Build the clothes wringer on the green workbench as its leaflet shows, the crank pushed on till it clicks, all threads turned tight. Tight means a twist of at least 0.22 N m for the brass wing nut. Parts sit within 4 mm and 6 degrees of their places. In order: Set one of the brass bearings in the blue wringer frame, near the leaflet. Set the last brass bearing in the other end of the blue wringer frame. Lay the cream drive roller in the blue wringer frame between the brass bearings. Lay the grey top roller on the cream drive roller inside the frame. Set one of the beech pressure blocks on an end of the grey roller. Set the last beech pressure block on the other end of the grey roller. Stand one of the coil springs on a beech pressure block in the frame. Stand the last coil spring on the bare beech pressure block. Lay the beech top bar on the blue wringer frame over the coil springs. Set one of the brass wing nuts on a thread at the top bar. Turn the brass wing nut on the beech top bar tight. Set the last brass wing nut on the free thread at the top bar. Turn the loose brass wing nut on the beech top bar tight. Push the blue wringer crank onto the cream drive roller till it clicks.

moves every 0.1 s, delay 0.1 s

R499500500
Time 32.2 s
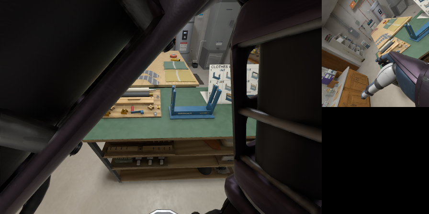C540 R438527286408514536539530587081t513490603i518589604m503590605r489590602l476588586e518483275

R499501500499500500500
R500505500496500499500
R501512499491500499500e501501503
R501520498485501498500e502502505
R502526496478501497500e502503509
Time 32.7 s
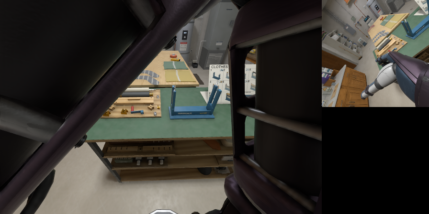C540 R438531286408519535539537584081t513490603i518589604m503590605r489590602l476588586e519483276

R502532492471502497500e503505513
R503536486465503498500e504506515
R504536479459504500500e505508517
R503533471453506501500e506509520
R501526464449508502500e506511522
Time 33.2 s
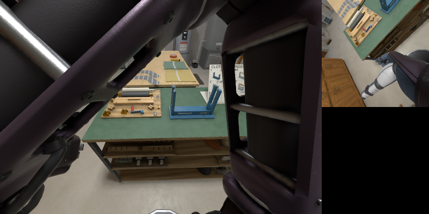C540 R440549278410538521544579543081t513490603i518589604m503590605r490590602l476588586e520486283

R498516459444512504500e507513524
R494502458440516506500e508515525
R488487462438519508500e509517526
R482474472437523509500e508519526
R476463487436528510500e509521527
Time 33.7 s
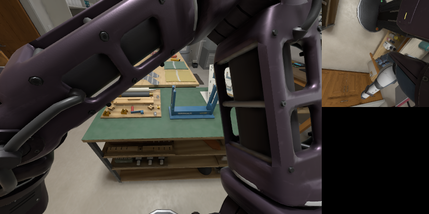C540 R437551256408539503529574440081t513490603i518589604m503590605r490590602l476588586e524492294

R473457506437532509500e509522526
R472457526438536508500
R474464547441540506500
R480476563444542505500e511524521
R488490573448543502500e511524520
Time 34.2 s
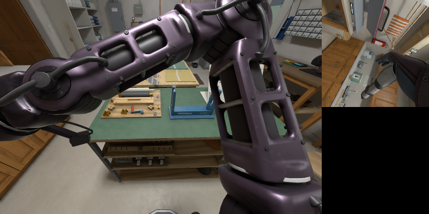C540 R423531269411539523465474410081t513490603i518589604m503590605r490590602l476588586e529503306

R497505576453542499500e510523517
R506519575457541497500e510521514
R514529568461539494500e509519512
R521535557466536492500e508517510
R524538546471533491500e507515508
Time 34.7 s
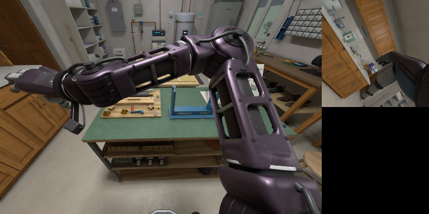C540 R427540309440570537424435499081t513490603i518589604m503590605r490590602l476588586e534515314

R525537535476528490500e507513507
R524533525481523490500e505510505
R522528517484519492500e504508504
R516520510489514494500e503505503
R510512505493508495500e501503501
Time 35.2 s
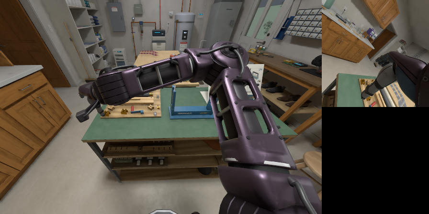C540 R441558324467591526428458555081t513490603i518589604m503590605r490590602l476588586e538522318

R504505501497504497500
R501501499
hold
R499500499
hold
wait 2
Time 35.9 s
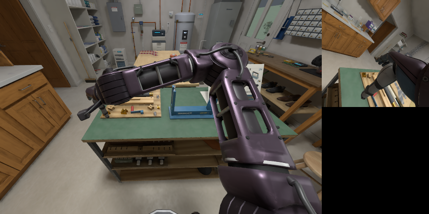C540 R443561325471593524429463560081t513490603i518589604m503590605r490590602l476588586e538522318

R498499497
hold
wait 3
Ri501500500r500491501l500498501
Rm501500500r500464495l502480506
Ri502500500m502500500r502447473l505455497
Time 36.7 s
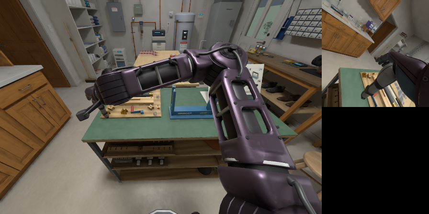C540 R443560325471593524429463560081t513490603i518589604m503590605r490588603l476587586e538522318

Rr502458456l506449473
Rl503470461
Rl501491472
Rl500500487
Rr500501496l501500495
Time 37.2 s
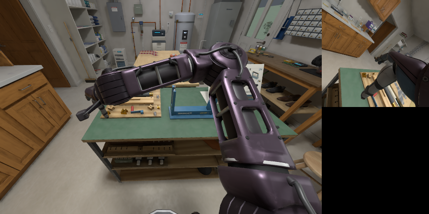C540 R443560325471593524429463560081t513489603i520589604m505590605r491533560l482533555e538522318

R499497499e500497500
R499490499r500500498e500491500
R499482498r500500499e500483500
R499476498e500478499
R499475498e501478499
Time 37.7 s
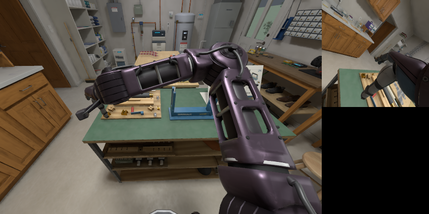C540 R443560325471593524429463560081t513489603i520589604m505590605r491533556l482533550e538522318

R499478499e501480500
R499480499e500480500
R499481499e500480500
R499485499e500483501
Re500490502
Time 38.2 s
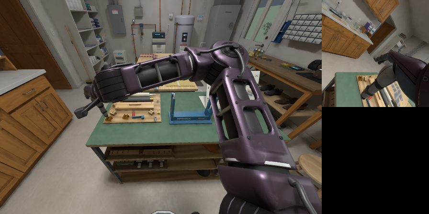C540 R443559325471593524429463560081t513489603i520589604m505590605r491534556l482533550e538521318

hold
hold
hold
R499498498
hold
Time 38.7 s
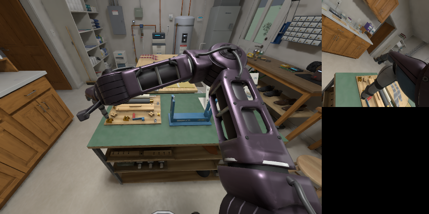C540 R443561325471593524429463560081t513489603i520589604m505590605r491534556l482533550e538522318

B504505495
B512514486
B521523476
B529531468
B536538460
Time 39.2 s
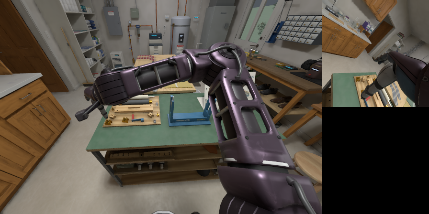C539 R442560324471593524430462560081t513489603i520589604m505590605r491534556l482533550e535522319

B541542455
B543545452
B544546450
B543545451
B540542455
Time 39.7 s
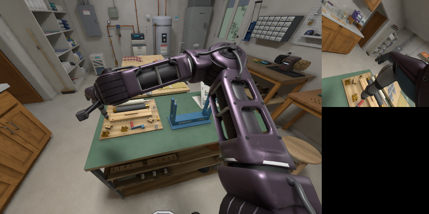C540 R443560325471593524429463560081t513489603i520589604m505590605r491534556l482533550e537522318

B534537461
B529531468
B521522477
B512512487
hold
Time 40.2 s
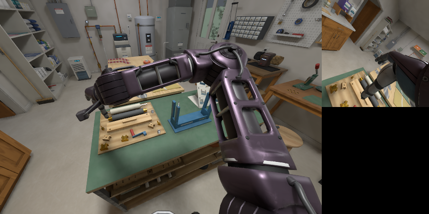C540 R443561324472593524429463560081t513489603i520589604m505590605r491534556l482533550e539522318

hold
hold
hold
hold
hold
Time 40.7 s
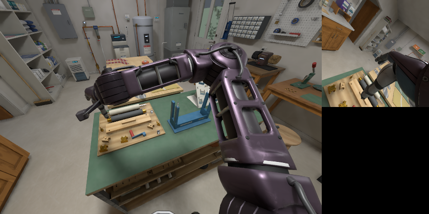C540 R443560325471593524430463560081t513489603i520589604m505590605r491534556l482533550e537522318

hold
hold
R504522507495504503500t500505501i500495501m500495500
R508545516490508505500t500511501i500492501m500489500
R510555521489511505500t500508501m500489500e507540512
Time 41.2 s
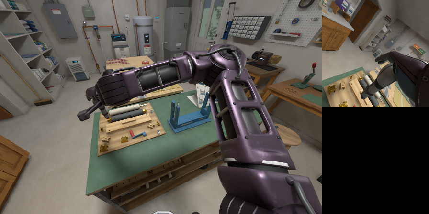C540 R444564326470593522431463563081t513491604i520587605m505588605r491534556l482533550e538525320

R509555520492514503500t500510500i500490500m500491500e500536509
R509554518498517501500t500505500i500497500m500498500e491536507
R508554517501519499500t500518500i500491501m500492500r500500498l500500498e487535506
R509554518493514505500t500505500i500495500m500495500r500500499l500501500e503540504
R511554520482508512500t500503500i500492500m500495500l500500501e521545500
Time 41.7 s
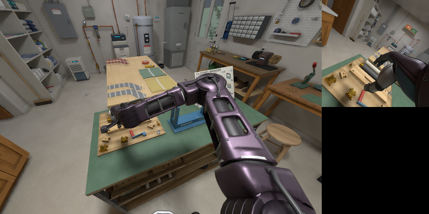C540 R449593337471594520453468583056t513506605i520576606m505575605r491534555l482533550e537545324

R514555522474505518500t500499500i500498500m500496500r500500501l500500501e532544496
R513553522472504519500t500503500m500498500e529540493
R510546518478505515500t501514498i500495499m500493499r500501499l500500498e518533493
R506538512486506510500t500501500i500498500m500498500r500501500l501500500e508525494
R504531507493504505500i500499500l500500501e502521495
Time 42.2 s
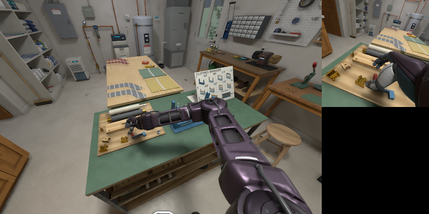C540 R454622346448584487469495595041t513514604i520569606m505568605r492534555l482533550e548567322

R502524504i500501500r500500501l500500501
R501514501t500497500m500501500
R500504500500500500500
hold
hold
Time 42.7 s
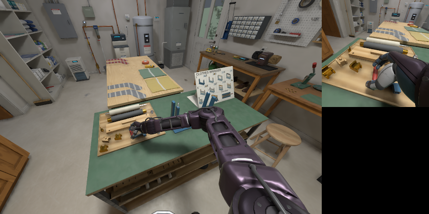C540 R456633349444581484473500596043t513511605i520567605m505567605r492534556l482533550e549574321

hold
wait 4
R487499502500504500500
R474499505500508500500
R468500506500510500500
R470500505501510500500
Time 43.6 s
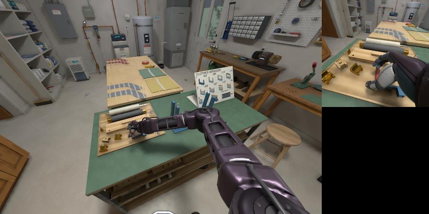C540 R450633350443581487478500598044t513511605i520568605m505568605r492534556l482533550e543576321

R482499502501506500500
R494499500
R500500499500501500500
hold
hold
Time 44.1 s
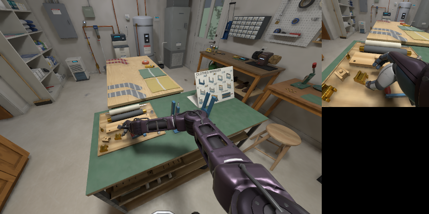C540 R442633352442581492487500599044t513511605i520568605m505568605r492534556l482533550e535579321

R499499499
hold
R497504499
R493512498500499500500e491504499
R490516498
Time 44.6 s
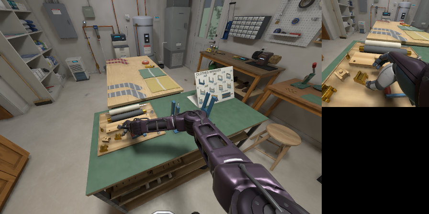C540 R442634352442581493487500599044t513511605i520568605m505568605r492534556l482533550e534579321

R489515498
R491513498
R493511498
R494511497
R493511498
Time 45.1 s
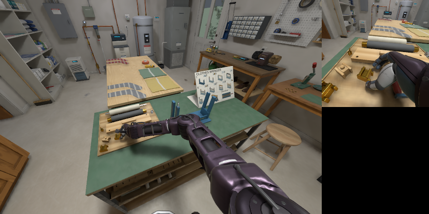C540 R437641352442581492486500599044t513511605i520568605m505568605r492534556l482533550e528583319

R494508498
hold
hold
Rt500506500i500494500m500494500
Rt500512500i500488500m500488500
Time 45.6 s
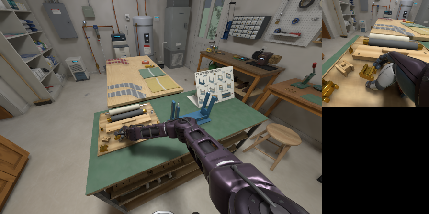C540 R435645352442581492486500599043t513511605i520567605m505567605r492534556l482533550e526586317

Rt500503500i500496500m500496500
Rt500507499i500497499m500497499r500500499l500500499
Rt501514497i499494499m500495498r500500497l501500498
Rt502522494i499489498m500490497
Rr500500498l501500498
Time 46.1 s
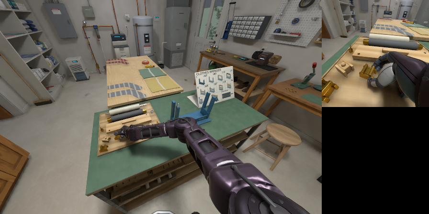C540 R436645352442581492487500599026t513521604i520559605m505559605r492534554l482533549e526586317

R499497499t502520494i499489497m499489497r500500498l500500498
R499493499r500500498
R500487499r500500498l500500498
R500482498r500500498
R500477498e503484507
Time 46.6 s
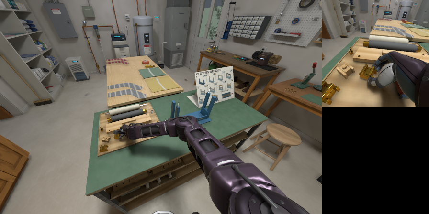C540 R436641352442581492487500599025t513521604i520558605m505558605r492534551l482533546e527584318

R499475499r500500498l500501498
R499483499
hold
R500498499r500501499l500501499
hold
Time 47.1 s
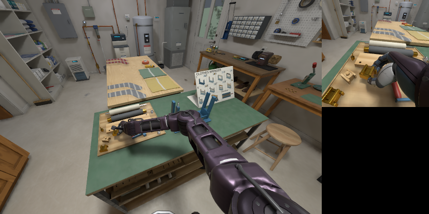C540 R435634352442581492487500599025t513521604i520558605m505558605r492534549l482534544e528578320

R501495500
R505476507501504500500
R510454514502510499500r500501499e508474508
R516445518504513496500e507466509
R521448519506514493500e506467507
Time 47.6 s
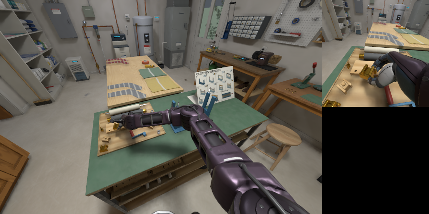C540 R439621356442582499496498600025t513521604i520558605m505558605r492535548l482535543e530573322

R529453520507516490500e508469505
R536460521506518489500e510472503
R543469522504519492500e515473502
R550476522502520496500
R553483521501518499500
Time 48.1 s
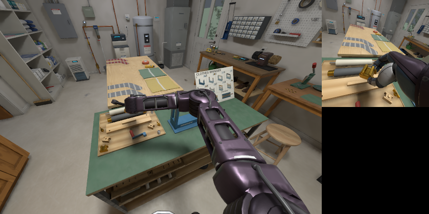C540 R459600369459588523526487596025t513521604i520558605m505558605r492536547l482535543e536557325

R555487521500515500500
R556489521500513500500
R555489520500512500500
R555489519500512500500
R556489518501513500500
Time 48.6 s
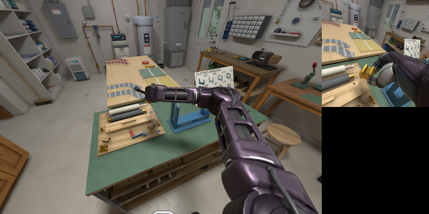C540 R488594381466588533550487586025t513521604i520558605m505558605r492536547l482535543e553554322

R556489517501513500500
R555488515501512501500
R557488514501512501500
R557489513501513500500
R557489512500513500500
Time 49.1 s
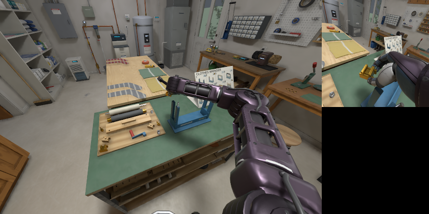C540 R520588390474587541569487572025t513521604i520558605m505558605r492536547l482535543e569554317

R557488511500513500500
R557488510501512501500
R557489510502512502500
R558489509503512505500
R558489508505512509500
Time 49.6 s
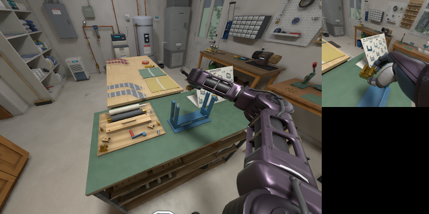C540 R551583397481586547584489554025t513521605i520558605m505558605r492536547l482535543e580553310

R560489505507509511500
R559490501508506511500
R553495493506506508500
R543501487504507504500
R525511489502505501500
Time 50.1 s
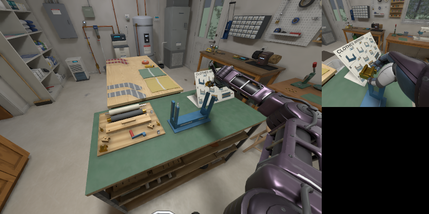C540 R581579398475577559592499540025t513521604i520558605m505558605r492536547l482535543e591554299

R510518494
R502513498
R500504499
hold
hold
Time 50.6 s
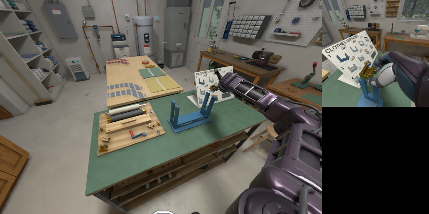C540 R587585396477576560593499537025t512521604i520558605m505558605r492536547l482535543e595555295

R498504500499500500500
R498511501
R499517500
R499517499500501500500
R499511499
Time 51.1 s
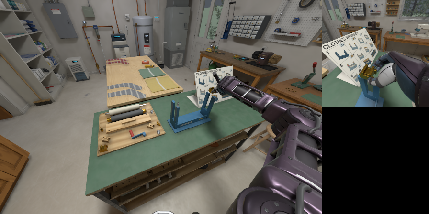C540 R586591396477577559593499537025t512521604i520558605m505558605r492536547l482535543e594556296

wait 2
R499498498
hold
R499499499
R499500499501499500500
R499501499
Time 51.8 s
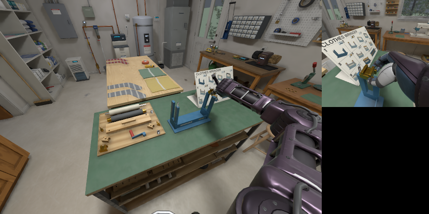C540 R586593397477577560593500536025t512521604i520558605m505558605r492536547l482535543e594557297

R500501499500500500500
R500501499
R499502499
R499502498
R499501498
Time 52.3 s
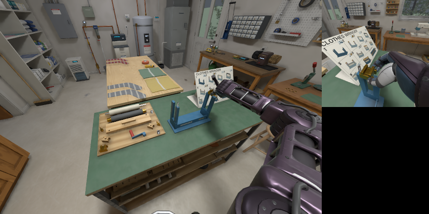C540 R586594397477577560593500537025t512521604i520558605m505558605r492536547l482535543e594558296

R499501499
R499501499
hold
hold
hold
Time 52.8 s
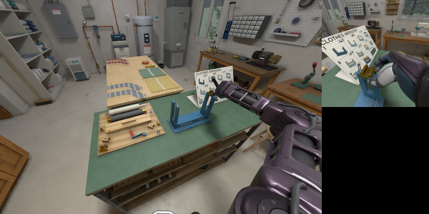C540 R586595397477577560593500537025t512521604i520558605m505558605r492536547l482535543e594558296

R499511498
R499523498
R499528499
R499527499
R499527498
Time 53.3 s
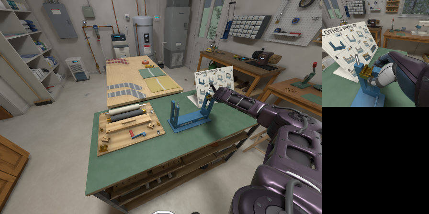C540 R586605397477577560593500537025t513521604i520558605m505558605r492536547l482535543e593560297

R499527498
R500527498
R499527498
R499526499
R499524499
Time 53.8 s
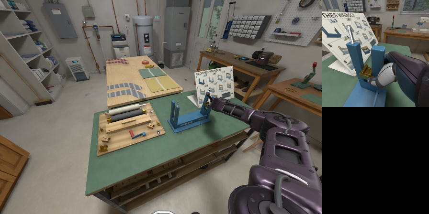C540 R586621396477577560593500537025t513521604i520558605m505558605r492536547l482535543e591565299

R499517498e495505504
R500510498
hold
hold
hold
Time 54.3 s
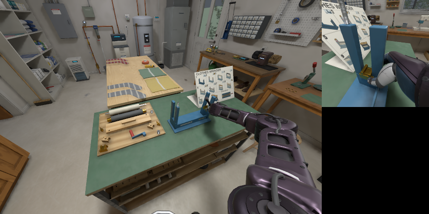C540 R587628397477577560593499537025t513521605i520558605m505558605r492536547l482535543e588568301

R499500499t501516496i499492498m500493498
Rt500505499i500497499m500498499
Rt500499500i500501500m500501500
R499500499499500500500t500497500i500503500m500503500
Rt500495500i500505500m500505500
hold
Ri500501500m500502500r500500501l500500501
Rr500499503l501498503
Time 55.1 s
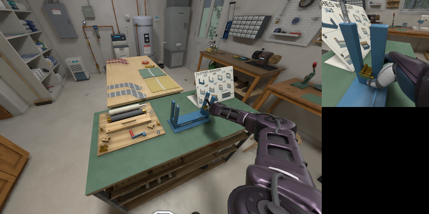C540 R586628397477577559593500537035t513516605i520563605m505563605r492536547l482535543e588568301

R500496498r500497504l500498504
R501485495i500501500r500499505l500499502
R502472491i500501500l500500501
R503462490r500501503l501500501
R502458492r500500502
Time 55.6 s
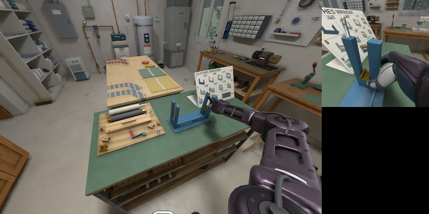C540 R587620394477577559593500537036t513515605i520564605m505564605r492534553l482533547e591565298

R502451494l500500501
R502445495r500500501l500500501
R501442495l500500501
R500445494l500500501
R500467496l500500502
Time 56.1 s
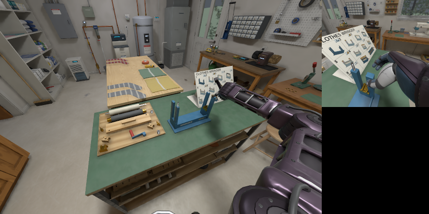C540 R589592392477577559593500537036t513515605i520564605m505564605r492534555l482533548e597557292

R500488499
hold
hold
hold
hold
B498503500
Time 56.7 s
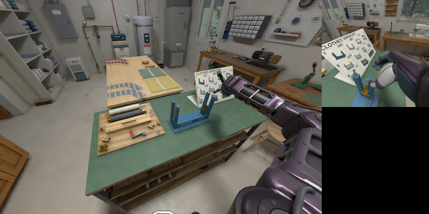C540 R589587391477577559593500537036t513515605i520564605m505564605r492534555l482533550e598556292

B493513500
B485526499
B479538499
B474546499
B472549499
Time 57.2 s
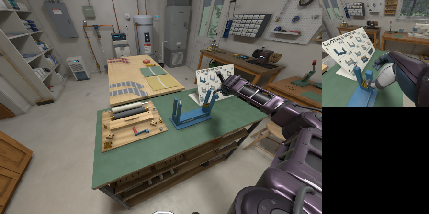C540 R588587390477577559593500537036t513515605i520564605m505564605r492534555l482533550e597556290

B473548499
B477542499
B482532499
B489519499
hold
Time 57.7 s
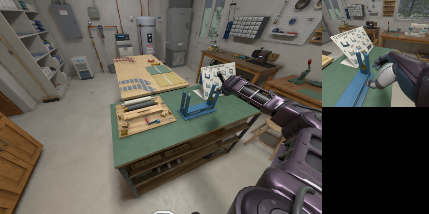C539 R589586392477577559593500537036t513515605i520564605m505564605r492534555l482533550e599556293

R501502502500500500500
hold
hold
hold
hold
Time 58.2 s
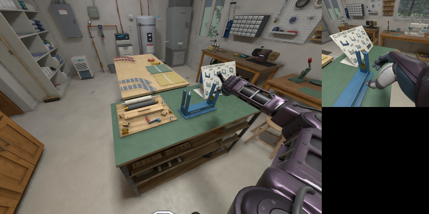C540 R589587391477577559593500537036t513515605i520564605m505564605r492534555l482533550e597556291

hold
hold
R475507495500493500500
R450514490499487498500
R439516488495487492500i500499500
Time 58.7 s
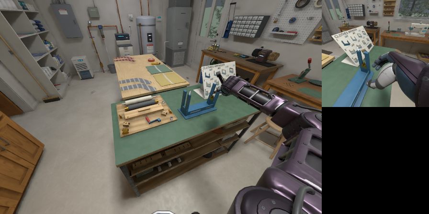C540 R585588390474577558592500540036t513515605i520564605m505564605r492534555l482533550e598556291

R439515489492491486500
R451512492493494486500
R466509494495495490500
R474507494496496492500
R475506494497496492500e487494514
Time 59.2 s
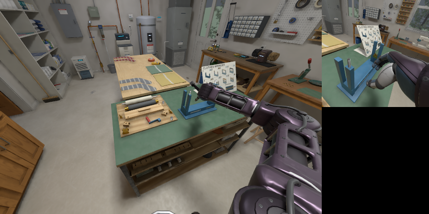C540 R558596385482587546583488555036t513515605i520563605m505564605r492534555l482533550e591560300

R469508494497494492500t500501500m500499500e486485515
R457511492499489495500e484491515
R447515489499484498500e486501512
R442517487499482500500e483506513
R441517487500482501500e480508514
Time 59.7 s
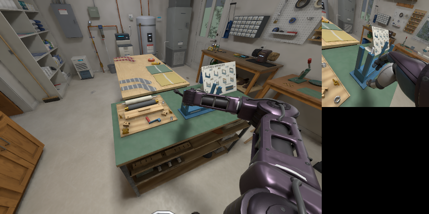C540 R538601381484590540570482569035t513515605i520563605m505563605r492534555l482533550e583557308

R441517488500482501500e478510514
R441517488500482501500e476510514
R441517488500482501500e474508514
R441517487500482501500
R441517487501482502500
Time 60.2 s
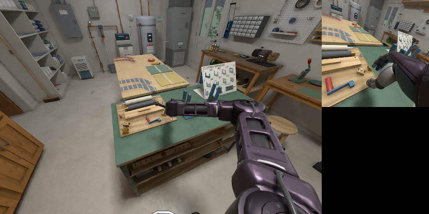C540 R506611375471590532544483588035t513516605i520563605m505563605r492534555l482533550e570562316

R442516488500481505500
R444517489496478512500e481512505
R444518490493475518500e484512503
R444518490490473520500e481513503
R446517491490474518500e475510504
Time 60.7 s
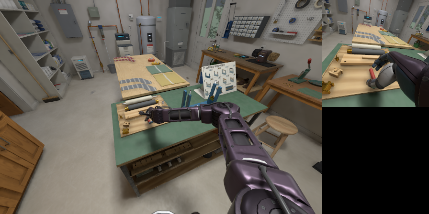C540 R474621369448584512509491599035t513516605i520563605m505563605r492534555l482533550e557569320

R453515492494479512500e468505506
R463513494498485506500
R477516496
R488517498500498501500
R495511498
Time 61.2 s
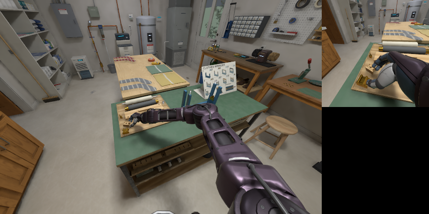C540 R452630364434573484476500597035t513516605i520563605m505563605r492534555l482533550e542572322

hold
hold
R496507498
R492515497501500500500
R490517497501499500500
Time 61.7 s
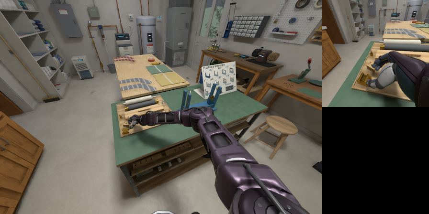C540 R449634364434573483476500597035t513516605i520563605m505563605r492534555l482533550e539576322

R492515497
R494513497
R495511498
R495510498
R495510498
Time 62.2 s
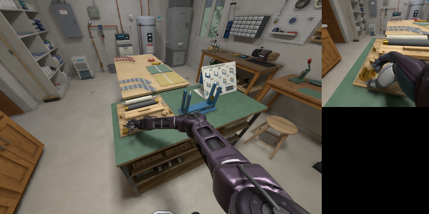C540 R446642363434573483475500597035t513516605i520563605m505563605r492534555l482533550e534582319

R497506498
hold
hold
Rt500505500i500495500m500496500
hold
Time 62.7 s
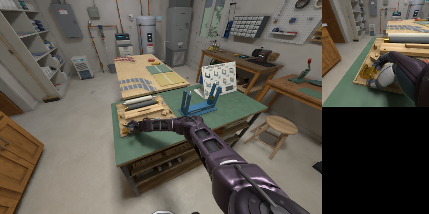C540 R445645363434573483475499597034t513516605i520563605m505563605r492534555l482533550e532584319

Rt500505500i500495500m500495500
Rt499500500i500499500m500495500
Rt500502500m501500500
R499500499t501510498i499495499m500497499r500500499l500500499
Rt501518495i499492498m499494498r500500497l500500498
Rt502522493i499489497m499491497l501500498
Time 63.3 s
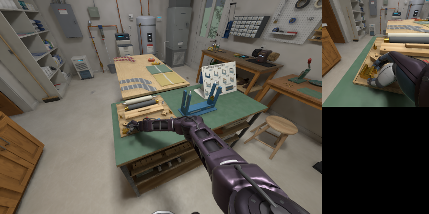C540 R445645363434573483475499597026t513520605i520559605m506559605r492534555l482533550e532584319

R499499499t501514496i499492498m499493498r500500498l501501498
R500497499r500500498l501501498
R500493499r499500498l500500498
R499487499m500494498r499500498l500500498
R499481499
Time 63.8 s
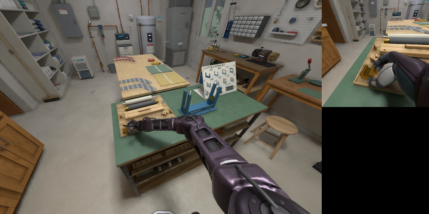C540 R445643363434573483475500597025t512521604i519559605m505559605r492534551l482533546e533584319

R500476499r500501498l500500498
R500475499t502516496i500491498m500493498r500501498e505481507
R500484498t503518494m500492497r500501498l500501498
Rt503520494i499489497m500491497
Rr500501499
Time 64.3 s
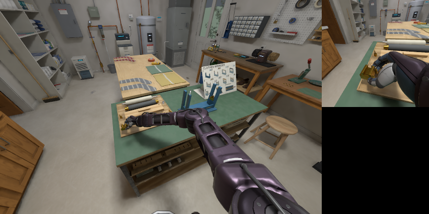C540 R445634363434573483475500597025t512521604i520558605m505559605r491535548l482534544e536577321

R499498499r500501499l500501499
R503496500500501500500
R522487507500509500500
R543477515502517498500
R553471518506524492500e539491498
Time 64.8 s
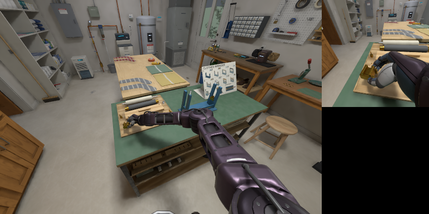C540 R451631365433574490484500599025t512521604i520558605m505559605r492536547l481535542e540577321

R551469517509528485500
R549468517509531481500
R549469518507532480500
R550470519503529487500e505480503
R552470520500526494500e511479501
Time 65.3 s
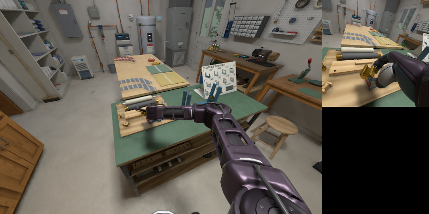C540 R480615377462588529534484593025t513521604i520558605m505559605r492536547l481535542e552570321

R553470520499524499500e515471500
R553470520500522501500e516464499
R552471520501520504500
R553471520502519508500
R555472519505516516500
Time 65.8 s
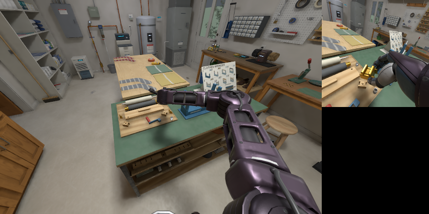C540 R509600389474587542569486571025t513521604i520558605m505558605r492536547l481535542e561556320

R555472518509513521500
R554472518510514518500
R552472518508517512500
R546476517505519506500
R538484515502518502500
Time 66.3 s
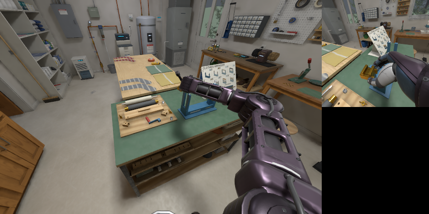C540 R537585400467571562588500547025t513521604i520558605m505559605r492536547l481535542e576555312

R524501510501512500500
R512516504
R504525500
R500524498e499492502
R498515498
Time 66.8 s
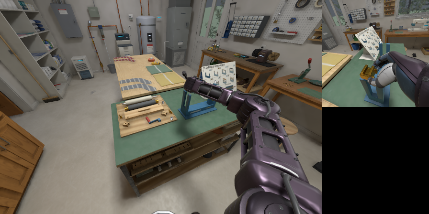C540 R548591404476570567594500534025t513521604i520558605m505558605r492536547l481535542e576557312

hold
hold
hold
hold
R500499498
R501500498501499499500
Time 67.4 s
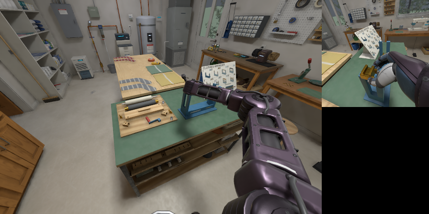C540 R547594404476570567594500534025t513521604i520558605m505558605r492536547l481535542e576554313

R501500498502499499500t504520494e503495499
R501501498e502495499
R499500498e501499500
R499501498501500500500e501502500
R499501498
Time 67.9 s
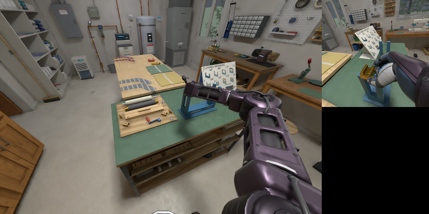C540 R548595404476569568594499535025t514521604i520558605m505558605r492536547l481535542e576554313

R500501498
R500501498
R499501499
R499501499
hold
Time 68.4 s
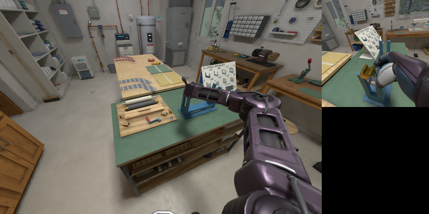C540 R548596404476568569594499535025t514521604i520558605m505558605r492536547l481535542e576554313

hold
hold
R500511498500500499500
R500523498
R499528499t501520494
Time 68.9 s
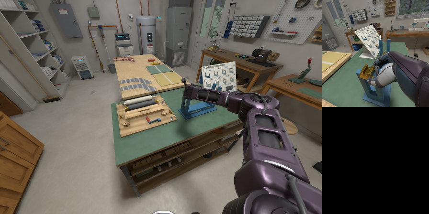C540 R548600404476569569594498535025t514521604i520558605m505558605r492536547l481535542e576555313

R500527499500499499500e494509504
R500527498
R499527498
R499527498499500500500
R500527498499499499500
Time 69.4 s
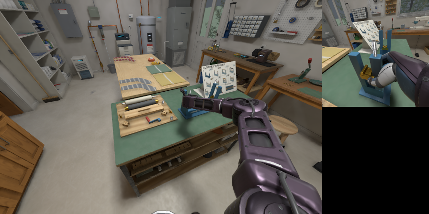C540 R548615404476569568593497536025t513521604i520558605m505558605r492536547l481535542e573561314

R500526498
R499524499
R499517498e496515498
R500510498
R501504498
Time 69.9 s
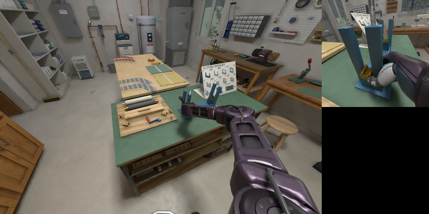C540 R548628404476570567593497537025t513521604i520558605m505558605r492536547l481535542e569569315

hold
hold
R500499499
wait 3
Rt501517495i499491497m499493497
Rt500507498i500496499m500497499
Rt500499500i500501500m500501500
Rt500497500i500503500m500503500
Rt500496500i500505500m500505500
hold
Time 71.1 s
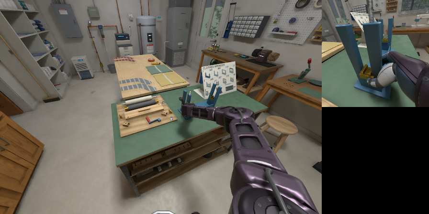C540 R548629404476570567593497537029t514518604i520560605m505560605r492536547l481535542e569570315

R499499499t500497500i500502500m500502500r500500501l500500501
Rr500500503l500499503
R499499498r500499503
R503498489t499500500r500498505l500499503
R508496477e523500487
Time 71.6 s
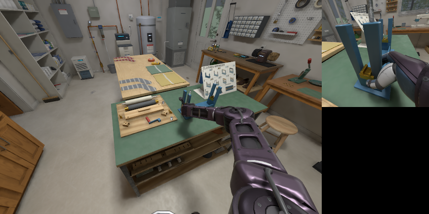C540 R548629404476570567593497537036t513515604i520563605m505563605r492536550l481534545e569570315

R511490471r500500503l501498503
R512483470r500500502
R509471475r500500502l501499502
R506458480
R504449487r500500501l500500501
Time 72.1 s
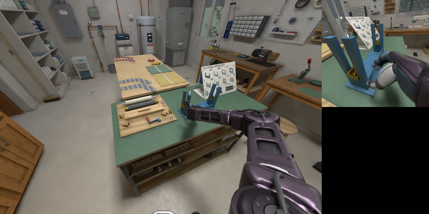C540 R553621391476570567593497537036t512515604i520563605m505563605r492534554l482532549e583567306

R501446495
R499446499e508480495
R499445500e506479496
R499446499
R499448499
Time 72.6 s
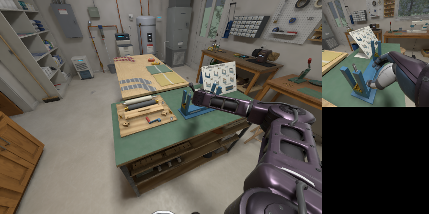C540 R555593388476570567593497537036t512515604i520563605m505563605r492534555l482532550e590556302

R499464499
hold
hold
R500500500
hold
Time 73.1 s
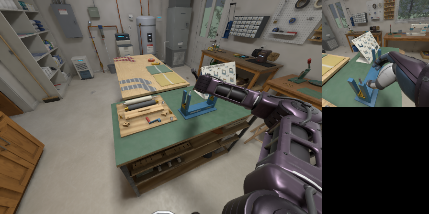C540 R554579388476570567593497537036t512515604i520563605m505563605r492534555l482532550e590553301

B501498505
B503494514
B505488526
B508483537
B511479548
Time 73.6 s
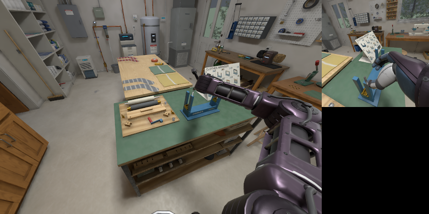C539 R555578388476570567593497537036t512515604i520563605m505563605r492534555l482532550e591553302

B513476557
B514473564
R497499499 B516469571
B517468574
B517467578
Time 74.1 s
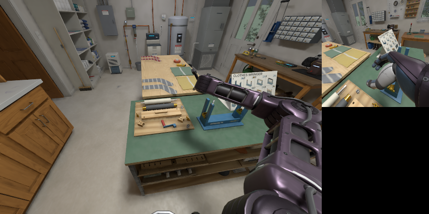C540 R555579388476570567593497537036t512515604i520563605m505563605r492534555l482532550e590553302

B517467578
B517467576
B517468573
B516471568
B514473562
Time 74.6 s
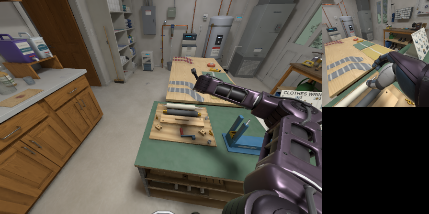C540 R554579388476570567593497537036t512515604i520563605m505563605r492534555l482532550e590553301

B511477553
B509481543
B507486532
B504491521
B502496509
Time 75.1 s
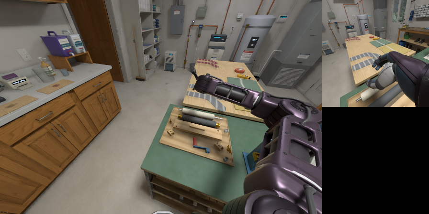C540 R554579388476570567593497537036t512515604i520563605m505563605r492534555l482532550e590553301

hold
hold
hold
hold
R509519504496493491500t500497500i500504500m500504500
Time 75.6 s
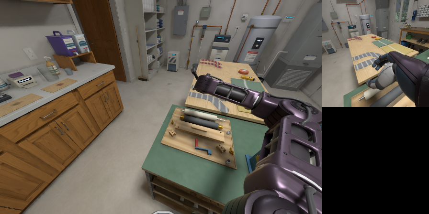C540 R554579388476570567593497537036t512515604i520563605m505563605r492534555l482532550e590553301

R517538507492486481500t500494500i500506500m500507500
R518542508489483476500t500494500i500506500
R516539507487483474500t500495500i500505500m500505500
R515539507489484475500t500496500i500504500m500503500
R517541507491483477500t500496500i500503500m500503500
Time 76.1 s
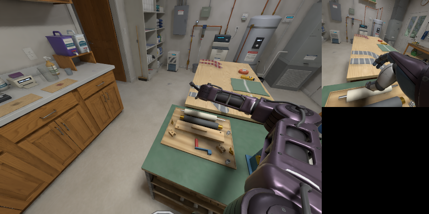C540 R562596391487585551578477558049t512509604i520570605m505570605r492534555l482532550e590556301

R518541507492481481500i500502500
R518541506493480483500e499506500
R515537505493482484500e496505503
R511532505493485484500
R507529503496491489500
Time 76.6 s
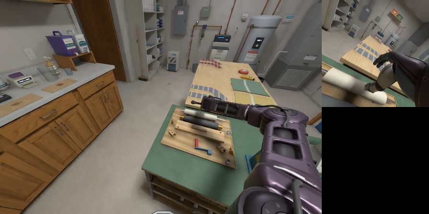C540 R572618394506593535542466584055t512505604i520573605m505573605r492534555l482532550e588560302

R504525501
R502515499500500500500
hold
hold
hold
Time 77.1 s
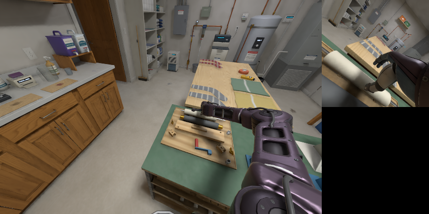C540 R575629395512594532532466588055t512505604i520573605m505573605r492534555l482532550e586564304

hold
R503509501500501500500
R506518503500502500500
R504521503
R501517503
R499514502
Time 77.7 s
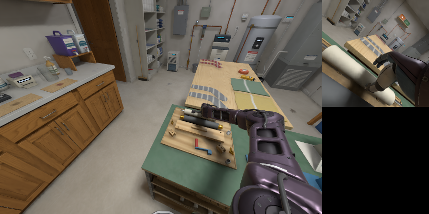C540 R577635396512594532534466588055t512505604i520573605m505573605r492534555l482532550e583567306

R498513502
R498513502
R498512502
R498507500
hold
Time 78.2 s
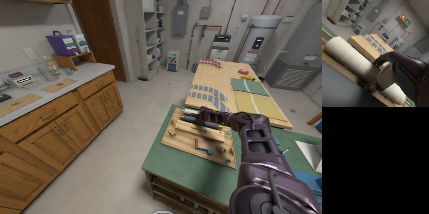C540 R577643398512594532534466588055t512505604i520573605m505573605r492534555l482532550e578572308

hold
Rt500507500i500493500m500494500
Rt500513500i500487500m500488500
Rm500488500
Rt501509499i499496500m500496500r500500499l500501500
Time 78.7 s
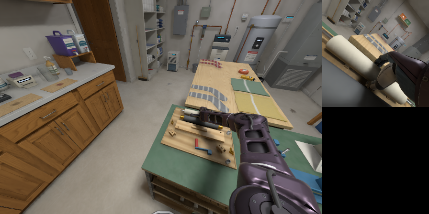C540 R576643398512594532534466588040t512512605i520565605m505565605r492534555l482532550e578573308

Rt502524494i498490498m500492497r500500498l500501498
Rt504538486i498483495m499485494r500500497l501500498
Rt504539485i498481495m499483494l501500498
R499495500t505540484i498478494m499480493r500500498l501501498
R500491500r500500498l500500498
R500485499t505539484r500500498l500500498e504489500
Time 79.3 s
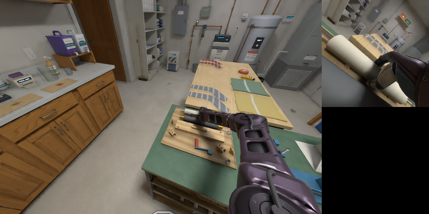C540 R576643398512594532534466588037t512515604i519564605m505565605r492534552l483533547e578573308

R499479498t504537486i499481496m500483495r500500498l500500498
R499471497t503533489i499484497m500486496r500500498
R499471497t502530491i499485497m500487497r500500498l500501498
R500480498t502527493i499487498m500488497r500501498
Rt501524494i499488498m500489497
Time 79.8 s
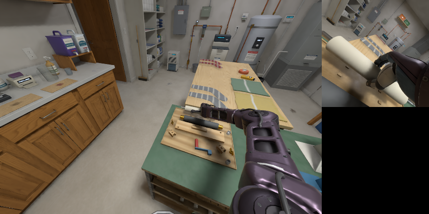C540 R576634398512594532534466588038t512514605i520564605m505564605r492534549l482534544e582567307

Rt501522495i499489498m500490497l500501499
Rt501520496i499491498m499492498r500501499
R499494498
R499483498t502525494i499489498m499490497
R499472498t503530491i499487497m500488496r499501500
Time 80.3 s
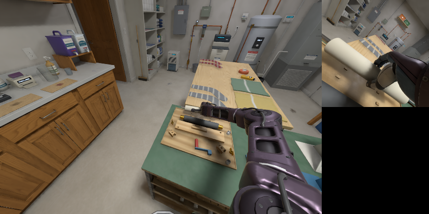C540 R576632398512594532534466588038t511513605i520564605m505564605r492535547l482535542e582566306

R499467498t504535488i499485496m500486495
R499466498t504536487i498484496m500485495
R499466498i498483496
R499467498t504535488i498484496
R499467498t504532490m499486496
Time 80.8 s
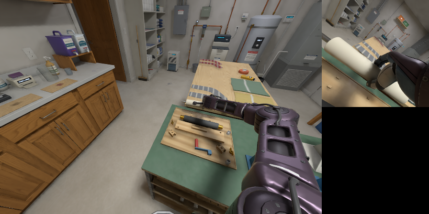C540 R576617398512594532534466588037t512514605i520564605m506564605r491536547l482535542e587560304

R499466498t504530491i499486497m499487496
R499467497t503527493i499488498m499489497e505488497
R499467498t503525494i499489498m499490497e504489497
R499467498t502524494e501491498
R499468498t502523495i499490498m500491498e502492498
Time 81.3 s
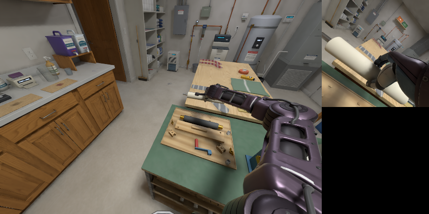C540 R576601398512594532534466588038t512513605i520564605m505564605r491536547l482535542e589554301

R499479498e501495499
R499491497t502527493i499488498m500489497e500497500
Rt503529492i499487497m500488496
Rt503530491i498486497
R499497498t503533490i498485497m499486496
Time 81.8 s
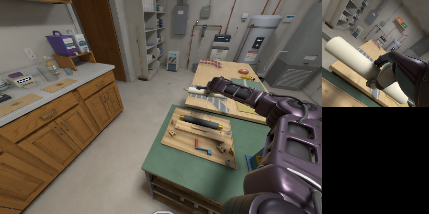C540 R576593398512594532534466588038t512513605i520564605m505564605r491536547l482535542e590552301

B497497494
B491492484
Rt503532491m500487496 B484486472
Rt503530491i499487497m500488496 B477481460
Rt503528492i499488497m500489496 B471477450
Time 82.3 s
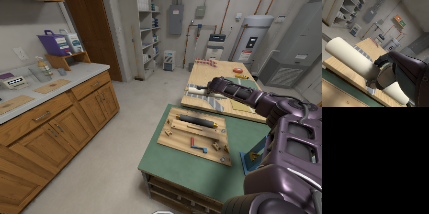C540 R577594397513594532534466588038t512513605i520563606m505563605r491536547l482535542e592552300

Rt502527493m499490497 B465473441
Rt502526493i499489497 B461469434
Ri499489498 B458467429
Rt502527493i499488498 B457466425
Rt502529492m500489497 B454465422
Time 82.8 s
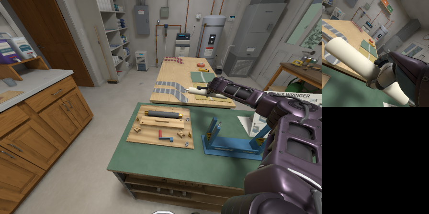C540 R576594398512594532534466588038t512513605i520564605m505564605r491536547l482535542e590552300

Ri499487497 B454465423
B455466424
Rt503528492 B458467427
Rt503527493i499488498 B461470433
B465472440
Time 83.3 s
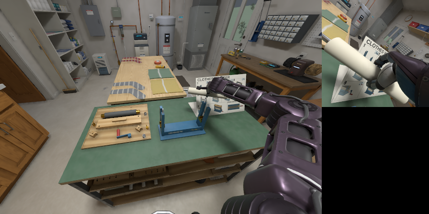C540 R576593398512594532534466588038t511513605i520563605m505564605r491536547l482535542e589552301

B470476449
B476480458
Rt503526494m500490497 B482486469
Ri499489498 B489491481
Rt503525494
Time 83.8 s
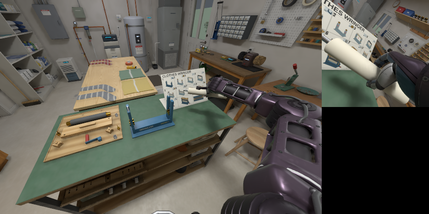C540 R576593398512594532534466588038t512513605i520564606m505564605r491536547l482535542e588552301

hold
hold
Rt503527493
hold
hold
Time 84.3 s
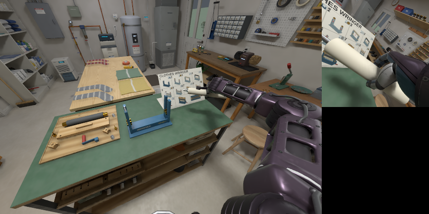C540 R576593398512594532534466588038t512513605i521564606m506564605r491536547l482535542e590552300

hold
hold
R487486484500497500500
R475476470500493500500
R465474465501491500500t503527493i498488497m499489497
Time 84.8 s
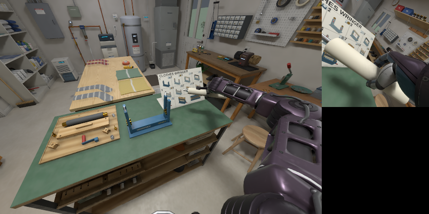C540 R574592396512594532533466588038t512513605i521564606m506564605r491536547l482535542e591551299

R459480468502490500500
R455488474502488500500
R452493478502486500500t503529492
R451496481501487500500t503530491i499487497m500488496
R449497482500488500500e490495511
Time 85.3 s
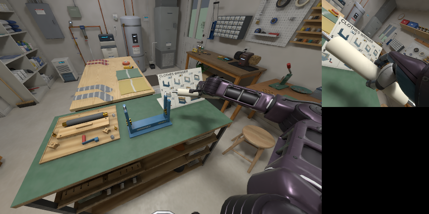C540 R553585382505593536514463592038t512513605i520564605m505564605r491536547l482535542e595551295

R449497485500489500500e486493515
R449497487500490500500
R449497489500490500500
R449497492500489501500
R448497494499488501500
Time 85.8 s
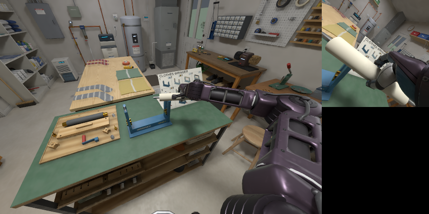C540 R526584375498593537495463593038t513513605i520564605m505564605r491536547l482535542e587549303

R449497496499489501500e475495519
R449496497499488501500t502529492e471493519
R449496500499488501500e470496518
R451497505499489501500e468496517
R453499510499490501500t502528492i499488497m500489496
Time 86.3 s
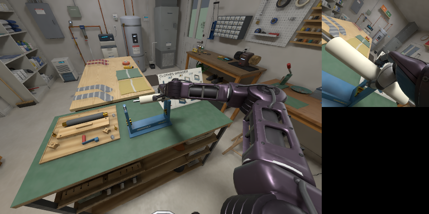C540 R498585375489594533476465590038t512513605i520564605m505564605r491536547l482535542e572547314

R464505511499493501500
R477513508500495501500
R490518503
R497519499t503530491i499487497m499488496
R500511498
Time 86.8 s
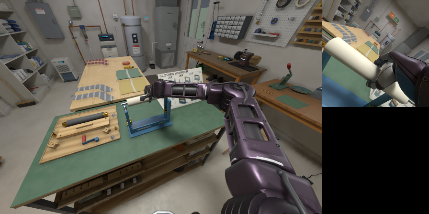C540 R482591380484594530465466587038t512513605i520564605m506564605r491536547l482535542e560549320

R500502498
hold
hold
hold
hold
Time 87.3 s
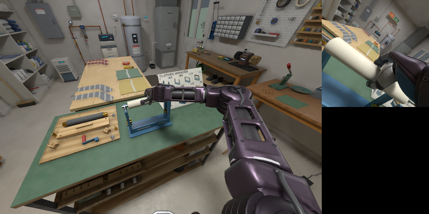C540 R481595380484594531466466587038t512513605i520564605m505564605r491536547l482535542e559552320

hold
hold
R499505498499500501500
R497514498499500503500
R497523498e497511501
R499528498
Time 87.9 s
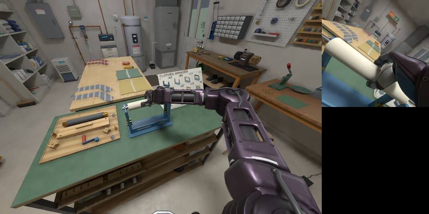C540 R481599380482594530467466588038t512513605i520564605m505564605r491536547l482535542e559554321

R500531498
R500532498
R500532498
R500530497
R500517498
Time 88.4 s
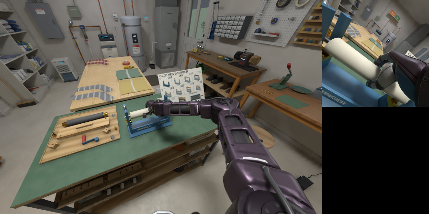C540 R481618380482594530467466588038t512513605i520564605m505564605r491536547l482535542e557564320

R499504498
hold
hold
hold
R500498498
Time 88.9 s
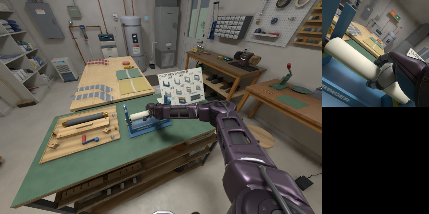C540 R481621380482594530467466588038t512513605i520564605m505564605r491536547l482535542e556567320

R500499498
R500500498500499501500
R499500498t504529492
R500501498500500500500
R499501498
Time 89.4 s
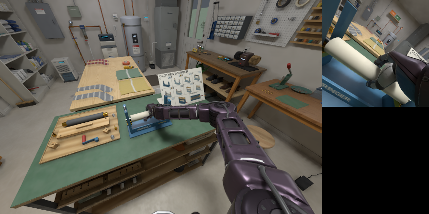C540 R481623380481594529466466588038t512513605i520564605m505564605r491536547l482535542e556568320

R500500498
R500500498
R500500498
R499500499e498498501
R499500499e498498501
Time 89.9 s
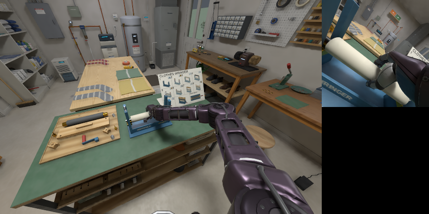C540 R481625380481594529466466588038t513513605i520564605m505564605r491536547l482535542e556569320

R500500498e500501500
R500501497e500502500
R500501498e500500500
hold
hold
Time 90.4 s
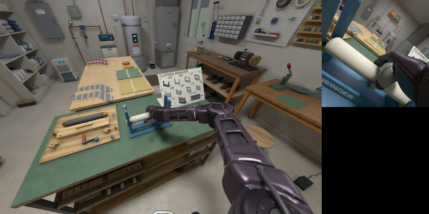C540 R481626380481594529466466588038t512513605i520564605m505564605r491536547l482535542e555569320

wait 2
R499500498t502523495i499490499m500491498
Rt501508499i500497499m500497499
Rt500499500i500501500m500501500
Rt500497500i500503500m500503500
Rt500495500i500505500m500504500
Rt501493499i500507500m500508500r500498502l500499503
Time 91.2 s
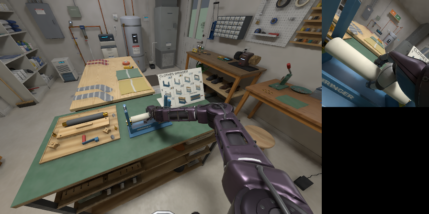C540 R480626380481594529466466588042t512511605i521566605m505566605r491536547l482535542e555570320

Rt501496500i500503500m500504500r500499503
Rt500499500m500501500r500499506l500498505
R500497499t500502500i499499500r500499504l500499502
R501486497r500500503l500500501
R502473494r500500502l501500501
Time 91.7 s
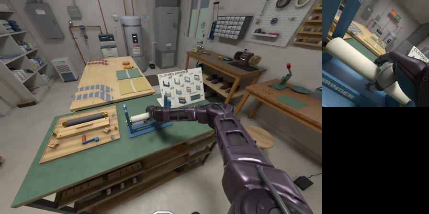C540 R481626380481594529466466588052t513506604i520571605m505571605r491534553l481533547e555569320

R502465494
R501461495
R501454496r500500501l500500501e509471500
R500448496l500500501
R501446495l500500501
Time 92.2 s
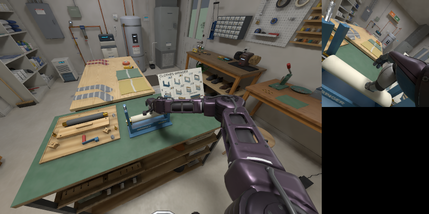C540 R481607378481594530466465588050t513508604i520570605m505571605r491534555l482533548e560559320

R501448496l500500501
R500468497
Rl501500501
hold
hold
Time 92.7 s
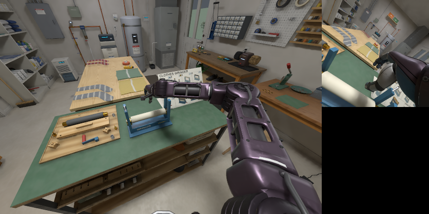C540 R482587377481594529466466588050t513508604i520570605m505571605r491534555l482533550e562548320

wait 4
R499500499
hold
hold
hold
B502502502
B506508507
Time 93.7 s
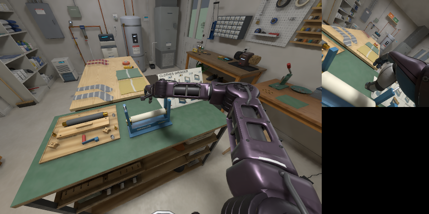C540 R482588377481594529466466588050t513508604i520570605m505571605r491534555l482533550e562549320

B513518515
B519527524
B525536531
B530543537
B534548542
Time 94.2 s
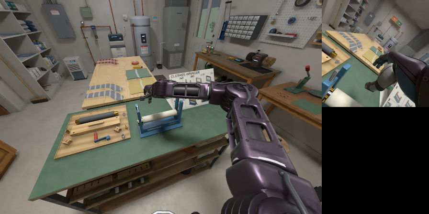C540 R481587377481594529466466588050t513508604i520570605m505571605r491534555l482533550e560549320

B535551545
B536554547
B537555547
B536553546
B534550543
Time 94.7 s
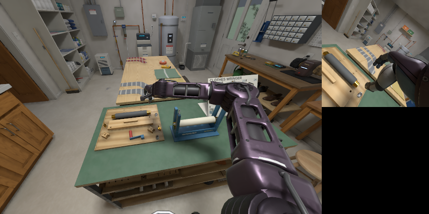C540 R482588377481594529466466588050t513508604i520570605m505571605r491534555l482533550e561549320

B531544539
B527538533
B521530527
B515522519
B509513511
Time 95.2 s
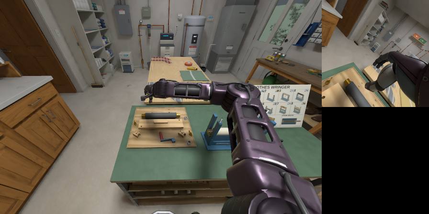C540 R483588377481594529466466588050t513508604i520570605m505571605r491534555l482533550e563548319

hold
hold
R502499499
hold
hold
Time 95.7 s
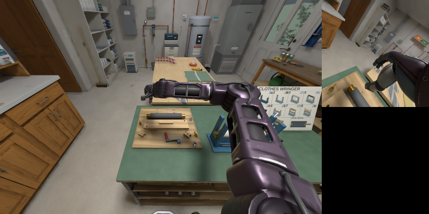C540 R482587377481594529466466588050t513508604i520570605m505571605r491534555l482533550e561549320

hold
hold
hold
R515516507496505498500
R530533516493510497500t500502500i500499500
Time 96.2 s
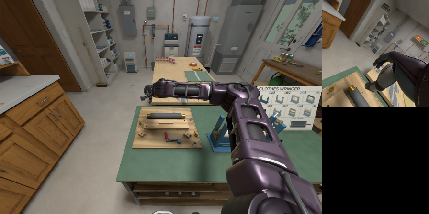C540 R482588377481594529466466588050t513508604i520570605m505571605r491534555l482533550e562549320

R538541520495513497500t500501500m500499500
R538541519497515497500t500502500
R538540519492515496500t499500500e498510501
R536539520485513495500
R534538519483512495500
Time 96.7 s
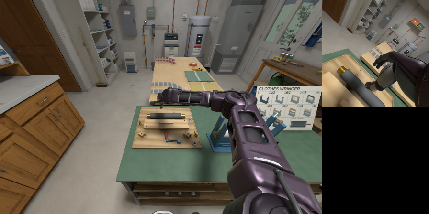C540 R501609387492598521486479597048t513509604i520570605m505570605r491534555l482533550e564556319

R529537516485511495500
R519530510491507497500
R510524504
R504512500
R501503499
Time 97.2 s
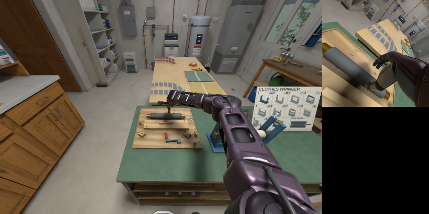C540 R515627393500600499501501600048t512509604i520570605m505570605r491534555l482533550e557562321

hold
hold
R494509501501501500500
R489518502
R489520502
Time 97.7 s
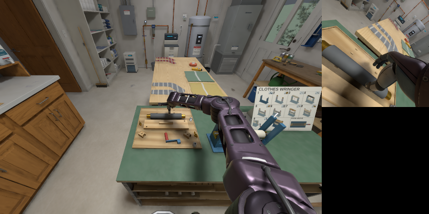C540 R514630394500600500502500600048t512509604i520569605m505570605r491534555l482533550e556564321

R492518501
R495515500
R496514499
R496514498
R497512499
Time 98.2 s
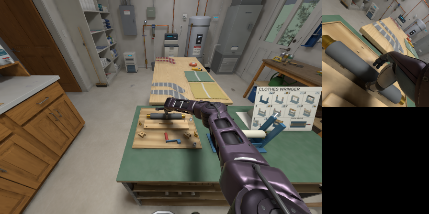C540 R511640395500600500502500600048t512509604i520569605m505570605r491534555l482533550e549570322

R498507499
hold
hold
Rt501505500i500495500m500495500
hold
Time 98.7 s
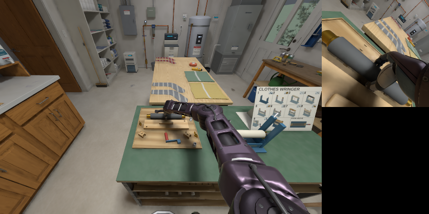C540 R510644395500600500502500600047t512509604i520569605m505570605r491534555l482533550e547572321

Rt500505500i500495500m500495500
Rt500499500i501500500m500500501
Rt501515498i500493499m500494499r500500499l500500499
Rt503531492i499485497m499486496r500500497l500500498
Rt504540485i498479495m499481493
R500496499m499481493l501500498
R500492499t504540484i498478494m499479493r500500498l501500498e501492503
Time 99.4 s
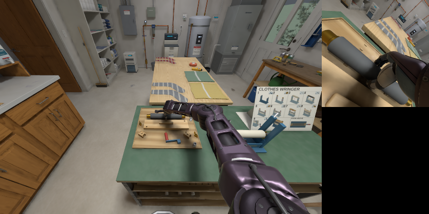C540 R510644395500600500502500600037t513515604i520564605m505565605r491534553l482533548e547572321

R499485499r500500498e503488503
R499478499t504538485i498479494m500480493r500500498l500500498e506488502
R499472498t503534488i498482496m500483494r500500498l500500498
R500469498t503530491i498484497m500485495r500500498
R499478498t502527492i498486497m500487496r500501498l500501498
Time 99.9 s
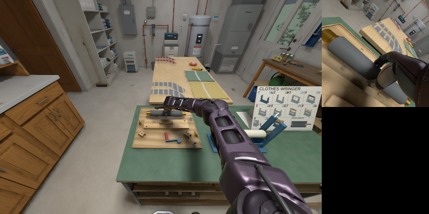C540 R510635395500600501502499600037t513514605i520564605m505564605r492534550l482533545e550567322

R499489498t502524493i499487497m500488496r500501498
Rt501522495i499487498m500489497
Ri499488498r500501499l500501499
R500494498t502526493i498487497m499488496r500501499
R500483498
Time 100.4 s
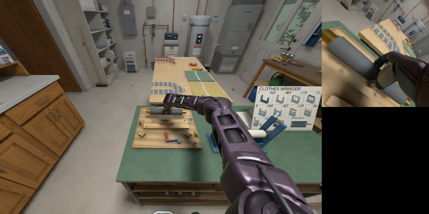C540 R510632394500600500502500600038t512513605i520564605m506564605r492535548l482535543e551564322

R500471498t503528492i498486497m500486496
R499465498t503533489i499483496m500484494
R499465498t503535488i499481496m500483494
R499465498
R499466498i498482496
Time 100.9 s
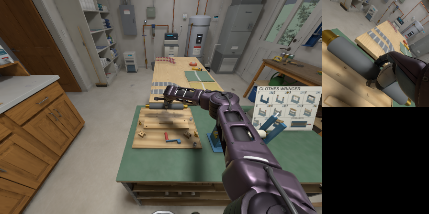C540 R510618395500600501502499600037t513514605i520564605m506564605r492536547l482535543e554559322

R499465498t503532490i498483496m499484495
R500465498t503530491i498485496m499486495e501482500
R500465498t503527493i499486497m499487496e502483499
R499466498500500499500t502526493i499487497m499488496e500485499
R499466498t502525494e499484499
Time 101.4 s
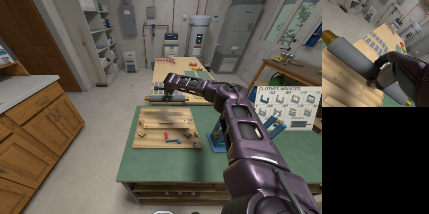C540 R510601395500600500502500600038t513514605i520564605m505564605r492536547l482535543e556550321

R499465498t502524494i498488498
R499465498t502525494
R499465497t502526493i499487497m500488496
R499465497t502529492i499485497m500486496
R499467498t502531491i499484496m500486495
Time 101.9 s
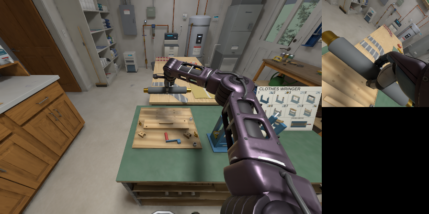C540 R510584395500600500502500600038t513514605i520564606m505564605r492536547l482535543e556543321

R500478498m500485495
hold
hold
hold
Rt503529491i498485497m499486495 B498498496
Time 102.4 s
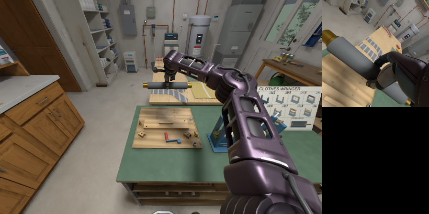C540 R510578395500600500502500600038t512514605i520564605m506564605r492536547l482535543e555540320

B494492485
B488484469
B482476453
B477470442
B473466434
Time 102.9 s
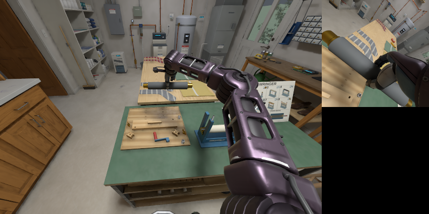C540 R511578394501600500502500600038t513514604i519564606m505564605r492536547l482535543e552540321

B472465432
B473466432
B476470439
B479474448
B485480462
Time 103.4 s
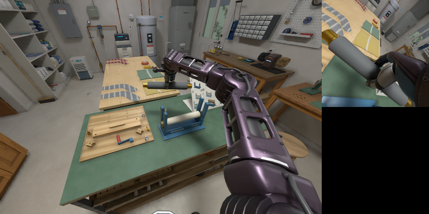C540 R510578395500600500502500600038t513514604i519564606m505564605r492536547l482535543e550540322

B491488477
Rt501529491
hold
hold
hold
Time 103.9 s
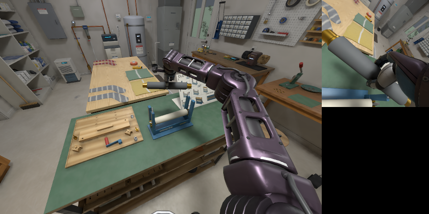C540 R509578395501600500502500600038t512514604i519564606m505564605r492536547l482535543e555540320

hold
hold
hold
hold
hold
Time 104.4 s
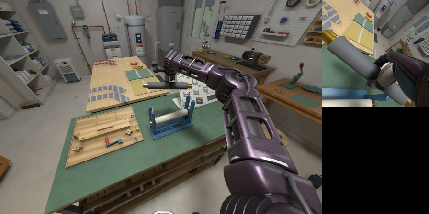C540 R510578395500600500502500600038t512514604i519564606m505564605r492536547l482535543e555540320

hold
R505499486500493500500
R509502474500486500500
R511503470500483501500
R511502471500483501500
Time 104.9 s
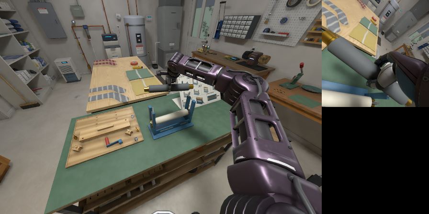C540 R512580388500600500489500599038t512514604i519564606m505564605r492536547l482535543e562541318

R509503472500483500500
R508505474500483500500
R506511479499487500500
R504516487499493500500
R501520493
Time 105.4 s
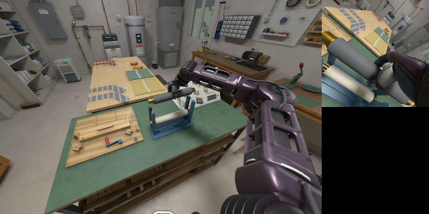C540 R517585377500600500462500593038t512514604i519564606m505564605r492536547l482535543e577545311

R500520497500499500500e504507498
R499511498e503502498
Rt503528492i499485497e501499499
hold
hold
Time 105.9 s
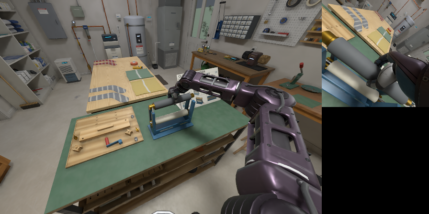C540 R517593376499600500461500592038t512514604i520564606m505564605r492536547l482535543e578548310

hold
hold
R500497498500501501500
R501498499t502527493i499486497
R501500499500501501500
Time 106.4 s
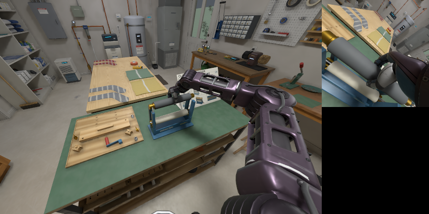C540 R517593376499600500462500592038t512514604i520564606m505564605r492536547l482535543e578548310

R500501498500501501500
R499502498
R499502498
R499501498
R499500498
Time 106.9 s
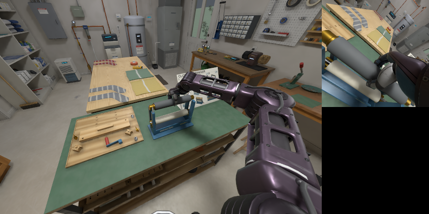C540 R517596376498600499463500593038t512514605i520564606m506564605r492536547l482535543e579549310

R499500498
R499500498
R500499498
R500499498
R499500498
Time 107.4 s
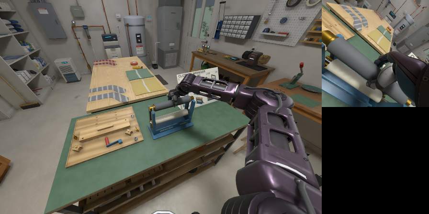C540 R518598376498600500463500593038t512514605i520564606m506564605r492536547l482535543e579550310

R499500498t503528492
R499499498
hold
hold
Rt503529491i498485496
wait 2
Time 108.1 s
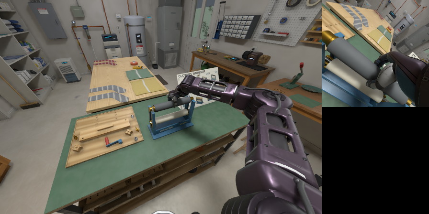C540 R517599376498600500463500593038t512514604i519564605m506564605r492536547l482535543e578551311

Rt504531491m499485495
R500495497i499484496
Rt504532490m499484494
Rt504531491i499484497m500485495
Rt503530491
hold
R499498497t503528492i498485497m499486495
R499506497i498486497
R499516498t503527493
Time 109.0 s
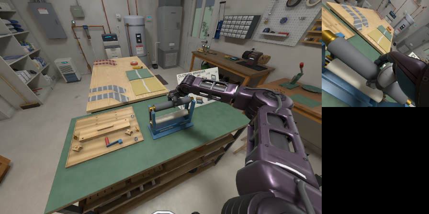C540 R517599376498600500463499593038t512514604i520564606m506564605r492536547l482535543e579551310

R500522498
R500522498t504529492i499485497m500485495
R500519497500501499500
R499516497
R499512497500500500500e499501501
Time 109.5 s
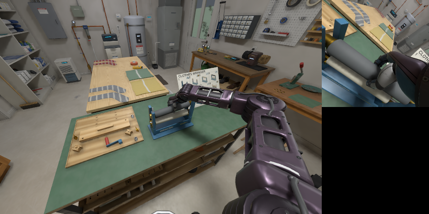C540 R518610376498600499463500593038t512514605i520564606m506565605r492536547l482535543e578555311

R499507497
Rt503527492
hold
hold
R500499498t502514498i499492499m500493498
Rt501500500i500500501m500499500
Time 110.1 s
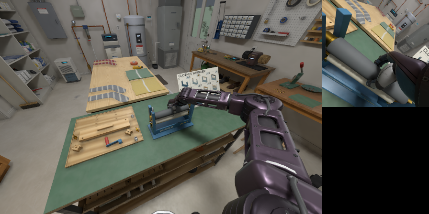C540 R517614376498600499463500593038t512514604i520564606m506565605r492536547l482535543e577555311

Rt500498500i500502500m500502500
Rt500496500i500504500m500504500
Rt500492500i500507499m500507500r500500501l500500501
Rt500494500r500499504l501498502
Rt500498500i500501500m499501500r500499503l500498504
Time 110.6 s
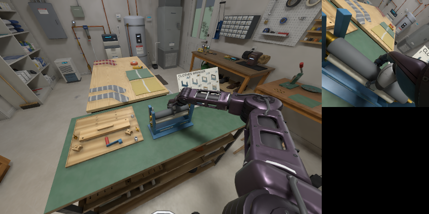C540 R518614376498600499463500593048t512509605i520570606m506570605r492536547l482535543e577555312

Ri500499500r500499505l500499503
Rt500502500i500498500r500499504
Rr500499504l500500501
Rr500500502l500500501
Rl500500501
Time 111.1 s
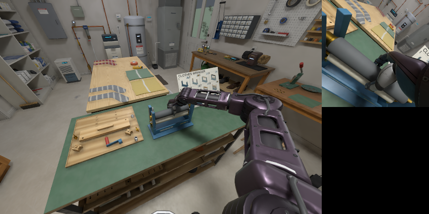C540 R518614376498600499463500593050t512508605i520571606m505571606r492534555l482533547e577555312

Rr500500501l501500501
Rl501500501
Rl500500501
R499500499l500500502
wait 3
R500485500
R500470500
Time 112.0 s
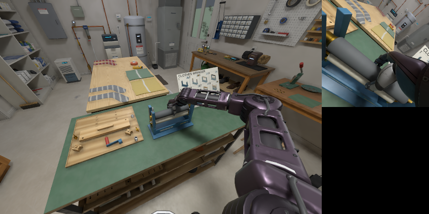C540 R517614376498600499463500593050t512508605i520571606m505571606r492534556l482533550e577555312

R499460499502500500500
R498456498503500500500
R492454500507502502500
R483457503511505504500m500499500
R465472507513509507500t500505500i500497500m500497500r500500499l500500499
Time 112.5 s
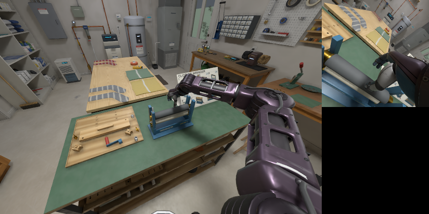C540 R516594377497600505464494593050t512508605i520571606m505571606r492534556l482533550e579549311

R446488509512513510500t500500499i499500500m500499500r499500500l501500500e470499518
R437498504508515511500t500507499i499496499m500496499r500500499e457502523
R436501497502515512500t500501500i500499500m500499500r500501500e453503521
R437501487499515513500t500499500r500501500
R440501479498515512500t500498500r500500501
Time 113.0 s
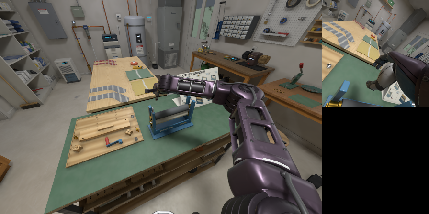C540 R489587380483596523489475596042t513513604i519567605m505567605r492534555l483533550e562549320

R444505472498514512500t500499500e454494509
R451514467497514513500e457486505
R462530468495514516500e469504503
R474546472493513520500r500500499
R484557476494511524500
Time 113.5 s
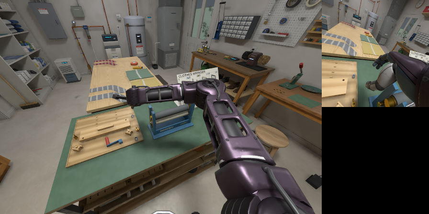C540 R461594367466591524521482596045t512511604i520568605m505568606r492534556l483533550e539549325

R490558479496510524500e502549496
R494550482498509519500e499541494
R495538486500508512500e495531494
R496530491501505506500
R497526495
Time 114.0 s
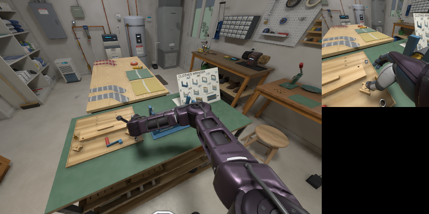C540 R455621357441576528542499591045t512511604i520568605m505568606r492534555l483533550e536572323

R499516498500500500500
hold
hold
hold
R495509500500497500500
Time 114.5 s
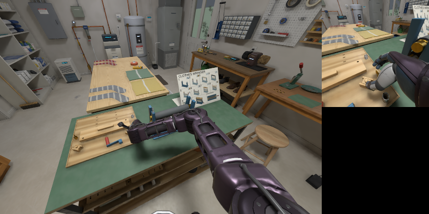C540 R454628356440574529543500590045t512511604i520568605m505568606r492534555l483533550e535577321

R492519502500495500500
R492521502500496500500
R493517502500497500500
R494515501
R495513500e495513494
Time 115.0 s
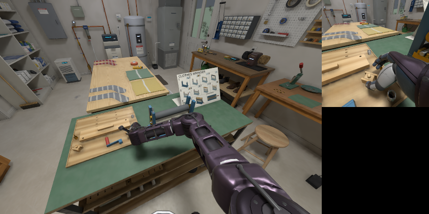C540 R451637357438575524537500593045t512511604i520568605m505568606r492534555l483533550e532581320

R495513500
R496513501
R497507500
hold
hold
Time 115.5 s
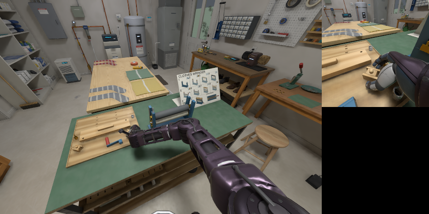C540 R449643358438575524537500593045t512511604i520568605m505568606r492534555l483533550e529587317

Rt500506500i500494500m500494500
Rt500512500i500488500m500488500
Rt500511500i500488500m500488500
Rt500504499i500498499m500498499
Rt501509498i499497499m500497498r500500498l500500498
Rt501515496i499495498m500495497
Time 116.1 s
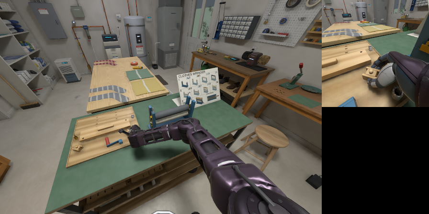C540 R449643358438575524537500593028t512519604i520559605m505559605r492534555l483533550e529587317

Ri499493499m500494498r500500497l500500498
R499497499i499492498m500493498l500500498
R499493499r500500498
R500487499r500500498l500500498
R500483499r500500498
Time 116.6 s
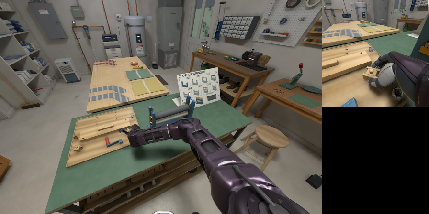C540 R449641358438575525537500593025t512521604i519559605m505559605r492534552l482533547e530586318

R499478498
R499476499i500493499r500500498l500501498
R500484499e503491504
Re500494503
Rr500501499l500501499
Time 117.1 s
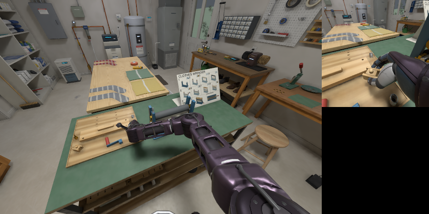C540 R449632358438575525537500593025t512521604i520559605m505559605r492533549l482534544e532581320

hold
R499495499501501500500
R502473505501504500500
R506450511500508500500t502513497i499493498r499501499e504474508
R509440514500510501500e504468509
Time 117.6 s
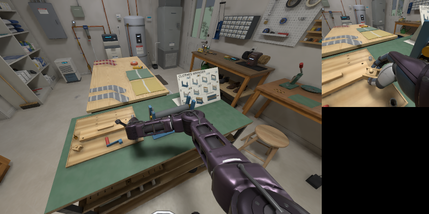C540 R450624360439574528541500591025t512521604i520558605m505559605r492534548l482535543e532579321

R511439516500511501500e503466508
R517443517500511500500e507459507
R525446520500511500500e511447506
R536457522500512500500e519453502
R545465524500513500500e526463498
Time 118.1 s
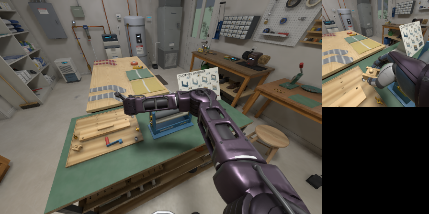C540 R461593371445573540559501581025t513520604i520558605m505558605r491535547l482535543e536556325

R551478524500512501500e530467495
R555488524500511501500e532475493
R557489522500510500500e534486492
R557492519500510500500e535496491
R560492517500511500500e536499489
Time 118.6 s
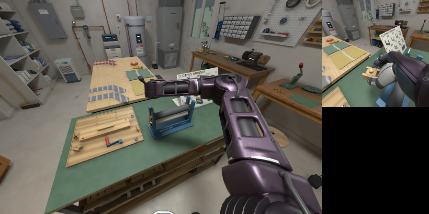C540 R490585384453573550574502567025t513520604i520558605m505558605r491535547l482535543e552542322

R560492514500511500500e536500487
R561491511500511500500e536501485
R560492508500511500500e533500484
R561492506500511500500
R561493502500511500500
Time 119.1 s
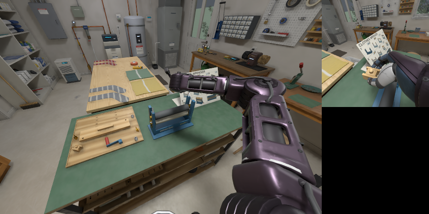C540 R524581391464573558586503551025t513520604i520558605m505558605r491535547l482535543e571542315

R558496494501510501500
R553502487501509500500
R533512489500506500500
R513521494e508506494
R501526498e501506500
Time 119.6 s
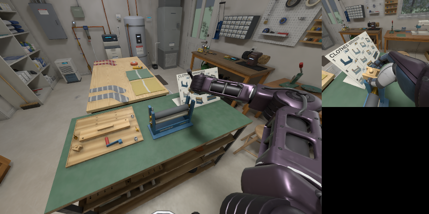C540 R549583388472572563593503537025t513520604i520558605m505558605r491535547l482535543e586546305

R499526499e499505501
R500516499e499503501
Re500501500
hold
hold
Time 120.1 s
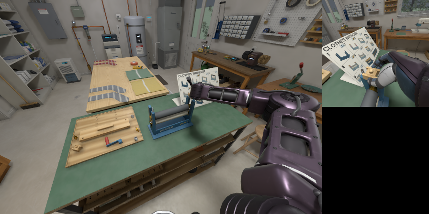C540 R550591388472572563593503537025t513520604i520558605m505558605r491535547l482535543e586547304

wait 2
R499500500
R498501500500499499500
R498502500
R499502500t500514497r500501499
R499502499
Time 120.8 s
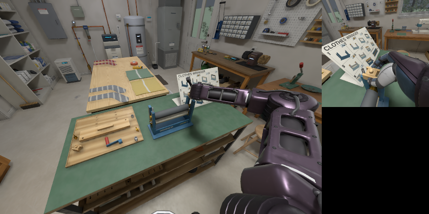C540 R549592388472573563592502538025t513520604i520558605m505558605r491535547l482535543e586548305

R499503499
R499503499
R500503499
R500502499
R499502499
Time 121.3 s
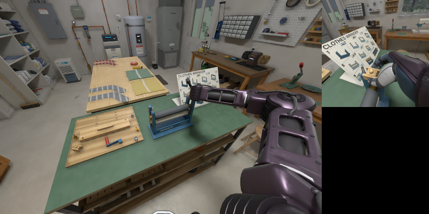C540 R549594388472573563592502538025t512520604i520558605m505559605r491536547l482535543e586548305

R499502499
hold
Rt502514497m499494499
hold
hold
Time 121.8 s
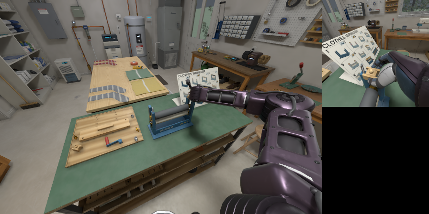C540 R549595388472573563592503538025t512520604i520558605m505559605r491536547l482535543e586549305

R499500499
R499509499
R499518498
R500521498
R500518499
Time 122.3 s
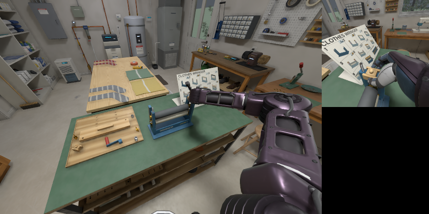C540 R549599388472573563592502538025t512521604i520558605m505559606r491536547l482535543e585550306

R499513499
R499508499
R499504498
hold
hold
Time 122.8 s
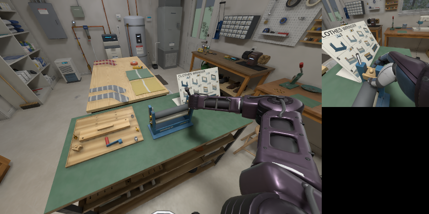C540 R549605388472573563592502538025t512521604i520558605m505559606r491536547l482535543e584552307

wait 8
Rt501511497i499495499m500495498
Rt500504499i500498499m500498499
Rt500499500i500501500m500501500
Rt500497500i500503500m500503500
Rt500496500i500504500m500505500
hold
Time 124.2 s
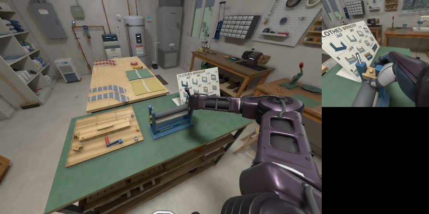C540 R549605388472573563592502538029t513519604i520560605m505561606r491536547l482535543e584552306

Rt500497500m500502500r500500501l500499502
Rr500498505l500499503
R500499498r500499504l500499502
R503497490r500499506l501498503
R508495479m500499500l501499503
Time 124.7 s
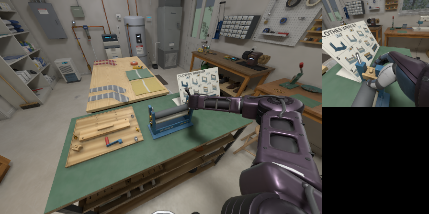C540 R549606388472573563592502538036t512515604i520564605m505564606r491534550l481534546e585552306

R511491474r500499504
R510487473
R509476475r500500501l500500502
R508468477
R505476485
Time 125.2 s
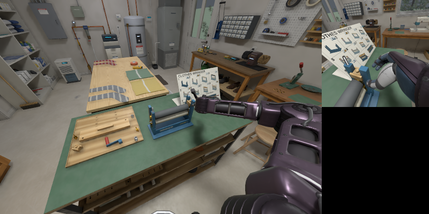C540 R554599376472573563592502538036t512515604i520564605m505563605r491534556l482533549e594552297

R501490494
hold
R499500501
hold
B499505495
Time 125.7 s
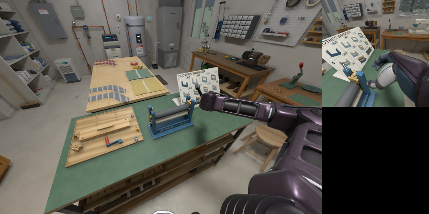C540 R556593372472573563592503538036t512515604i520564605m505563605r492534556l482533550e597552293

B497516486
R497498498500500499500 B495528476
R495497496 B493540466
B492549458
B491556452
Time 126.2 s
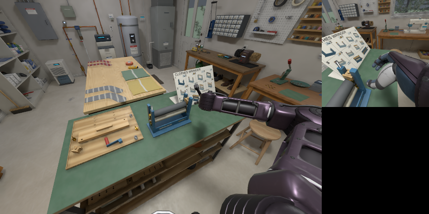C540 R555593372472573562592502538036t512515604i520564605m505563605r492534556l482533550e596552293

B491561448
B491563446
B491564445
B491560448
B491555452
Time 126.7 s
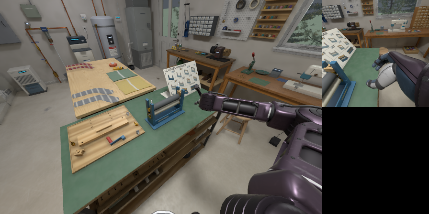C540 R556593372473573563592502538036t512515604i520564605m505563605r492534556l482533550e597552293

B492548458
B494539467
B496527477
B497515487
R501501502
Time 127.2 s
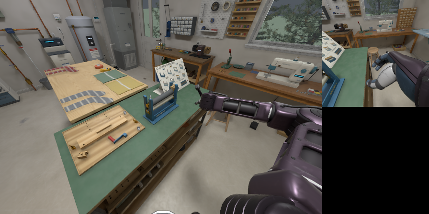C539 R557593372473573563592502538036t512515604i520564605m505563605r491534556l482533550e598552294

hold
hold
hold
hold
hold
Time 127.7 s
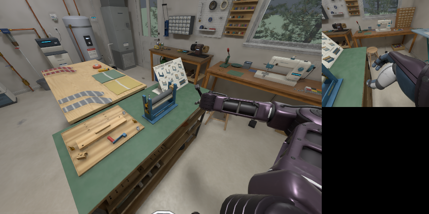C540 R556593372473573563592502538036t512515604i520564605m505563605r492534556l482533550e597552293

hold
hold
R476504492500494500500m500501500
R454508485500488499500t500499500i500501500
R449509484498487497500
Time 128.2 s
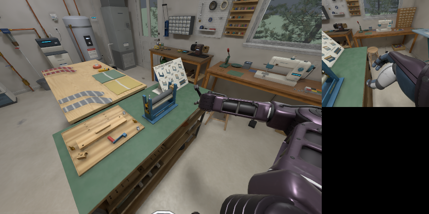C540 R552594371470573562591502541036t512515604i520564605m505564606r491534556l482533550e596552294

R455508487495490494500e476480524
R458507488494491493500m500501500e467460528
R454506486494491490500e454454531
R447508483494490489500t500499500i500501500e444462531
R444509483496487492500e448477525
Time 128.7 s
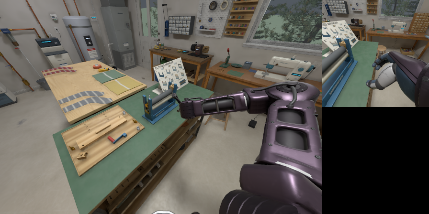C540 R527599363468581549581496559038t512514604i520564605m505565606r491534556l482533550e580539308

R444510483497485496500t500498500i500501500m500501500e454493520
R445510482499484498500t500499500e460501517
R446510482500484499500t500499500i500501500e461503514
R445510482500484500500e461504511
R444510482500484500500t500499500i500501500m500501499e460506509
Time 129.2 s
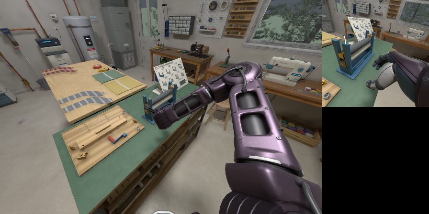C540 R497604354464585537562492578040t512513604i520566605m505566606r492534556l482533550e554534320

R444510481500484500500e460507507
R443510482500484500500i500501500m500501500e459508505
R443510482500484500500e458508502
R444510482501484500500e460510500
R444510481501484501500e464516499
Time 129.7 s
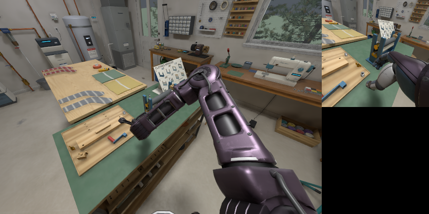C540 R466610344455586525536492593042t512512604i520567605m505567605r491534556l482533550e531537323

R444510482501484501500e470523499
R445510482500484501500t500499500e476531499
R445510482500483503500e482541499
R445510483498482508500
R445510485495480511500e494547496
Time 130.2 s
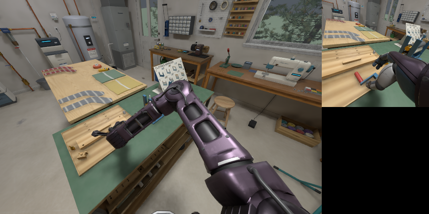C540 R436616335448585511507492599043t512511604i520567605m505567605r491534556l482533550e515551322

R446510485494479511500e489541493
R450511487494481510500e481525490
R456510487497483507500e474513488
R465510490499487503500
R477514494500493501500
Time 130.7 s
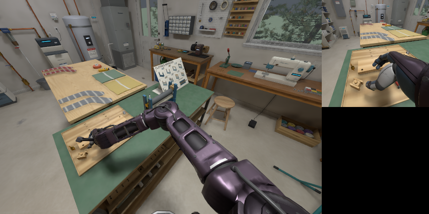C540 R407622326436575482473500596043t512511604i520567605m505567605r491534556l482533550e505567318

R488517496
R496511499
hold
hold
R500500499
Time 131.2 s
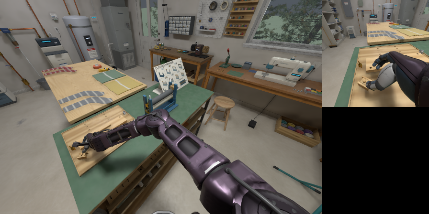C540 R401628324437574478467500594043t512511604i520567605m505567605r491534556l482533550e499572314

R498502498500501500500
R494510494500506500500
R490517490500510500500e489528484
R490519491500509500500e490532482
R492518493501506500500e492527483
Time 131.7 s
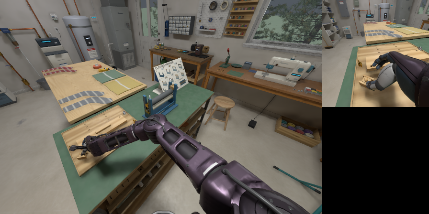C540 R398632322435574482474500597043t512511604i520567605m505567605r492534556l482533550e496578310

R494516496e494521485
R495515498e495519486
R495514498500501500500e496518485
R496513498e496515487
R498508498
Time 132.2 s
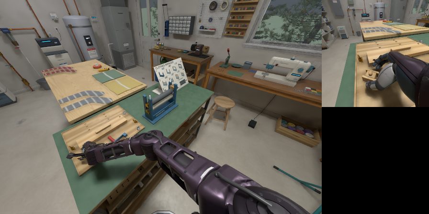C540 R395641321435575486480500598043t512511604i520567605m505567605r491534556l482533550e493589302

hold
hold
Rt500507500i500493500m500493500
R500500500t501503500i500499500m500499500
Rt501508499i499497500m500497499r500500499l500500499
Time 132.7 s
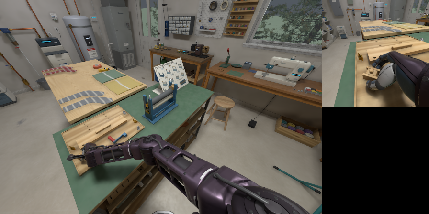C540 R394643320435575487480500598037t512514604i520564605m505564605r492534556l482533550e492591300

Rt500504500i500495500m500495500r501500500l501500500
Rt500504500i500496500m500495500r501500500
Rt500503500i500496500m500496500r500500501
Rt500499500i500496500m500495500r499500500
Ri500496500m501500500
Rt500505499i500499499m500499499
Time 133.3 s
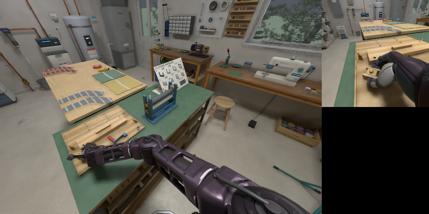C540 R394643321435574487480500598028t513518604i520559605m505559605r492534556l483533550e492591300

Rt501513498i499499500m500497499r500500498l500500498
Rt501517496i499496499m500494498
Rt501514497i499494499m500493498r500500497l500500498
R500499499t501513497i499491498m500491497l501500498
R500496499r500500498
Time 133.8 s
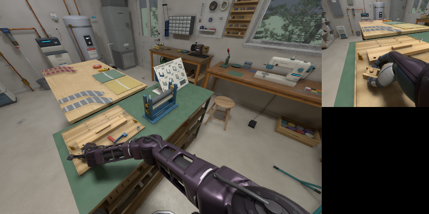C540 R394643321435575487480500598025t513521604i520559605m505559605r492534553l482533548e492591300

R500492499i499492498r500500498l500500498e503502501
R500487499t501514496r500500498l500500498e505502502
R500482499
R500478499r500500498l500501498
R500477499
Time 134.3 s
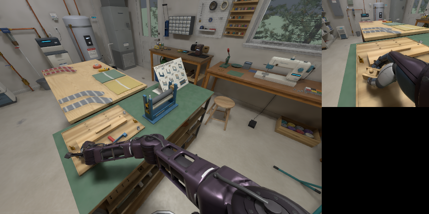C540 R394638320435575487480500598025t513520604i520558605m506558605r492533550l482533545e494591301

R500486499
R500495499i500494499m499493498r500501499l500501499
hold
hold
R518488514500505501500
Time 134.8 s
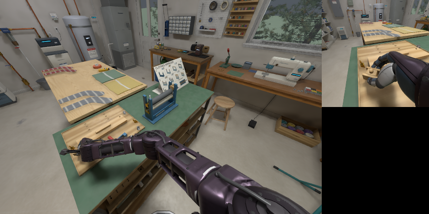C540 R394632320435575487480500598025t513520604i520558605m505558605r492534548l482534543e495589304

R537476530500511501500i499493498r500501499e532492524
R546471537500513500500e537488527
R545471536500514499500e534487522
R544471535502517495500e525484518
R542470535504520490500e516480514
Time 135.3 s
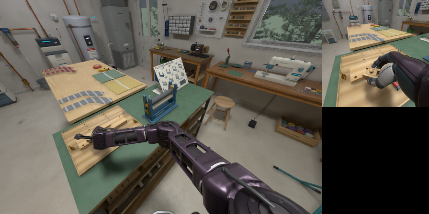C540 R411621335433574498498500600025t513520604i520558605m505558605r492535548l482535543e508585313

R542471534504521487500e509467515
R541471534503520487500r499501499e506441518
R543470536501519490500e508435516
R545469537500518495500e517444511
R545470536500515500500
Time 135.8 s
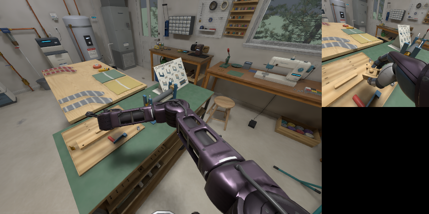C540 R435606355452585523532492594025t513520604i520558605m505558605r491536547l482535543e515563322

R545471536500513504500
R545472536500512509500
R545472536501511513500
R545472536502511512500
R543472534502511509500
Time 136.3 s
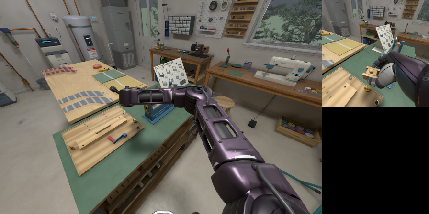C540 R459591375450579535555498584025t513520604i520558605m505558605r491536547l482535543e534553325

R540476533502513505500
R535483529501513502500e507462497
R522500519500508500500e501458496
R512514508
R503525501
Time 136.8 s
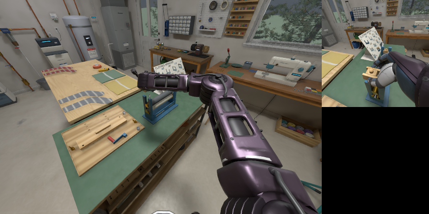C540 R478581392451574547570502571025t513520604i520558605m505558605r491536547l482535543e543542323

R501526500
R499516499
Rt500514496m500492497
hold
hold
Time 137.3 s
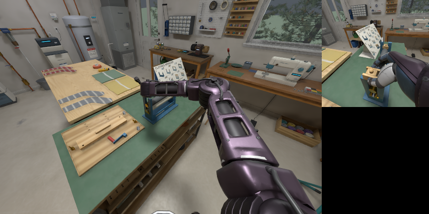C540 R479591392451574547570502571025t513520604i520558605m505558605r491536547l482535543e543546324

hold
R499500498500501499500
R498501497
R498502498
R499503498
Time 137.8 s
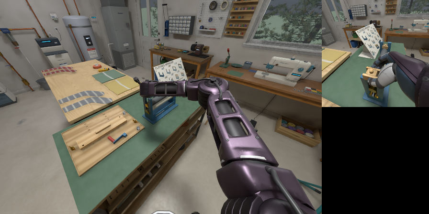C540 R479591392452574547571501570025t512520604i520558605m505558605r491536547l482535543e542547324

R500503499
R500503499
R499502499
R499502498
R499502498
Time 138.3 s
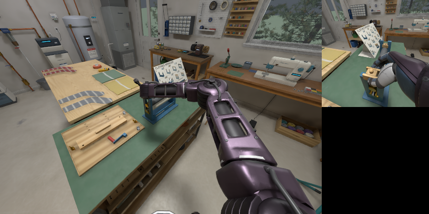C540 R479593392452574547571501570025t512520604i520558605m505558605r491536547l482535543e541548324

R500502499
R500502499
R499502499
R499501498
hold
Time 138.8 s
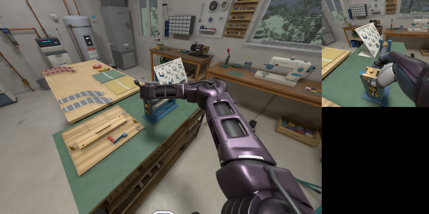C540 R479595392452574547571501570025t512520604i520558605m505558605r491536547l482535543e541549324

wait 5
Rt502514497
hold
hold
R499501498
R499509498
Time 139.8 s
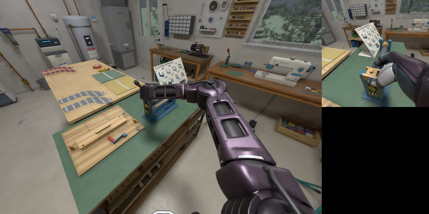C540 R479595392452574547571501570025t512520604i520558605m505558605r491536547l482535543e541549324

R499518498500499500500e497507501
R499521499
R499518499
R498514499
R498509499
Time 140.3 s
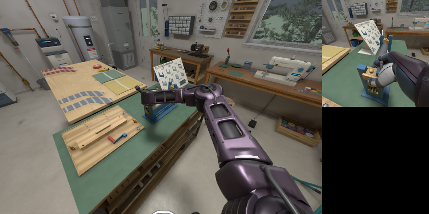C540 R479604392452574546570501571025t513521604i520558605m505559605r491536547l482535543e540553325

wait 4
Rt501512497i499494499m500493498
Rt500505499i500497499m500497499
Rt500499500i500501500m500501500
Rt500497500i500503500m500503500
Rt500496500i500504500m500504500
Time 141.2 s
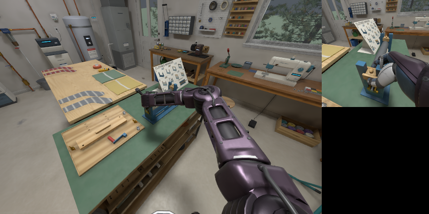C540 R479606392452574547570501571028t513519604i520560605m505560605r491536547l482535543e540554325

hold
hold
Rm500502500
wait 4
Rm499501501
R501499496
R510497488
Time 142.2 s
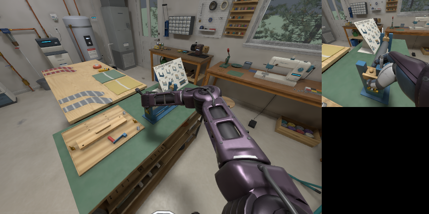C540 R479606392452574546570501571035t512516604i520563605m505564605r491536547l482535543e540554325

R519494481500500499500
R523487478500500499500m500499500r500499503l500500501e529487495
R520483477499500497500l500498505
R509483477496498492500r500499506l500499503
R494492478494496486500m501499500l501499503e492481500
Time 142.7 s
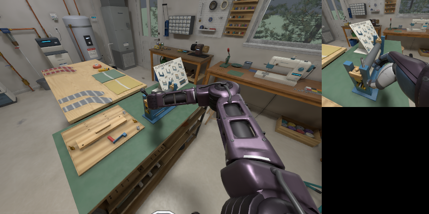C540 R488600382454576545570499571035t512516604i520563605m505564606r491535550l481533546e551549323

R477515478493493480500r500500502e462484505
R467534479492490480500r500500502e449491505
R465542481492485489500l500500501e464505503
R467543481491482498500l500500501e479516502
R471541482490483497500r500500501l500500501
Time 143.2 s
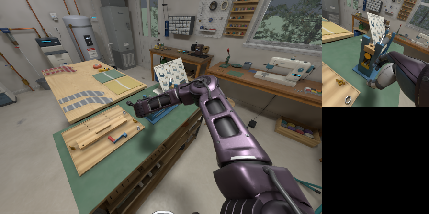C540 R476615371469591527553493584035t512516604i520563605m506563606r491534554l482533548e536545324

R475538485491486494500l500500501
R482531490495492495500r500499501
R491523494l501500501
R498511497
hold
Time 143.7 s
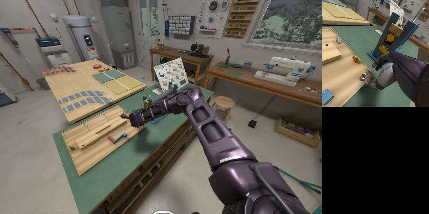C540 R466632365472595512539500592035t512516604i520563605m506563606r491534556l482533550e527555324

R500499499
hold
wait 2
R500499500
hold
hold
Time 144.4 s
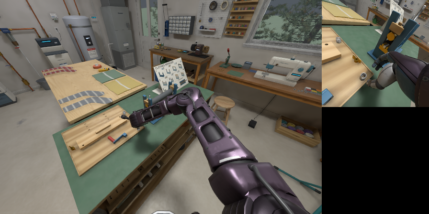C540 R466632365472595512539500592035t512516604i520563605m506563606r491534556l482533550e526556324

R495510501
R491520503e487514497
R490522503e486515496
R492517502
R494514502501501501500
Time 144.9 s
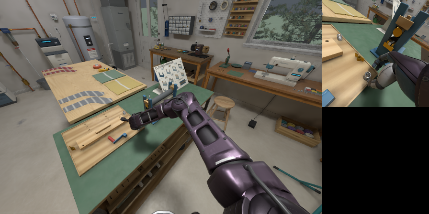C540 R463639366472595512538500592035t512516604i520563605m506563606r491534556l482533550e522561323

R495513501e496518497
R497508500500500500500e500514498
hold
R499499499
Rt500506500i500495500m500493500
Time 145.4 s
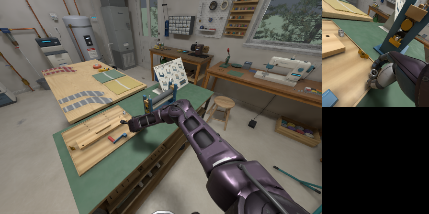C540 R461644367471595512539500592035t512516604i520563605m506563606r491534556l482533550e520567322

Rt500512500i500489500m500487500
Rt500511500i500489500
Rt500504500i499495500
Rt500500499i499500500m500498499
Rt500505499i499499500m499496498r500500499l500500499
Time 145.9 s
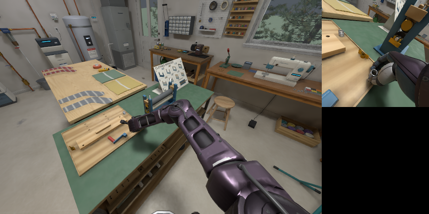C540 R461644368471595512539500592016t513524605i520552605m506553606r491534556l482533550e520567322

Rt501509498i500497499m499495498r500500497l500500498
R500496499t501509498
R500493499t500509498i500496499m500493498l501500498
R500487499r500500498l501501498
R500483499t500506499i499498500m500494498r500500498
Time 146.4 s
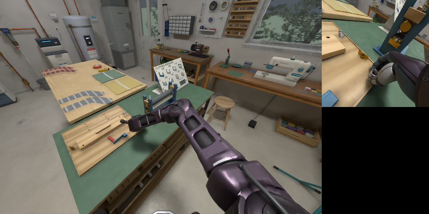C540 R461643367471595512539500592014t513525604i520552605m505552606r491533553l482533548e520567322

R499478499m500495498r500500498l500500498
R499476499r500501498l500500498
R500484498t500507498
R500494498
hold
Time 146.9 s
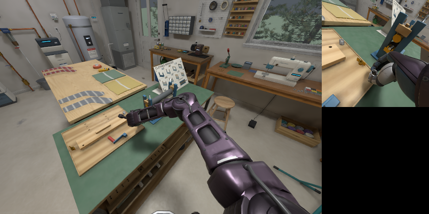C540 R461633367471595512539500592014t513524605i519551605m505552606r492534550l482534545e523561324

hold
R499486499e501489501
R499473499e502481502
R499467499e507479502
R500467498e506481501
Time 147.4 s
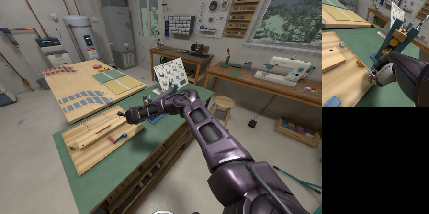C540 R461627368471595512539500592014t513525605i519551605m505552606r492534550l482534545e524556324

R500467499e506479500
R499468499
R499468499
R499467498
R500468498e504477497
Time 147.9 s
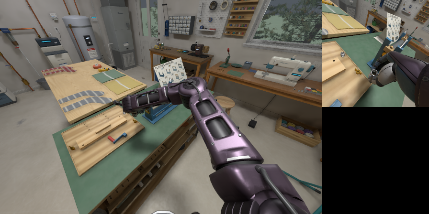C540 R461610368471595512539500592014t513525605i519551605m505552606r492534550l482534545e527546324

R500468499e500471495
R499468499e500475495
R499468498e502479495
R499468499e500476493
R500467499e500475492
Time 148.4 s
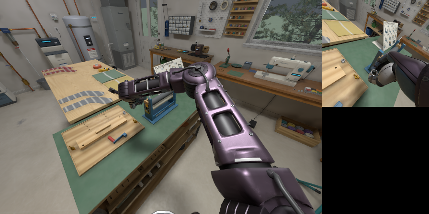C540 R461593367471595512539500592014t513525605i519551605m505552606r492534550l482534545e528533322

R499468498e501480493
R499470498t499506498r500501499l500501500e500482493
R499481499e499488495
hold
hold
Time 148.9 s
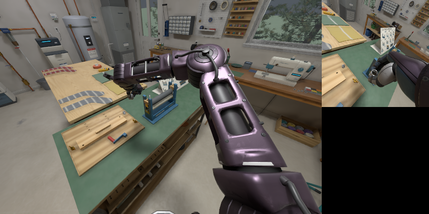C540 R461578368471595512539500592014t512524604i519551605m505552606r492535549l482534544e528523318

hold
R499499498
hold
R499499497
hold
hold
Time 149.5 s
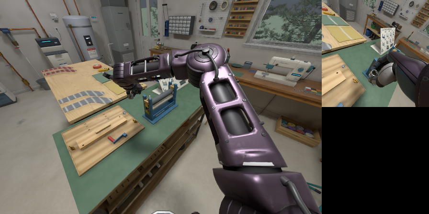C540 R461578367471595512539500592014t512524604i519551605m505552606r492535549l482535544e528523318

hold
B503497500
B511490500
B523479501
B533470502
B539464502
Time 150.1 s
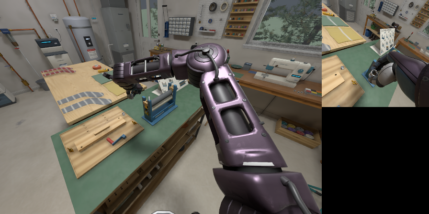C539 R461577368472595513539499592014t512524604i519551605m505552606r492535549l482535544e529523320

B540463501
B538464501
B532470501
B523479501
B511491500
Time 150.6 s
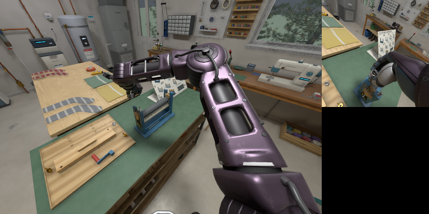C540 R461578367471595512539501592014t512524604i519551605m505552606r492535549l482535544e527523317

hold
R498497494
hold
hold
hold
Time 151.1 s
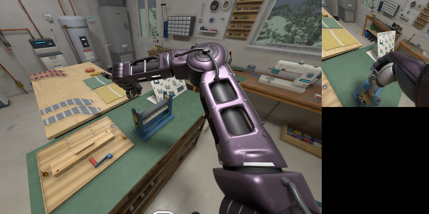C539 R461577367471595512539500592014t512524604i519551605m505552606r492535549l482535544e528523319

hold
hold
R519499513501504500500
R540501530502508499500
R550502538506512498500e523504502
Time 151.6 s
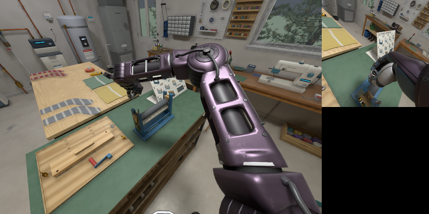C540 R464578370472595513541500591014t512524604i519551605m505552606r492535549l482535544e530523319

R549501536510514496500e514502501
R547500535512515494500e510503501
R545500534510514495500t501508498i500498499m500494497
R547500536501511500500m500493497r500500499l500500499
R548502537493507505500t501509498i500498499
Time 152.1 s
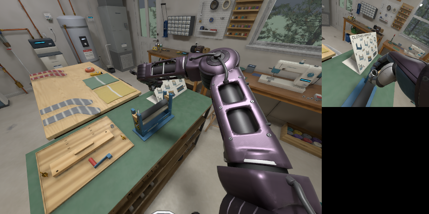C540 R491579390484593533561484577014t512524604i519551605m506552606r492535549l482535544e538526320

R546506535491505507500r500501498
R538510529493505507500e504518505
R522516517l500501499e500514504
R508521506
R501524500t501507498m499494497
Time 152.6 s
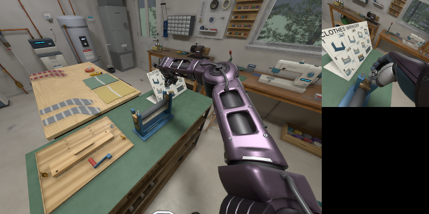C540 R512584406477595523570499572014t513525604i520551605m506551606r492536547l482535543e543535322

R499524498t500506499i500499500r500500501l501499501
R499515499
Rm500495498r500499501
Rr500499501l500500501
hold
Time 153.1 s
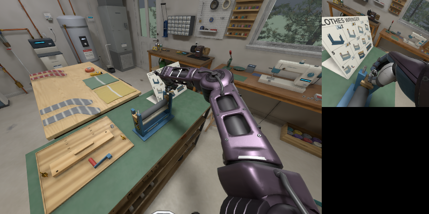C540 R513593407477595524569499572014t513524605i520551605m505551605r492536548l482534544e543540323

R499499498
R499501498
R499502499499500500500
R500503499
R500503499
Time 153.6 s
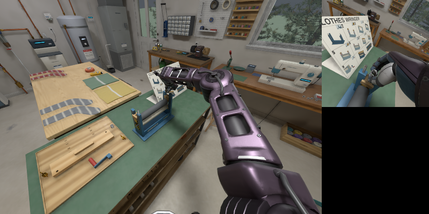C540 R512594407477595523569499572014t513524605i520551605m506551606r492535549l482535544e543540323

R500504498
R499504498
R499504499
R499504499
R499504498
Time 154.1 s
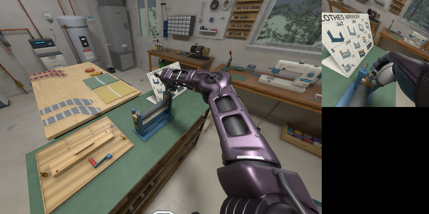C540 R512597407477595523569499572014t513524605i520551605m506551606r492535549l482535544e543542323

R500503498
R500502498
R500502499
R499502499
R499502499
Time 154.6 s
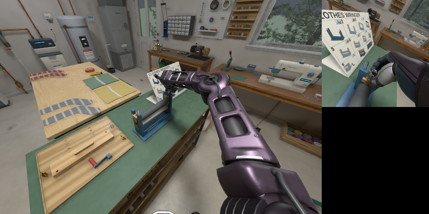C540 R513599407477595523569499572014t513524605i520551605m506551606r492535549l482535544e543543324

R499501498
R500501498
R500502498
R499502499
R499501499
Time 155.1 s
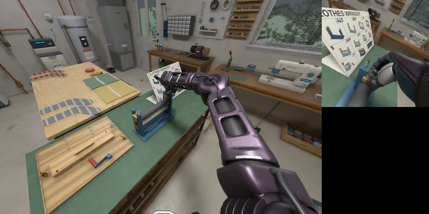C540 R513600407477595523569499572014t513524605i520551605m506551606r492535549l482535544e542544324

hold
hold
hold
hold
hold
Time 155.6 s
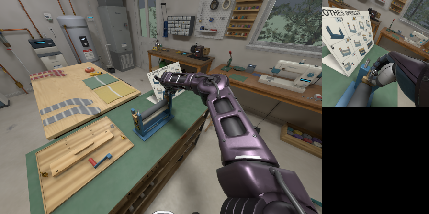C540 R513601407477595523569499572014t513524605i520551605m506551606r492535549l482535544e542544324

hold
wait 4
Rt500505499i500499500m500497499
Rt500501500i500499500m500499500
Rt500498500i500502500m500502500
Rt500496500i500504500m500504500
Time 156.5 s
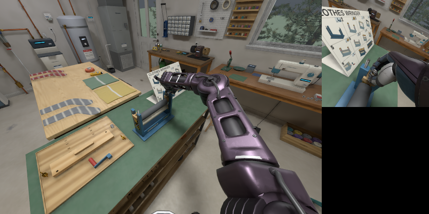C540 R513601407477595523569499572015t513523605i520551605m506552606r492535549l482535544e542544324

Rt500495500i500507500m500508500r500500501l500500501
Rt500497500m500506500r500498502l500500502
Rt500499500r500498503l500500502
Rt500501499r500498503l501499504
R500495498i500501500r500500502l501498503
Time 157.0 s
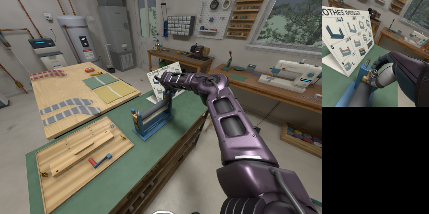C540 R512601407477595523569499572027t513519605i520558605m506559606r492533551l482534546e542544324

R502485496t500501500m499499499r500500502
R503474495l500500501
R504467494r500500501l500500501
R504462494r500500501
R503459495
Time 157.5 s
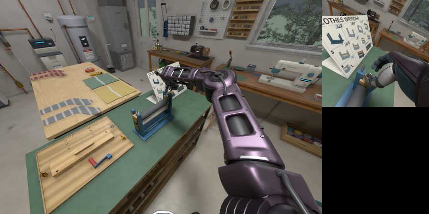C540 R514591406477595523569499572026t513520605i520559605m505558605r492533554l482533549e546539322

R501463497r500501501
R500479498
hold
hold
hold
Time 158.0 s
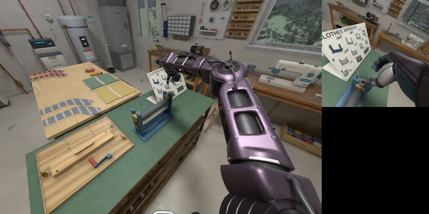C540 R515578405477595523569499572026t513520605i520559605m505558605r492534555l482533550e547533321

hold
hold
B500500506
B500500520
B501500536
B501500549
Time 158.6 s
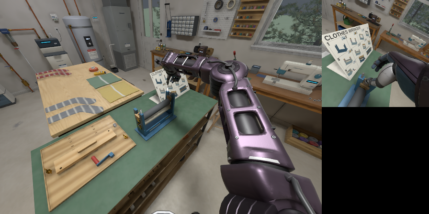C540 R515578405477595523569499572026t513520605i520559605m505558605r492534555l482533550e548533320

B501500560
B501499566
B501499569
B501500568
B501500563
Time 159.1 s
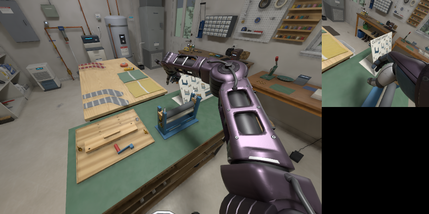C540 R515578405477595523569499572026t513520605i520559605m505558605r492534555l482533550e550533320

B501500553
B501500539
B501500524
hold
hold
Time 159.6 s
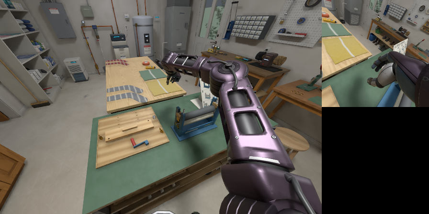C540 R515578405478595523570499572026t513520605i520559605m505558605r492534555l482533550e548533321

R491513495500490495500t500499500i500501500m500501500 B500500500
R482527492500479490500t500498500m500502500
R480533492500475488500i500501500
R482530493500475488500t500498500i500502500m500502500
R483527493500475488500
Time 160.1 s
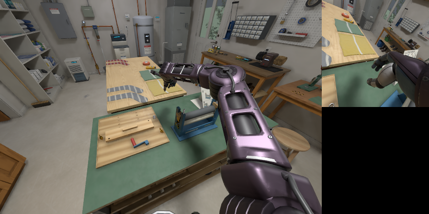C540 R509589402485597517545491589029t513518605i520560605m505560605r492534555l482533550e548537322

R484524493500475488500t500498500i500502500m500502500e497507502
R483526492501474488500t500499500
R483526492502475489500t500499500
R483529492505475490500
R483529492507475491500t500499500
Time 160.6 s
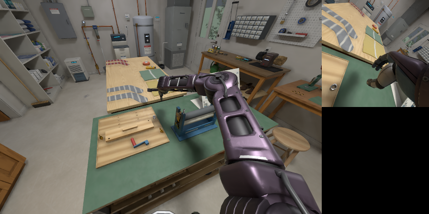C540 R500603399500599515497485599033t512517605i520562605m505562605r492534555l482533550e547542323

R483529491502475490500e499520502
R482528492497476487500e489519503
R482528493496476484500e480514503
R482527493497476484500e479516503
R485524493498479487500e485519501
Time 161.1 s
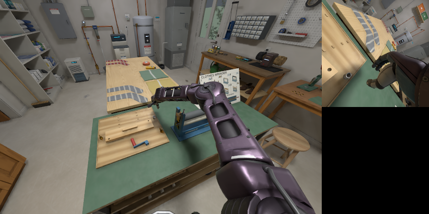C540 R491620396516597518450492586033t512516605i520562605m505562605r492534555l482533550e542551324

R489521494499482491500
R493521496500489495500
R495521497
R498513498
R499504498
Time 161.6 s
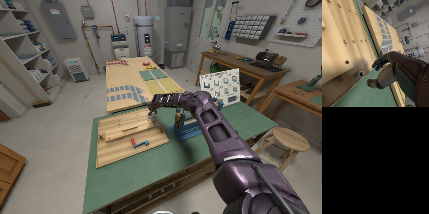C540 R487632394523595520432500574033t512516605i520562605m505562605r492534555l482533550e536560324

hold
hold
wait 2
R500499500
hold
hold
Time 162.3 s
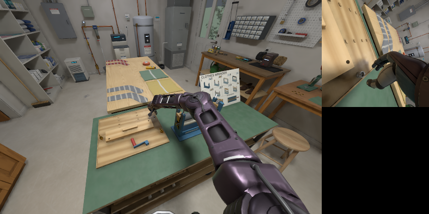C540 R488632394523595521433500574033t512516605i520562605m505562605r492534555l482533550e535561324

hold
R499511499
R500521499
R500521499
R500516498
R499514498
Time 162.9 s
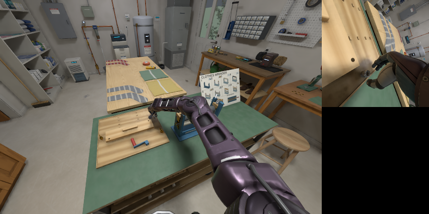C540 R488639394523595520433500574033t512516605i520562605m505562605r492534555l482533550e533566324

R499513498
R499508499
hold
R500499499
Rt500506500i500494500m500495500
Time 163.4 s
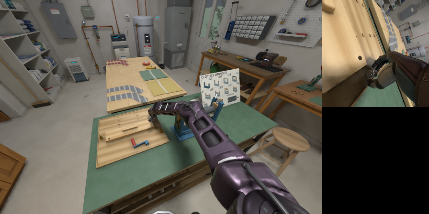C540 R487645394523595521432500574033t512516605i520562605m505562605r492534555l482533550e531570323

Rt500512500i500488500m500489500
Rt500509500i500491500m500491500
Rt501505499i500498500m500498500
Rt501509498i499497499m500498499r500500498l500500498
Rt501508498l501500498
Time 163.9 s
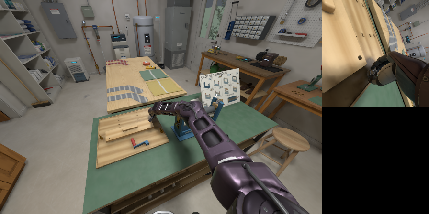C540 R488645394523595521432500574016t512525604i520554606m505554605r492534555l482533550e531570323

Rt501507498i499494498m500497499r500500497l501500498
R500496498t501507498i499493498m500497499l501500498
R500492498r500500498l500500498
R499487499r500500498l500500498
R499482499r500500498l500500498e504485503
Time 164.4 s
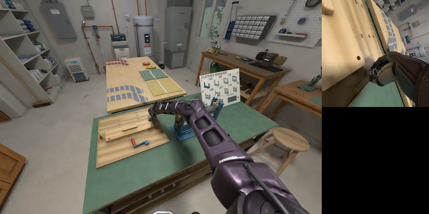C540 R488643394523595521432500574013t512527604i520553605m505552604r492534551l483533546e532569323

R500478498
R500476498r500500498l500501498
R500484498
R500493499
Rr499501499l500501499
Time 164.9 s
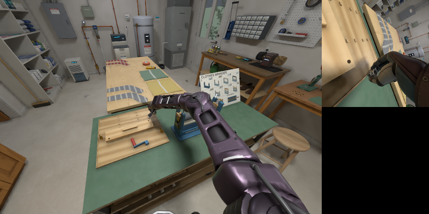C540 R488633394523595521433500574013t512527604i520553605m505552604r492534549l482534544e535561325

hold
R501496499500499500500
R510476500500490500500
R521454500500480500500t502508498r500501499
R528446495500475500500
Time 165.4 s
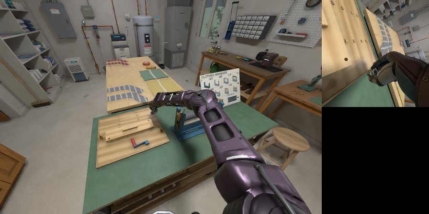C540 R491626394521595523426500567013t512527604i520553605m505552604r491534548l482535543e539558324

R529448488500472500500
R530452479502470502500
R532454472504469504500
R534457466504470503500e552494476
R534460461503471500500
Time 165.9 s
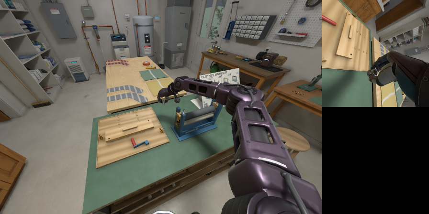C540 R506601386503594534402496520013t512527604i520553605m505552604r491535547l482535543e566551318

R533463458500472497500
R532467459496474494500
R529473462496475495500
R524483467497477497500
R515501478498485499500
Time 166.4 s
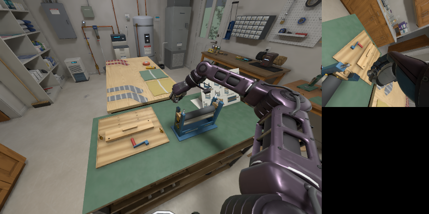C540 R523584365492595531404501472013t512527604i520553605m505552604r491535547l482535543e583548307

R507517489
R502525496e503506498
R500525498e501505500
R499515499e501503499
hold
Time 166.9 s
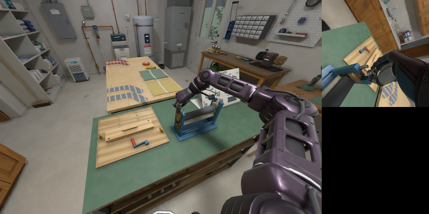C540 R526593361490595529407501464013t512527604i520553605m505552604r491535547l482535543e587550304

hold
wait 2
R500501498
R502502498499500500500
R502502498
R502502498
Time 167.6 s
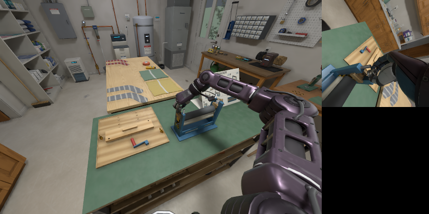C540 R526594361490595528407501464013t512527604i520553605m505552604r491535547l482535543e587551304

R502502498500500499500
R501502498
R500503498
R500505498
R500505499
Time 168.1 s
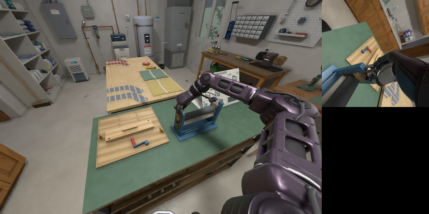C540 R527596360491596528407501464013t512527604i520553605m505552604r491535547l482535543e587551304

R499505499
R499504499
R499503499
R499502499
R499502499
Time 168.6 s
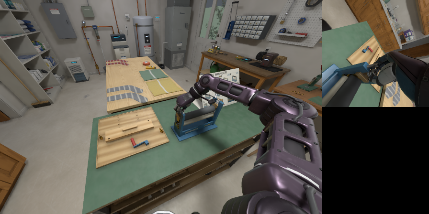C540 R527598360491596528407501464013t512527604i520553605m505552604r491535547l482535543e588552304

R499502499t503507498r500501500
R499502499
R499502499
R499503499
R499503499
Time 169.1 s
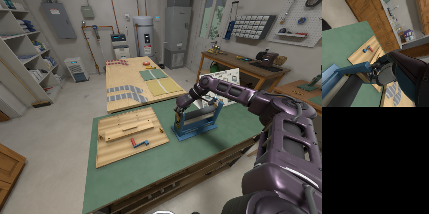C540 R527600360491596528407501464013t513527604i520553605m505551604r492536547l482535543e587552304

R499502499
hold
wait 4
Rt501508498
hold
hold
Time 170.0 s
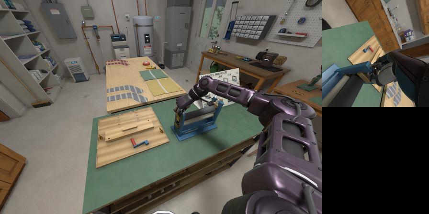C540 R527601360491596528407501464013t513526604i520553605m505551604r492536547l482535543e587553304

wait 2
Rt501506499i500496499
Rt500502500i500499500m500499500
Rt500499500i500501500m500501500
Rt500497500i500503500m500504500
Rt500496500i500505500m500505500
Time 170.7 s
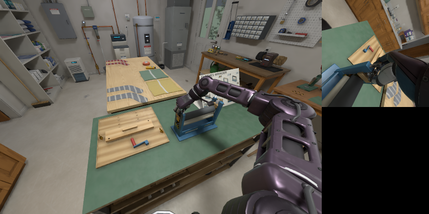C540 R527601360491596528407501464014t512525605i520554605m505551604r492536547l482535543e587553304

hold
Rt500497500m500503501r500499503l500499502
Rm500502501l500499504
Rm500502501r500497504l500498504
Rr500499504l500500502
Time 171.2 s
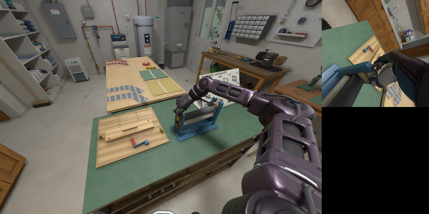C540 R527601360491596528407501464024t512521605i520559605m505557605r492535549l482534545e587553304

R500500499m500501500r500500504l500500501
Rm500501500l501500501
Rr500500502l500500501
R499497499l500500501
R500486496l500500501
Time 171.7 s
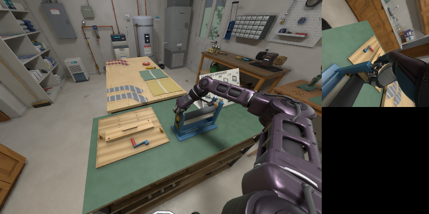C540 R528601360491596528407501464026t512520605i520559605m505558605r492534555l482533548e587553304

R499474494t500498500i500502500m500502500l500500501
R494469493499503500500l500500501
R485472494498508501500t500495500i500505500m500505500
R468486498497514501500t501494500i500506500m500506500l501500501
R453501502496520502500i500504500e484494514
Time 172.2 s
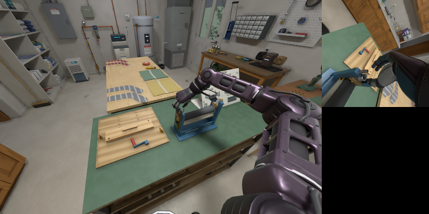C540 R525589358492596527405500469031t512518605i520561605m505561605r492534555l482533549e588550303

R445508505496524503500t500490500i500509500m500509500e480492516
R443509505498526505500t500495500i500504500m500504500e477492517
R443509504500526508500t500488500i500512500m500512500
R441509503500526510500t500495500i500504500m500505500
R440509503498526509500t500488500i500512500m500512500
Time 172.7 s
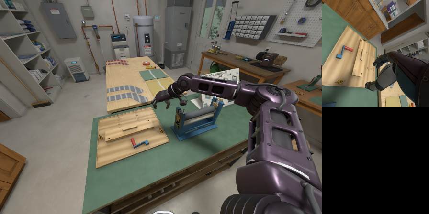C540 R497592361496597525401493512052t513507605i520572606m505572605r492534555l482533550e577546312

R439510504495527507500t500493500i500506500m500506500
R442514505492528503500t500489499i500511499m500512500
R445519505489529500500m500507500
R454529505489528499500t500494499i500506499m500506500e440511512
R464538504491528500500e445518507
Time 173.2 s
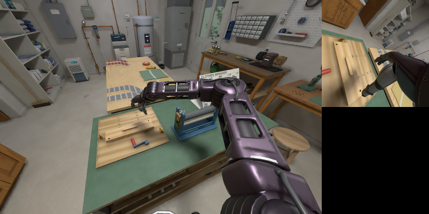C540 R467599363499599514421490560081t512492604i520587605m505587606r492534555l482533550e549546323

R473546503493528501500e454525503
R479550502495527502500
R486542501497521501500
R491532499498515501500
R495526499
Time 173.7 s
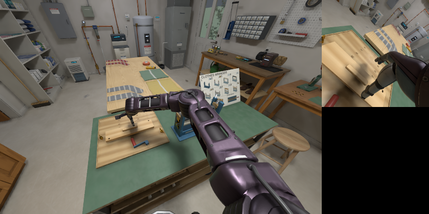C540 R453622365500600500457500590081t513490603i520588605m505590606r492534555l482533550e526559324

R497523499500502500500
R498515499
hold
hold
hold
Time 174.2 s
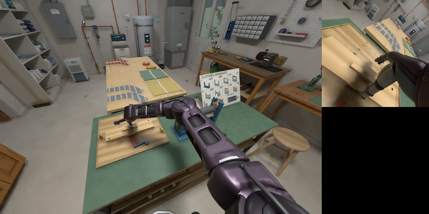C540 R452631365500600499463500593081t512490603i520588605m505590606r492534555l482533550e522565323

R498511498501501500500
R495521497
R494521497e489511496
R495517497
R496515497
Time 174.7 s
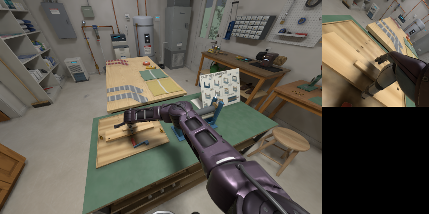C540 R450638365500600500464500593081t512490603i520588605m505590606r492534555l482533550e519569322

R497514497
R498508498
hold
hold
Rt500509501i500499500m500494499
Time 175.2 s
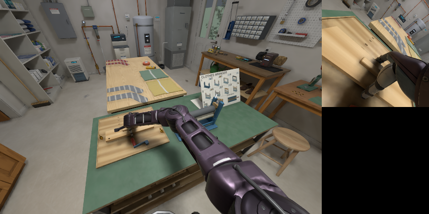C540 R449644364500600500464500593081t512490603i520588605m505590606r492534555l482533550e517573320

Rm500488499
R499499499500500499500t500508501m500490500
Rt500503500m500499500
Rt501517502i500493502m500494501r500500499l500500499
Rt502532500i499486503m500486500r500500497l500500498
Rt502544496i499480503m500480498
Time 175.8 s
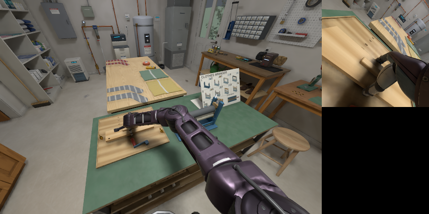C540 R449644364500600500464500593077t512495604i520587605m505582605r492534555l482533550e516573320

R500497499500500500500l500500498
R500494499r500500498l501500498
R499488499r500500498
R499481498r500500498l500500498
R500475498
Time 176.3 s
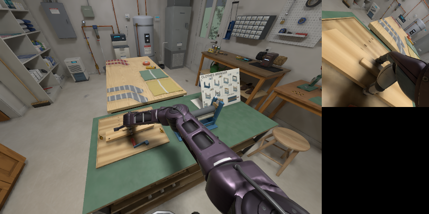C540 R449641364500600500464500593074t512496604i520585606m506581605r492534551l483533546e517571320

R500474499t504542496r500500498l500500498
R500483499
R499493499
Rm499481498r500501499l500501499
hold
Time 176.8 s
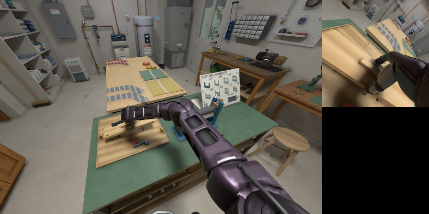C540 R449633364500600500464500593074t512496604i520584606m505581605r492534549l482533544e519566322

R501495499
R506477499e510483504
R512457499501500501500i499483503r499501499l500501499e519472507
R518448499504500503500e528469507
R522448499507500505500e537472504
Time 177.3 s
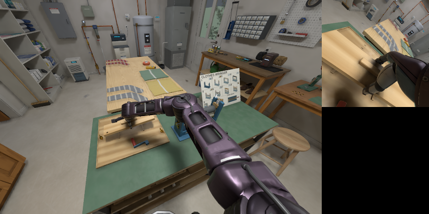C540 R452623364499600501464499593074t513496604i520584606m505581605r492535548l482534543e524560323

R527451500509500507500e541478502
R532455500511500507500e547480498
R539462500510500504500e547483495
R544468501507501502500e546486492
R547475502503501500500e546490489
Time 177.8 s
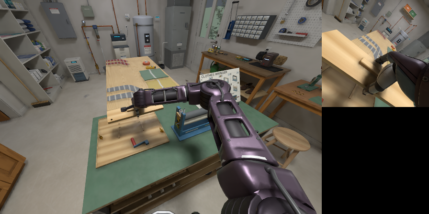C540 R467599365489598518465480591074t513496604i520584606m505581605r491535547l482535543e546548324

R550482503501500498500e545492486
R552484503501500498500e546493482
R552486503500500498500e543496480
R552487503500501497500e541498478
R552487503500501497500e538498476
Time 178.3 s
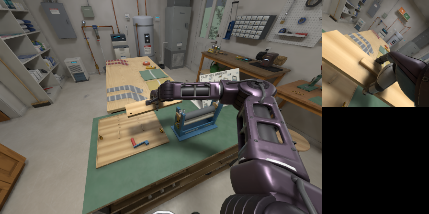C540 R494590367491597521465477591074t513496604i520584606m505581605r491535547l482535543e570544315

R551487503500500497500
R551486503500500497500
R552486504499501498500t502543496r500501499
R551487504496501498500
R552486504492500499500
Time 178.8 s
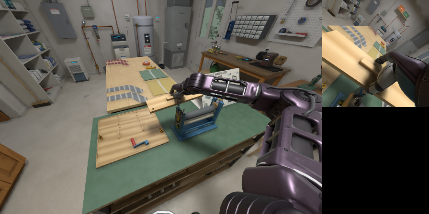C540 R522583370495598521465479591074t513496604i520584606m505581605r491535547l482535543e589545302

R552486505488499500500
R552486505488499502500
R550488505490499502500
R542497503494500501500
R531507502497500501500
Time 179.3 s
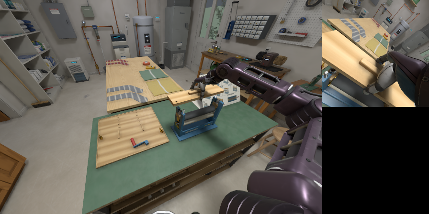C540 R551577372493600502464495593074t512496604i520584606m505581605r491536547l482535542e596547293

R517517501
R506521500
R500514499
hold
hold
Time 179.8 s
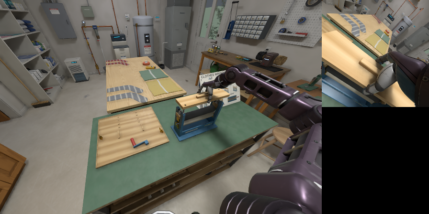C540 R560585373492600499464498593074t512496604i520584606m505581605r491536547l482535542e598549291

hold
R498499498
R497500498
R497502498
R497503498
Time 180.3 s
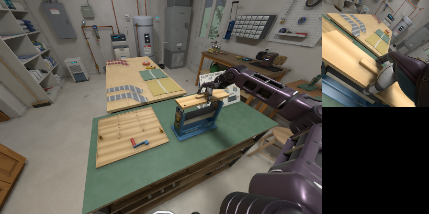C540 R559585373492600500464498593074t512496604i520584606m505581605r491536547l482535542e598550291

R498503498
R499502498
R499502499
R499502499
R499502499
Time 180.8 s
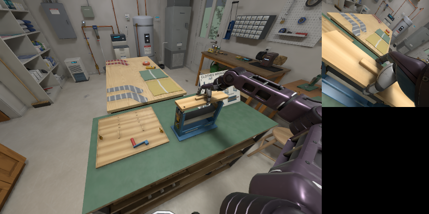C540 R559587373492600500464498593074t512496604i520584606m505581605r491536547l482535542e598550291

R499501499
R499502499
R499503498
R499503498
R499504499
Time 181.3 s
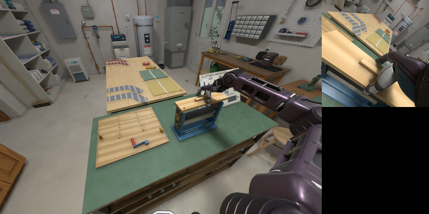C540 R559589372492600500464498593074t512496604i520584606m505581605r491536547l482535542e598550290

R499504499i498484502m501481498
R499504499
R499504499
R499504499
R499503498
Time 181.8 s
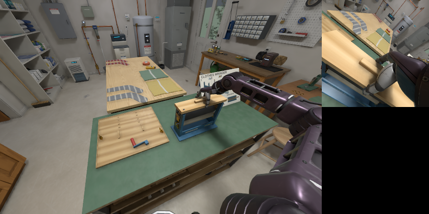C540 R559593373492600500464498593074t512497604i519585606m505581605r491536547l482535542e599551290

R499503498
R499504499
R499504499
R499502499
hold
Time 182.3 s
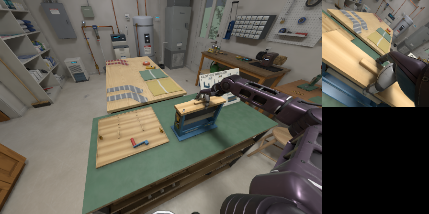C540 R559595373492600500464497593074t512497604i519585606m505581605r491536547l482535542e599552290

hold
hold
R499500499
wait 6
R499499499
hold
hold
hold
hold
Rt504543495i499484503m500481498
hold
hold
hold
Rt502522501i500492502m500490500
Rt500499500i500499500m500499500
Rt500498500i500501500m500502500
Rt500497500i500501500m500504500
Rm500503500
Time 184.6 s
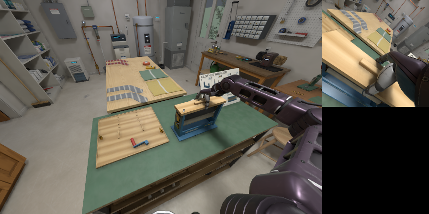C540 R559595373492600500464498593079t512493604i520585606m505583606r491536547l482535542e599552290

hold
hold
hold
hold
Ri500499500
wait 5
Rt500502500
hold
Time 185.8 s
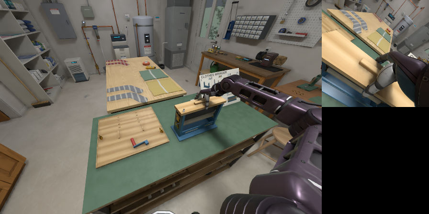C540 R559595373492600500464498593081t512492604i520585605m505586606r491536547l482535542e599552290

Rt500502500
Rt500502500
Rt500503500
hold
Rt500503501
Rt500503501
Rt500504501
hold
Rt501504501i500499500
Rt501504501
hold
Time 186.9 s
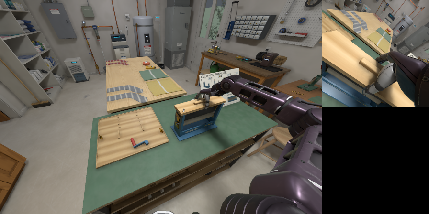C540 R559595373492600500464498593077t513496605i520586605m505586606r491536547l482535542e599552290

Rt501504501i499497500
Ri499495501
Rt500505501i499494501
Ri499492502
Ri499491502
Rt501505501i500489502
Ri500488502
Rt501506501
hold
Rt501508502
hold
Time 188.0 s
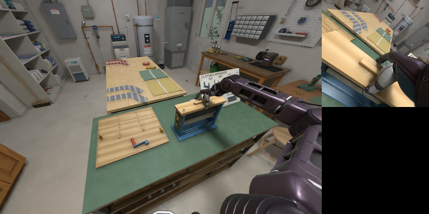C540 R559595373492600500464497593077t513494604i519582606m505586605r491536547l482535542e599552290

hold
Rt501509502
hold
Rt501510502
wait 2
Rt501510501
hold
Rt501510501
hold
Rt501510502
R499493499t500511502
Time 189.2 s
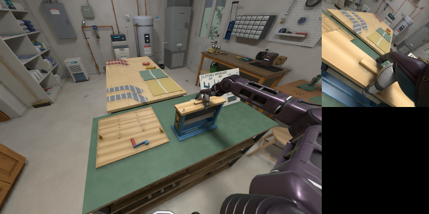C540 R559595373492600500464497593076t513495604i520582606m505586605r491536547l482535542e599552290

R499481499
R499466499
R499454498i499489502
R498459498t501512502
R498479499
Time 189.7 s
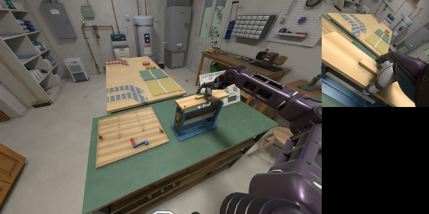C540 R559583372492600500465497593076t512496605i520583606m505586605r491536547l482535542e598549291

hold
hold
hold
Rt500497499i500502500
Rt500496499i500503499m500498500
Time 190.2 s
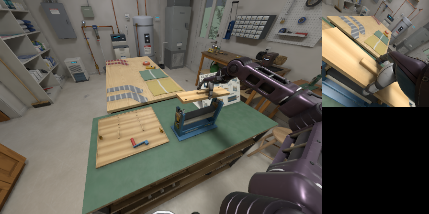C540 R559578373492600500464498593076t512496605i520583606m505586605r491536547l482535542e597548291

Rt500496499i498503499m499482497r500500501
Rt500496499i495503498m499464485r500498502l500500501
Rt500497499i494505498m500458466r500498505l500499503
Rm501472463l501498506
Rm501488475r500500506l500499503
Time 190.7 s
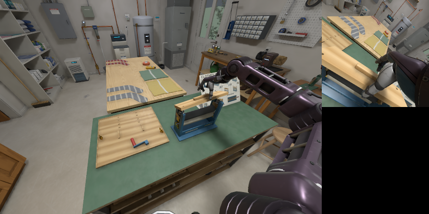C540 R559577373492600500464497593063t512491603i515585605m504548589r491534549l481535544e598548292

Rr500500504
Rm500499496r500500502l500500501
Rr500500501
Rr500500501
Rl500500501
Rl500500501
hold
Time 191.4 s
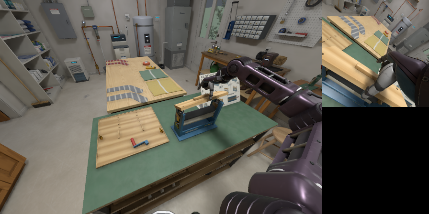C540 R559577373492600500464498593060t512490603i513589604m505536562r491534555l481533549e598548292

Rl501500501
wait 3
B500502500
B500508500
B500518500
B500529500
B499540499
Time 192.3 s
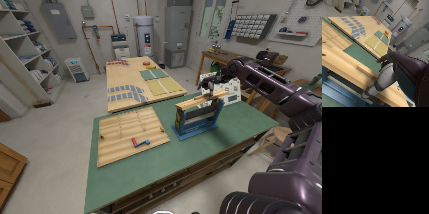C540 R558578372492600500464498593060t512490603i513589604m505536562r491534556l482533550e596548291

B499549499
B499555500
B500561500
B500564499
B499566499
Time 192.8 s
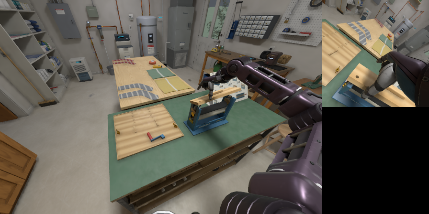C540 R558577373492600500464497593060t512490603i513589604m505536562r491534556l482533550e597548292

B499566499
B499564499
B499561500
B499554500
B500547499
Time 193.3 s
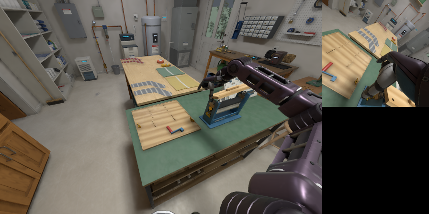C540 R559577373492600500464498593060t512490603i513589604m505536562r491534556l482533550e598548292

B500539499
B500529500
B500517500
B500508500
hold
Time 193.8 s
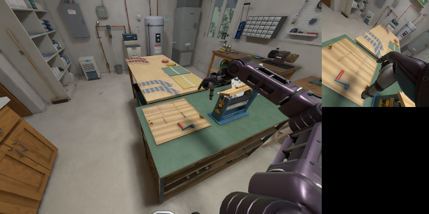C540 R560577373493600500464498593060t512490603i513589604m505536562r491534556l482533550e599548292

hold
hold
hold
hold
hold
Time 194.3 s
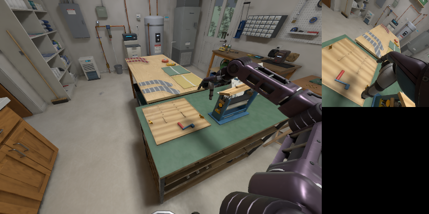C540 R559578373492600500464498593060t512490603i513589604m505536562r491534556l482533550e598548292

hold
hold
hold
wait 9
R479514501500505499500t501505501i500495501
R458528504500510499500t501510501i500489501
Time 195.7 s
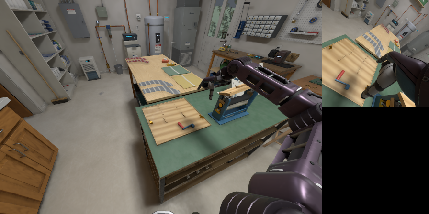C540 R559577373492600500464498593060t512490603i513589604m505536562r491534556l482533550e598548292

R448534505499512499500t500509501i499493501
R448534505500512499500t500512500i500490500
R448534504504514498500t500508500i500495500
R450534503508515499500t500509501i500491501m500500499r500500499
R450534502507515500500t500505500i500496500m500500501r501500500e465507529
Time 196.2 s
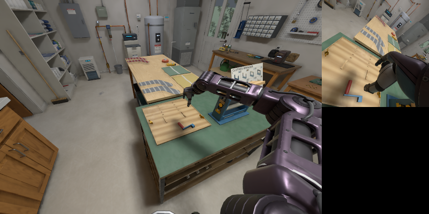C540 R534595375496600502485497599038t513505604i513574605m505536562r491534556l482533550e588549303

R449533503504514501500t500511500i500490500m500500501r501500500e459508530
R449533505497513500500i500491500r500500501e451511530
R450534506491513499500t500510500i500489500r499500500e441512529
R450533506493513499500t501507499i501491498m500500499r499500499e439514523
R450532504497513499500t500502500i500496499r500500499e438517517
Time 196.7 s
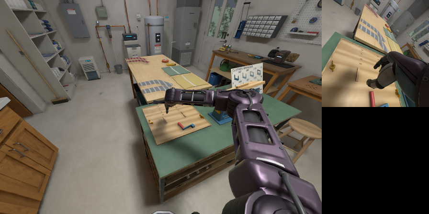C540 R508613378498600503511497599019t513517605i513562606m505536563r492534556l482533550e563554319

R456530503499512498500t500506499i501490498
R463528502500511498500t501517495i502481494m500500498r500500498l500500498
R475526501t500505499i500497499m500501500r499500500l500499500
R488522500501502500500t500494502i499510503m500500501r500500501
R497512500l500500501
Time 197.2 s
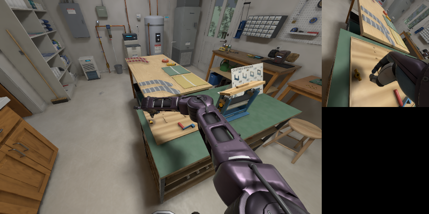C540 R487630380501600499530500595000t514531602i514544601m505537561r491534554l482533549e535564324

R499504499
hold
R499499499500500500500
hold
R499501499500501500500
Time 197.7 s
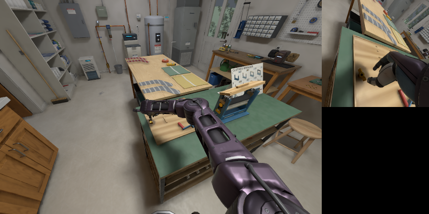C540 R485633381500600500530500595013t513521605i513557606m505537562r492534555l482533550e533567324

R495509499500502500500
R491518499500504500500
R491519500
R494516500
R496514500
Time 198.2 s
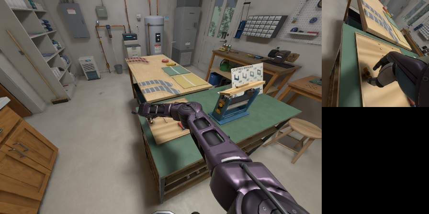C540 R483640381500600499534500594014t513521605i513558606m505537562r492534555l482533550e528571323

R497513500
R497507500
hold
hold
Rt500507500i500494500
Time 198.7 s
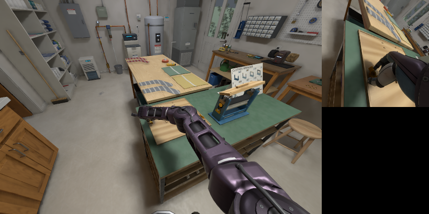C540 R482644382500600500534500594014t512521605i513558606m505537562r492534555l482533550e524574322

hold
Rt500508499i500493499
Rt501507499i500495499
Rt502511497i501491497m500500499r500500499l500500499
Rt502516495i502487495m500500497r500500497l500500498
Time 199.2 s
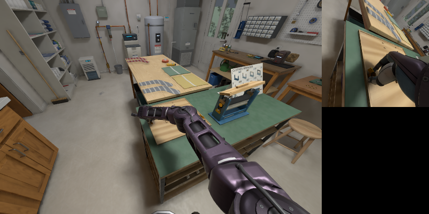C540 R481644382500600500534501594007t512524605i513551605m505536562r492534555l482533550e524574322

Rt502519494i502486495l501500498
R500499499t502518494m500500497r500500498l501501498
R500494499m500500497r500500498l501501498
R500488499t502516495r500500498l500500498e503490503
R500482499i503485494m500500497r500500498l500500498
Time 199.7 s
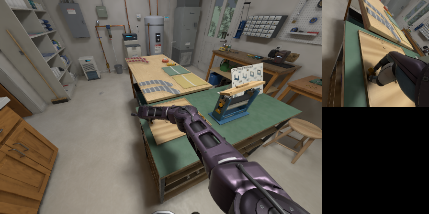C540 R482643381500600500534500594004t512527604i513550605m505537558r492534552l483534546e525574321

R500476499
R500476498m500500498r500500498l500500498
R499484499m500500498r500500498
R499494499
hold
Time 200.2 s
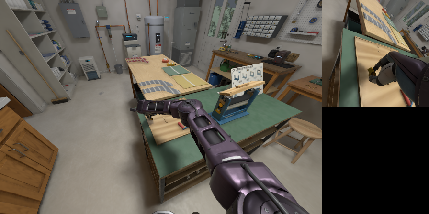C540 R482634382500600500534500594004t511526604i514550605m505537554r492534549l482534544e528568323

Rt503516495m500501498r500501499l500501499
R500497499
R500485499
R499472499e504479503
R499467498r499501499e504470503
R500467498e501468503
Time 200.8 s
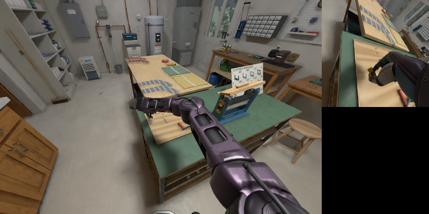C540 R481628382500600500534500594005t512526605i514550605m505538552r492534548l482535543e529564324

R500467499
R500466499
R500467498e498468499
R499467498e497465497
R499466499e497469496
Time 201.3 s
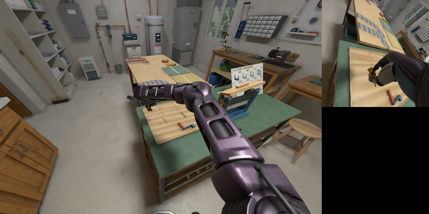C540 R481611381500600500534500594005t512526605i514550605m505538552r491535547l482535543e530548324

R500467499e499475496
R500466499e501479496
R500467498e500479495
R499467498e498478494
R499467498t504516495r500501500e498481494
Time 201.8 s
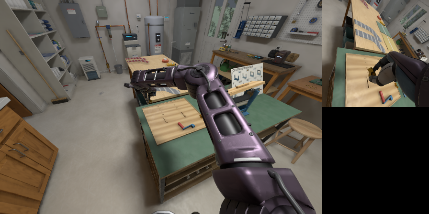C540 R482593382500600500534500594005t512526605i514550605m505538552r491535547l482535543e530534322

R499467499e498482494
R499469499e496481493
R500480499e497486494
R500493498
hold
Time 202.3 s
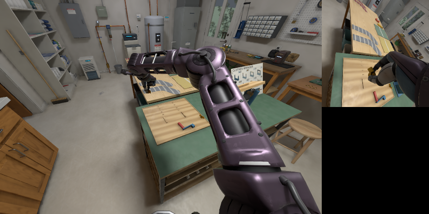C540 R482578382500600500534500594005t513526605i514550605m505538552r491536547l482535543e528524319

hold
R499499499
B500499499
B501492493
B502480482
B502466470
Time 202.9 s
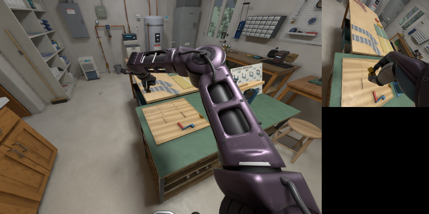C540 R482577382500600500534500594005t513526605i514550605m505538552r491536547l482535543e530524319

B503455461
B503451457
B503451456
B503455460
B503464469
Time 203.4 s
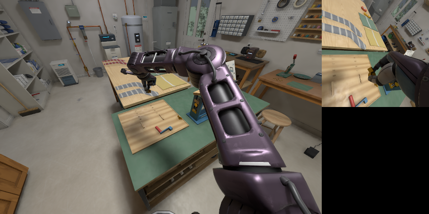C540 R482577381500600499534501594005t513526605i514550605m505538552r491536547l482535543e528524318

B502478481
B501490491
B503490490
B506478480
Rt501516495 B510464468
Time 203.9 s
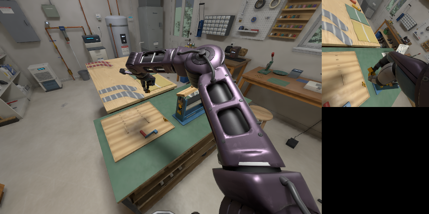C540 R481577381500600500534500594005t513526605i514550605m505538552r491536547l482535543e528524319

B513454459
B514450456
B513451457
B511459463
B509470472
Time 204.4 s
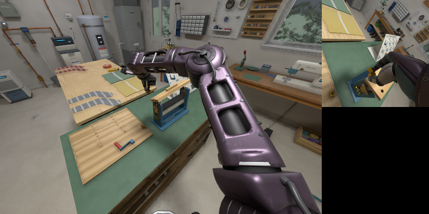C540 R482578381500600499534501594005t512526605i514550605m505538552r491536547l482535543e527524317

B505484486
hold
hold
hold
hold
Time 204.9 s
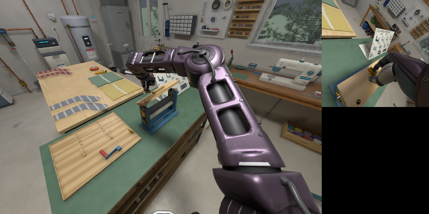C540 R481577381500600500534500594005t512526605i514550605m505538552r491536547l482535543e528523318

hold
hold
hold
R498499497500498500500
R499498494500488500500
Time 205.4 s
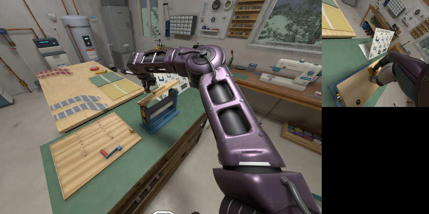C540 R482577382500600500534500594005t512526605i514550605m505538552r491536547l482535543e528524318

R500497491501477500500
R501497490501472500500
R500497490501472499500
R499498490501472499500e525500498
R498498490500471500500
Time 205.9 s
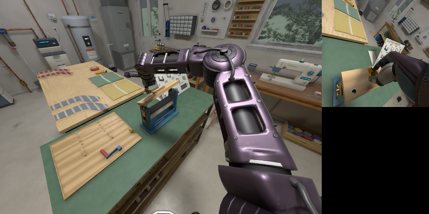C540 R482577378501600501496499600005t512526605i514550605m505538552r491536547l482535543e540523318

R499498491500471500500
R500498492500472500500
R500497491501472501500t503515495
R499497490501471501500
R499498490501471500500
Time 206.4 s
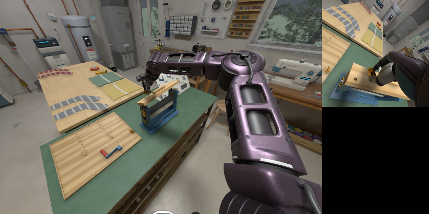C540 R481576374500600502446498584005t512526605i514550605m505538552r491536547l482535543e552527318

R499498491501472500500e509511501
R499498491500471500500
R499497490500471500500
R500498490501471500500
R500498491501471501500
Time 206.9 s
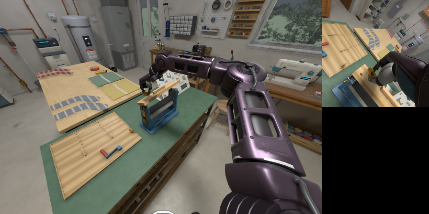C540 R481575369498600503410497544005t513526605i514550605m505538552r491536547l482535543e556534319

R499498492501471501500
R499501492501472500500
R499507492500477500500e490509504
R499513493500484500500e493507503
R499520495500492500500
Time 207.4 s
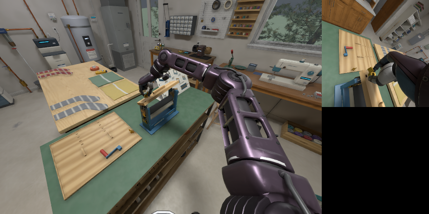C540 R481576366496600502400496495005t513526605i514550605m505538552r491536547l482535543e552541322

R500522498
R500514499
R500506499
R500505500500500499500
hold
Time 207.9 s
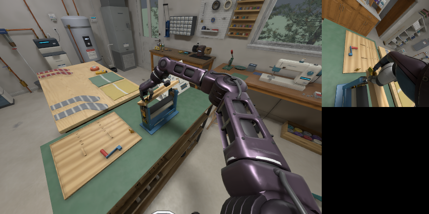C540 R481583365495600502401495488005t513526605i514550605m505538552r491536547l482535543e552544323

hold
hold
hold
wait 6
R499505500
R499507500500500498500
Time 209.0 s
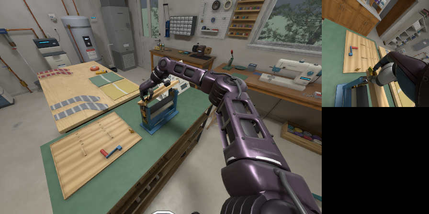C540 R481583365495600502401495488005t513526605i514550605m505538552r491536547l482535543e552544323

R499508501499500497500
R498509501499500497500
R498511502499500497500
R499499501500500500500
R500499500500501499500
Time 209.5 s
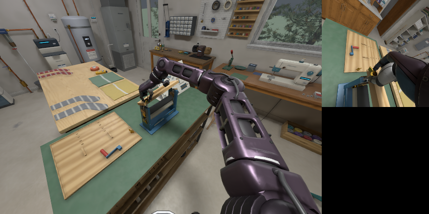C539 R480583365497600501401498487006t513525605i515549604m505538552r491536547l482535543e549544324

R500501500500501499500
Rt500517495
hold
hold
hold
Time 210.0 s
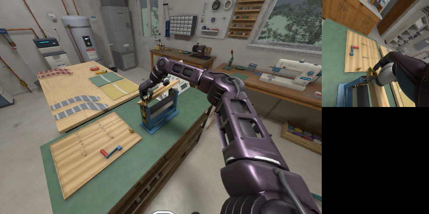C540 R481583365498600501401498488005t513526605i514549605m505538552r491536547l482535543e550544323

R500502500500500499500
R500502500500500498500
R500501499
R499499499
hold
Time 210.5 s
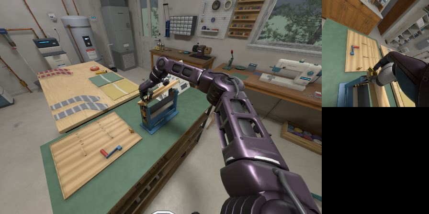C540 R481583365499600501401499488005t512526605i514549605m505538552r491536547l482535543e550544323

R499499500
R498499500
Rt503516495
R498498499
R500498499
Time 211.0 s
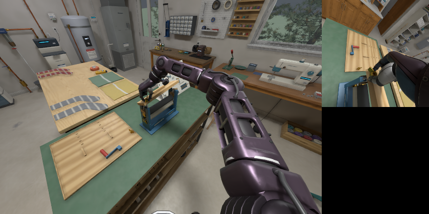C540 R481583365499600501401500488005t512526605i514550605m505538552r491536547l482535543e549544323

R501499498
R501501498
R500501498
R499501498
R499502499
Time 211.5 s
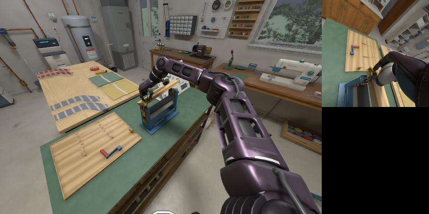C540 R481583365499600501401499488005t513526605i514550605m505538552r491536547l482535543e550544323

hold
R499501498
R499500498
R500499499
R500499498
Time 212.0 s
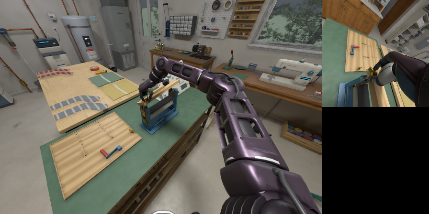C540 R481583365499600501401499488005t513526605i514550605m505538552r491536547l482535543e550544323

R500498497
R499498497t502514496i501487496
R499499498t501508498i500492498
R499501498t501506498i500494498m500500501
Rr500500501l500500501
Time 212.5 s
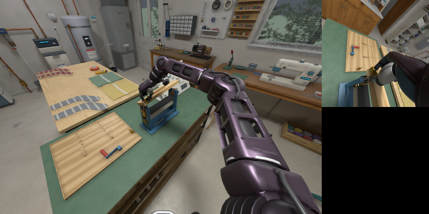C540 R481582364499600501401500488004t513527605i514550605m505538552r491536547l482535543e550544323

R499502499m500500502
R500502499
R500501499t501508498i501493498
Rt500510498i501492498
R499501499t501511497i502490497m500500499
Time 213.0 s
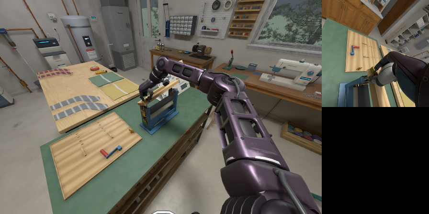C540 R481583364499600501401499488005t513526604i513549605m505538554r491536548l481535544e550544323

Rt501512497i502488496r500500499l500500499
Rt501514496i502487495
Rt501515495i502486494
hold
R499499498
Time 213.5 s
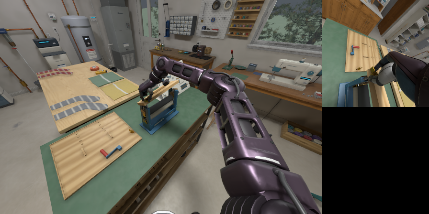C540 R481583364499600501401499488004t513526605i513548605m506538553r491536547l481535543e550544323

R499500499
Rt501514496i502488496m500500499
R499501500t501511497i502490497
Rt501513496i502489496
R499502499t500514496i502487495
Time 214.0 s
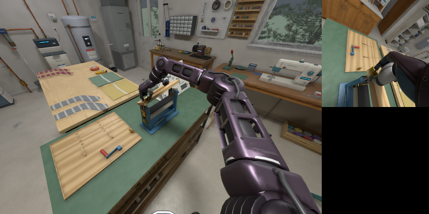C540 R481583364499600501401499488004t513527605i513549605m506538553r491536547l481535543e550544323

Rt501515495i502486494
R499501499
R498500500
Rt501515495
hold
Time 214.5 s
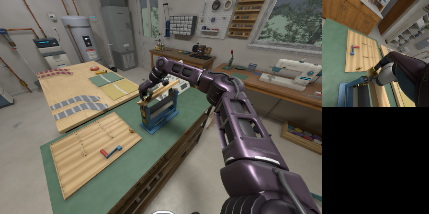C540 R481583364499600501401499488004t513526605i513548605m506538552r491536547l481535543e550544323

R499501499
R499502499
hold
R498501500
R499500500
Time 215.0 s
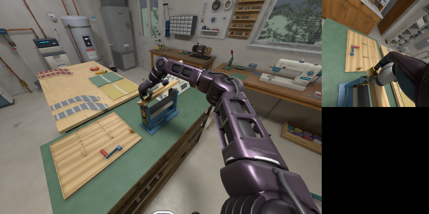C540 R480583365499600501401499488004t513526605i513548605m506538552r491536547l481535543e549544323

hold
R500501499
hold
R499502499
R499502500
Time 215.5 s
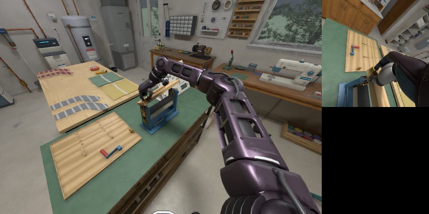C540 R481583365499600501401499488004t513526605i513548605m506538552r491536547l481535543e550544323

R499500501
hold
R500501500
R500501499
hold
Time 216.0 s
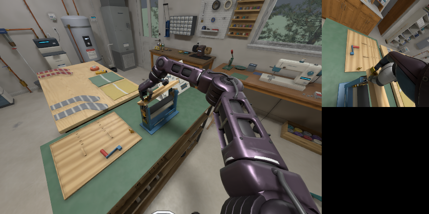C540 R480583365499600501401499488004t513526605i513548605m506538552r491536547l481535543e549544323

hold
R499500500
R500499502
R501500502
R501499500t500514496i502489496
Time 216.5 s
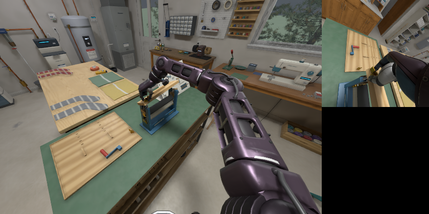C540 R481583365499600501401500488004t512526604i513548605m506538552r491536547l481535543e549544323

R501498498t500512497i502490497
R500499497t500510497i502491497
R500498497t500506499i501494498m500500501
R500498497l501500501
Rt501506498m500500502r500500501
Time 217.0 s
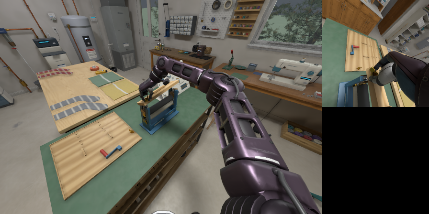C540 R481582365499600501401500488004t511527605i514549605m506538552r491536547l481535543e550544323

R500500498
R500501498
R500502499
hold
R499501499
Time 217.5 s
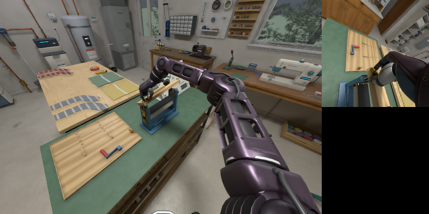C540 R481583365499600501401499488004t511526604i514549605m506538554r491536548l482535544e550544323

R499502499t502507499
Ri500493498
R499500500t503510498i501492497
R499499499t502511497i501490497m500500499r500500499
R500499498t502512496i502489496l500500499
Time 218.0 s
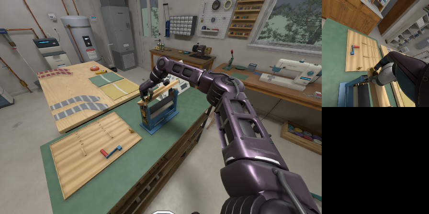C540 R481583365499600501401499488004t512526605i514549605m506538554r491536548l482535544e550544323

R500500498t501508498i501493498
R500501498t500505499
R499501498t501503499i500499499m500500501r500500501l500500501
R499501498t501504499
R499502499i500498500
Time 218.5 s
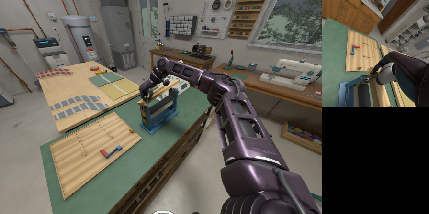C540 R482583365499600501401499488000t513531604i514544604m506538554r492536548l482535543e550545323

Rt500505499i500497500
R499502499t501507498i501495499r500500499
Rm500500499l501500499
Rt501506498i500497499
R500502499t501505499i500498500
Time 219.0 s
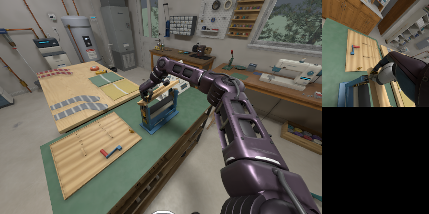C540 R481583365499600501401499488000t513531604i514544604m506538554r492536548l482535544e550545323

R500501499t501504499i500499500m500500501r500500501l500500501
Rt501502499i500501500
Rm500499503r500499502l500499502
Rt500501500i499502501m500499503r500499503l500499502
R499501499t500502500m500499503l501499502
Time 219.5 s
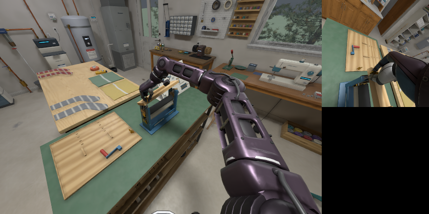C540 R481583365499600501401499488000t513531604i514544604m506537555r492535549l482534544e550545323

Rt500505499i500499500
R498500499t501504499i500500499
R498499499i500501500
R498499498t501502500
R498498497t500501500r500500501l500500501
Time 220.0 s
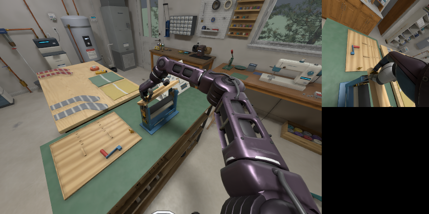C540 R481583364499600501401500488000t513531604i514545604m506536558r492535551l482533546e550544323

R499498497m500500501
R499499497l500500501
R500501498t499500500i500500501m500500502r500499501l500500501
Rl500500501
R499501499r500500501
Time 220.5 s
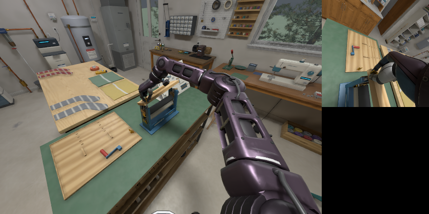C540 R481583364499600501401500488000t513531604i514546605m506536559r492534552l482533547e551544323

R499502499t500501500i500499500r500500501l500500501
R500501499
R499500500m500500501
R498500500500500500500
R498499499
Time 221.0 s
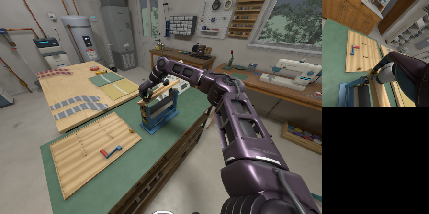C540 R481583364499600501401499488000t512531605i514546606m506536560r492534554l482533549e550544323

R497498499
hold
hold
R499498498
R499499499
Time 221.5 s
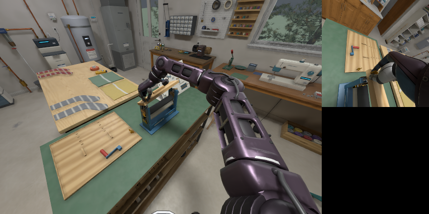C540 R480582364499600501401499488000t512531605i514546606m506536561r492534554l482533549e550544323

R499500499
R499501498
R499501498
R499501498
R499502499
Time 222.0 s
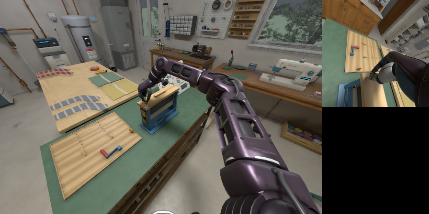C540 R480583364499600501401499488000t512531605i514546606m506536561r492534554l482533549e550545323

hold
R500501498
R500501498
hold
R499502499
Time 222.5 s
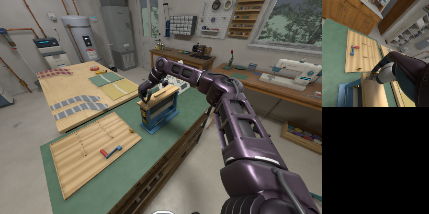C540 R480583364499600501401499488000t512531605i514546606m506536561r492534554l482533549e550545323

hold
R499502499
hold
hold
hold
R500501499
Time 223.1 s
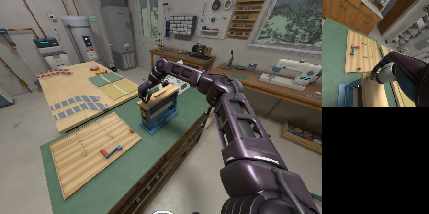C540 R480584364499600501401499488000t512531604i514546606m506536561r492534554l482533549e550545323

R499500499
R499500499
R499499499
R499498500
R498499500
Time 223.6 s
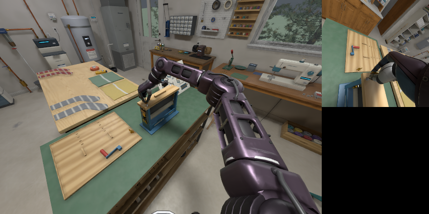C540 R480584364499600501401499488000t512531604i514546606m506536561r492534554l482533549e550545323

R499498499
R501498498
R501499498
R500500498
R499501499
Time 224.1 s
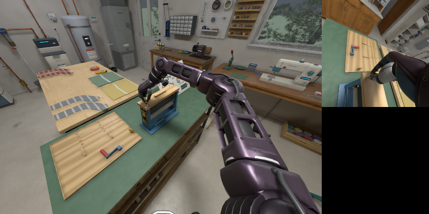C540 R480583364499600501401499488000t512531605i514546606m506536561r492534554l482533549e550545323

R499502499
hold
R500502498
R500501499
R501500500
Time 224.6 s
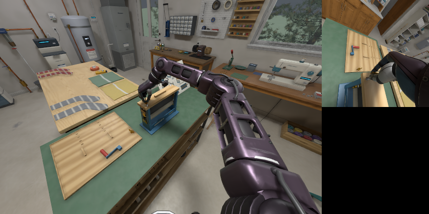C540 R480584364499600501401499488000t512531605i514546606m506536561r492534554l482533549e550545323

R500499499
R500500498
Rt500502500
R500501498
R499502498
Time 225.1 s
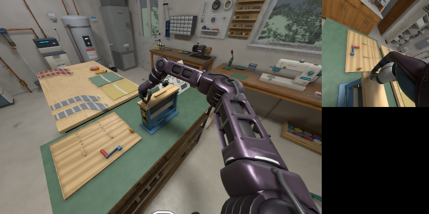C540 R480584364499600501401499488000t512531605i514546606m506536561r492534554l482533549e550545323

hold
R500500499i500498499
hold
R499500499
hold
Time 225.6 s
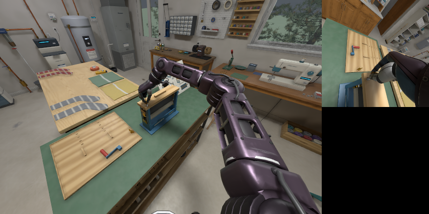C540 R480584364499600501401499488000t512532605i514546606m506536561r492534554l482533549e550545323

R499501499
R499502499
hold
R499500498
R499500499
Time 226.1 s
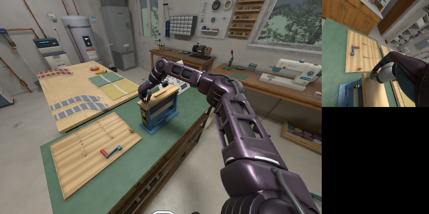C540 R480584364499600501401499488000t512532605i514546605m506536561r492534554l482533549e550546323

hold
hold
hold
hold
R500501502
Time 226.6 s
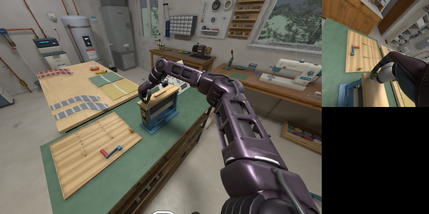C540 R480584364499600501401499488000t512532605i514546605m506536561r492534554l482533549e550545323

R501502504
R501502503
hold
hold
hold
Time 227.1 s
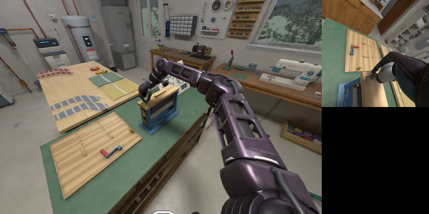C540 R480584365499600501401499488000t512532605i513547606m506536561r492534554l482533549e550546323

hold
hold
hold
hold
hold
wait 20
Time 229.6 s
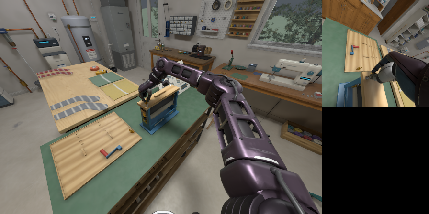C540 R480584365499600501401499488000t512532605i513547606m506536561r492534554l482533549e550546323

hold
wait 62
R500502501
R500502503
R500501503
R499500503
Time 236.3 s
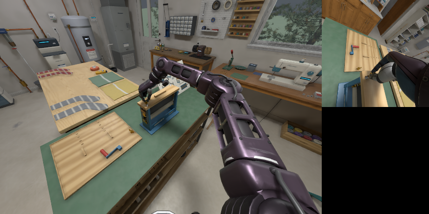C540 R480584366499600501401499488000t512532605i513547606m506536561r492534554l482533549e549546323

hold
hold
hold
Rt501505498i501494498
Rt501510496i502489496m500500498r500500499l500500499
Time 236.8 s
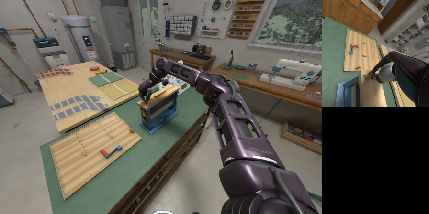C540 R480584367499600501401499488000t512532605i513547606m506536561r492534554l482533549e548546323

Rt502515494i503484494m500500497r500500498l501500498
hold
Rt501513495m500500497r500500498l501501498
Rr500500498l500500498
Rm500500497r500500498l500500498
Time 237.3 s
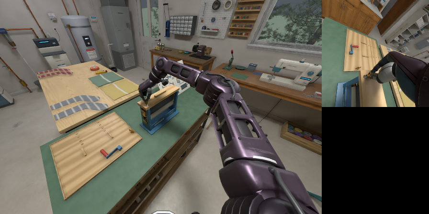C540 R480584367499600501401499488000t513534604i515546606m506536558r492534552l483533547e548546323

Rr500500498l500500498
hold
Ri502484493m500501498r500501498
hold
hold
hold
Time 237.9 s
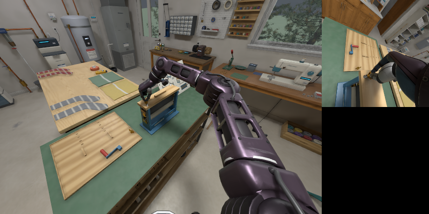C540 R480584367499600501401499488000t512534604i514546606m506537554r492535548l482534544e548546323

hold
Rt502512495r499501499l500501499
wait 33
R501497500
R501494501
R501493502502500500500t502512496i503483492
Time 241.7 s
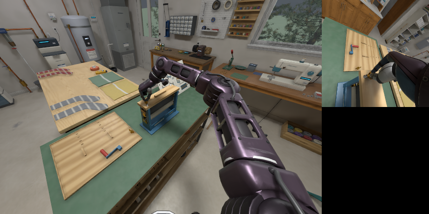C540 R480584367499600501401499488000t513534604i514546606m506537553r491535547l482535543e548546323

R500494503504500500500
R500497501510500501500
R500500500516500502500t502513495i502489495
R502501499518500502500i501491496m500500499r500501499
R502501499517500502500
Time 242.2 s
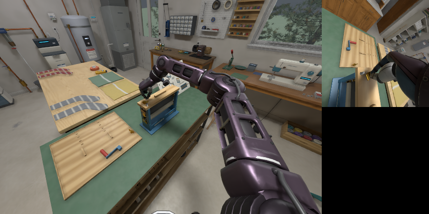C540 R481582369498599515401500488000t511534604i515540603m506537553r491535547l482535543e552545322

R500501499511500502500t504513495
hold
hold
R499490499t504511496i502491496m500501500l500501499
R500481498t503502499i500501500m500501499
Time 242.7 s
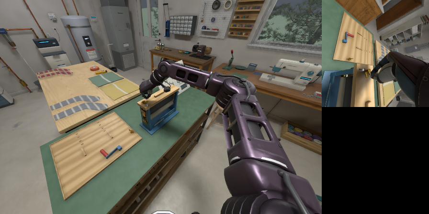C540 R481582369496595531401499488000t510535604i515541604m506537552r491536547l482535543e558545321

R500485498t503501499m500500501r500500501l500500501
R499495498t502501499m500499503r500499503l501499502
Rm500499504l501499503
R499499499r500499502
Rt501501501i500500501m499499508r500498507l500498506 B500499500
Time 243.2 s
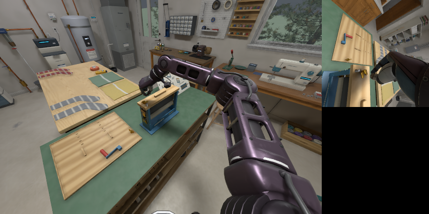C540 R481577369496595530401499488000t511534603i515543604m506537555r491535549l482535544e557543321

B503492500
Rt501502501m500500505 B509480500
Rt501502499i500498499 B516467501
Rt502509497i501491497m500500499r500501499l500500499 B520457501
Rt503514495i502486494m500500497r500500497l501500498 B522451501
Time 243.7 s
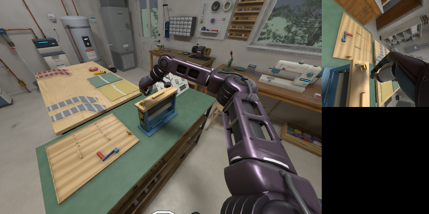C539 R482577370496595531401500488000t511534605i514543605m505536563r492533556l482533550e558543322

Rt502506498i501494498 B521452501
Rt502503499i501497499m500500497r500500498l501500498 B519459501
Ri500497499m500500497r500500498l500500498 B514469501
Ri500497499 B508483501
Rr500501498l500501499
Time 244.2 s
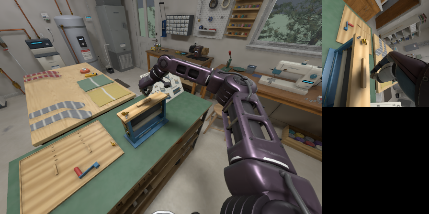C540 R481578369495595530401499488000t511534604i515542605m505536558r492534552l482533547e556543320

Rr500501499
Rt501503499
hold
hold
hold
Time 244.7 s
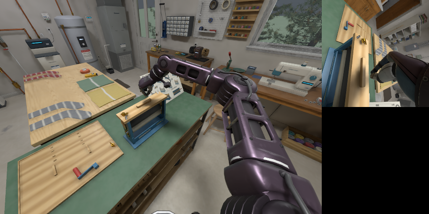C540 R481577370496595531401499488000t511534604i515543605m505536557r492534551l482534546e557543321

hold
hold
R491499493490503503500t502502499i501498499
R483498488480507507500t501499499i500502500m500500502r500500502l500500501
R479499486476509508500t501488500i499514501m500500504r500501503l500499502
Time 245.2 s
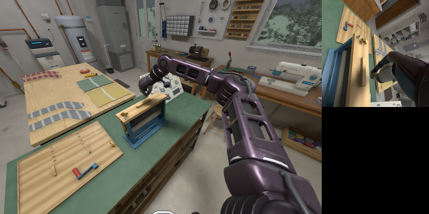C540 R480577369494597525401497489000t511534604i515542605m505536557r492534551l482534546e556544321

R481499487476509508500t501493500i499509500m500500505r500500503l500499503
R483499487476508509500t500484501i498518500
R483499487476508509500t500495501i498506500r500500501
R483500487476508508500t500487500i499513500r500500501l500500501
R482500487476508508500t501496500i500503500
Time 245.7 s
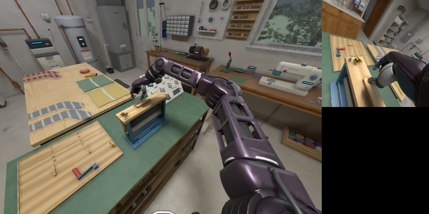C540 R469577361479596482402481511015t512520605i513559606m505536562r492534554l482533549e549548323

R482500487476509509500t501491500i500509500r500499501
R482501486476509509500e499511501
R484502487476508508500t500496500i499504500e498514500
R486504489478508508500e499520500
R489511491485505505500e500523498
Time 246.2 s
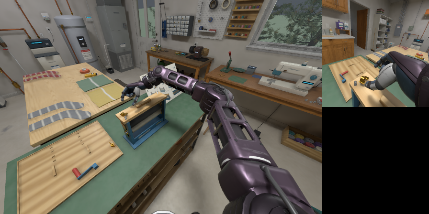C540 R460577353460575448410477536030t513510605i513569606m505536563r492534556l482533550e546555324

R493516493493502502500
R496511495499501501500
R498503497
hold
hold
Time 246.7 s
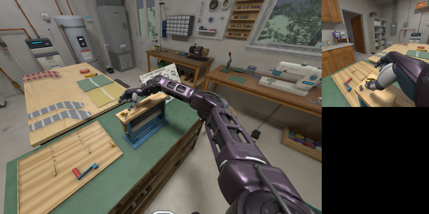C540 R456581350453565440413477544030t513510605i512569606m505536563r492533556l482533550e546562323

hold
hold
R499500499
hold
R500500498
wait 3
R498501498
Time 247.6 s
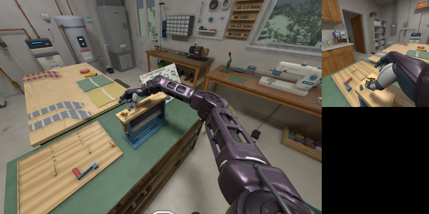C540 R456582350453565441413477544030t513510605i512569606m505536563r492533556l482533550e546563323

R498502497
R498504496
R498504496
R497504496
R497504496
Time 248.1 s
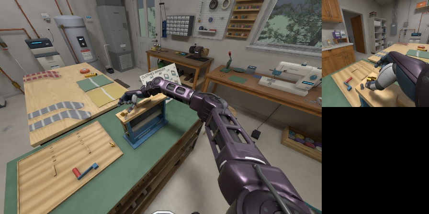C540 R455584349453565441413477544030t513510605i512569606m505536563r492533556l482533550e547564323

R497504496499499500500
R498504496
R498504496500500500500
R498505497
R498505497
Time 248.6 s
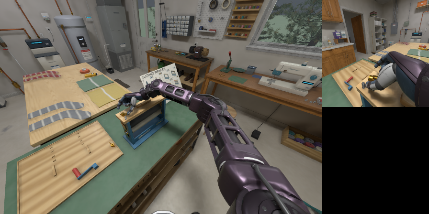C540 R454586348454565440413478543030t513510605i512569606m505536563r492533556l482533550e546565323

R497504497
R498504497
R498504497
R499504497
R499504497
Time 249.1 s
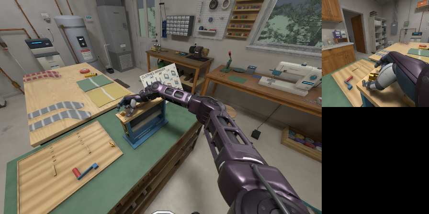C540 R454589347454565440413478543030t513510605i512569606m505536563r492533556l482533550e546567323

R499503498
hold
R499499498
hold
hold
hold
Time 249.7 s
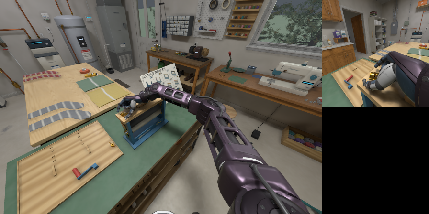C540 R454589347454565440413478543030t513510604i512569606m505536563r492533556l482533550e546567323

Rt499499500
hold
hold
hold
hold
hold
hold
Rt499499499
hold
hold
Rt499500500
hold
hold
hold
hold
Rt499500501
hold
hold
hold
hold
hold
hold
hold
Rt499500499
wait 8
Rt499500501
hold
hold
hold
hold
R499500499500500499500t500502499i501499499
R499501500500500498500t500506499i501495499m500500498r500500498l501500499
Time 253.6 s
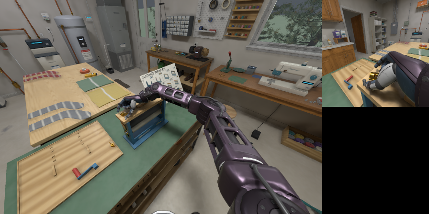C540 R454589347454565440413478543030t513510605i512569606m505536563r492533556l482533550e546567323

R499501500500500498500t500512498i501489498m500500497r500500497l501500498
R500500499499500498500t500509499i500492499
R500500498499500498500t501510499i501491499m500500497r500500497l501500498
R499500498499500498500t500505500i500496500m500500497l501500498
R499500499499500498500t500497501i500502501m500500503r500500503l500500502
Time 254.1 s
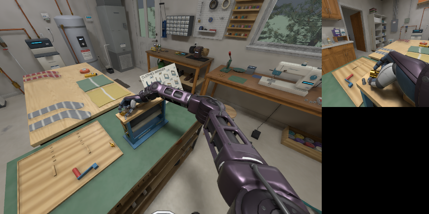C540 R454590347456566439412482544013t513522603i513558604m505536559r492533553l483533548e545566323

R499500499499500498500t500501500i500499500m500500503r500500503
Rt501506499i501494499m500501500r500501500l500501500
R499500499500500499500t501509498i501491498m500500497r500500497l500500498
R499500499500500498500t500504500i500496500
R499500498m500500497r500500498l500500498
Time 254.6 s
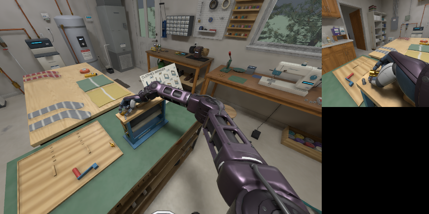C540 R454590347458566438411485544007t513526603i514554604m505537559r492534553l482533548e544566323

hold
Rt500503500i500497500l500501499
Rt500503499r500501499l500501499
Ri500496499
Rt500504499
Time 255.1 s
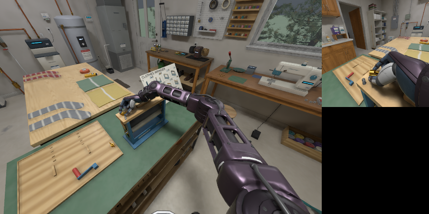C540 R454590347459567438411486544007t513526604i513554605m505537556r492534551l482534546e544565323

Ri500496499
hold
hold
hold
hold
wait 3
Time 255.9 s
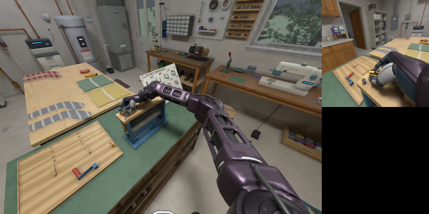C540 R454590347459566438411486544006t513527604i513554605m505537556r492535550l482534545e544565323

R499499499i501495499
R499497499t500504499i501494499
R499495499r499501499
R500494498t500505499m500500499
R500495498
Rl500500499
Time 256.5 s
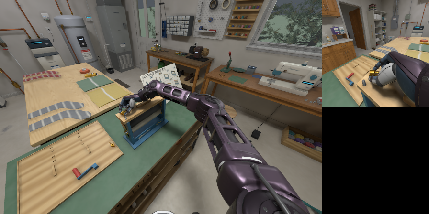C540 R454589347459567438411486544006t513526604i513553605m505537556r491535549l482534545e544564323

hold
hold
R499494498507501497500
R500489498514502494500
R501488498517502493500t501506499i501493498
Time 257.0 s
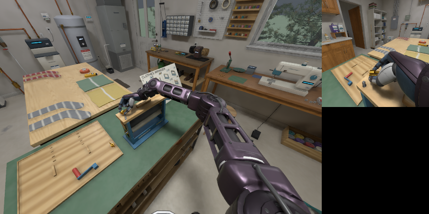C540 R454587347460572443411485544006t512527604i513553605m505537555r491535549l482534544e545563323

R502491499517502493500t501505499
R502495499517501493500i500494498
R501497499517501493500
R501498499517502493500e506478498
R501498498517502493500
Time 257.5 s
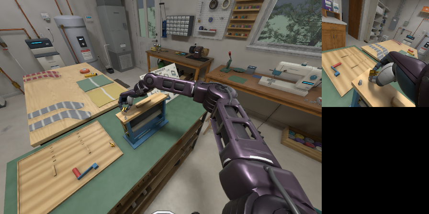C540 R455585348470590470410484541006t513527604i513553605m505537555r491535549l482534544e549552323

R501499498517502493500
R502500499517502492500
R502500500517502492500
R502500499517502493500
R501500499517501493500t499505499e497482497
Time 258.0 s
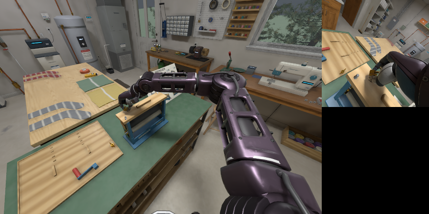C540 R457585350482598501410483540006t513527604i513553605m505537555r491535549l482534544e550541322

R501500499518501492500
R501500499518502492500
R501501499517502493500t500506498i501493498r500500499
R501502498517502493500t501505499i501494499
R501502498517502493500
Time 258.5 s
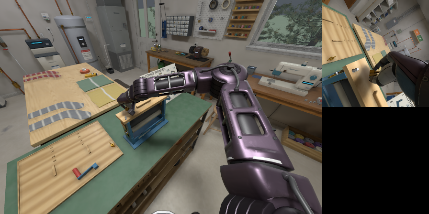C540 R458586351496594532409483537006t512527604i513553605m505537555r491535549l482534544e547535321

R501504499517502493500i501494498
R500508499517502493500
R500510498517502493500
R499509498516501493500e485504502
R499505498511501495500e490501501
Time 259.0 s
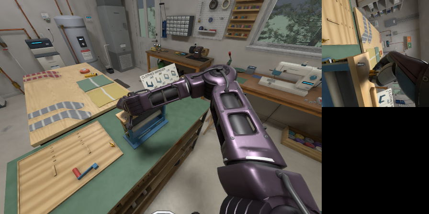C540 R459589352509580560408484535006t512526604i513553605m505537555r491535548l482534544e542536323

Re495499500
hold
hold
hold
R499500498
R499501498
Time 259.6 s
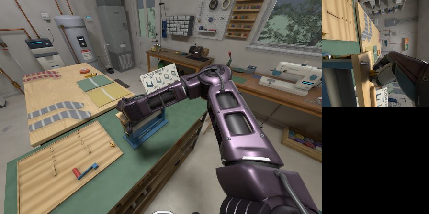C540 R459590352511575565407484535006t512526604i513553605m505537555r491535548l482534544e539536323

R499502498
R499502499
R499502499
hold
R500502499
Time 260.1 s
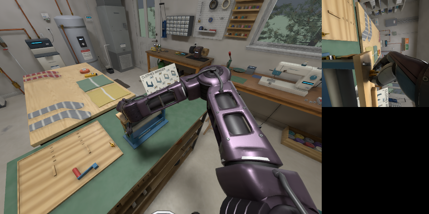C540 R459591352511575565407484535006t512527604i513553605m505537555r491535548l482534544e539537323

R500503499
R499499499t502506498i501493498
Ri501492498m500501499l500501500
R499499500
Rl501501499
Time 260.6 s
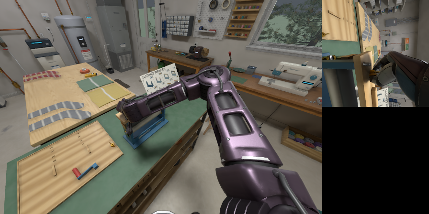C540 R459591352512575565407484535006t512527604i513553605m505537554r491535548l481534544e539537323

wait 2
Rt501505499i501494498
Rl500500501
Rt501503499i501496499
Rt500501500i500499500l500500499
Rt500498500i500502500l500500499
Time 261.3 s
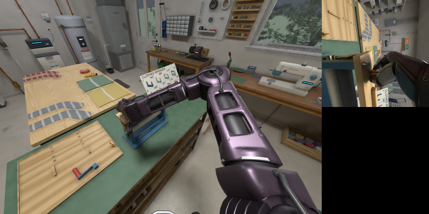C540 R459591352512575565407484535006t512527604i513553605m505538554r491535548l482535544e539537323

Rt500496500i500504500
Rt501493500i500505500m500500501r500500501l500500501
Rt501492500i500505500m500499504
Rt501492501m500500505r500497503l501498504
Rt502493501m500500505r500499505l500499503
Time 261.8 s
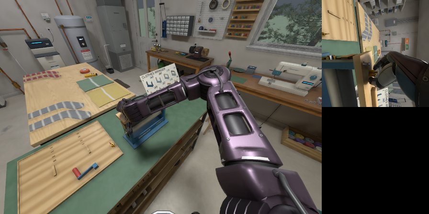C540 R459591352511575565407484535014t512522603i513559605m505537555r491535549l481535544e539537323

R500498499t502494501m500500504l500499504
R500493499m500499503l500499503
R499487499t502497501r500500502
R499484499t500501500m500500501l501500501
R499486499498498500500t500503500l501500501
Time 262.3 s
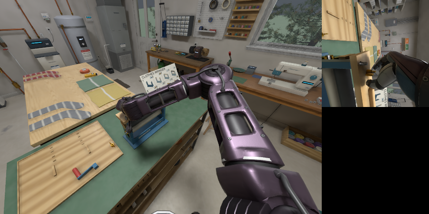C540 R459588352511575565407484534021t513514605i513561605m505536562r491534554l482533549e539535322

R500490500493493498500t499503500r500500501
R500493501488489498500
R500494502486488498500
R499494502486487497500t500501500
R499495502486487497500
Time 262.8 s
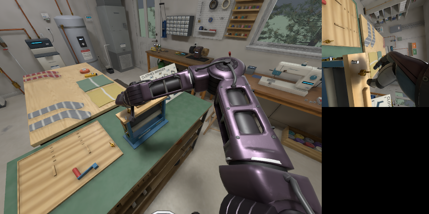C540 R459583352506584554403491524019t512517605i513561605m505537562r491534556l482533550e544530321

R499495502486487498500
R499494502487487498500
R499494502487487498500
R499496502486487498500
R498496502486487497500
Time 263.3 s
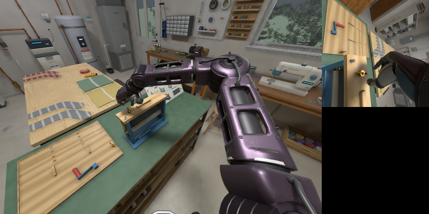C540 R459581354499595532400499501018t513518605i513561605m505537562r491534556l482533550e544530321

R498496502486487497500
R498496502486487497500
R498496502486487497500
R499497501489489498500
R499498499494494499500
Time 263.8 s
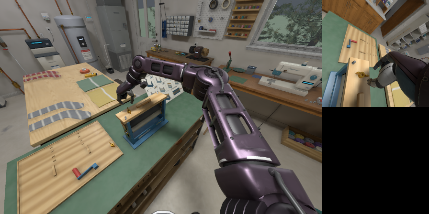C540 R458579355499600505403501477018t513518605i513561605m505537562r491534556l482533550e535539323

hold
hold
hold
R500509498t500503499
R500517496501501500500t500507498i500495499m500500499r500500499l500500499
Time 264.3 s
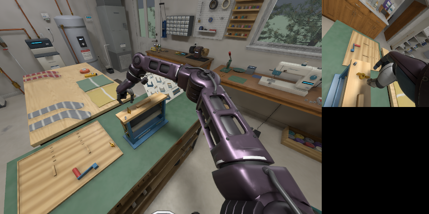C540 R458579355500600500404500472018t513518605i513561605m505537562r491534556l482533550e532540324

R501518495t500503499i500499500m499500500r501500500l500501500e506505502
R501514496t500506499i500494499m500500499r500500499l500500499
R500511496t500497501i499503501m500500501r500500501l500500501
R500510496t500502500i500497500m501500500r499500500l500499500
R500510496t500496501i500502501m500500501l500500501
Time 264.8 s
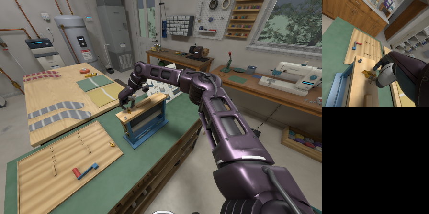C540 R459587353500600500404500472010t513524603i513557605m505536561r492534555l482533550e534543324

R500510496i500501500
hold
R500501498r501500500
Rt500499500
Rt500505500i500490500
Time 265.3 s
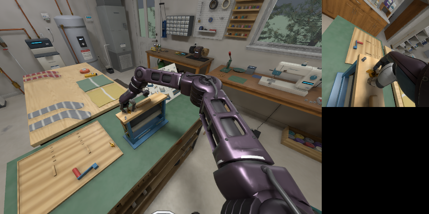C540 R459591352500600500404500472015t513520604i513559605m505536562r492534555l482533550e535545324

hold
Rt500505500i500495500
Rt500504500i500497500
Rt500503499i500496499l500500499
Rt501508498i502489497m500500498r500500498l500500498
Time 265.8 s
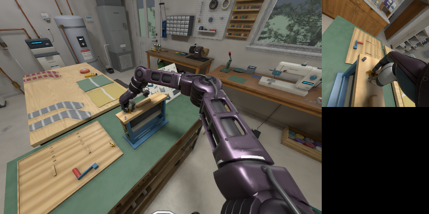C540 R459591352500600500404500472007t513525605i513552606m505536562r492534555l482533550e535545324

Rt502513495i503485494m500500497l501500498
Rt501514495r500500497l501500498
R499498498t501515495i502485494m500500497l501500498
R499495498i502486495r500500498
R499492499t502515496i502486495m500500497r500500498l500500498
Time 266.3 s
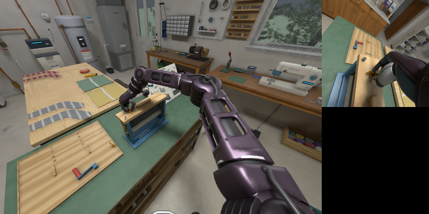C540 R459590352500600500404500472005t512525604i513549605m505537559r492534552l483533547e535545324

R499489499
R499487499m500500497r499500498l500500498
R500485499
R500487498t503515495m500500498r500500498l500501498
hold
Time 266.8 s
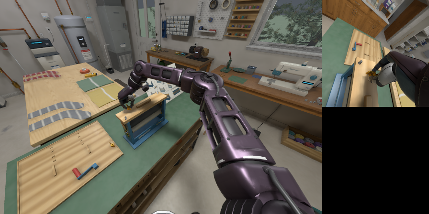C540 R459584352500600500404500472005t512525604i513549605m505537555r492534550l482533545e535542324

Rm500501498r500501498
R499499499
hold
R499500494500501500500
R498500486500503501500e510495499
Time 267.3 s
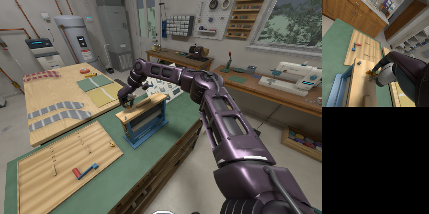C540 R459583352500600500404500473005t513526604i513550605m506538553r492534548l482534543e535542324

R497500481500505502500e514492498
R497501479499505502500
R497501479499504502500
R497501480499505502500
R497500484500504502500
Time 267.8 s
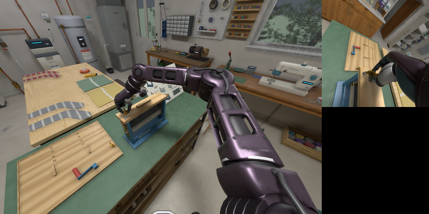C540 R457584343497600500402497480005t513526604i513550605m506538553r492534547l482534543e541539323

hold
hold
hold
hold
R499501498500500499500
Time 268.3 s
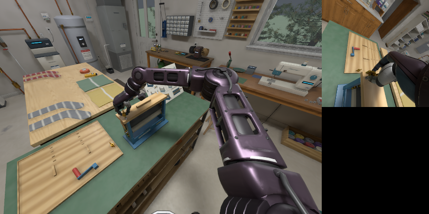C540 R457584340495600500402495483005t513526604i513550605m506538553r492534547l482534543e543538323

R499503498500500497500
R499503499500500496500
R499503499500500497500
R499503499
R500504499
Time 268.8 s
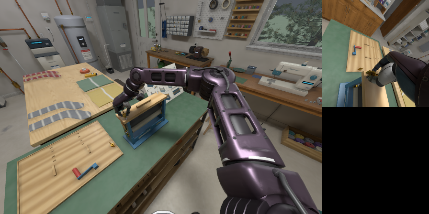C540 R457586340500600499401500483005t513526604i513550605m506538553r492534547l482534543e541538323

R500504499
R500504499
R499504499
R499504498
R499503498
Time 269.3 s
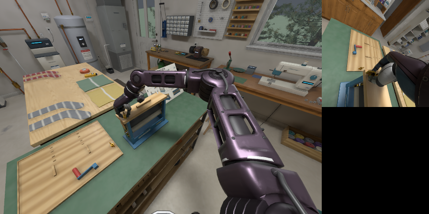C540 R457588340500600499401500483005t513526604i513550605m506538553r492534547l482534543e541539323

R499502498
R499502498
R499503498
R499503498
R499502498
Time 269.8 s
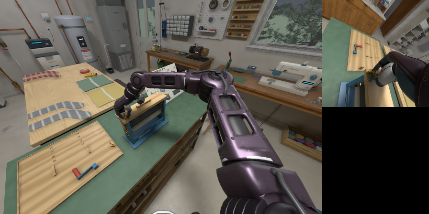C540 R457590340500600499401500483006t513525604i513549605m506538553r492534547l482534543e541540323

R499499498
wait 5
Rt502509498i501492498r500501500
Rt500501500i500499500r500500499
Rt500498500i500502500r500499500
Rt500496500i500504500r500499500
Rt501494500i500509500m500500502r500500501l500500501
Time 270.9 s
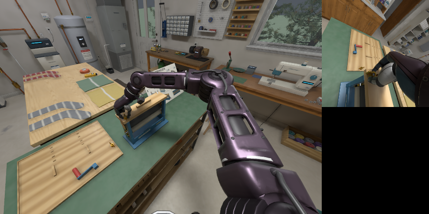C540 R457589340500600499401500483008t512523605i513550606m506538553r492534547l482534543e541540323

Rm500499504r500501504l500500503
Rt500499500i499504500m500498505r500500504l500499502
Rt500501500m500499506l500499504
R500496499m500500505r500500502
R500487499t500501500r500500502l500500503
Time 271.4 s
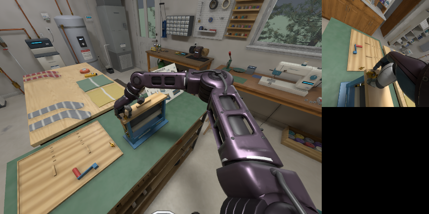C540 R457589340500600499401500483016t513519605i512558606m506536558r492534551l482533546e541540323

R501483499501505503500
R502487499502514510500m500500502r500500502
R503492499502520515500l501500501
R504493499502523517500r500500502
R503493498501522516500e521480490
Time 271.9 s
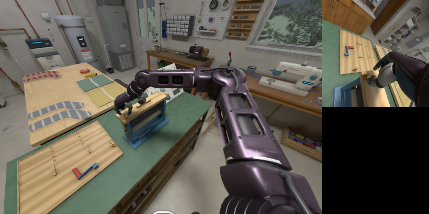C540 R457584340487599503401487501015t513520605i512558606m506536562r492534554l482533550e549537322

R501494497501518514500e515481491
R501496496501516512500e516502496
R501497497500512509500e515517500
R500497500500506505500
R499499500
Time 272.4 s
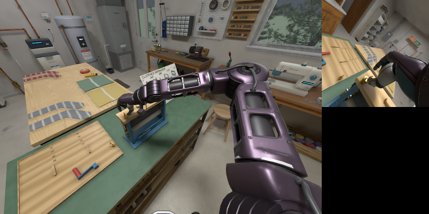C540 R458581340466593512412464531015t513520605i512558606m506536563r492534555l483533550e558534319

hold
hold
Rt505502500i500505500m500500501
Rt525514497i500519500m499502514r500499506l500500501
Rt540531487i504544490m497529540r498510532l499501514
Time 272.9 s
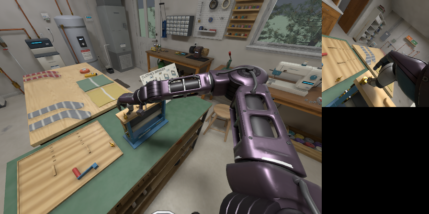C540 R458580340465593513413463532015t514520605i512559606m506536563r492534555l483533550e559535319

Rt537545473i505549481m497573533r494547544l493520534
Rt514550464i508535481m499587505r494583520l485557529
Rt492540469i507518487m501562482r496574493l485564508
Rt489520485i505508493m501518490r499533488l489543490
Rt493506497i501500500m501501499r500507495l496515490
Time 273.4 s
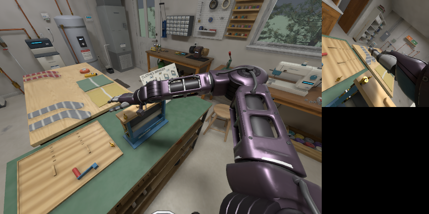C540 R458580340465593513413463532028t557579568i520616587m503622593r486608593l469583586e559535319

Rt498493506i495480515m500481511r500492506l498504496
Rt493482510i492453523m500439510r502457512l502482509
Rt484470508i494433516m501419480r505426491l511448505
Rt475463499i498446505m502440463r505434464l515440482
Rt478470495i501471498m502476464r503466460l511458464
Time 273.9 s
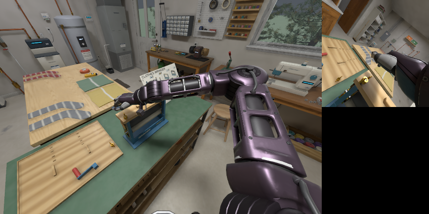C540 R458580340465593513413463532000t541568574i514573608m503561599r489567599l470574587e559535319

Rt485481494i500491498r501492477l507487472
Rt494493497i500498499l502498490
Rt496497498i500496499m500499498r500500495l501500496
R494505498i500498500
R485513497i500497499m500500499
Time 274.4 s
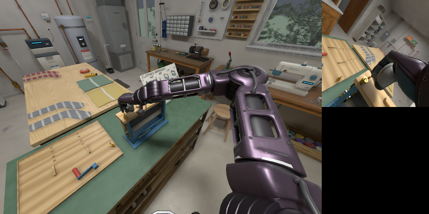C540 R458580340465593513413463532000t519538568i514543605m505537563r491533558l481532552e559535319

R484516498l500500499
R491514498
R498508503
R502503512
R507501514
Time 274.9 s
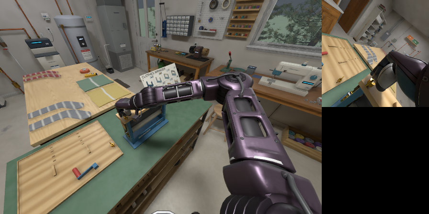C540 R453587341466593513413463532000t517537568i515538604m505537562r491534555l481533550e554541321

R515500509
R521500500
R523500492i500502501
R516500485i500502501
R506500479i500499500
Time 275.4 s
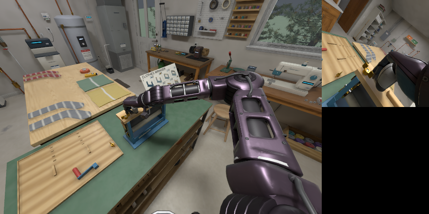C540 R461588344465593513413463532000t517537568i514542605m505537562r491534555l481533550e561540319

R493500479
R483499485i500496499
R477499494e480500507
R476500503e477498507
R482500512i500502501e484494504
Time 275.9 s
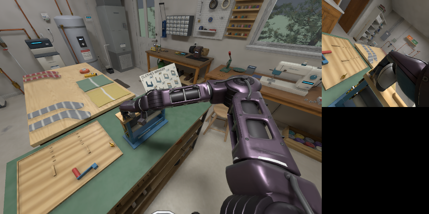C540 R457588337465593513413463532000t517537568i515538604m505537562r491534555l481533550e558543320

R491500518i500502501
R503500518i499503501
R514500514i499503501
R521500506i499503501
R523500496i499503501
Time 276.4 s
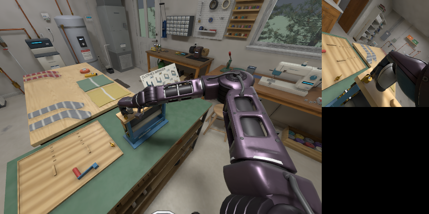C540 R456588344465593513413463532000t517537568i515539604m505537562r491534555l481533550e556540321

R518500486
R510500480
R498500479i500497499
R487500482
R479500490i501496499
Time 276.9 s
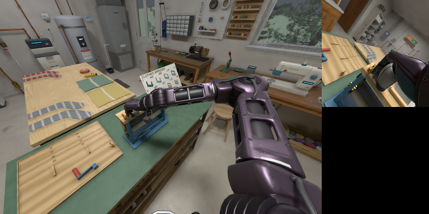C540 R462588339465593513413463533000t517537568i514544606m505537562r491534555l481533550e563542318

R475499499
R479500509i500501500
R487500517i499502501e486494503
R499500519i499505502e495492500
R510500516i499506502e506491497
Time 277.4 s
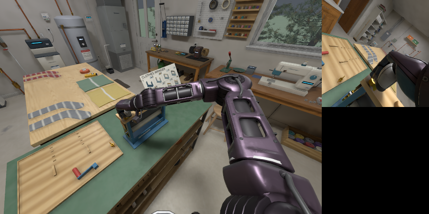C540 R453588341466593513413463532000t517537568i515535603m505537562r491534555l481533550e554542322

R519500509
R523500499i499503501
R520500489i499503501
R514500482
R503500479
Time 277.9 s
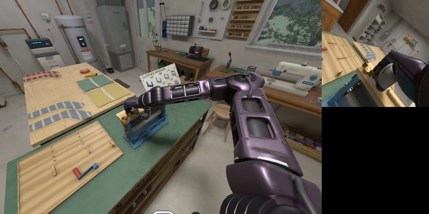C540 R462589343465593513413463532000t517537568i514545606m505537562r491534555l481533550e561540319

R491500480i501495498
R482500486i501494498
R475500495500499500500i501496499
R476500505i499503501
R483499514i499503501
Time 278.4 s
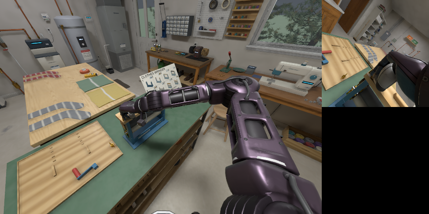C540 R457589337465593513413463532000t517537568i515537603m505537562r491534555l481533550e557543321

R495499518i499503501
R506500518i499504501e501491498
R516500512e512491495
R522500503i499503501e518496494
R522500493e523501493
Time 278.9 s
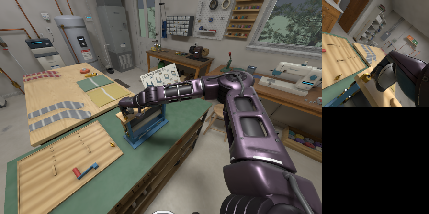C540 R456589345465593513413463532000t517537568i515539604m505537562r491534555l481533550e556540321

R517500484i500502500e520505494
R507500479i500499500e511508497
R495500479i500498499e501508501
R485500484i500498499e489507505
R477500492e482503507
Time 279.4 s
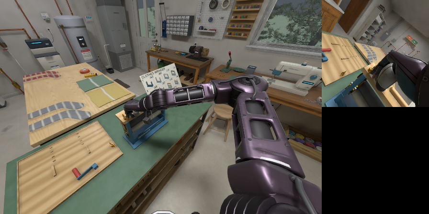C540 R462589338465593513413463532000t517537568i514542605m505537562r491534555l481533550e562542319

R476500503i500499500e479500507
R480500512i500502501e481497505
R490499517i499502501e489494502
R502499519i499504501e498493499
R507495513e504490497
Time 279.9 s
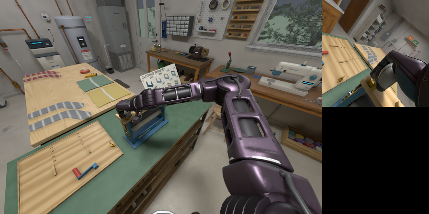C540 R453589341465593513413463532000t517537568i515537603m505537562r491534555l481533550e554542322

R505489505i499505502e503489497
R506483495i499503501e508486495
R511479486i499503501
R510484485i500501500
R504492492
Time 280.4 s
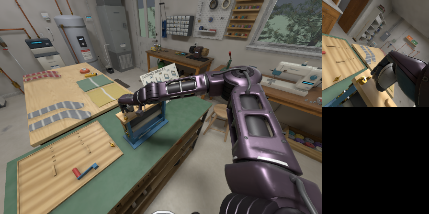C540 R457583342465593513413463532000t517537568i514541605m505537562r491534555l481533550e557536319

Ri500499500
R498500499i500498500
Ri500499500
Rt500500502i500503501m500500501
Rt499498517i498517504m499501512r500499505l500499501
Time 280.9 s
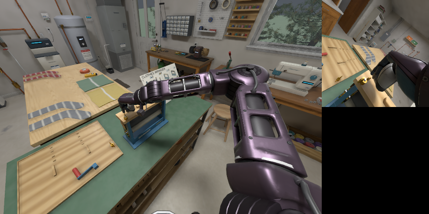C540 R458581340465593513413463532000t517537568i515539604m505537562r491534555l481533550e559535318

Rt497482533i500531503m498511529r499502524l501497514
Rt496462532i502537500m498536538r498526543l499511534
Rt497459518i503533497m499545528r499551539l495540538
Rt498470504i504522496m500539512r499548520l495552521
Rt499485499m500521502r499528504l497543500
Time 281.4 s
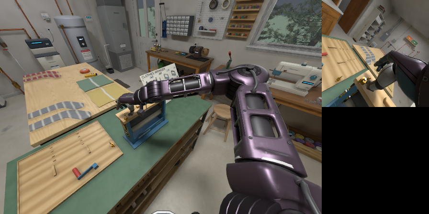C540 R458581340465593513413463532055t513505605i515578607m503567603r490557600l480544586e559535319

Rm500510500r500514498l500518495
Rl500508496
Rt500501500i500499500m500499500r500502499l500502499
R499501498499496498500t500516501i500488501m500488500r500489500l500494503
R499502498498491495500i500487501r500488500
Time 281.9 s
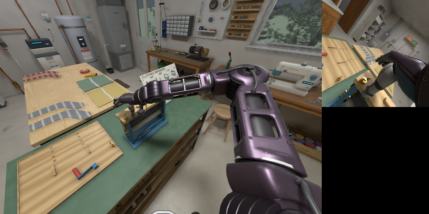C540 R458581340465593513413463532081t512491603i518588605m503589605r490589602l477587586e559535319

R498501499498488493500t500513500i500488500m500489500r500489500l500492504e489486499
R498500500498486492500t500511500i500489500m500488500r500489500l500491502
R498502498497481490500t500512500i500489500m500488500r500488500l500489502
R499502497496478488500t500507500i500489500m500488500r500489500l500488500
R498502496496477488500t500504500i500495500m500495500r500495500
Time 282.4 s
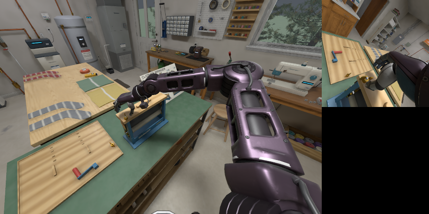C540 R458582340476597502403476511043t512513605i518568606m503569606r490570602l477571593e554534320

R497503496496478488500t500499500m500498500r500495500l499496498
R497504497496478488500t501509498i500495499m500498499
R497504497496480490500t500502500i500498500m500497500e469502503
R498506497497486493500t501509498i499494499m500496499e476502502
R499509497499492495500t500498501i500501500m500499500
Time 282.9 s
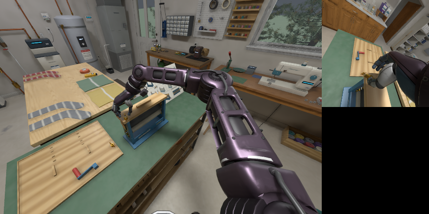C540 R458584338499599488404496472028t513520604i518560605m503562605r490561602l476563592e539540324

R500512498500496497500
R500510499t500499500i500500501m500500501r500497500l501497500
R500505499t501511497i500494499m500497499
R499501498t500504500i500498500m500499500
Rt501512497i500494498m500496499l500499500
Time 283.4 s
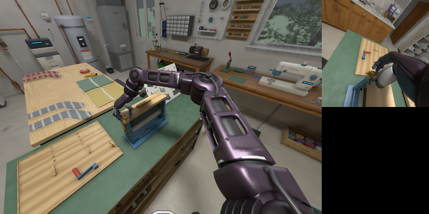C540 R458589338505599487406500465023t513523604i518557605m503560605r490559602l477561592e535543324

Rt499499502i500497501m500496501r500494500l500495500
Rt499499501
Rt499498502i500498501m500496501r500494500l500495500
Rt500503501i500494500m500494500r500494500l500495500
Rt500504500i500494499m500494499r500494500l500495500
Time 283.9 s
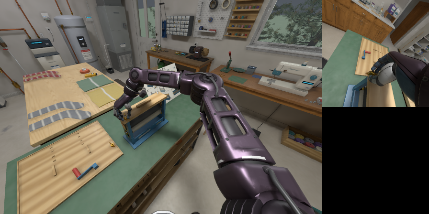C540 R458589338505599487406500465014t513527604i518553606m503554606r490553602l477555592e535543324

Rt500505500i500494500r500494500l500495500
Rt500506500i500495500m500499499r500494500l500495500
Rt500501500i500495500l500495500
Rt501513495i499494497m500495498r500497499l500495500
Rt503527486i499487493m501490496r501494497
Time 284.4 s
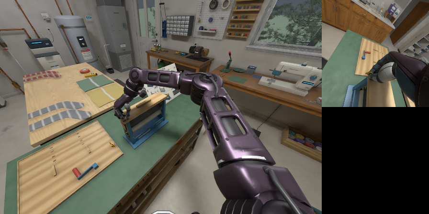C540 R458589338505599487406500465005t513530605i518545606m503552606r490545603l477547592e535543324

R500500499t505534480i499484491m501489495r501493497
Rt505534479i498482490m501489495r501494497
Rt505535478i497480489m500488495
Rt504534478i499479488m500489495r501494497
Rr500495498
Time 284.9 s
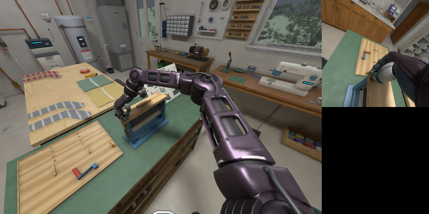C540 R458589338505599487406500465000t514534604i517545605m504549605r490543602l477544592e535543324

hold
hold
hold
R499499499500509500500
R498499499500517500500
R499499499500520500500
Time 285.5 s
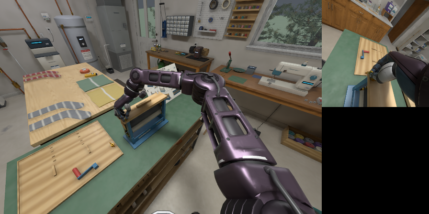C540 R458589338504599486404500473000t514534604i517545605m504549604r489542602l477544592e537543324

R499499499500520500500e512486497
R498499499500520500500
R498499499500520499500
R498499499500520499500
R498499499500520500500
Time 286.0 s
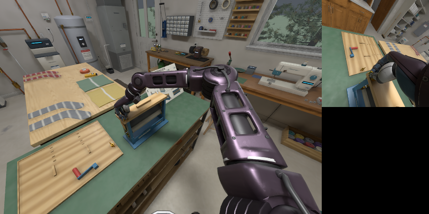C540 R457589338499599486400500509000t513534604i517545605m504549604r489543602l477544592e542536323

R498499499500519500500
R498499499500519500500e496474492
R498499499500520500500i499480489m500490496r502494497
R498500499500520499500e494481493
R498500500500520499500r502492496e496491496
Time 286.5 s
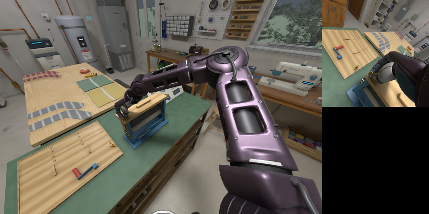C540 R456589338494599488410500544000t513533604i517544605m505549605r489544603l477544592e541524319

R498500500500520500500e497498499
R498500500500521500500i499482490e497499500
R498500500499521500500
R498500501499521500500
R498500501500520500500i499484491m499489495r501489494
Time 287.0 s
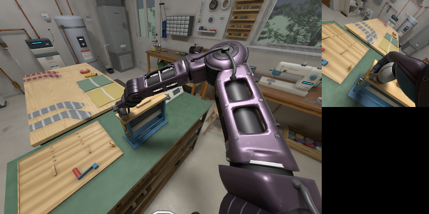C540 R455589339490599491431500573001t511532604i517542604m505550605r489547603l477544592e539522318

R499500501500515500500
R500500500500496500500t509536478i499486493
Rt510537477i499488493r503487494
R500500500
hold
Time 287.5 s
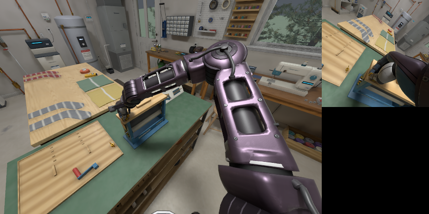C540 R455589339489599492436499577001t510532604i517542604m504550605r489546603l476544592e538521318

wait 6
Rt510536477m500490495r502489495
hold
Rt508529485i500490495m500492497r502492496
R500500500499496499500t502511497i500496499m500497499r500497499
R501500500499491499500t500499500i500501500m500501500r500501500l500501500
R501500500499489500500t500497500i500503500m500503500r499503500l500504500
R501500499500489500500t500500499i500500499m500501500r500501500l500501500
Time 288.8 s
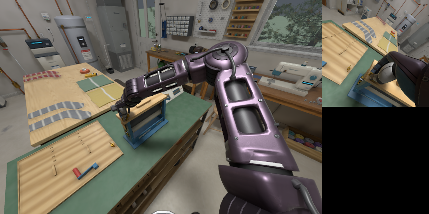C540 R455589339490599490430500571004t511530604i516544604m504551605r489547603l476544592e539522318

R501500499500493500500t499499499i500501499m500502500r500502500l500502500
Rt499490500i500509500m500508500r500511500l500511500
Rt500486500i501515501m500513500r501510499l500513500
Rt501488500m500508500r500509499
Rt502496500i501506501m500501500l501507500
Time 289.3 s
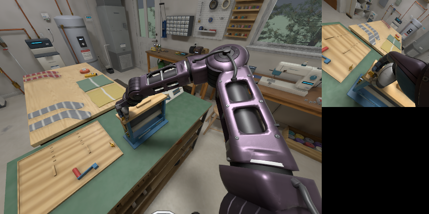C540 R456589339491599489424500565027t511520604i516556605m504561605r489557602l476557592e540523318

R499498498t501501501m500497500r500502500
R499490498
R499480498i501500500e502489495
R500472498t500501500e503486493
R500469498e504487493
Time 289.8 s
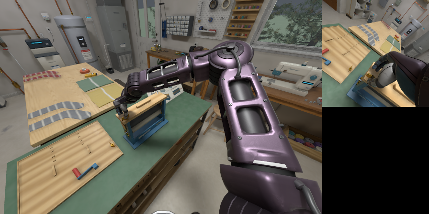C540 R456583339491599489424500565028t512519605i517559605m504560605r489560602l477562592e541521317

R499479499
hold
R499499499
hold
hold
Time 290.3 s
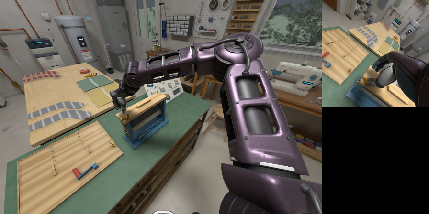C540 R456576339491599489424500565028t512519605i518559605m504560605r489560602l477562592e542517316

Rt500497500i499505501m500497498r500499500
Rt500488501i498514502m500486489r500491496l501495499
Rt500478500i496523500m501478473r502476479l504480490
Rt500475498i496523497m501482466r502475462l506471474
Rt500482498m501492474r502487465l503479464
Rm501500486r501497479l502492472
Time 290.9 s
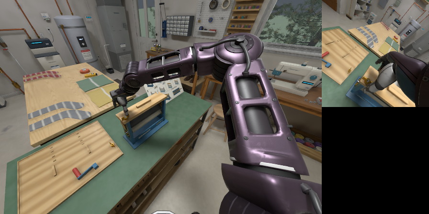C540 R456576339491599489424500565053t512495605i514585605m505537573r492533571l482535573e542517316

Rm500500493r500500493l500500485
Rm500500496r500500495
Rl500501497
Rr500500498
Rr500500499
hold
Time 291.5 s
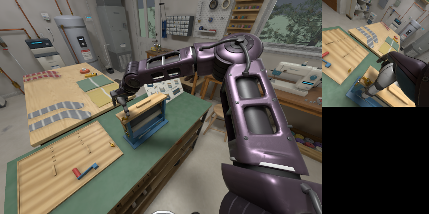C540 R456576339491599489424500565060t512490603i513589604m505537562r492533556l482533550e542517316

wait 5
B499504503
B495515513
B490529526
B485542537
B483549543
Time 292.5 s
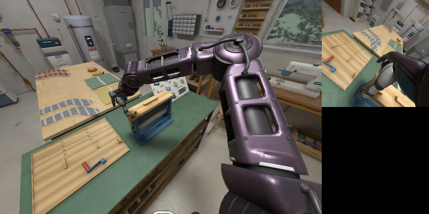C540 R455576338491599489424500565060t512490603i513589604m505537562r492533556l482533550e543517315

B482551544
B484546540
B487537533
B492524521
B496511510
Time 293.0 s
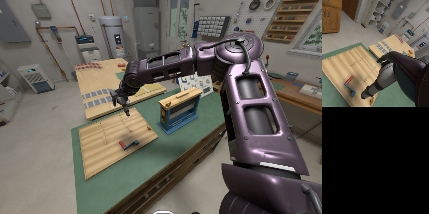C539 R456576339492599489424501565060t512490603i513589604m505537562r492533556l482533550e545518317

B498511510
B498524521
B496540534
B493551544
B492555547
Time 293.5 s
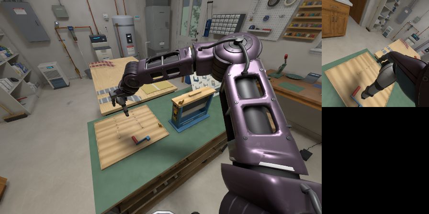C540 R454576338491599489424500565060t512490603i513589604m505537562r492533556l482533550e544517315

B493552544
B494542536
B496529526
B498512512
hold
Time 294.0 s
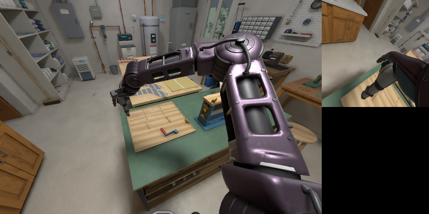C539 R456576339492599489424501565060t512490603i513589604m505537562r492533556l482533550e545518316

hold
hold
hold
hold
hold
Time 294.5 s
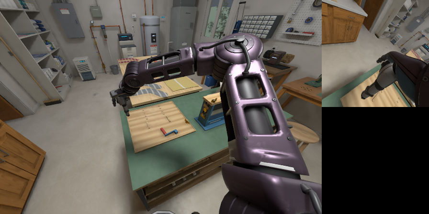C540 R456576339491599489424500565060t512490603i513589604m505537562r492533556l482533550e542517316

hold
hold
hold
hold
hold
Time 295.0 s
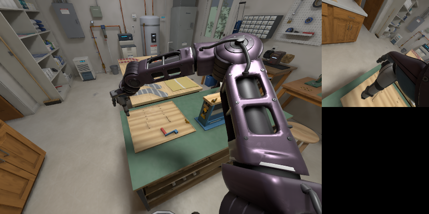C540 R456576339491599489424500565060t512490603i513589604m505537562r492533556l482533550e542517316

hold
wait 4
R521511508501510499500t500504501i499496501
R543523518501521499500t500509501i499491501
R553528521501526499500i500491501e536518502
R552527520503526499500t500506501i500492501e534524503
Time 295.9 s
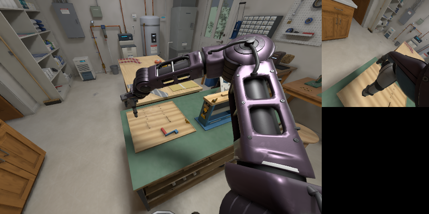C540 R468583344490599492439500579050t512496604i512582605m505537562r492533556l482533550e548518315

R549528519508528500500t501520501i501480501m500500498r500501498l500500499e532528502
R547527518514530501500t500510500i500494500m501500500r500501500l500500501e528531502
R546525517519531503500t500507499i500498499m500500501l500500501
R547526517521531504500t500499499i500495499m500500501
R547527518516529504500t501512499i502479497m500500498r500500498l500500498
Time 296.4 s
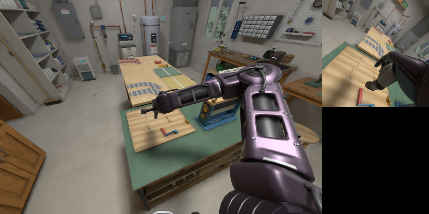C540 R494597355489597520488479597030t513510605i513570605m505537562r492534556l482533550e564533316

R548527520508528504500t500503500i500495500m500500501r500499500l501500500e512523499
R550528521502528504500t500504500i500500501m500500501e512518497
R550528522498527504500t500505499i500498500m500500501r500500501e512516496
R551528523489527503500t501518496i502482495m500500498r500501498l500500498e510512496
R551527524481527502500t500505499i500495499m500500499r500501500l499500500e503506499
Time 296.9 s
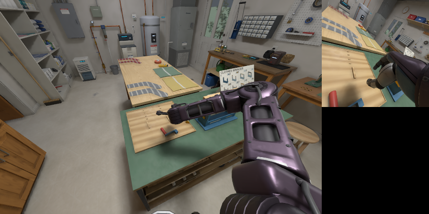C540 R521612367496595531539473588015t513519604i514557605m505537562r492534555l483533550e571546315

R550526525478528502500t501515496i501488496m500500498r500500498l500500499e496507503
R547525524480527502500t499493502i498511503m500500501r500500501l500500501e490508506
R538522518487524501500t499492502
R527518512495519499500
R518519507499511499500
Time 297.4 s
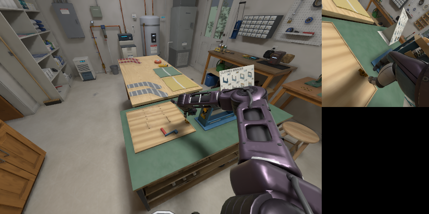C540 R546626378499600500578501563012t513522604i513557605m505537562r492534555l482533550e569550316

R510519504500503499500i500501500
R505513501
hold
hold
hold
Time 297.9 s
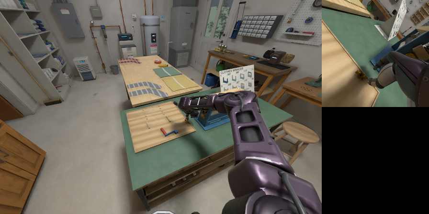C540 R550633380500600499581500559016t512520604i513559605m505537562r492534555l482533550e566555318

hold
hold
R496510501500501500500
R493520504
R494520504501501500500
R496516503
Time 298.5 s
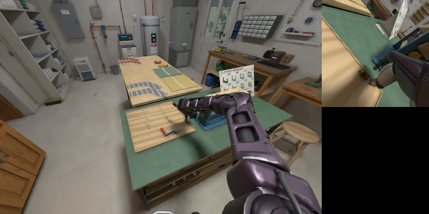C540 R549637381500600499582500558016t512520604i513559605m505537562r492534555l482533550e563558319

R497514501
R497513501
R498507501
hold
hold
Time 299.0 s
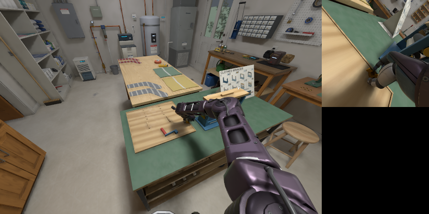C540 R548645383500600500582500557015t512520604i512559605m505537562r492534555l482533550e559564320

Rt500506500i500494500
Rt500502500i500498500
Rt500507499i501493499m500500499r500500499l500500499
Rt501511497i502487496m500500497r500500497l500500498
Rt501514496i502484495l501500498
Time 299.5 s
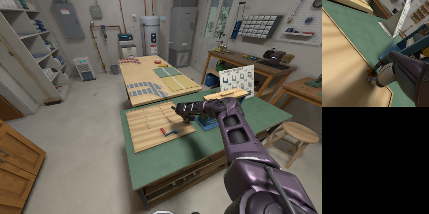C540 R548645383500600501582499557009t513525604i512557605m505537561r492534555l482533549e559564320

Rt501510497m500500497r500500498l501501498
Rm500500497r500500498l501501498
R498497498r500500498l500500498e500497501
R498494498m500500497r500500498l500500498e501492500
R498487498i502486496r500500498l500500498
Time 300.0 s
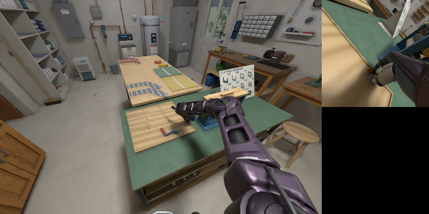C540 R548644383500600500582499557004t513530603i512556605m506537557r492534551l482534546e559563320

R498481498t501509497m500500498r500500498
R500477498t502511497m500500498r500500498l500500498
R500475499t502512496i502489497m500501498r500501498l500501498
R500483499
hold
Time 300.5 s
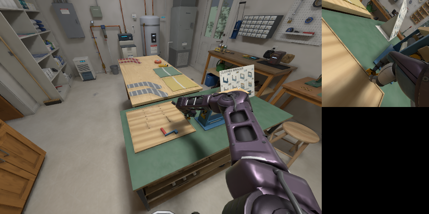C540 R548634383500600501582500558004t513528603i513553605m506537553r492535548l482534543e562557320

hold
Ri502487496r499501499
R500497499
R500485499
R499473499
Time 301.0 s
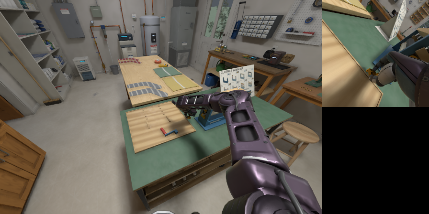C540 R548632382500600500582500558004t513528603i514553605m506538553r491536547l482535543e563556319

R499467498
R499467498
R500467499e506482496
R500467499
R499467499
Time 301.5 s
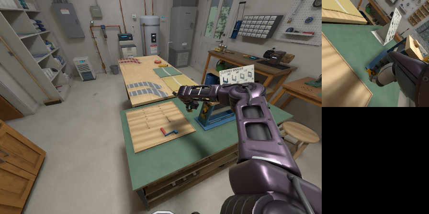C540 R548615383500600501582500558004t513528603i514553605m506538553r491536547l482535543e567548317

R499467499e502480496
R500466499e501479496
R499466498t503512496i501488496e501479495
R500467498e499478495
R500467499e496475495
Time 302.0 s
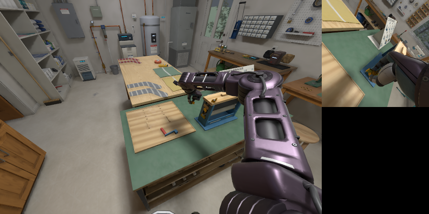C540 R548598382500600500582500558004t513528603i513553605m506538553r491536547l482535543e568538315

R499467499e495475494
R499467499e495477494
R499466499e495478493
R499469498e494479493
R499480498e496487496
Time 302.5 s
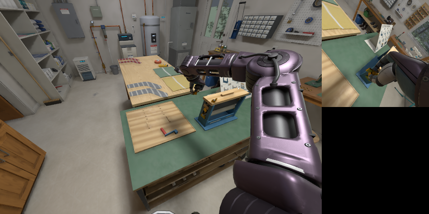C540 R548581383500600500582500558004t514528603i513553605m506538553r491536547l482535543e566525312

Re499497499
hold
hold
R499499499 B500499500
B500495500
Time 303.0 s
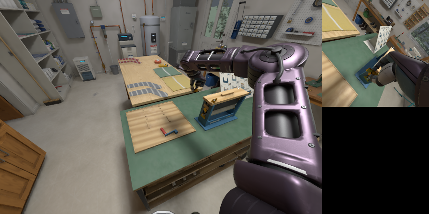C540 R548577382500600500582500557004t514528603i513553605m506538553r491536547l482535543e564522311

B500488500
B500479500
B500471499
B500464499
R501499499 B500457499
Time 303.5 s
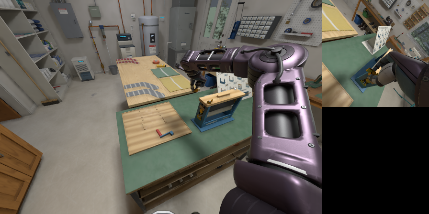C540 R548577383500600500582500557004t514528603i513553605m506538553r491536547l482535543e563522311

B500451500
B500446500
B500443499
B500441499
B500441499
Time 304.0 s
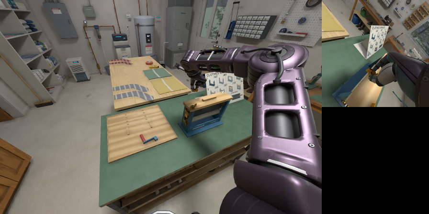C540 R548577383500600500582500557004t514528603i513553605m506538553r491536547l482535543e562522310

Rt501513496 B500442499
B500444499
B500448499
B500453499
B500458500
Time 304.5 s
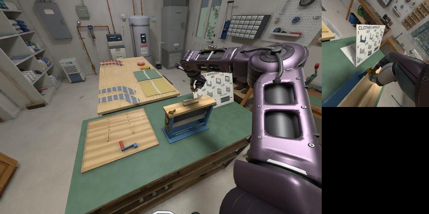C540 R548577382500600500582500558004t513528604i513553605m506538553r491536547l482535543e561521310

B500465500
B500472499
B500480499
B500489500
hold
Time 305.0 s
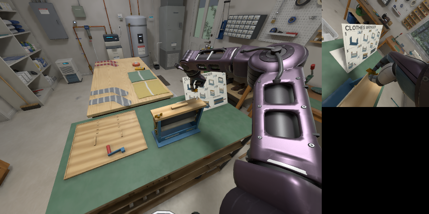C540 R547577382500600500582500558004t513528604i513553605m506538553r491536547l482535543e563521311

hold
hold
hold
hold
R502498499500488500500
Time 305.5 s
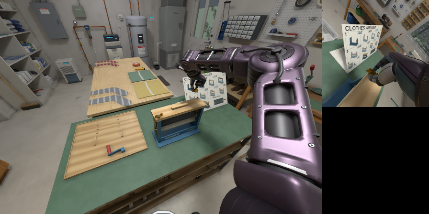C540 R548577383500600500582500558004t513528604i513553605m506538553r491536547l482535543e565521311

R502497498500475499500
R503497496501470499500
R503497497501470500500e532515487
R503497498500470500500e532523488
R503498498500470499500e529526489
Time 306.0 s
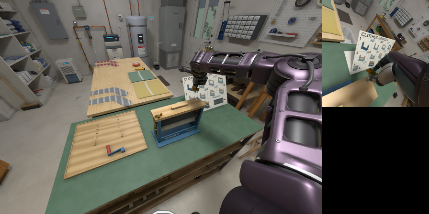C540 R549576382501600501548499588004t513528604i513553605m506538553r491536547l482535543e576525306

R503498498501471499500
R503498498501471500500e520520489
R503498498501470500500
R504498498501470500500
R503497498501470500500
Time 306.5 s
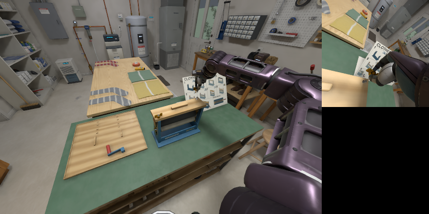C540 R551576382501600502494498600004t513528604i513553605m506538553r491536547l482535543e588536301

R503497498501470499500
R503498498501470499500
R503498498501470500500
R503498498501470500500
R502500498501470500500
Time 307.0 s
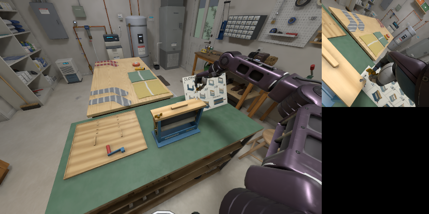C540 R553575381499600504442496582004t513528604i513553605m506538553r491536547l482535543e590540299

R502506499501475500500
R501513499501482500500
R500520498500491499500
R500523498500497499500
R500515498
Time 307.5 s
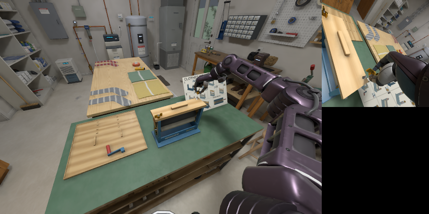C540 R554581381498600504419496558004t513528604i513553605m506538553r491536547l482535543e587543303

hold
hold
hold
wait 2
R498501500498500499500
R498503501496500498500e491494508
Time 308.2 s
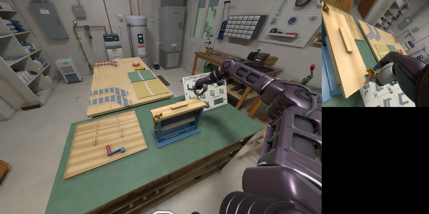C540 R555584381498600504418496558004t513528604i513553605m506538553r491536547l482535543e588545303

R498505500496500499500t501513495i502489497
R499504499
R500504498
R500503499
R499504499
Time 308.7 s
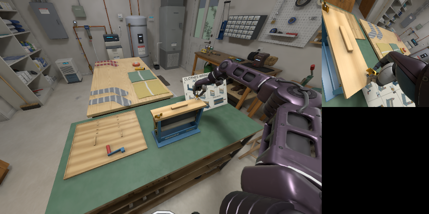C540 R554586381499600500418500558003t513530603i513554605m506538553r491536547l482535543e586544305

R499499499i502486496
hold
hold
hold
hold
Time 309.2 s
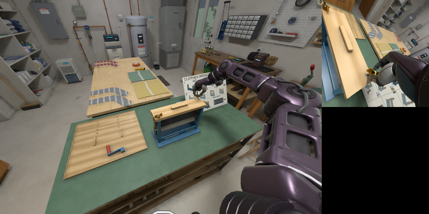C540 R554587381499600500418500558003t512530603i513554606m506538553r491536547l482535543e585544305

hold
hold
hold
hold
hold
Rt503511496
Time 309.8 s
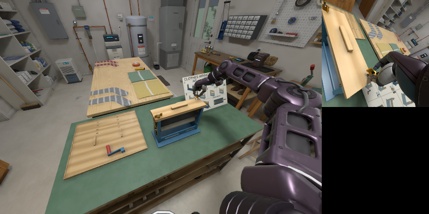C540 R554587381499600500418500558003t512530603i513554606m506538553r491536547l482535543e585544305

hold
hold
hold
hold
hold
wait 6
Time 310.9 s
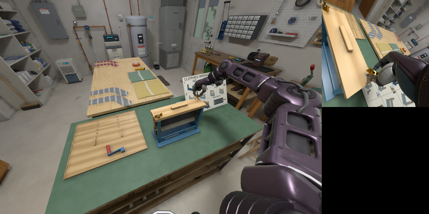C540 R554587381499600500418500558003t513530603i513554606m506538553r491536547l482535543e585544305

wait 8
Rt503511496
hold
hold
hold
hold
hold
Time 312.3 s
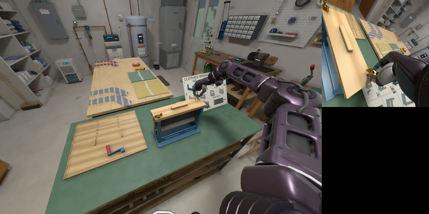C540 R554587381499600500418500558004t514530603i513554606m506538553r491536547l482535543e585544305

hold
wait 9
R499498499
R499497499
R499497499
hold
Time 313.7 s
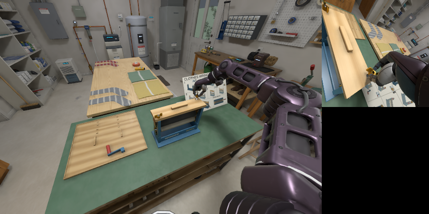C540 R554586381500600499418500558004t515530603i513554606m506538553r491536547l482535543e585543305

hold
hold
hold
R500499497504500501500
R502499495510500503500
R502499495510500504500
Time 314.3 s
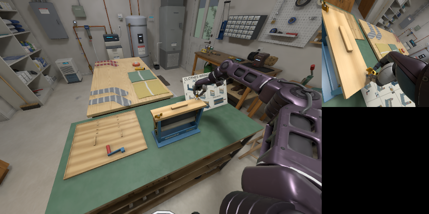C540 R554586381498600504419496558004t515530603i513554606m506538553r491536547l482535543e587544303

R501501497
R499502499
R498502500t501510496
R499502499
R499502498501500500500
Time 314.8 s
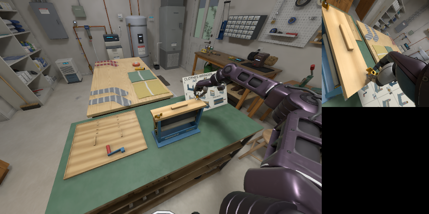C540 R555587381496599510419490557004t515529603i514554605m506538553r491536547l482535543e591546300

R499502498
R499502498
R499502499
R499502499
R499502499
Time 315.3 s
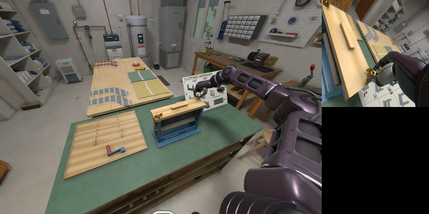C540 R555588381495599511419490557004t514529603i514553605m506538553r491536547l482535543e591547300

R499502499
R499502499
R499502498
hold
R499499499
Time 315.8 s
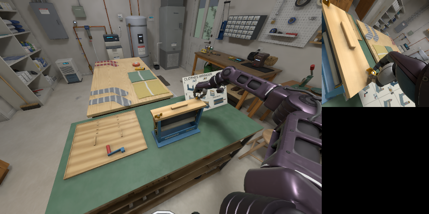C540 R555589381495599512419489557004t514529603i513553605m506538553r491536547l482535543e591547300

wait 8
R500500499t500506499i500493498
Rt500501500i500499500
Rt500498500i500502500
Rt500496500i500504500
R499500499i500503500
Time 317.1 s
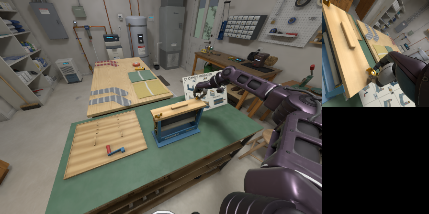C540 R555589381495599511419490557007t514527603i513556606m506538553r491536547l482535543e591547300

Rt500498500
Rt500497501i500501500m500499504r500498502l500498502
Rt499497501m500500505r500499505l500498505
R499495499t499497501m500500505r500499504l500499503
R499487499t499498501m500500505l501500502
R500484498502505502500r500500502l501500501
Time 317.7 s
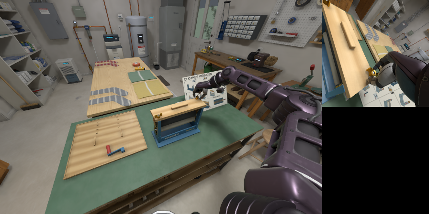C540 R555589381495599511419490557013t513522604i513558606m506537558r491534551l482533546e591547300

R500488497504514506500t500499500m500499503
R501491497507520509500m500500502r500500502l500500501
R501493497508522510500r500500502l500500501
R500493497508523511500l500500501
R499493497508522511500r500500502l500500501
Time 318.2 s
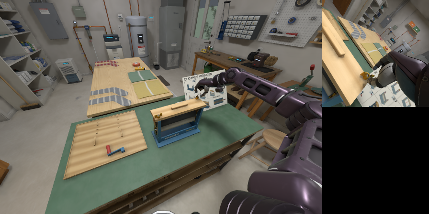C540 R555583381489597522438476575014t513520605i513558606m506537562r491534553l482533548e597549292

R498494497506517508500l500500501
R498497498503508504500l500500501
Rl501500501
hold
R499500499500500500500
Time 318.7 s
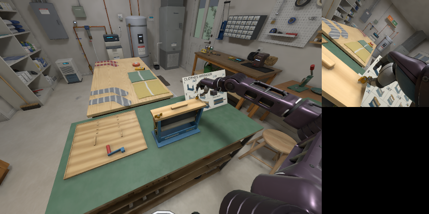C540 R555581380484593534461463584015t513520604i513558606m506537562r491534555l482533550e601551287

hold
hold
Rt503501500i500502500m499500501
Rt523511498i500516500m499502514r500499506l500500501
Rt539528488i502539493m497523537r499506527l500499511
Rt538544474i506552481m497566536r495540544l493517533
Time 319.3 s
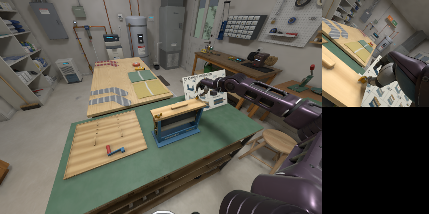C540 R555581380484593534461463584015t520523605i513563606m505536567r492533557l482533550e601551286

Rt517550464i507541479m499582511r494577526l484552531
Rt496541468i507520486m501567484r495575500l483568507
Rt488524481i504506494l490548491
Rt495508494i501498502m501509492l498518490
Rt497496504i495481514m500483512r501496503l501502499
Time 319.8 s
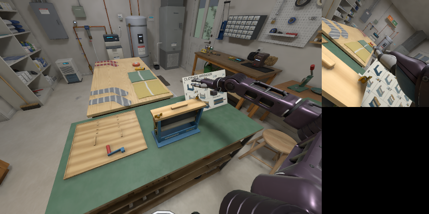C540 R555581380484593534461463584025t552584564i521617586m503627588r485614589l466596578e601551286

Rt495483510i493453522m500442517r502459514l502487508
Rt486471510i494436516m501417490r505426496l509451507
Rt476464502i499443503m502435464r505432467l514438482
Rt477469495i500468497m503469460r504463456l511455465
Rt483479494m501493479l508484472
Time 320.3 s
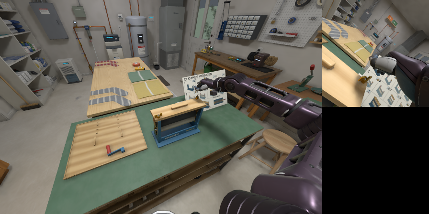C540 R555581380484593534461463584000t535558574i514553608m504543584r490543584l473548582e601551286

Rt492492497i500495499m500499493
Rt498498499i501495499m500500498l501500495
R502504496t499498499i500499500r500500499
R509512490
R511516489
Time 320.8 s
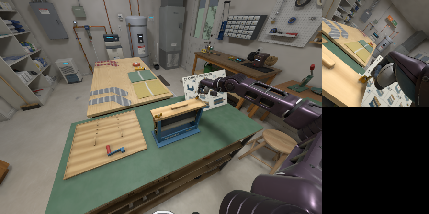C540 R555581380484593534461463584000t519538568i515540604m505537562r492534556l481533551e602552286

R505514494t499500500
R496510496t499500500
R487505494
R482501497
R480500506
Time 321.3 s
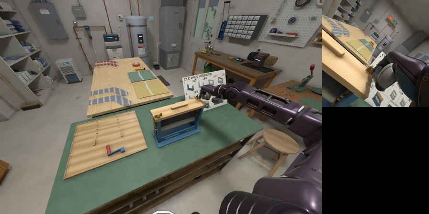C540 R556588376484593534461463584000t518537567i514540605m505537562r492534556l482533550e603554282

R484500515
R491499521
R501499521
R510500516
R517500506
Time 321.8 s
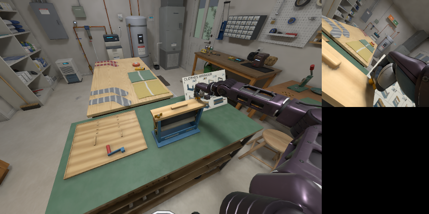C540 R551588383484593533461463584000t518537567i515537603m505537562r492534556l482533550e599551291

R520500494i499504501
R517500484i499504501
R509500477
R500500477
R489500481i500499500
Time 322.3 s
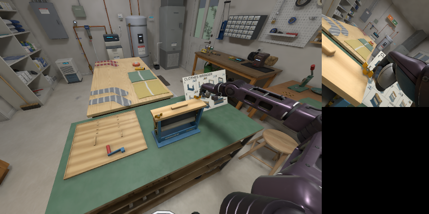C540 R559588380484593534461463584000t518537567i514543605m505537562r492534556l482533550e602553285

R481499490i500499500
R478500502
R480500512i500499500
R487500520
R498500522
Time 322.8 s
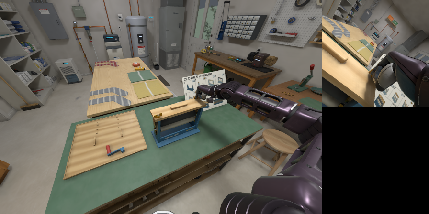C540 R551588378484593534461463584000t518537567i515539604m505537562r492534556l482533550e601553287

R508500519i499504501
R515500510
R519500498e505499492
R519500487i499503501e509503484
R513500479i500502501
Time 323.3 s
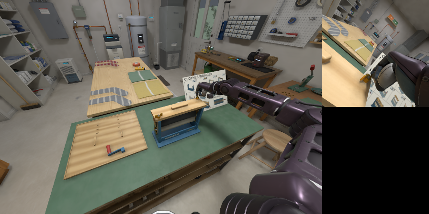C540 R556589385484593533461463584000t518537567i514541604m505537562r492534556l482533550e599552290

R503500477
R493499479i500498500
R484500487
R477499497i501495499
R478499508i501495499
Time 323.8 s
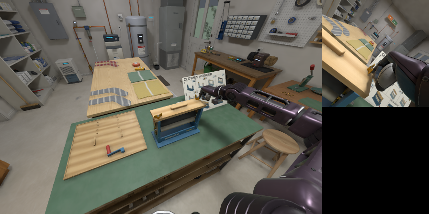C540 R556589376485593534461463584000t518537567i514545606m505537562r492534556l482533550e603554282

R482500517i501496499
R492500521
R503500521i500502501
R513500514i499502501
R519500503i499503501
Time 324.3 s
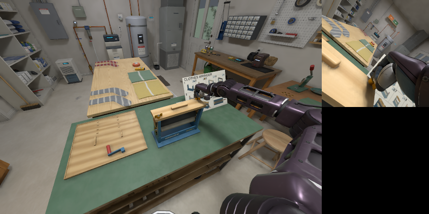C540 R552589384484593533461463584000t518537567i516535603m505537562r492534556l482533550e599552291

R519500492i499503501
R515500482i499502501
R507500477i499502501
R497500476
R487500482i500497499
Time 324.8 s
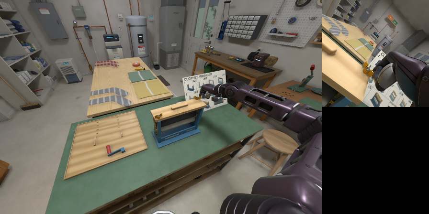C540 R559589380484593534461463584000t518537567i514544606m505537562r492534556l482533550e602553284

R480500492i500496499
R478500505i500498499
R481500515i500499500
R489500521
R500499522i500501501
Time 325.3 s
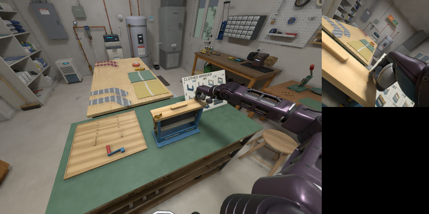C540 R551589379484593534461463584000t518537567i515537603m505537562r492534556l482533550e601553287

R510499516i499504502
R517500507i499505502
R519501496
R518500485i499505501
R511500478
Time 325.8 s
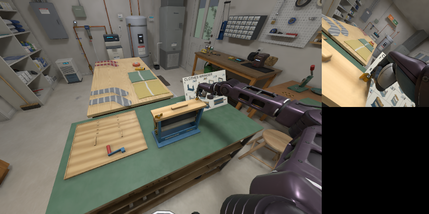C540 R557589384484593533461463584000t518537567i514541605m505537562r492534556l482533550e600552289

R501500476
R491500480
R482499489
R482495496i500501500
R489489500
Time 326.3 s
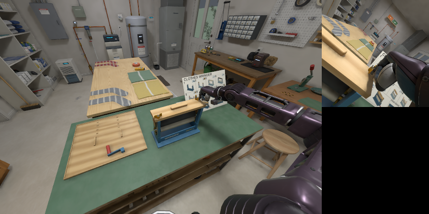C540 R556589376485593534461463584000t518537567i514540605m505537562r492534556l482533550e603554283

R497483506i499502501
R503479513
R504483513
Ri500499500
Ri500499500
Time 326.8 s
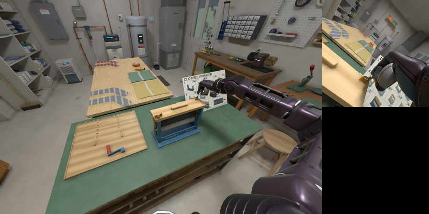C540 R555582380484593533461463584000t518537567i514541605m505537562r492534556l482533550e601552286

R499499499
hold
hold
hold
R499500500
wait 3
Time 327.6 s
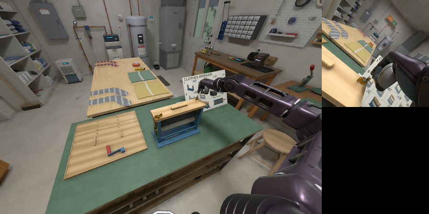C540 R555581380484593534461463584000t518537567i514540605m505537562r492534556l482533550e601552287

Rt500500502i500503501m500500501
Rt499499514i499515503m499500510r500499504l500500501
Rt497484532i500532503m499509527r499501521l500498512
Rt496461533i502540499m498533538r498523542l499509533
Rt496456520i503535497m499550530r497546540l495536538
Rt498470505m499542514r499552522l495554521
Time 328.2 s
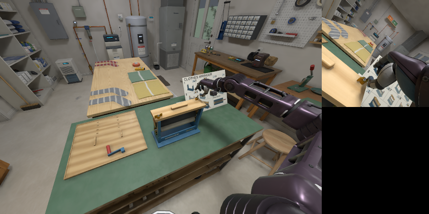C540 R555581380484593534461463584040t514512604i515574608m504556599r490544591l481534576e601552287

Rt499485498i502511497m500520501r500530504l497540504
Rm500508499r500514498l499522494
Rr500507499l500509496
Rt500501500i500499500m500499500r500503500l500499500
R498501500496495498500t500512501i500488501m500487500r500488500l500483506
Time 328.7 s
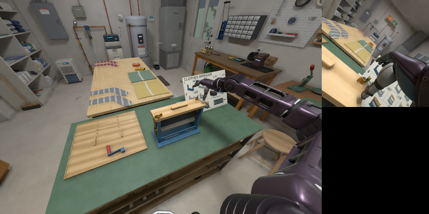C540 R555581380484593534461463584081t512489603i518589604m503589605r489589602l476587586e601552287

R497502500490487496500t500516501i500486501r500488500l500493504
R496502500486482495500t500514500i500487500m500487500r500490499l500491503
R495502500485480495500t500512500i500488500m500488500r500489500l501489501
R494503499485480495500t500513500i500488500m500488500r500488500
R494503499485480495500t500507500i500490500m500489500r500488500l500493499
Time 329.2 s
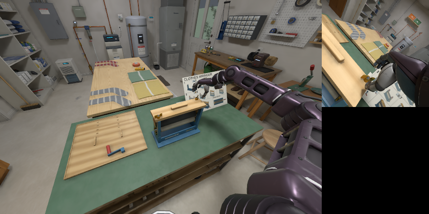C540 R554583380485599509437484576047t513509604i517569605m503569605r490571602l477567593e595550295

R495505499488483495500t500504500i500495500m500495500r500495500l500500499
R496508499492488496500t500503500i500497500m500497500r500496500l500499499
R498510498495493498500t500499500i500499500m500501500l500499500
R499511498t501509499i500494499m500497500r500495500l500496500
R500509499t500504500i500496500m500496500
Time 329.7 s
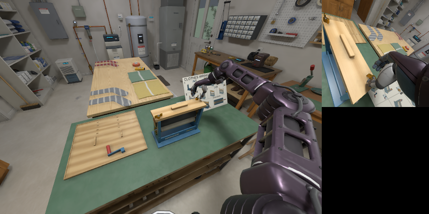C540 R552587379491599489420500560033t513516604i517561605m503562605r490562602l477563592e585548306

R500504499t500504500i500498500
Rt501512497i500494499m500497499l500499500
Rt500501500i500499500m500500501r500497500l500497500
Rt500509498i500494499m500497500r500494500l500494500
Rt499499502i500497501m500496501l500495500
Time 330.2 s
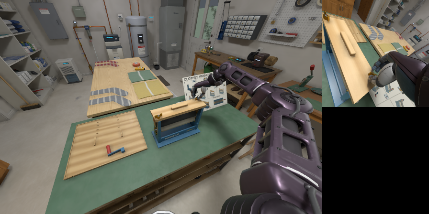C540 R552589379491599489420500560018t513526603i517555605m503558605r490557602l477559592e585549306

Rt499500501m500495500r500495500l500495500
Rt500500501i500497501m500495500r500495500l500495500
Rt500504500i500495500m500494500r500495500l500495500
Ri500494500m500495500r500495500l500495500
Rt500504500i500493499m500500499r500494500l500495500
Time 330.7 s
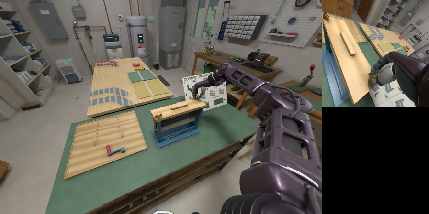C540 R552589379491599489420499560008t513529604i517548606m503551606r490548602l477550592e585549306

Rt500504499m500497499r500494500l500494500
Rt502519492i500491495m500493497
Rt504531483i499485492m501488495r501494497
Rt505535478i498482489m501488494r501492496
Rt505533479
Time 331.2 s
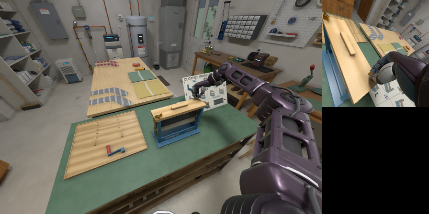C540 R552589379491599489420499560001t513533603i518544605m504549605r489543602l477543592e585549306

Rt505533479i498480489m500488495r501495497
Rr502495498
hold
hold
hold
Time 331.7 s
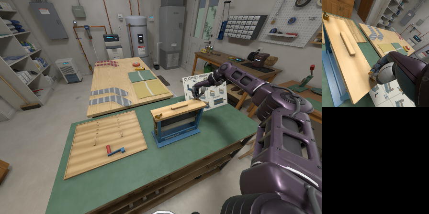C540 R552589379491599489420499560000t514533603i518544605m504548605r490542602l477543592e585549306

R499499498499508499500
R499500498499517499500
R500500497500520499500
R500500497500520500500
R499500498499520500500
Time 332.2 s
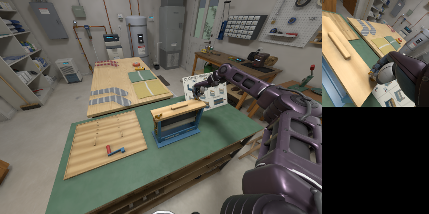C540 R552589379490599492436500577000t514533603i518544605m504548605r490543602l477543592e588549302

R499500498499520500500e506496494
R499500498499520500500
R499500498499520500500
R499500498499520500500
R499500498499520500500t504533480r500493496
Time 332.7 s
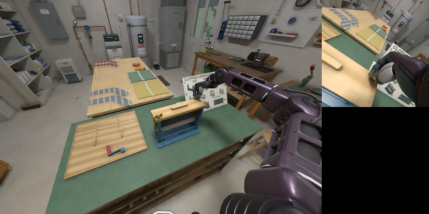C540 R552589380487599495467500594000t513533603i518544605m504549605r490543603l477543592e592548299

R499500498499521500500
R500500499500521500500
R500500499500521500500
R500500499499521500500t506534479i498482490r503491496
R500500499499520500500
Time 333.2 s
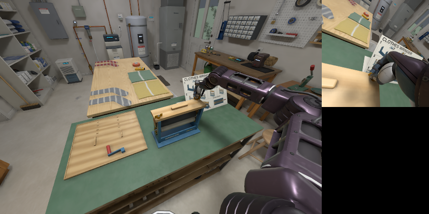C540 R552589381486599501503500600001t511532604i518542604m504549606r488545603l477543592e592547299

R501500499499521500500
R501500499499521500500t508534479i498484491r501490495e494494505
R501500499499521500500
R501500499499521500500i498486492r502488494
R502501499499520500500
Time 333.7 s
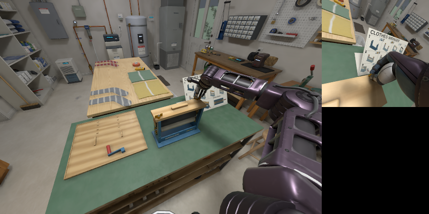C540 R552589382487599505538500592001t509531604i518540603m504550606r489548604l476543592e589545302

R502501499500516500500t511536478i499488493r502486493
R502501498500511500500t512536478i499490494r501487493
R502501498499509500500
R502501498499509500500t514536478i500491495
R502501498499508500500
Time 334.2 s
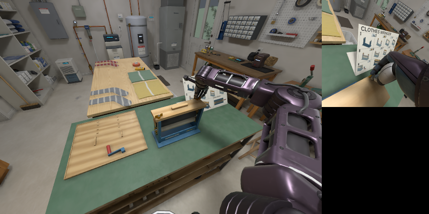C540 R552589383488599508557500582001t507531603i516538602m504550606r490550604l477543592e586544305

R503501498499509500500e494493504
R503501499499514500500t516537477i500492496m499486493r500486493e490488506
R503501499499519500500e486485508
R504501498499521500500e483485510
R504501497498520500500t518537476i502493496m501486493e482484509
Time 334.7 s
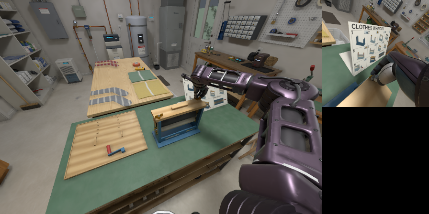C540 R552589383490599511573500568001t506530603i515538602m503550606r488551603l477543592e582540307

R500499498500497500500t519538476i501495497m501487493r503486493e502502499
R500499497
hold
Rt518538476m501486493r502488494
hold
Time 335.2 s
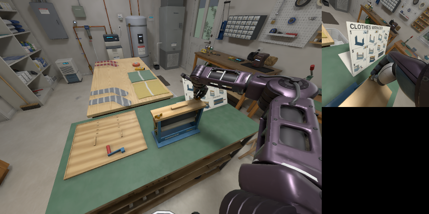C540 R552589383489599511573500569001t507530603i515538602m503550606r489550603l477543592e581539308

hold
hold
Rt518538475i502495498
hold
hold
hold
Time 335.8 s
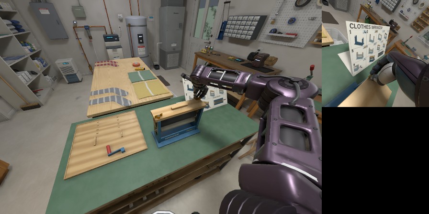C540 R552589383489599511573500568001t509530603i518538603m504550606r489550603l477543592e581539308

hold
Rm500485492
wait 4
Rm498485492r501487493
hold
hold
Ri499497499m502487494r502489494l502500500
hold
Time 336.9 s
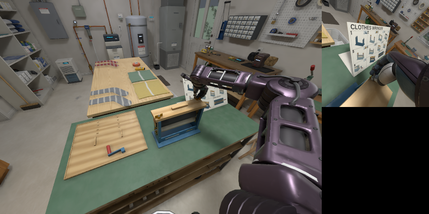C540 R552589384489599512573500569001t506530603i518537602m501550606r488550602l475543592e581539307

R501499497499500500500t515527487i500498499m501492496r502493497l501500500
R501499497499495499500t503507498i500499499m500498499r500498499l499500500
R501500497499491499500t499498500i500501499m499501500r499501500l499502500
R502500497499488499500t499496500i500503500m499504500r499504500l499504500
R502500496499487499500t500493500i501507501m498507500r499506500l500508500
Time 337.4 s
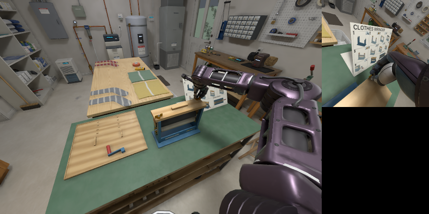C540 R552589383489599510567500574003t506529603i518540603m502550606r489550602l476542591e583539306

R500500496499486499500t503490500i501516501m500511499r500509500l501516500
R499499497499488500500t505493501i500515502m501507500r501506500l501512500
R498499498500493500500t505496501i500511501m502503500l500509500
Ri499505501m501499500l501505500
hold
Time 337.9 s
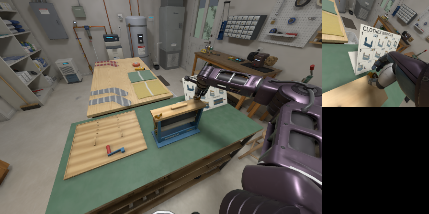C540 R552589382488599507550500587027t511519604i518557605m502561605r489559602l476559592e586541304

Rt501500500
Ri500501500
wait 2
R499485499
R497471498t500501500
R484470491502497499500
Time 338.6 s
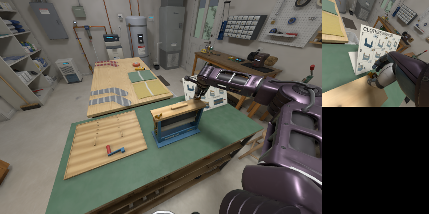C540 R552587382488599507550500587028t512519604i518560605m503560605r489560602l477562592e586541303

R469478483506494497500r501499500l500499500e498490499
R455491475512492494500t501505499i500497500m501498500e497494501
R446501470518491492500t500501500r500498500l500498500e493497505
R443506469518488493500t501508498i500496499m500498499e487497510
R443507470514486495500t500498500i500501500m499500500r500498500l500498500e481492513
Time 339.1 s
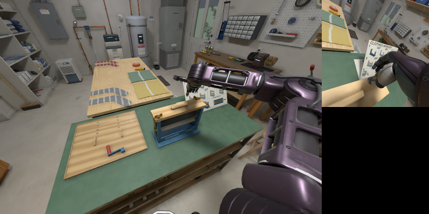C540 R535578373495597523540481590023t513522604i518558605m504558605r490558602l477561592e584537304

R444507471507486497500t500506499i500497500m500498500e475488515
R445507471502486499500t499498501i500499500l500498500e471485515
R445506471499485500500t500508498i500496499m500498499e467481513
R444505471499485501500t500497501i500501500m500501500r500499500e463479512
R445506471499486500500t501504499i500498500m500499500l500499500e460484512
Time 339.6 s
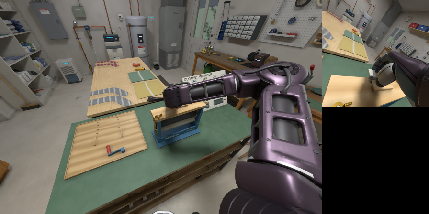C540 R505582358492594534514467593016t513526603i518554605m503556605r490557602l477558592e570529312

R446506472499486500500t500497502i500500501r500498500l500499500e457482509
R446506472499485501500t500505499i500498500l500499500e455484506
R446505472499485501500t500498501i500500501m500498500l500499500e457493506
R445508471500485500500t500504499i500497499l500499500e456501507
R446512472501484500500t500497501i500501500m500501501r500499500l500499500e456506506
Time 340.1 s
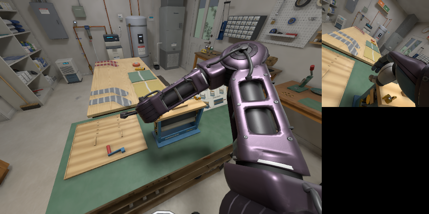C540 R475585344482594529489468594013t513528604i518553605m503555605r490555602l477557592e546521317

R450521474501483500500i500501500m500499501l500499500e459514506
R454530476500483498500i500501501e461520506
R461541481499484494500e462525505
R469549485498486491500
R477555489497487489500e475545506
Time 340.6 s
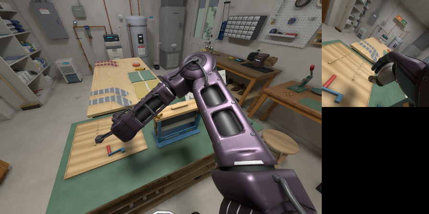C540 R449599331479595523460470587015t513526604i518553606m503553606r490554602l477556592e523529320

R483557492498487489500e488559508
R489548495500489493500e498555506
R494539497501491497500
R497531498501495499500e502536500
R498526498e502530499
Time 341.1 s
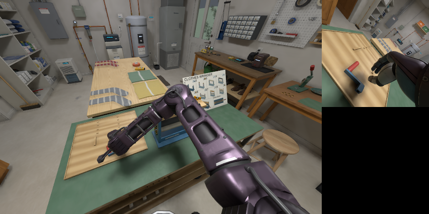C540 R441625326489598518439480576015t513526605i518553606m503553606r490554602l477556592e515554322

R500516499e502519499
hold
hold
hold
hold
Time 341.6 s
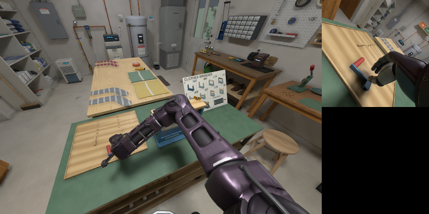C540 R441633326489598518438479575015t513526605i518553606m503553606r490554602l477556592e516562322

hold
R496510499500501500500e497515497
R493520499500502500500e496526495
R493521499
R495517499
R496515498
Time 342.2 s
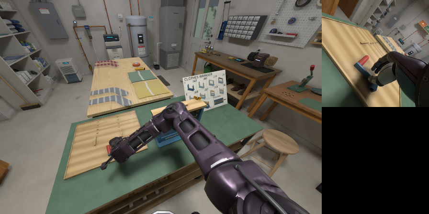C540 R438640326490598518439480577015t513526605i518553606m503553606r490554602l477556592e515569321

R496513498
R498508499
hold
R500500499
Rt500505500i500494500m500494500r500496501l500495500
hold
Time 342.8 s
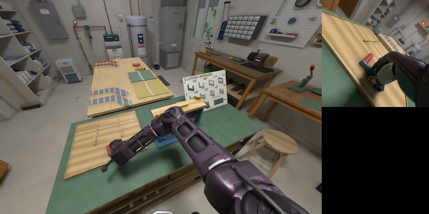C540 R437644326490598518439480577015t513526604i518553606m503553606r490554602l477556592e513574319

Rt500505500i500493499m500494499r500495500l500495500
Rt500505500i500493499m500494499r500494500l500495500
Rt499503500i500498500m500495500r500494500l500495500
Rt501510496i499494498m500498499r500493500l501493500
Rt502521490i499488494m500496496
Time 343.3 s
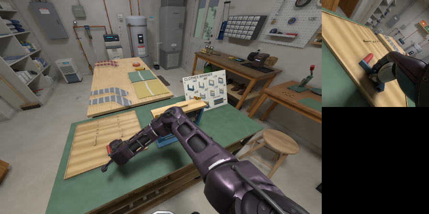C540 R437644326490598518439480577003t513530605i518547606m503545606r490546603l476547592e513574319

Rt503528485i499484492m501493495r501495498
Rr501495497
R500496499i499482492l500499500
R500492499t502525487
R500487499r500498499
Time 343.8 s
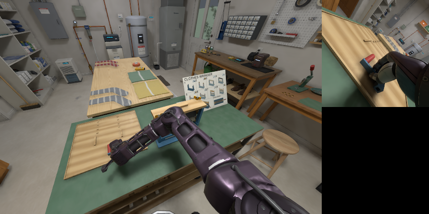C540 R437644326490598518439480576000t514534604i517547606m504545604r490542602l477542592e513574319

R500483499
R499477499e501483504
R499475498e501481504
R499484498
R500494499
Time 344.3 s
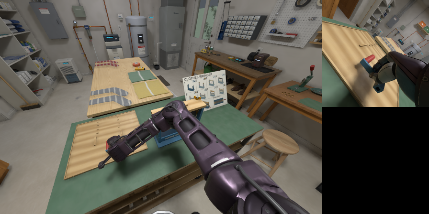C540 R437635326490598518439480577000t515534604i517547606m504545604r489541602l477542592e514567321

hold
Rt500525487i499481491
hold
hold
hold
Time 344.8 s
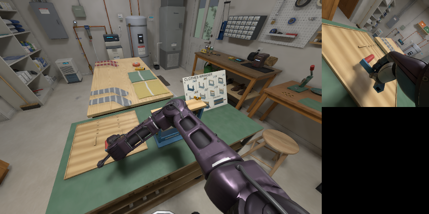C540 R437633326490598518439480577000t514533604i519547606m504545605r489542602l477542592e515566321

hold
hold
R504474499501503500500
R509448500501506501500e509467506
R511437501502506506500
R512437501502506510500r501496498
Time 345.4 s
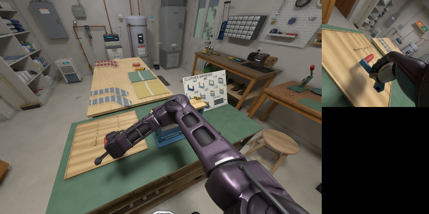C540 R439623326490598519442479579000t514533604i519547606m504545605r489542602l477542592e517560322

R514437503502506511500e513431497
R516438504502505511500e515421492
R523441505502506507500e523434487
R532448507500508503500e533452487
R543459511500509500500t499525488e540459485
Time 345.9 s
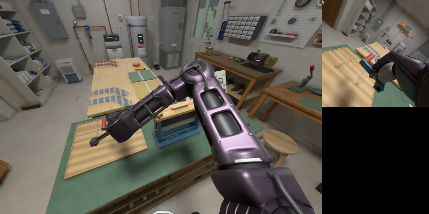C540 R448591329475594524456467583000t514533604i519547606m504545605r490542602l477542592e528530321

R551470513500510498500e545468484
R556483515500510497500e551483487
R559492516500510497500e553496488
R559497516501509497500e554503487
R559498516501509497500
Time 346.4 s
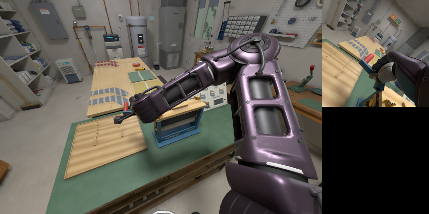C540 R475577336481594528470468590000t514533604i519546606m504545605r490542602l477542592e552518314

R559499516501509496500
R559500516501508496500
R559499516501508496500
R559499516501509497500
R558499515501509497500
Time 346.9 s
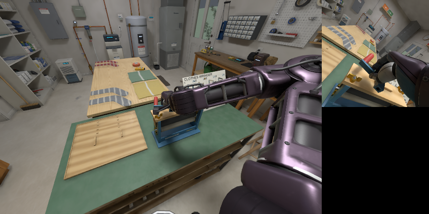C540 R507577345491595531482467593000t514533604i519546606m504545605r490542602l477542592e581527303

R557499516501509496500e540544471
R557499516501508496500
R559500516501509497500
R558499516502509497500
R558500516501508497500
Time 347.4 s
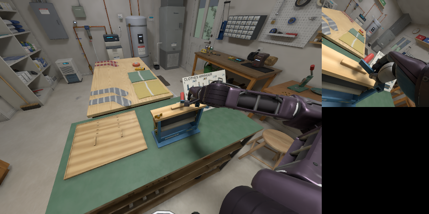C540 R539577354501594533495467594000t514533604i519546606m504545605r490542602l477542592e601548287

R558500517501508497500
R557503517502509497500
R555511516502510498500
R552521515502510499500t500526487i497482491m499494498
R544534512500509500500
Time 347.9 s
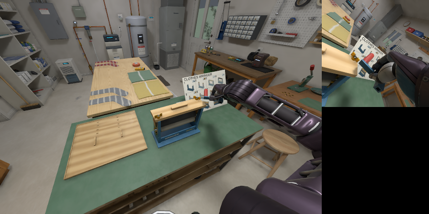C540 R572580363511593534509465593000t514533604i519546606m504545604r490542602l477542592e606560275

R535545510499508502500
R524553508497508504500e501494500
R515558506495507506500e498487510
R509560505495506505500e495487518
R508559504496507503500e491490524
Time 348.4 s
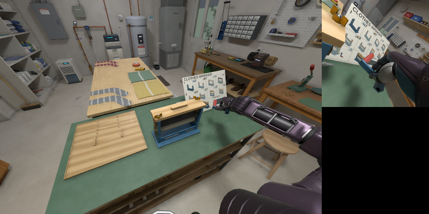C540 R590605368511595528524470592000t514532604i519546606m503544605r490542602l477542592e607560273

R506557503498507502500e488495528
R504552502500507501500e485500528
R501541501
R500532500
R499526499500500501500e490508513
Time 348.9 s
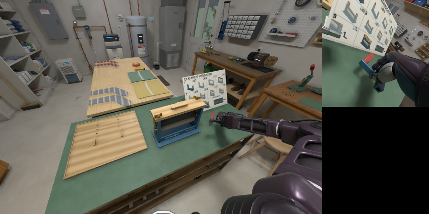C540 R594633370511597523535474590000t514532604i519546606m503544605r490542602l477542592e601557286

R499524499e491510511
R499515499
hold
Rt499526487i497481491m501494497
hold
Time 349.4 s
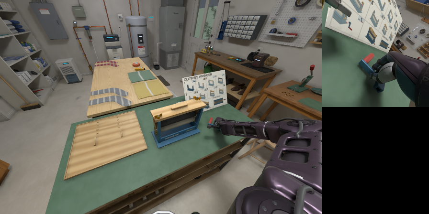C540 R594643370510597523536475590000t514532604i519546606m503544605r490542602l477542592e598561291

hold
R499499499
hold
R499498500
hold
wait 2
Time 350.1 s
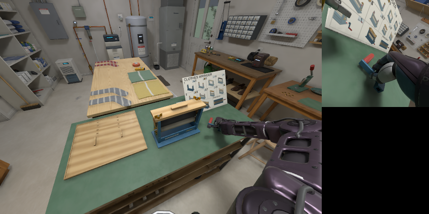C540 R594643370510597523536475590000t513532604i518546606m503544605r490542602l477542592e598561291

R499500499
R500502499498501502500
R500503499497501503500
R500503500497501503500
R501503499497500502500
R500503499
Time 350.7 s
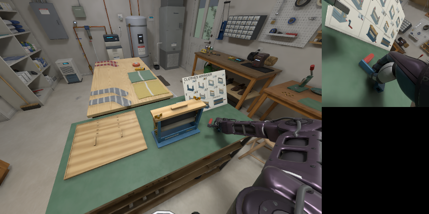C540 R595645370506598519538480590000t513532604i518546606m503544605r490542602l477542592e597561292

R499502499
R499502499
R499502499
R499502500
hold
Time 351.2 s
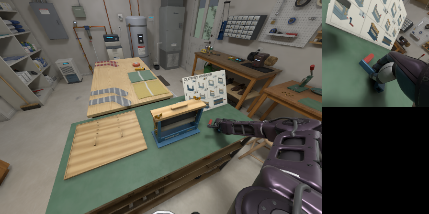C540 R595647370506598518537481591000t513532604i518546606m503544605r490542602l477542592e596562293

R499499499
hold
R499499500
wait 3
Rt499515494i499489495m501496498r500498499
Rt500501500i500499500m500499500r500499500
Rt500498500i500502500m500502500r500502500l500502500
Rt500497500i500504500m499504500r500504500l499504500
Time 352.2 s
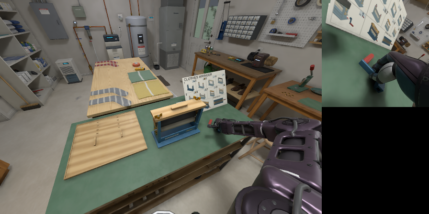C540 R595647370506598518537481591001t513531605i518547606m503544605r489542602l477542592e596562293

Rt499492499i500509499m500511500r500514501l500511500
Rt499491499i499509499m500510500r500511500l500514500
Rt499495500i499505500r500508500l500508500
Rm501502500l500506500
hold
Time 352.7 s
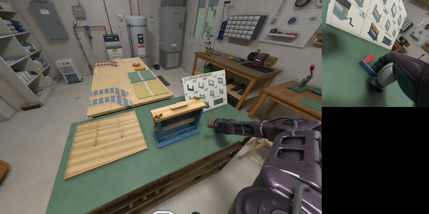C540 R595647370506598518537481591020t513523604i518556605m503556605r489555602l477555592e596562293

hold
R500494500
R500483500
R500472498
R500465496
R503463489
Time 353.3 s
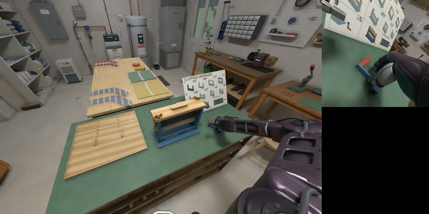C540 R595640370506598518537481591020t512523604i517556606m504556605r489556603l477558592e599559289

R508466478
R513470468
R514473464
R511479470
R505490485
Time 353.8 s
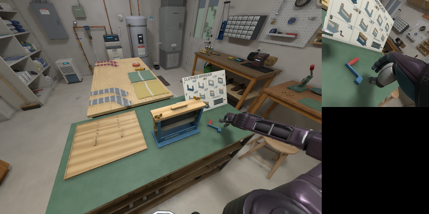C540 R600623357506598519538481591020t512523604i517556606m504556605r489556603l477558592e608557269

R501498497
hold
hold
hold
hold
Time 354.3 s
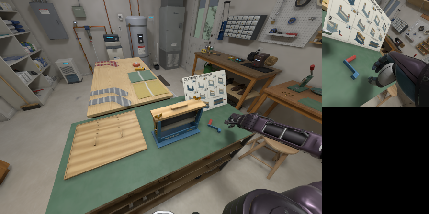C540 R601620354506598518537481591020t512523604i517556606m504556605r489556603l477558592e610556264

B500497501
B499492504
B497486507
B496480509
B496474512
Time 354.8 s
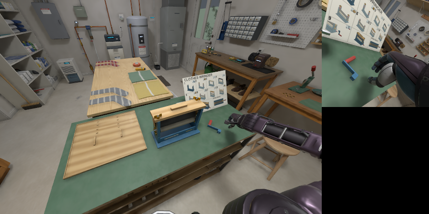C540 R602620354506598518538481591020t512523604i517556606m504556605r489556603l477558592e611556264

B495468515
B494463517
B493458519
B493454521
B492450523
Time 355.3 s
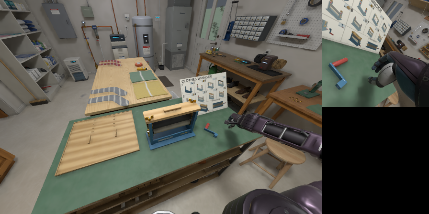C540 R602620354506598518538481591020t512523604i517556606m504556605r489556603l477558592e610556265

B492448524
B491445526
B491443526
B491440528
B491439528
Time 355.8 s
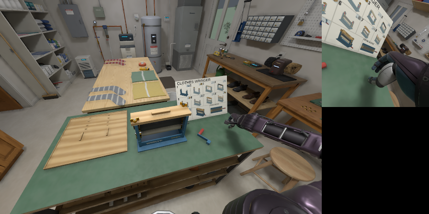C540 R602620354506598518537481591020t512523604i517556606m504556605r489556603l477558592e610556265

B491440527
B491441527
B491442527
B492444526
B492447524
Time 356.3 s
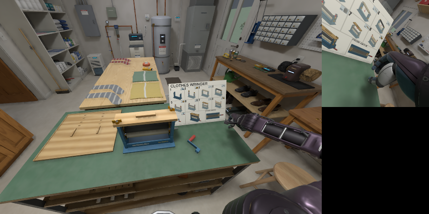C540 R601620354506598518537481591020t512523604i517556606m504556605r489556603l477558592e610556264

B492449523
B493453522
B493456520
B494462518
B495467515
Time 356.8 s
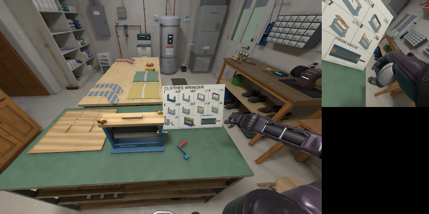C540 R601620354506598518537481591020t512523604i517556606m504556605r489556603l477558592e609556264

B495472513
B496478510
B497484508
B498490505
hold
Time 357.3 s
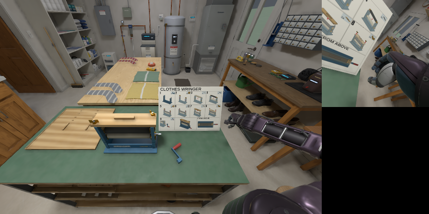C540 R601620354506598518537481591020t512523604i517556606m504556605r489556603l477558592e609556264

hold
hold
R485501495493491496500
R471504491486482493500i500499500
R464504489485478492500
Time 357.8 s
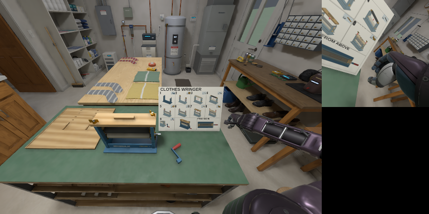C540 R599620353507599515532484593020t512523604i517556606m504556605r489556603l477558592e610556265

R464504489486477491500t500501500m500499500r500499500
R466503488490476492500
R468503488493475493500
R471503489496474495500
R473503490498473498500l500499500
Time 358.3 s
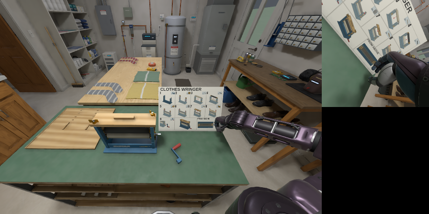C540 R582623346520598499489503599019t512524604i517555606m504555605r489555603l477558592e609554269

R476503490499472499500
R476502490499471499500
R475502490499471499500
R473503489498471499500t500501500i500499500
R473503489498471499500
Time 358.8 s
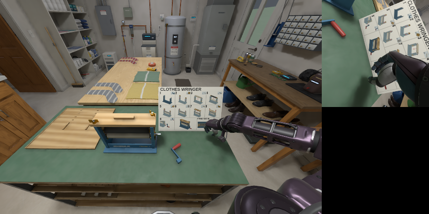C540 R568624341522597508440507580019t512524604i517555606m504555605r489555603l477557592e608553270

R473503489497471499500
R473503490495472498500
R473503491494473498500
R473503491492473498500
R473503491489473497500m500499500
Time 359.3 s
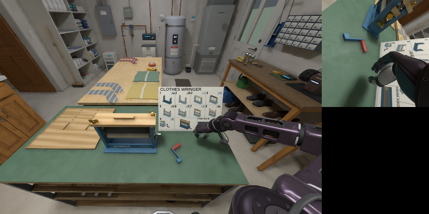C540 R554626336519598511409513538017t513525604i517554606m504555605r489555603l477557592e606555277

R473503491488474497500
R473503491487475498500
R474502491489476501500e482505529
R475502491491477505500
R476502491492477509500
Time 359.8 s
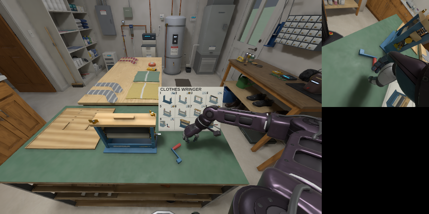C540 R540628330518598499402518488017t513525604i517554606m504554605r489555603l477557592e598559292

R477503490493477512500
R478502491495477515500
R480503492497478516500
R484504493499479515500
R487505494500481514500
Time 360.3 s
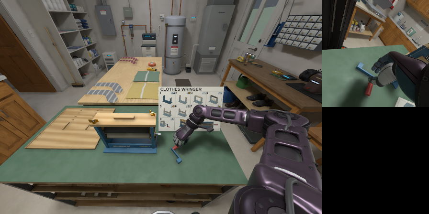C540 R527629326497600492415493447017t513524604i517554606m504554605r489555603l477557592e590563301

R489511495500488509500
R489516496
R493512496
hold
R500500499
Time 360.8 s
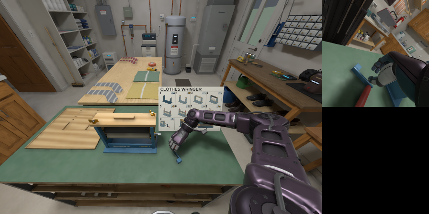C540 R522635323485598490428482433017t513524604i517554606m504554605r489555603l477557592e585568304

hold
hold
hold
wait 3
R501511496500501499500
R502521494
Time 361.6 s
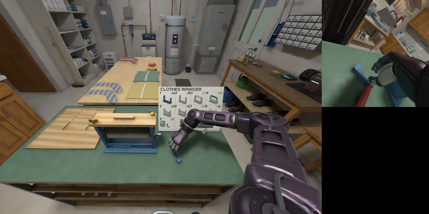C540 R522635324485598491428483433017t513524604i517554606m504554605r489555603l477557592e585568304

R502521494
R501517495e497505501
R500515495e497504501
R500513496e498505500
R500508497e499503500
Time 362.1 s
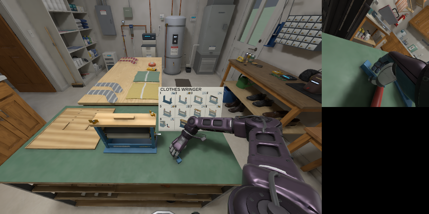C540 R523646321486599490427483433017t513524604i517554606m504554605r489555603l477557592e584572304

hold
hold
Rt500504500i500494500m500495500r500494500l500494500
hold
Ri500493500m500495500r500494500l500494500
Rt500504500i500493500m500495500r500494499l500494500
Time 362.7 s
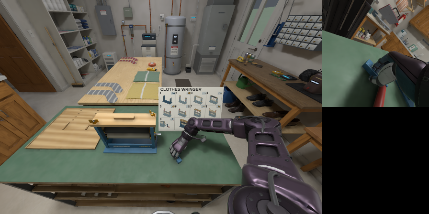C540 R523647321486599491427483433010t512527604i517550606m504550605r489551603l476552592e584572304

Ri500498499m500495500r500494500l500494500
Rt500504500i500500499m500495500r500495500l501495500
Rt501506498i500492498m500499499r500494500l501494500
Rt503521491i499484495m500495497
Rt505533481i498477489m500491494r501494497
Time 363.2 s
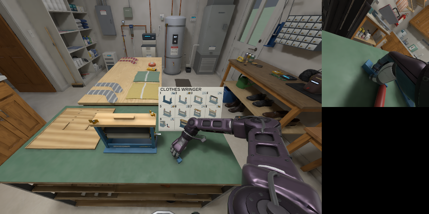C540 R523647321486599491427483433003t512530605i518547606m504545606r489543603l477544592e584572304

Rt506536477i497476487m501491494r502492496
Rt505536478i497475487m501490495l501497499
R500497499r502493497
R500493499l500498499
R499487499i497474486m501492495
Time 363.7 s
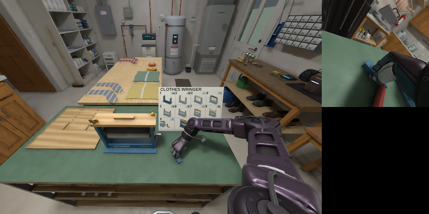C540 R523647320486599490427483433000t514532604i518545606m503543604r489541602l477539592e584572304

R499482499
R499477500
R499476499
R499484499
R499494499
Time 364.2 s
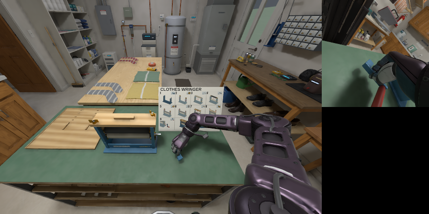C540 R523637320486599491427483433000t514532604i518545606m503543604r490540602l477539591e587568303

hold
hold
R495489519500511500500
R489478538500521500500
R487473547500525500500t503536477m501493496r501496498e495490507
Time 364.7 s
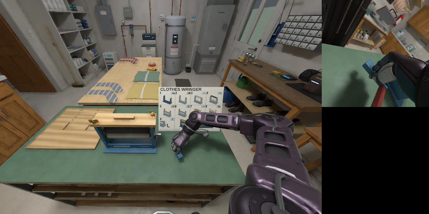C540 R522634324485599491423483438000t514532604i518545606m503543604r490540602l477539591e587567303

R486474546500525500500
R483479540500522500500
R481488529501517500500
R479498515501509500500
R479505505
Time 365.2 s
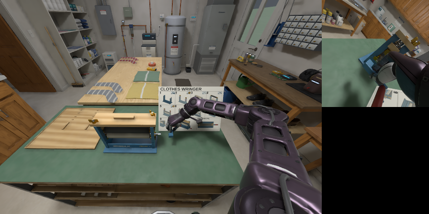C540 R514623346483599497405483474000t514532604i518545606m503543604r490540602l477539591e583564307

R486505500t502535478
hold
hold
hold
hold
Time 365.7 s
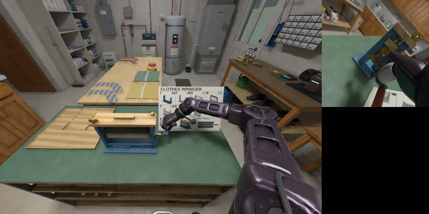C540 R509624347483598498404483476000t514532604i518545606m503543604r490540602l477539591e579565310

hold
R498499499502501500500
R496499498503502500500
R494499497504502499500
R494499497505502499500
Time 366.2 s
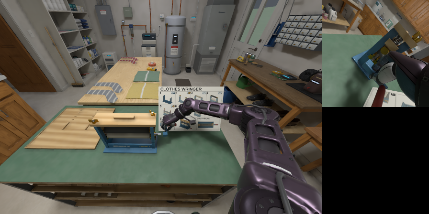C540 R508624347483599501404484477000t514532604i518545606m503543604r490540602l477539591e580565309

R494499498505502500500
R494499498
R494499498
R494499499
R495499499t501535478i497474486m501493497r500495497
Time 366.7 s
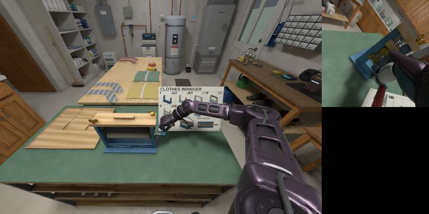C540 R505624347483598507404485478000t513532604i518545606m503543604r490541602l477539591e580564309

R494499499500502500500
R493499499500503500500
R494499499500503500500
R494499499500503500500
R493499499501503500500
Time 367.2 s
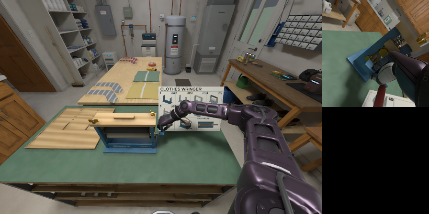C540 R502625347483598507403485482000t512531604i518543606m503543605r488542603l477539591e579564310

R492498498501503500500i497477488r502492496
R492498498500503500500
R492498498500502500500t504538477i498480489m501495497r503492496
R500498499501499500500i498482490
hold
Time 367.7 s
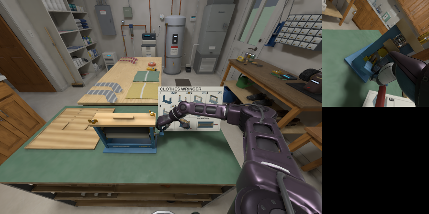C540 R500625347484598508402485486000t510528604i517540605m503542604r489542603l477539591e578564310

Rt505539476m500496498
hold
hold
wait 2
R499498498
R500497498500502500500t506539477m501495497l499500500
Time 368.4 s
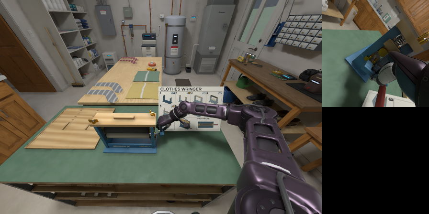C540 R501625347484598508402485485000t510530604i517542605m503543605r489543603l477539591e579564310

R501497498500503501500
R502497497500503501500
R501498497500504500500
R499499498500506500500t505536478i498477488m500493497r502491495
R497498498500503500500
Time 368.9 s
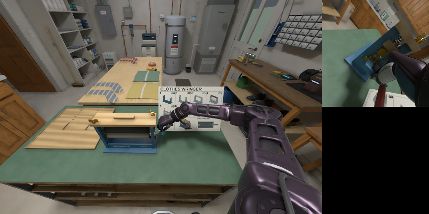C540 R502624347484598509402485491000t512532604i518544606m504544605r489543603l477539591e581564309

R498498499500494500500
R497499500500490500500
R496499500500495500500
R495499499500501500500
R495499498500503500500i498475487m501493496r501493496l500499500
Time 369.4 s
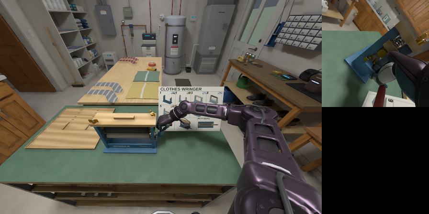C540 R501624347483598507402484485000t513532604i518545606m503544605r490542602l477539591e579565310

R495499498500503500500
hold
Ri498477488m500495497
hold
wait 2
R498499499500497500500
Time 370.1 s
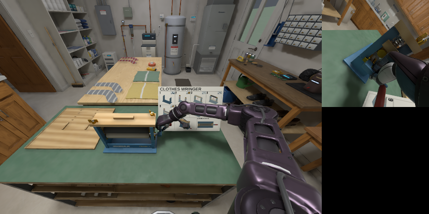C540 R500624347483598508402484488000t513531604i518544606m504543605r491542602l477539591e578564310

R500499499500494499500
R502499499500493500500
R503499499500494500500
R502499499500496500500i497475487m500494497r500494496
hold
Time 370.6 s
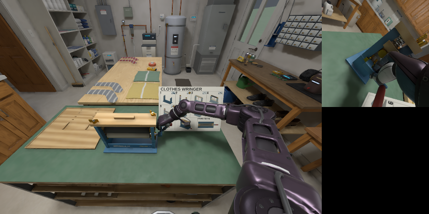C540 R501624347483598506403485479000t513533604i518546607m504544605r491541602l478538591e578565310

hold
Ri497473486m500493497r501495497
hold
hold
hold
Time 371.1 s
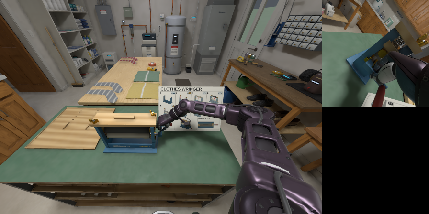C540 R501624347483598505404485478000t513533604i518546607m504544605r489541601l478538591e578565310

hold
R504499499
R505499499
R505499499t502534479m500493496l501500500
R504499499501500499500
hold
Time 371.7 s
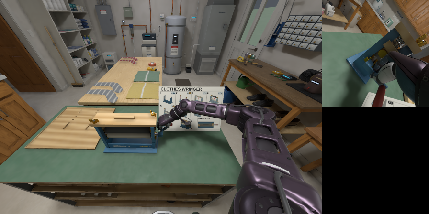C540 R502624347483598505404485478000t513533603i518546607m504544605r489542602l478538591e579565310

hold
hold
R501500499t502533480i497471485m501491496r501495497
R499501499t501526487i498478490m501493497r501496498
R499500499t500510497i499492498m500498499r500499499
R499500499501501499500t500499500i500501500m499501500r500501500l500501500
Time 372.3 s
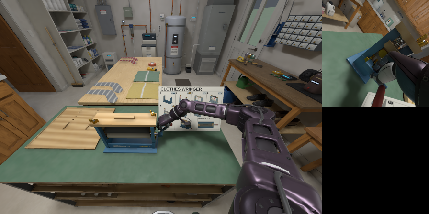C540 R502624347483598506404485478000t513533604i518546607m504544605r489542601l478538591e578565310

Rt500498499i500504500m499504500r500504500l500504500
Rt500497499i500507501m500506500r500505500
Rt499494500i500509498m500508500r500509500l499516501
Rt499494501i500511498m500505500r500508501l498512501
Rt499497501i500505498l500506500
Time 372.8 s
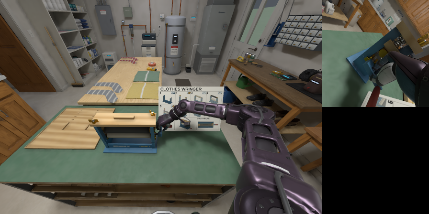C540 R501624347484599507403486479010t513528604i517551608m504551605r489548601l478545592e578565310

R500498499i500501499l500504500
R501488498t500501500i500498500r500501500
R504479500500499501500t500498500i500501500m500504500r500504500l500506500
R513478512498499506500
R522483525496499512500t500495500i500504500m500505500r500505500l500505500e503502497
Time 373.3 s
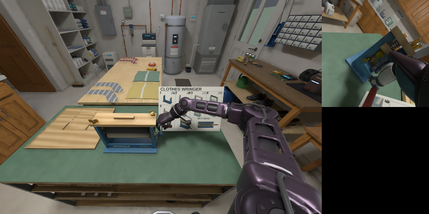C540 R502620347484598507404485478017t513525604i517555605m503554605r489554602l477556592e579564310

R523493528496499513500
R518504524497499510500
R509514516
R502522508500500501500
R499525503
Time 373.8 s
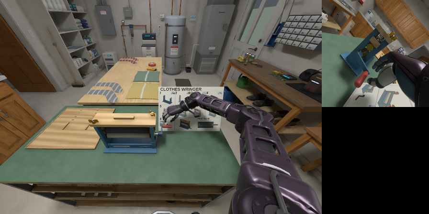C540 R511618359466594501408467478026t512520604i517559605m503559605r489559602l477561592e577568310

R499526501
R499526497
R500526494
R499525489
R499523486
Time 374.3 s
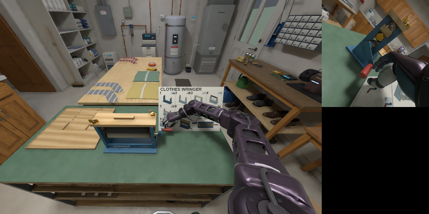C540 R512633359466594501408467478026t512520604i517559605m503559605r489559602l477561592e573575311

R500520482
R500516479
R499513478
R499508481i501500500
R499505485
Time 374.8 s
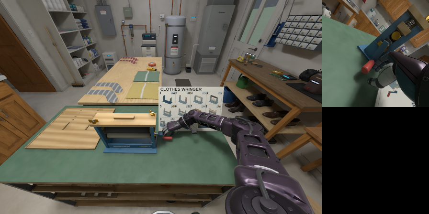C540 R511643350467594501408468478026t512520604i517559605m503559605r489559602l477561592e577580307

R500502490
R500501494
R499500498
R499498504
R499496508i500500501
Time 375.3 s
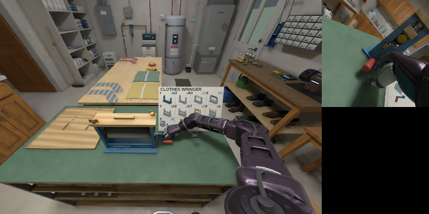C540 R511644346467594501408468478026t512520604i518559605m503559605r489559602l477561592e579580305

R499496506
hold
hold
Ri500500499
R500498500
R504491502
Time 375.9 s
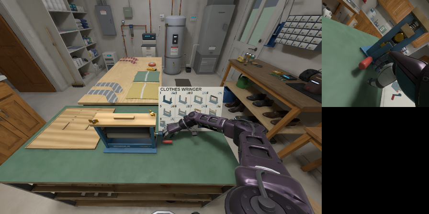C540 R511643348467594501408468478026t512520604i518559606m503559605r489559602l477561592e578580306

R508484503
R510480502
R511479502
R511478502
R510477501
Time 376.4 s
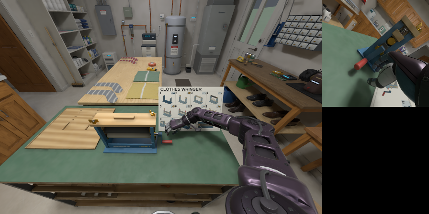C540 R516636350467594501408468478026t512520604i518559605m503559605r489559602l477561592e581576305

R512471499
R515465496
R516462494e517479490
R515464494e515481490
R509478496e509488493
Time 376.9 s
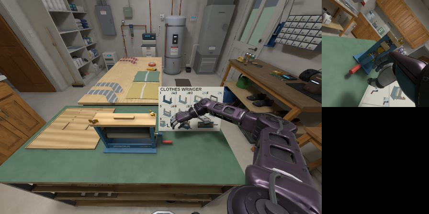C540 R523619349467594502408468478026t512520604i518559605m503559605r489559602l477561592e589567301

R502492498e503497497
hold
hold
hold
hold
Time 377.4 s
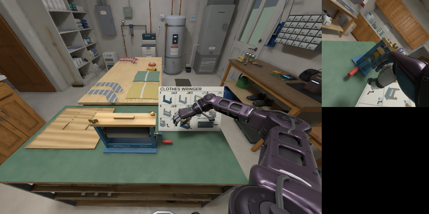C540 R526613349467594501408468478026t512520604i518559605m503559605r489559602l477561592e591564299

hold
hold
hold
hold
hold
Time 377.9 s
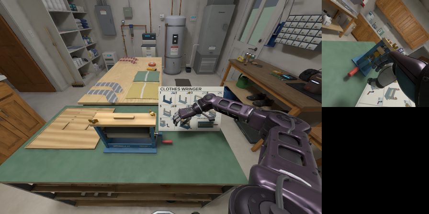C540 R526613349467594501408468478026t512520604i518559605m503559605r489559602l477561592e591564299

hold
hold
hold
hold
hold
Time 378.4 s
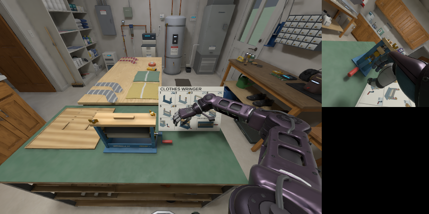C540 R526613349467594501408468478026t512520604i518559605m503559605r489559602l477561592e591564299

done
